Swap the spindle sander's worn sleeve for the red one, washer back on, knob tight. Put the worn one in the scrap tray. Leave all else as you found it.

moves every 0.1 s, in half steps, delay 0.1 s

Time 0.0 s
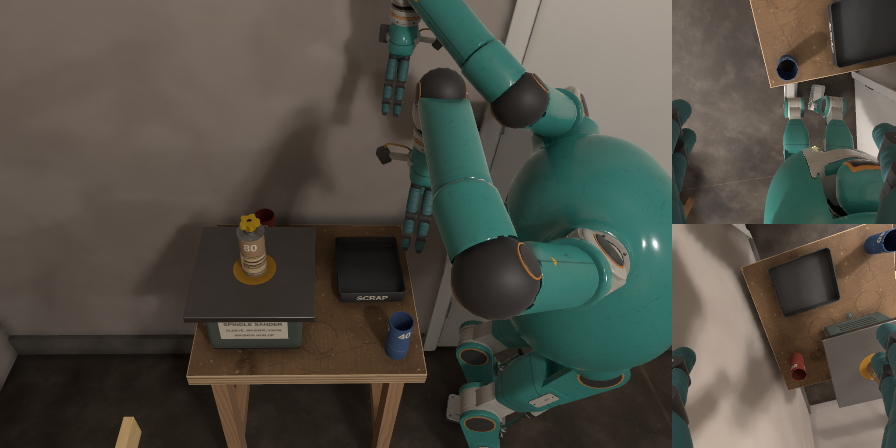C544 R537634490499600500475500403126t500425646i512574647m488574647e582610441 L541651414500600500525500597126t500575645i512426647m488426647e546607340

hold
B500501500
B499503499
B499507498
B499511498
B498514498
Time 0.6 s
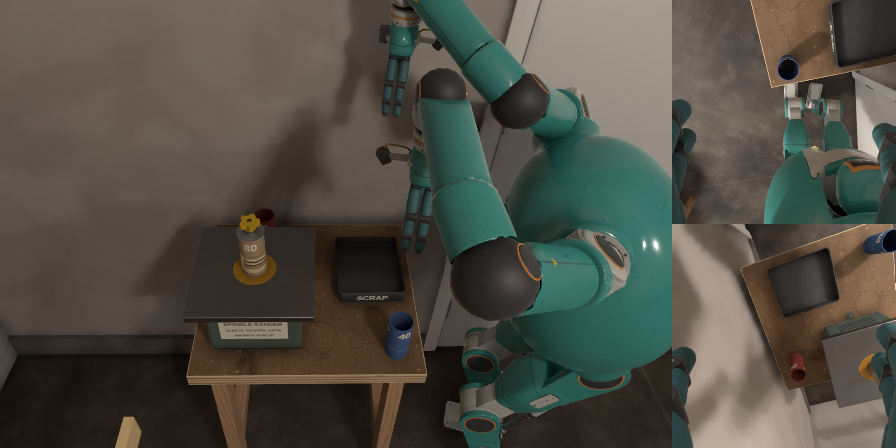C544 R538634490499600500475500403126t500425646i512574647m488574647e582610440 L541651413500600500525500597126t500575645i512426647m488426647e545607339

B497517497
B497521495
B496524495
B496526495
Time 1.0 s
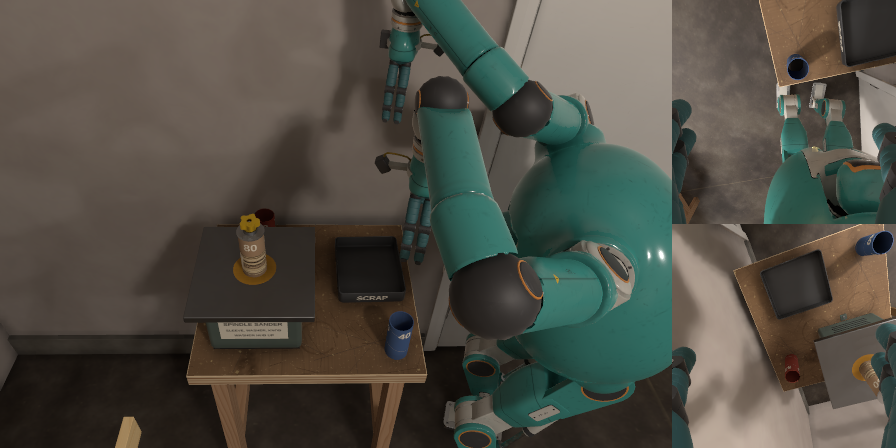C544 R537634483499600500474500403126t500425646i512574647m488574647e581610433 L540651406500600499526501596126t500575645i512426647m488426647e543607333

B496528494
B496531493
B495533493
B495535493
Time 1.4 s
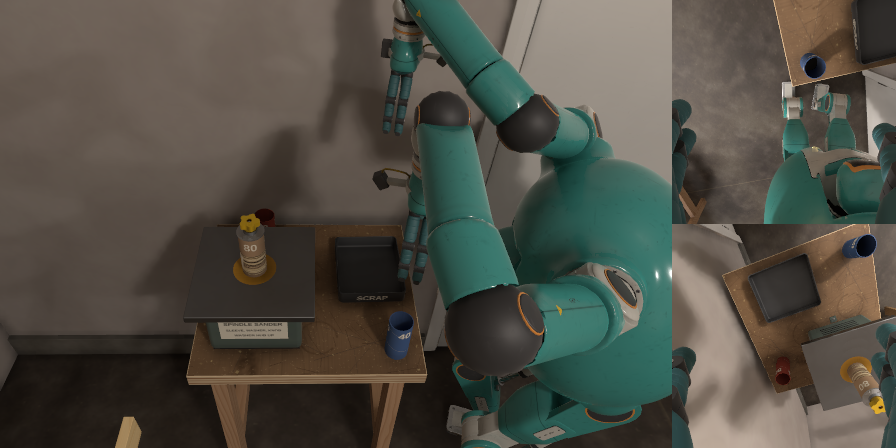C544 R537634472499600500472500404126t500425646i512574647m488574647e580610422 L538651396500600500528500596126t500575645i512426647m488426647e540607322

B495536493
B494537492
B494538492
B494539492
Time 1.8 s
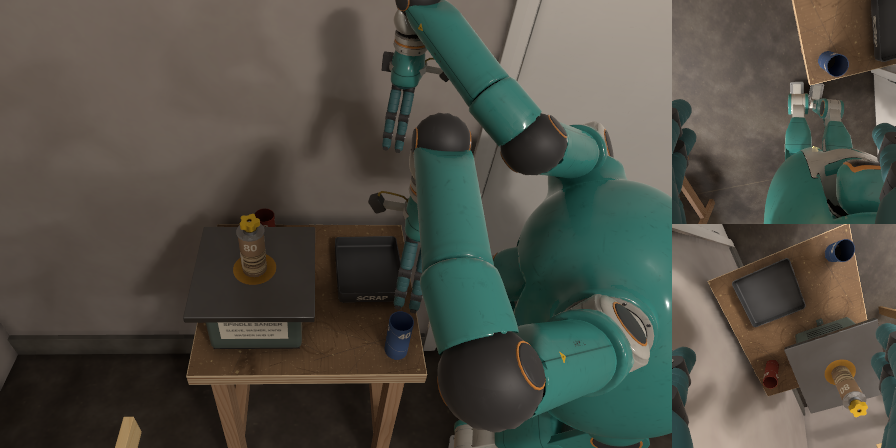C544 R536634458499600500470500405126t500425646i512574647m488574647e578610407 L535651382500600500530500595126t500575645i512426647m488426647e536607308

B494539492
B494539492
B495538492
B495537492
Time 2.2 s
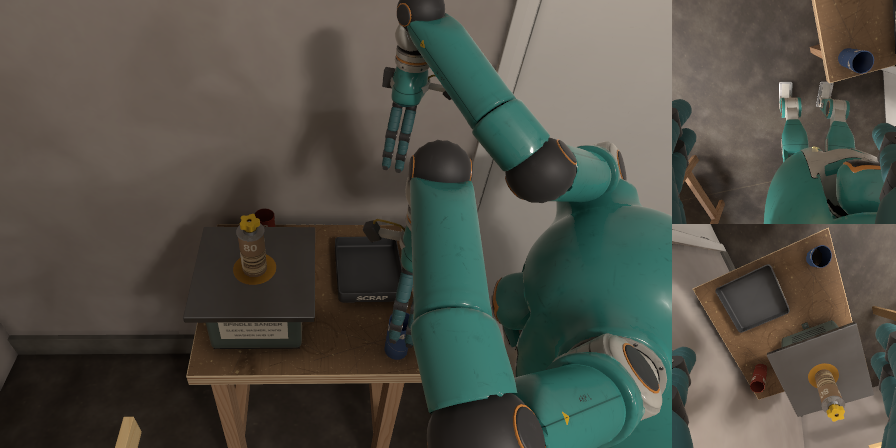C544 R535634443499600500468500405126t500425646i512574647m488574647e575610391 L532651367500600500532500595126t500575645i512426647m488426647e532607293

B495536492
B495535493
B495534493
B495531493
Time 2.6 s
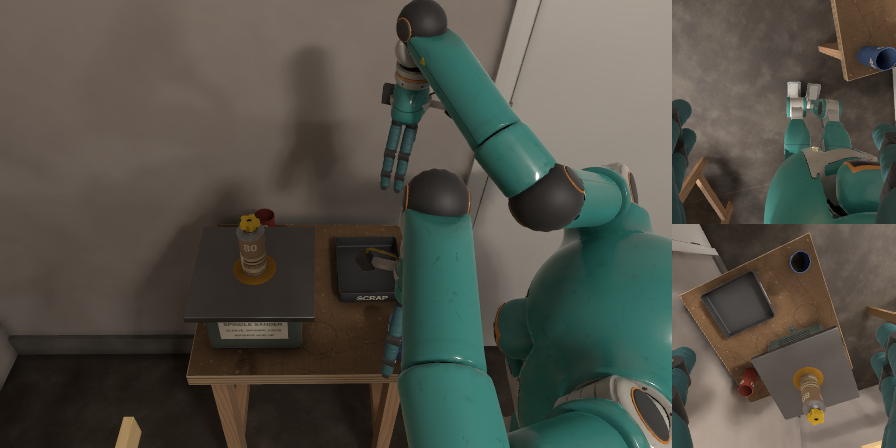C544 R533634430499600500466500406126t500425646i512574647m488574647e573610376 L529651353500600500535500594126t500575645i512426647m488426647e526607280

B495529494
B496527495
B497524495
B497521495
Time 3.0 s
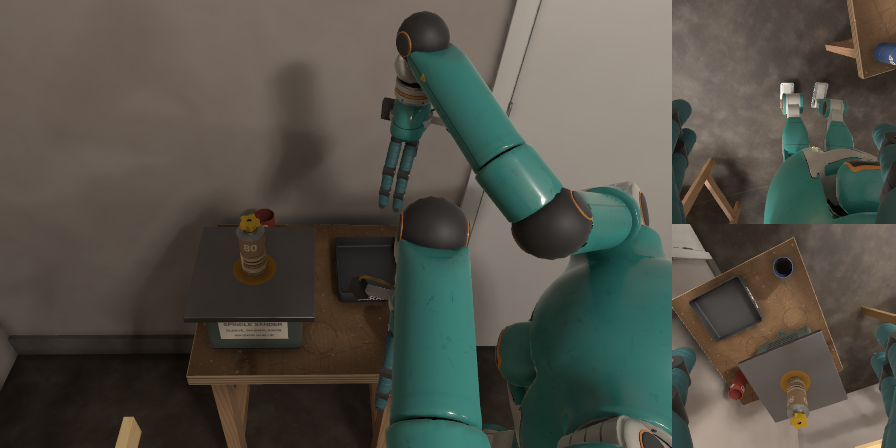C544 R532634418499600500464500407126t500425646i512574647m488574647e570610364 L526651342500600500536500593126t500575645i512426647m488426647e522607269

B497518496
B498515497
B498512498
B499508498
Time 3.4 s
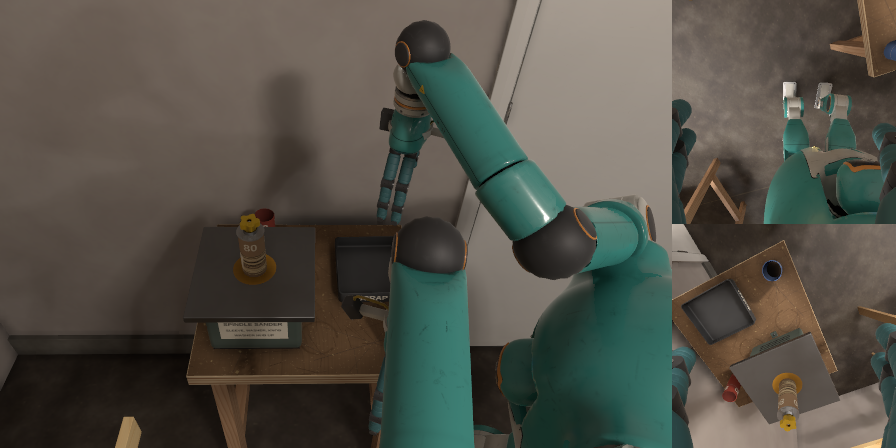C544 R531634411499600500463500407126t500425646i512574647m488574647e569610357 L524651335500600500538500593126t500575645i512426647m488426647e519607262

B499504499
B501502499
B507504498
B516510496
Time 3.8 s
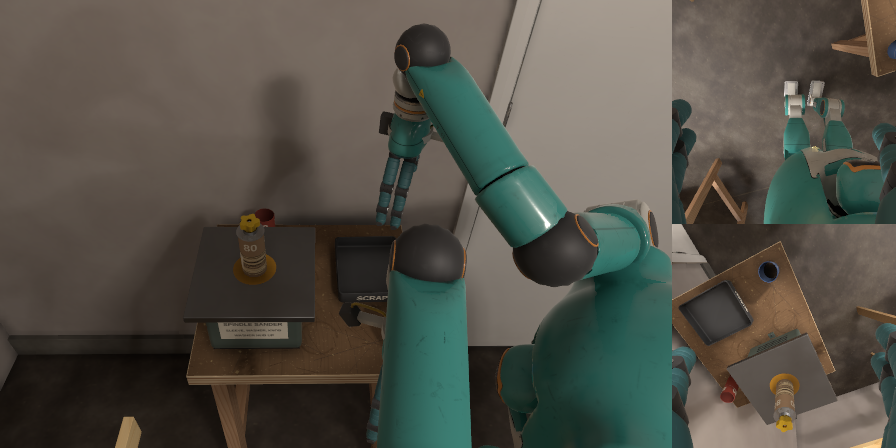C544 R531634410499600500462500407126t500425646i512574647m488574647e568610355 L524651333500600500538500593126t500575645i512426647m488426647e518607260

B526516494
B535521491
B543526489
B549529488
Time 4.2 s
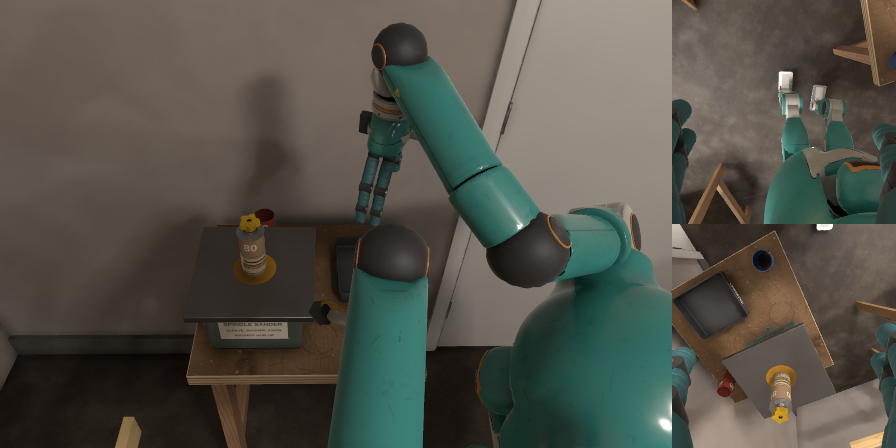C544 R521634409499600500461500408126t500425646i512574647m488574647e556610354 L512651333500600500540500592126t500575645i512426647m488426647e505607260

B553531487
B555533486
B556534485
B556533486
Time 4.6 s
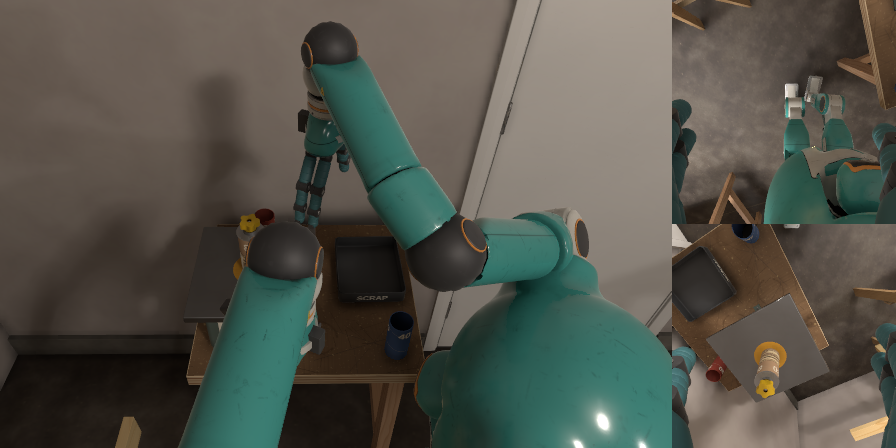C544 R497634409499600500457500410126t500425646i512574647m488574647e531610353 L485651334500600500543500590126t500575645i512426647m488426647e476607261

B554532486
B550530487
B544526489
B537522491
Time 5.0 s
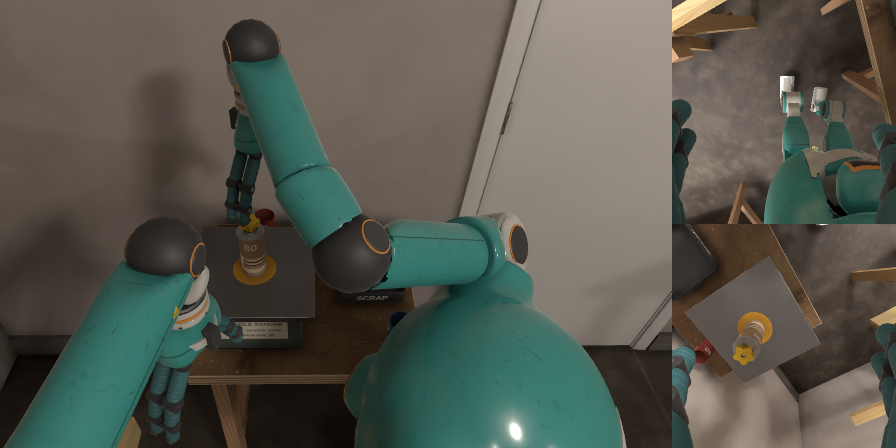C544 R472634410499600500453500412126t500425646i512574647m488574647e504610352 L457651335500600500547500588126t500575645i512426647m488426647e445607263

B529517492
B520512494
B511507497
hold
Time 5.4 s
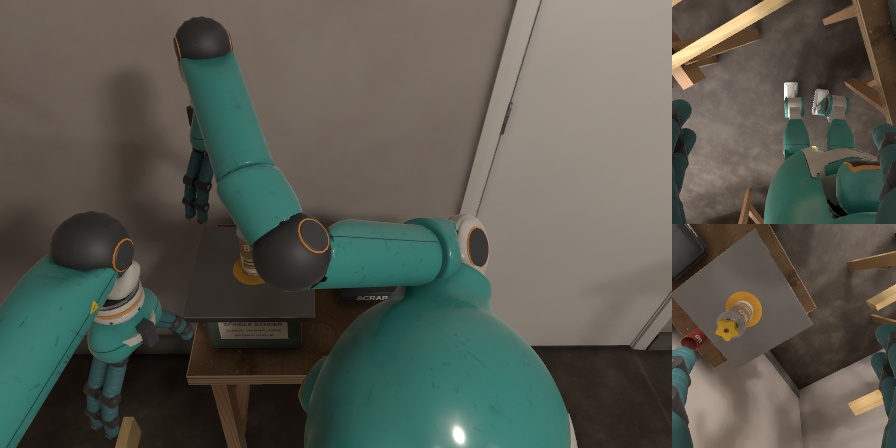C544 R458634411499600500451500413126t500425646i512574647m488574647e489610353 L442651337500600500549500587126t500575645i512426647m488426647e428607265

hold
hold
hold
hold
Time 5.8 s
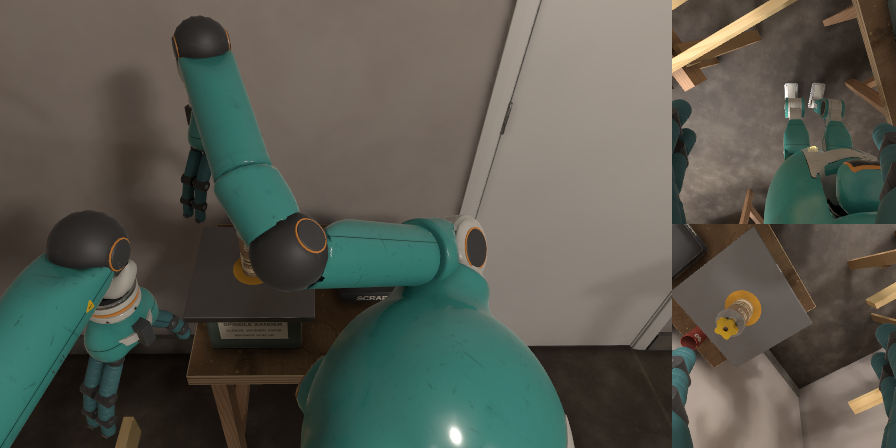C544 R459634411499600500451500413126t500425646i512574647m488574647e488610352 L442651337500600500549500587126t500575645i512426647m488426647e427607264

hold
hold
hold
E492495
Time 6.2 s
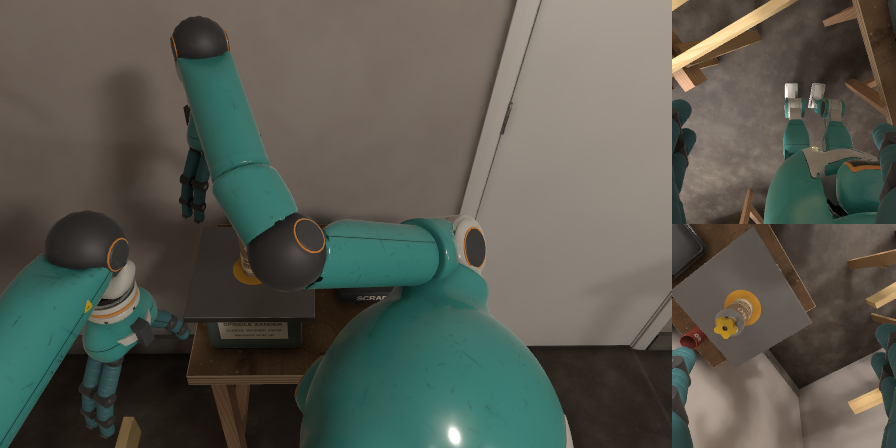C544 R458634411499600500451500413126t500425646i512574647m488574647e488610352 L441651337500600500549500587126t500575645i512426647m488426647e427607264

E469480
E436459
E404439
E383425
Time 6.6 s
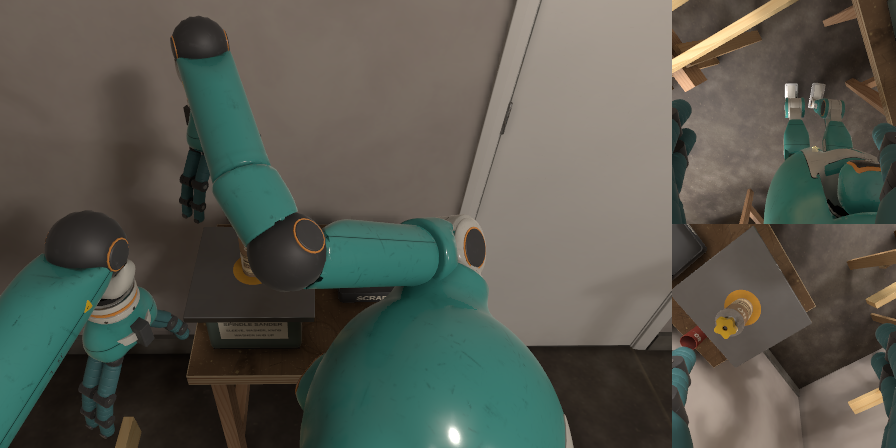C544 R458634411499600500451500413126t500425646i512574647m488574647e488610352 L441651337500600500549500587126t500575645i512426647m488426647e427607264

E378422
E390430
E418448
hold
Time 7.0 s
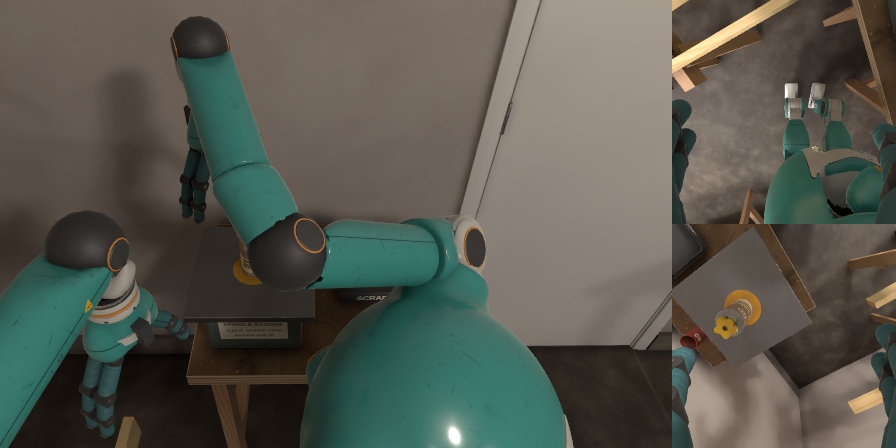C544 R458634411499600500451500413126t500425646i512574647m488574647e488610352 L441651337500600500549500587126t500575645i512426647m488426647e427607264

hold
hold
hold
hold
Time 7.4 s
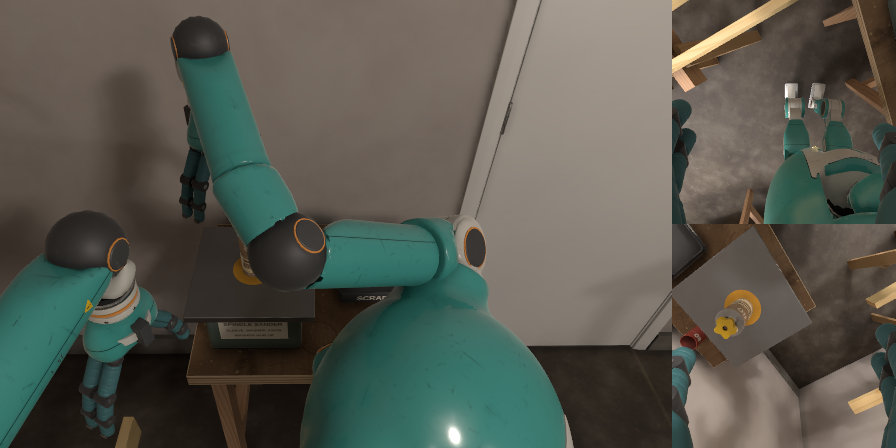C544 R458634411499600500451500413126t500425646i512574647m488574647e488610352 L441651337500600500549500587126t500575645i512426647m488426647e427607264

hold
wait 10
R501500513500502500500t500506500i500494500m500494500
R501504527501504498500t500512500i500488500m500488500
R503532544499508498500t500511500i500489500m500489500
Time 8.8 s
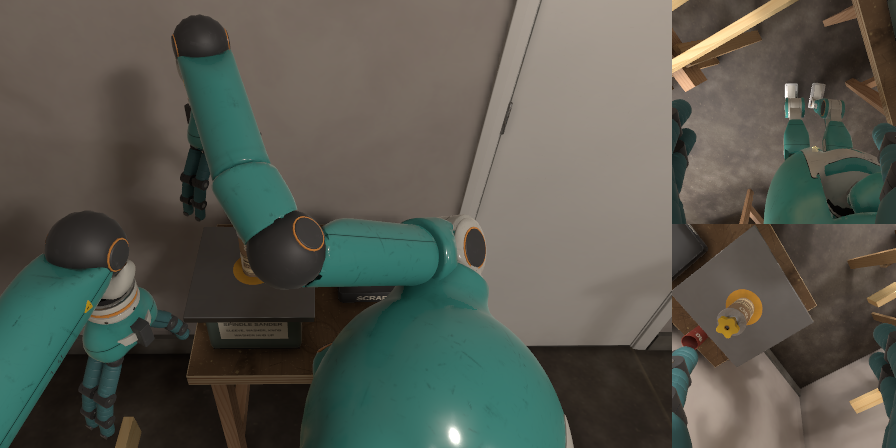C544 R458634413499600500450500413124t500429646i512570647m488570647e488610353 L441651337500600500549500587126t500575645i512426647m488426647e427607264

R502562554498510499500t500509499i500490499m500490499
R503580559500512500500t500507500i500489500m500489500
R503584557502512501500t500506500i500489500m500489500e476526520
R502584554502510501500t500506500i500488500m500488500e477524523
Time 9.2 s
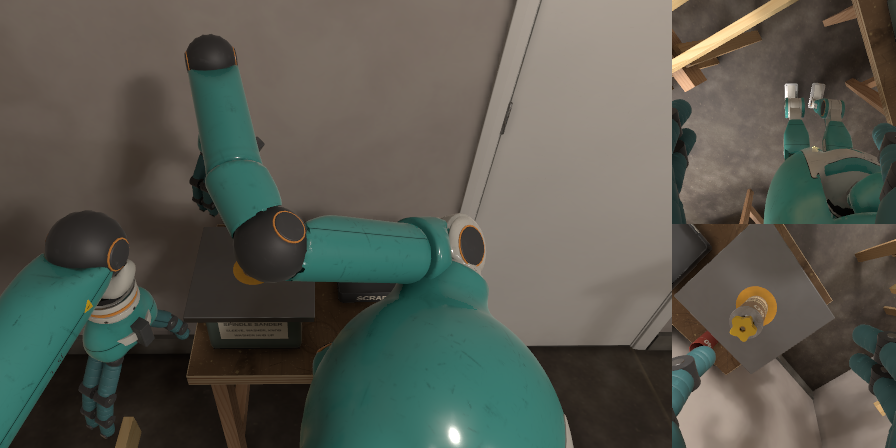C544 R459648425500600500443500418097t500441646i512555647m488555647e483613358 L441651337500600500549500587126t500575645i512426647m488426647e427607264

R503584552500510500500t500507499i500489497m500489497e476524527
R503586551500512500500t500507500i500489493m500489493
R503584544502512501500t500508500i500487487m500487487
R501568527502508501500t500509498i500489487m500489487
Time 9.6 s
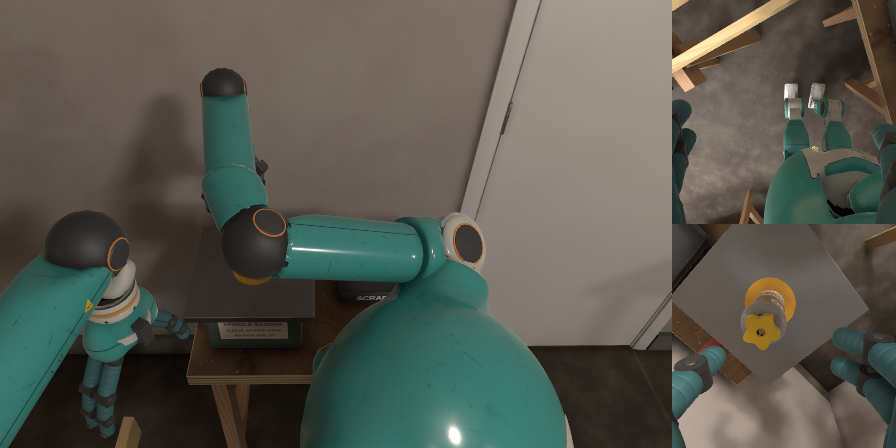C544 R460666436500600500437500423074t500449646i512540642m488540642e478618364 L441651337500600500549500587126t500575645i512426647m488426647e427606264

R501546513500504500500t500509494i500496493m500496493
R501524504500502500500t500509491i500498496m500498496
Rt500510487
Rt500510493
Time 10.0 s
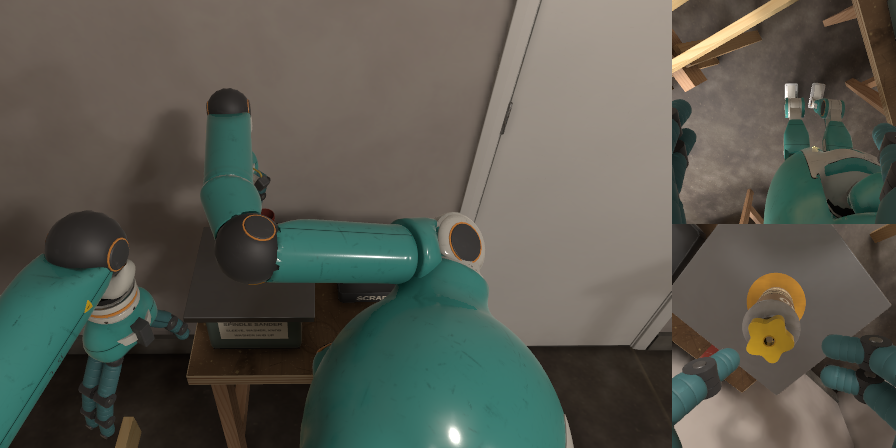C544 R460675439500600500434500425053t500461638i512532632m488532632e475624367 L441651337500600500549500587126t500575645i512426647m488426647e427607264

R500500500t500509500i500493497m500493497
Rt500497503i500500499m500500499
R500500500500504500500t500499496i500501500m500501500
R500502500500516500500t500503496i500498500m500498500
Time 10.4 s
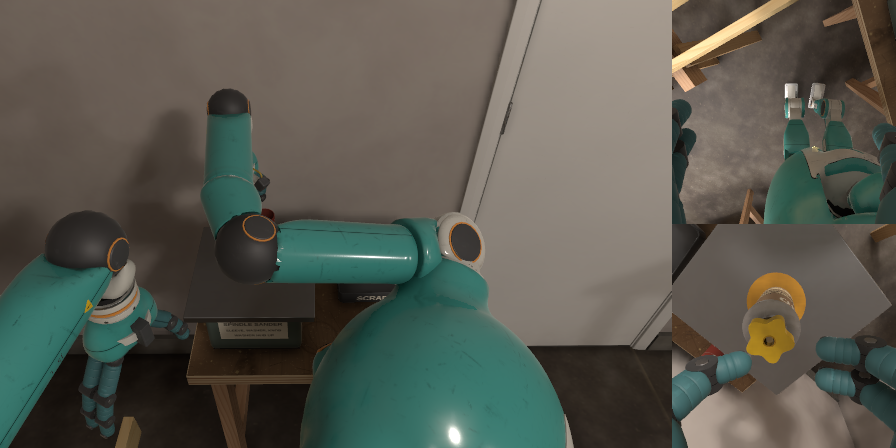C544 R460675439500600500434500425044t500468635i512529630m488529630e475624367 L441651337500600500549500587126t500575645i512426647m488426647e427607264

R500502500500534500500t500499497i500501501m500501501
R502504501500558500500t500499498e498506499
R503506503501580498500
R503508503501592498500t500500499e498506501
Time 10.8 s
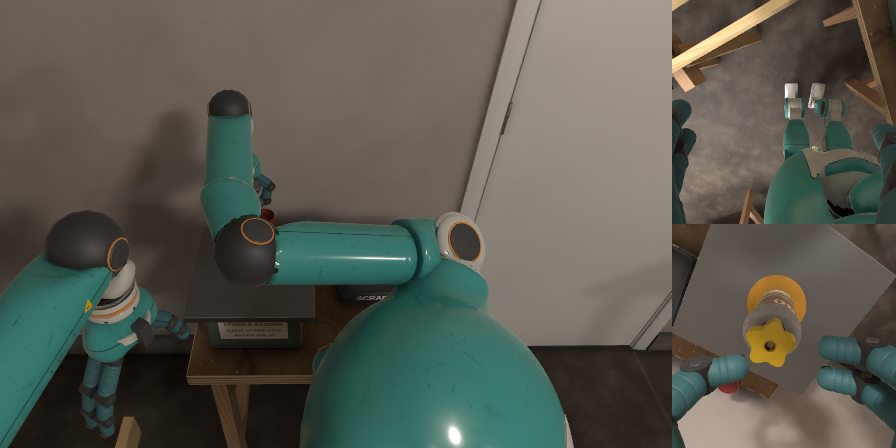C544 R460675439500600500413500451045t500468630i512530631m488530631e474625367 L441651337500600500549500587126t500575645i512426647m488426647e427607264

R503510503502598499500i500501500m500501500e502496501
R503508503502600501500
R505508503500602500500e495514503
R503506503500602500500e501496502
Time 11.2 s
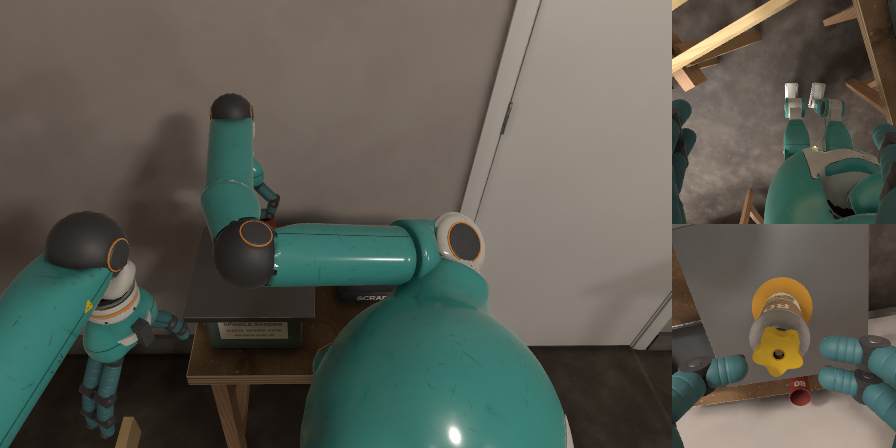C544 R461677440500600500402500522046t500468630i512531631m488531631e474626367 L441651337500600500549500587126t500575645i512426647m488426647e427607264

R503508503501600498500e501492502
R503506503501598498500e496508501
R503508503502594501500
R501518502500572500500
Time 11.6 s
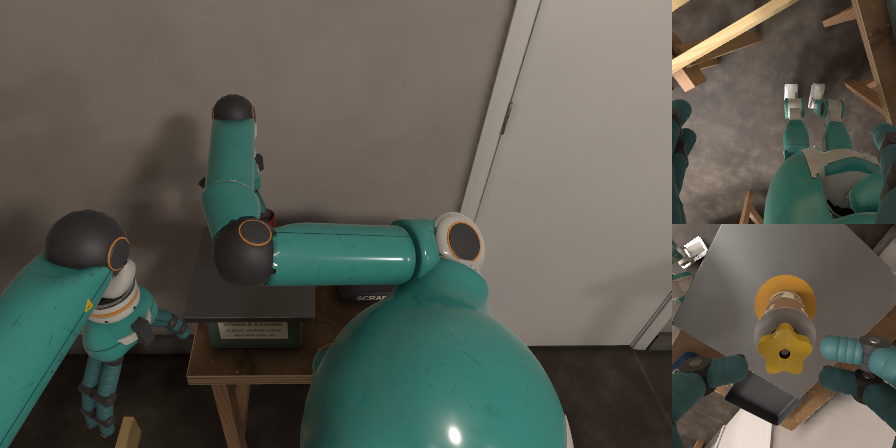C544 R462679440500600500443500582046t500468630i512531631m488531631e474627367 L441651337500600500549500587126t500575645i512426647m488426647e427606264

R501516502500548500500t500503500i500496500m500496500e498508501
R502524501500524500500i500495500m500495500
R500528500t500506500i500495500m500495500
R500522500t500505500i500495500m500495500
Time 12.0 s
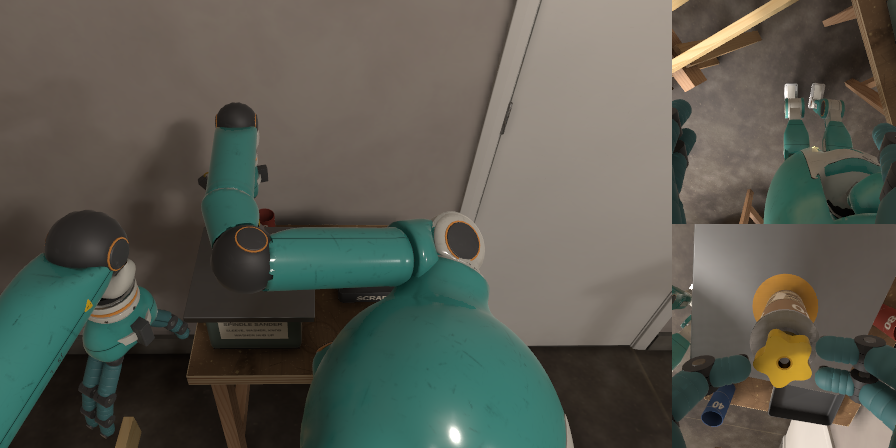C544 R462683441500600500471500596040t500470630i512527631m488527631e473630368 L441651337500600500549500587126t500575645i512426647m488426647e427606264

Rt500504500i500495500m500495500
Rt500498500i500495500m500495500
Rt500501499i500498499m500498499
R500502500500498500500t500509495i500493496m500492496
R501502498500484500500t500517492i500488494m500488494
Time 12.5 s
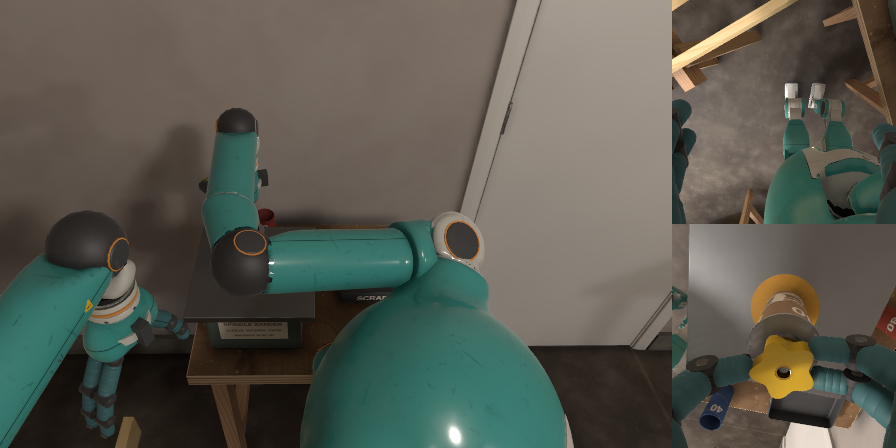C544 R462685441500600500471500596035t500471630i512523631m488524631e472632368 L441651337500600500549500587126t500575645i512426647m488426647e427606264

R501500498500462500500t500518491i500487493m500486493
R500498500500428500500t500518492i500485494m500484494
R500498500500400500500e504484501
R500498500499388502500
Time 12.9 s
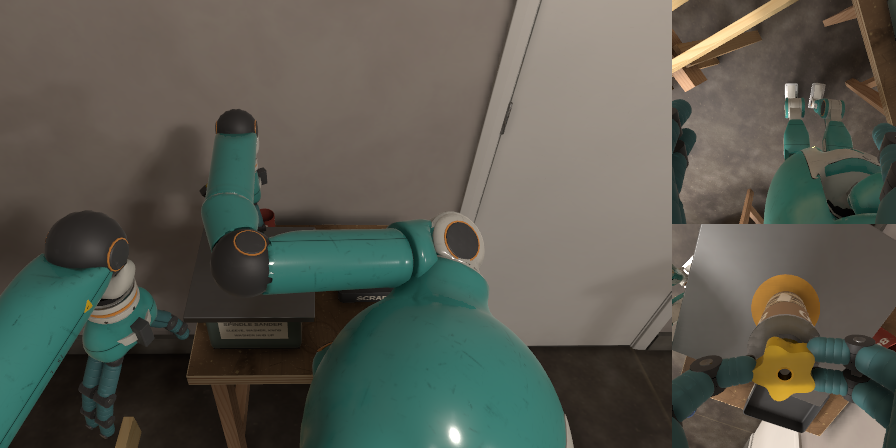C544 R462685441500600500444500583031t500475629i512522629m488523630e472631367 L441651337500600500549500587126t500575645i512426647m488426647e427606264

R500498500499384502500
R499498502500384500500e504482501
R498498501500384500500
R498498501499384502500e508474500
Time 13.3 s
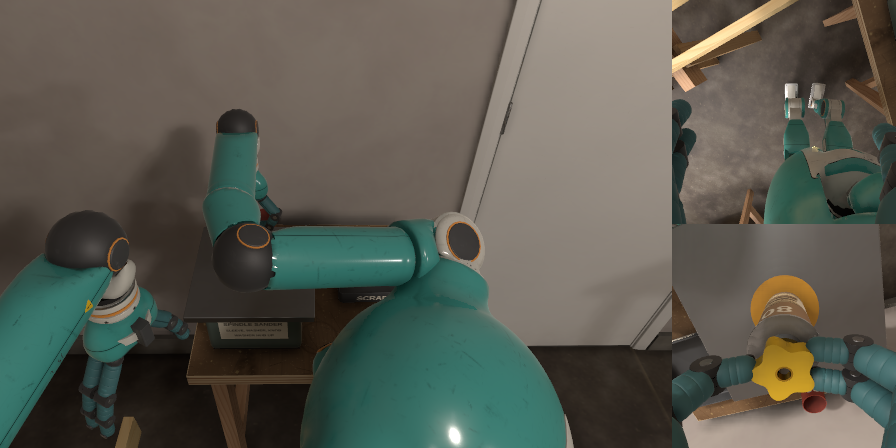C544 R462685441500600500401500513031t500474629i512522630m488523630e474628367 L441651337500600500549500587126t500575645i512426647m488426647e427606264

R498498501498384501500
R498498501500384500500
R496498501500382500500e507478504
R496498501499384502500
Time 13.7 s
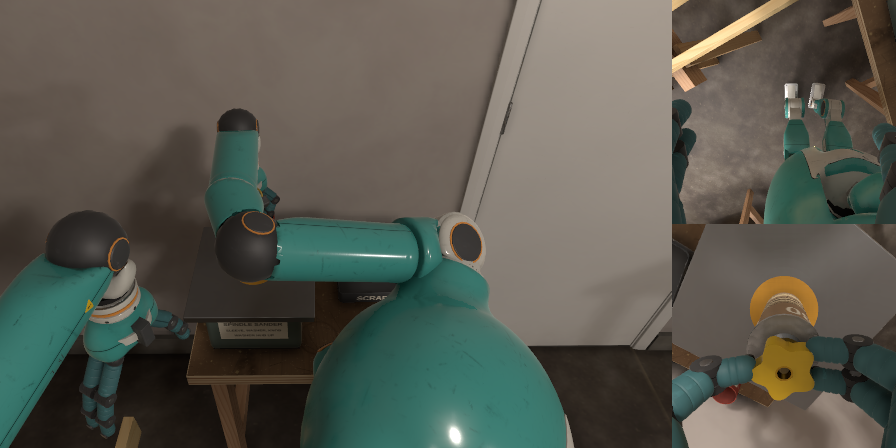C544 R463685441500600500426500433031t500474629i512522630m488523631e475623367 L442651337500600500549500587126t500575645i512426647m488426647e427606264

R496498499499384502500
R494498498499384502500e510474503
R494498498500384500500e506484502
R494498498500384500500e501496504
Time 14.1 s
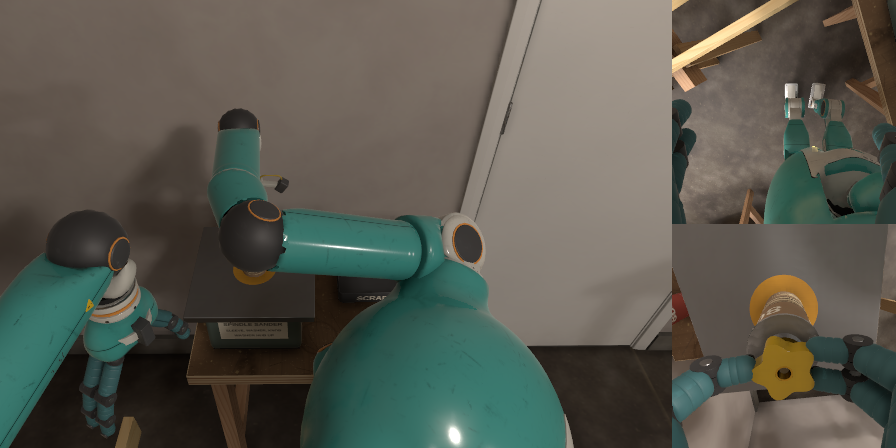C544 R463685441500600500504500400031t500474629i512522630m488523631e477618368 L442651337500600500549500587126t500575645i512426647m488426647e427607265

R495498497500382500500
R495498497498382501500e498504499
R495498497498384501500
R495498497500384500500e501500498
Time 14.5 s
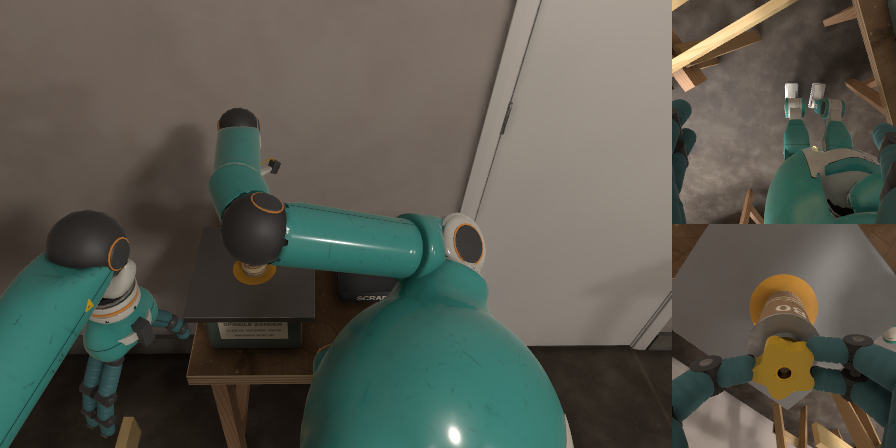C544 R463685441500600500579500439031t500474629i512522630m488523631e477617369 L442651337500600500549500587126t500575645i512426647m488426647e427607265

R497498497500384500500e501500496
R497498495499384502500m500484492
R497498495499384502500e499506498
R497498495500384500500
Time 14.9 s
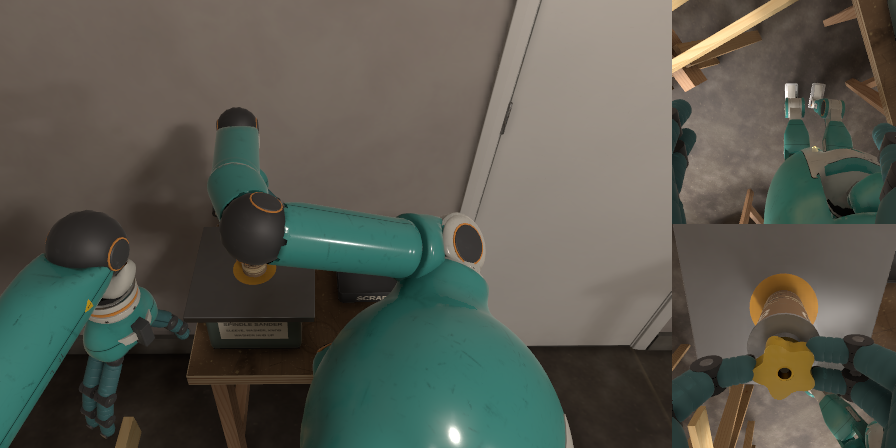C544 R463685441500600500598500521031t500475629i512522630m488523631e477616369 L441651337500600500549500587126t500575645i512426647m488426647e427607264

R497498495500384500500t500513494i500489495m500487494
R499498498499384502500t500505498i500496498m500495498
R499498498499392502500t500499500i500501500m500501500
R499498498500432500500t500498500i500502500m500502500
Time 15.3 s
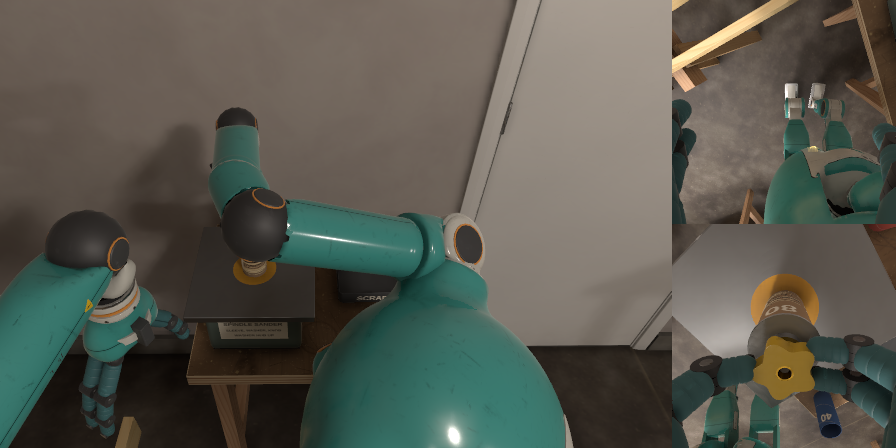C544 R462685441500600500548500588032t500474629i512522631m488523631e478615369 L441651337500600500549500587126t500575645i512426647m488426647e427607265

R499498498500474500500t500497500i500503500m500503500
Rt500496500i500503500m500503500
Rt500494500i500507499m500506499
Rt500497500
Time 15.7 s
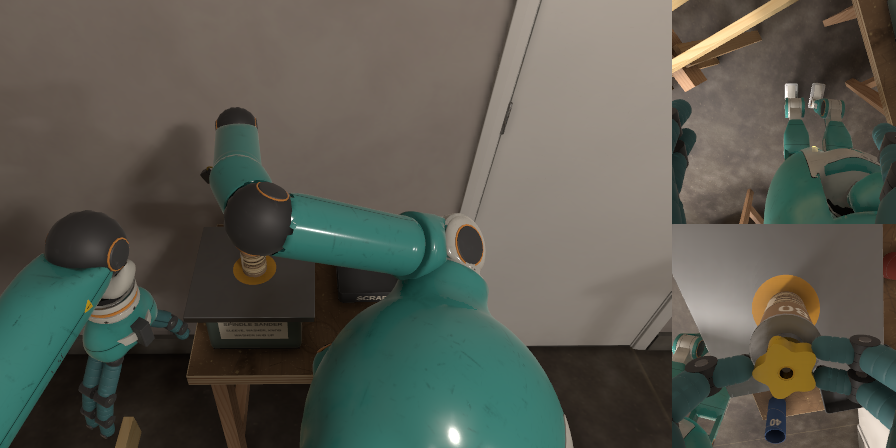C544 R462685441500600500519500598039t500471629i512526631m488527631e479613369 L441651337500600500549500587126t500575645i512426647m488426647e427607265

Ri500504500m500503500
R500502500500512500500i500501500
R500502500500554500500
R502500501501598498500
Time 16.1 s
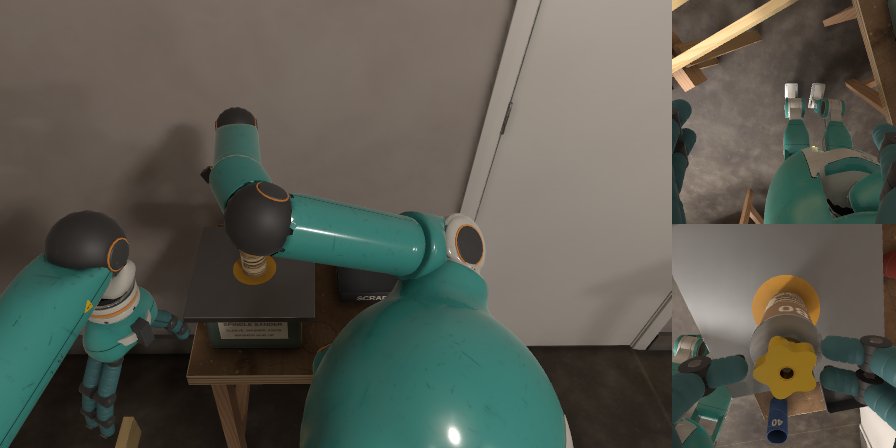C544 R462685441500600500522500598047t500468629i512531630m488532631e479613369 L441651337500600500549500587126t500575645i512426647m488426647e427607265

R502500501501616498500e490522497
R500500500500618500500
R500500500500618500500
R500502500501618498500
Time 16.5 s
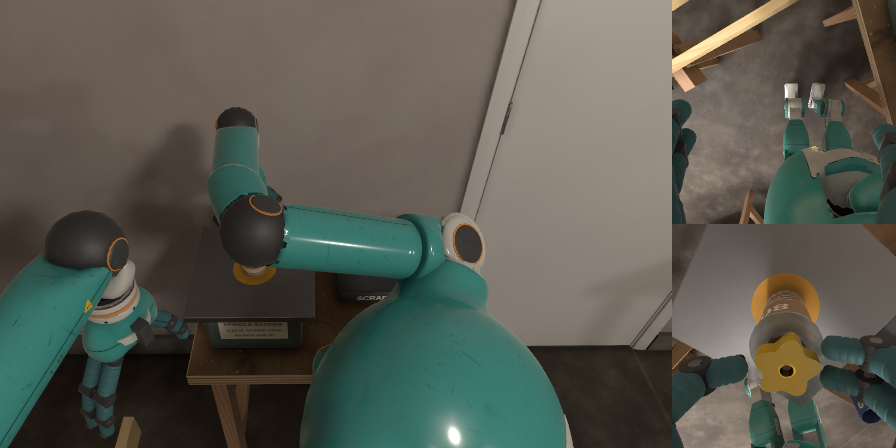C544 R462684441500600500585500552047t500468629i512531630m488532631e477618368 L441651337500600500549500587126t500575645i512426647m488426647e427607264

R500500500501618498500e492522498
R500500500500620500500
R502500501500620500500
R500500500501618498500e494518498
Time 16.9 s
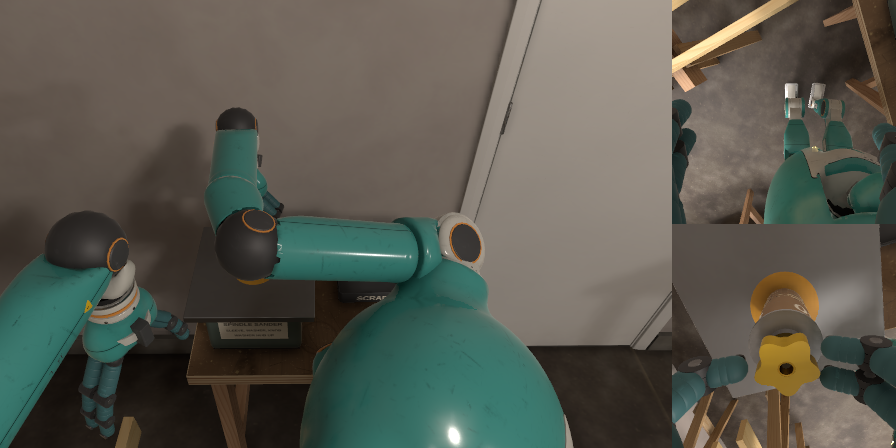C544 R462685441500600500594500467047t500468629i512531630m488532631e475624368 L441651337500600500549500587126t500575645i512426647m488426647e427607265

R500502500501618498500
R500500500501620498500
R500500500500618500500e496514501
R500500500500618500500
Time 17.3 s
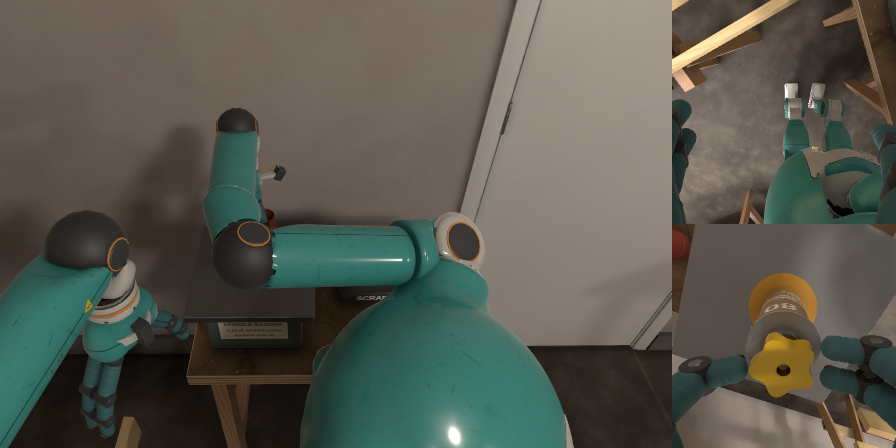C544 R462685441500600500533500406047t500468629i512531630m488532631e473628367 L441651337500600500549500587126t500575645i512426647m488426647e427607264

R500500500501618498500
R500500500501618498500e498508499
R500500500501620498500e502490499
R500500500500620500500e502492501
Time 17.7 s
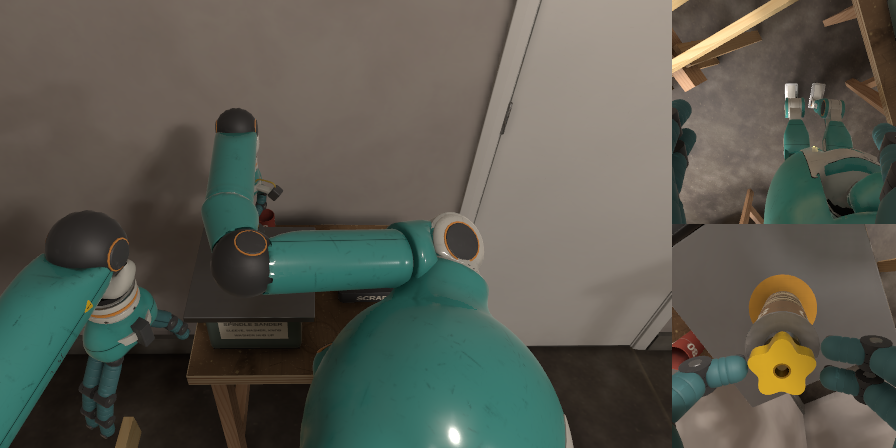C544 R462685441500600500448500414047t500468629i512531630m488532631e473631367 L441651337500600500549500587126t500575645i512426647m488426647e427607264

R500502500501618498500
R499498502502618499500e501500498
R500502500501618498500e502492501
R500498500500618500500t500507500i500495500m500496500
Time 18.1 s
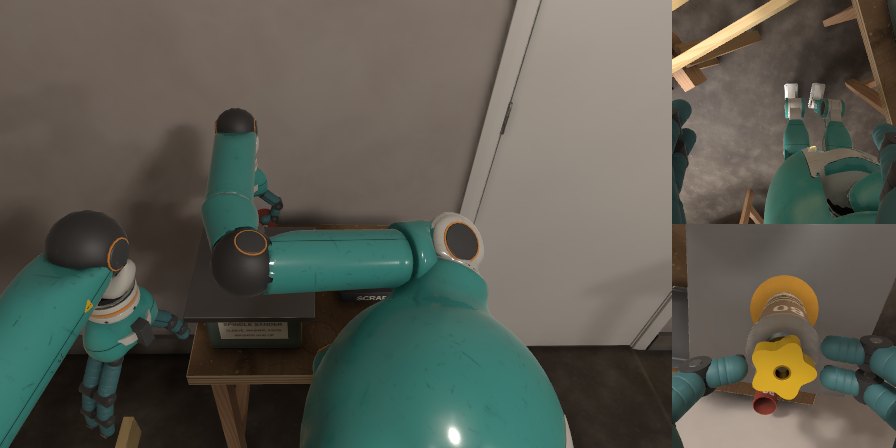C544 R462685441501600500401501487047t500468629i512531630m488532631e473631367 L441651337500600500549500587126t500575645i512426647m488426647e427607265

R502500501500620500500e497508503
R500500500502616499500i500495500m500495500
R500500500502604499500t500499500i500495500m500495500
R498502499500588500500i500495500m500495500e498508501
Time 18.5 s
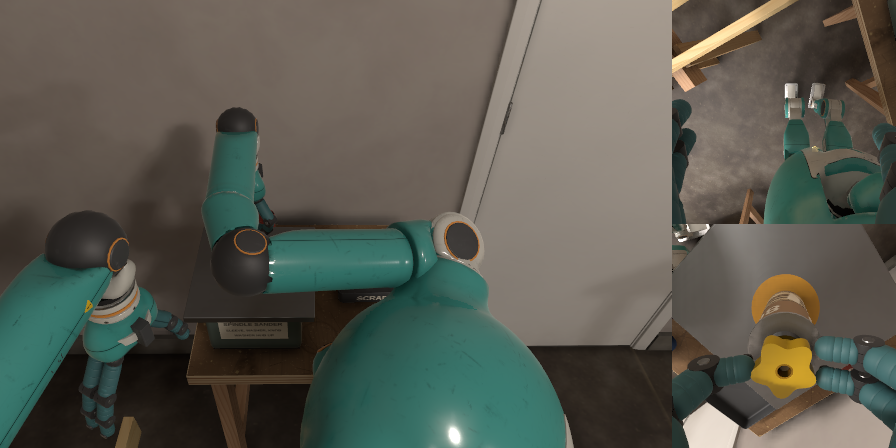C544 R462684441500600500427500568037t500473630i512527630m488528631e472632367 L441651337500600500549500587126t500575645i512426647m488426647e427607264

R500500500500564500500i500498500m500495500
R500500500500536500500m500499500
R500500500500500500500t500505498i500497499m500496498
R501500498500466500500t500510496i500493497m500493496
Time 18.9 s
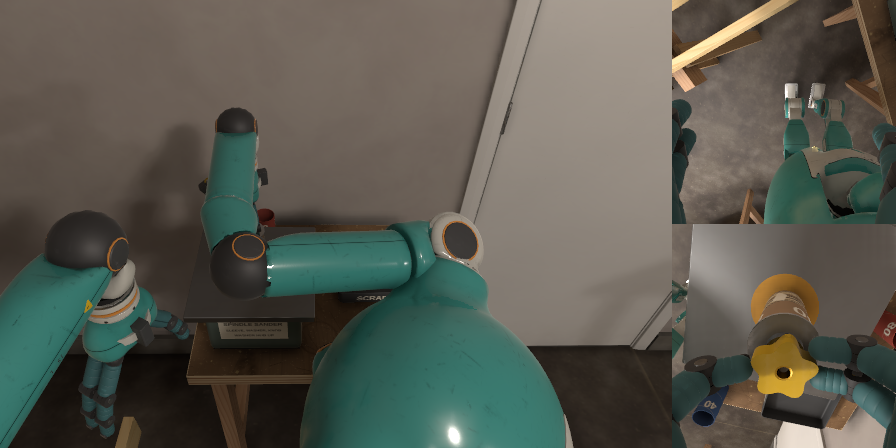C544 R462685441500600500468500595036t500471630i512524631m488524631e472634368 L441651337500600500549500587126t500575645i512426647m488426647e427607265

R501500498500426500500t500512495i500491496m500490495e509468498
R500498500499398502500
R500498500499386502500t500511496i500491497m500489496e508466500
R500498500500384500500
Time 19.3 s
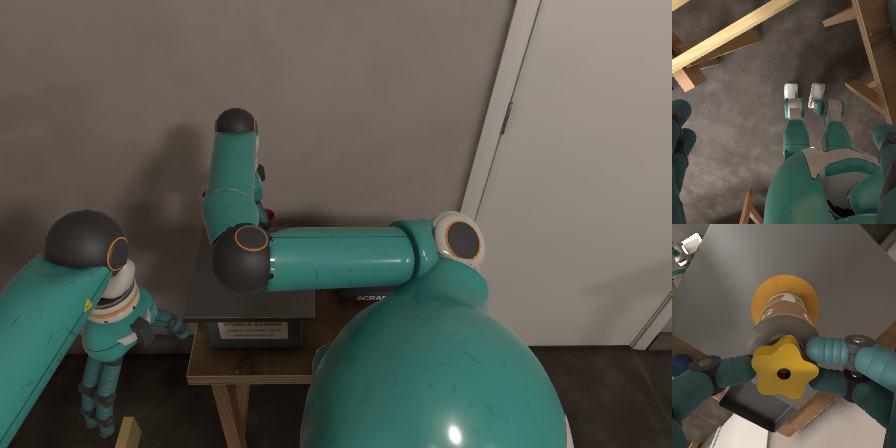C544 R462685441500600500427500568032t500474629i512522630m488523630e473629367 L441651337500600500549500587126t500575645i512426647m488426647e428606264

R500498500500384500500
R499498502499384502500e508476502
R498498501499384502500e505482505
R498498501499382502500
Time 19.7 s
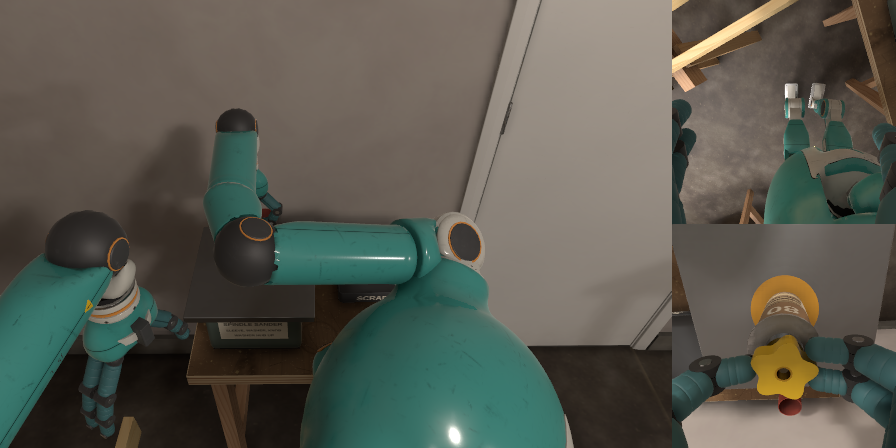C544 R463685441500600500401500489031t500474629i512522630m488523630e474624367 L441651337500600500549500587126t500575645i512426647m488426647e427607265

R498498501500384500500
R496498501500384500500
R496498501499384502500
R496498501499384502500e509474506
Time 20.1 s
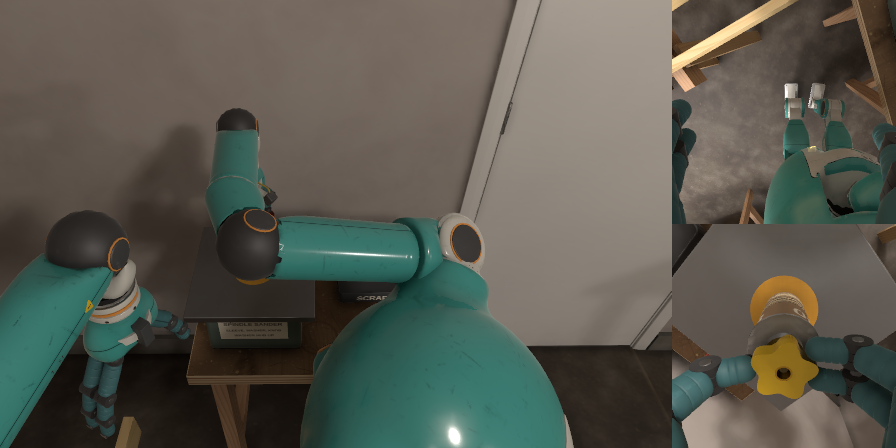C544 R463685441500600501444501417031t500474629i512522630m488523630e475622367 L442651337500600500549500587126t500575645i512426647m488426647e427607265

R494498498499384502500
R494498498499382502500
R494498498499382502500e503490503
R494498498500384500500e498504499
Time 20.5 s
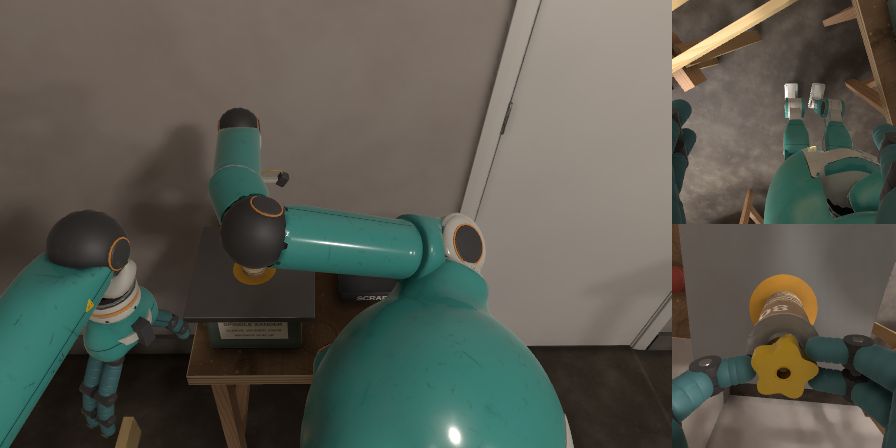C544 R463685441499600500528500404031t500474629i512522630m488523631e477617368 L442651337500600500549500587126t500575645i512426647m488426647e427607265

R495498497500384500500
R495498497500384500500e498506501
R495498497498384499500
R495498497500382500500e500500500
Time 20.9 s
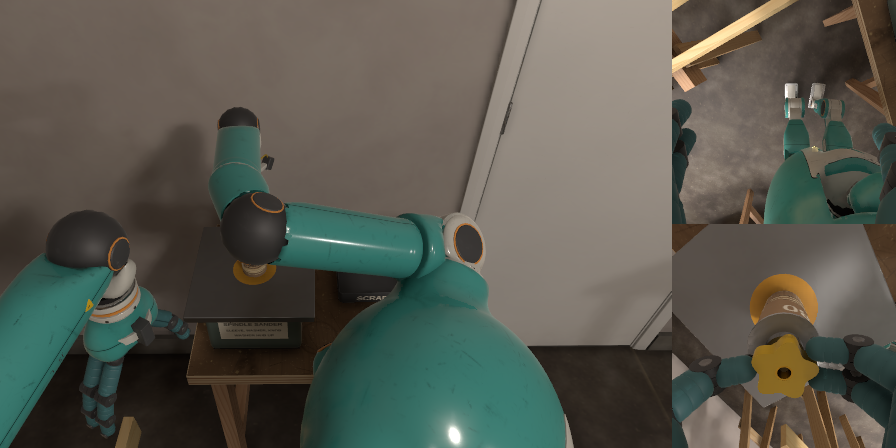C544 R463685441500600500591500459031t500474629i512522630m488523631e477617369 L442651337500600500549500587126t500575645i512426647m488426647e427607265

R497498497499384502500e499504496
R497498495499384502500
R497498495500384500500e498506499
R499498496500384500500t500508497i500493497m500492497
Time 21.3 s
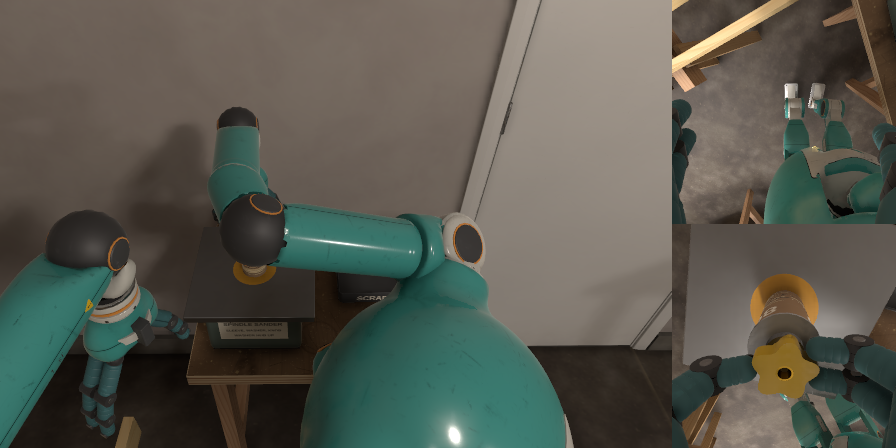C544 R462685441500600500590500543031t500474629i512522630m488523631e477617369 L441651337500600500549500587126t500575645i512426647m488426647e427607264

R499498496500384500500t500502499i500498499m500497499
R499498498500394500500t500499500i500501500m500501500
R499498498500436500500t500498500i500502500m500502500
Rt500497500i500503500m500503500
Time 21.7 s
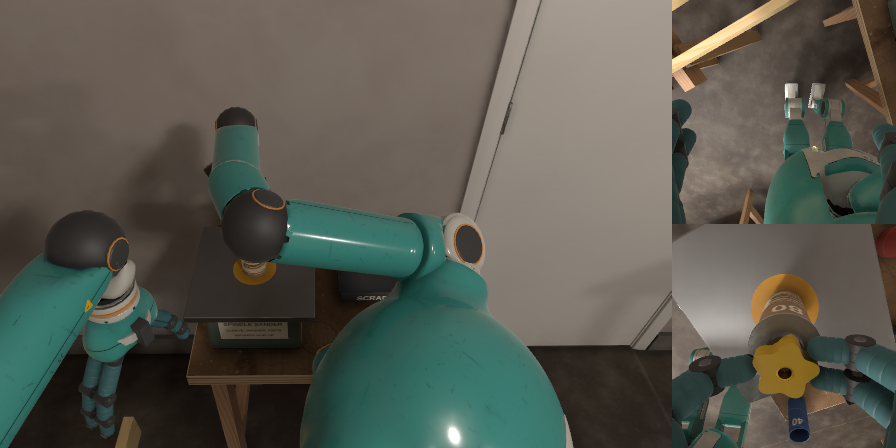C544 R462684441500600500528500596033t500473629i512523631m488525631e478615369 L441651337500600500549500587126t500575645i512426647m488426647e427607264

Rt500495500i500505500m500504500
Rt500495500i500507500m500506499
Rt500497500i500505500m500504499
hold
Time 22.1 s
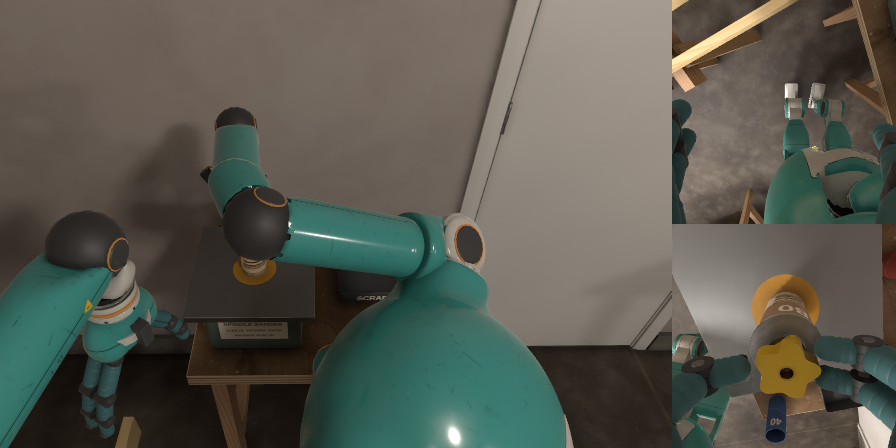C544 R462684441500600500519500598043t500469629i512528631m488529631e478614369 L441651337500600500549500587126t500575645i512426647m488426647e427607264

R500500500500512500500
R500500500500554500500
R502502501500596500500
R502502501498616499500
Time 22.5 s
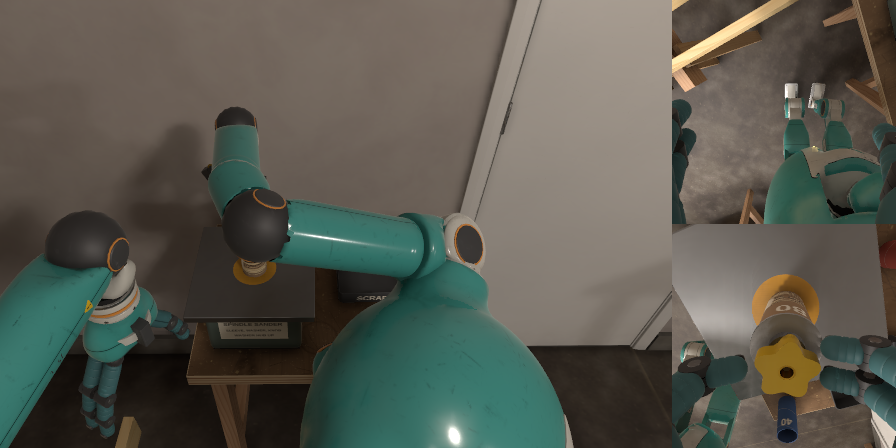C544 R462684441500600500536500593047t500467629i512531631m488531631e478616369 L441651337500600500549500587126t500575645i512426647m488426647e427607265

R500500500500618500500
R500500500501618498500e493520496
R500500500501618498500
R500500500501618498500
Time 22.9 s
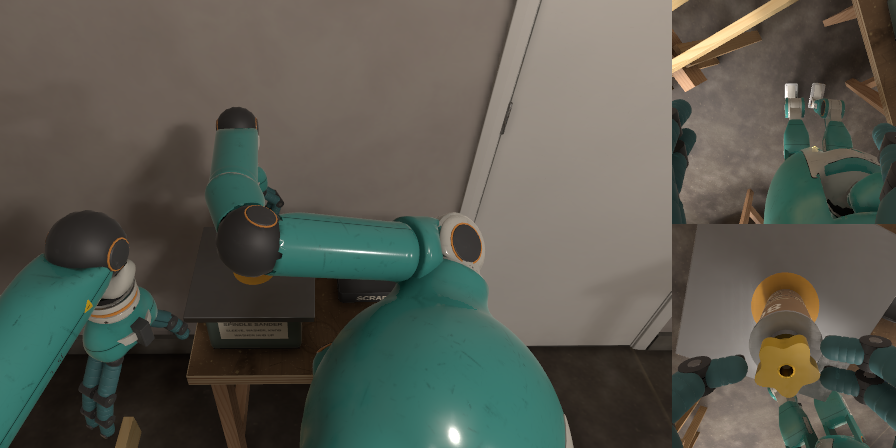C544 R462684441500600500595500532047t500467629i512531631m488531631e475621368 L441651337500600500549500587126t500575645i512426647m488426647e427607264

R500504500501620498500e495518497
R500500500500620500500
R500498500500618500500
R502500501501618498500
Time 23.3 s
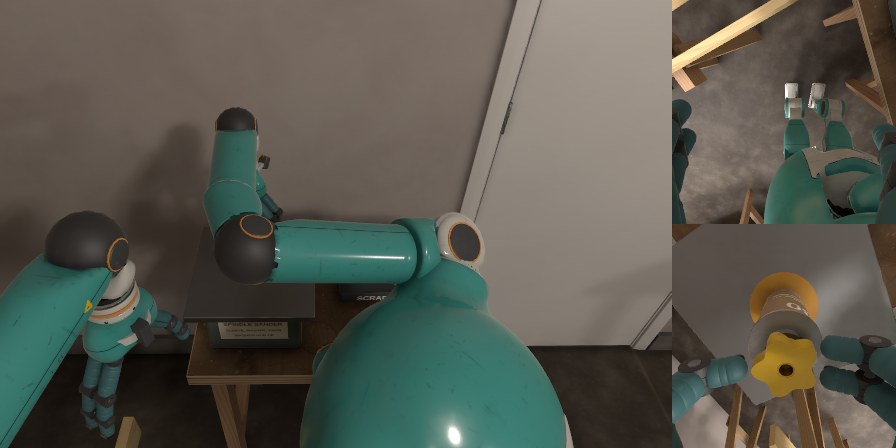C544 R462684441500600500584500446047t500467629i512531631m488531631e474625367 L441651337500600500549500587126t500575645i512426647m488426647e427607265

R500502500501618498500e494520498
R500500500501618498500
R500500500500618500500e496516499
R500498500502618501500e502494501
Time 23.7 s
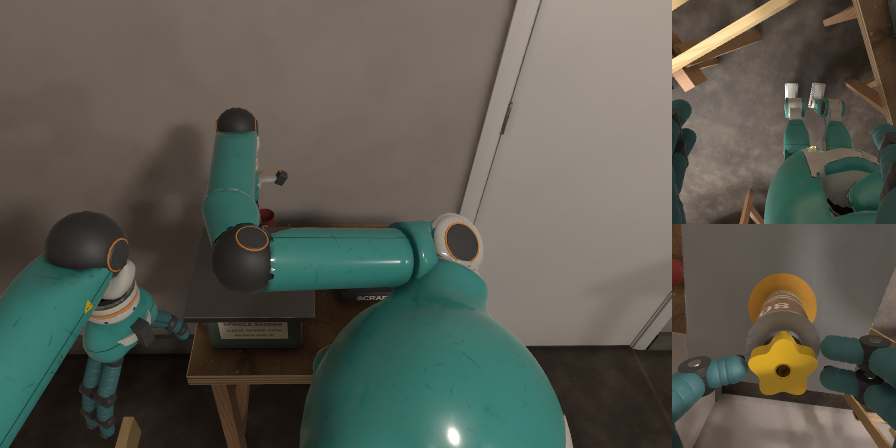C544 R462685441500600500512500401047t500467629i512531631m488531631e473630367 L441651337500600500549500587126t500575645i512426647m488426647e427607265

R500500500501618498500e504486501
R500502500501618498500
R500500500501620498500e498508501
R500504500501618498500e500496500
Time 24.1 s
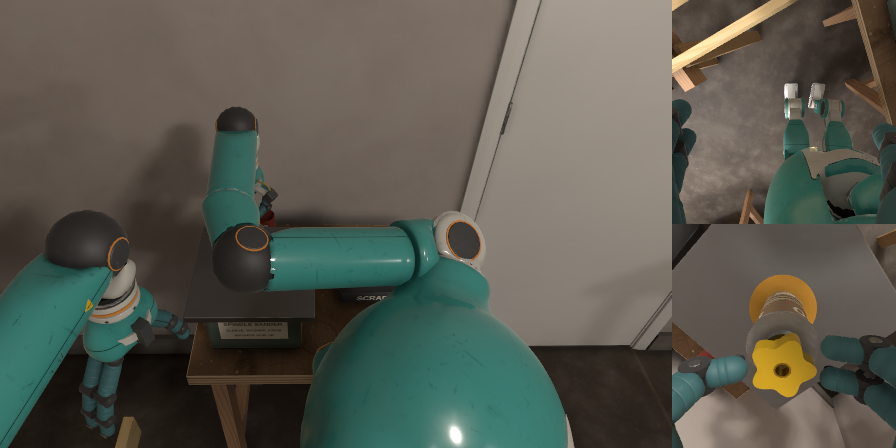C544 R462684441500600500430500428047t500467629i512531631m488531631e473630367 L442651337500600500549500587126t500575645i512426647m488426647e428606264

R500498500502618501500e502494501
R502498501502618501500
R500496500502620501500t500504500i500495500m500495500e499502504
R500504500499618498500e501490502
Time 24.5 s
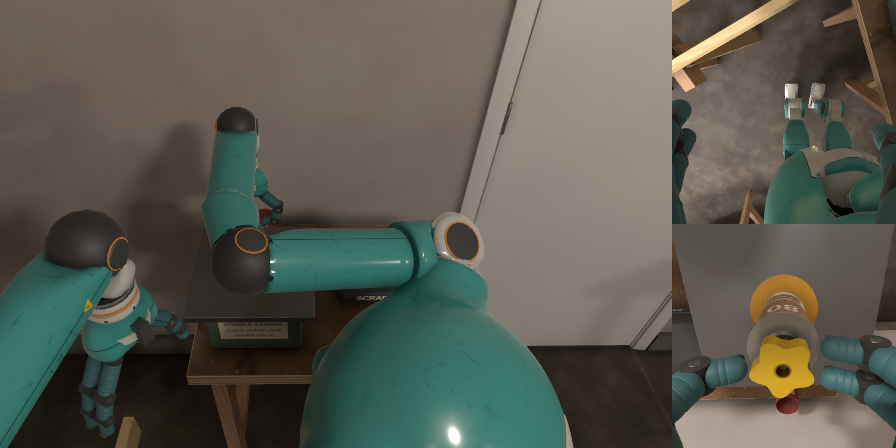C544 R462684441500600501400500509047t500467629i512531631m488531631e473631367 L441650337500600500549500587126t500575645i512426647m488426647e427606264

R498498499500616500500t500506500i500495500m500495500
R500500500502606501500t500505500i500495500m500495500e499508498
R500502500501588498500i500495500m500495500
R500498500500562500500t500498500i500498500m500495500
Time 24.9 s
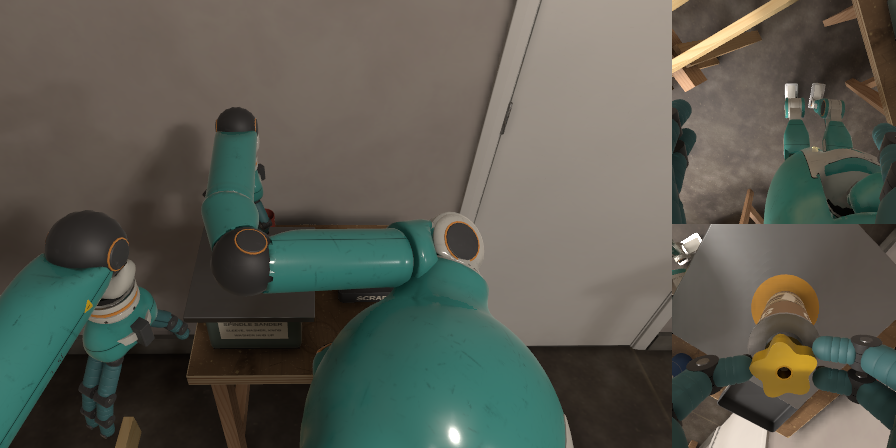C544 R462684441500600500441500581036t500473629i512526631m488526631e473631367 L441651337500600500549500587126t500575645i512426647m488426647e427607265

R500500500500536500500t500501499i500498499m500498499
R500500500500500500500t500506497i500495497m500496498
R500500500500464500500t500511495i500491496m500493496e502492501
R500498500500426500500t500511495i500491496m500492496
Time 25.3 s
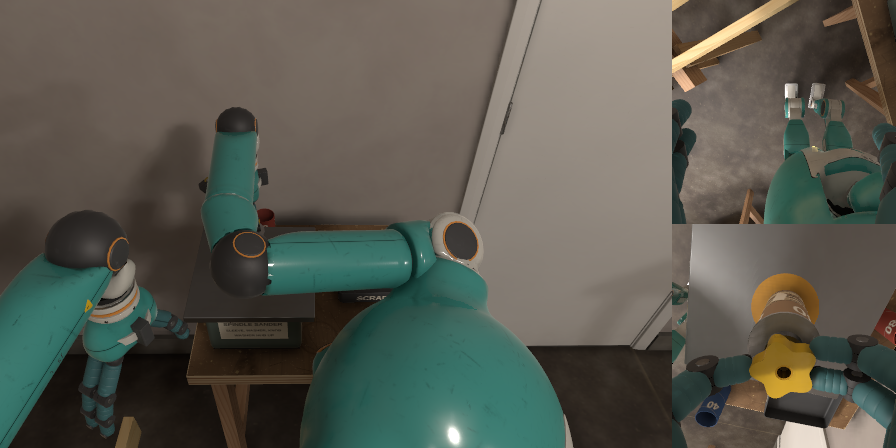C544 R462684441500600500465500594034t500473629i512524631m488524631e472632368 L441651337500600500549500587126t500575645i512426647m488426647e427607265

R498498499499398502500t500512495i500489496m500491496e504484499
R498498499499386502500m500491497
R498498499499384502500t500511496e504476499
R498498499500384500500
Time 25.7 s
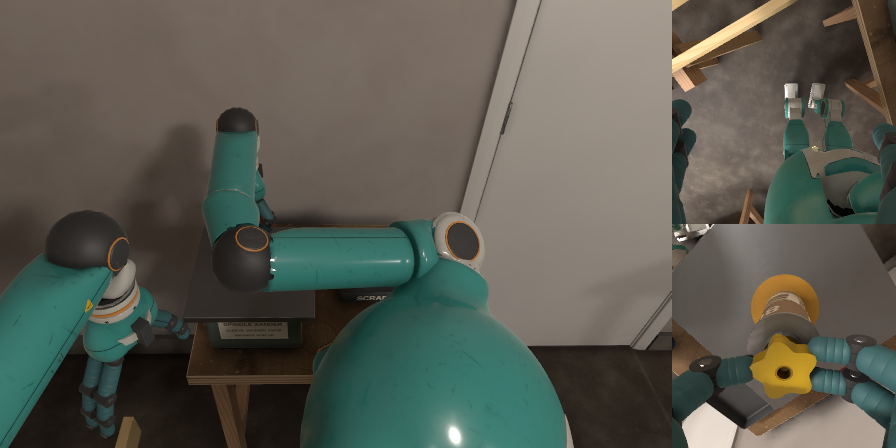C544 R462685441500600500414500551032t500474629i512523630m488523630e473630367 L442651337500600500549500587126t500575645i512426647m488426647e427607264

R498498499500384500500
R498498499500384500500e508476500
R498498499499384502500
R498498499499384502500e503488503
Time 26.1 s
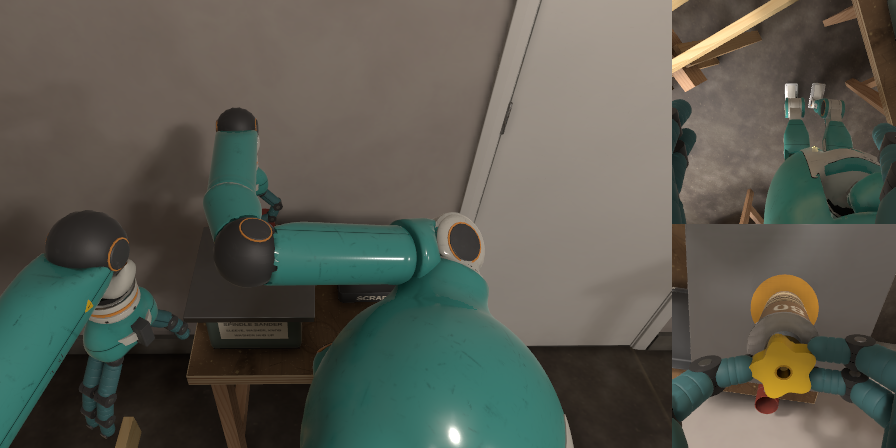C544 R463685441500600501406500467032t500474629i512523630m488522630e474625367 L441651337500600500549500587126t500575645i512426647m488426647e427607265

R498498499500384500500
R496498499500384500500
R496498499498384501500
R496498499498384501500e510472503
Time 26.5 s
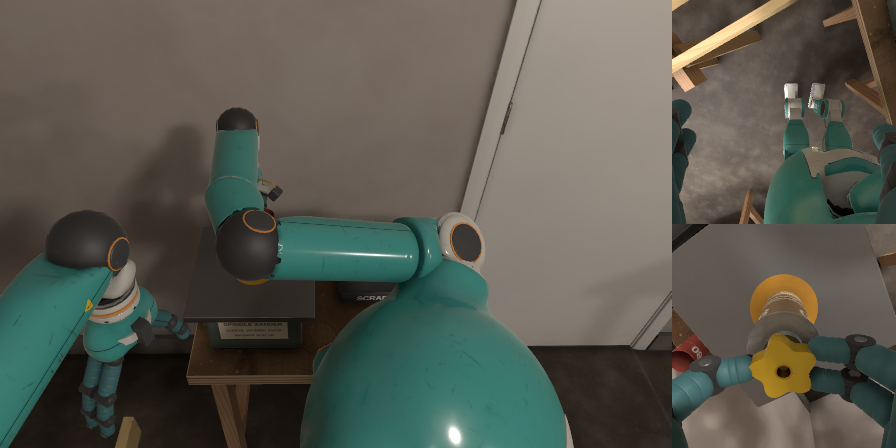C544 R463684441500600501464501407032t500474629i512523631m488522630e475622367 L441651337500600500549500587126t500575645i512426647m488426647e427607264

R496498499499384502500
R496498499499384502500
R496498499500384500500
R496498499500384500500e499504496
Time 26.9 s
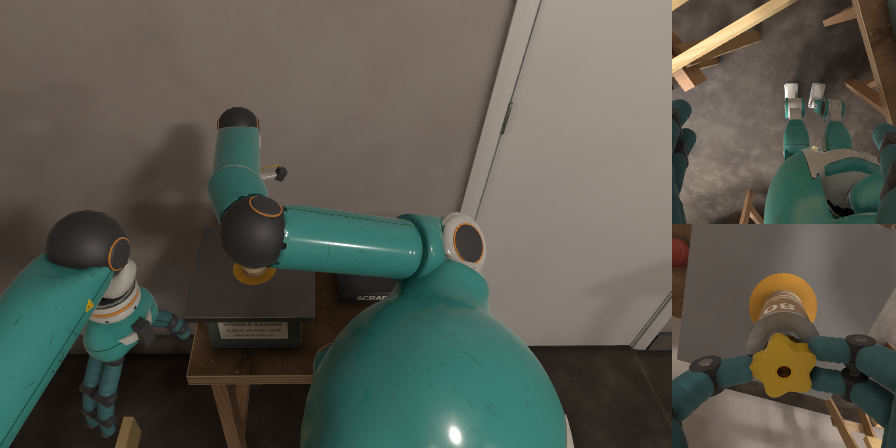C544 R463684441500600500547500412032t500474629i512523631m488522630e477617369 L442651337500600500549500587126t500575645i512426647m488426647e427607264

R497498497499384502500
R497498497499384502500e502496499
R499498498500382500500e498506499
R497498497500382500500
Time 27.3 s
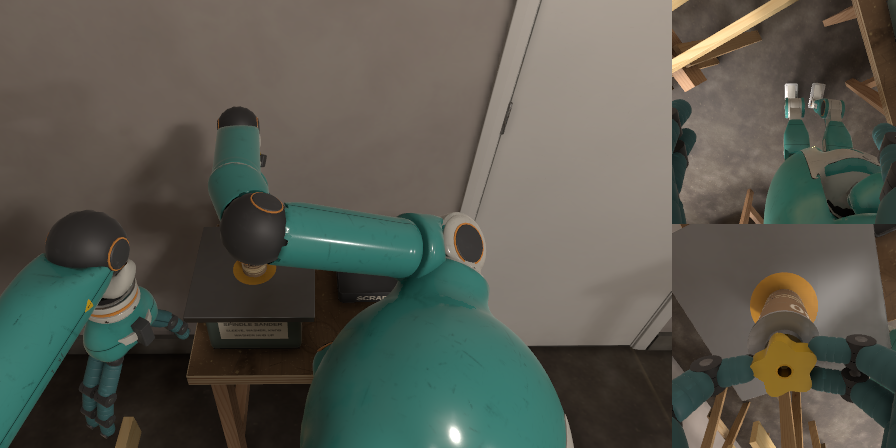C544 R463684441499600500598501479032t500474629i512523631m488523631e477617369 L441651337500600500549500587126t500575645i512426647m488426647e427607264

R497498497500384500500e500500500
R499498498499386502500e500500500
R499498498500384500500t500508497i500492497m500493497
R498498499500384500500t500502499i500498499m500498499
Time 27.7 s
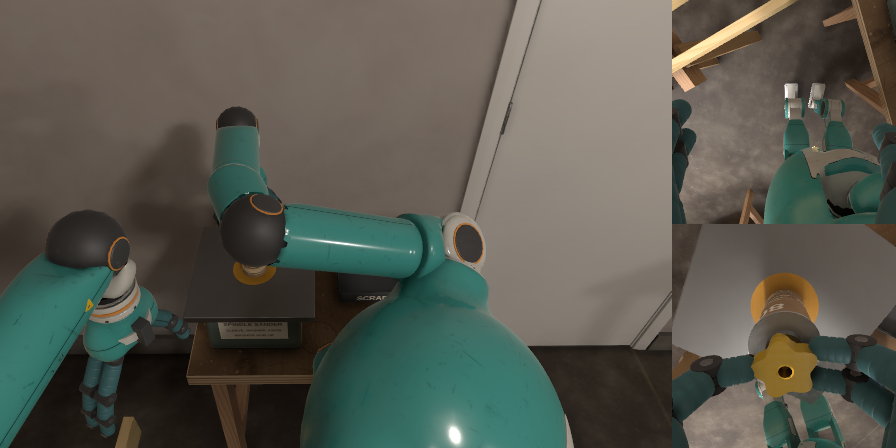C544 R463684441500600500579500562032t500475629i512524631m488523631e477617368 L442651337500600500549500587126t500575645i512426647m488426647e427606264

R498498499499396502500t500499500i500501500m500501500
R498498499499438502500t500498500i500502500m500502500
R498498499500478500500t500497500i500503500m500503500
Rt500496501i500505500m500505500
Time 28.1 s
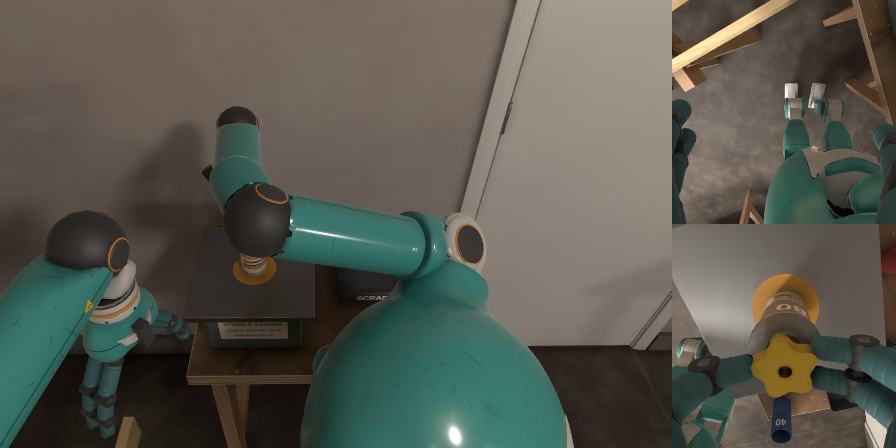C544 R462684441500600500521500598035t500473630i512525631m488525631e478613369 L442651337500600500549500587126t500575645i512426647m488426647e427607264

Rt500495500i500505500m500507500
Rt500497500
Rm500502499
R500500500500512500500
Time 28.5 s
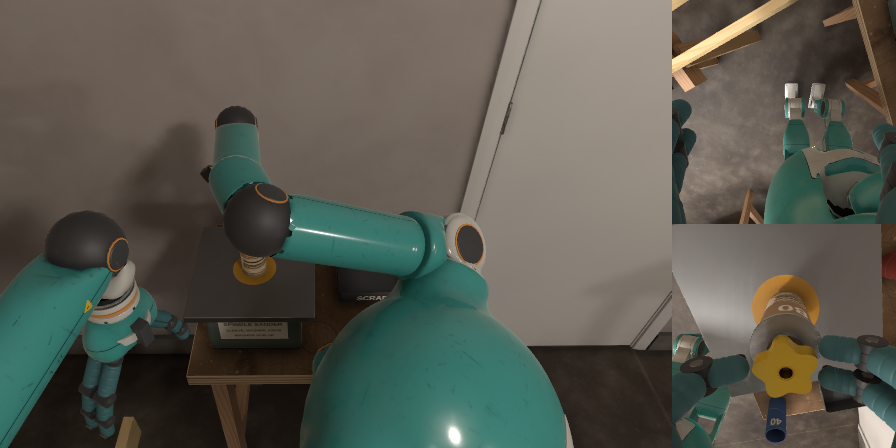C544 R462684441500600500519500598046t500468630i512530631m488531631e478613369 L441651337500600500549500587126t500575645i512426647m488426647e427607264

R500500500500554500500m500499500
R500502500501596498500i500500499
R500502500501616498500e491524495
R500500500500618500500
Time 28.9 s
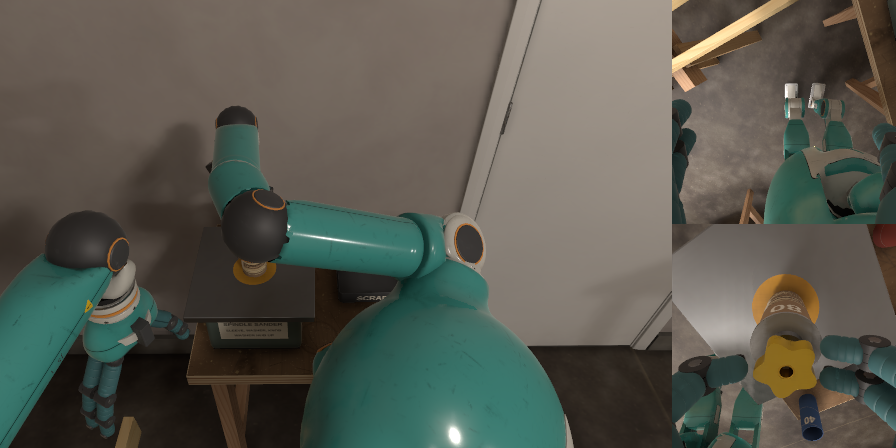C544 R462684441500600500554500584046t500468630i512531631m488531631e477616369 L441651337500600500549500587126t500575645i512426647m488426647e427607264

R502500501500618500500
R502500501501618498500
R500500500501618498500e492522500
R498500499500620500500
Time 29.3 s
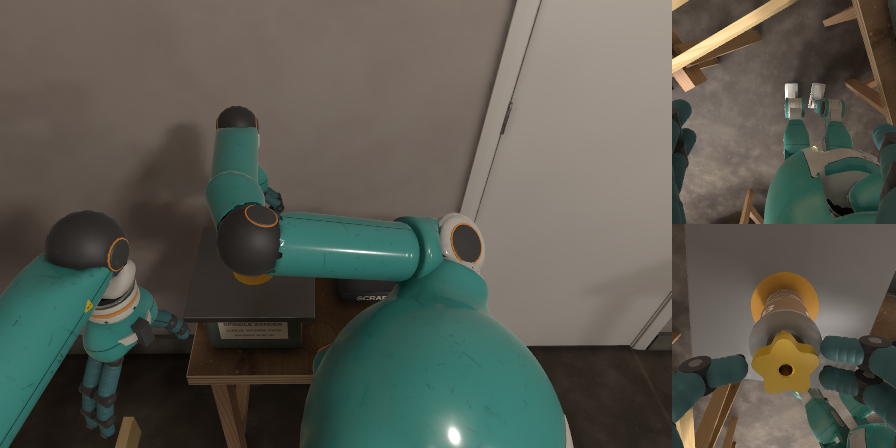C544 R462684441500600500599500511046t500468630i512531630m488531631e475622368 L441651337500600500549500587126t500575645i512426647m488426647e427607265

R500500500500620500500e494518500
R502502501501618498500
R502500501501618498500e494518498
R500500500501620498500
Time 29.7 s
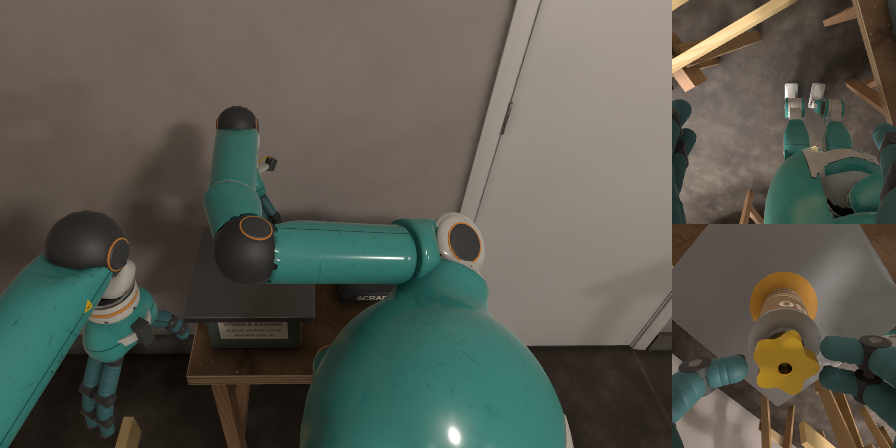C544 R462684441500600500571500430046t500468630i512531630m488531631e474626367 L441651337500600500549500587126t500575645i512426647m488426647e427607264

R500500500500618500500e496514499
R500502500500618500500
R500500500501618498500e496516501
R500500500501618498500e502492501
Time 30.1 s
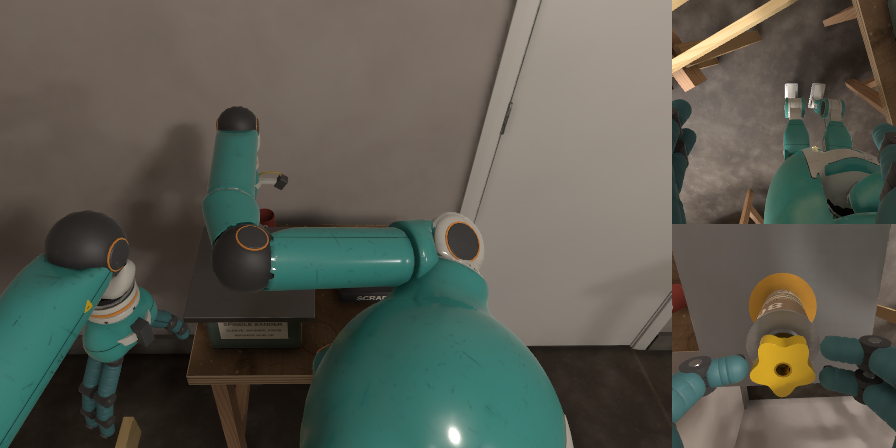C544 R462684441499600500490500401046t500468630i512531630m488531631e473630367 L441651337500600500549500587126t500575645i512426647m488426647e427607264

R500500500501618498500
R500500500500618500500e498506499
R500502500501618498500e498508499
R500498500502620499500e503492497
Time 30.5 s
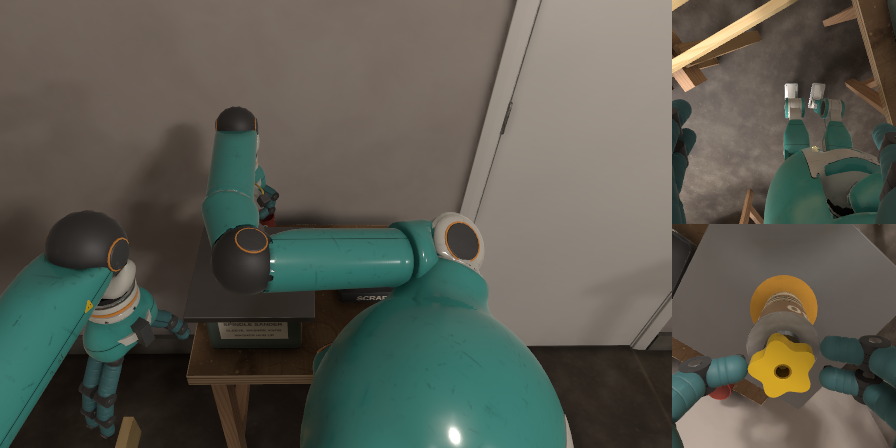C544 R462684441500600500417500445046t500468630i512531630m488531631e473631367 L441651337500600500549500587126t500575645i512426647m488426647e427607265

R500496500502620499500e503492497
R502504501500620500500t500504500i500495500m500495500
R499500502500618500500e501492504
R498500499500616500500t500506500i500495500m500495500e504484499
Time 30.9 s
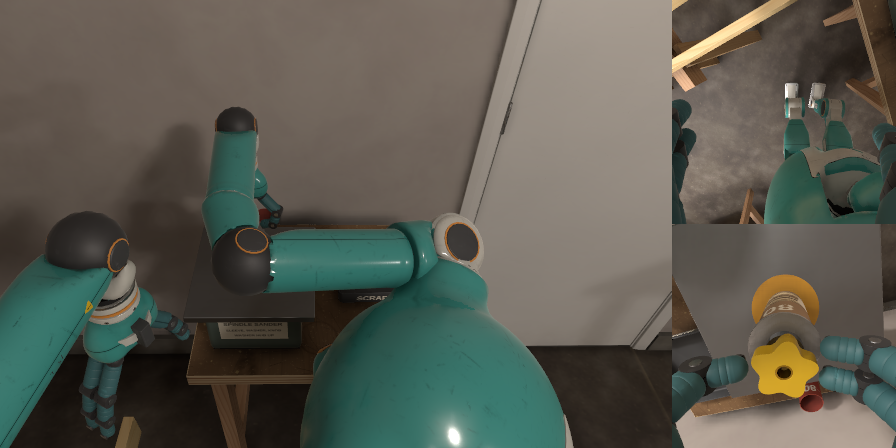C544 R462684441500600500405500531044t500468630i512530630m488530631e472631367 L441651337500600500549500587126t500575645i512426647m488426647e427607265

R500498500502604501500t500505500i500495500m500495500
R501502498501588498500t500499500i500495501m500495500
R498498499501564498500m500499500
R500500500500536500500t500502498i500499499m500498498
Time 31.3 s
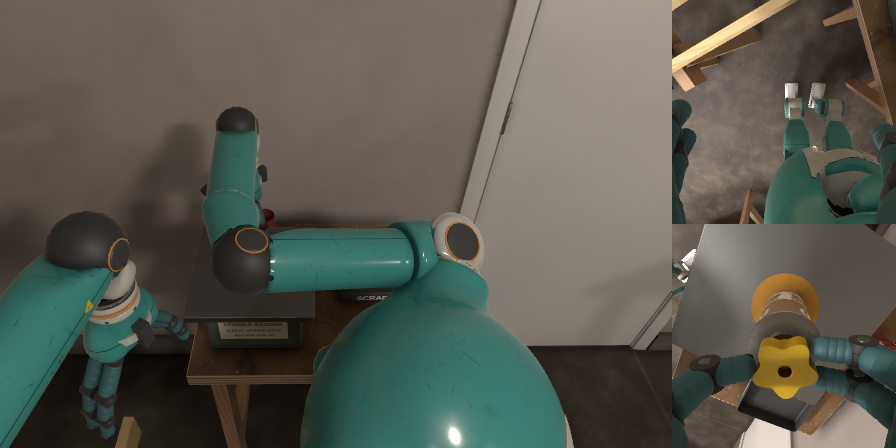C544 R462684441500600500454500589035t500473630i512524631m488525631e473631367 L441651337500600500549500587126t500575645i512426647m488426647e427607265

R502500501500502500500t500508497i500496497m500494497
R502500501500468500500t500512495i500493496m500491496e502492501
R502500501499430502500i500492496m500490496
R502498501499402502500t500509497i500492497m500491497e506478502
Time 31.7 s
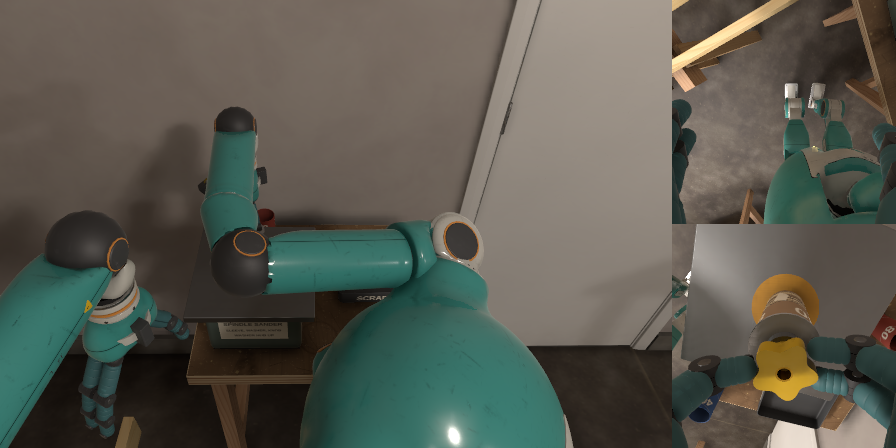C544 R462684441501600500458500591032t500474629i512522630m488524630e472631367 L441651337500600500549500587126t500575645i512426647m488426647e427607264

R500498500500392500500t500507498i500494498m500492498
R500498500500390500500t500509497i500493498
R499498502499390502500t500510496i500492497m500491497e503482503
R499498502498390501500t500511495i500491496m500490496
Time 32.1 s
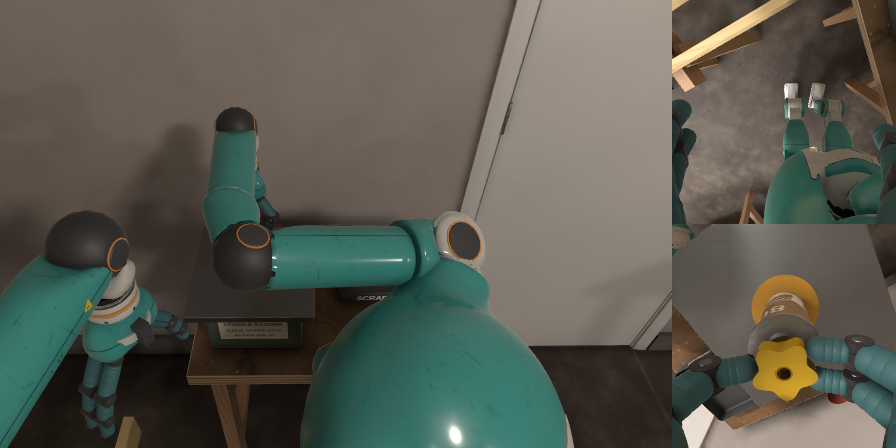C544 R462684441501600501407500536032t500474629i512522630m488523631e473628367 L441651337500600500549500587126t500575645i512426647m488426647e427606264

R498498501499390502500m500490496e508476502
R498498501499390502500
R498498501499388502500
R498498501500388500500
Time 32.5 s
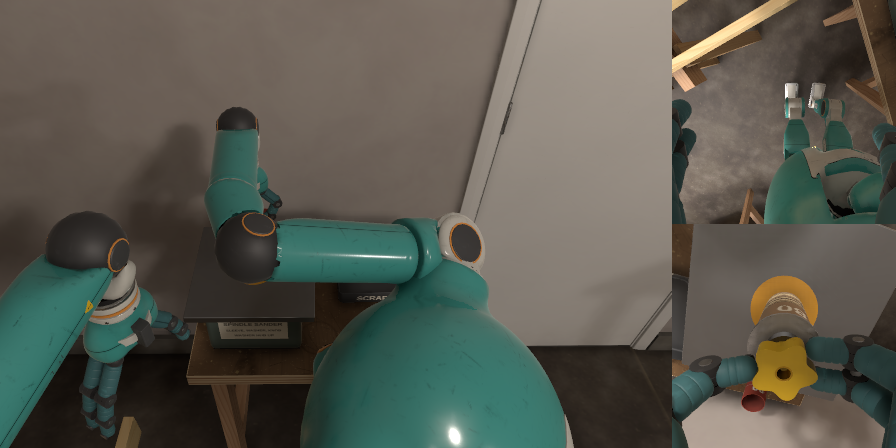C544 R463684441500600500410500456031t500474629i512522630m488523630e475624367 L442651337500600500549500587126t500575645i512426647m488426647e427607265

R496498501500390500500
R496498501499390502500
R494498500499390502500
R494498498499390502500
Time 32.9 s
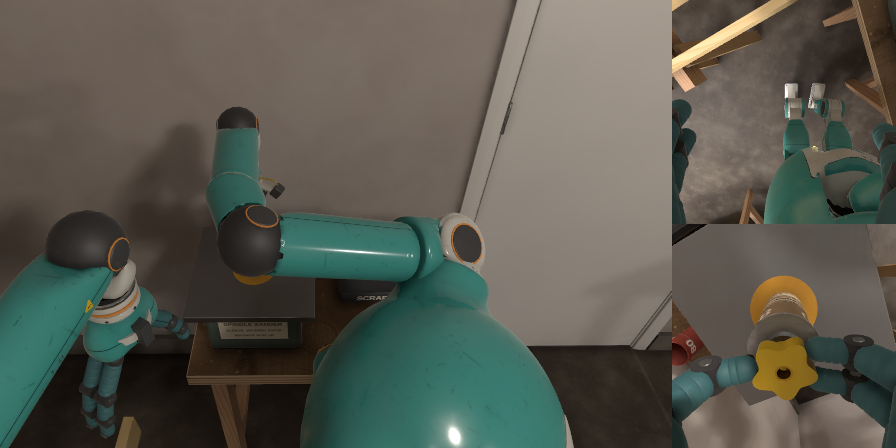C544 R463684441500600500472500404031t500474629i512522630m488523630e476620368 L442651337500600500549500587126t500575645i512426647m488426647e427607265

R494498498499388502500
R494498498500388500500
R494498498500390500500e499500504
R495498497498390499500
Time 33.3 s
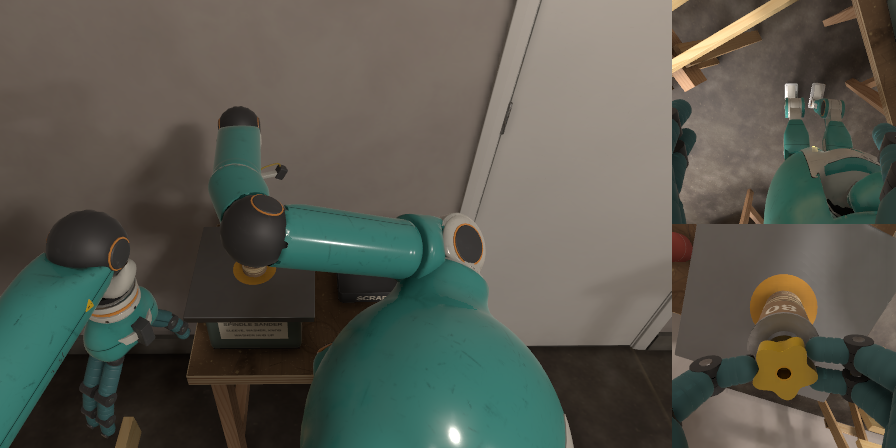C544 R463684441500600500551501414031t500474629i512522630m488523630e477617368 L442651337500600500549500587126t500575645i512426647m488426647e427607265

R495498497500390500500
R495498497499390502500t500508497i500494498m500493497e499504498
R497498495499390502500t500502499i500498499m500498499
R497498495500398500500t500499500i500501500m500501500e498506499
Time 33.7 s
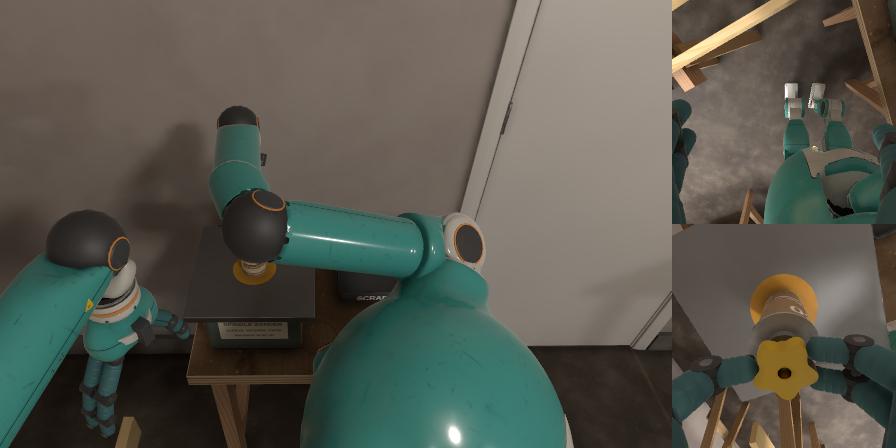C544 R463684441500600500598500479031t500474629i512522630m488523631e477617369 L442651337500600500549500587126t500575645i512426647m488426647e427607264

R497498495500440500500t500497500i500502500m500502500
R497498497500480500500t500496500i500502500m500503500
Rt500495500i500504500m500504500
Ri500506499m500506499
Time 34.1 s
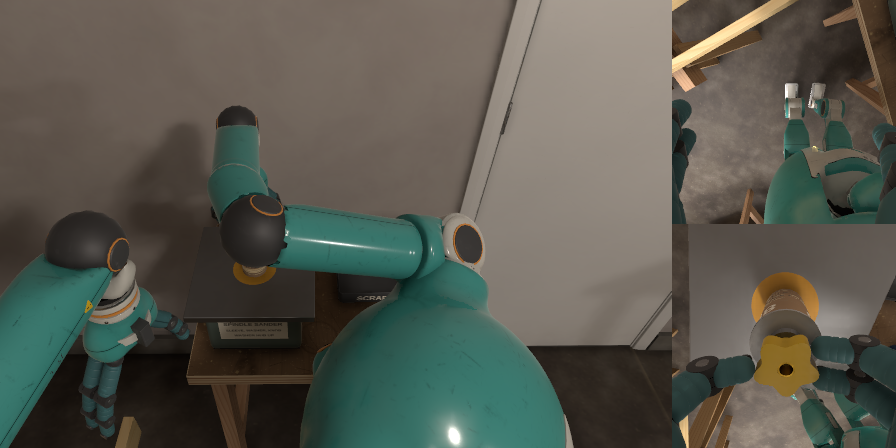C544 R462684441500600500597500526037t500472629i512526631m488526631e477617368 L441651337500600500549500587126t500575645i512426647m488426647e427607265

Ri500506499
Ri500503500m500503500
R502502501500510500500
R502502501501550498500m500499500
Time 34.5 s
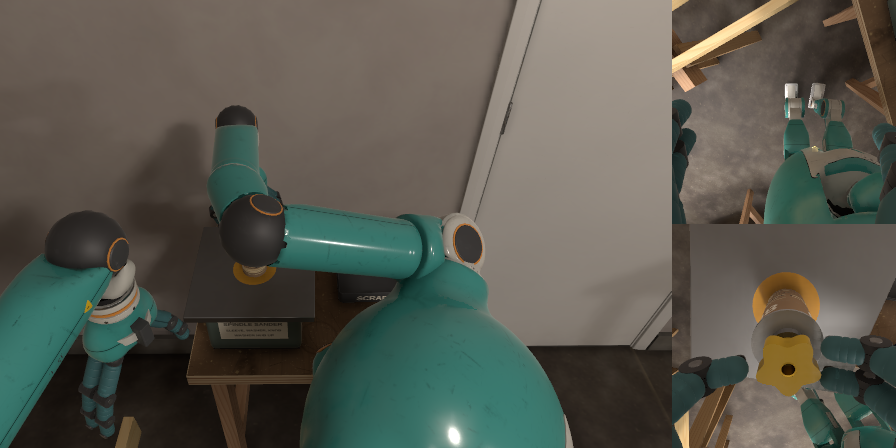C544 R462684441500600500597500526046t500468629i512532630m488531630e477617368 L441651337500600500549500587126t500575645i512426647m488426647e427607265

R500500500501592498500t500500501m500499500
R500500500500610500500
R500500500500614500500e494516498
R500500500501614498500
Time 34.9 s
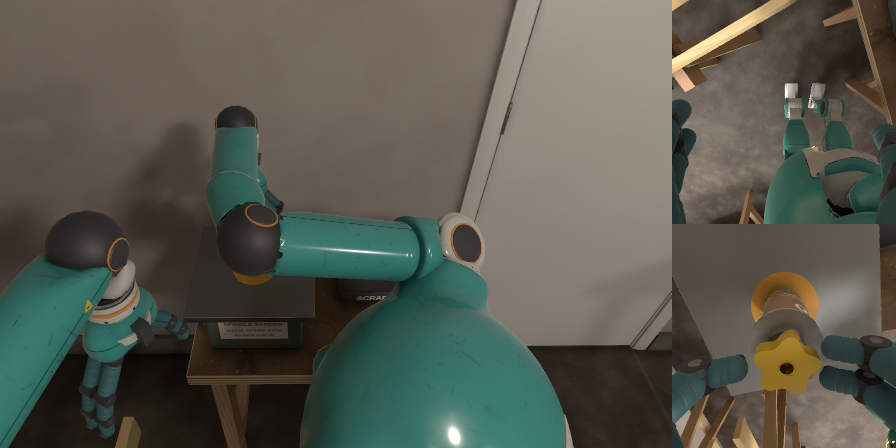C544 R462684441500600500595500470046t500468630i512531631m488531631e475621368 L441651337500600500549500587126t500575645i512426647m488426647e427607265

R500500500501614498500
R502502501500614500500e494518498
R500500500500614500500
R500500500501612498500
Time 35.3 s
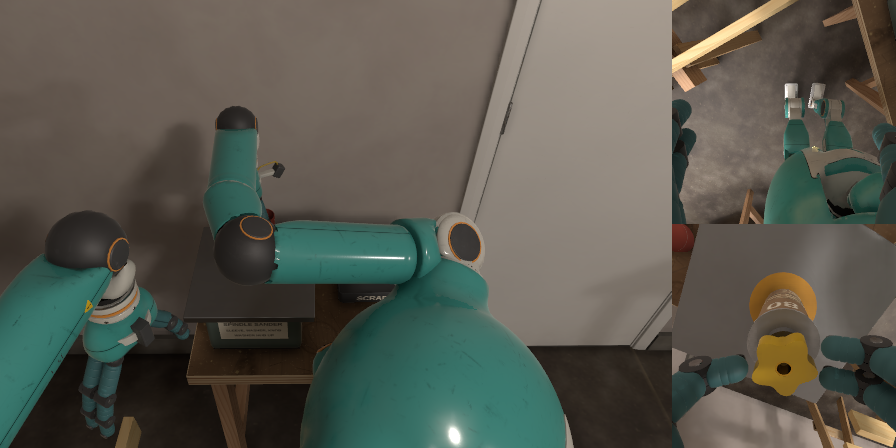C544 R462684441500600500540500408046t500468630i512531631m488531631e474625367 L441651337500600500549500587126t500575645i512426647m488426647e427607264

R500500500501612498500e494520498
R500500500500614500500
R500500500500614500500e496514499
R500500500501614498500e500500500
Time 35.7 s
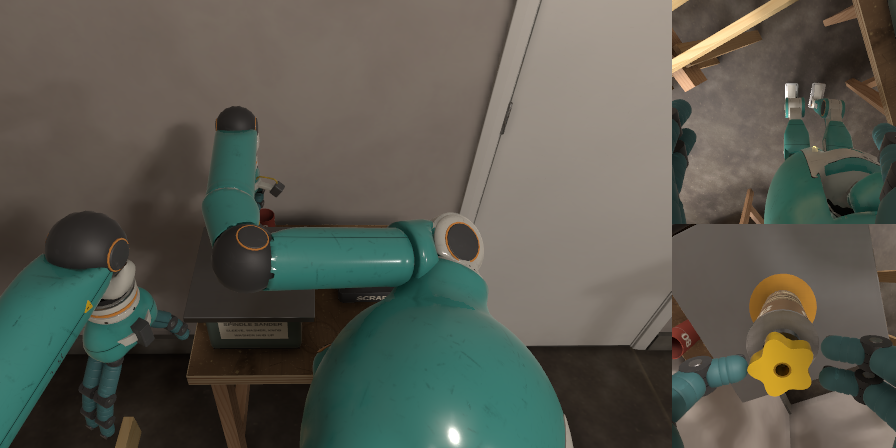C544 R462684441500600500458500409046t500468630i512531631m488531631e473630367 L441651337500600500549500587126t500575645i512426647m488426647e427607265

R500500500501612498500e503486503
R500498500501612498500
R502502501501614498500
R500504500502614499500e500500500
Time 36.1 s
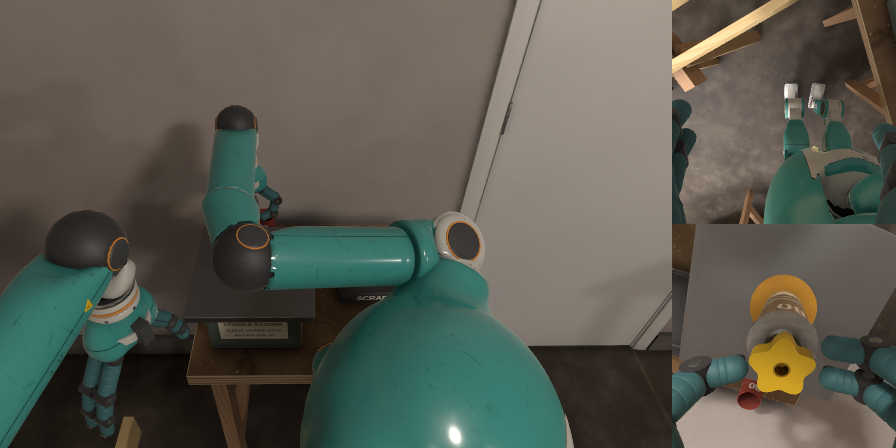C544 R462683441500600500404500472046t500468630i512531631m488531631e473629367 L442651337500600500549500587126t500575645i512426647m488426647e427606264

R500500500502614501500t500504500i500495500m500495500e505484497
R500498500500612500500
R500498500500610500500t500506500i500495500m500495500
R500500500501600498500t500505500i500495500m500495500e496516501
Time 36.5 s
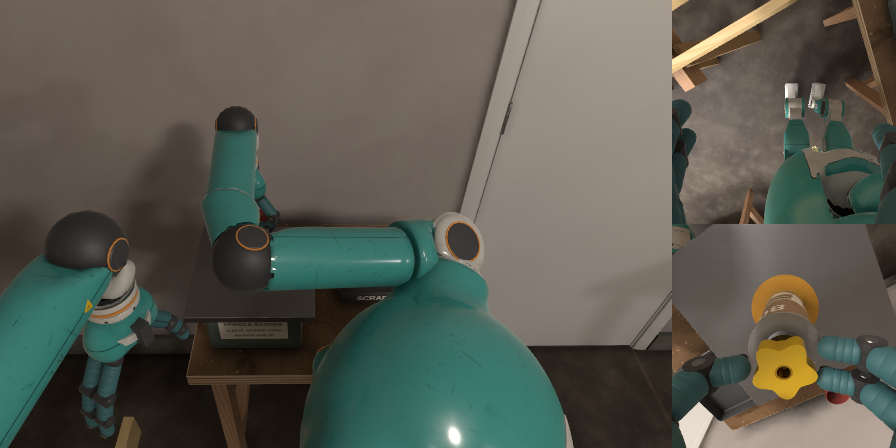C544 R462684441500600500416500554040t500470630i512528631m488528630e473630368 L441651337500600500549500587126t500575645i512426647m488426647e427607264

R500500500501584498500t500499500i500495500m500495500
R500500500500560500500i500495500m500500499
R500500500502534501500t500501498i500499499m500499499e501500496
R502500501500502500500t500507497i500496498m500495498
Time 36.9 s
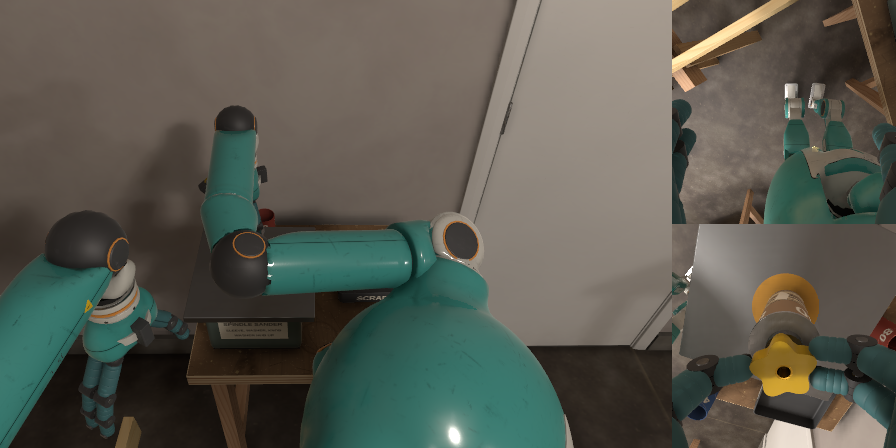C544 R462684441500600500463500593035t500471630i512523631m488525631e472633368 L441651337500600500549500587126t500575645i512426647m488426647e427607264

R502500499500468500500t500511495i500493496m500491497
R500498500499430502500t500507498i500494498m500493498
R500498500499404502500i500494498e504484499
R500498500499392502500
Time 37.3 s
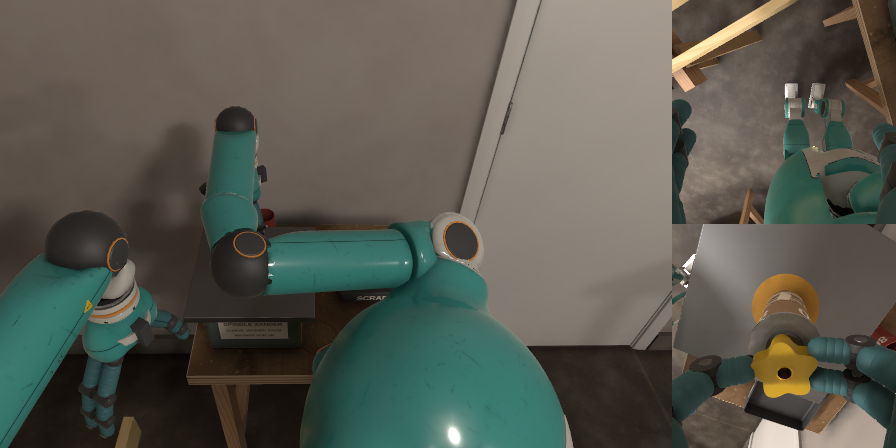C544 R462684441500600500444500583032t500474629i512523630m488524630e472632367 L441651337500600500549500587126t500575645i512426647m488426647e427607265

R500498500500390500500t500507497
R500498500500392500500t500508496i500493497m500493497e504482499
R499496502499392502500t500509496i500492497m500492497
R498496501499390502500t500510496
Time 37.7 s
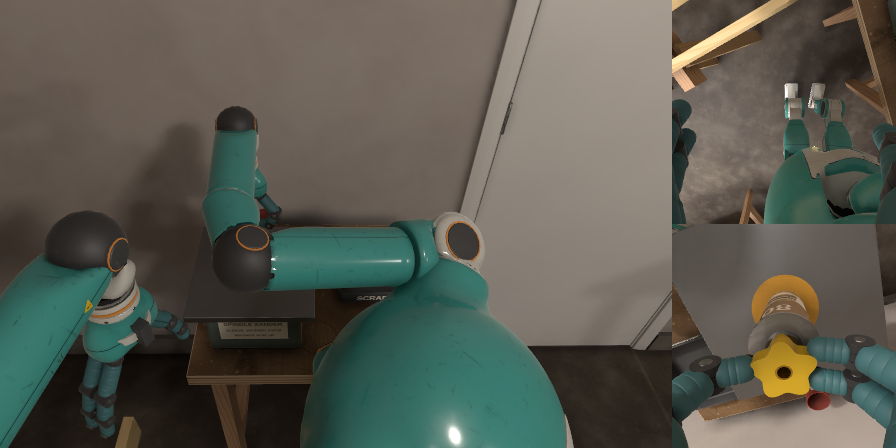C544 R462684441500600500401500517032t500474629i512523630m488523630e473628367 L441651337500600500549500587126t500575645i512426647m488426647e427607264

R498496501500390500500t500512495i500490496m500489496e507480498
R498496499500390500500
R498496501499392502500e508476502
R498496501499390502500
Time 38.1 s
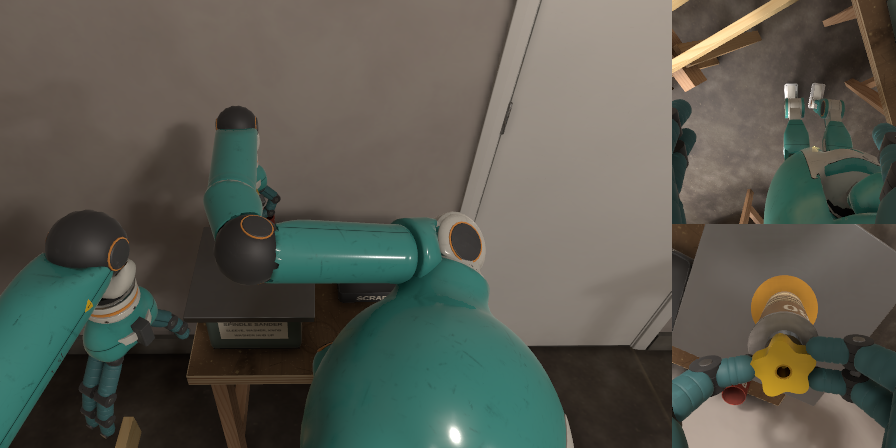C544 R463684441500600500420501440031t500474629i512522630m488522630e475624367 L442651337500600500549500587126t500575645i512426647m488426647e427606264

R496494499499390502500
R496494499499390502500e509474505
R496494499499390502500
R496494499500392500500
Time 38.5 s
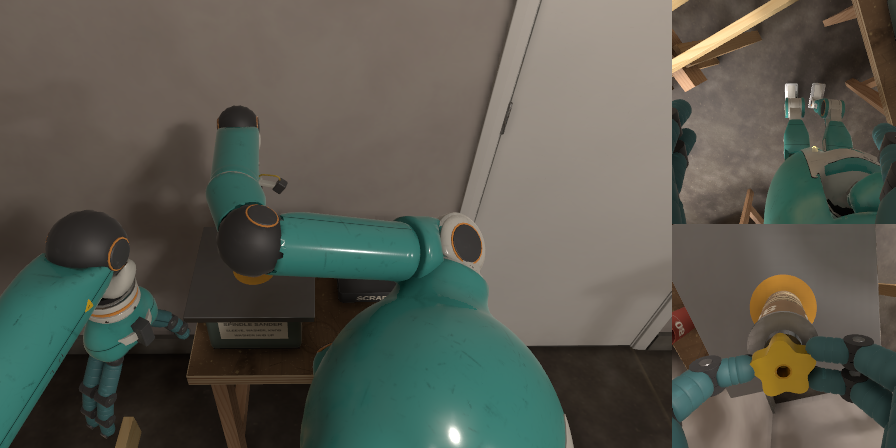C544 R463684441500600500490500401031t500474629i512522631m488522631e476620368 L441651337500600500549500587126t500575645i512426647m488426647e427607265

R496494499500390500500e503490503
R494494498499390502500
R494494498499390502500e502494499
R497494497500390500500e498506501
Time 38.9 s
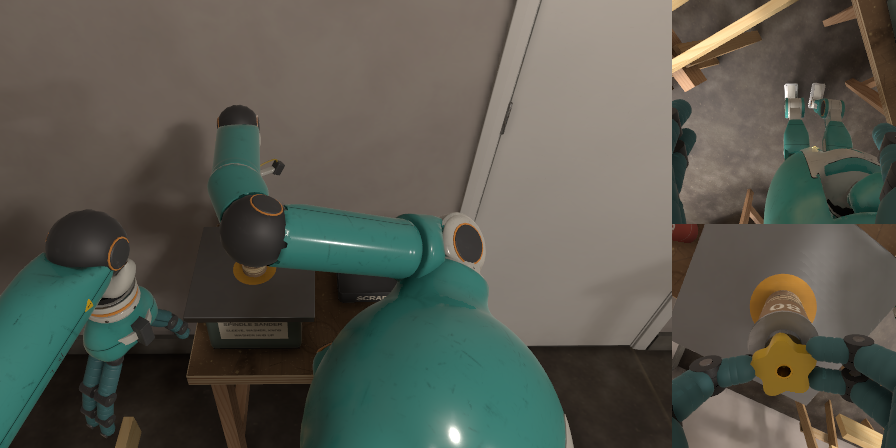C544 R463684441500600500565500424031t500474629i512522631m488523631e477617368 L441651337500600500549500587126t500575645i512426647m488426647e427607264

R497494497500400500500
R497494497500440500500
hold
hold
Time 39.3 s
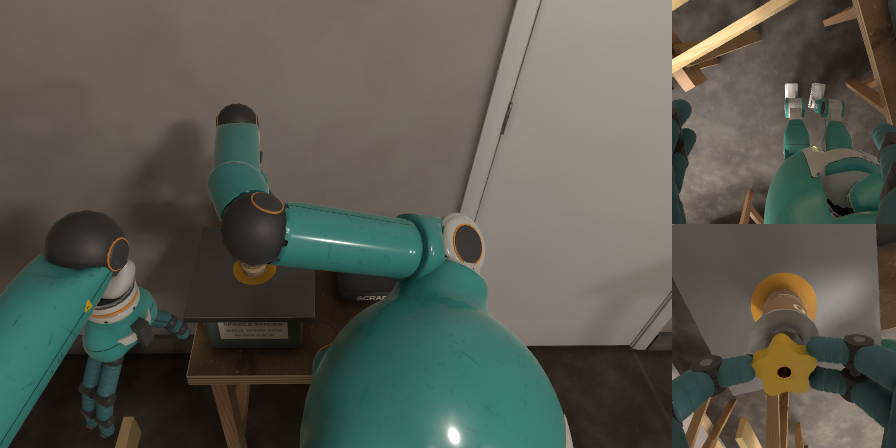C544 R463683441500600500598500481031t500474629i512522630m488523631e477616369 L441651337500600500549500587126t500575645i512426647m488426647e427607265

hold
R499486498
R501472498500504500500
R512464501500516500500
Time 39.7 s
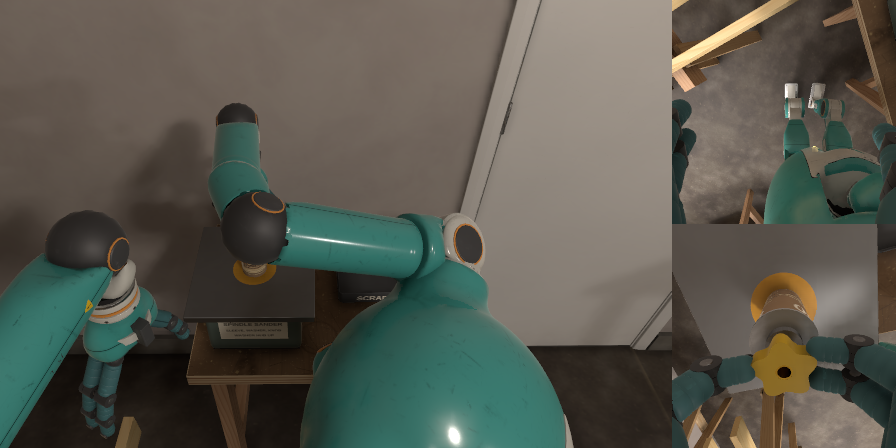C544 R463682441500600500598500482031t500474629i512522630m488523631e478616368 L441651337500600500549500587126t500575645i512426647m488426647e427607265

R533468509500530500500
R564488517500548500500
R586514521498560499500
R586542521498564499500
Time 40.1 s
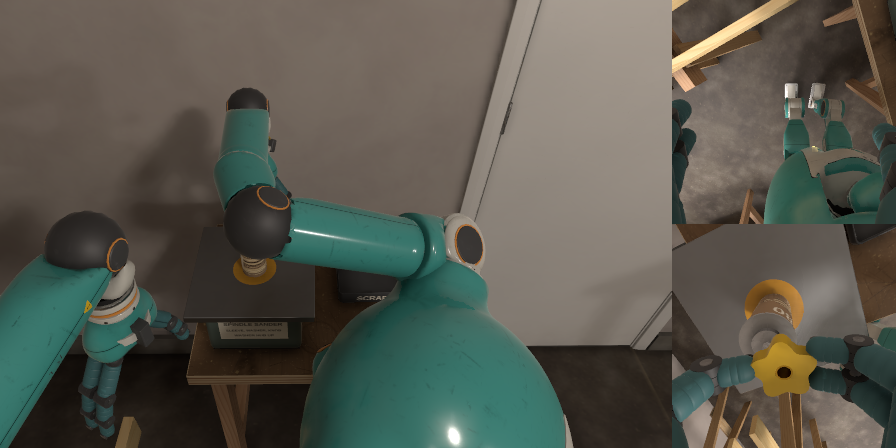C544 R470676443499600500592501461031t500474629i512522630m488523631e479613369 L441651337500600500549500587126t500575645i512426647m488426647e427607264

R574566518501566498500e481526524
R551588512501566498500e475542522
R528600505501566498500e474552520
R510606503501566498500
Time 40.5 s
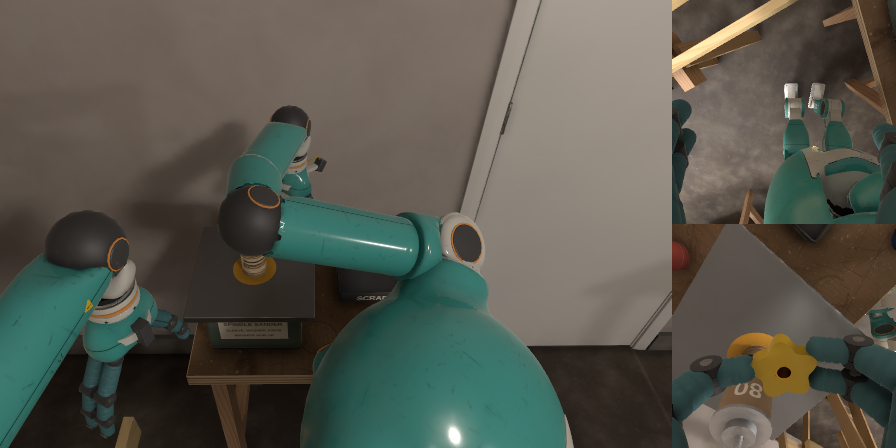C544 R485689446499600500563500422031t500474629i512522630m488523631e475619374 L441651337500600500549500587126t500575645i512426647m488426647e427607264

R502598501501562498500t500511496m500489494
R501582498500550500500
R501558498500536500500t500509497i500493497m500491496
R500538500500518500500t500503499i500498500m500497500
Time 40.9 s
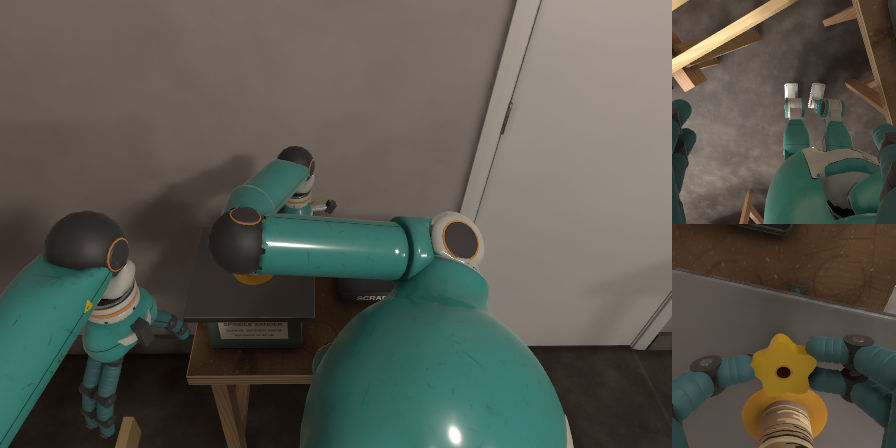C544 R487710447500600500522500402031t500474629i512522630m488522630e470632377 L441651337500600500549500587126t500575645i512426647m488426647e427606264

R498526499t500500499i500501501m500501501
Rt500498499i500502500m500502500
R500504500t500497500i500503500m500503500
R500502500t500496500i500504500m500504500
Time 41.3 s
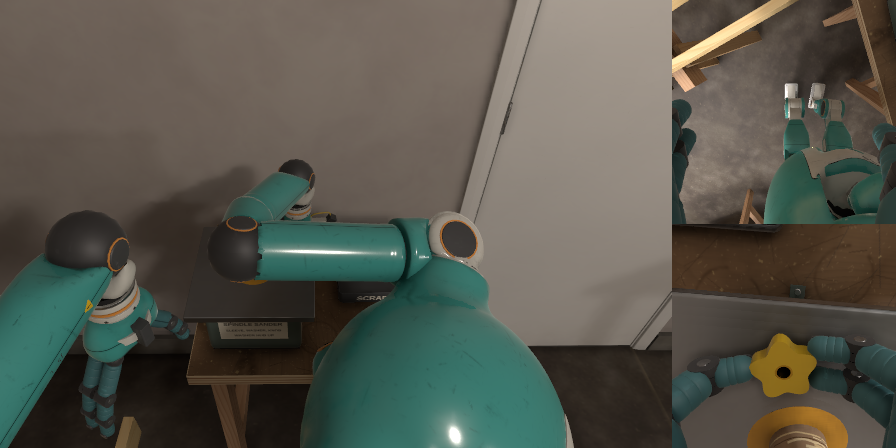C544 R487716447500600500514500401034t500472629i512523631m488524631e469636378 L441651337500600500549500587126t500575645i512426647m488426647e427606264

Rt500495501i500507500m500506500
Rt500498500i500505500
Rm500503500
R500494500t500501500
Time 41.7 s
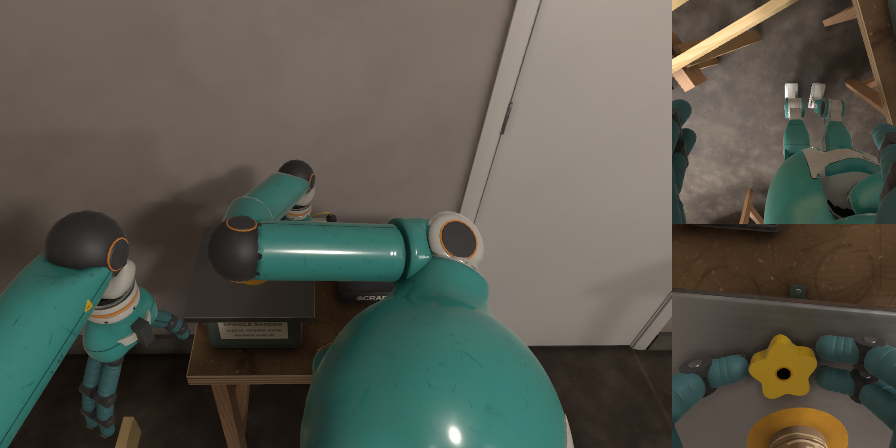C544 R487716447500600500514500401045t500468630i512529631m488529631e469636378 L441651337500600500549500587126t500575645i512426647m488426647e427606264

R500478500
R500462500500498500500t500503500i500495500m500495500e507470498
R500446500500486500500t500507500
R500430500500470500500t500506500i500495500m500495500
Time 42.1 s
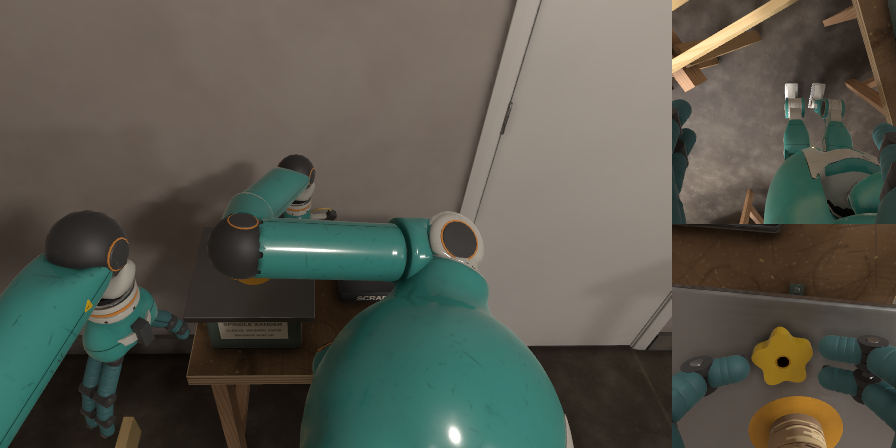C544 R487712447500600500515500401043t500469630i512529631m488530631e470633377 L441651337500600500549500587126t500575645i512426647m488426647e427607264

R494412500500456500500i500496500m500495500
R484402498500446500500t500502500
R467404493500442500500t500498499i500499499m500499499
R447414488500440500500t500501499i500497499m500497499e523458475
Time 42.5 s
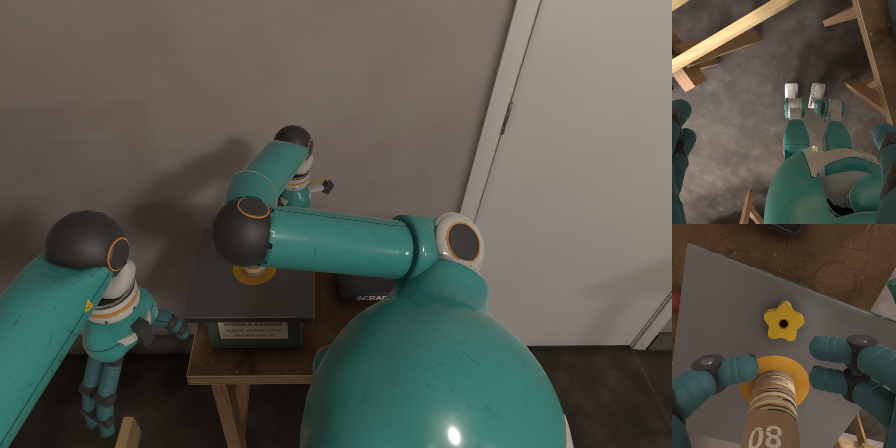C544 R485694446500600500544500410031t500475630i512524631m488523631e473623374 L441651337500600500549500587126t500575645i512426647m488426647e427607265

R426432482500440500500t500502500i500499500m500499500e520468479
R416456480500444500500t500503499i500497499m500497499e513482481
R424488482500450500500t500501500i500501500m500501500
R442514486499460502500i500501500
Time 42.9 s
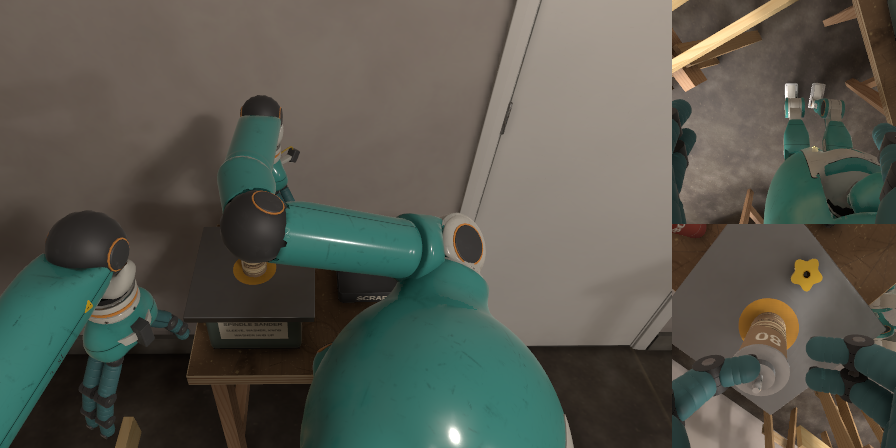C544 R471679443500600500579500438028t500476629i512522630m488521630e477616369 L441651337500600500549500587126t500575645i512426647m488426647e427607265

R469532492499478502500
R490536497499492502500
R498538499
R500534500500500500500t500505500i500496500m500496500
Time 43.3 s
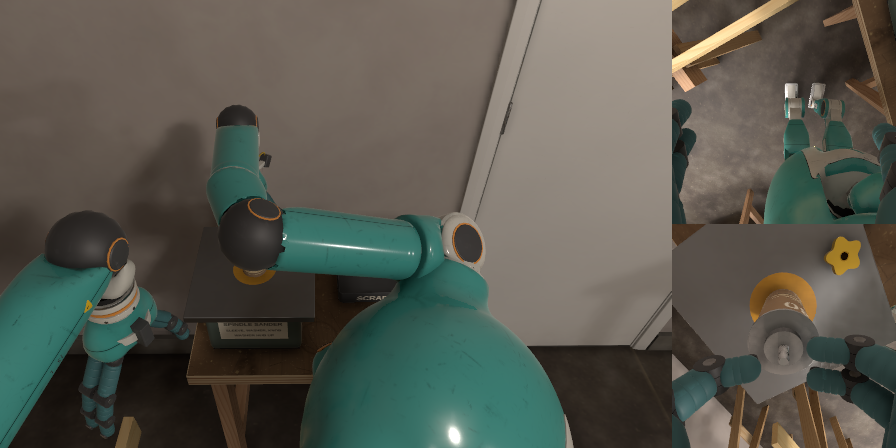C544 R463684441500600500589500455029t500476629i512522630m488522630e476619368 L441651337500600500549500587126t500575645i512426647m488426647e427607264

R500522500
R500508500i500495500m500496500
Rt500498501i500501501m500496501
Rm500496500
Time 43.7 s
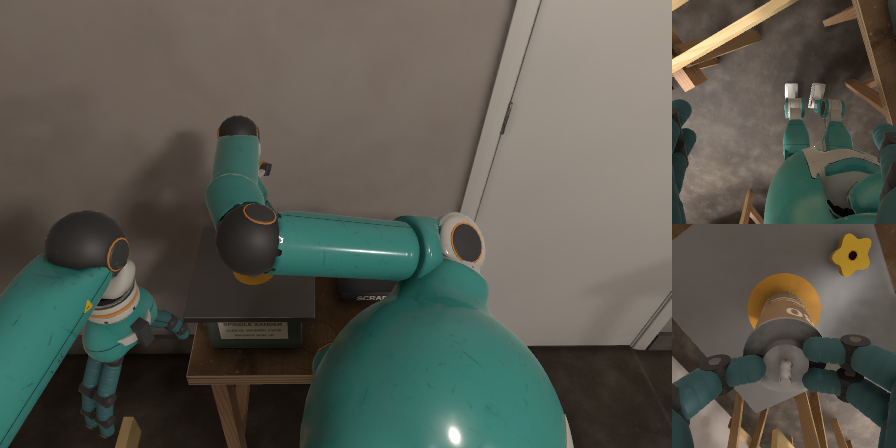C544 R462689441500600500589500455022t500480629i512520630m488519630e475621368 L441651337500600500549500587126t500575645i512426647m488426647e427606264

Rm500498500
Rt500503499i500497499m500499499
Rt500507497i500495498m500497498
Rt500509496i500493497m500494497
R500500500
R500486500t500508497i500493498m500493498
R502470501
R502460501t500506498m500494498
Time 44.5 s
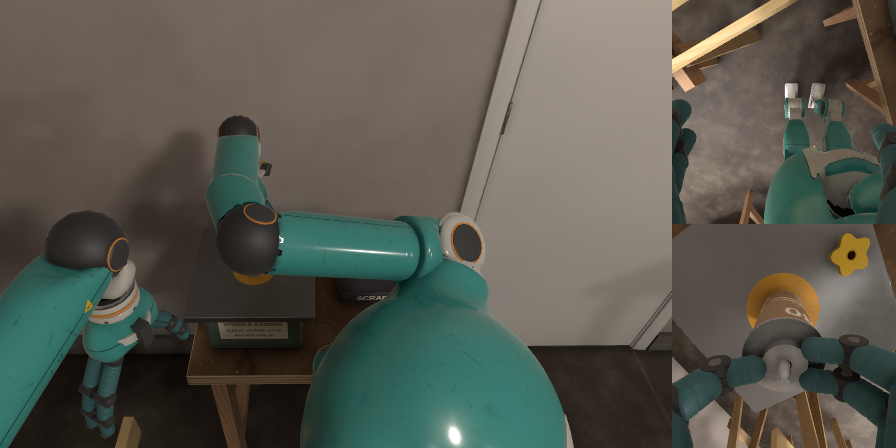C544 R463688441500600500589500455021t500480629i512519630m488517630e475621368 L441651337500600500549500587126t500575645i512426647m488426647e427607264

R501456502t500505498i500494498m500495498
R505448514500496500500t500506497m500495497
R509448529500494500500t500507497i500493497m500494497
R517472559500490500500t500508496m500493496e492488554
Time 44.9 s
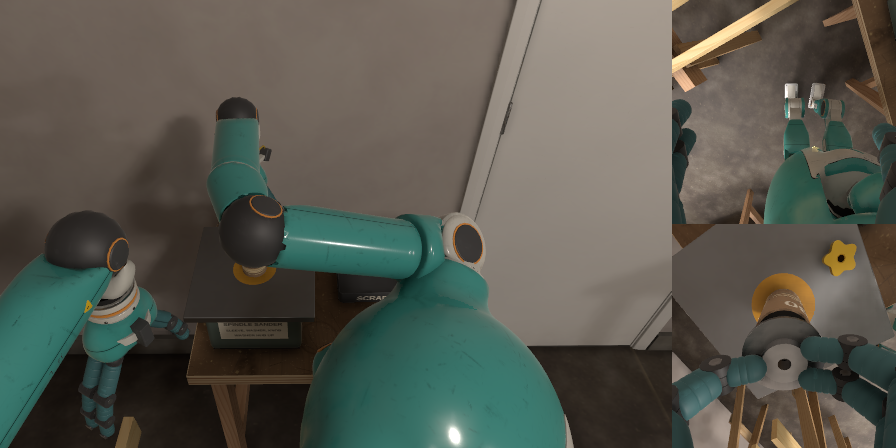C544 R463678442500600500590500456021t500480629i512519631m488517631e477616369 L441651337500600500549500587126t500575645i512426647m488426647e427607264

R526508581500488500500e482504574
R524548581500486500500t500509496i500491496m500492496
R519574567500486500500
R515592545500486500500
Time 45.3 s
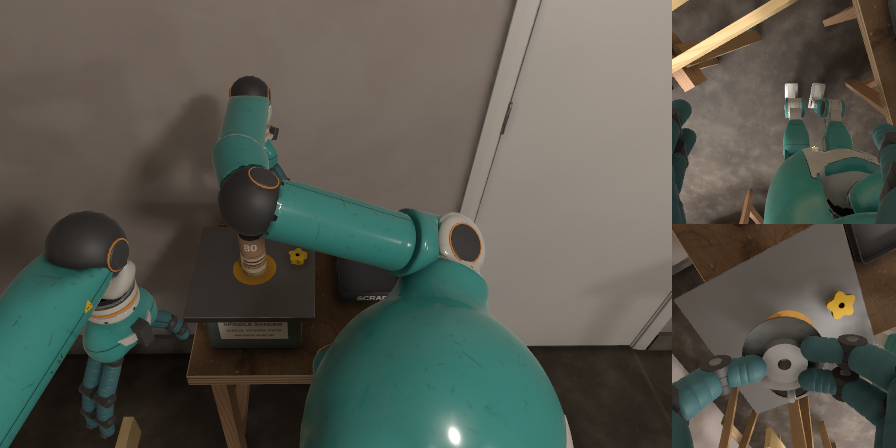C544 R467679457500600500593500464020t500480629i512519631m488517631e474616383 L441651337500600500549500587126t500575645i512426647m488426647e427607264

R508602531501488502500
R504606518501488502500
R504604509500488500500
R501588502500488500500e483562508
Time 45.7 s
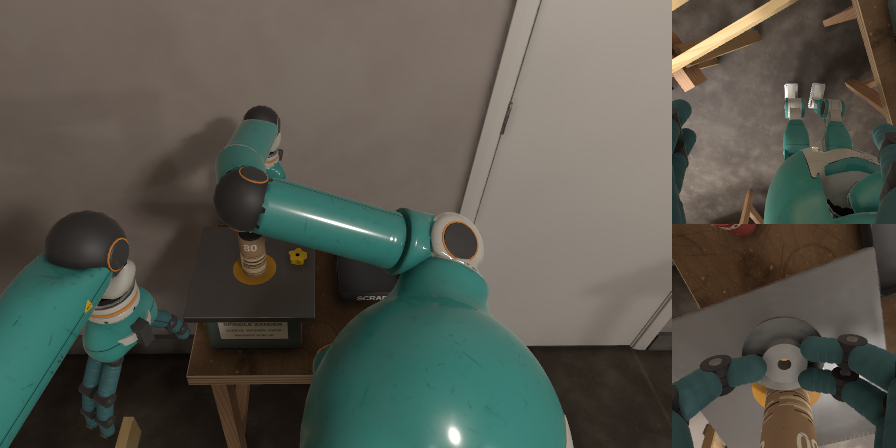C544 R470701465500600499596500473020t500480629i512519631m488517631e470626392 L441651337500600500549500587126t500575645i512426647m488426647e427607264

R500568500502492501500t500507497i500494497m500494497e487554501
R501544498502496501500t500502499i500498499m500498499e493534502
R501526498t500499500i500501500m500501500
Rt500497500i500502500m500503500
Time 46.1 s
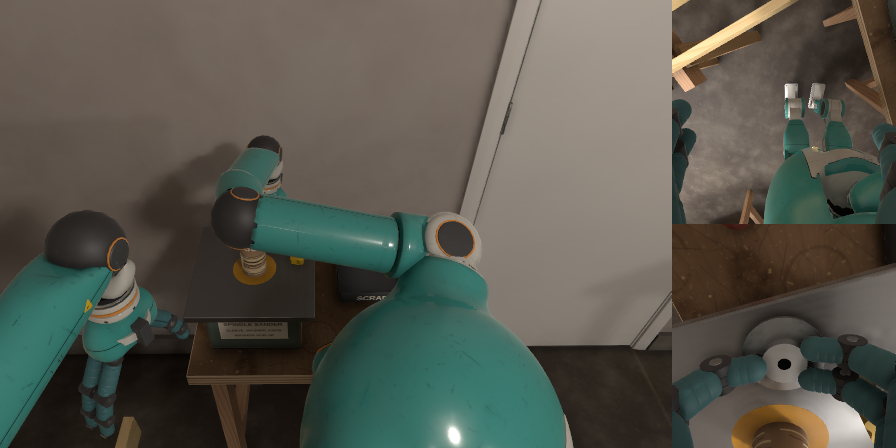C544 R470716465500600500598500479021t500480629i512519631m488517631e468636394 L441651337500600500549500587126t500575645i512426647m488426647e427607264

R500502500t500496500i500504500m500504500
Rt500495500i500505500m500506500
Rt500489501i500514501m500516500
Rt500488501i500515501m500517500
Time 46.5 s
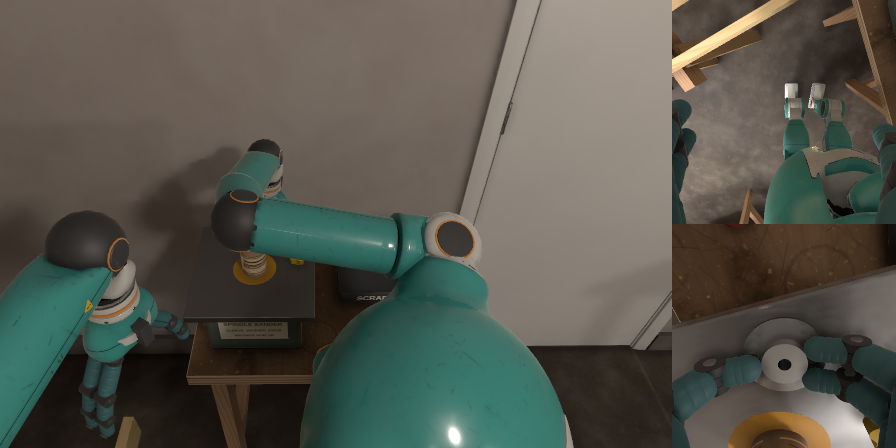C544 R470717465500600500598500479028t500476629i512522630m488520630e467637394 L441651337500600500549500587126t500575645i512426647m488426647e427607264

Rt500489501i500514501m500515499
Rt500492501i500510501m500509499
R500492500t500495506i500507507m500505507
R498472499t500498507i500502508m500500508
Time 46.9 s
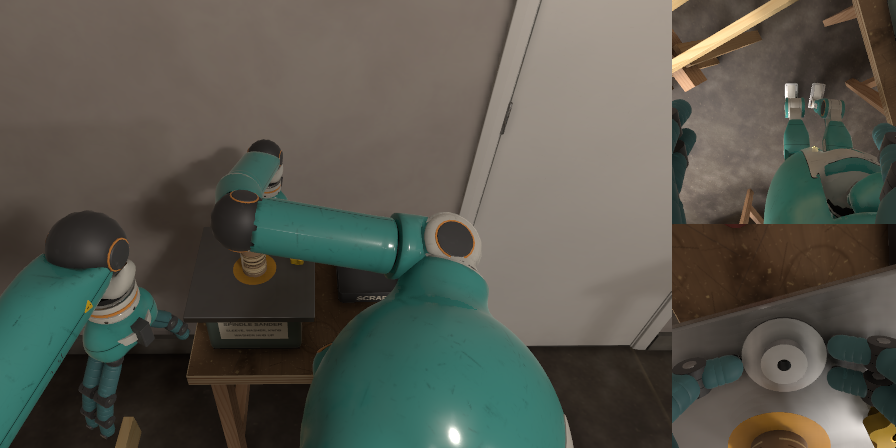C544 R470717465500600500598500479057t500463630i512537631m488537630e467637394 L441651337500600500549500587126t500575645i512426647m488426647e427607265

R499448498500504500500m500500508
R498426491500510500500
R494412482500514500500m500499502
R493404473500514500500
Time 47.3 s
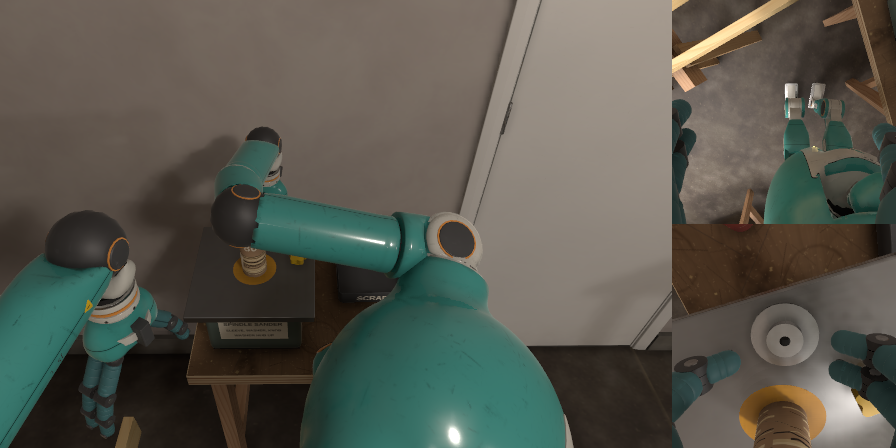C544 R470707464500600500597500476061t500461637i512539639m488539639e468632392 L441651337500600500549500587126t500575645i512426647m488426647e427607265

R489406462499514498500t500499501
R487412455499514498500e515462452
R482422443500514500500e519468445
R479436430500516500500e520478433
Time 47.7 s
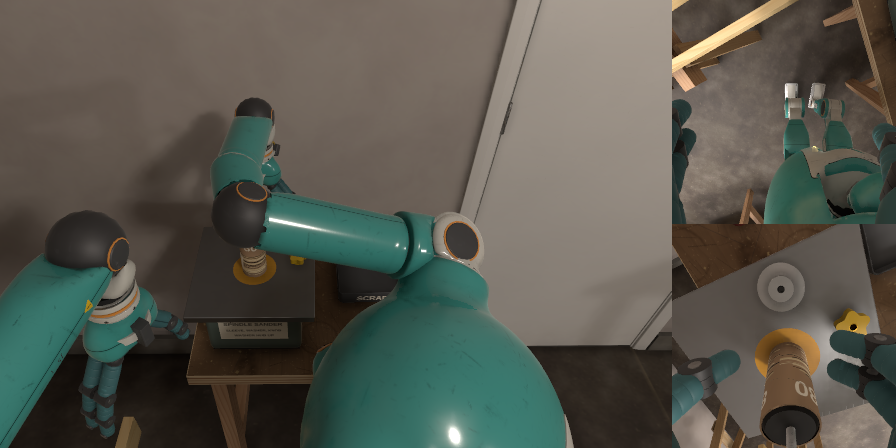C544 R467687456500600500594500466061t500460638i512539639m488538639e472623382 L441651337500600500549500587126t500575645i512426647m488426647e427606264

R479474430499514498500
R483514448500512500500
R490552468498508499500
R495564488
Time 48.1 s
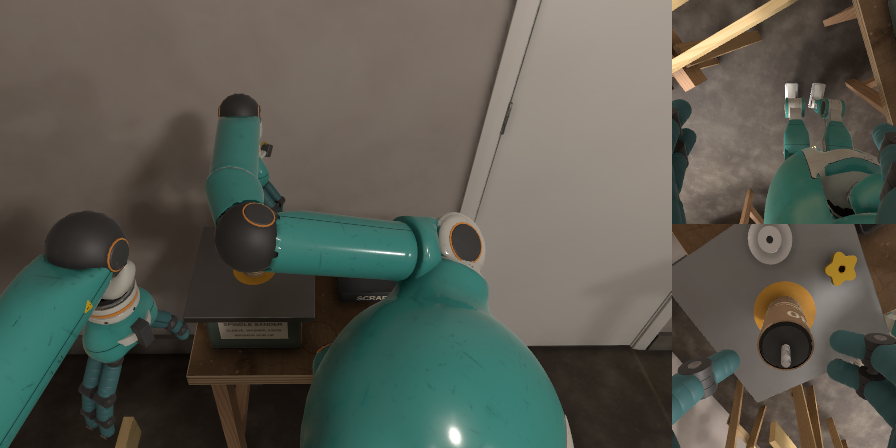C544 R463681443500600501590501456061t500460638i512539639m488538640e474623369 L441651336500600500549500587126t500575645i512426647m488426647e427606264

R499560498t500504494i500494493m500495493
R498550499t500505493
R500534500i500495493m500496493
R500516500t500502497i500496497m500496496
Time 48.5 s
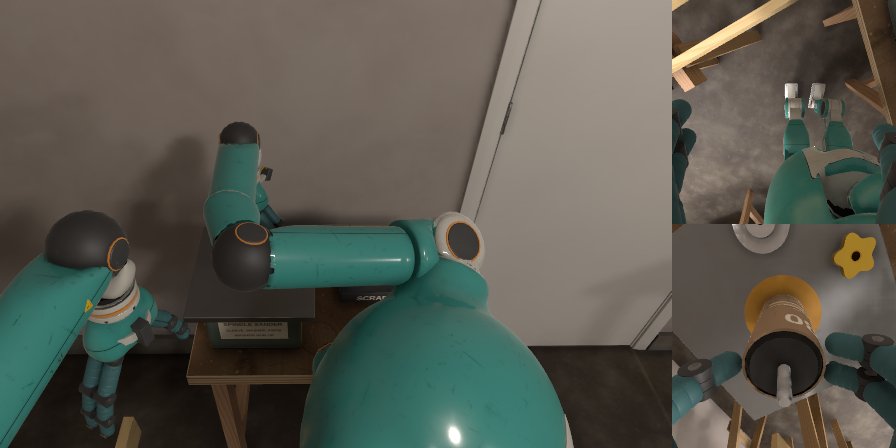C544 R463693441500600500589500455053t500464634i512534634m488534634e473630368 L441651337500600500549500587126t500575645i512426647m488426647e427606264

R500504500i500496498m500496498
Rt500498504i500496499m500499499
Rt500500504i500501500
R500488500t500504502i500499500m500498500
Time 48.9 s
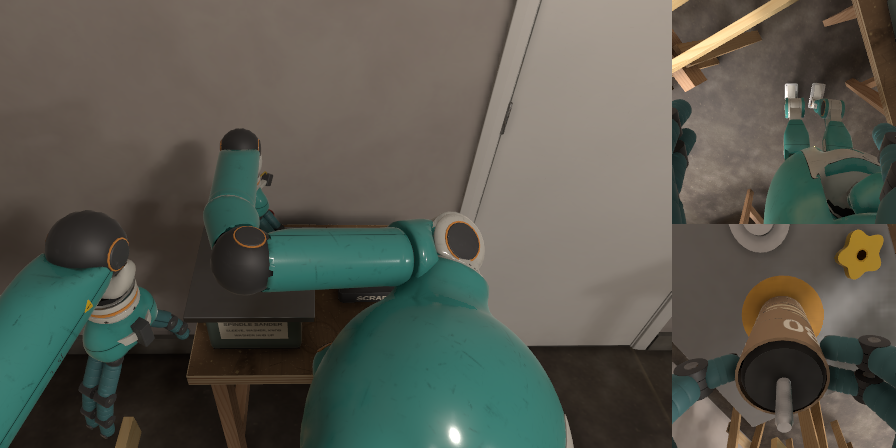C544 R463695441500600500589500455050t500464632i512530631m488531631e472631368 L441651337500600500549500587126t500575645i512426647m488426647e427606264

R500468500t500508499i500497499m500496499
R500444500i500495499m500495499e508468500
R500426500t500507497i500493498m500493498e512460501
R501416502t500507495m500493498e514456502
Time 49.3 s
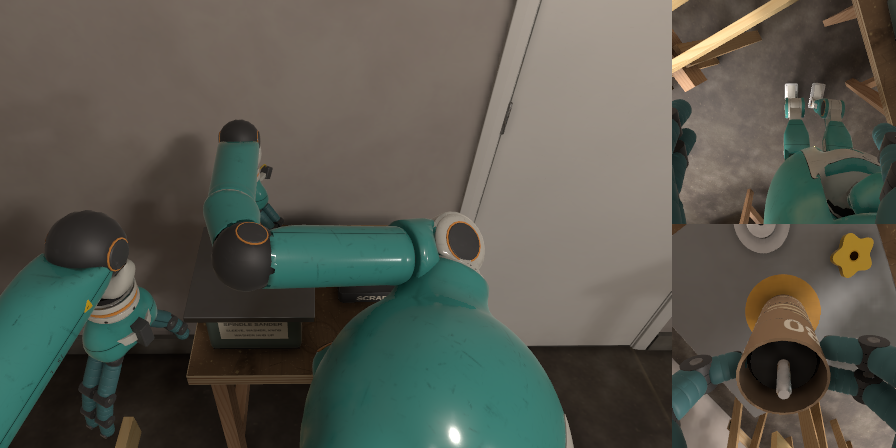C544 R463689441500600500589500455047t500466635i512530631m488531631e473627368 L441651337500600500549500587126t500575645i512426647m488426647e427606264

R502416501m500493498
R500414500
R500412500
R505414503
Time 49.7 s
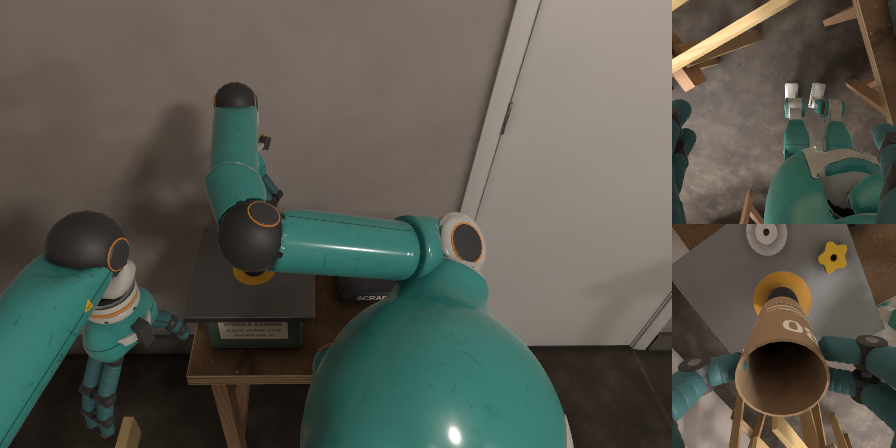C544 R463670441500600500589500455046t500466632i512529630m488529630e476618368 L441651337500600500549500587126t500575645i512426647m488426647e427606264

R512414507500502500500
R533442517e516462517
R563488529500502500500e512472518
R579528538
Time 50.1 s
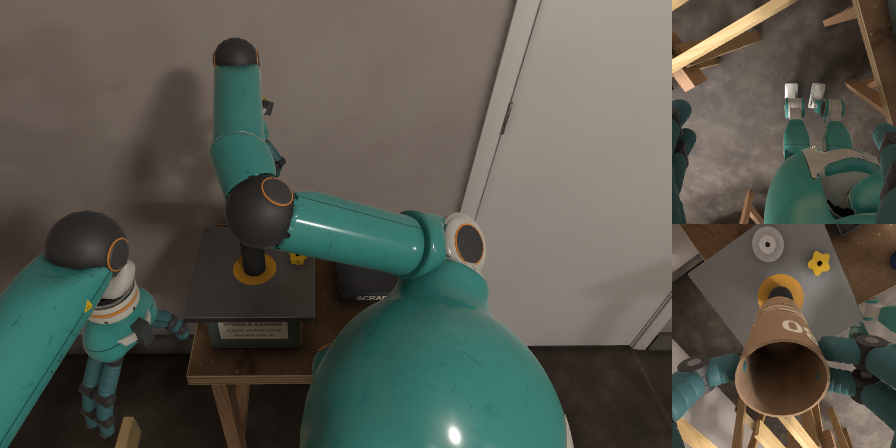C544 R466654443500600500589500454046t500466632i512529630m488529630e480610371 L441651337500600500549500587126t500575645i512426647m488426647e427607264

R580546540500502500500
R576556539
R575560539500502500500
R573564536
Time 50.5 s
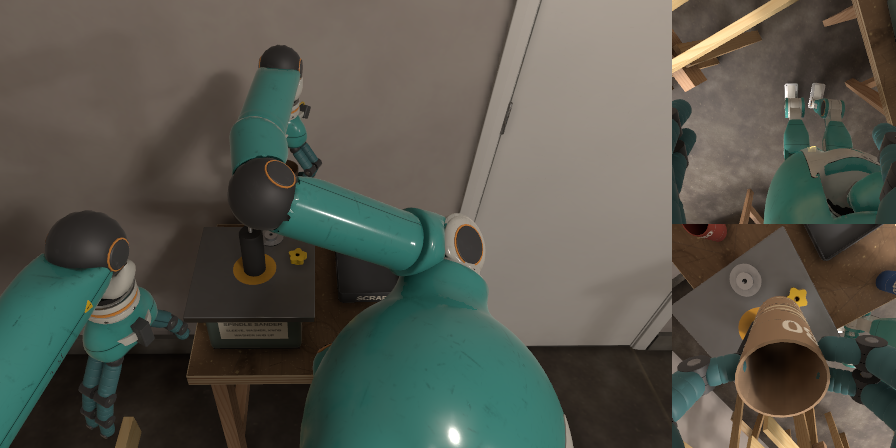C544 R483662451499600499588500453046t500466632i512529630m488529630e479608377 L441651337500600500549500587126t500575645i512426647m488426647e427607265

R570566533501502498500
R566568532e493504550
R564572532500502500500
R562576531
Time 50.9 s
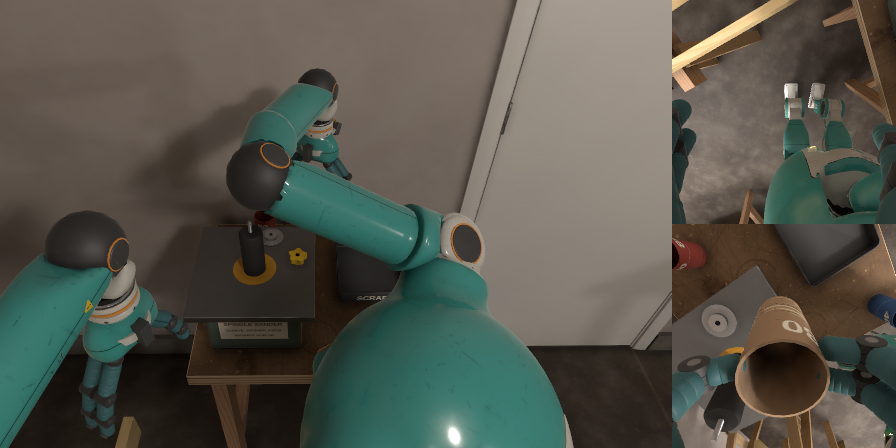C544 R499676459500600499587500451046t500466632i512529630m488529630e478609388 L441651337500600500549500587126t500575645i512426647m488426647e427607264

R560578531502504501500
R558578530
R557578528
R557580528500502500500
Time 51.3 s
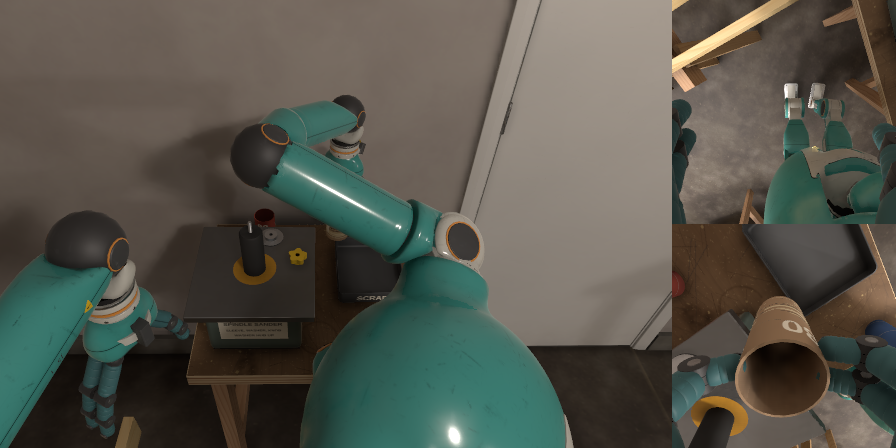C544 R512693465499600500586500449046t500466632i512529630m488529630e477613404 L441651337500600500549500587126t500575645i512426647m488426647e427607264

R557580528
R553582527502504501500
R547584525
R538574519
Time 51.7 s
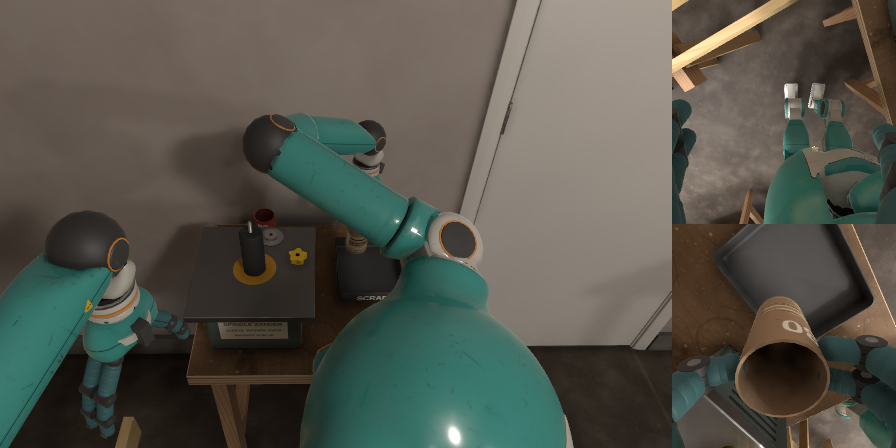C544 R525711471499600499585500448046t500466632i512529630m488529630e479621422 L441651337500600500549500587126t500575645i512426647m488426647e427607264

R522556510500502500500
R509534505e508514523
R501514502e506502510
hold
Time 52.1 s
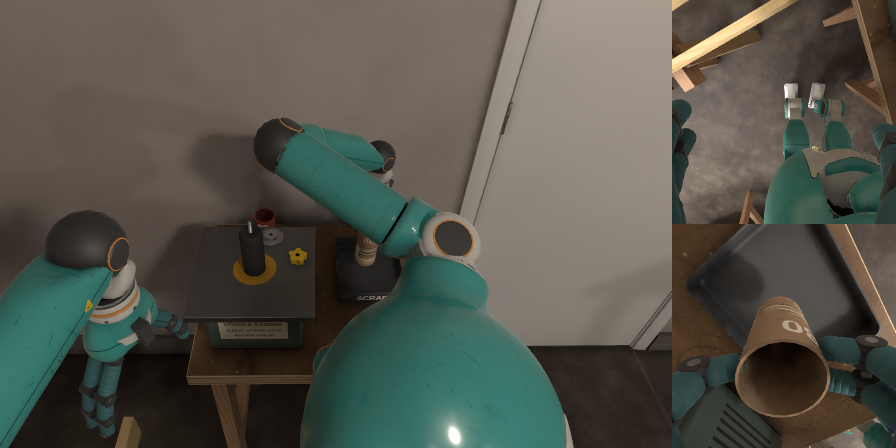C544 R531724474500600499585500447046t500466632i512529630m488529630e481628433 L441651337500600500549500587126t500575645i512426647m488426647e427607264

R500500500
hold
R500510500t500506499i500494498m500493498
R498528499
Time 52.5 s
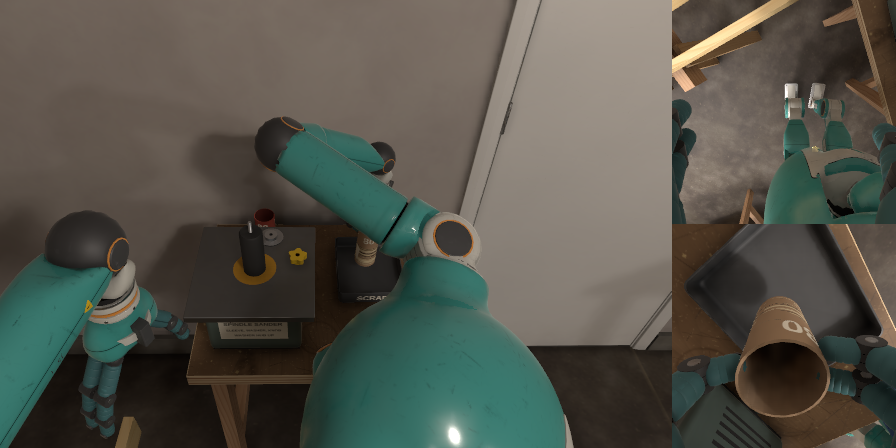C544 R530724474500600500585500447046t500466632i512529630m488529630e481628433 L441651337500600500549500587126t500575645i512426647m488426647e427607264

R500544500
R500552500
R500546500t500504499i500497499m500497499
R498532499t500501500i500500501m500500501
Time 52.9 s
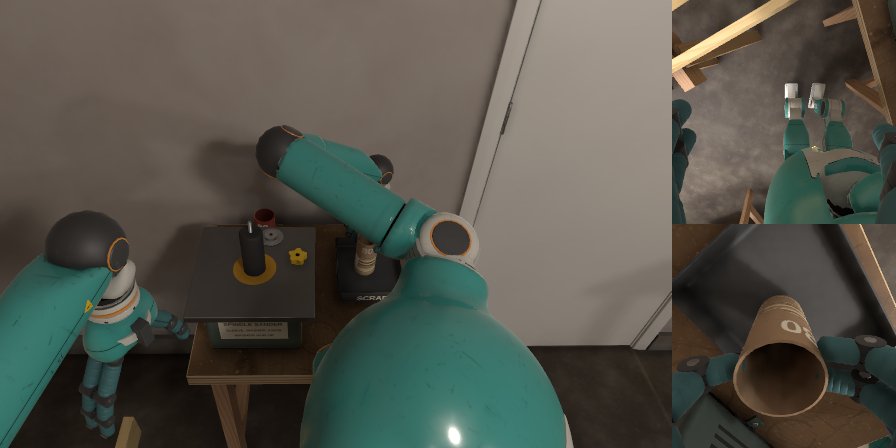C544 R530734474500600499585500447046t500465633i512528630m488528630e481634435 L441651337500600500549500587126t500575645i512426647m488426647e427607265

R498518499t500499502i500502500m500502500
Rt500498503i500503500m500503500
Rt500496506i500504502m500504502
Rt500494508i500508509m500508509
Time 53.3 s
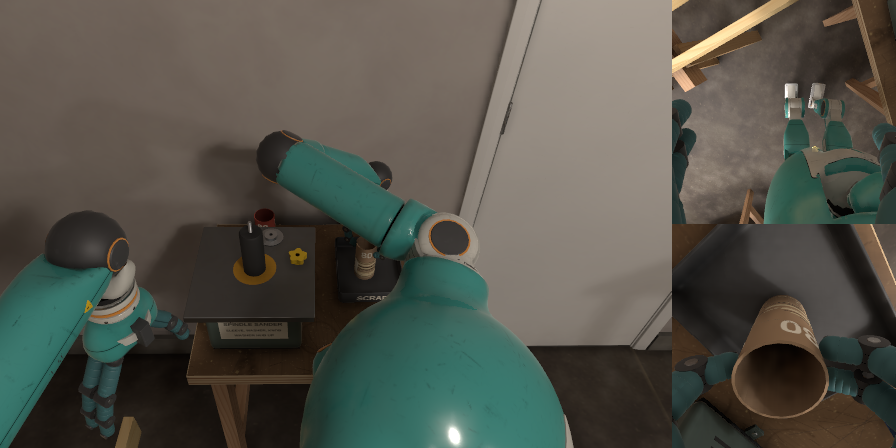C544 R530737474500600500585500447051t500463635i512531630m488531631e481638436 L441651337500600500549500587126t500575645i512426647m488426647e427607264

Rt500498504
Rt500500499
hold
Rt500501498
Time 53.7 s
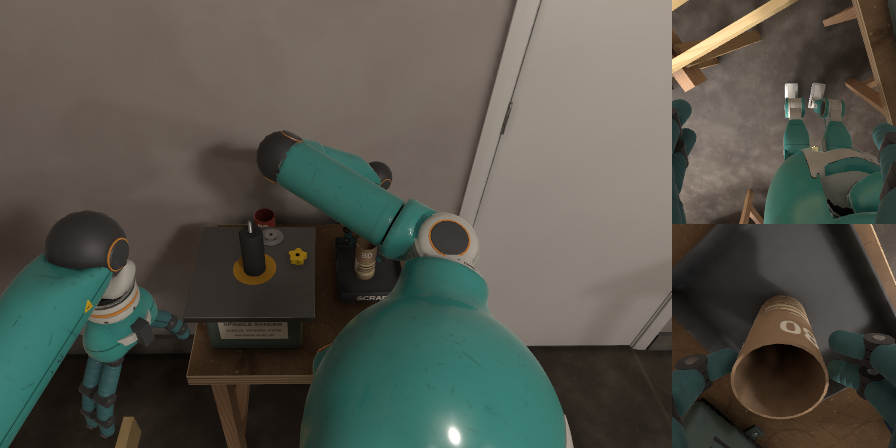C544 R530737474500600500585500447061t500460640i512538639m488538639e481638436 L441651337500600500549500587126t500575645i512426647m488426647e427607265

R500488500t500502498
R502466501502500501500t500501499
R495444503
R484432506501500498500t500499500
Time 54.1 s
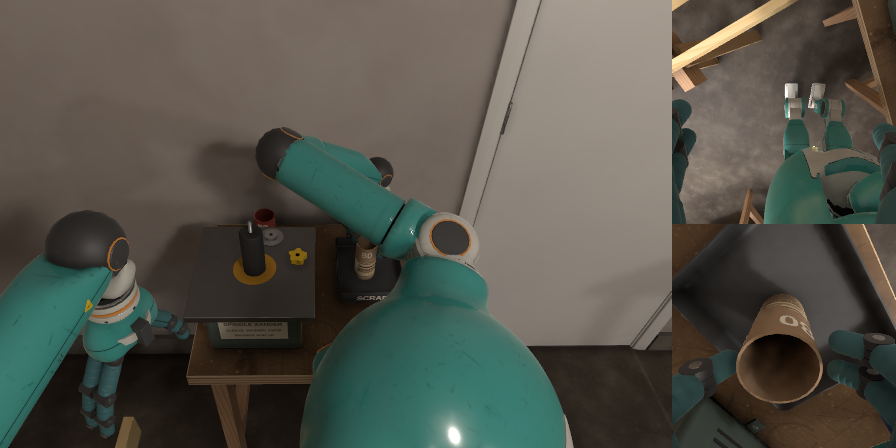C544 R530732474500600500585500447060t500461638i512538639m488538639e481635435 L441651337500600500549500587126t500575645i512426647m488426647e427607265

R461432512499502498500
R433442526
R415452533500504500500e485480457
R408462535e487486463
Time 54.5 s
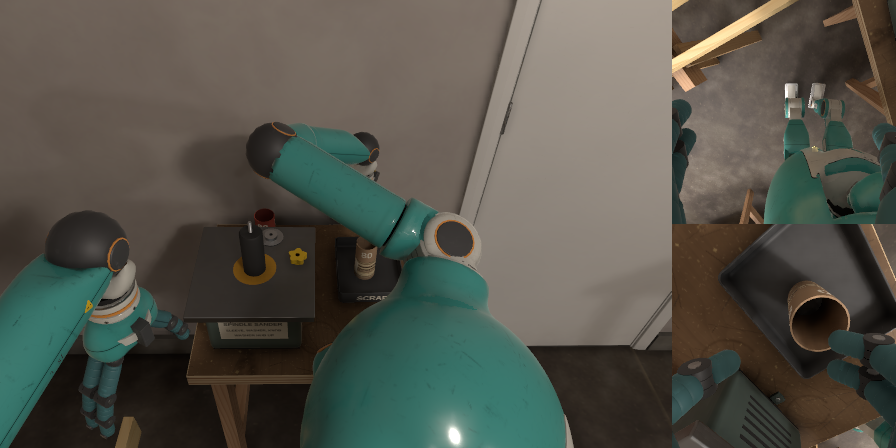C544 R519719478500600500584500446060t500461638i512538639m488538639e478627427 L441651337500600500549500587126t500575645i512426647m488426647e427607265

R403472538500504500500
R403482538500504500500
R401488538500504500500
R401498538
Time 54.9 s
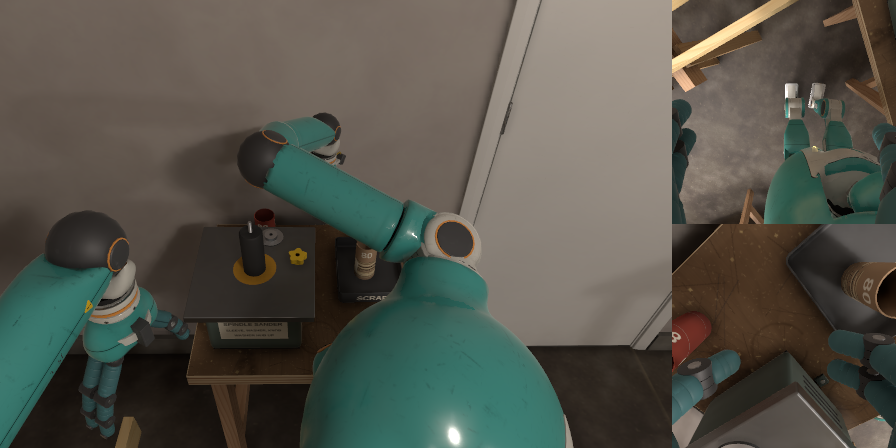C544 R498713486500600500582500443061t500461638i512538639m488538639e475627421 L441651337500600500549500587126t500575645i512426647m488426647e427607265

R401510538502504501500
R401518536
R403528536499504502500
R410536536499504502500
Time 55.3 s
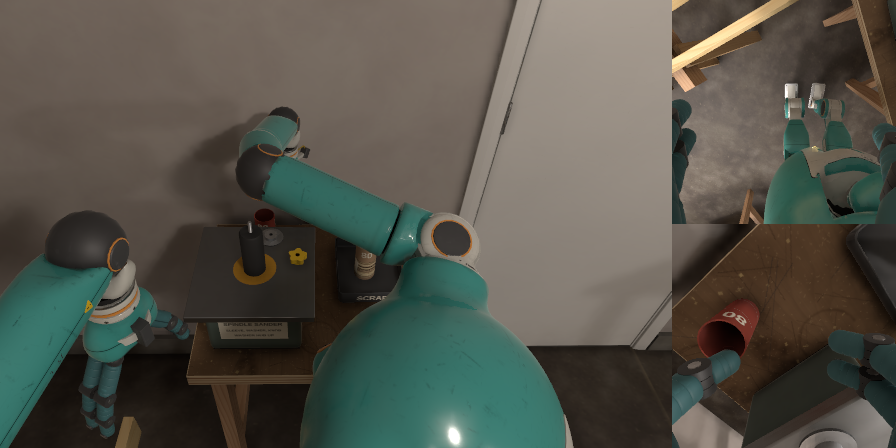C544 R476716494501600500581499442061t500461638i512538639m488538639e474635422 L441651337500600500549500587126t500575645i512426647m488426647e427607265

R430542529
R456542517501502502500
R480530507
R495514503
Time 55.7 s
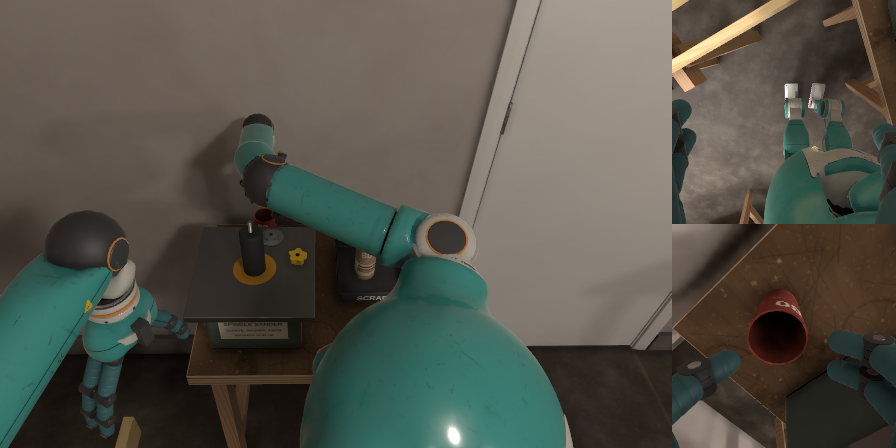C544 R463725499501600500580499440061t500461638i512538639m488538639e475645429 L441651337500600500549500587126t500575645i512426647m488426647e427607265

R499502502
hold
hold
R499508502
R499522504
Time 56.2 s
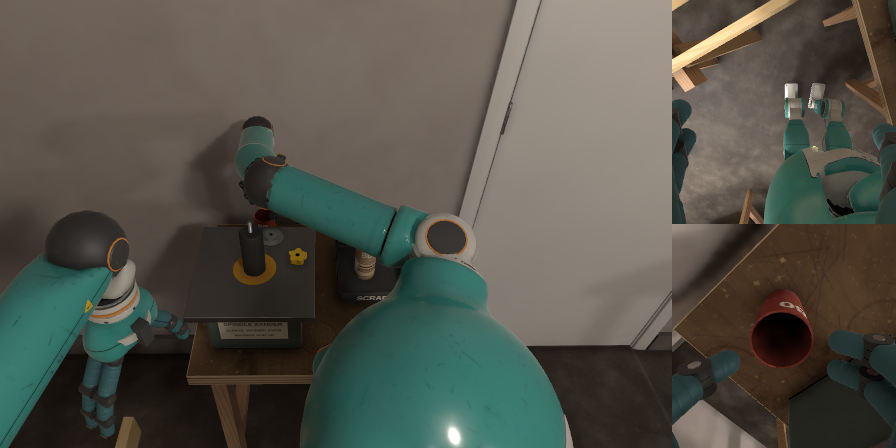C544 R463726500500600500580500440061t500461638i512538639m488538639e475647429 L441651337500600500549500587126t500575645i512426647m488426647e427607265

R501536504
R501542504500502500500i500499499m500499499e503534505
R499542502t500504495i500495493m500495493e501536502
R498536499t500505493e501528502
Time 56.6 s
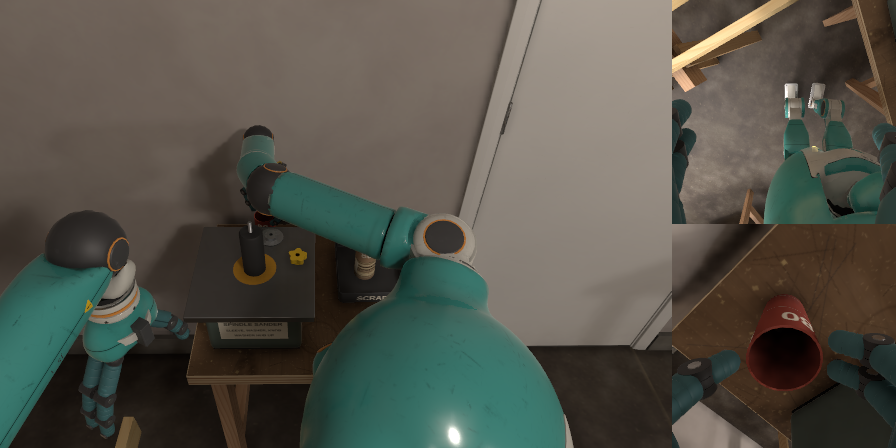C544 R463733501500600500580500439060t500461638i512537639m488538639e476652431 L441651337500600500549500587126t500575645i512426647m488426647e427607265

R500524500i500496493m500496493
Rt500502497i500496497m500496497
Ri500496499m500500499
R500500500t500498505i500495500m500501501
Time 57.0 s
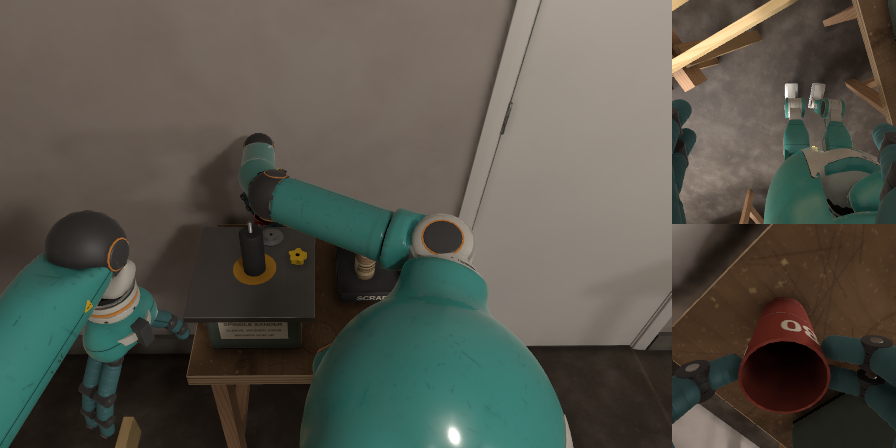C544 R463738501500600500580500439050t500465631i512531631m488532631e476656431 L441651337500600500549500587126t500575645i512426647m488426647e427607265

Rt500500504i500500499m500499500
R501488498t500504502i500499499m500496499
R501468498t500509498i500498499m500494498
R500442500500498500500i500497499
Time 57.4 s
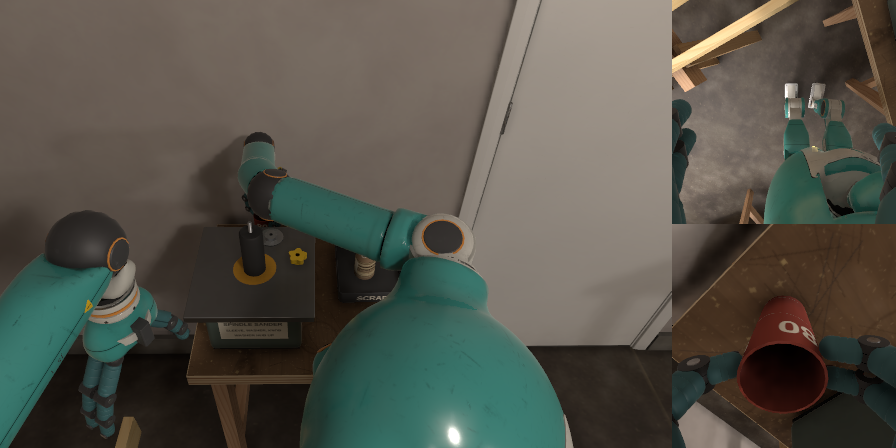C544 R463736500500600500580500439048t500465635i512530631m488531631e476655431 L441651337500600500549500587126t500575645i512426647m488426647e427607265

R500418500500496500500t500507496i500495499m500494498
R500400500500494500500t500507495i500494499m500493498
R502394501t500507495
R501394496500496500500i500495499
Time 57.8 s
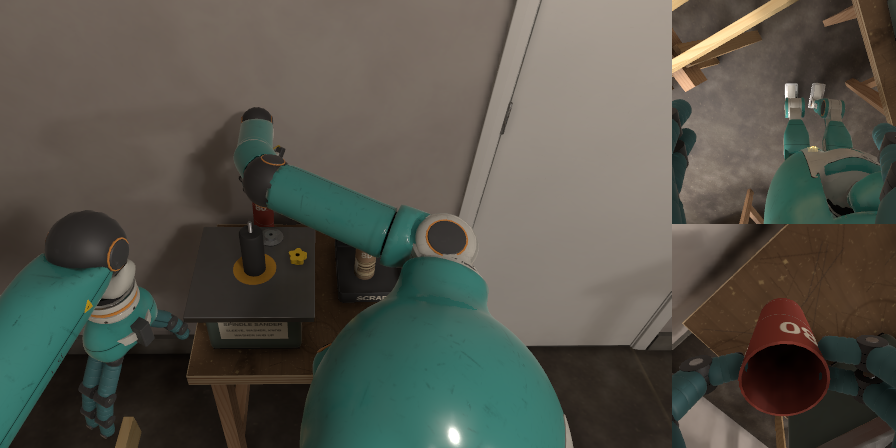C544 R462717500500600501581501442046t500467632i512529631m488531631e475645429 L441651337500600500549500587126t500575645i512426647m488426647e427607265

R501396490500496500500
R500398477499494498500
R500402461499494498500
R500412444500496500500
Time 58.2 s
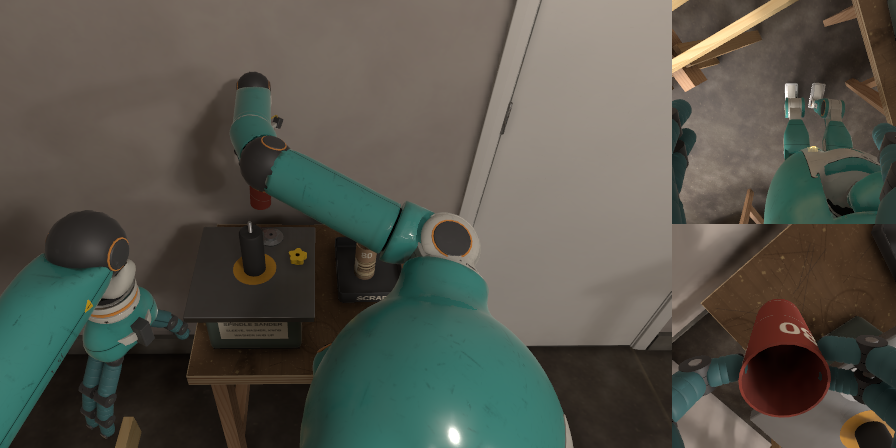C544 R463695497500600500583500445046t500467631i512529631m488531631e475633425 L441651337500600500549500587126t500575645i512426647m488426647e427607265

R502422432500496500500
R500430423498496499500e495450424
R499434417499496498500
R500434415499494498500
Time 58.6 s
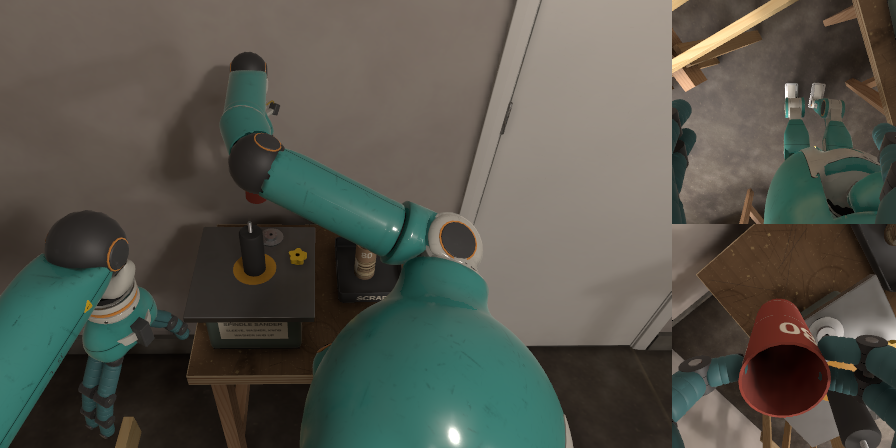C544 R463678481499600500585501447046t500467631i512529631m488531631e474621410 L441651337500600500549500587126t500575645i512426647m488426647e427607265

R500436415
R500436415500496500500
R502438416500496500500
R500438413498494499500
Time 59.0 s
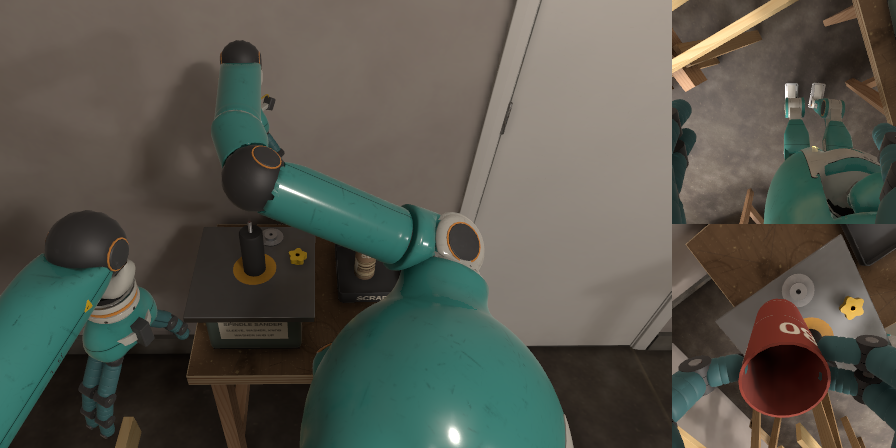C544 R463664463499600501587501450046t500467631i512529631m488531631e475614392 L441651337500600500549500587126t500575645i512426647m488426647e427607265

R500442413
R501472419499496498500e517492430
R501516434499496498500
R498544460498496499500
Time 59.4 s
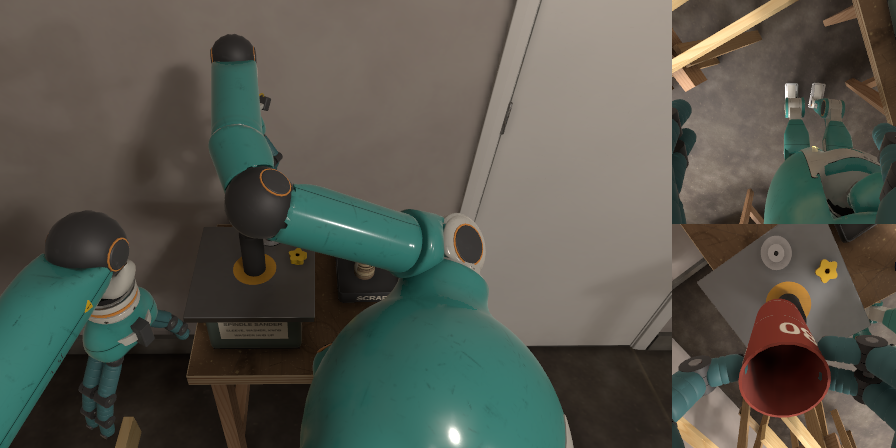C544 R463655445500600501589500453046t500467631i512529631m488531631e478611375 L441651337500600500549500587126t500575645i512426647m488426647e427607265

R498548485
R499534498
R500514500
hold
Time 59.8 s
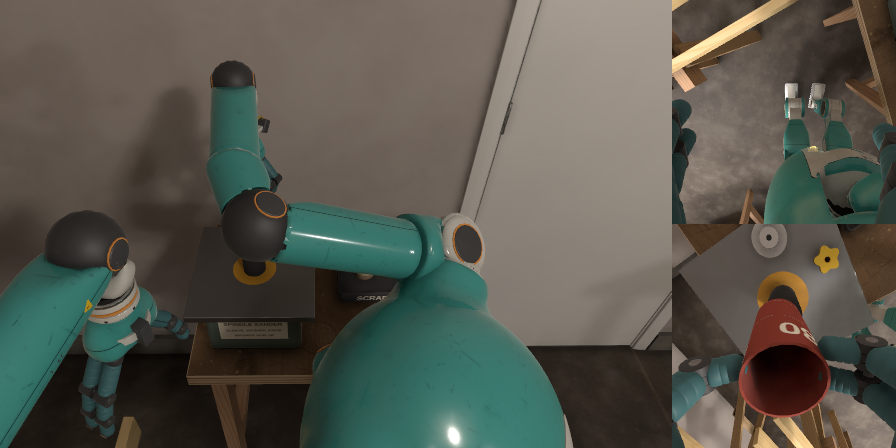C544 R463664441500600500589500455046t500467631i512529631m488531631e478615369 L441651337500600500549500587126t500575645i512426647m488426647e427607265

hold
R499502502
R499510504497500495500
R499520504494500490500
R499524502494500492500
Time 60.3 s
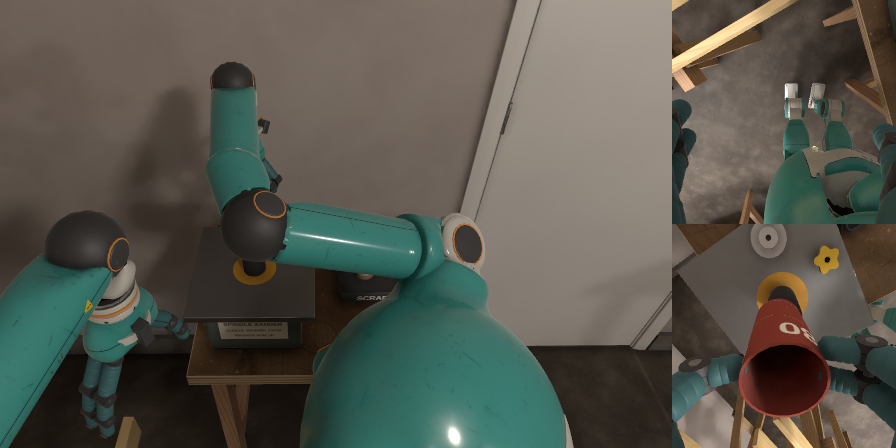C544 R463665441501600499589499455046t500467631i512529631m488531631e477616370 L441651337500600500549500587126t500575645i512426647m488426647e427607265

R498526499
R498542499
R500558500
R500574500e489532495
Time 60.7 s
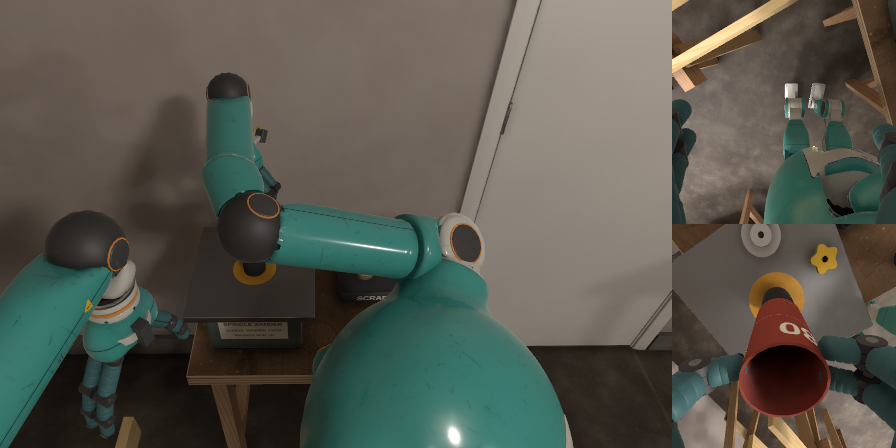C544 R463671442505600496589494455046t500467631i512529631m488531631e475619371 L441651337500600500549500587126t500575645i512426647m488426647e427607265

R498584499e489534495
R498582499
R498572499t500505498i500497499m500495499
R498552499t500502500i500499500m500498500
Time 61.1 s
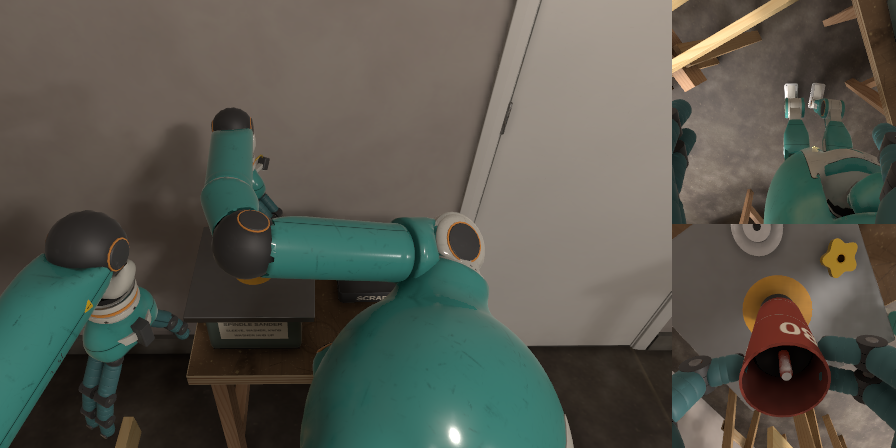C544 R463688442505600496589494455046t500467631i512529631m488531631e473627371 L441651337500600500549500587126t500575645i512426647m488426647e427607264

R498532499t500499501i500501500m500501500
R498514499t500498503i500502500m500502501
Rt500496505i500503501m500503503
Rt500496506i500504503m500504505
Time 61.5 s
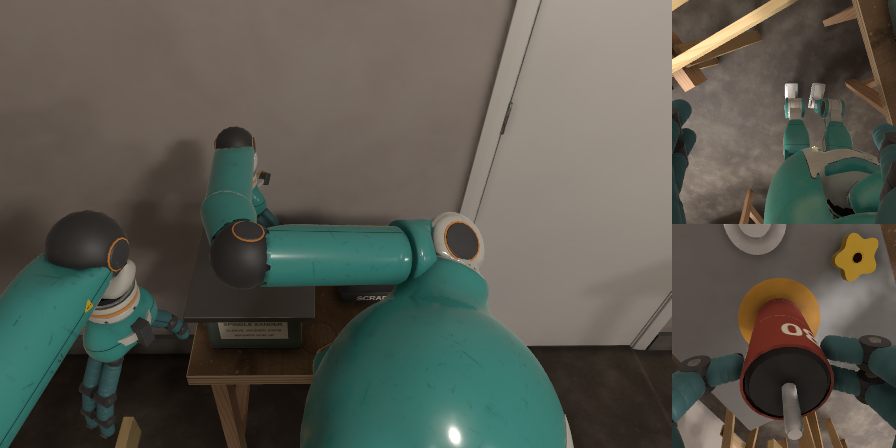C544 R463696442505600497589494455049t500466632i512531631m488533631e472631370 L441651337500600500549500587126t500575645i512426647m488426647e427607264

Rt500496506i500505508m500505508
Rt500498502i500506508m500503505
Ri500503505
R500496500
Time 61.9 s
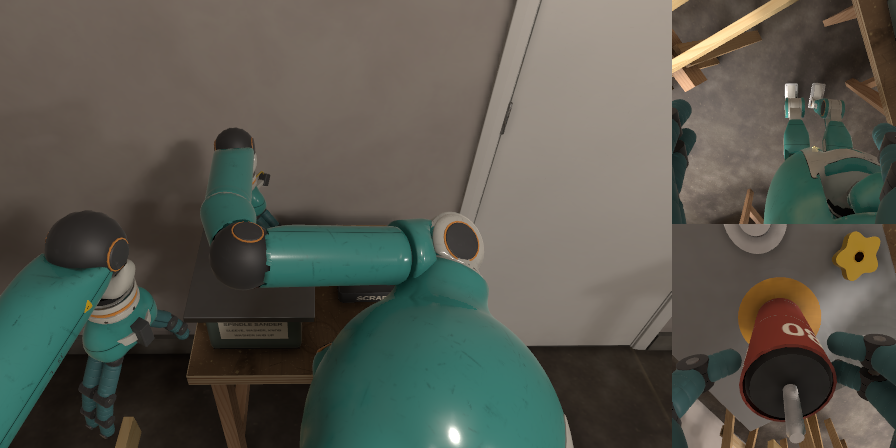C544 R462696441505600497589494455060t500461639i512538638m488539639e472631370 L441651337500600500549500587126t500575645i512426647m488426647e427607264

R500480500501500502500
R502460501503500503500
R502444501505500505500t500499500
R503438505504500507500t500502497i500496494m500496494
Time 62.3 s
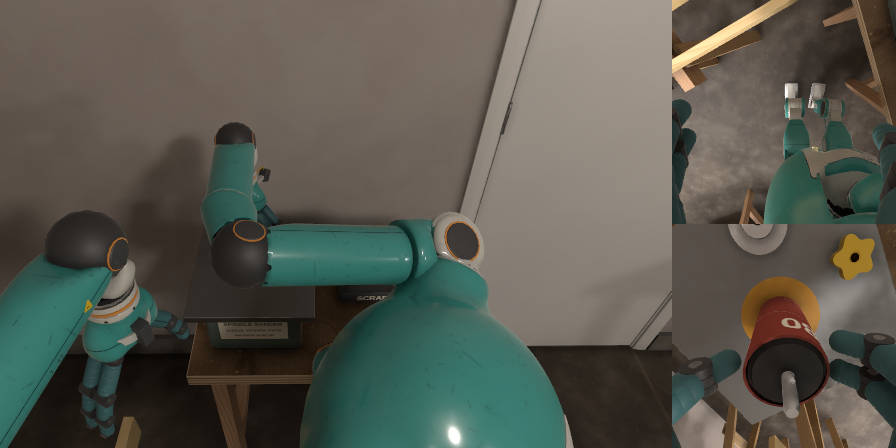C544 R463692442504600498589496455060t500461638i512539639m488539639e472629369 L441651337500600500549500587126t500575645i512426647m488426647e427607264

R508442523503494505500t500512491i500488491m500488491e507462519
R516460548502488501500t500511492i500488493m500488493e501464542
R520504565500486500500i500490496m500489496
R521550570500486500500t500503498i500494499m500494499
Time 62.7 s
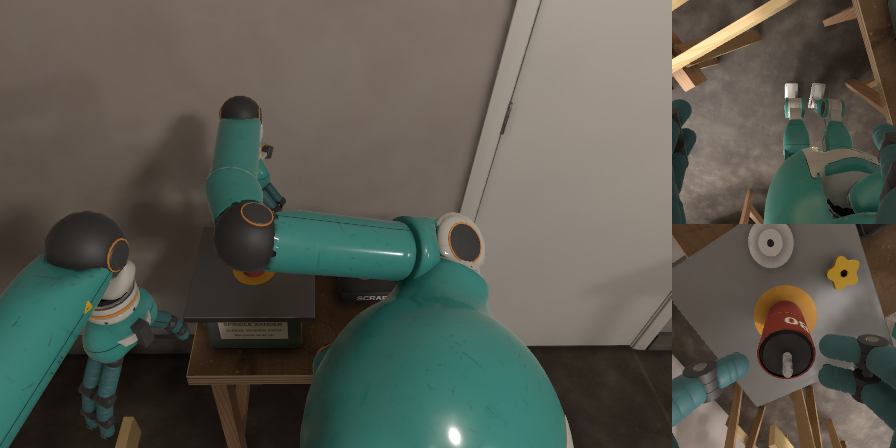C544 R464680447500600501591500459042t500470631i512529632m488529632e474622373 L441651336500600500549500587126t500575645i512426647m488426647e427607264

R519578561500484500500
R516586550499484502500t500503500
R512592540499484502500t500503501
R510590534502484501500
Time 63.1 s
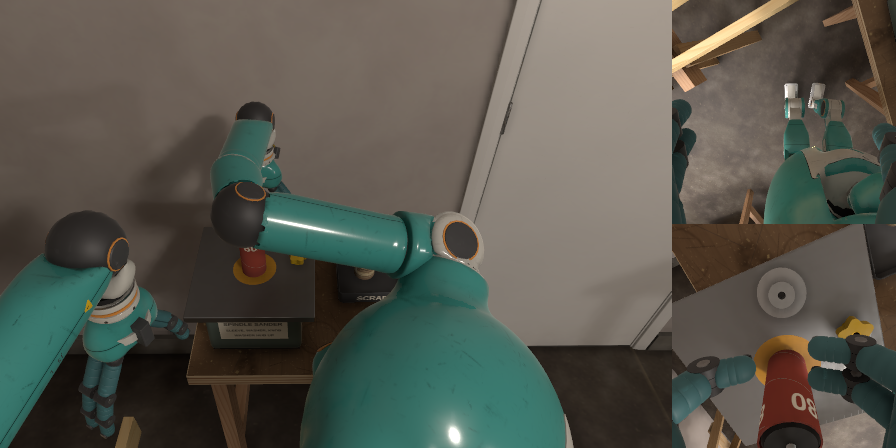C544 R468695460500600500595500469033t500473629i512523631m488523631e470626386 L441651337500600500549500587126t500575645i512426647m488426647e427607264

R506572522502488501500t500502500e492530529
R503550511500492500500
R501524502
hold
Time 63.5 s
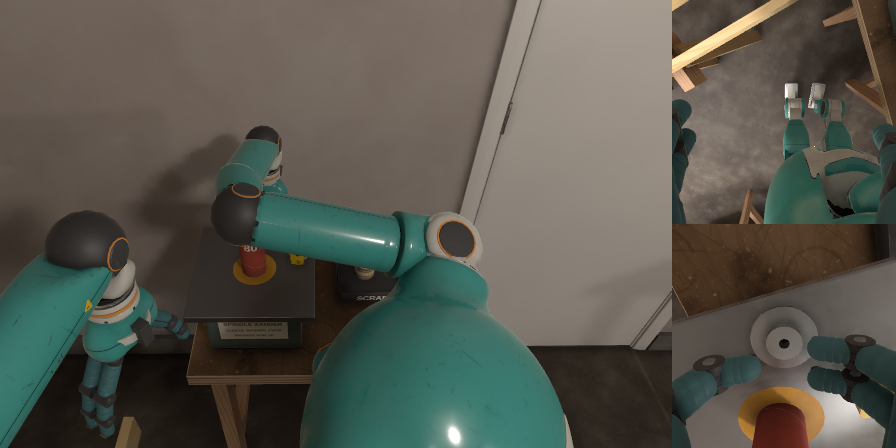C544 R470710465500600500598499478030t500476630i512523631m488523631e468633393 L441651337500600500549500587126t500575645i512426647m488426647e427607264

hold
hold
R498512499501500502500
R498526499
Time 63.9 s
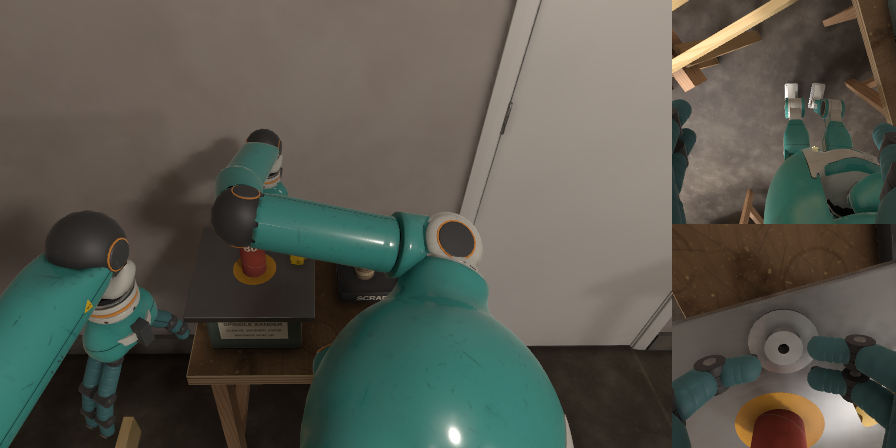C544 R470711465500600500598500479029t500476629i512523631m488523631e468634393 L441651337500600500549500587126t500575645i512426647m488426647e427607264

R500532500500498500500
R500526500t500503500i500496500m500496500
R500516500500500500500t500504500i500495500m500495500
R500506500t500504500i500495500m500495500
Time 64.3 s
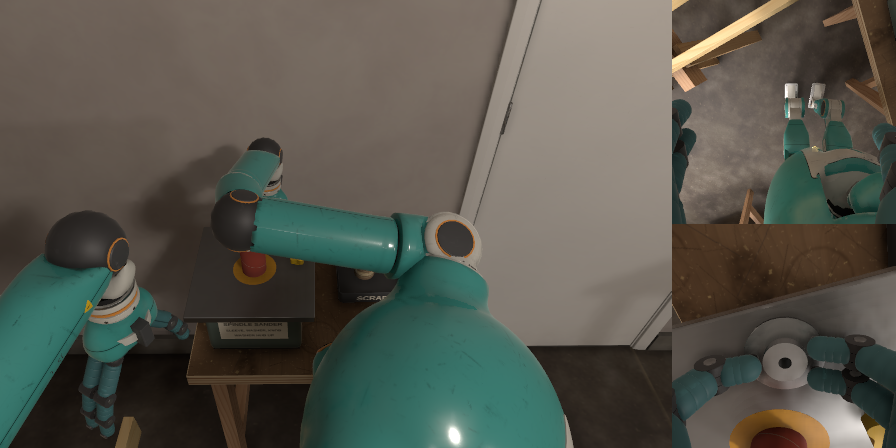C544 R470717465500600500598500480028t500477629i512522631m488522631e467637394 L441651337500600500549500587126t500575645i512426647m488426647e427607264

R500506500t500498500i500495500m500495500
Rt500498500i500501500m500495500
Rt500502499i500498499m500499499
Rt500507497i500497498m500497498
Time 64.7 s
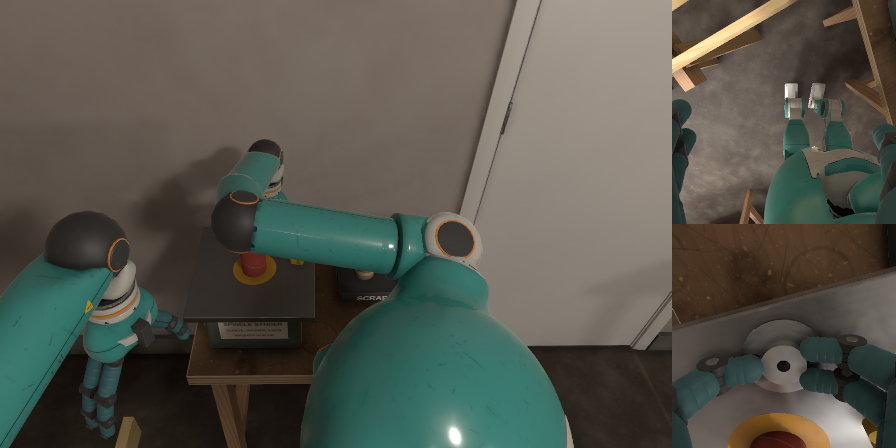C544 R470717465500600501598500479022t500478629i512518630m488517630e467637394 L442651337500600500549500587126t500575645i512426647m488426647e427607264

Rt500509496i500494498m500495498
Rm500494498
R498500499t500508497i500493498m500493498
R498488499
R500470500500502500500i500492498
R501442502500506500500
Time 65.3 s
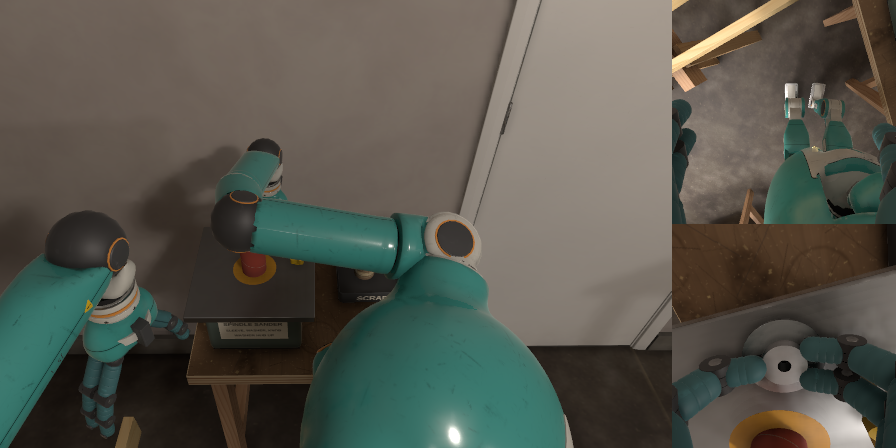C544 R470716465500600500598500479021t500480629i512518630m488518631e467637394 L441651337500600500549500587126t500575645i512426647m488426647e427607265

R502420501500510500500
R501404498500512500500
R499400496500514500500e514448485
R494402484500514500500e514448477
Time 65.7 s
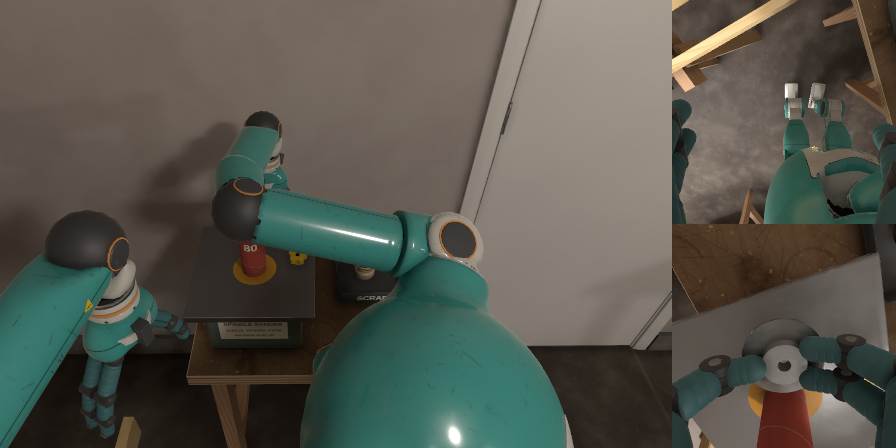C544 R470698465500600501596501472021t500480629i512518631m488517631e469629392 L441651337500600500549500587126t500575645i512426647m488426647e427607264

R490408468500512500500e516458463
R483422446501512498500e514472446
R477440430499514498500
R473466416498514499500
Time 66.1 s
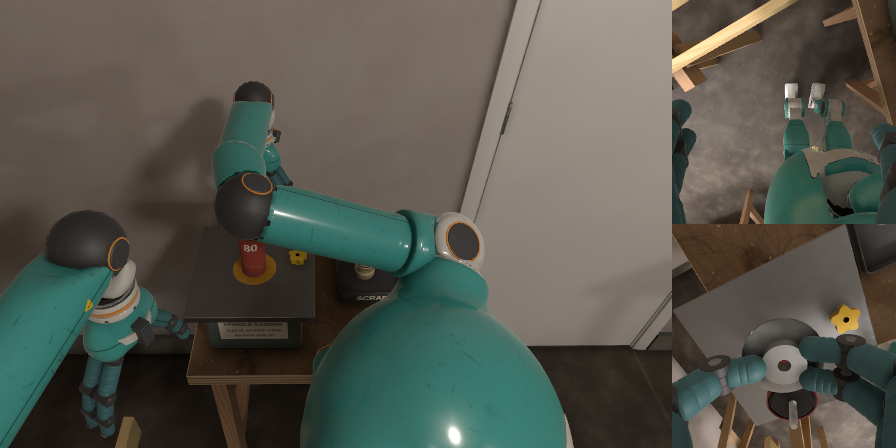C544 R467680456500600501593501462021t500480629i512518631m488517631e473620383 L441651337500600500549500587126t500575645i512426647m488426647e427607265

R470484418500512500500
R481512441500508500500
R491526473498504499500
R496522491498502499500i500492496m500492496
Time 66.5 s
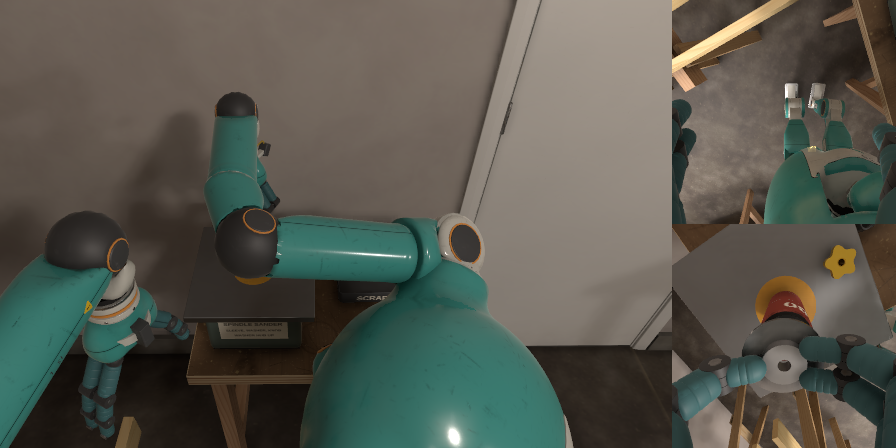C544 R462678441500600501589501455021t500480629i512518631m488517631e475623368 L441651336500600500549500587126t500575645i512426647m488426647e427607265

R498508499
hold
hold
R502506499
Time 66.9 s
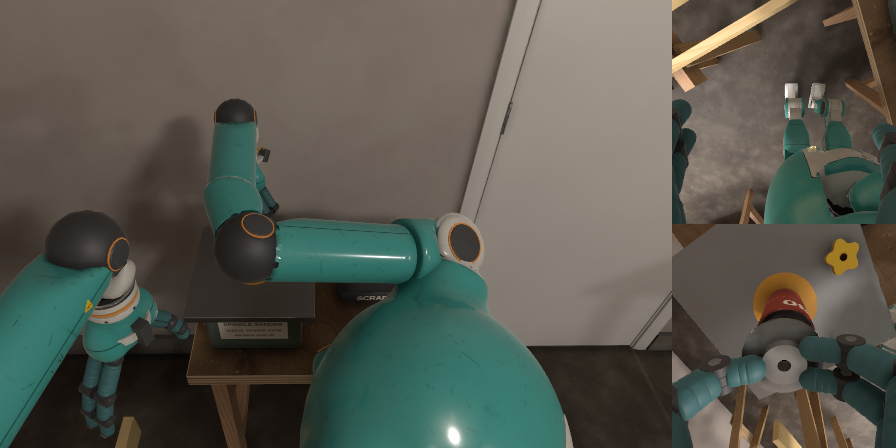C544 R462680441500600501589501455021t500480629i512518631m488517631e474624368 L441651337500600500549500587126t500575645i512426647m488426647e427607265

R504512499
R502512501
R500510500
hold
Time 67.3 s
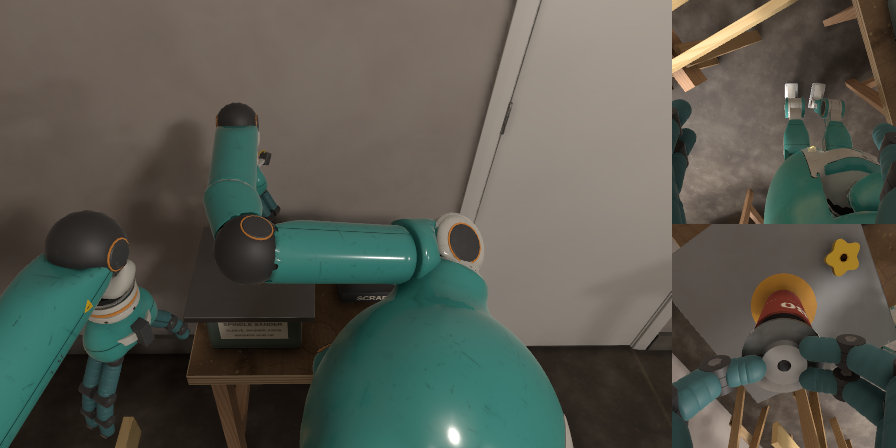C544 R462682441500600501589500455021t500480629i512518631m488517631e474625367 L441651337500600500549500587126t500575645i512426647m488426647e427607265

hold
hold
R500514500
R500528500t500506498i500494496m500494497
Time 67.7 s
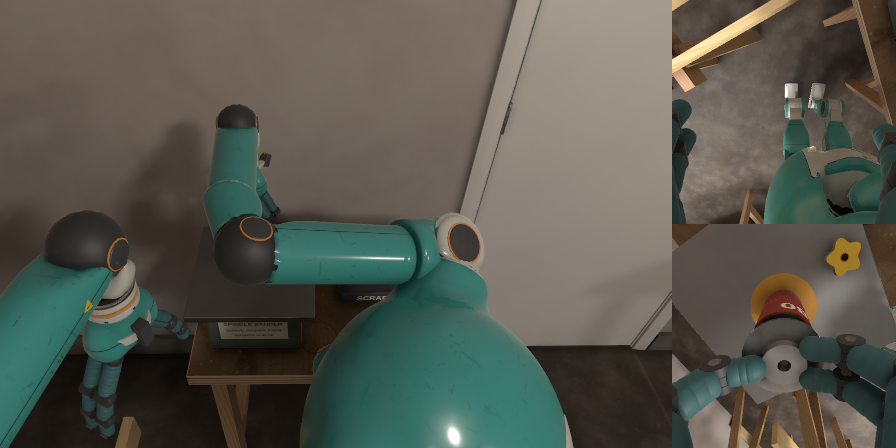C544 R462683441500600501589501455021t500480629i512518631m488517631e474625367 L441651337500600500549500587126t500575645i512426647m488426647e427607265

R500530500t500502499i500498499m500498499
R500522500t500499500i500501500m500501500e498504499
R500512500t500498500i500502500m500502500
R500504500t500497499i500504500m500504500
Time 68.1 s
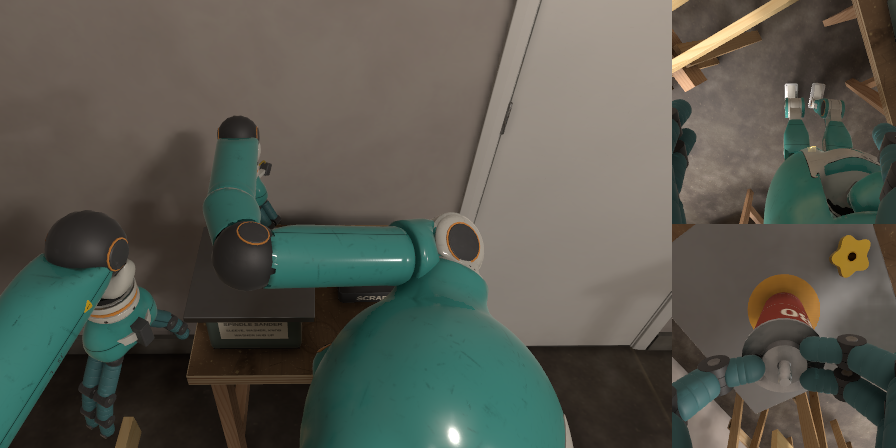C544 R462689441500600501589501455022t500479629i512518631m488518631e473628367 L441651337500600500549500587126t500575645i512426647m488426647e427607265

Rt500496500i500505500m500505500
Rt500489500i500513500m500513500
Rt500491501i500514501m500514501
Rt500492501i500512501m500513501
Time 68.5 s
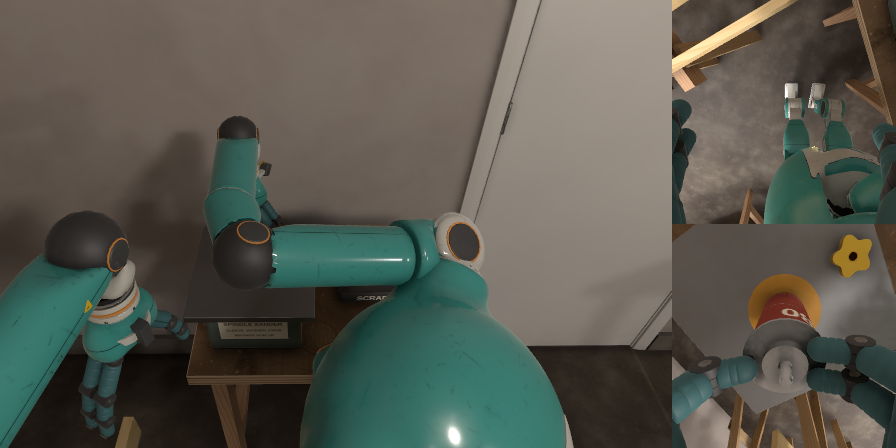C544 R462689441500600501589501455036t500472629i512525630m488525630e473628367 L441651337500600500549500587126t500575645i512426647m488426647e427607265

Rt500495502i500508501m500509501
R502502501t500497503i500500501m500501500
R502486501t500503502i500493499m500494499
R502466501498502499500t500507501i500490498m500489498
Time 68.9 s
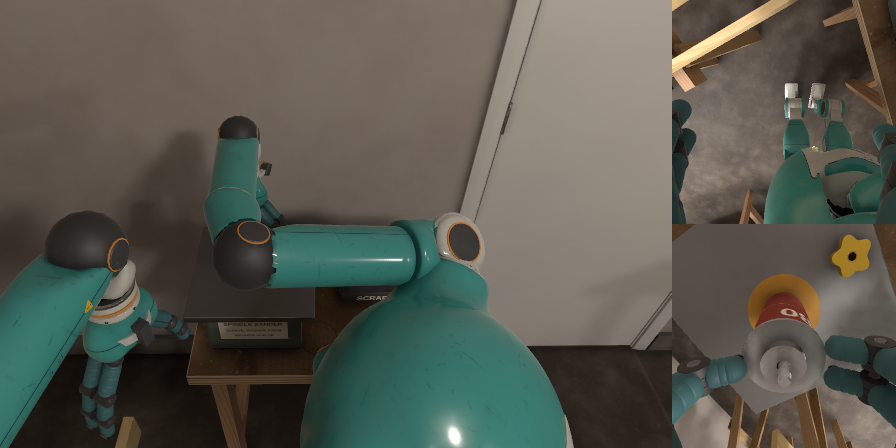C544 R463688441500600501589501455049t500467630i512533631m488533630e473628367 L441651337500600500549500587126t500575645i512426647m488426647e427607265

R504448501498510499500t500509498i500491497m500490498
R514446504501522498500t500509495i500494498
R541472511501536498500t500496500i500504502m500505502
R566506516500548500500t500494501
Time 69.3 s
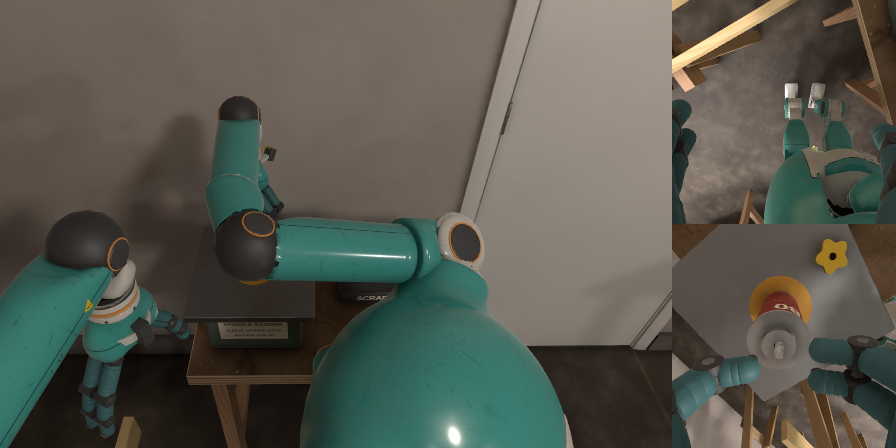C544 R465678442500600500584500445029t500476628i512523628m488523628e475624368 L441651337500600500549500587126t500575645i512426647m488426647e427607265

R572540517500554500500m500506502e492512514
R562564515500556500500e487522517
R551580512498554499500e485532519
R543584509501554498500i500501500
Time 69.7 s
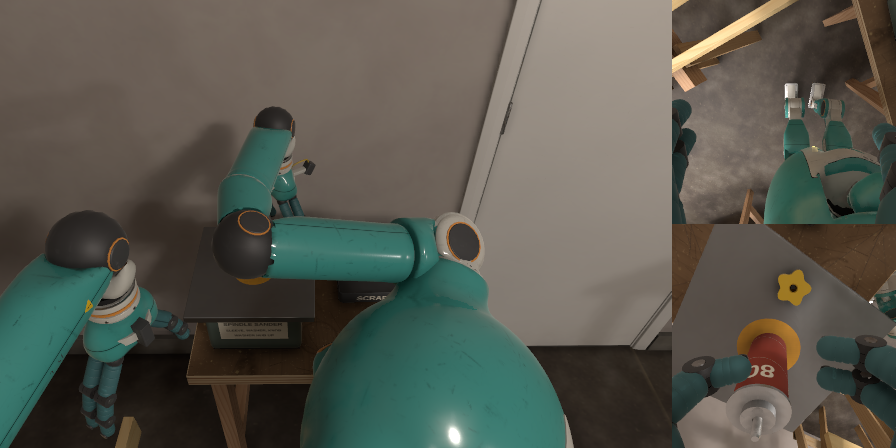C544 R479688445499600500555500416042t500470630i512529631m488529631e473626371 L441651337500600500549500587126t500575645i512426647m488426647e427607265

R535584507501552498500
R526574505500546500500
R516558502500534500500
R508538502500522500500
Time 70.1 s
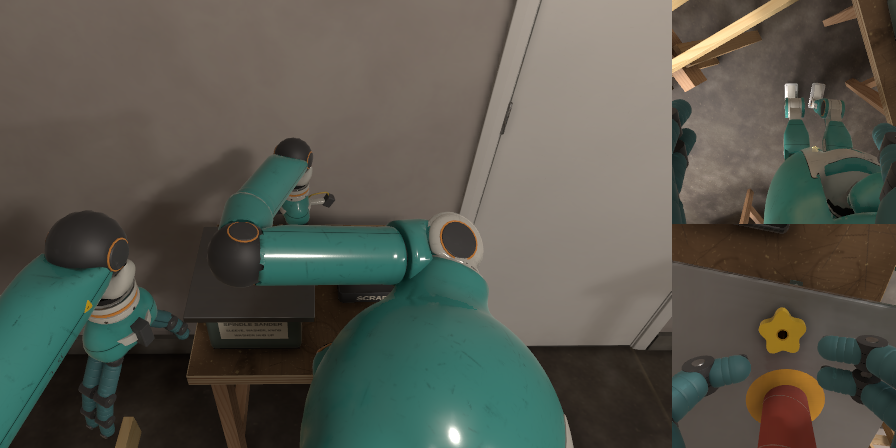C544 R486705446500600500521500402043t500469630i512529631m488529631e470635375 L441651337500600500549500587126t500575645i512426647m488426647e427607264

R502518501500512500500
hold
hold
R500516500501498498500
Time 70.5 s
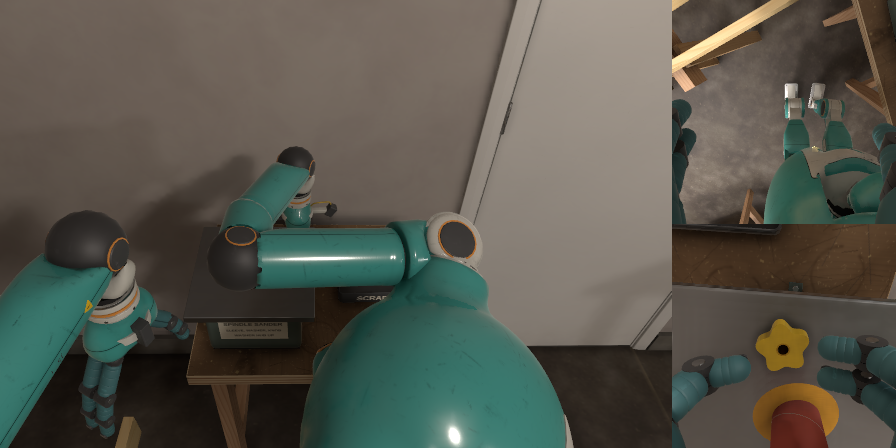C544 R487709447500600500513500401043t500469630i512529631m488529631e469638376 L441651337500600500549500587126t500575645i512426647m488426647e427607264

R500530500t500505500i500496500m500496500
R498534499t500506500i500495500m500495500
R498530499i500495500m500495500
R500518500t500498500i500495500m500495500
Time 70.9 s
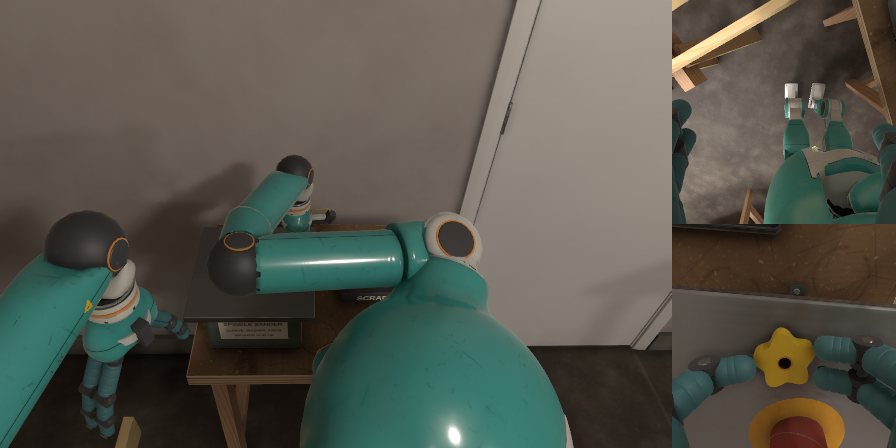C544 R487714447501600500514500401035t500474630i512526631m488526631e468642376 L441651337500600500549500587126t500575645i512426647m488426647e427607264

Rt500499499i500498499m500499499
Rt500505497i500496498m500496498
R500502500t500511495i500494497m500494497
Rt500511496i500493497m500493497
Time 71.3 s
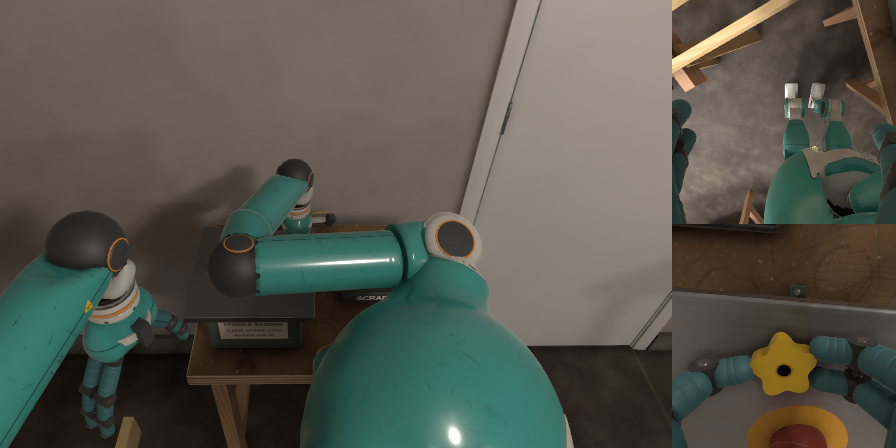C544 R487716447501600500514500401033t500474628i512524630m488524630e468643376 L441651337500600500549500587126t500575645i512426647m488426647e427607264

Rt500511496i500491497m500491497
R500494500500498500500t500510497e501488498
R500482500500494500500i500490497
R500466500500478500500m500491497
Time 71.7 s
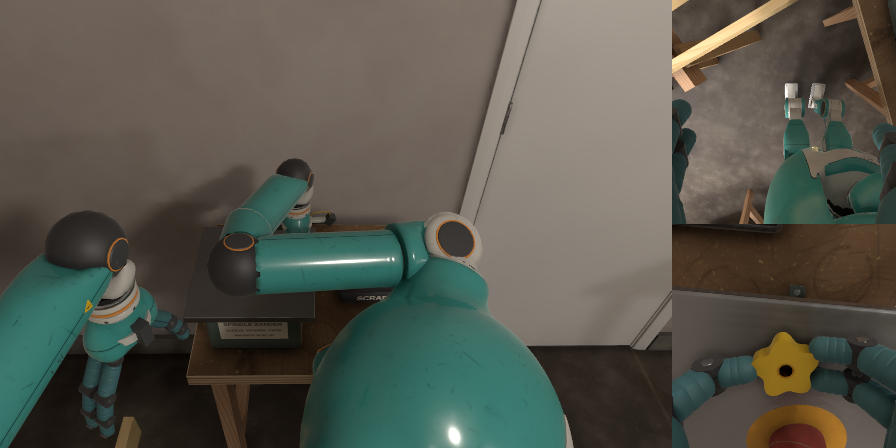C544 R487715447501600500515500401031t500475628i512524630m488523630e468642376 L441651337500600500549500587126t500575645i512426647m488426647e427607265

R500454500499454502500
R502444501499430502500
R499432502500410500500e510454494
R498424501500398500500e514444495
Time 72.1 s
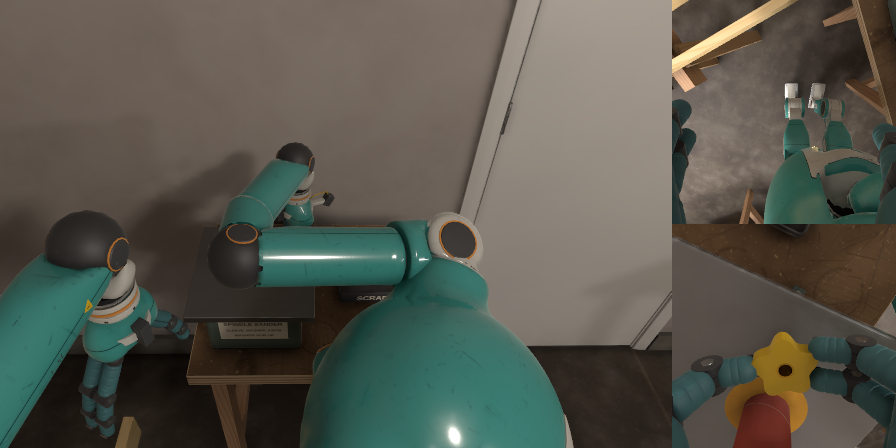C544 R487704447500600500553500415031t500475629i512523630m488523630e469637375 L441651337500600500549500587126t500575645i512426647m488426647e427607265

R496422499499394502500e516442494
R490424497499392502500e520444489 Le501500498
R480424497500392500500e523442483
R469432492500394500500
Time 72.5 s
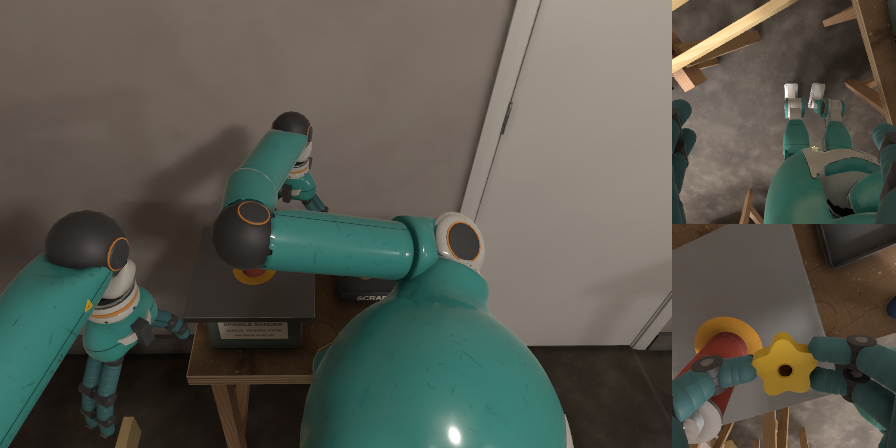C544 R485688446500600500598500479031t500475629i512523630m488523630e473624373 L441651337500600500549500587126t500575645i512426647m488426647e427606264

R453440490499394502500
R442454486499394502500
R432470484500394500500
R432486484500398500500
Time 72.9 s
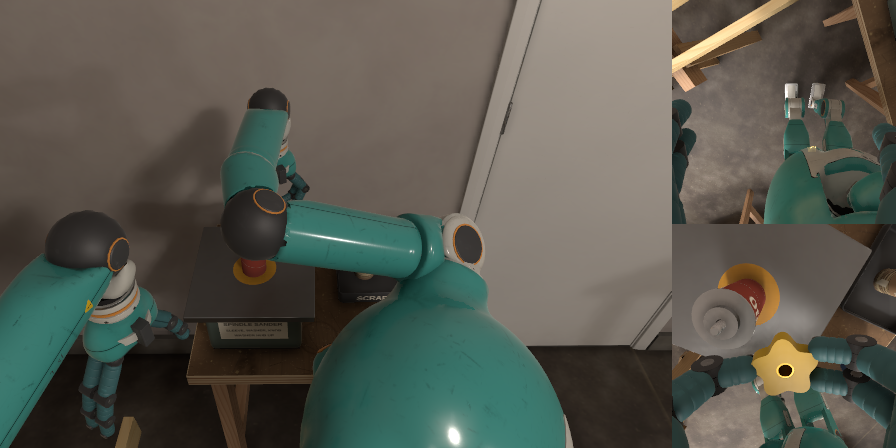C544 R474676444500600500583500556031t500475629i512523630m488523630e477616370 L441651337500600500549500587126t500575645i512426647m488426647e427607264

R440504484499408502500
R457516489499428502500e504492499
R477524494499454502500
R492520500499476502500
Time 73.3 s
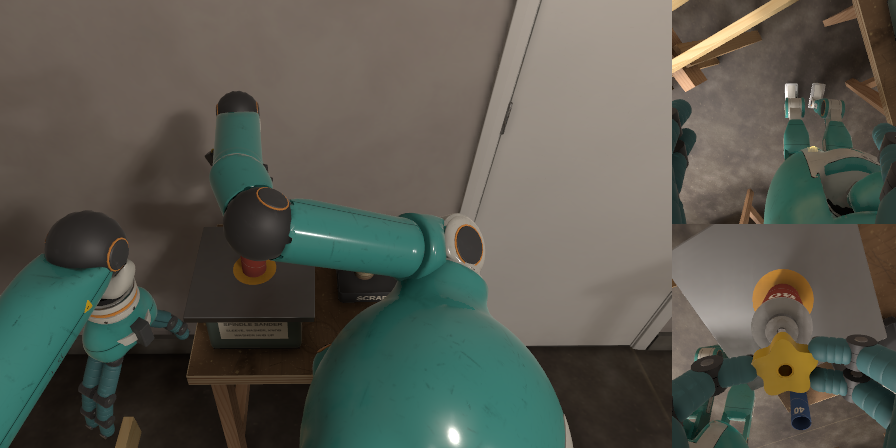C544 R463677441500600500535500594031t500475629i512523630m488523630e479614368 L441651337500600500549500587126t500575645i512426647m488426647e427607264

hold
R500502500
hold
hold
R500504500
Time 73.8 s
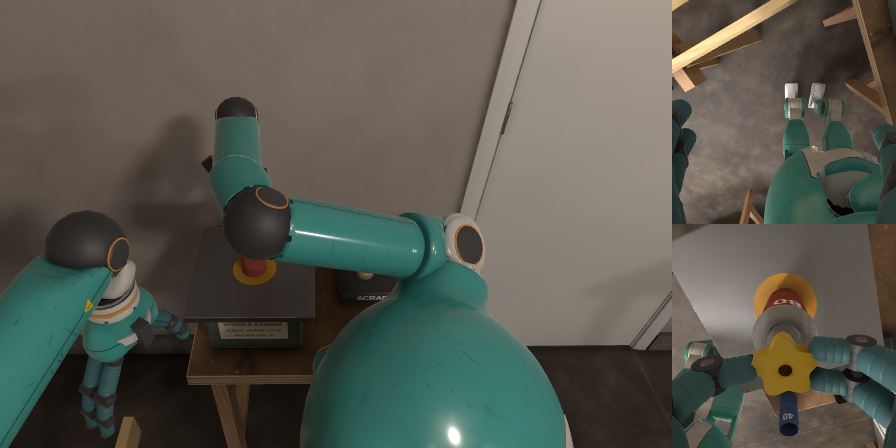C544 R462679441500600500529500596031t500475629i512523630m488523630e478614368 L441651337500600500549500587126t500575645i512426647m488426647e427607264

R500508500
R500510500
R501510498
hold
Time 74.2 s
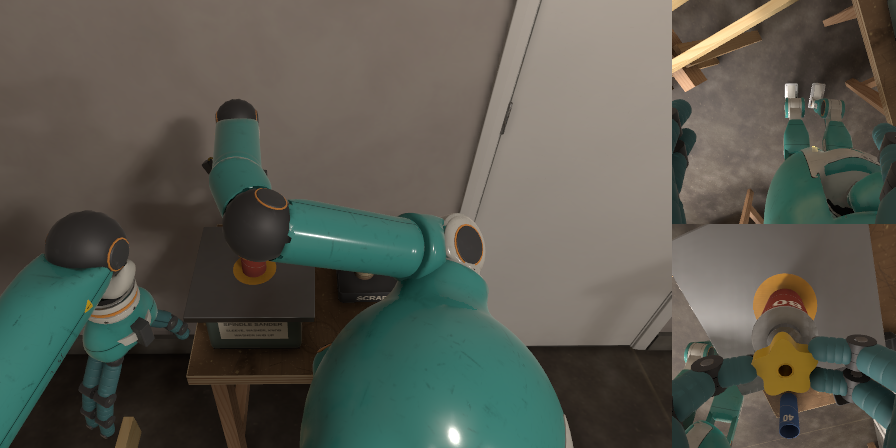C544 R462681441499600500529500596031t500475629i512523630m488523630e478615368 L441651337500600500549500587126t500575645i512426647m488426647e427607264

R500502500
hold
hold
R500510500
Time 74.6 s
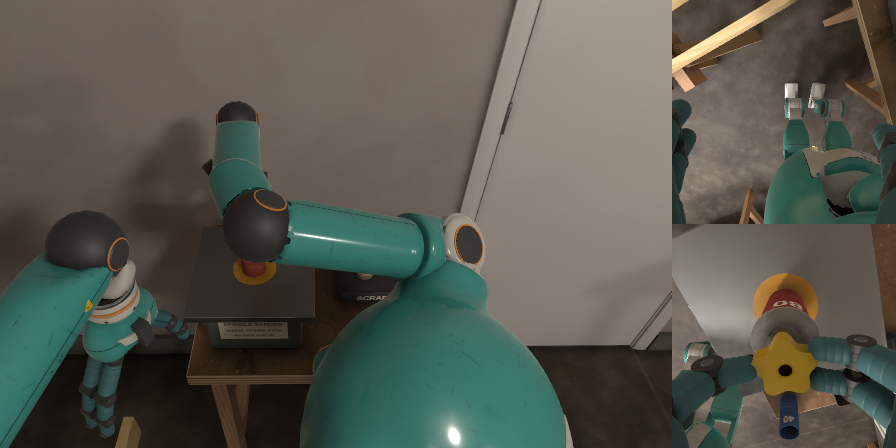C544 R462682441500600500529500596031t500475629i512523630m488523630e478615368 L441651337500600500549500587126t500575645i512426647m488426647e427607264

R501516502500502500500
R501512502500516500500
R500504500501538498500
R500502500501570498500
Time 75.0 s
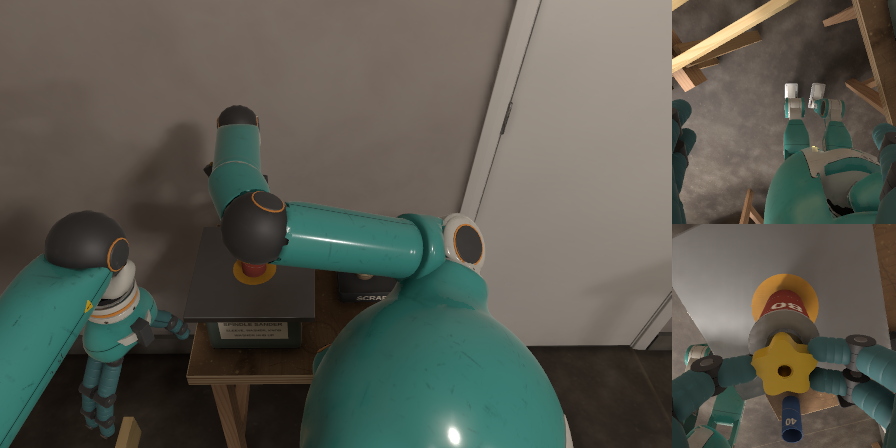C544 R463684441499600500534500594031t500475629i512523630m488523630e477616368 L441651337500600500549500587126t500575645i512426647m488426647e427607264

R502502501499598498500
R502502501498610499500e491520502
R502502501500612500500
R502502501501614498500
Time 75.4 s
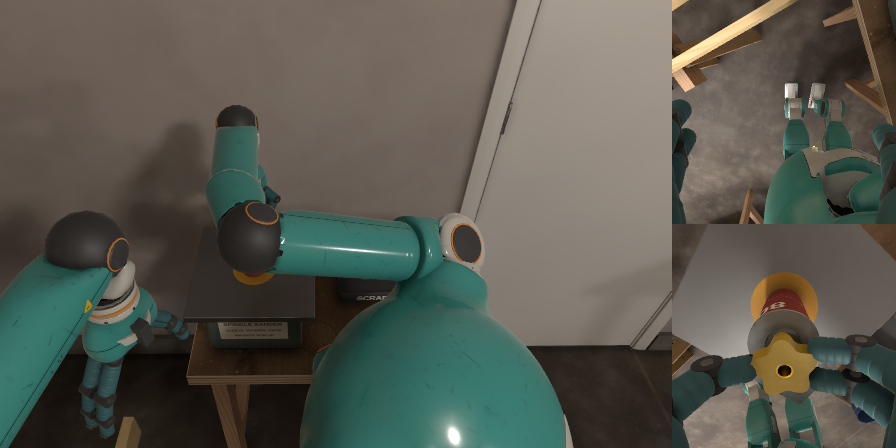C544 R462684441500600500584500555031t500475629i512523630m488523630e476620368 L441651337500600500549500587126t500575645i512426647m488426647e427607264

R502502501501614498500e492522498
R502502501501614498500
R502502501501614498500e494518498
R502502501501612498500
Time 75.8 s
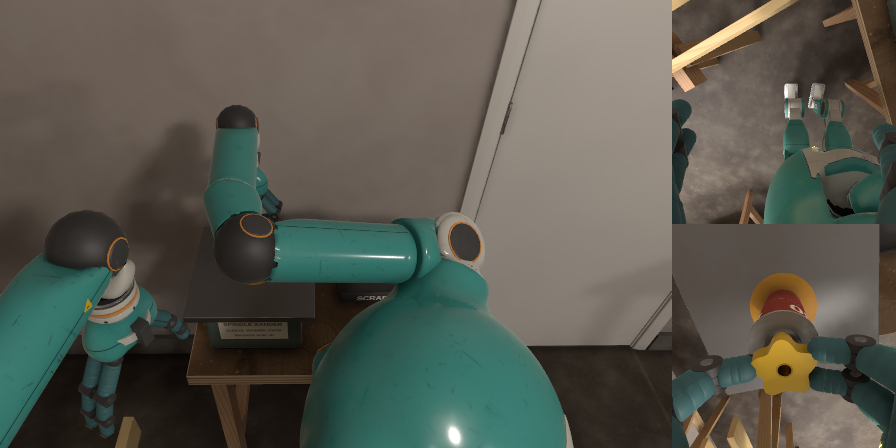C544 R462684441500600500596500473031t500475629i512523630m488523630e474625368 L441651337500600500549500587126t500575645i512426647m488426647e428606264

R502502501500614500500e496512499
R502502501500612500500
R502502501500612500500
R502502501501614498500e497514497
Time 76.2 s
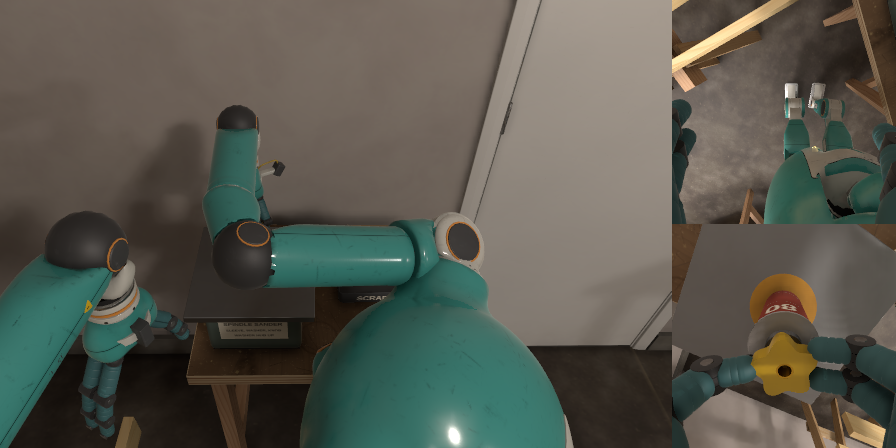C544 R463684441500600500545500410031t500475629i512523630m488523630e473628368 L441651337500600500549500587126t500575645i512426647m488426647e427607264

R500502500501614498500e502492499
R500502500501612498500
R502502501500612500500e498508501
R502502501501612498500e498508501
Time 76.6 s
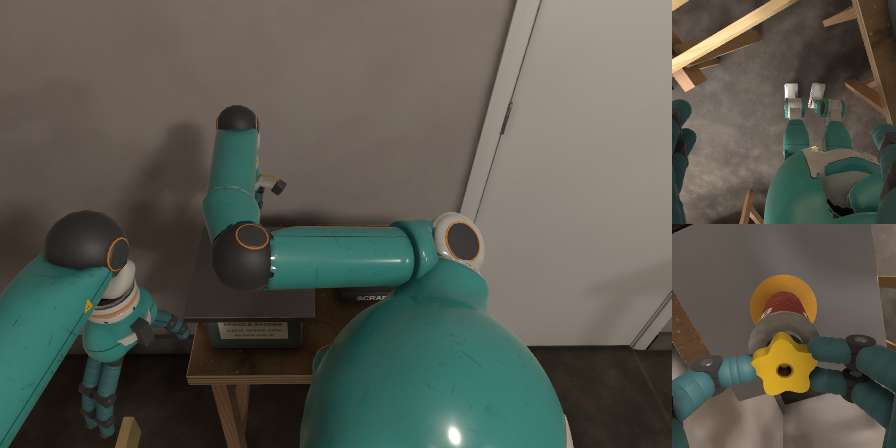C544 R463684441500600500462500407031t500475629i512523630m488523630e473630368 L441651337500600500549500587126t500575645i512426647m488426647e427606264

R500502500501612498500e502492501
R500502500501612498500e502492499
R502502501502614501500
R500502500502612499500e500502500
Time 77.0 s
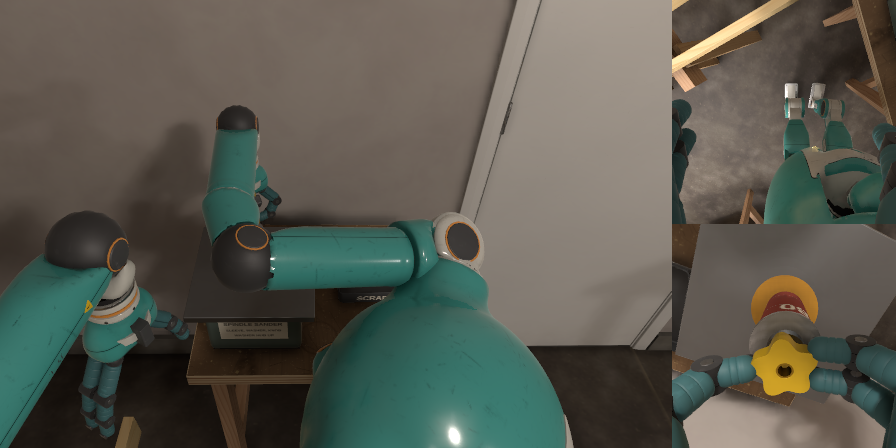C544 R463684441500600500406500467031t500475629i512523630m488523630e473629368 L441651337500600500549500587126t500575645i512426647m488426647e427607264

R500502500501612498500e502492501
R501502502500612500500
R502502501500612500500t500509496i500493497m500494498e497508503
R502502501501612498500t500503499i500498500m500498500
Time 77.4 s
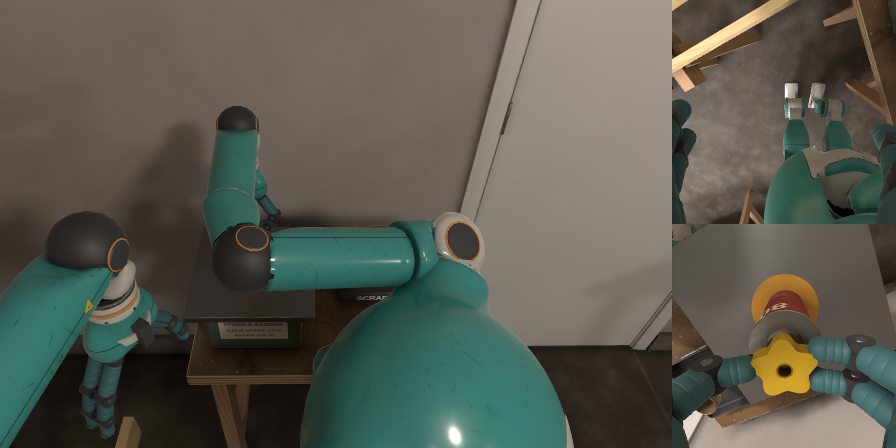C544 R463684441500600500412500548031t500475629i512523630m488523630e473630368 L441651337500600500549500587126t500575645i512426647m488426647e427607264

R501502502501606498500t500499500i500501500m500501500
R501502502501566498500t500498500i500502500m500502500
R502502501500524500500t500497500i500503500m500503500
Rt500496500i500504500m500504500
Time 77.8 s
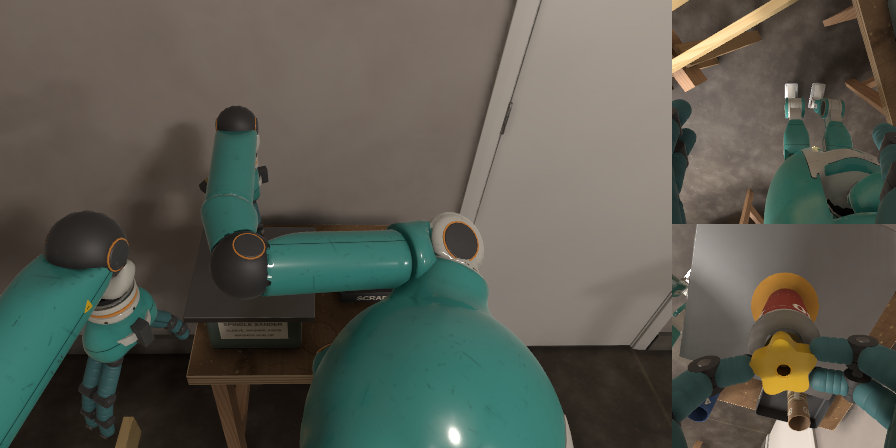C544 R462684441500600500464500593035t500473629i512525630m488524630e472633368 L441651337500600500549500587126t500575645i512426647m488426647e427606264

Rt500494500i500506500m500506500
R500498500500500500500t500497500
Ri500503500
R500500500500492500500e502492501
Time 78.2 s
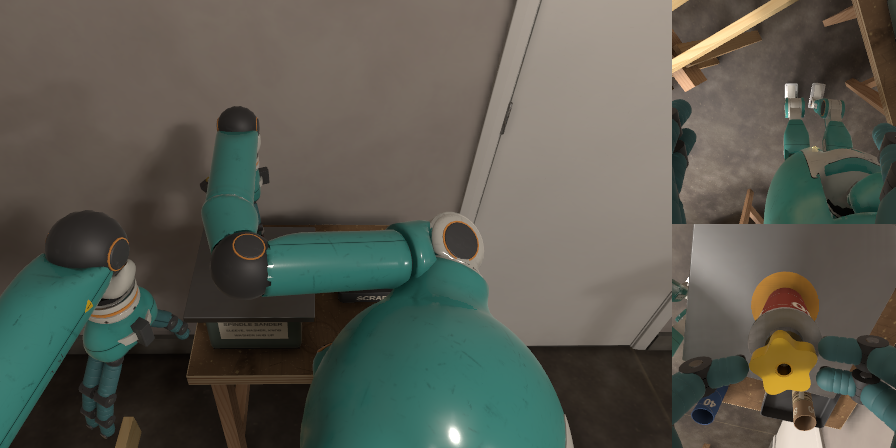C544 R463684441500600500465500594045t500468629i512530630m488530630e472633368 L441651337500600500549500587126t500575645i512426647m488426647e427606264

R498500499500450500500e504484501
R498500499499406502500
R500500500499386502500
R500500500499382502500e504484501
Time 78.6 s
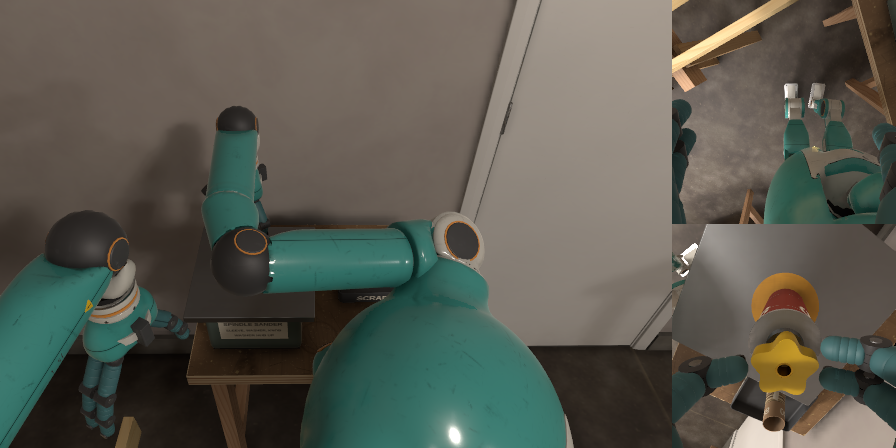C544 R463684441500600500434500576046t500468629i512531630m488531630e473631367 L441651337500600500549500587126t500575645i512426647m488426647e427606264

R500500500500380500500
R500500500500380500500e504482501
R500500500500382500500
R500498500499382502500e507476504
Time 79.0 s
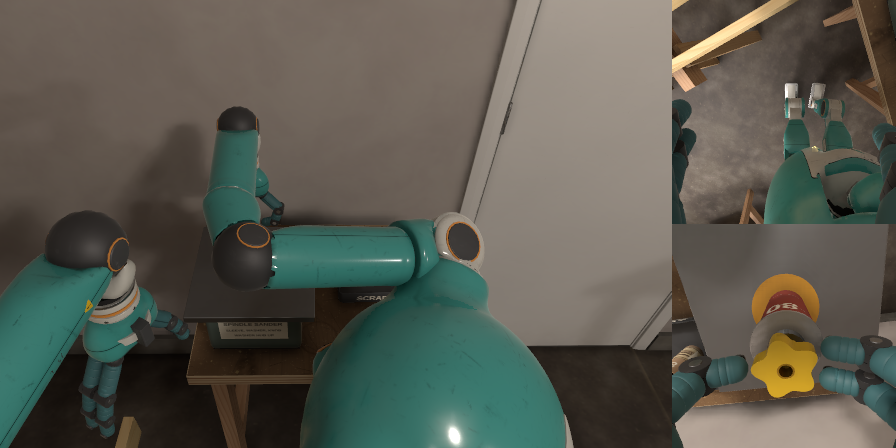C544 R463684441500600500400500496046t500468629i512531630m488531630e473628367 L441651337500600500549500587126t500575645i512426647m488426647e427606264

R500500500498382501500
R500500500500382500500
R498498499500380500500e509476498
R500500500500380500500
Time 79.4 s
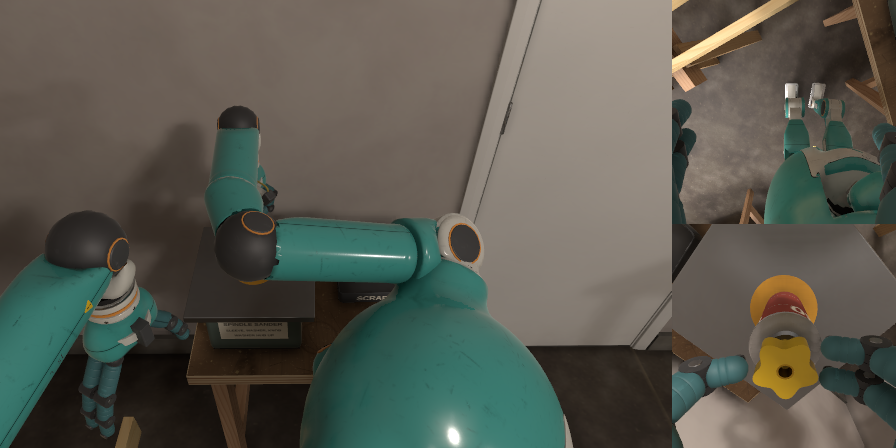C544 R463684441500600500439500421046t500468629i512531630m488531630e475623368 L441651337500600500549500587126t500575645i512426647m488426647e427607265

R500500500499382502500
R500502500499382502500e509476505
R498498499499380502500
R498498499500382500500
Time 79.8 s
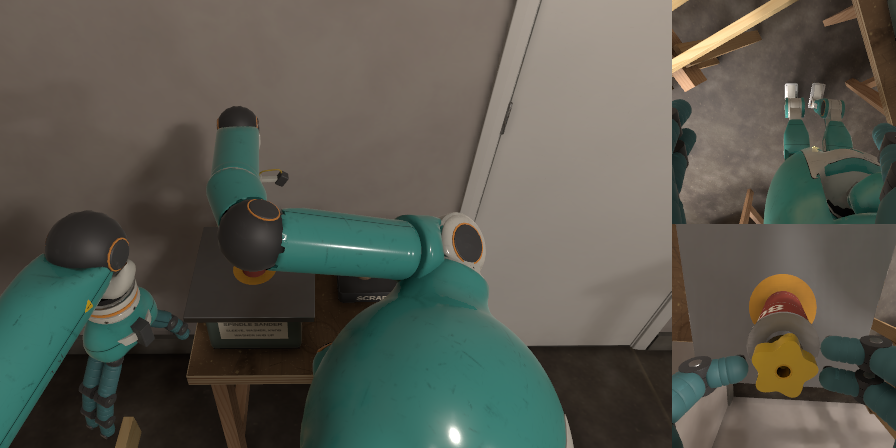C544 R463684441500600500524500403046t500468629i512531630m488531630e477618368 L441651337500600500549500587126t500575645i512426647m488426647e427606264

R500500500500384500500e506486500
R500500500499386502500e503492503
R500500500499386502500
R500500500500386500500e498504499
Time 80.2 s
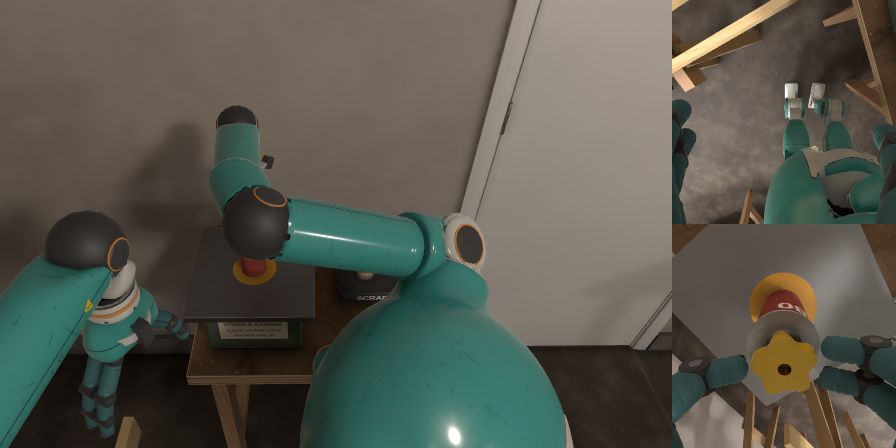C544 R463684441500600500590500456046t500468629i512531630m488531630e478614369 L441651337500600500549500587126t500575645i512426647m488426647e427607264

R500498500500388500500
R500502500500388500500t500504500i500499500m500499500e498504499
R500502500499388502500t500507500i500495500m500495500
R502500501499388502500e500500500
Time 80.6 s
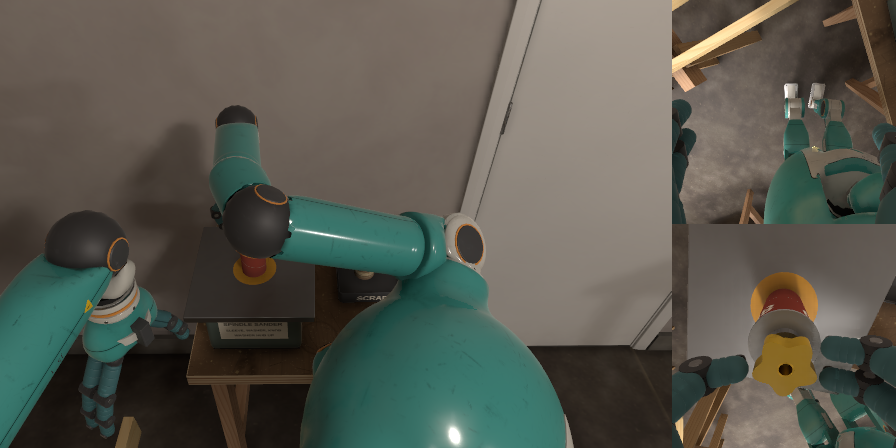C544 R463684441500600500592500538045t500469629i512531630m488531630e478614369 L441651337500600500549500587126t500575645i512426647m488426647e427606264

R502498501499394502500t500504500i500495500m500495500e499504498
R500500500500402500500t500498500i500495500m500496500
R500502500500424500500i500495501m500496501
R502500501500448500500i500495501m500501501
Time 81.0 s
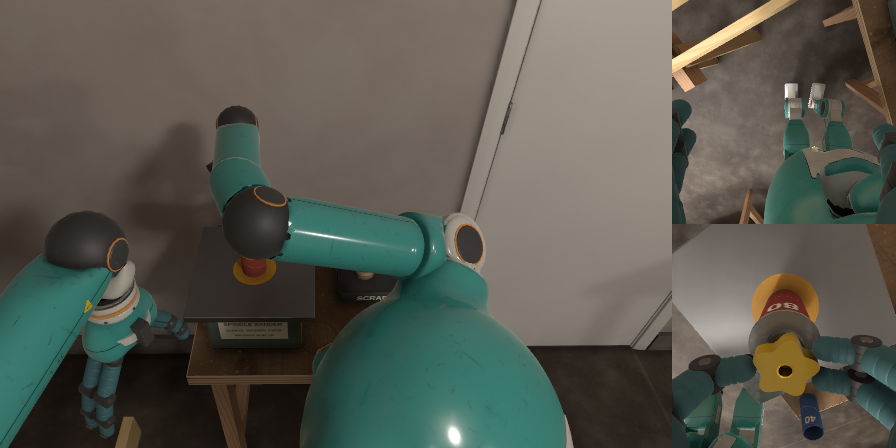C544 R462684441500600500538500593035t500473630i512525630m488526630e478614369 L441651337500600500549500587126t500575645i512426647m488426647e427606264

R500500500500482500500t500503499i500499500m500499500
R498500499500516500500t500508497i500495497m500496497
R498500499500556500500t500511496i500493496m500492497
R500500500500590500500t500505498i500495497m500496498
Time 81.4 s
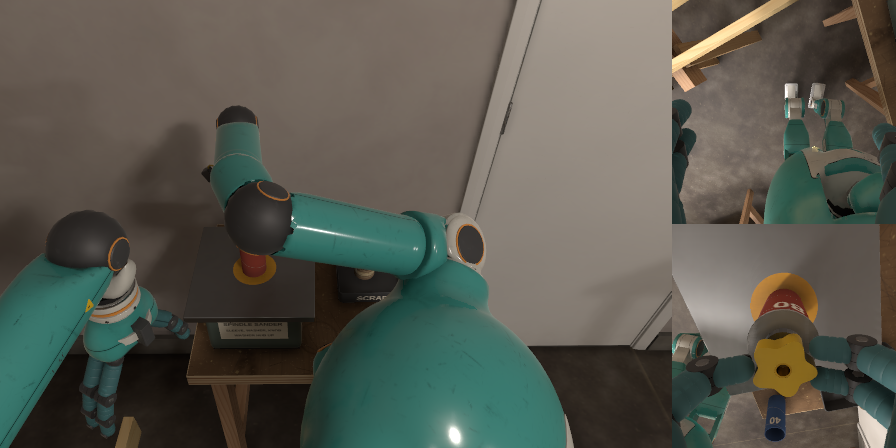C544 R463684441500600500522500597034t500473629i512524631m488524630e479613369 L441651337500600500549500587126t500575645i512426647m488426647e427606264

R500500500500610500500t500505498i500494498m500496499
R500500500501616498500t500507497i500493497m500495498e490524497
R500500500501616498500t500508497
R500500500501616498500t500509496i500492496m500493497
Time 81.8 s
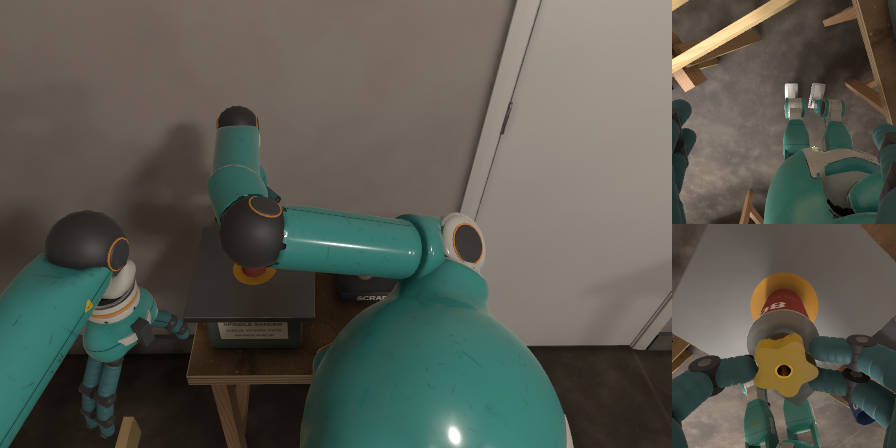C544 R463684441500600500583500555032t500474629i512524630m488523630e477618368 L441651337500600500549500587126t500575645i512426647m488426647e427607264

R502500501500616500500t500509496i500491496e492520498
R502500501501616498500t500512496i500489496m500491497
R502500501501616498500e496512501
R500500500501616498500e498506499
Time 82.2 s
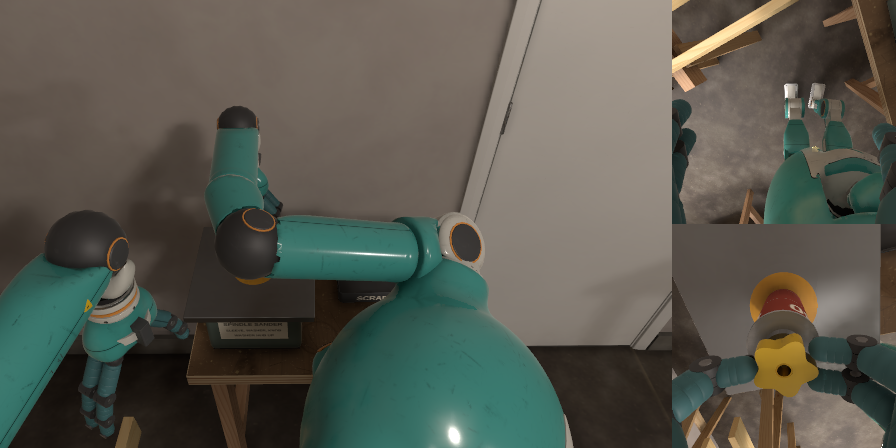C544 R463684441500600500596500472032t500474629i512523630m488522630e475623368 L441651337500600500549500587126t500575645i512426647m488426647e427606264

R502500501500616500500
R502500501501616498500
R502502501501616498500e494518498
R502502501501616498500
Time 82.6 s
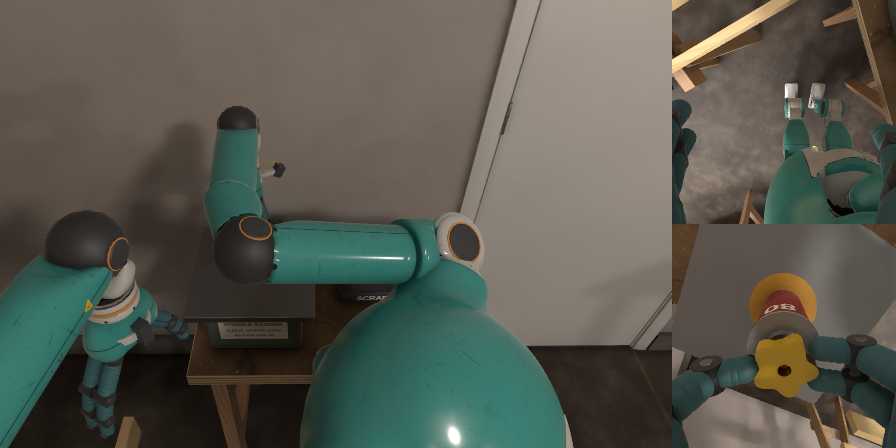C544 R462684441500600500541500409031t500474629i512523631m488522630e474626368 L441651337500600500549500587126t500575645i512426647m488426647e427607264

R502500501501616498500
R502500501501616498500e496514501
R502502501500616500500
R502502501500616500500e499500502
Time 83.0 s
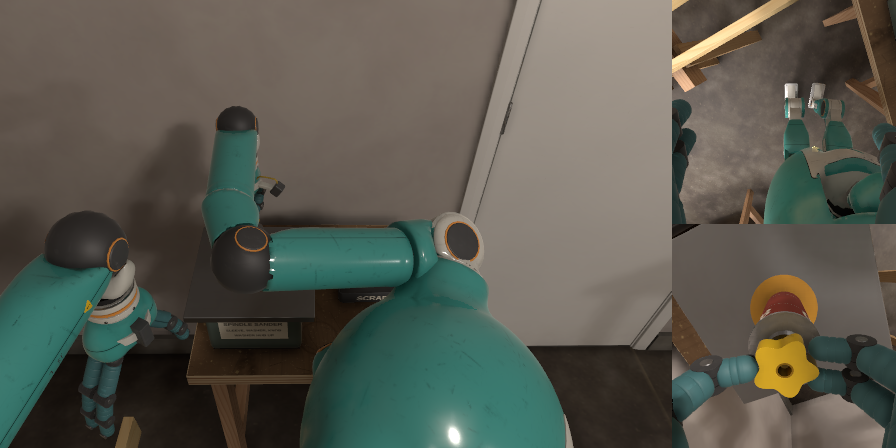C544 R462684441500600500457500410031t500475629i512524631m488523630e473630368 L441651337500600500549500587126t500575645i512426647m488426647e427607264

R502502501501616498500
R500500500501616498500e503490497
R500502500501616498500e502492499
R502502501500616500500
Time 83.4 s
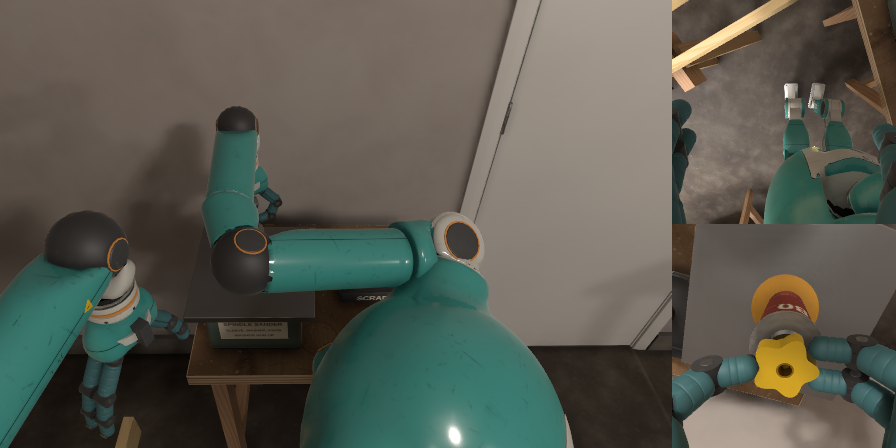C544 R463684441500600500403500475031t500475629i512524631m488523630e473630368 L441651337500600500549500587126t500575645i512426647m488426647e427606264

R502502501502616501500e499508498
R500502500501616498500t500511495e503490497
R500500500501616498500t500505498i500495498m500496499
R500502500500614500500t500499500i500500501m500500501e498508499
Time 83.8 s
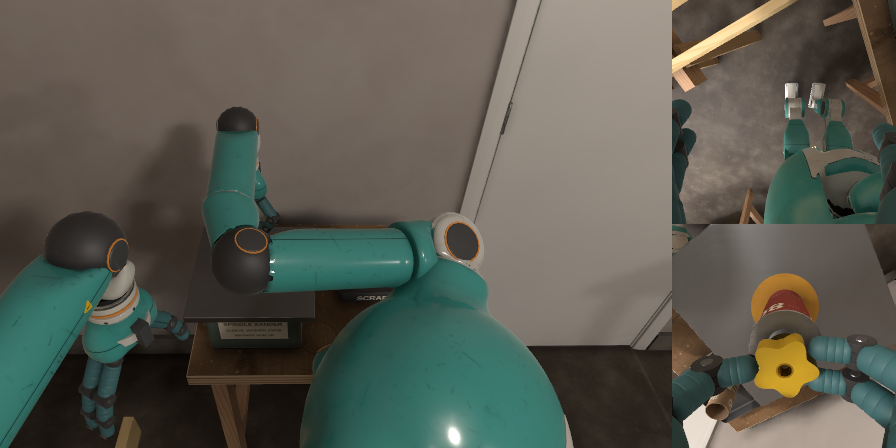C544 R463684441500600500418500557031t500475629i512524631m488523630e473630367 L441651337500600500549500587126t500575645i512426647m488426647e427607265

R502502501500584500500t500499500i500502500m500502500
R502502501500540500500t500498500i500503500m500503500
Rt500497500i500504499m500504499
Rt500494502i500506500m500506500
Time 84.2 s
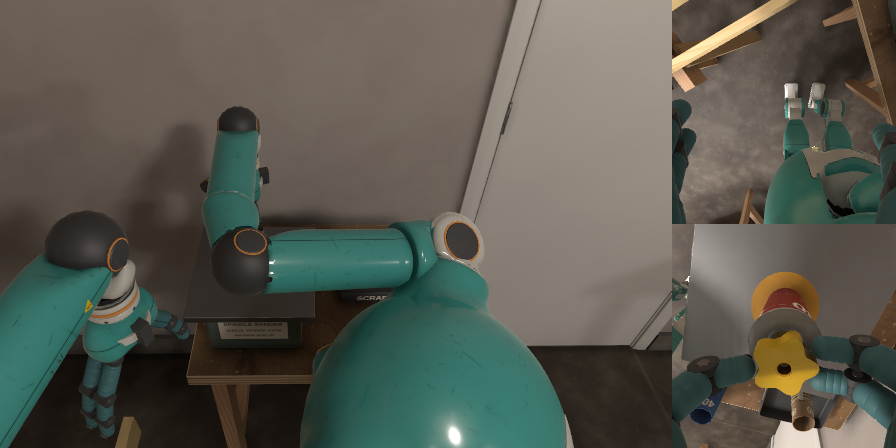C544 R463684441500600500465500594036t500472629i512526631m488524630e472631368 L441651337500600500549500587126t500575645i512426647m488426647e427606264

Rt500495500
Rt500498500i500503500
R500500500500498500500
R500500500500464500500
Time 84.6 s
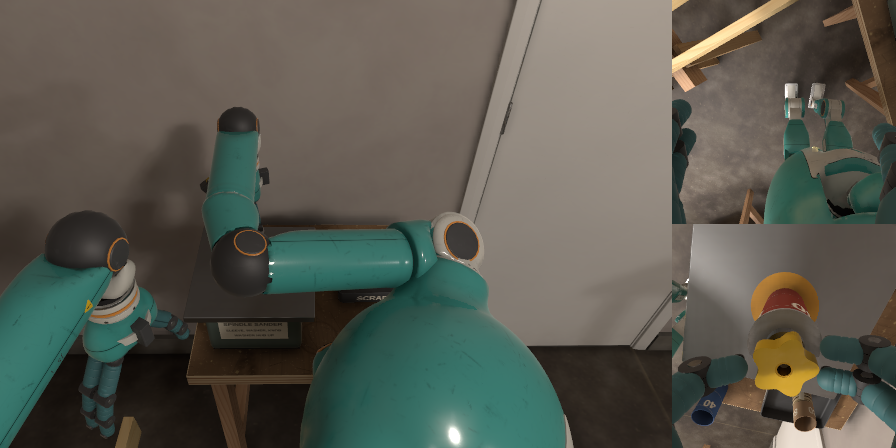C544 R463684441500600500465500594046t500467630i512531631m488530630e472631367 L441651337500600500549500587126t500575645i512426647m488426647e427606264

R498498499500418500500e504484501
R498498499500390500500
R500498500499382502500m500501500
R500500500498380501500e504482501
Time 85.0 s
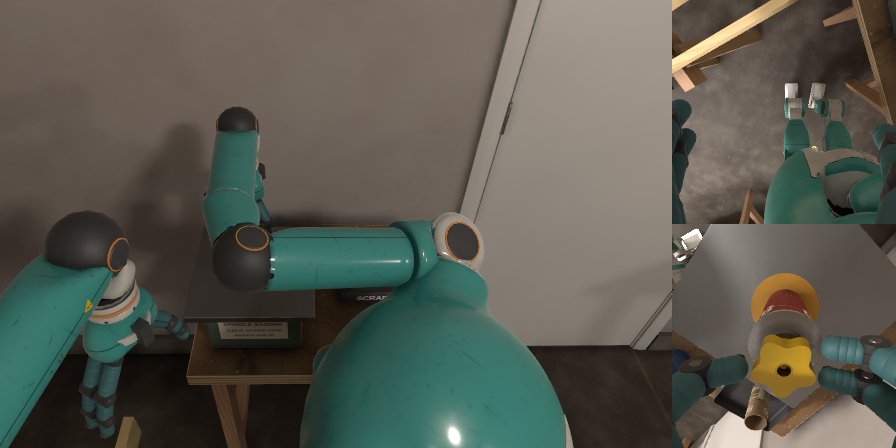C544 R463684441500600500424500565046t500468630i512531631m488530630e473629367 L441651337500600500549500587126t500575645i512426647m488426647e427607264

R500500500500380500500
R500500500500382500500e508476500
R500502500500382500500
R499498502499382502500
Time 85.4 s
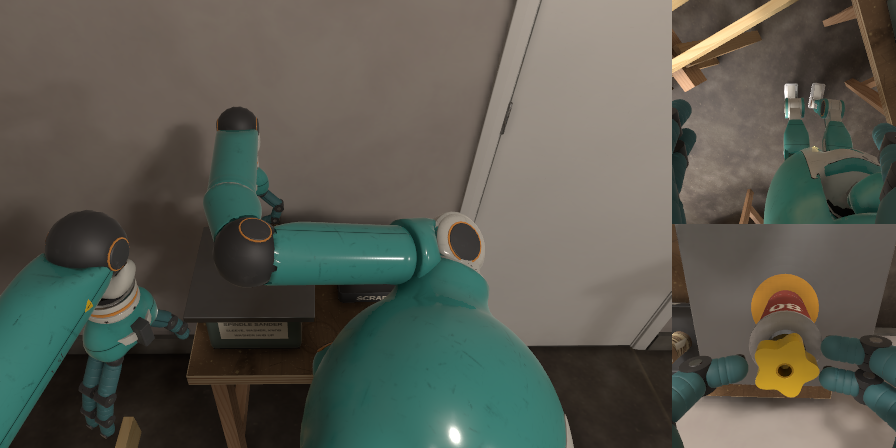C544 R463684441500600500402500481046t500468630i512531631m488531630e474625367 L441651337500600500549500587126t500575645i512426647m488426647e427606264

R500498500499382502500e508476500
R500500500500382500500
R500500500500380500500
R498502499500382500500e509476505
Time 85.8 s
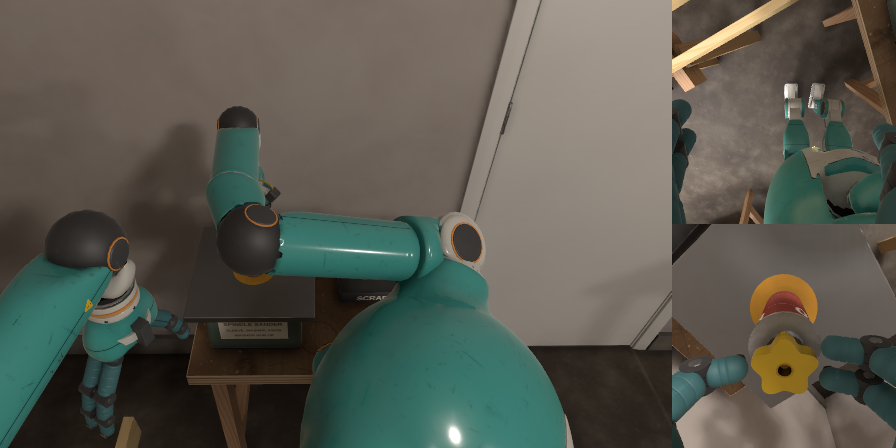C544 R463684441500600500453500412046t500468630i512531631m488531630e476620368 L441651337500600500549500587126t500575645i512426647m488426647e428606264

R498498499499382502500
R500498500499384502500
R502500501500386500500e503492505
R500500500500386500500
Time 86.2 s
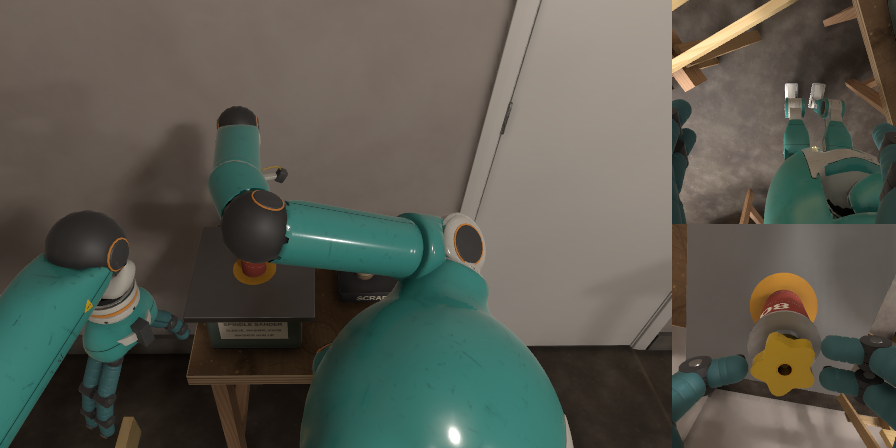C544 R463684441500600500538500408046t500468630i512531631m488531630e478615369 L441651337500600500549500587126t500575645i512426647m488426647e427606264

R498500499500386500500e502496501
R500498500499388502500e498504499
R501500498500388500500
R501502498500386500500e501500498
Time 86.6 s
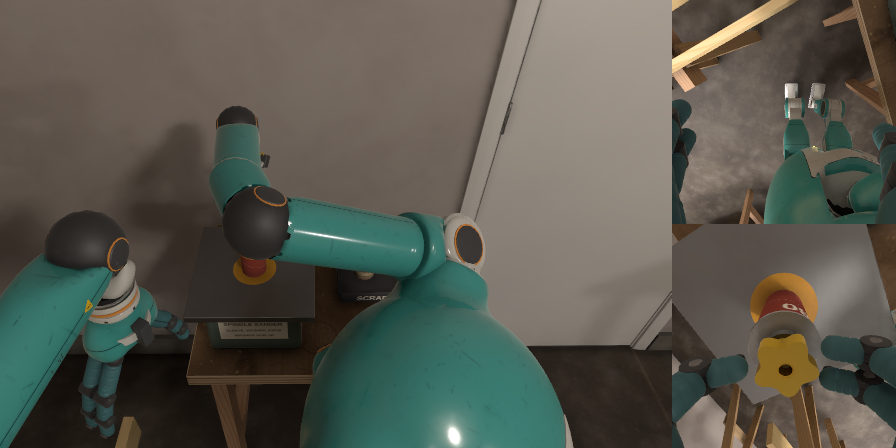C544 R463684441500600500595500468046t500468630i512531631m488531630e478615369 L441651337500600500549500587126t500575645i512426647m488426647e427607264

R500502500499386502500
R499500502499388502500t500503500i500495500m500495501e501496504
R500498500500388500500e497508497
R501500498500390500500t500506500i500495500m500495500e497508495
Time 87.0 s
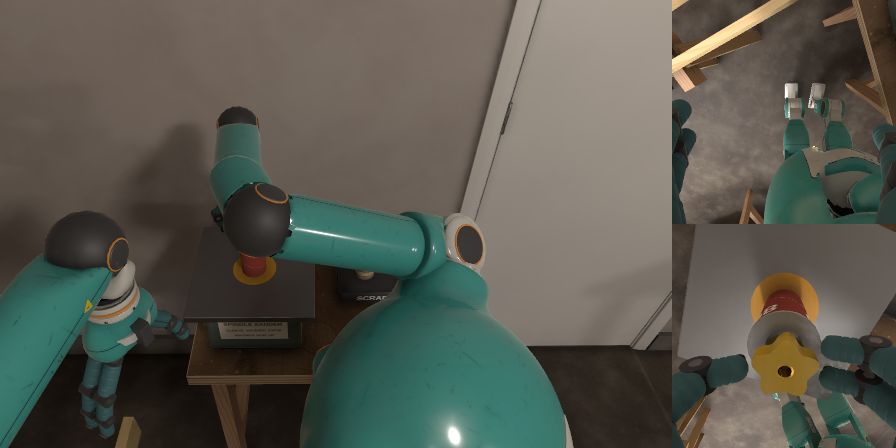C544 R463684441500600500587500549045t500468630i512531631m488530630e478614369 L441651337500600500549500587126t500575645i512426647m488426647e427607264

R500500500499398502500t500505500i500495500m500495500
R500500500499414502500t500504500i500495500m500495500
R500500500500440500500t500498500i500495500m500500499
R500500500500468500500t500499499i500499499m500499499
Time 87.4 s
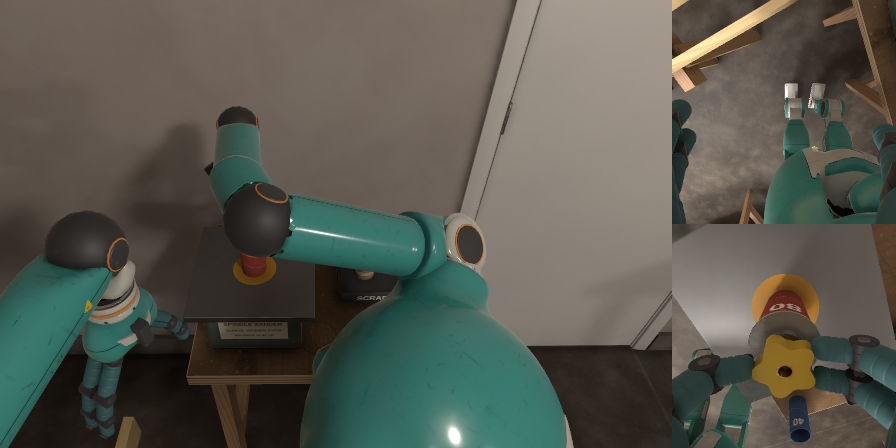C544 R463684441500600500530500595035t500473630i512524631m488525631e479613369 L441651337500600500549500587126t500575645i512426647m488426647e427606264

R500500500500502500500t500504497i500497498m500495498
R500500500500538500500t500510496i500493497m500492497
R502500501501578498500t500512495i500491496m500490496
R502500501501604498500
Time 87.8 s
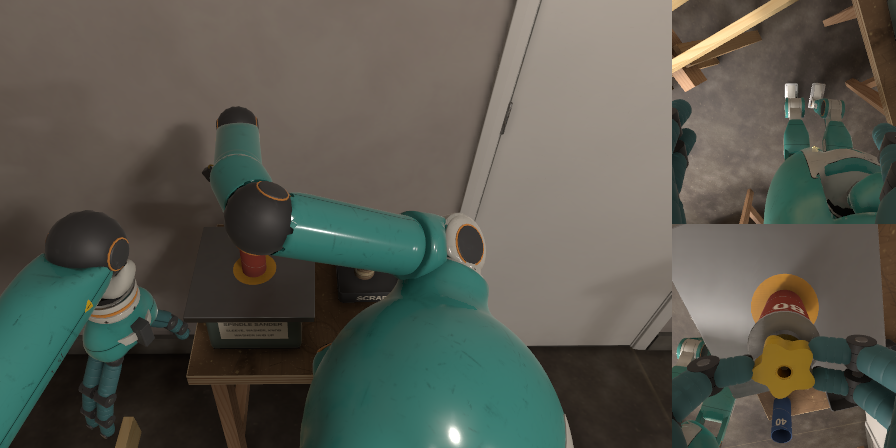C544 R463684441500600500529500596033t500473629i512523630m488524630e479613369 L441651337500600500549500587126t500575645i512426647m488426647e427606264

R502500501500614500500t500511496i500491497m500489497
R502500499500616500500e493520496
R502500499501618498500
R501500498501616498500m500490496
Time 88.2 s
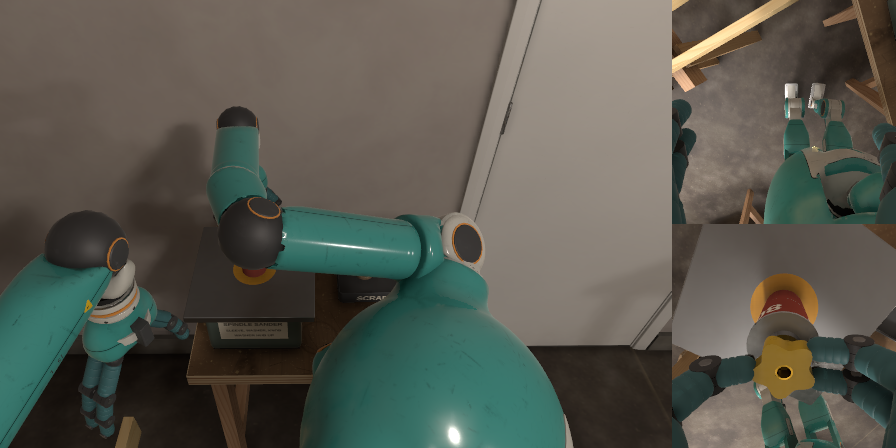C544 R463684441500600500590500545031t500474629i512522630m488523631e476619368 L441651337500600500549500587126t500575645i512426647m488426647e427606264

R501500498501616498500e492522498
R501500498500616500500
R501502498500616500500e498506501
R501502498501616498500
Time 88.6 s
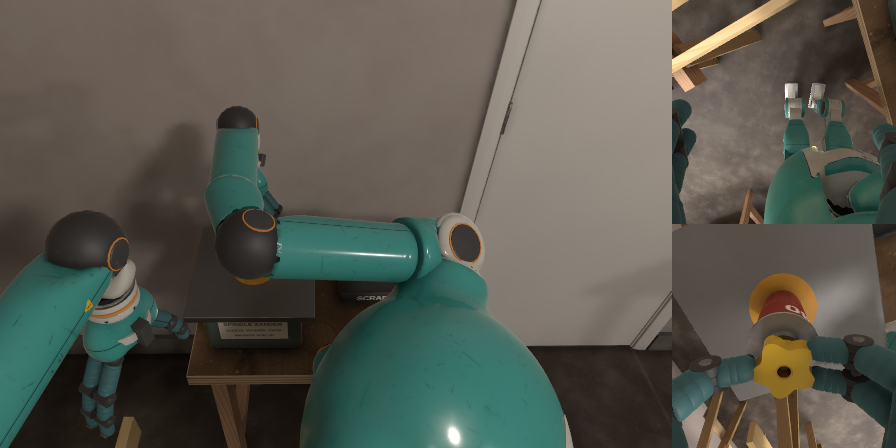C544 R463684441500600500592500460031t500474629i512522630m488523631e475624368 L441651337500600500549500587126t500575645i512426647m488426647e427607265

R500500500501616498500
R500502500501616498500e494518498
R500502500501616498500
R500502500501616498500
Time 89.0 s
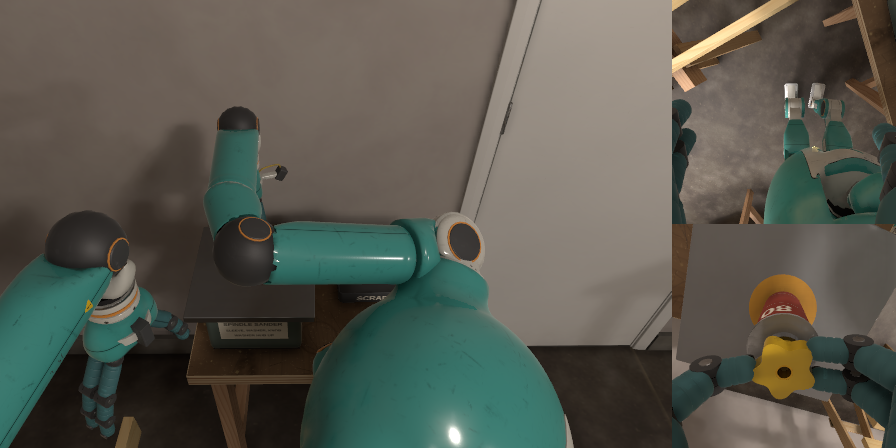C544 R463684441500600500529500404031t500474629i512522630m488523631e474626368 L441651337500600500549500587126t500575645i512426647m488426647e427606264

R500502500501616498500e495516503
R500502500501616498500
R499502502501616498500e496514501
R499502502501616498500e498506501
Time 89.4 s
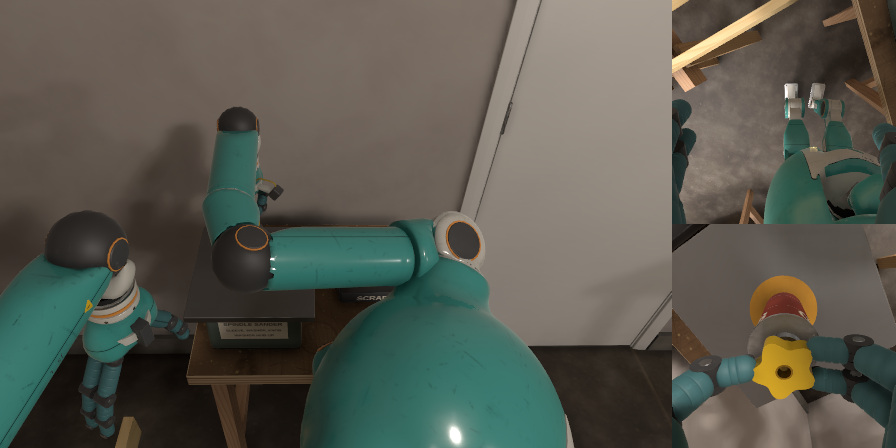C544 R463684441500600500446500416031t500474629i512522630m488523631e473630367 L441651337500600500549500587126t500575645i512426647m488426647e428606264

R499500502500616500500e501498498
R501500502502616501500e505484497
R501502502501616498500
R501502502501616498500e497508503
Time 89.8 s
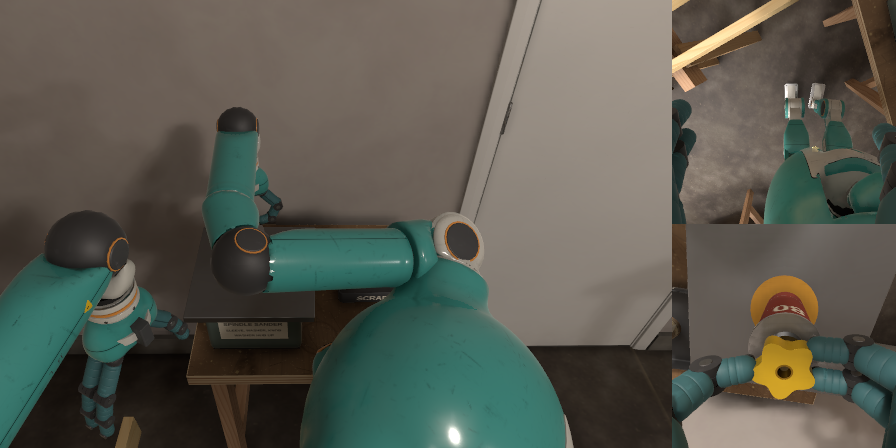C544 R462684441500600500401500487031t500474629i512522630m488523630e473630367 L441651337500600500549500587126t500575645i512426647m488426647e427606264

R501502502501616498500e498506501
R501502502500616500500t500507497i500494497m500493497e501492502
R501500502500616500500t500502500i500498500m500498500e501492502
R503500503501602498500t500499500i500501500m500501500
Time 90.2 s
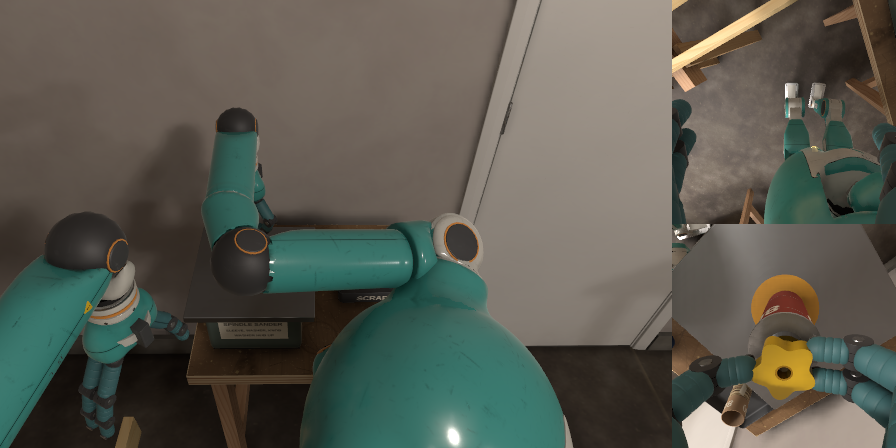C544 R462684441500600500426500567031t500474629i512522630m488523630e473630368 L441651336500600499549500587126t500575645i512426647m488426647e427607265

R504502501501558498500t500498500i500502500m500502500
Rt500497500i500504500m500503500
Rt500495501i500507500m500505500
R500500500500500500500t500495500i500508500m500506500
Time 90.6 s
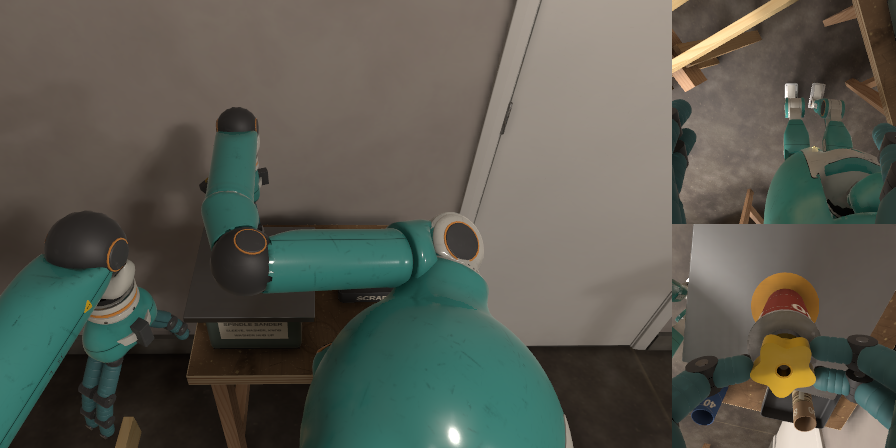C544 R463684441500600500465500594037t500471629i512525631m488526631e472631368 L441651337500600500549500587126t500575645i512426647m488426647e427607264

Rt500498500i500505500m500504500
Ri500502500
R500500500500484500500
R500500500499440502500
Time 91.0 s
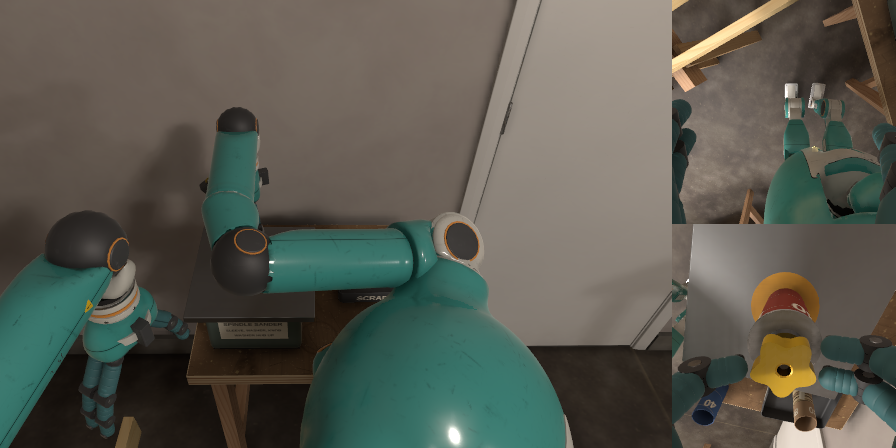C544 R463685441500600500465500594046t500468630i512531631m488531631e472631368 L441651337500600500549500587126t500575645i512426647m488426647e427606264

R500500500499400502500e504484499
R500500500499386502500
R500500500500382500500e504480499
R500500500500380500500
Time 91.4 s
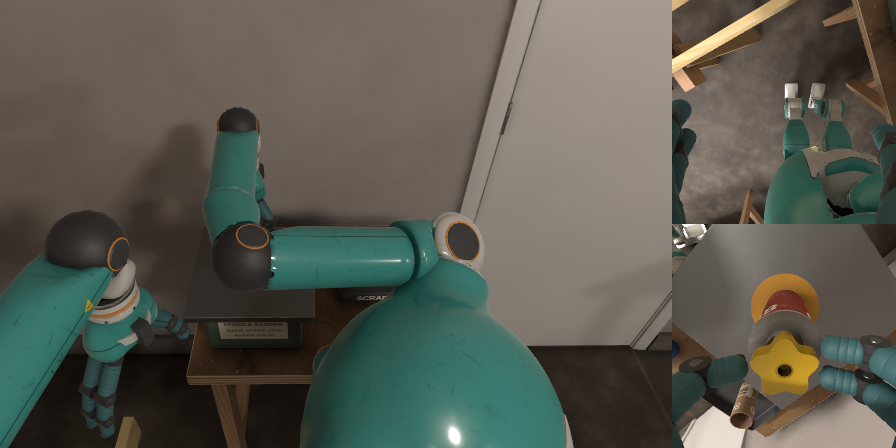C544 R463684441500600500417500556046t500468630i512531631m488531631e473629367 L441651337500600500549500587126t500575645i512426647m488426647e427606264

R498498499499380502500e506480500
R500500500499382502500
R499498502499382502500e507476504
R500502500500380500500
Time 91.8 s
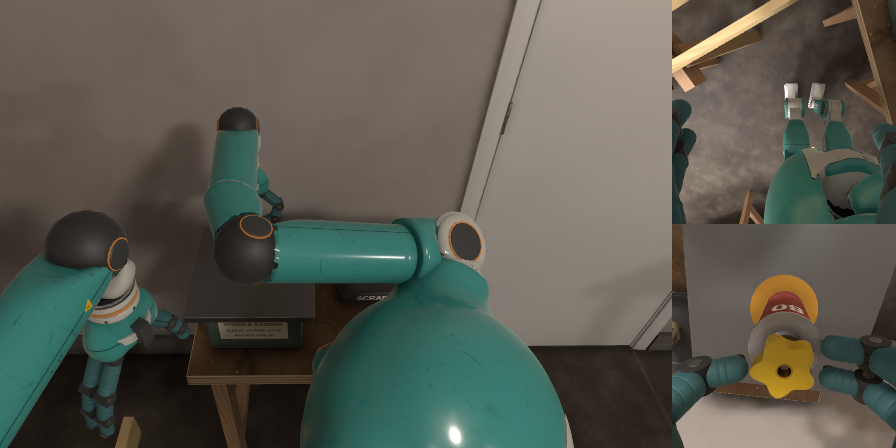C544 R463684441499600500404499471046t500468630i512531631m488531631e474625367 L441651337500600500549500587126t500575645i512426647m488426647e428606264

R498500499500382500500e510474503
R500498500500382500500
R500498500499382502500
R500498500499382502500e509476506
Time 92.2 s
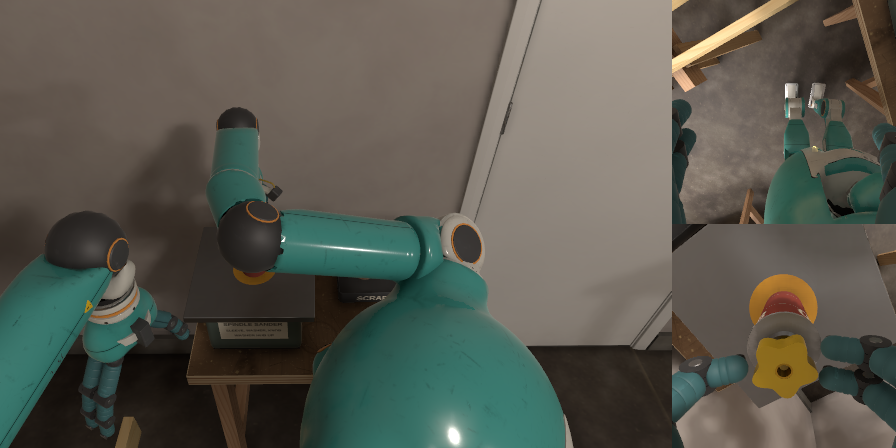C544 R463685441500600500463500407046t500468630i512531631m488531631e476619368 L441651337500600500549500587126t500575645i512426647m488426647e427607265

R500500500500382500500
R500500500500384500500
R500500500499386502500e501496502
R500500500499386502500e499504498
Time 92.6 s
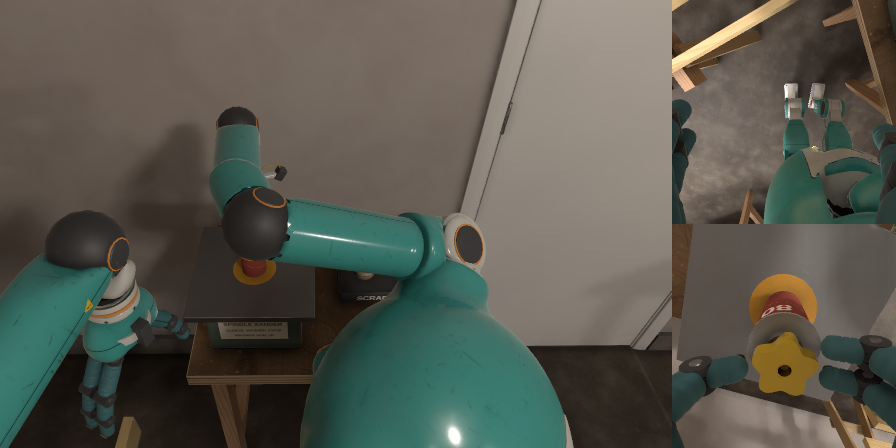C544 R463684441500600500548500412046t500468630i512531631m488531631e478614369 L441651337500600500549500587126t500575645i512426647m488426647e427607264

R500502500500388500500e499504498
R500500500500388500500
R500500500499388502500e499504498
R500500500499386502500
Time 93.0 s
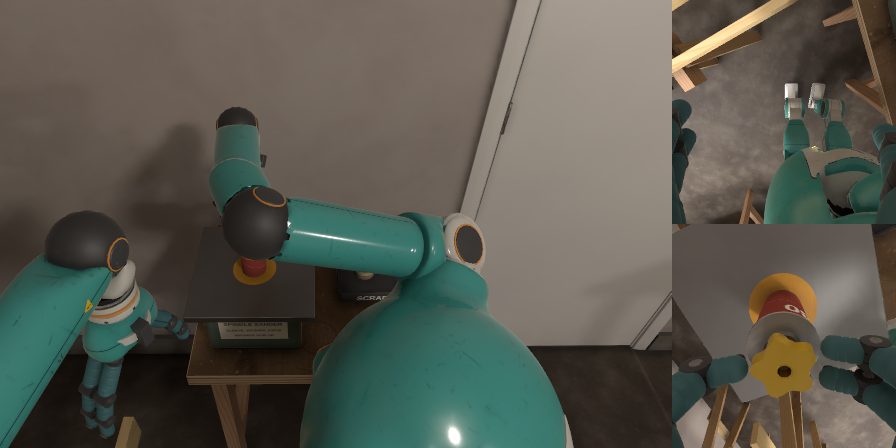C544 R463685441500600500598499478046t500468630i512531631m488531631e478614369 L441651337500600500549500587126t500575645i512426647m488426647e427607264

R500502500500386500500t500501500i500497500m500497500e499504498
R500498500499386502500t500503500i500495500m500495500
R500500500499384502500t500503500i500495500m500495500e504492501
R500500500500392500500t500506500i500495500m500495500e499504498
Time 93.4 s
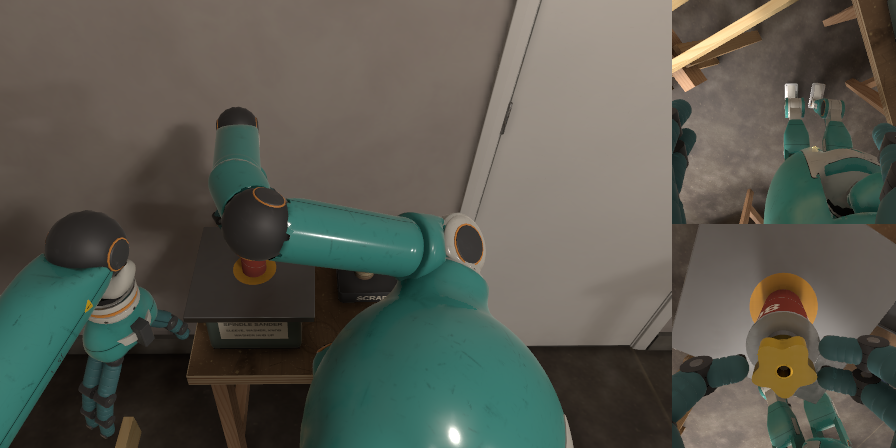C544 R463685441500600500581500559043t500469630i512529631m488529631e478614369 L441651337500600500549500587126t500575645i512426647m488426647e427606264

R500500500500406500500i500495500m500495500
R498500499499428502500t500504500i500495500m500495500
R500500500500454500500t500498500i500495500m500500499
R500500500500490500500t500500499i500499499m500498499
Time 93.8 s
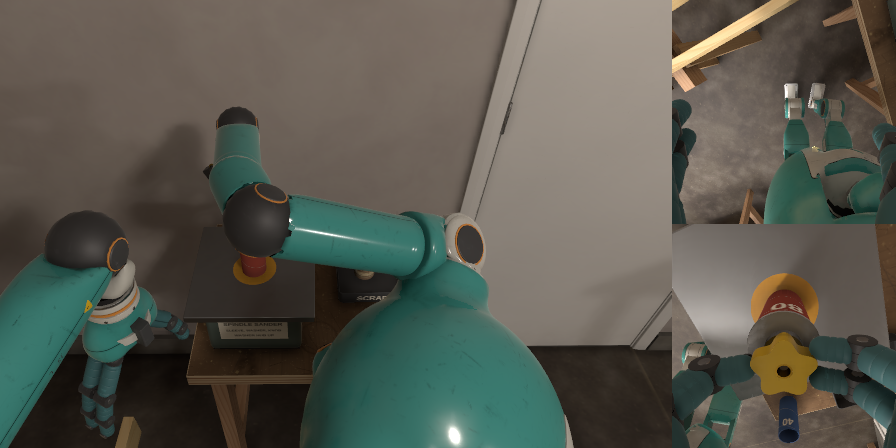C544 R463685441500600500524500597034t500473630i512524631m488524631e478613370 L441651337500600500549500587126t500575645i512426647m488426647e427606264

R500502500500524500500t500505497i500496498m500495498
R501500498500562500500t500509496i500494497m500493497
R501500498501596498500
R500500500501612498500t500509497i500493497m500491497
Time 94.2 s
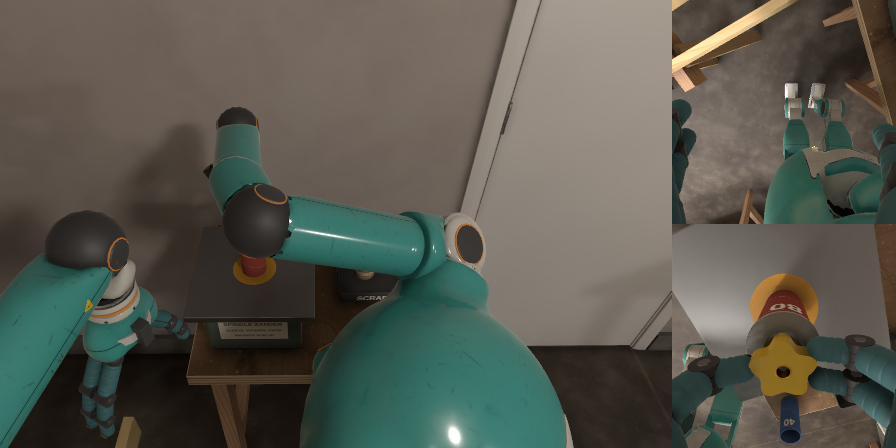C544 R463685441500600500538500593032t500473629i512523630m488523630e478615369 L441651337500600500549500587126t500575645i512426647m488426647e427606264

R500500500500616500500t500510496i500492497
R500500500500616500500t500511496i500491497m500490497
R500500500501616498500i500490496m500489496e492522498
R500500500501616498500
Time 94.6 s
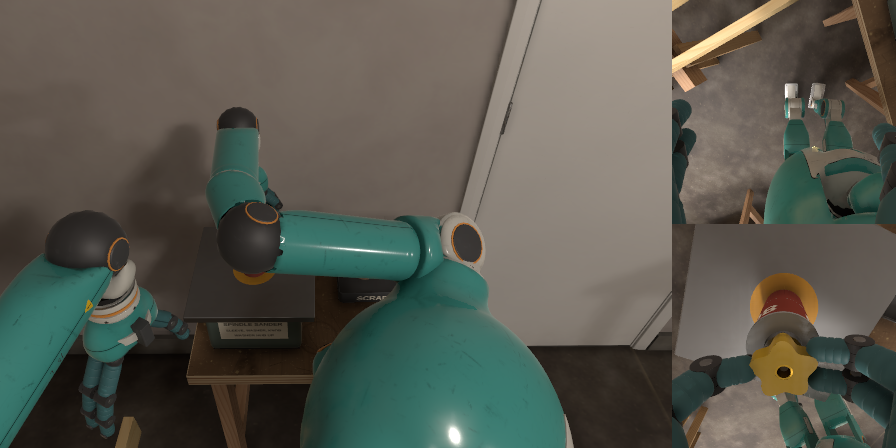C544 R463685441500600500595500532031t500474629i512522630m488523630e475621368 L441651337500600500549500587126t500575645i512426647m488426647e427606264

R501500498501616498500e496512499
R500500500501616498500e498506499
R500500500501616498500
R500500500502616499500e495518495
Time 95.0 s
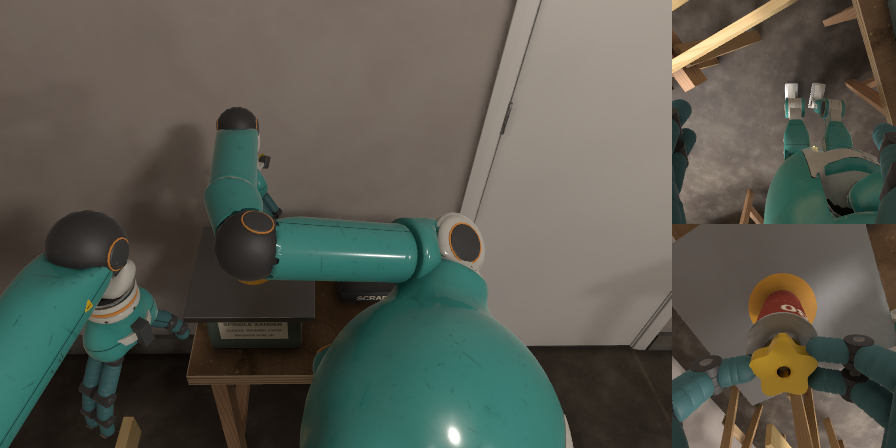C544 R463685441500600499586500449031t500474629i512522630m488523630e474624368 L441651337500600500549500587126t500575645i512426647m488426647e427607265

R500500500502616499500
R500500500500616500500
R500502500500616500500e495514503
R500500500501616498500
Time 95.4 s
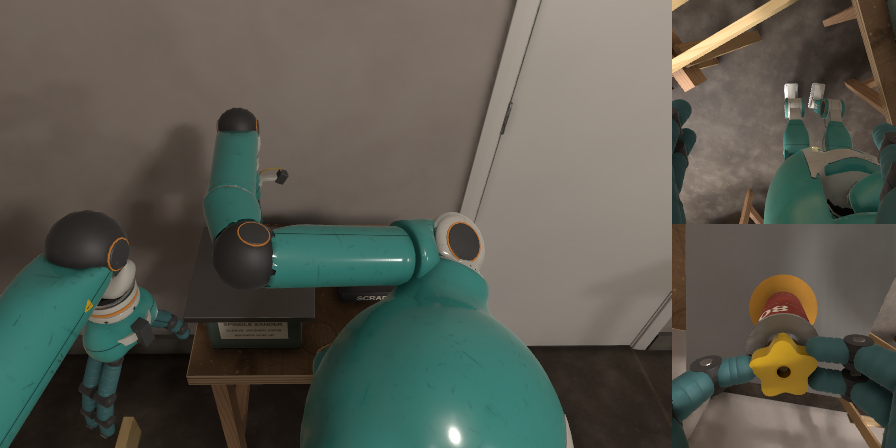C544 R463685441500600500516500401031t500474629i512522630m488523630e473628367 L441651337500600500549500587126t500575645i512426647m488426647e427606264

R502500501501616498500
R501502502500616500500e497508503
R501500502500616500500e499500504
R501500502500616500500e499500502
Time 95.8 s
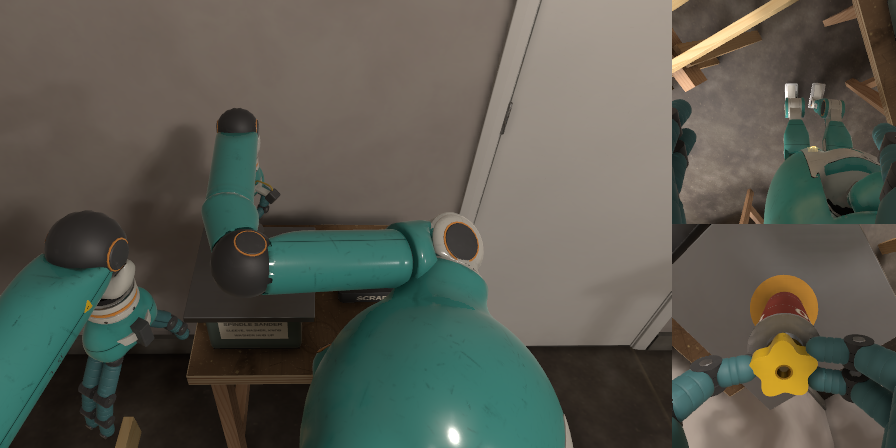C544 R463685441500600500435500424031t500474629i512522630m488523630e472631367 L441651337500600500549500587126t500575645i512426647m488426647e427607264

R501502502501618498500e502490499
R502502501501616498500
R502500501500616500500e499502504
R501500502500616500500e501492504
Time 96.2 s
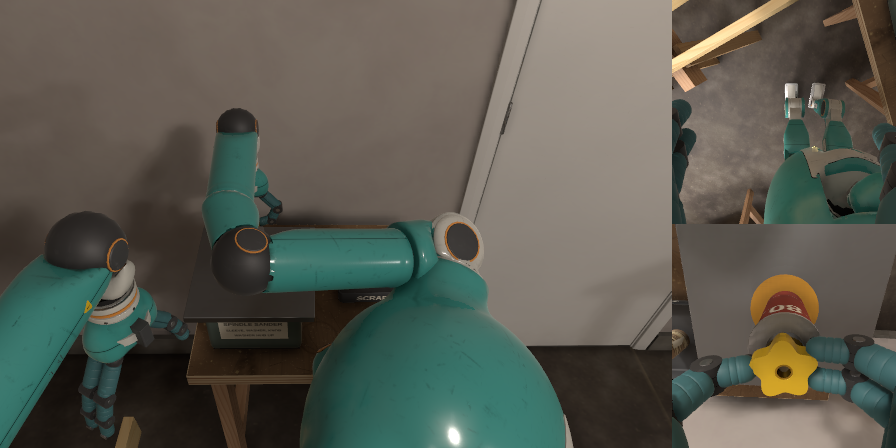C544 R462685441500600501400500500031t500474629i512522630m488523630e473631367 L441651337500600500549500587126t500575645i512426647m488426647e427607264

R501502502500616500500t500509496i500492497m500491497e501492504
R502502501501616498500t500504499i500497499m500496499e499500502
R502500501501614498500t500499500i500501500m500501500
R502502501500578500500t500498500i500502500m500502500
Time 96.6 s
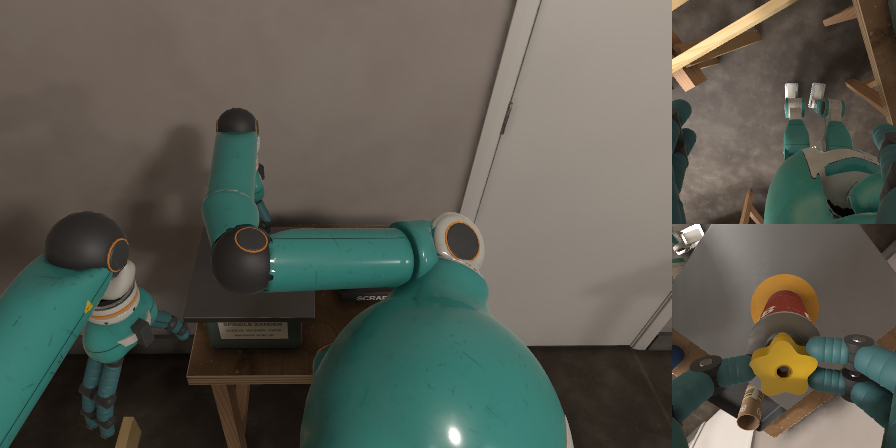C544 R462685441500600500435500576031t500474629i512522630m488523631e473630367 L441651337500600500549500587126t500575645i512426647m488426647e427606264

R502502501500530500500t500497500i500503500m500503500
R502500501500506500500t500496500i500504500m500504500
R502500501t500494500i500507500m500506500
Rt500497500i500507500
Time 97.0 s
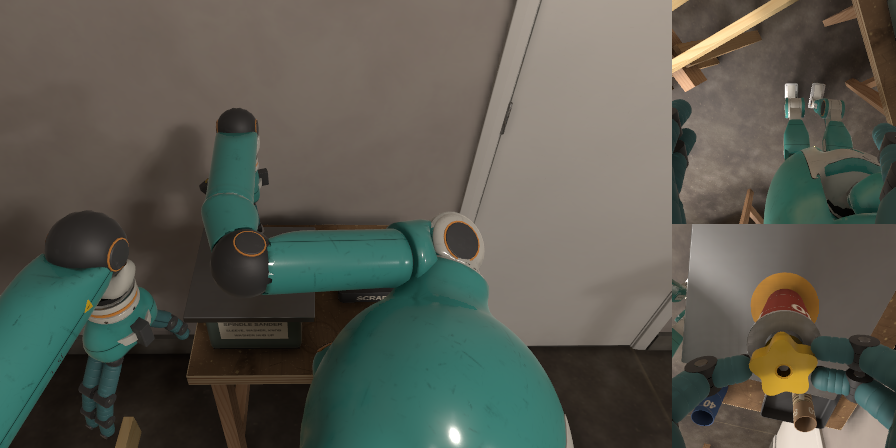C544 R463685441500600500466500594038t500471630i512526631m488526631e472632367 L441651337500600500549500587126t500575645i512426647m488426647e427606264

Ri500504500
R498500499500494500500i500501500
R498500499500456500500
R500500500499410502500e505482497
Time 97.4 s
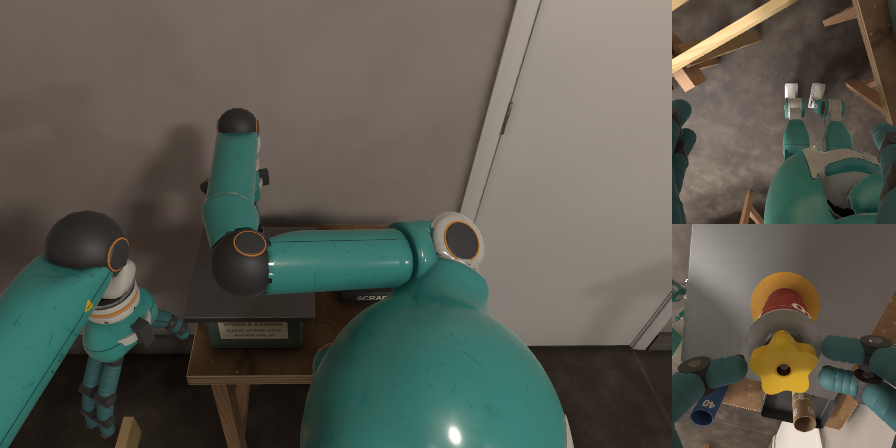C544 R463685441500600500464500593046t500467629i512531631m488531631e472632367 L441651337500600500549500587126t500575645i512426647m488426647e427606264

R500500500499386502500
R500498500500382500500
R500498500500380500500e504482501
R500500500498380499500
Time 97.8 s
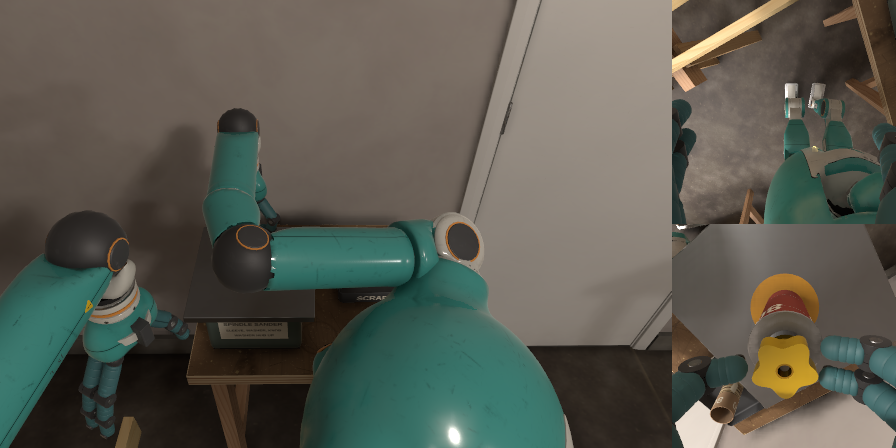C544 R463685441500600501409500542046t500467630i512531631m488531631e473629367 L441651337500600500549500587126t500575645i512426647m488426647e427607264

R500500500498382501500e506480502
R500502500499382502500
R500500500499382502500e508476500
R500498500500382500500
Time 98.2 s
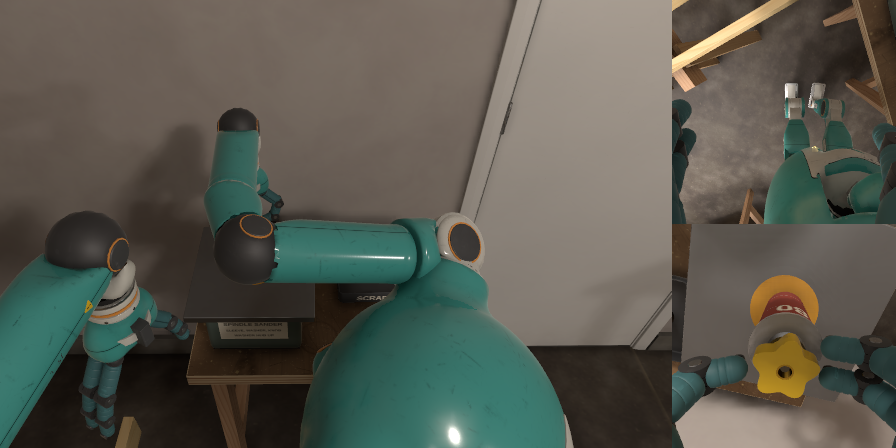C544 R463685441500600500410500456046t500468630i512531631m488531631e474625368 L441651337500600500549500587126t500575645i512426647m488426647e427607264

R500498500500382500500
R500500500499382502500e509474505
R498500499499380502500
R500500500500380500500
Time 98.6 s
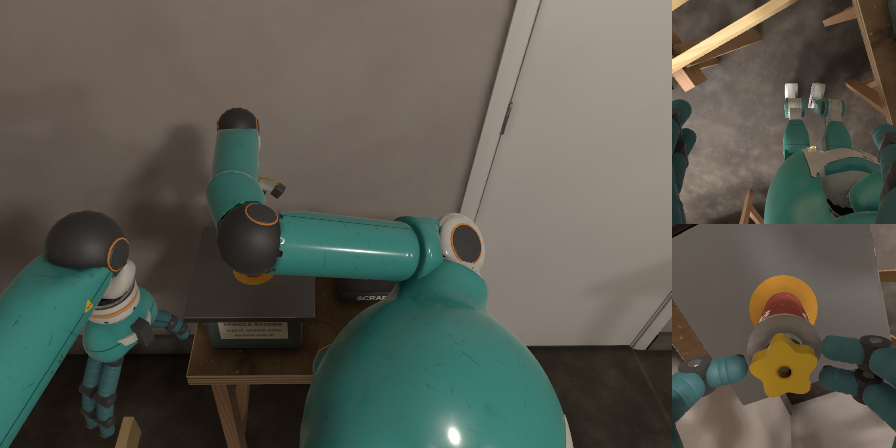C544 R463685441500600500477500403046t500468630i512531631m488531631e476619368 L441651337500600500549500587126t500575645i512426647m488426647e427607264

R500500500500384500500e511472505
R500500500499386502500e505486503
R500498500499388502500
R500502500500388500500e500500500
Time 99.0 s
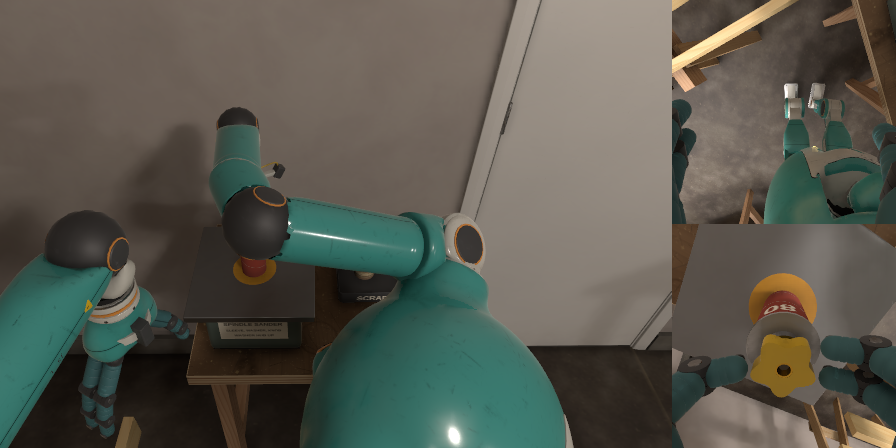C544 R463685441500600500561500420046t500468630i512531631m488531631e478615369 L441651337500600500549500587126t500575645i512426647m488426647e427606264

R498500499499386502500e499504498
R500500500499382502500
R500500500500382500500e500500500
R500500500500386500500i500499500m500499500
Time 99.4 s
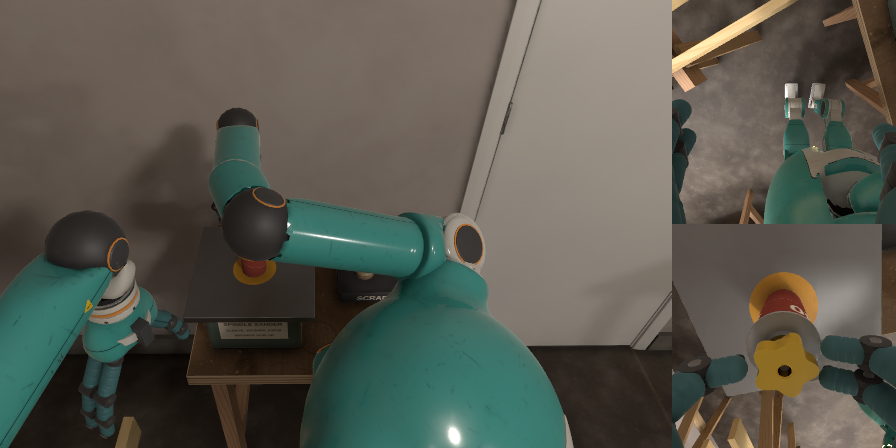C544 R463685441500600500600500494046t500468630i512531631m488531631e478614369 L441651337500600500549500587126t500575645i512426647m488426647e427607264

R500500500499388502500t500504500i500495500m500495500e499504498
R500498500499388502500
R500502500500392500500t500506500i500495500m500495500e497508495
R500500500500402500500t500505500i500495500m500495500e494514498
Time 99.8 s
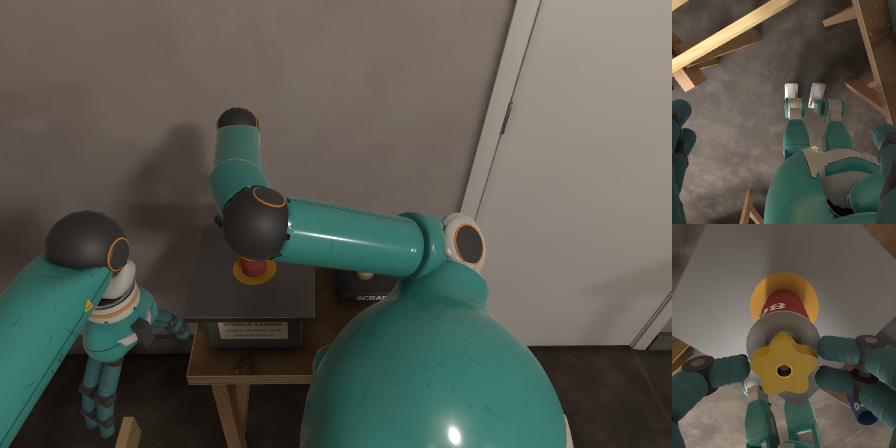C544 R463685441500600500570500571040t500470630i512528631m488527631e478614369 L441651337500600500549500587126t500575645i512426647m488426647e427606264

R500500500500422500500t500502500i500495500m500495500
R500500500499448502500t500498500i500499500m500498500
Rt500505497i500495498m500495498
R500500500500512500500t500513494i500490495m500490495
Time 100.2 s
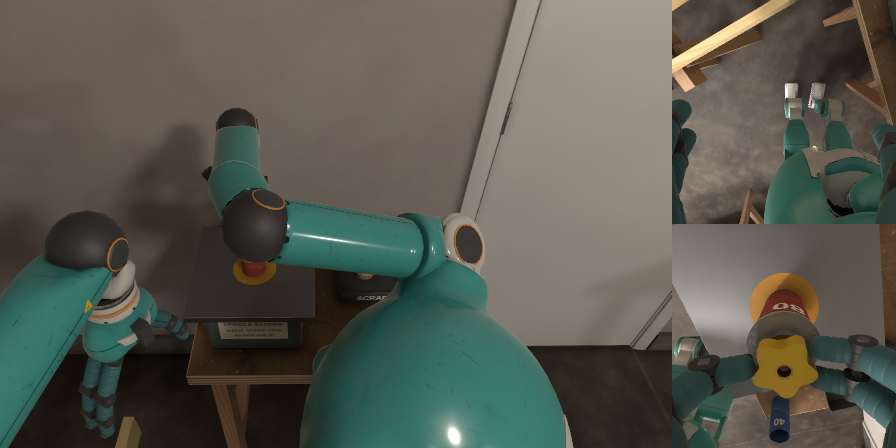C544 R463685441500600500519500598035t500472630i512525631m488524631e478615369 L441651337500600500549500587126t500575645i512426647m488426647e427607264

R500500500501550498500t500518491i500485493m500486493
R500500500501584498500
R500498500500604500500t500518492i500485494m500485494
R500498500500610500500e492520500
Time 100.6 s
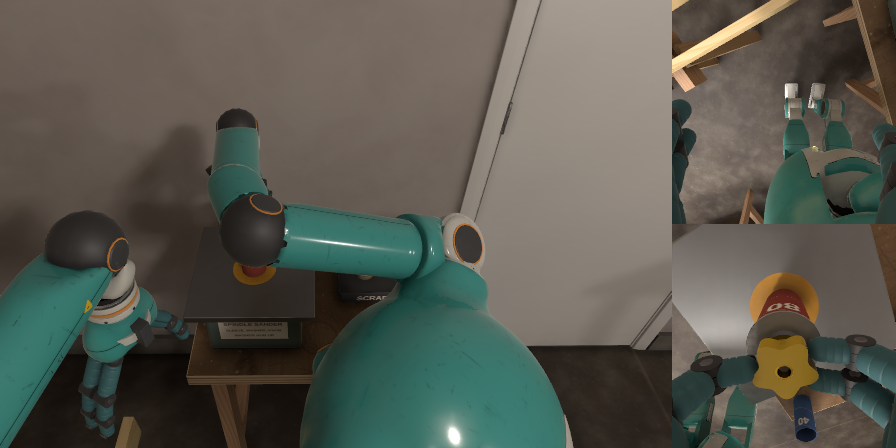C544 R463685441501600500549500587030t500475628i512523630m488522630e477618368 L441651337500600500549500587126t500575645i512426647m488426647e427607264

R500498500500610500500
R500500500501610498500i500485493m500485493e494516498
R502500501501612498500
R502500501501612498500e496512501
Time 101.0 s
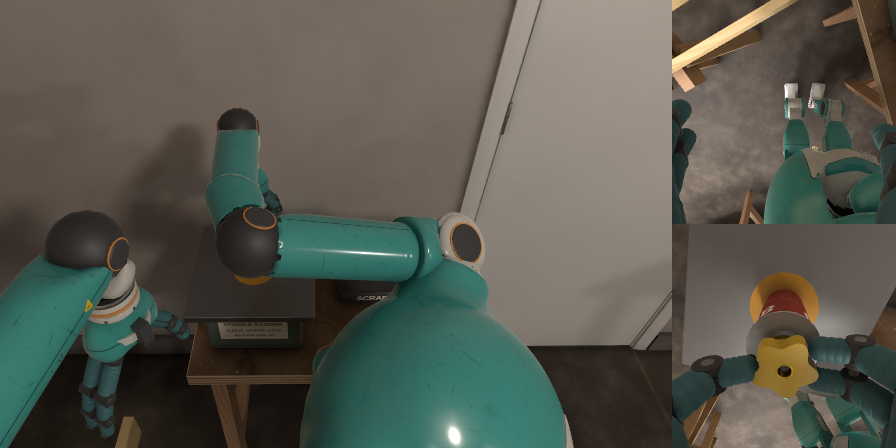C544 R463685441500600500597500523030t500475629i512523630m488522630e475622368 L441651337500600500549500587126t500575645i512426647m488426647e427606264

R502500501501612498500e498506499
R502500501501612498500
R502500501501610498500
R502500501501610498500e494516498
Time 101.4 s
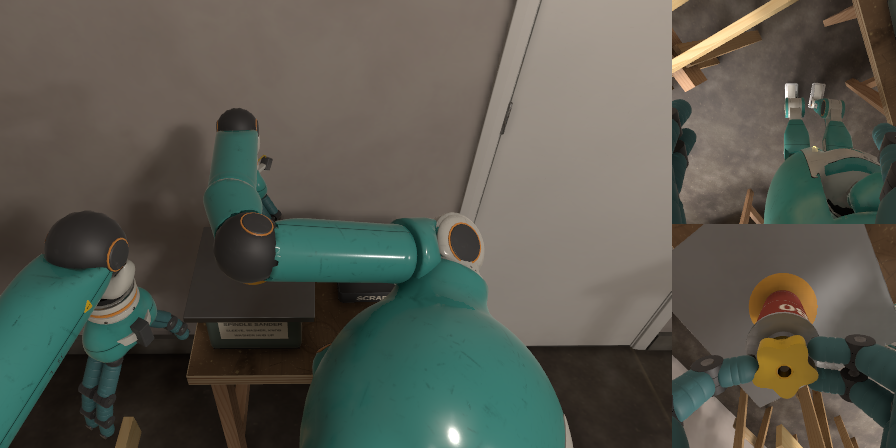C544 R462685441500600500582500443030t500475629i512523630m488522630e474625368 L441651337500600500549500587126t500575645i512426647m488426647e427607264

R502500501500610500500
R502500501500612500500
R502500501501612498500e496514501
R502500501501612498500
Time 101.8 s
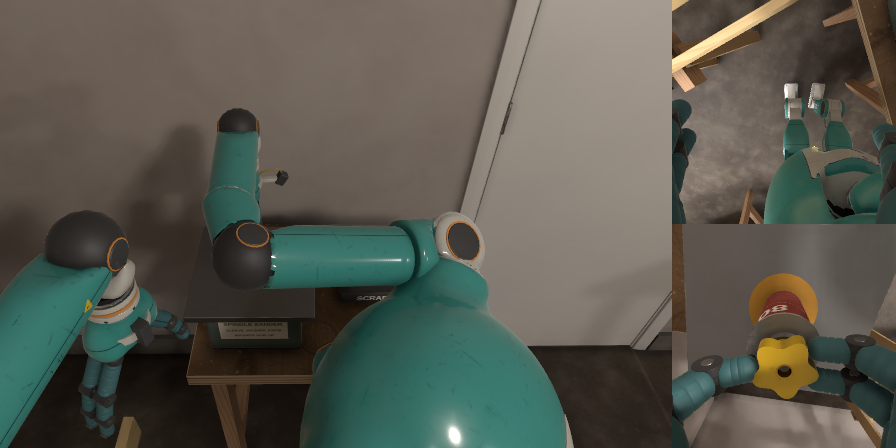C544 R462685441499600500514500401030t500475629i512523630m488522630e473629367 L441651337500600500549500587126t500575645i512426647m488426647e427606264

R502500501500610500500
R502500501500612500500e501498498
R502500501500604500500e504484499
R502500501500590500500
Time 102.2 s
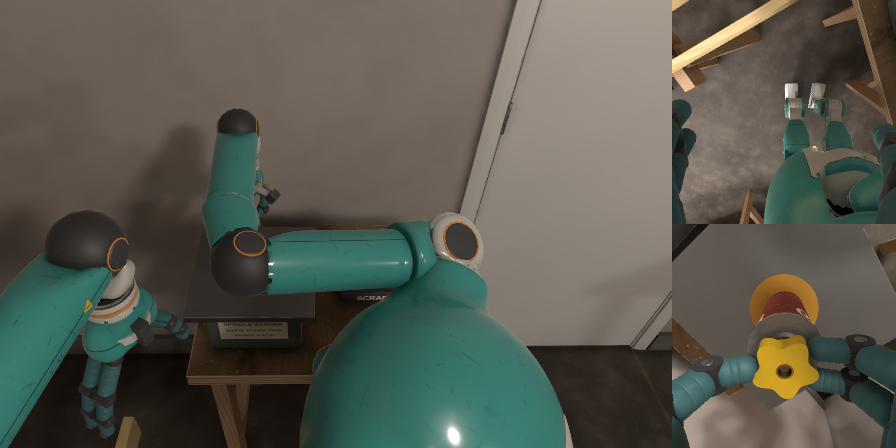C544 R462685441500600501436500423030t500475629i512523630m488522630e473631367 L441651337500600500549500587126t500575645i512426647m488426647e427607265

R502500501498564499500
R500500500498530499500
R500500500500508500500
hold
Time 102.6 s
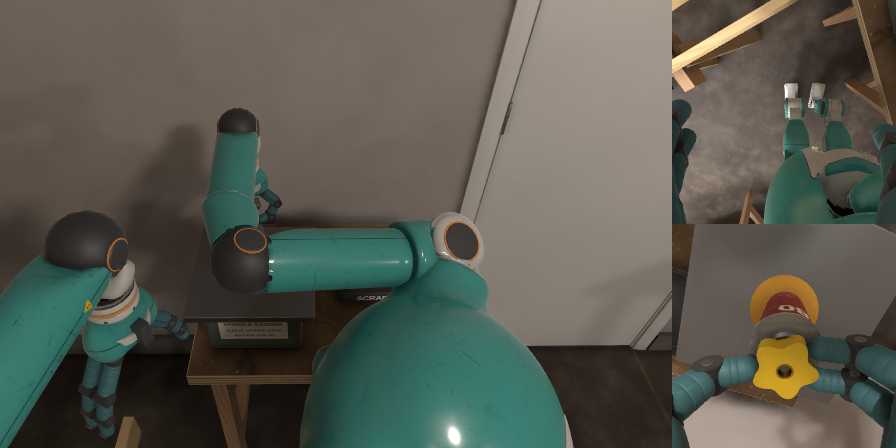C544 R463685441500600500408500461030t500475629i512523630m488522630e472631368 L441651337500600500549500587126t500575645i512426647m488426647e427606264

R502500501500502500500
R502500501500508500500
R502500501500518500500
R500500500500538500500
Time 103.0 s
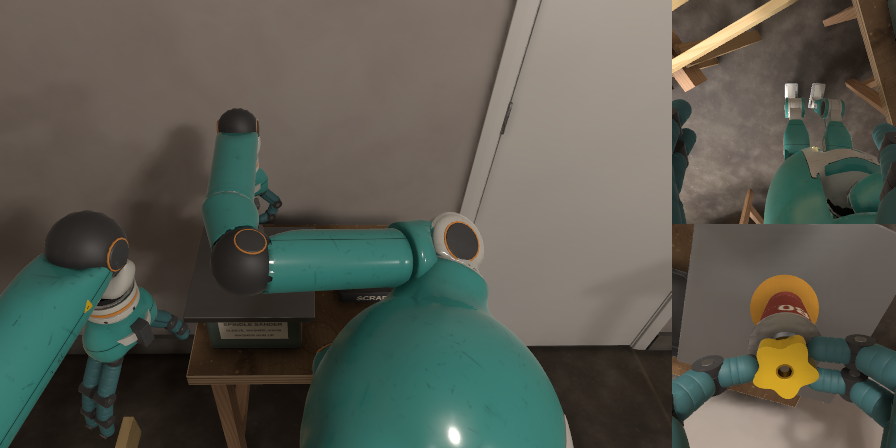C544 R463685441500600500407500463030t500475629i512523630m488522630e472631367 L441651337500600500549500587126t500575645i512426647m488426647e427606264

R500500500500562500500e502492501
R500500500500574500500e505482497
R500500500500580500500
R500500500501574498500e498506499
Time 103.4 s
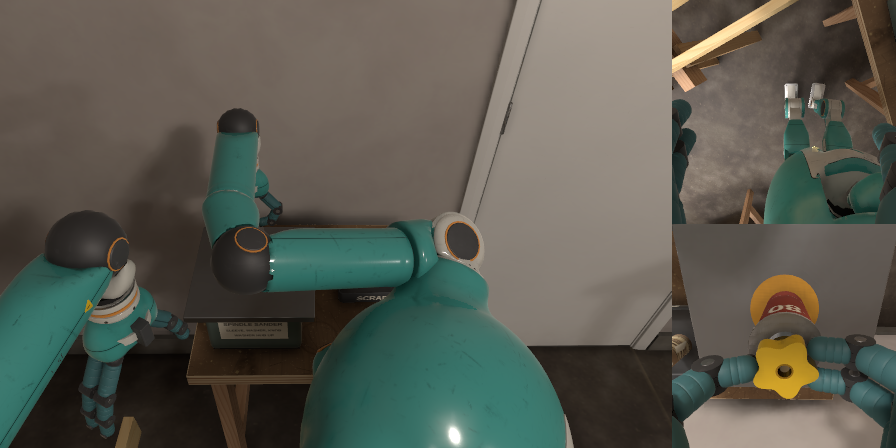C544 R463685441500600500400500500030t500475629i512523630m488522630e473630367 L441651337500600500549500587126t500575645i512426647m488426647e427606264

R500500500501560498500
R501500496500540500500
hold
R497500495500508500500
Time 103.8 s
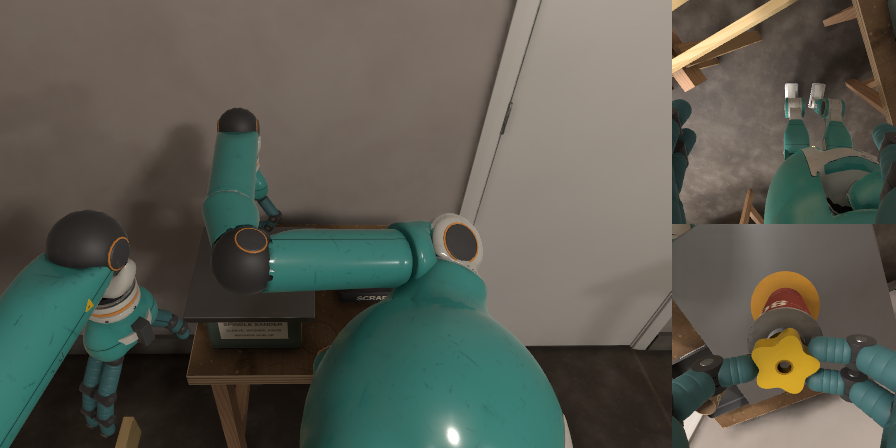C544 R463685442500600500409500541030t500475629i512524630m488521630e472631368 L441651337500600500549500587126t500575645i512426647m488426647e427607265

hold
hold
Rt500509496i500491497m500493497
R498498493t500499500i500499500m500499500
Rt500499500i500501500m500501500
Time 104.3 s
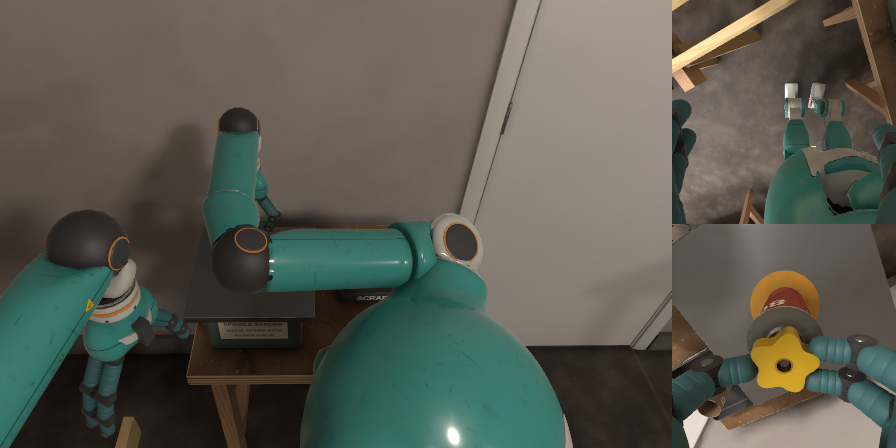C544 R463685442500600500410500543031t500474629i512524630m488520630e472631368 L442651337500600500549500587126t500575645i512426647m488426647e427607265

R498496493t500498500i500502500m500502500
R499496496t500497500i500503500m500503500
R499492498t500493500i500508501m500509500
R499480498t500490507i500516512m500520512
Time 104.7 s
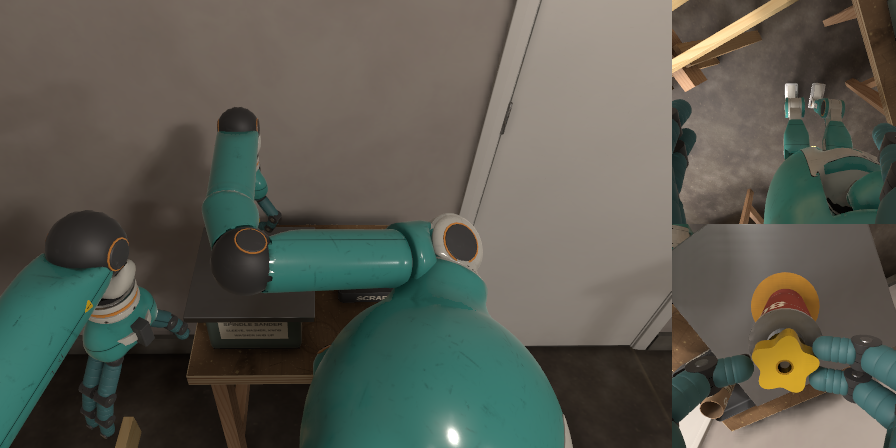C544 R463684441500600500410500544038t500471630i512527631m488525631e472631368 L441651337500600500549500587126t500575645i512426647m488426647e427607265

R501464498t500488511i500513511m500517512
R505444497t500493510i500508508m500509508e510466501
R514428493t500497505m500501502e516454496
R532426482t500498502i500500501
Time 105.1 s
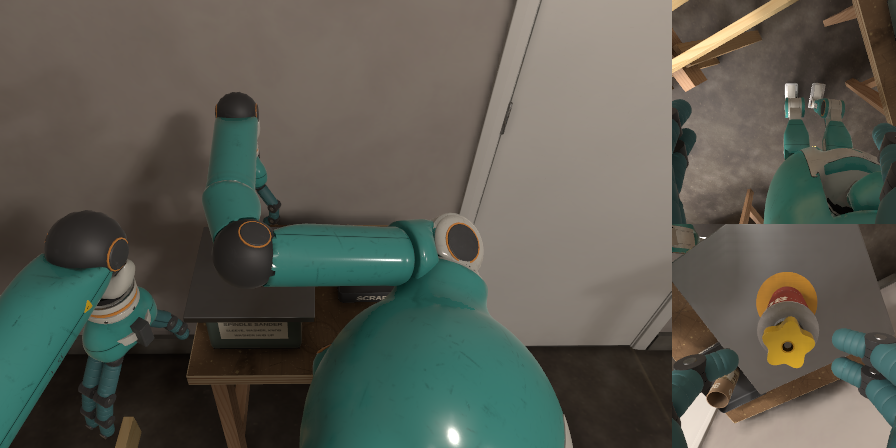C544 R463675441500600500410500544066t500459641i512541642m488542642e473627367 L441651337500600500549500587126t500575645i512426647m488426647e427607265

R551440472t500499500
R559450466t500501499
R559454466t500500499
R547466473
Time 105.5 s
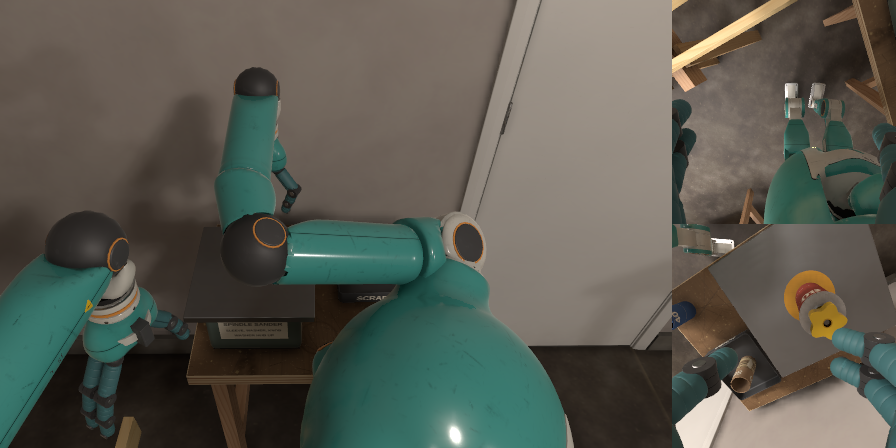C544 R474662434499600501410499544066t500458641i512541643m488541642e478620363 L441651337500600500549500587126t500575645i512426647m488426647e428606264

R532478482t500499500
R515490492
R504496499e504494499
Re504492501
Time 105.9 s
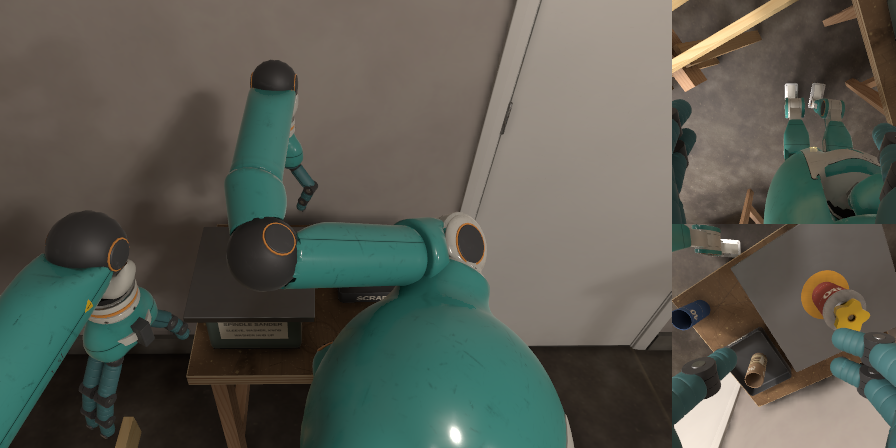C544 R480658431499600500410499544067t500458641i512541643m488541642e480618359 L441651337500600500549500587126t500575645i512426647m488426647e428606264

hold
hold
hold
hold
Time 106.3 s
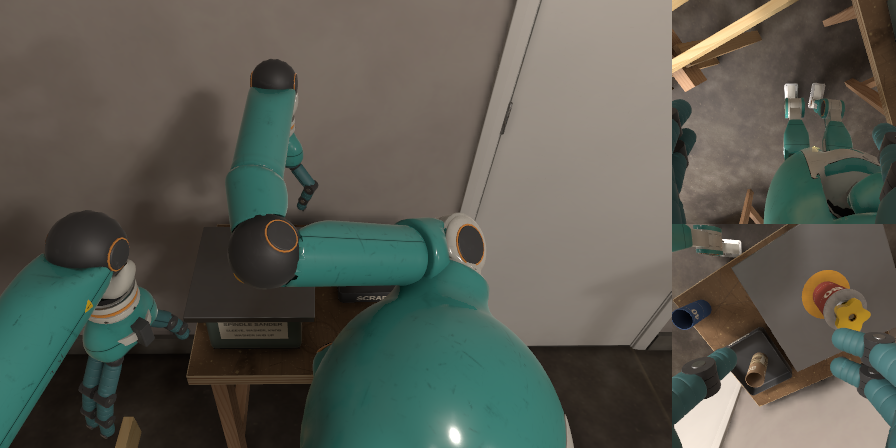C544 R480658431500600500410500544067t500457641i512541643m488541642e481617359 L441651337500600500549500587126t500575645i512426647m488426647e427606264

hold
hold
hold
hold
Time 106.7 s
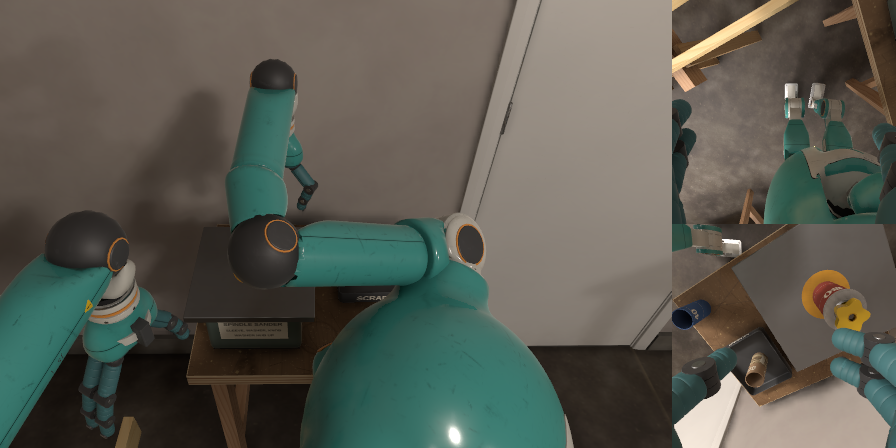C544 R480658431500600500410500544067t500457641i512541643m488541642e481617359 L441651337500600500549500587126t500575645i512426647m488426647e427606264

hold
hold
hold
hold
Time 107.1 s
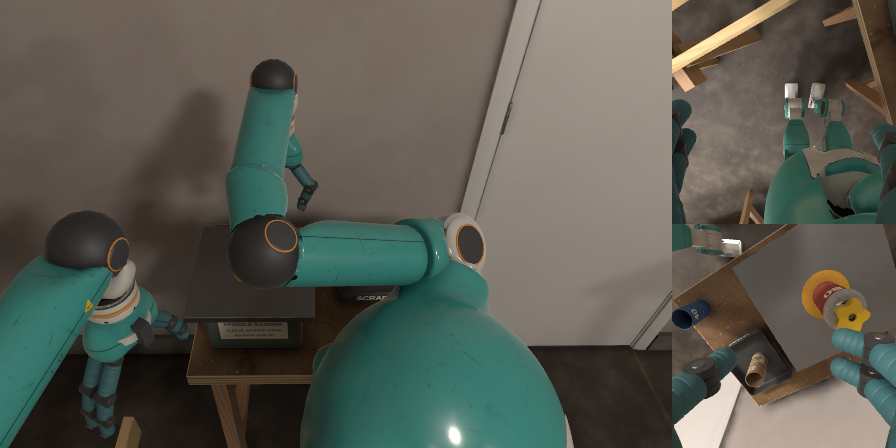C544 R480658431500600500410500544067t500457641i512541643m488541642e481617359 L441651337500600500549500587126t500575645i512426647m488426647e427606264

done
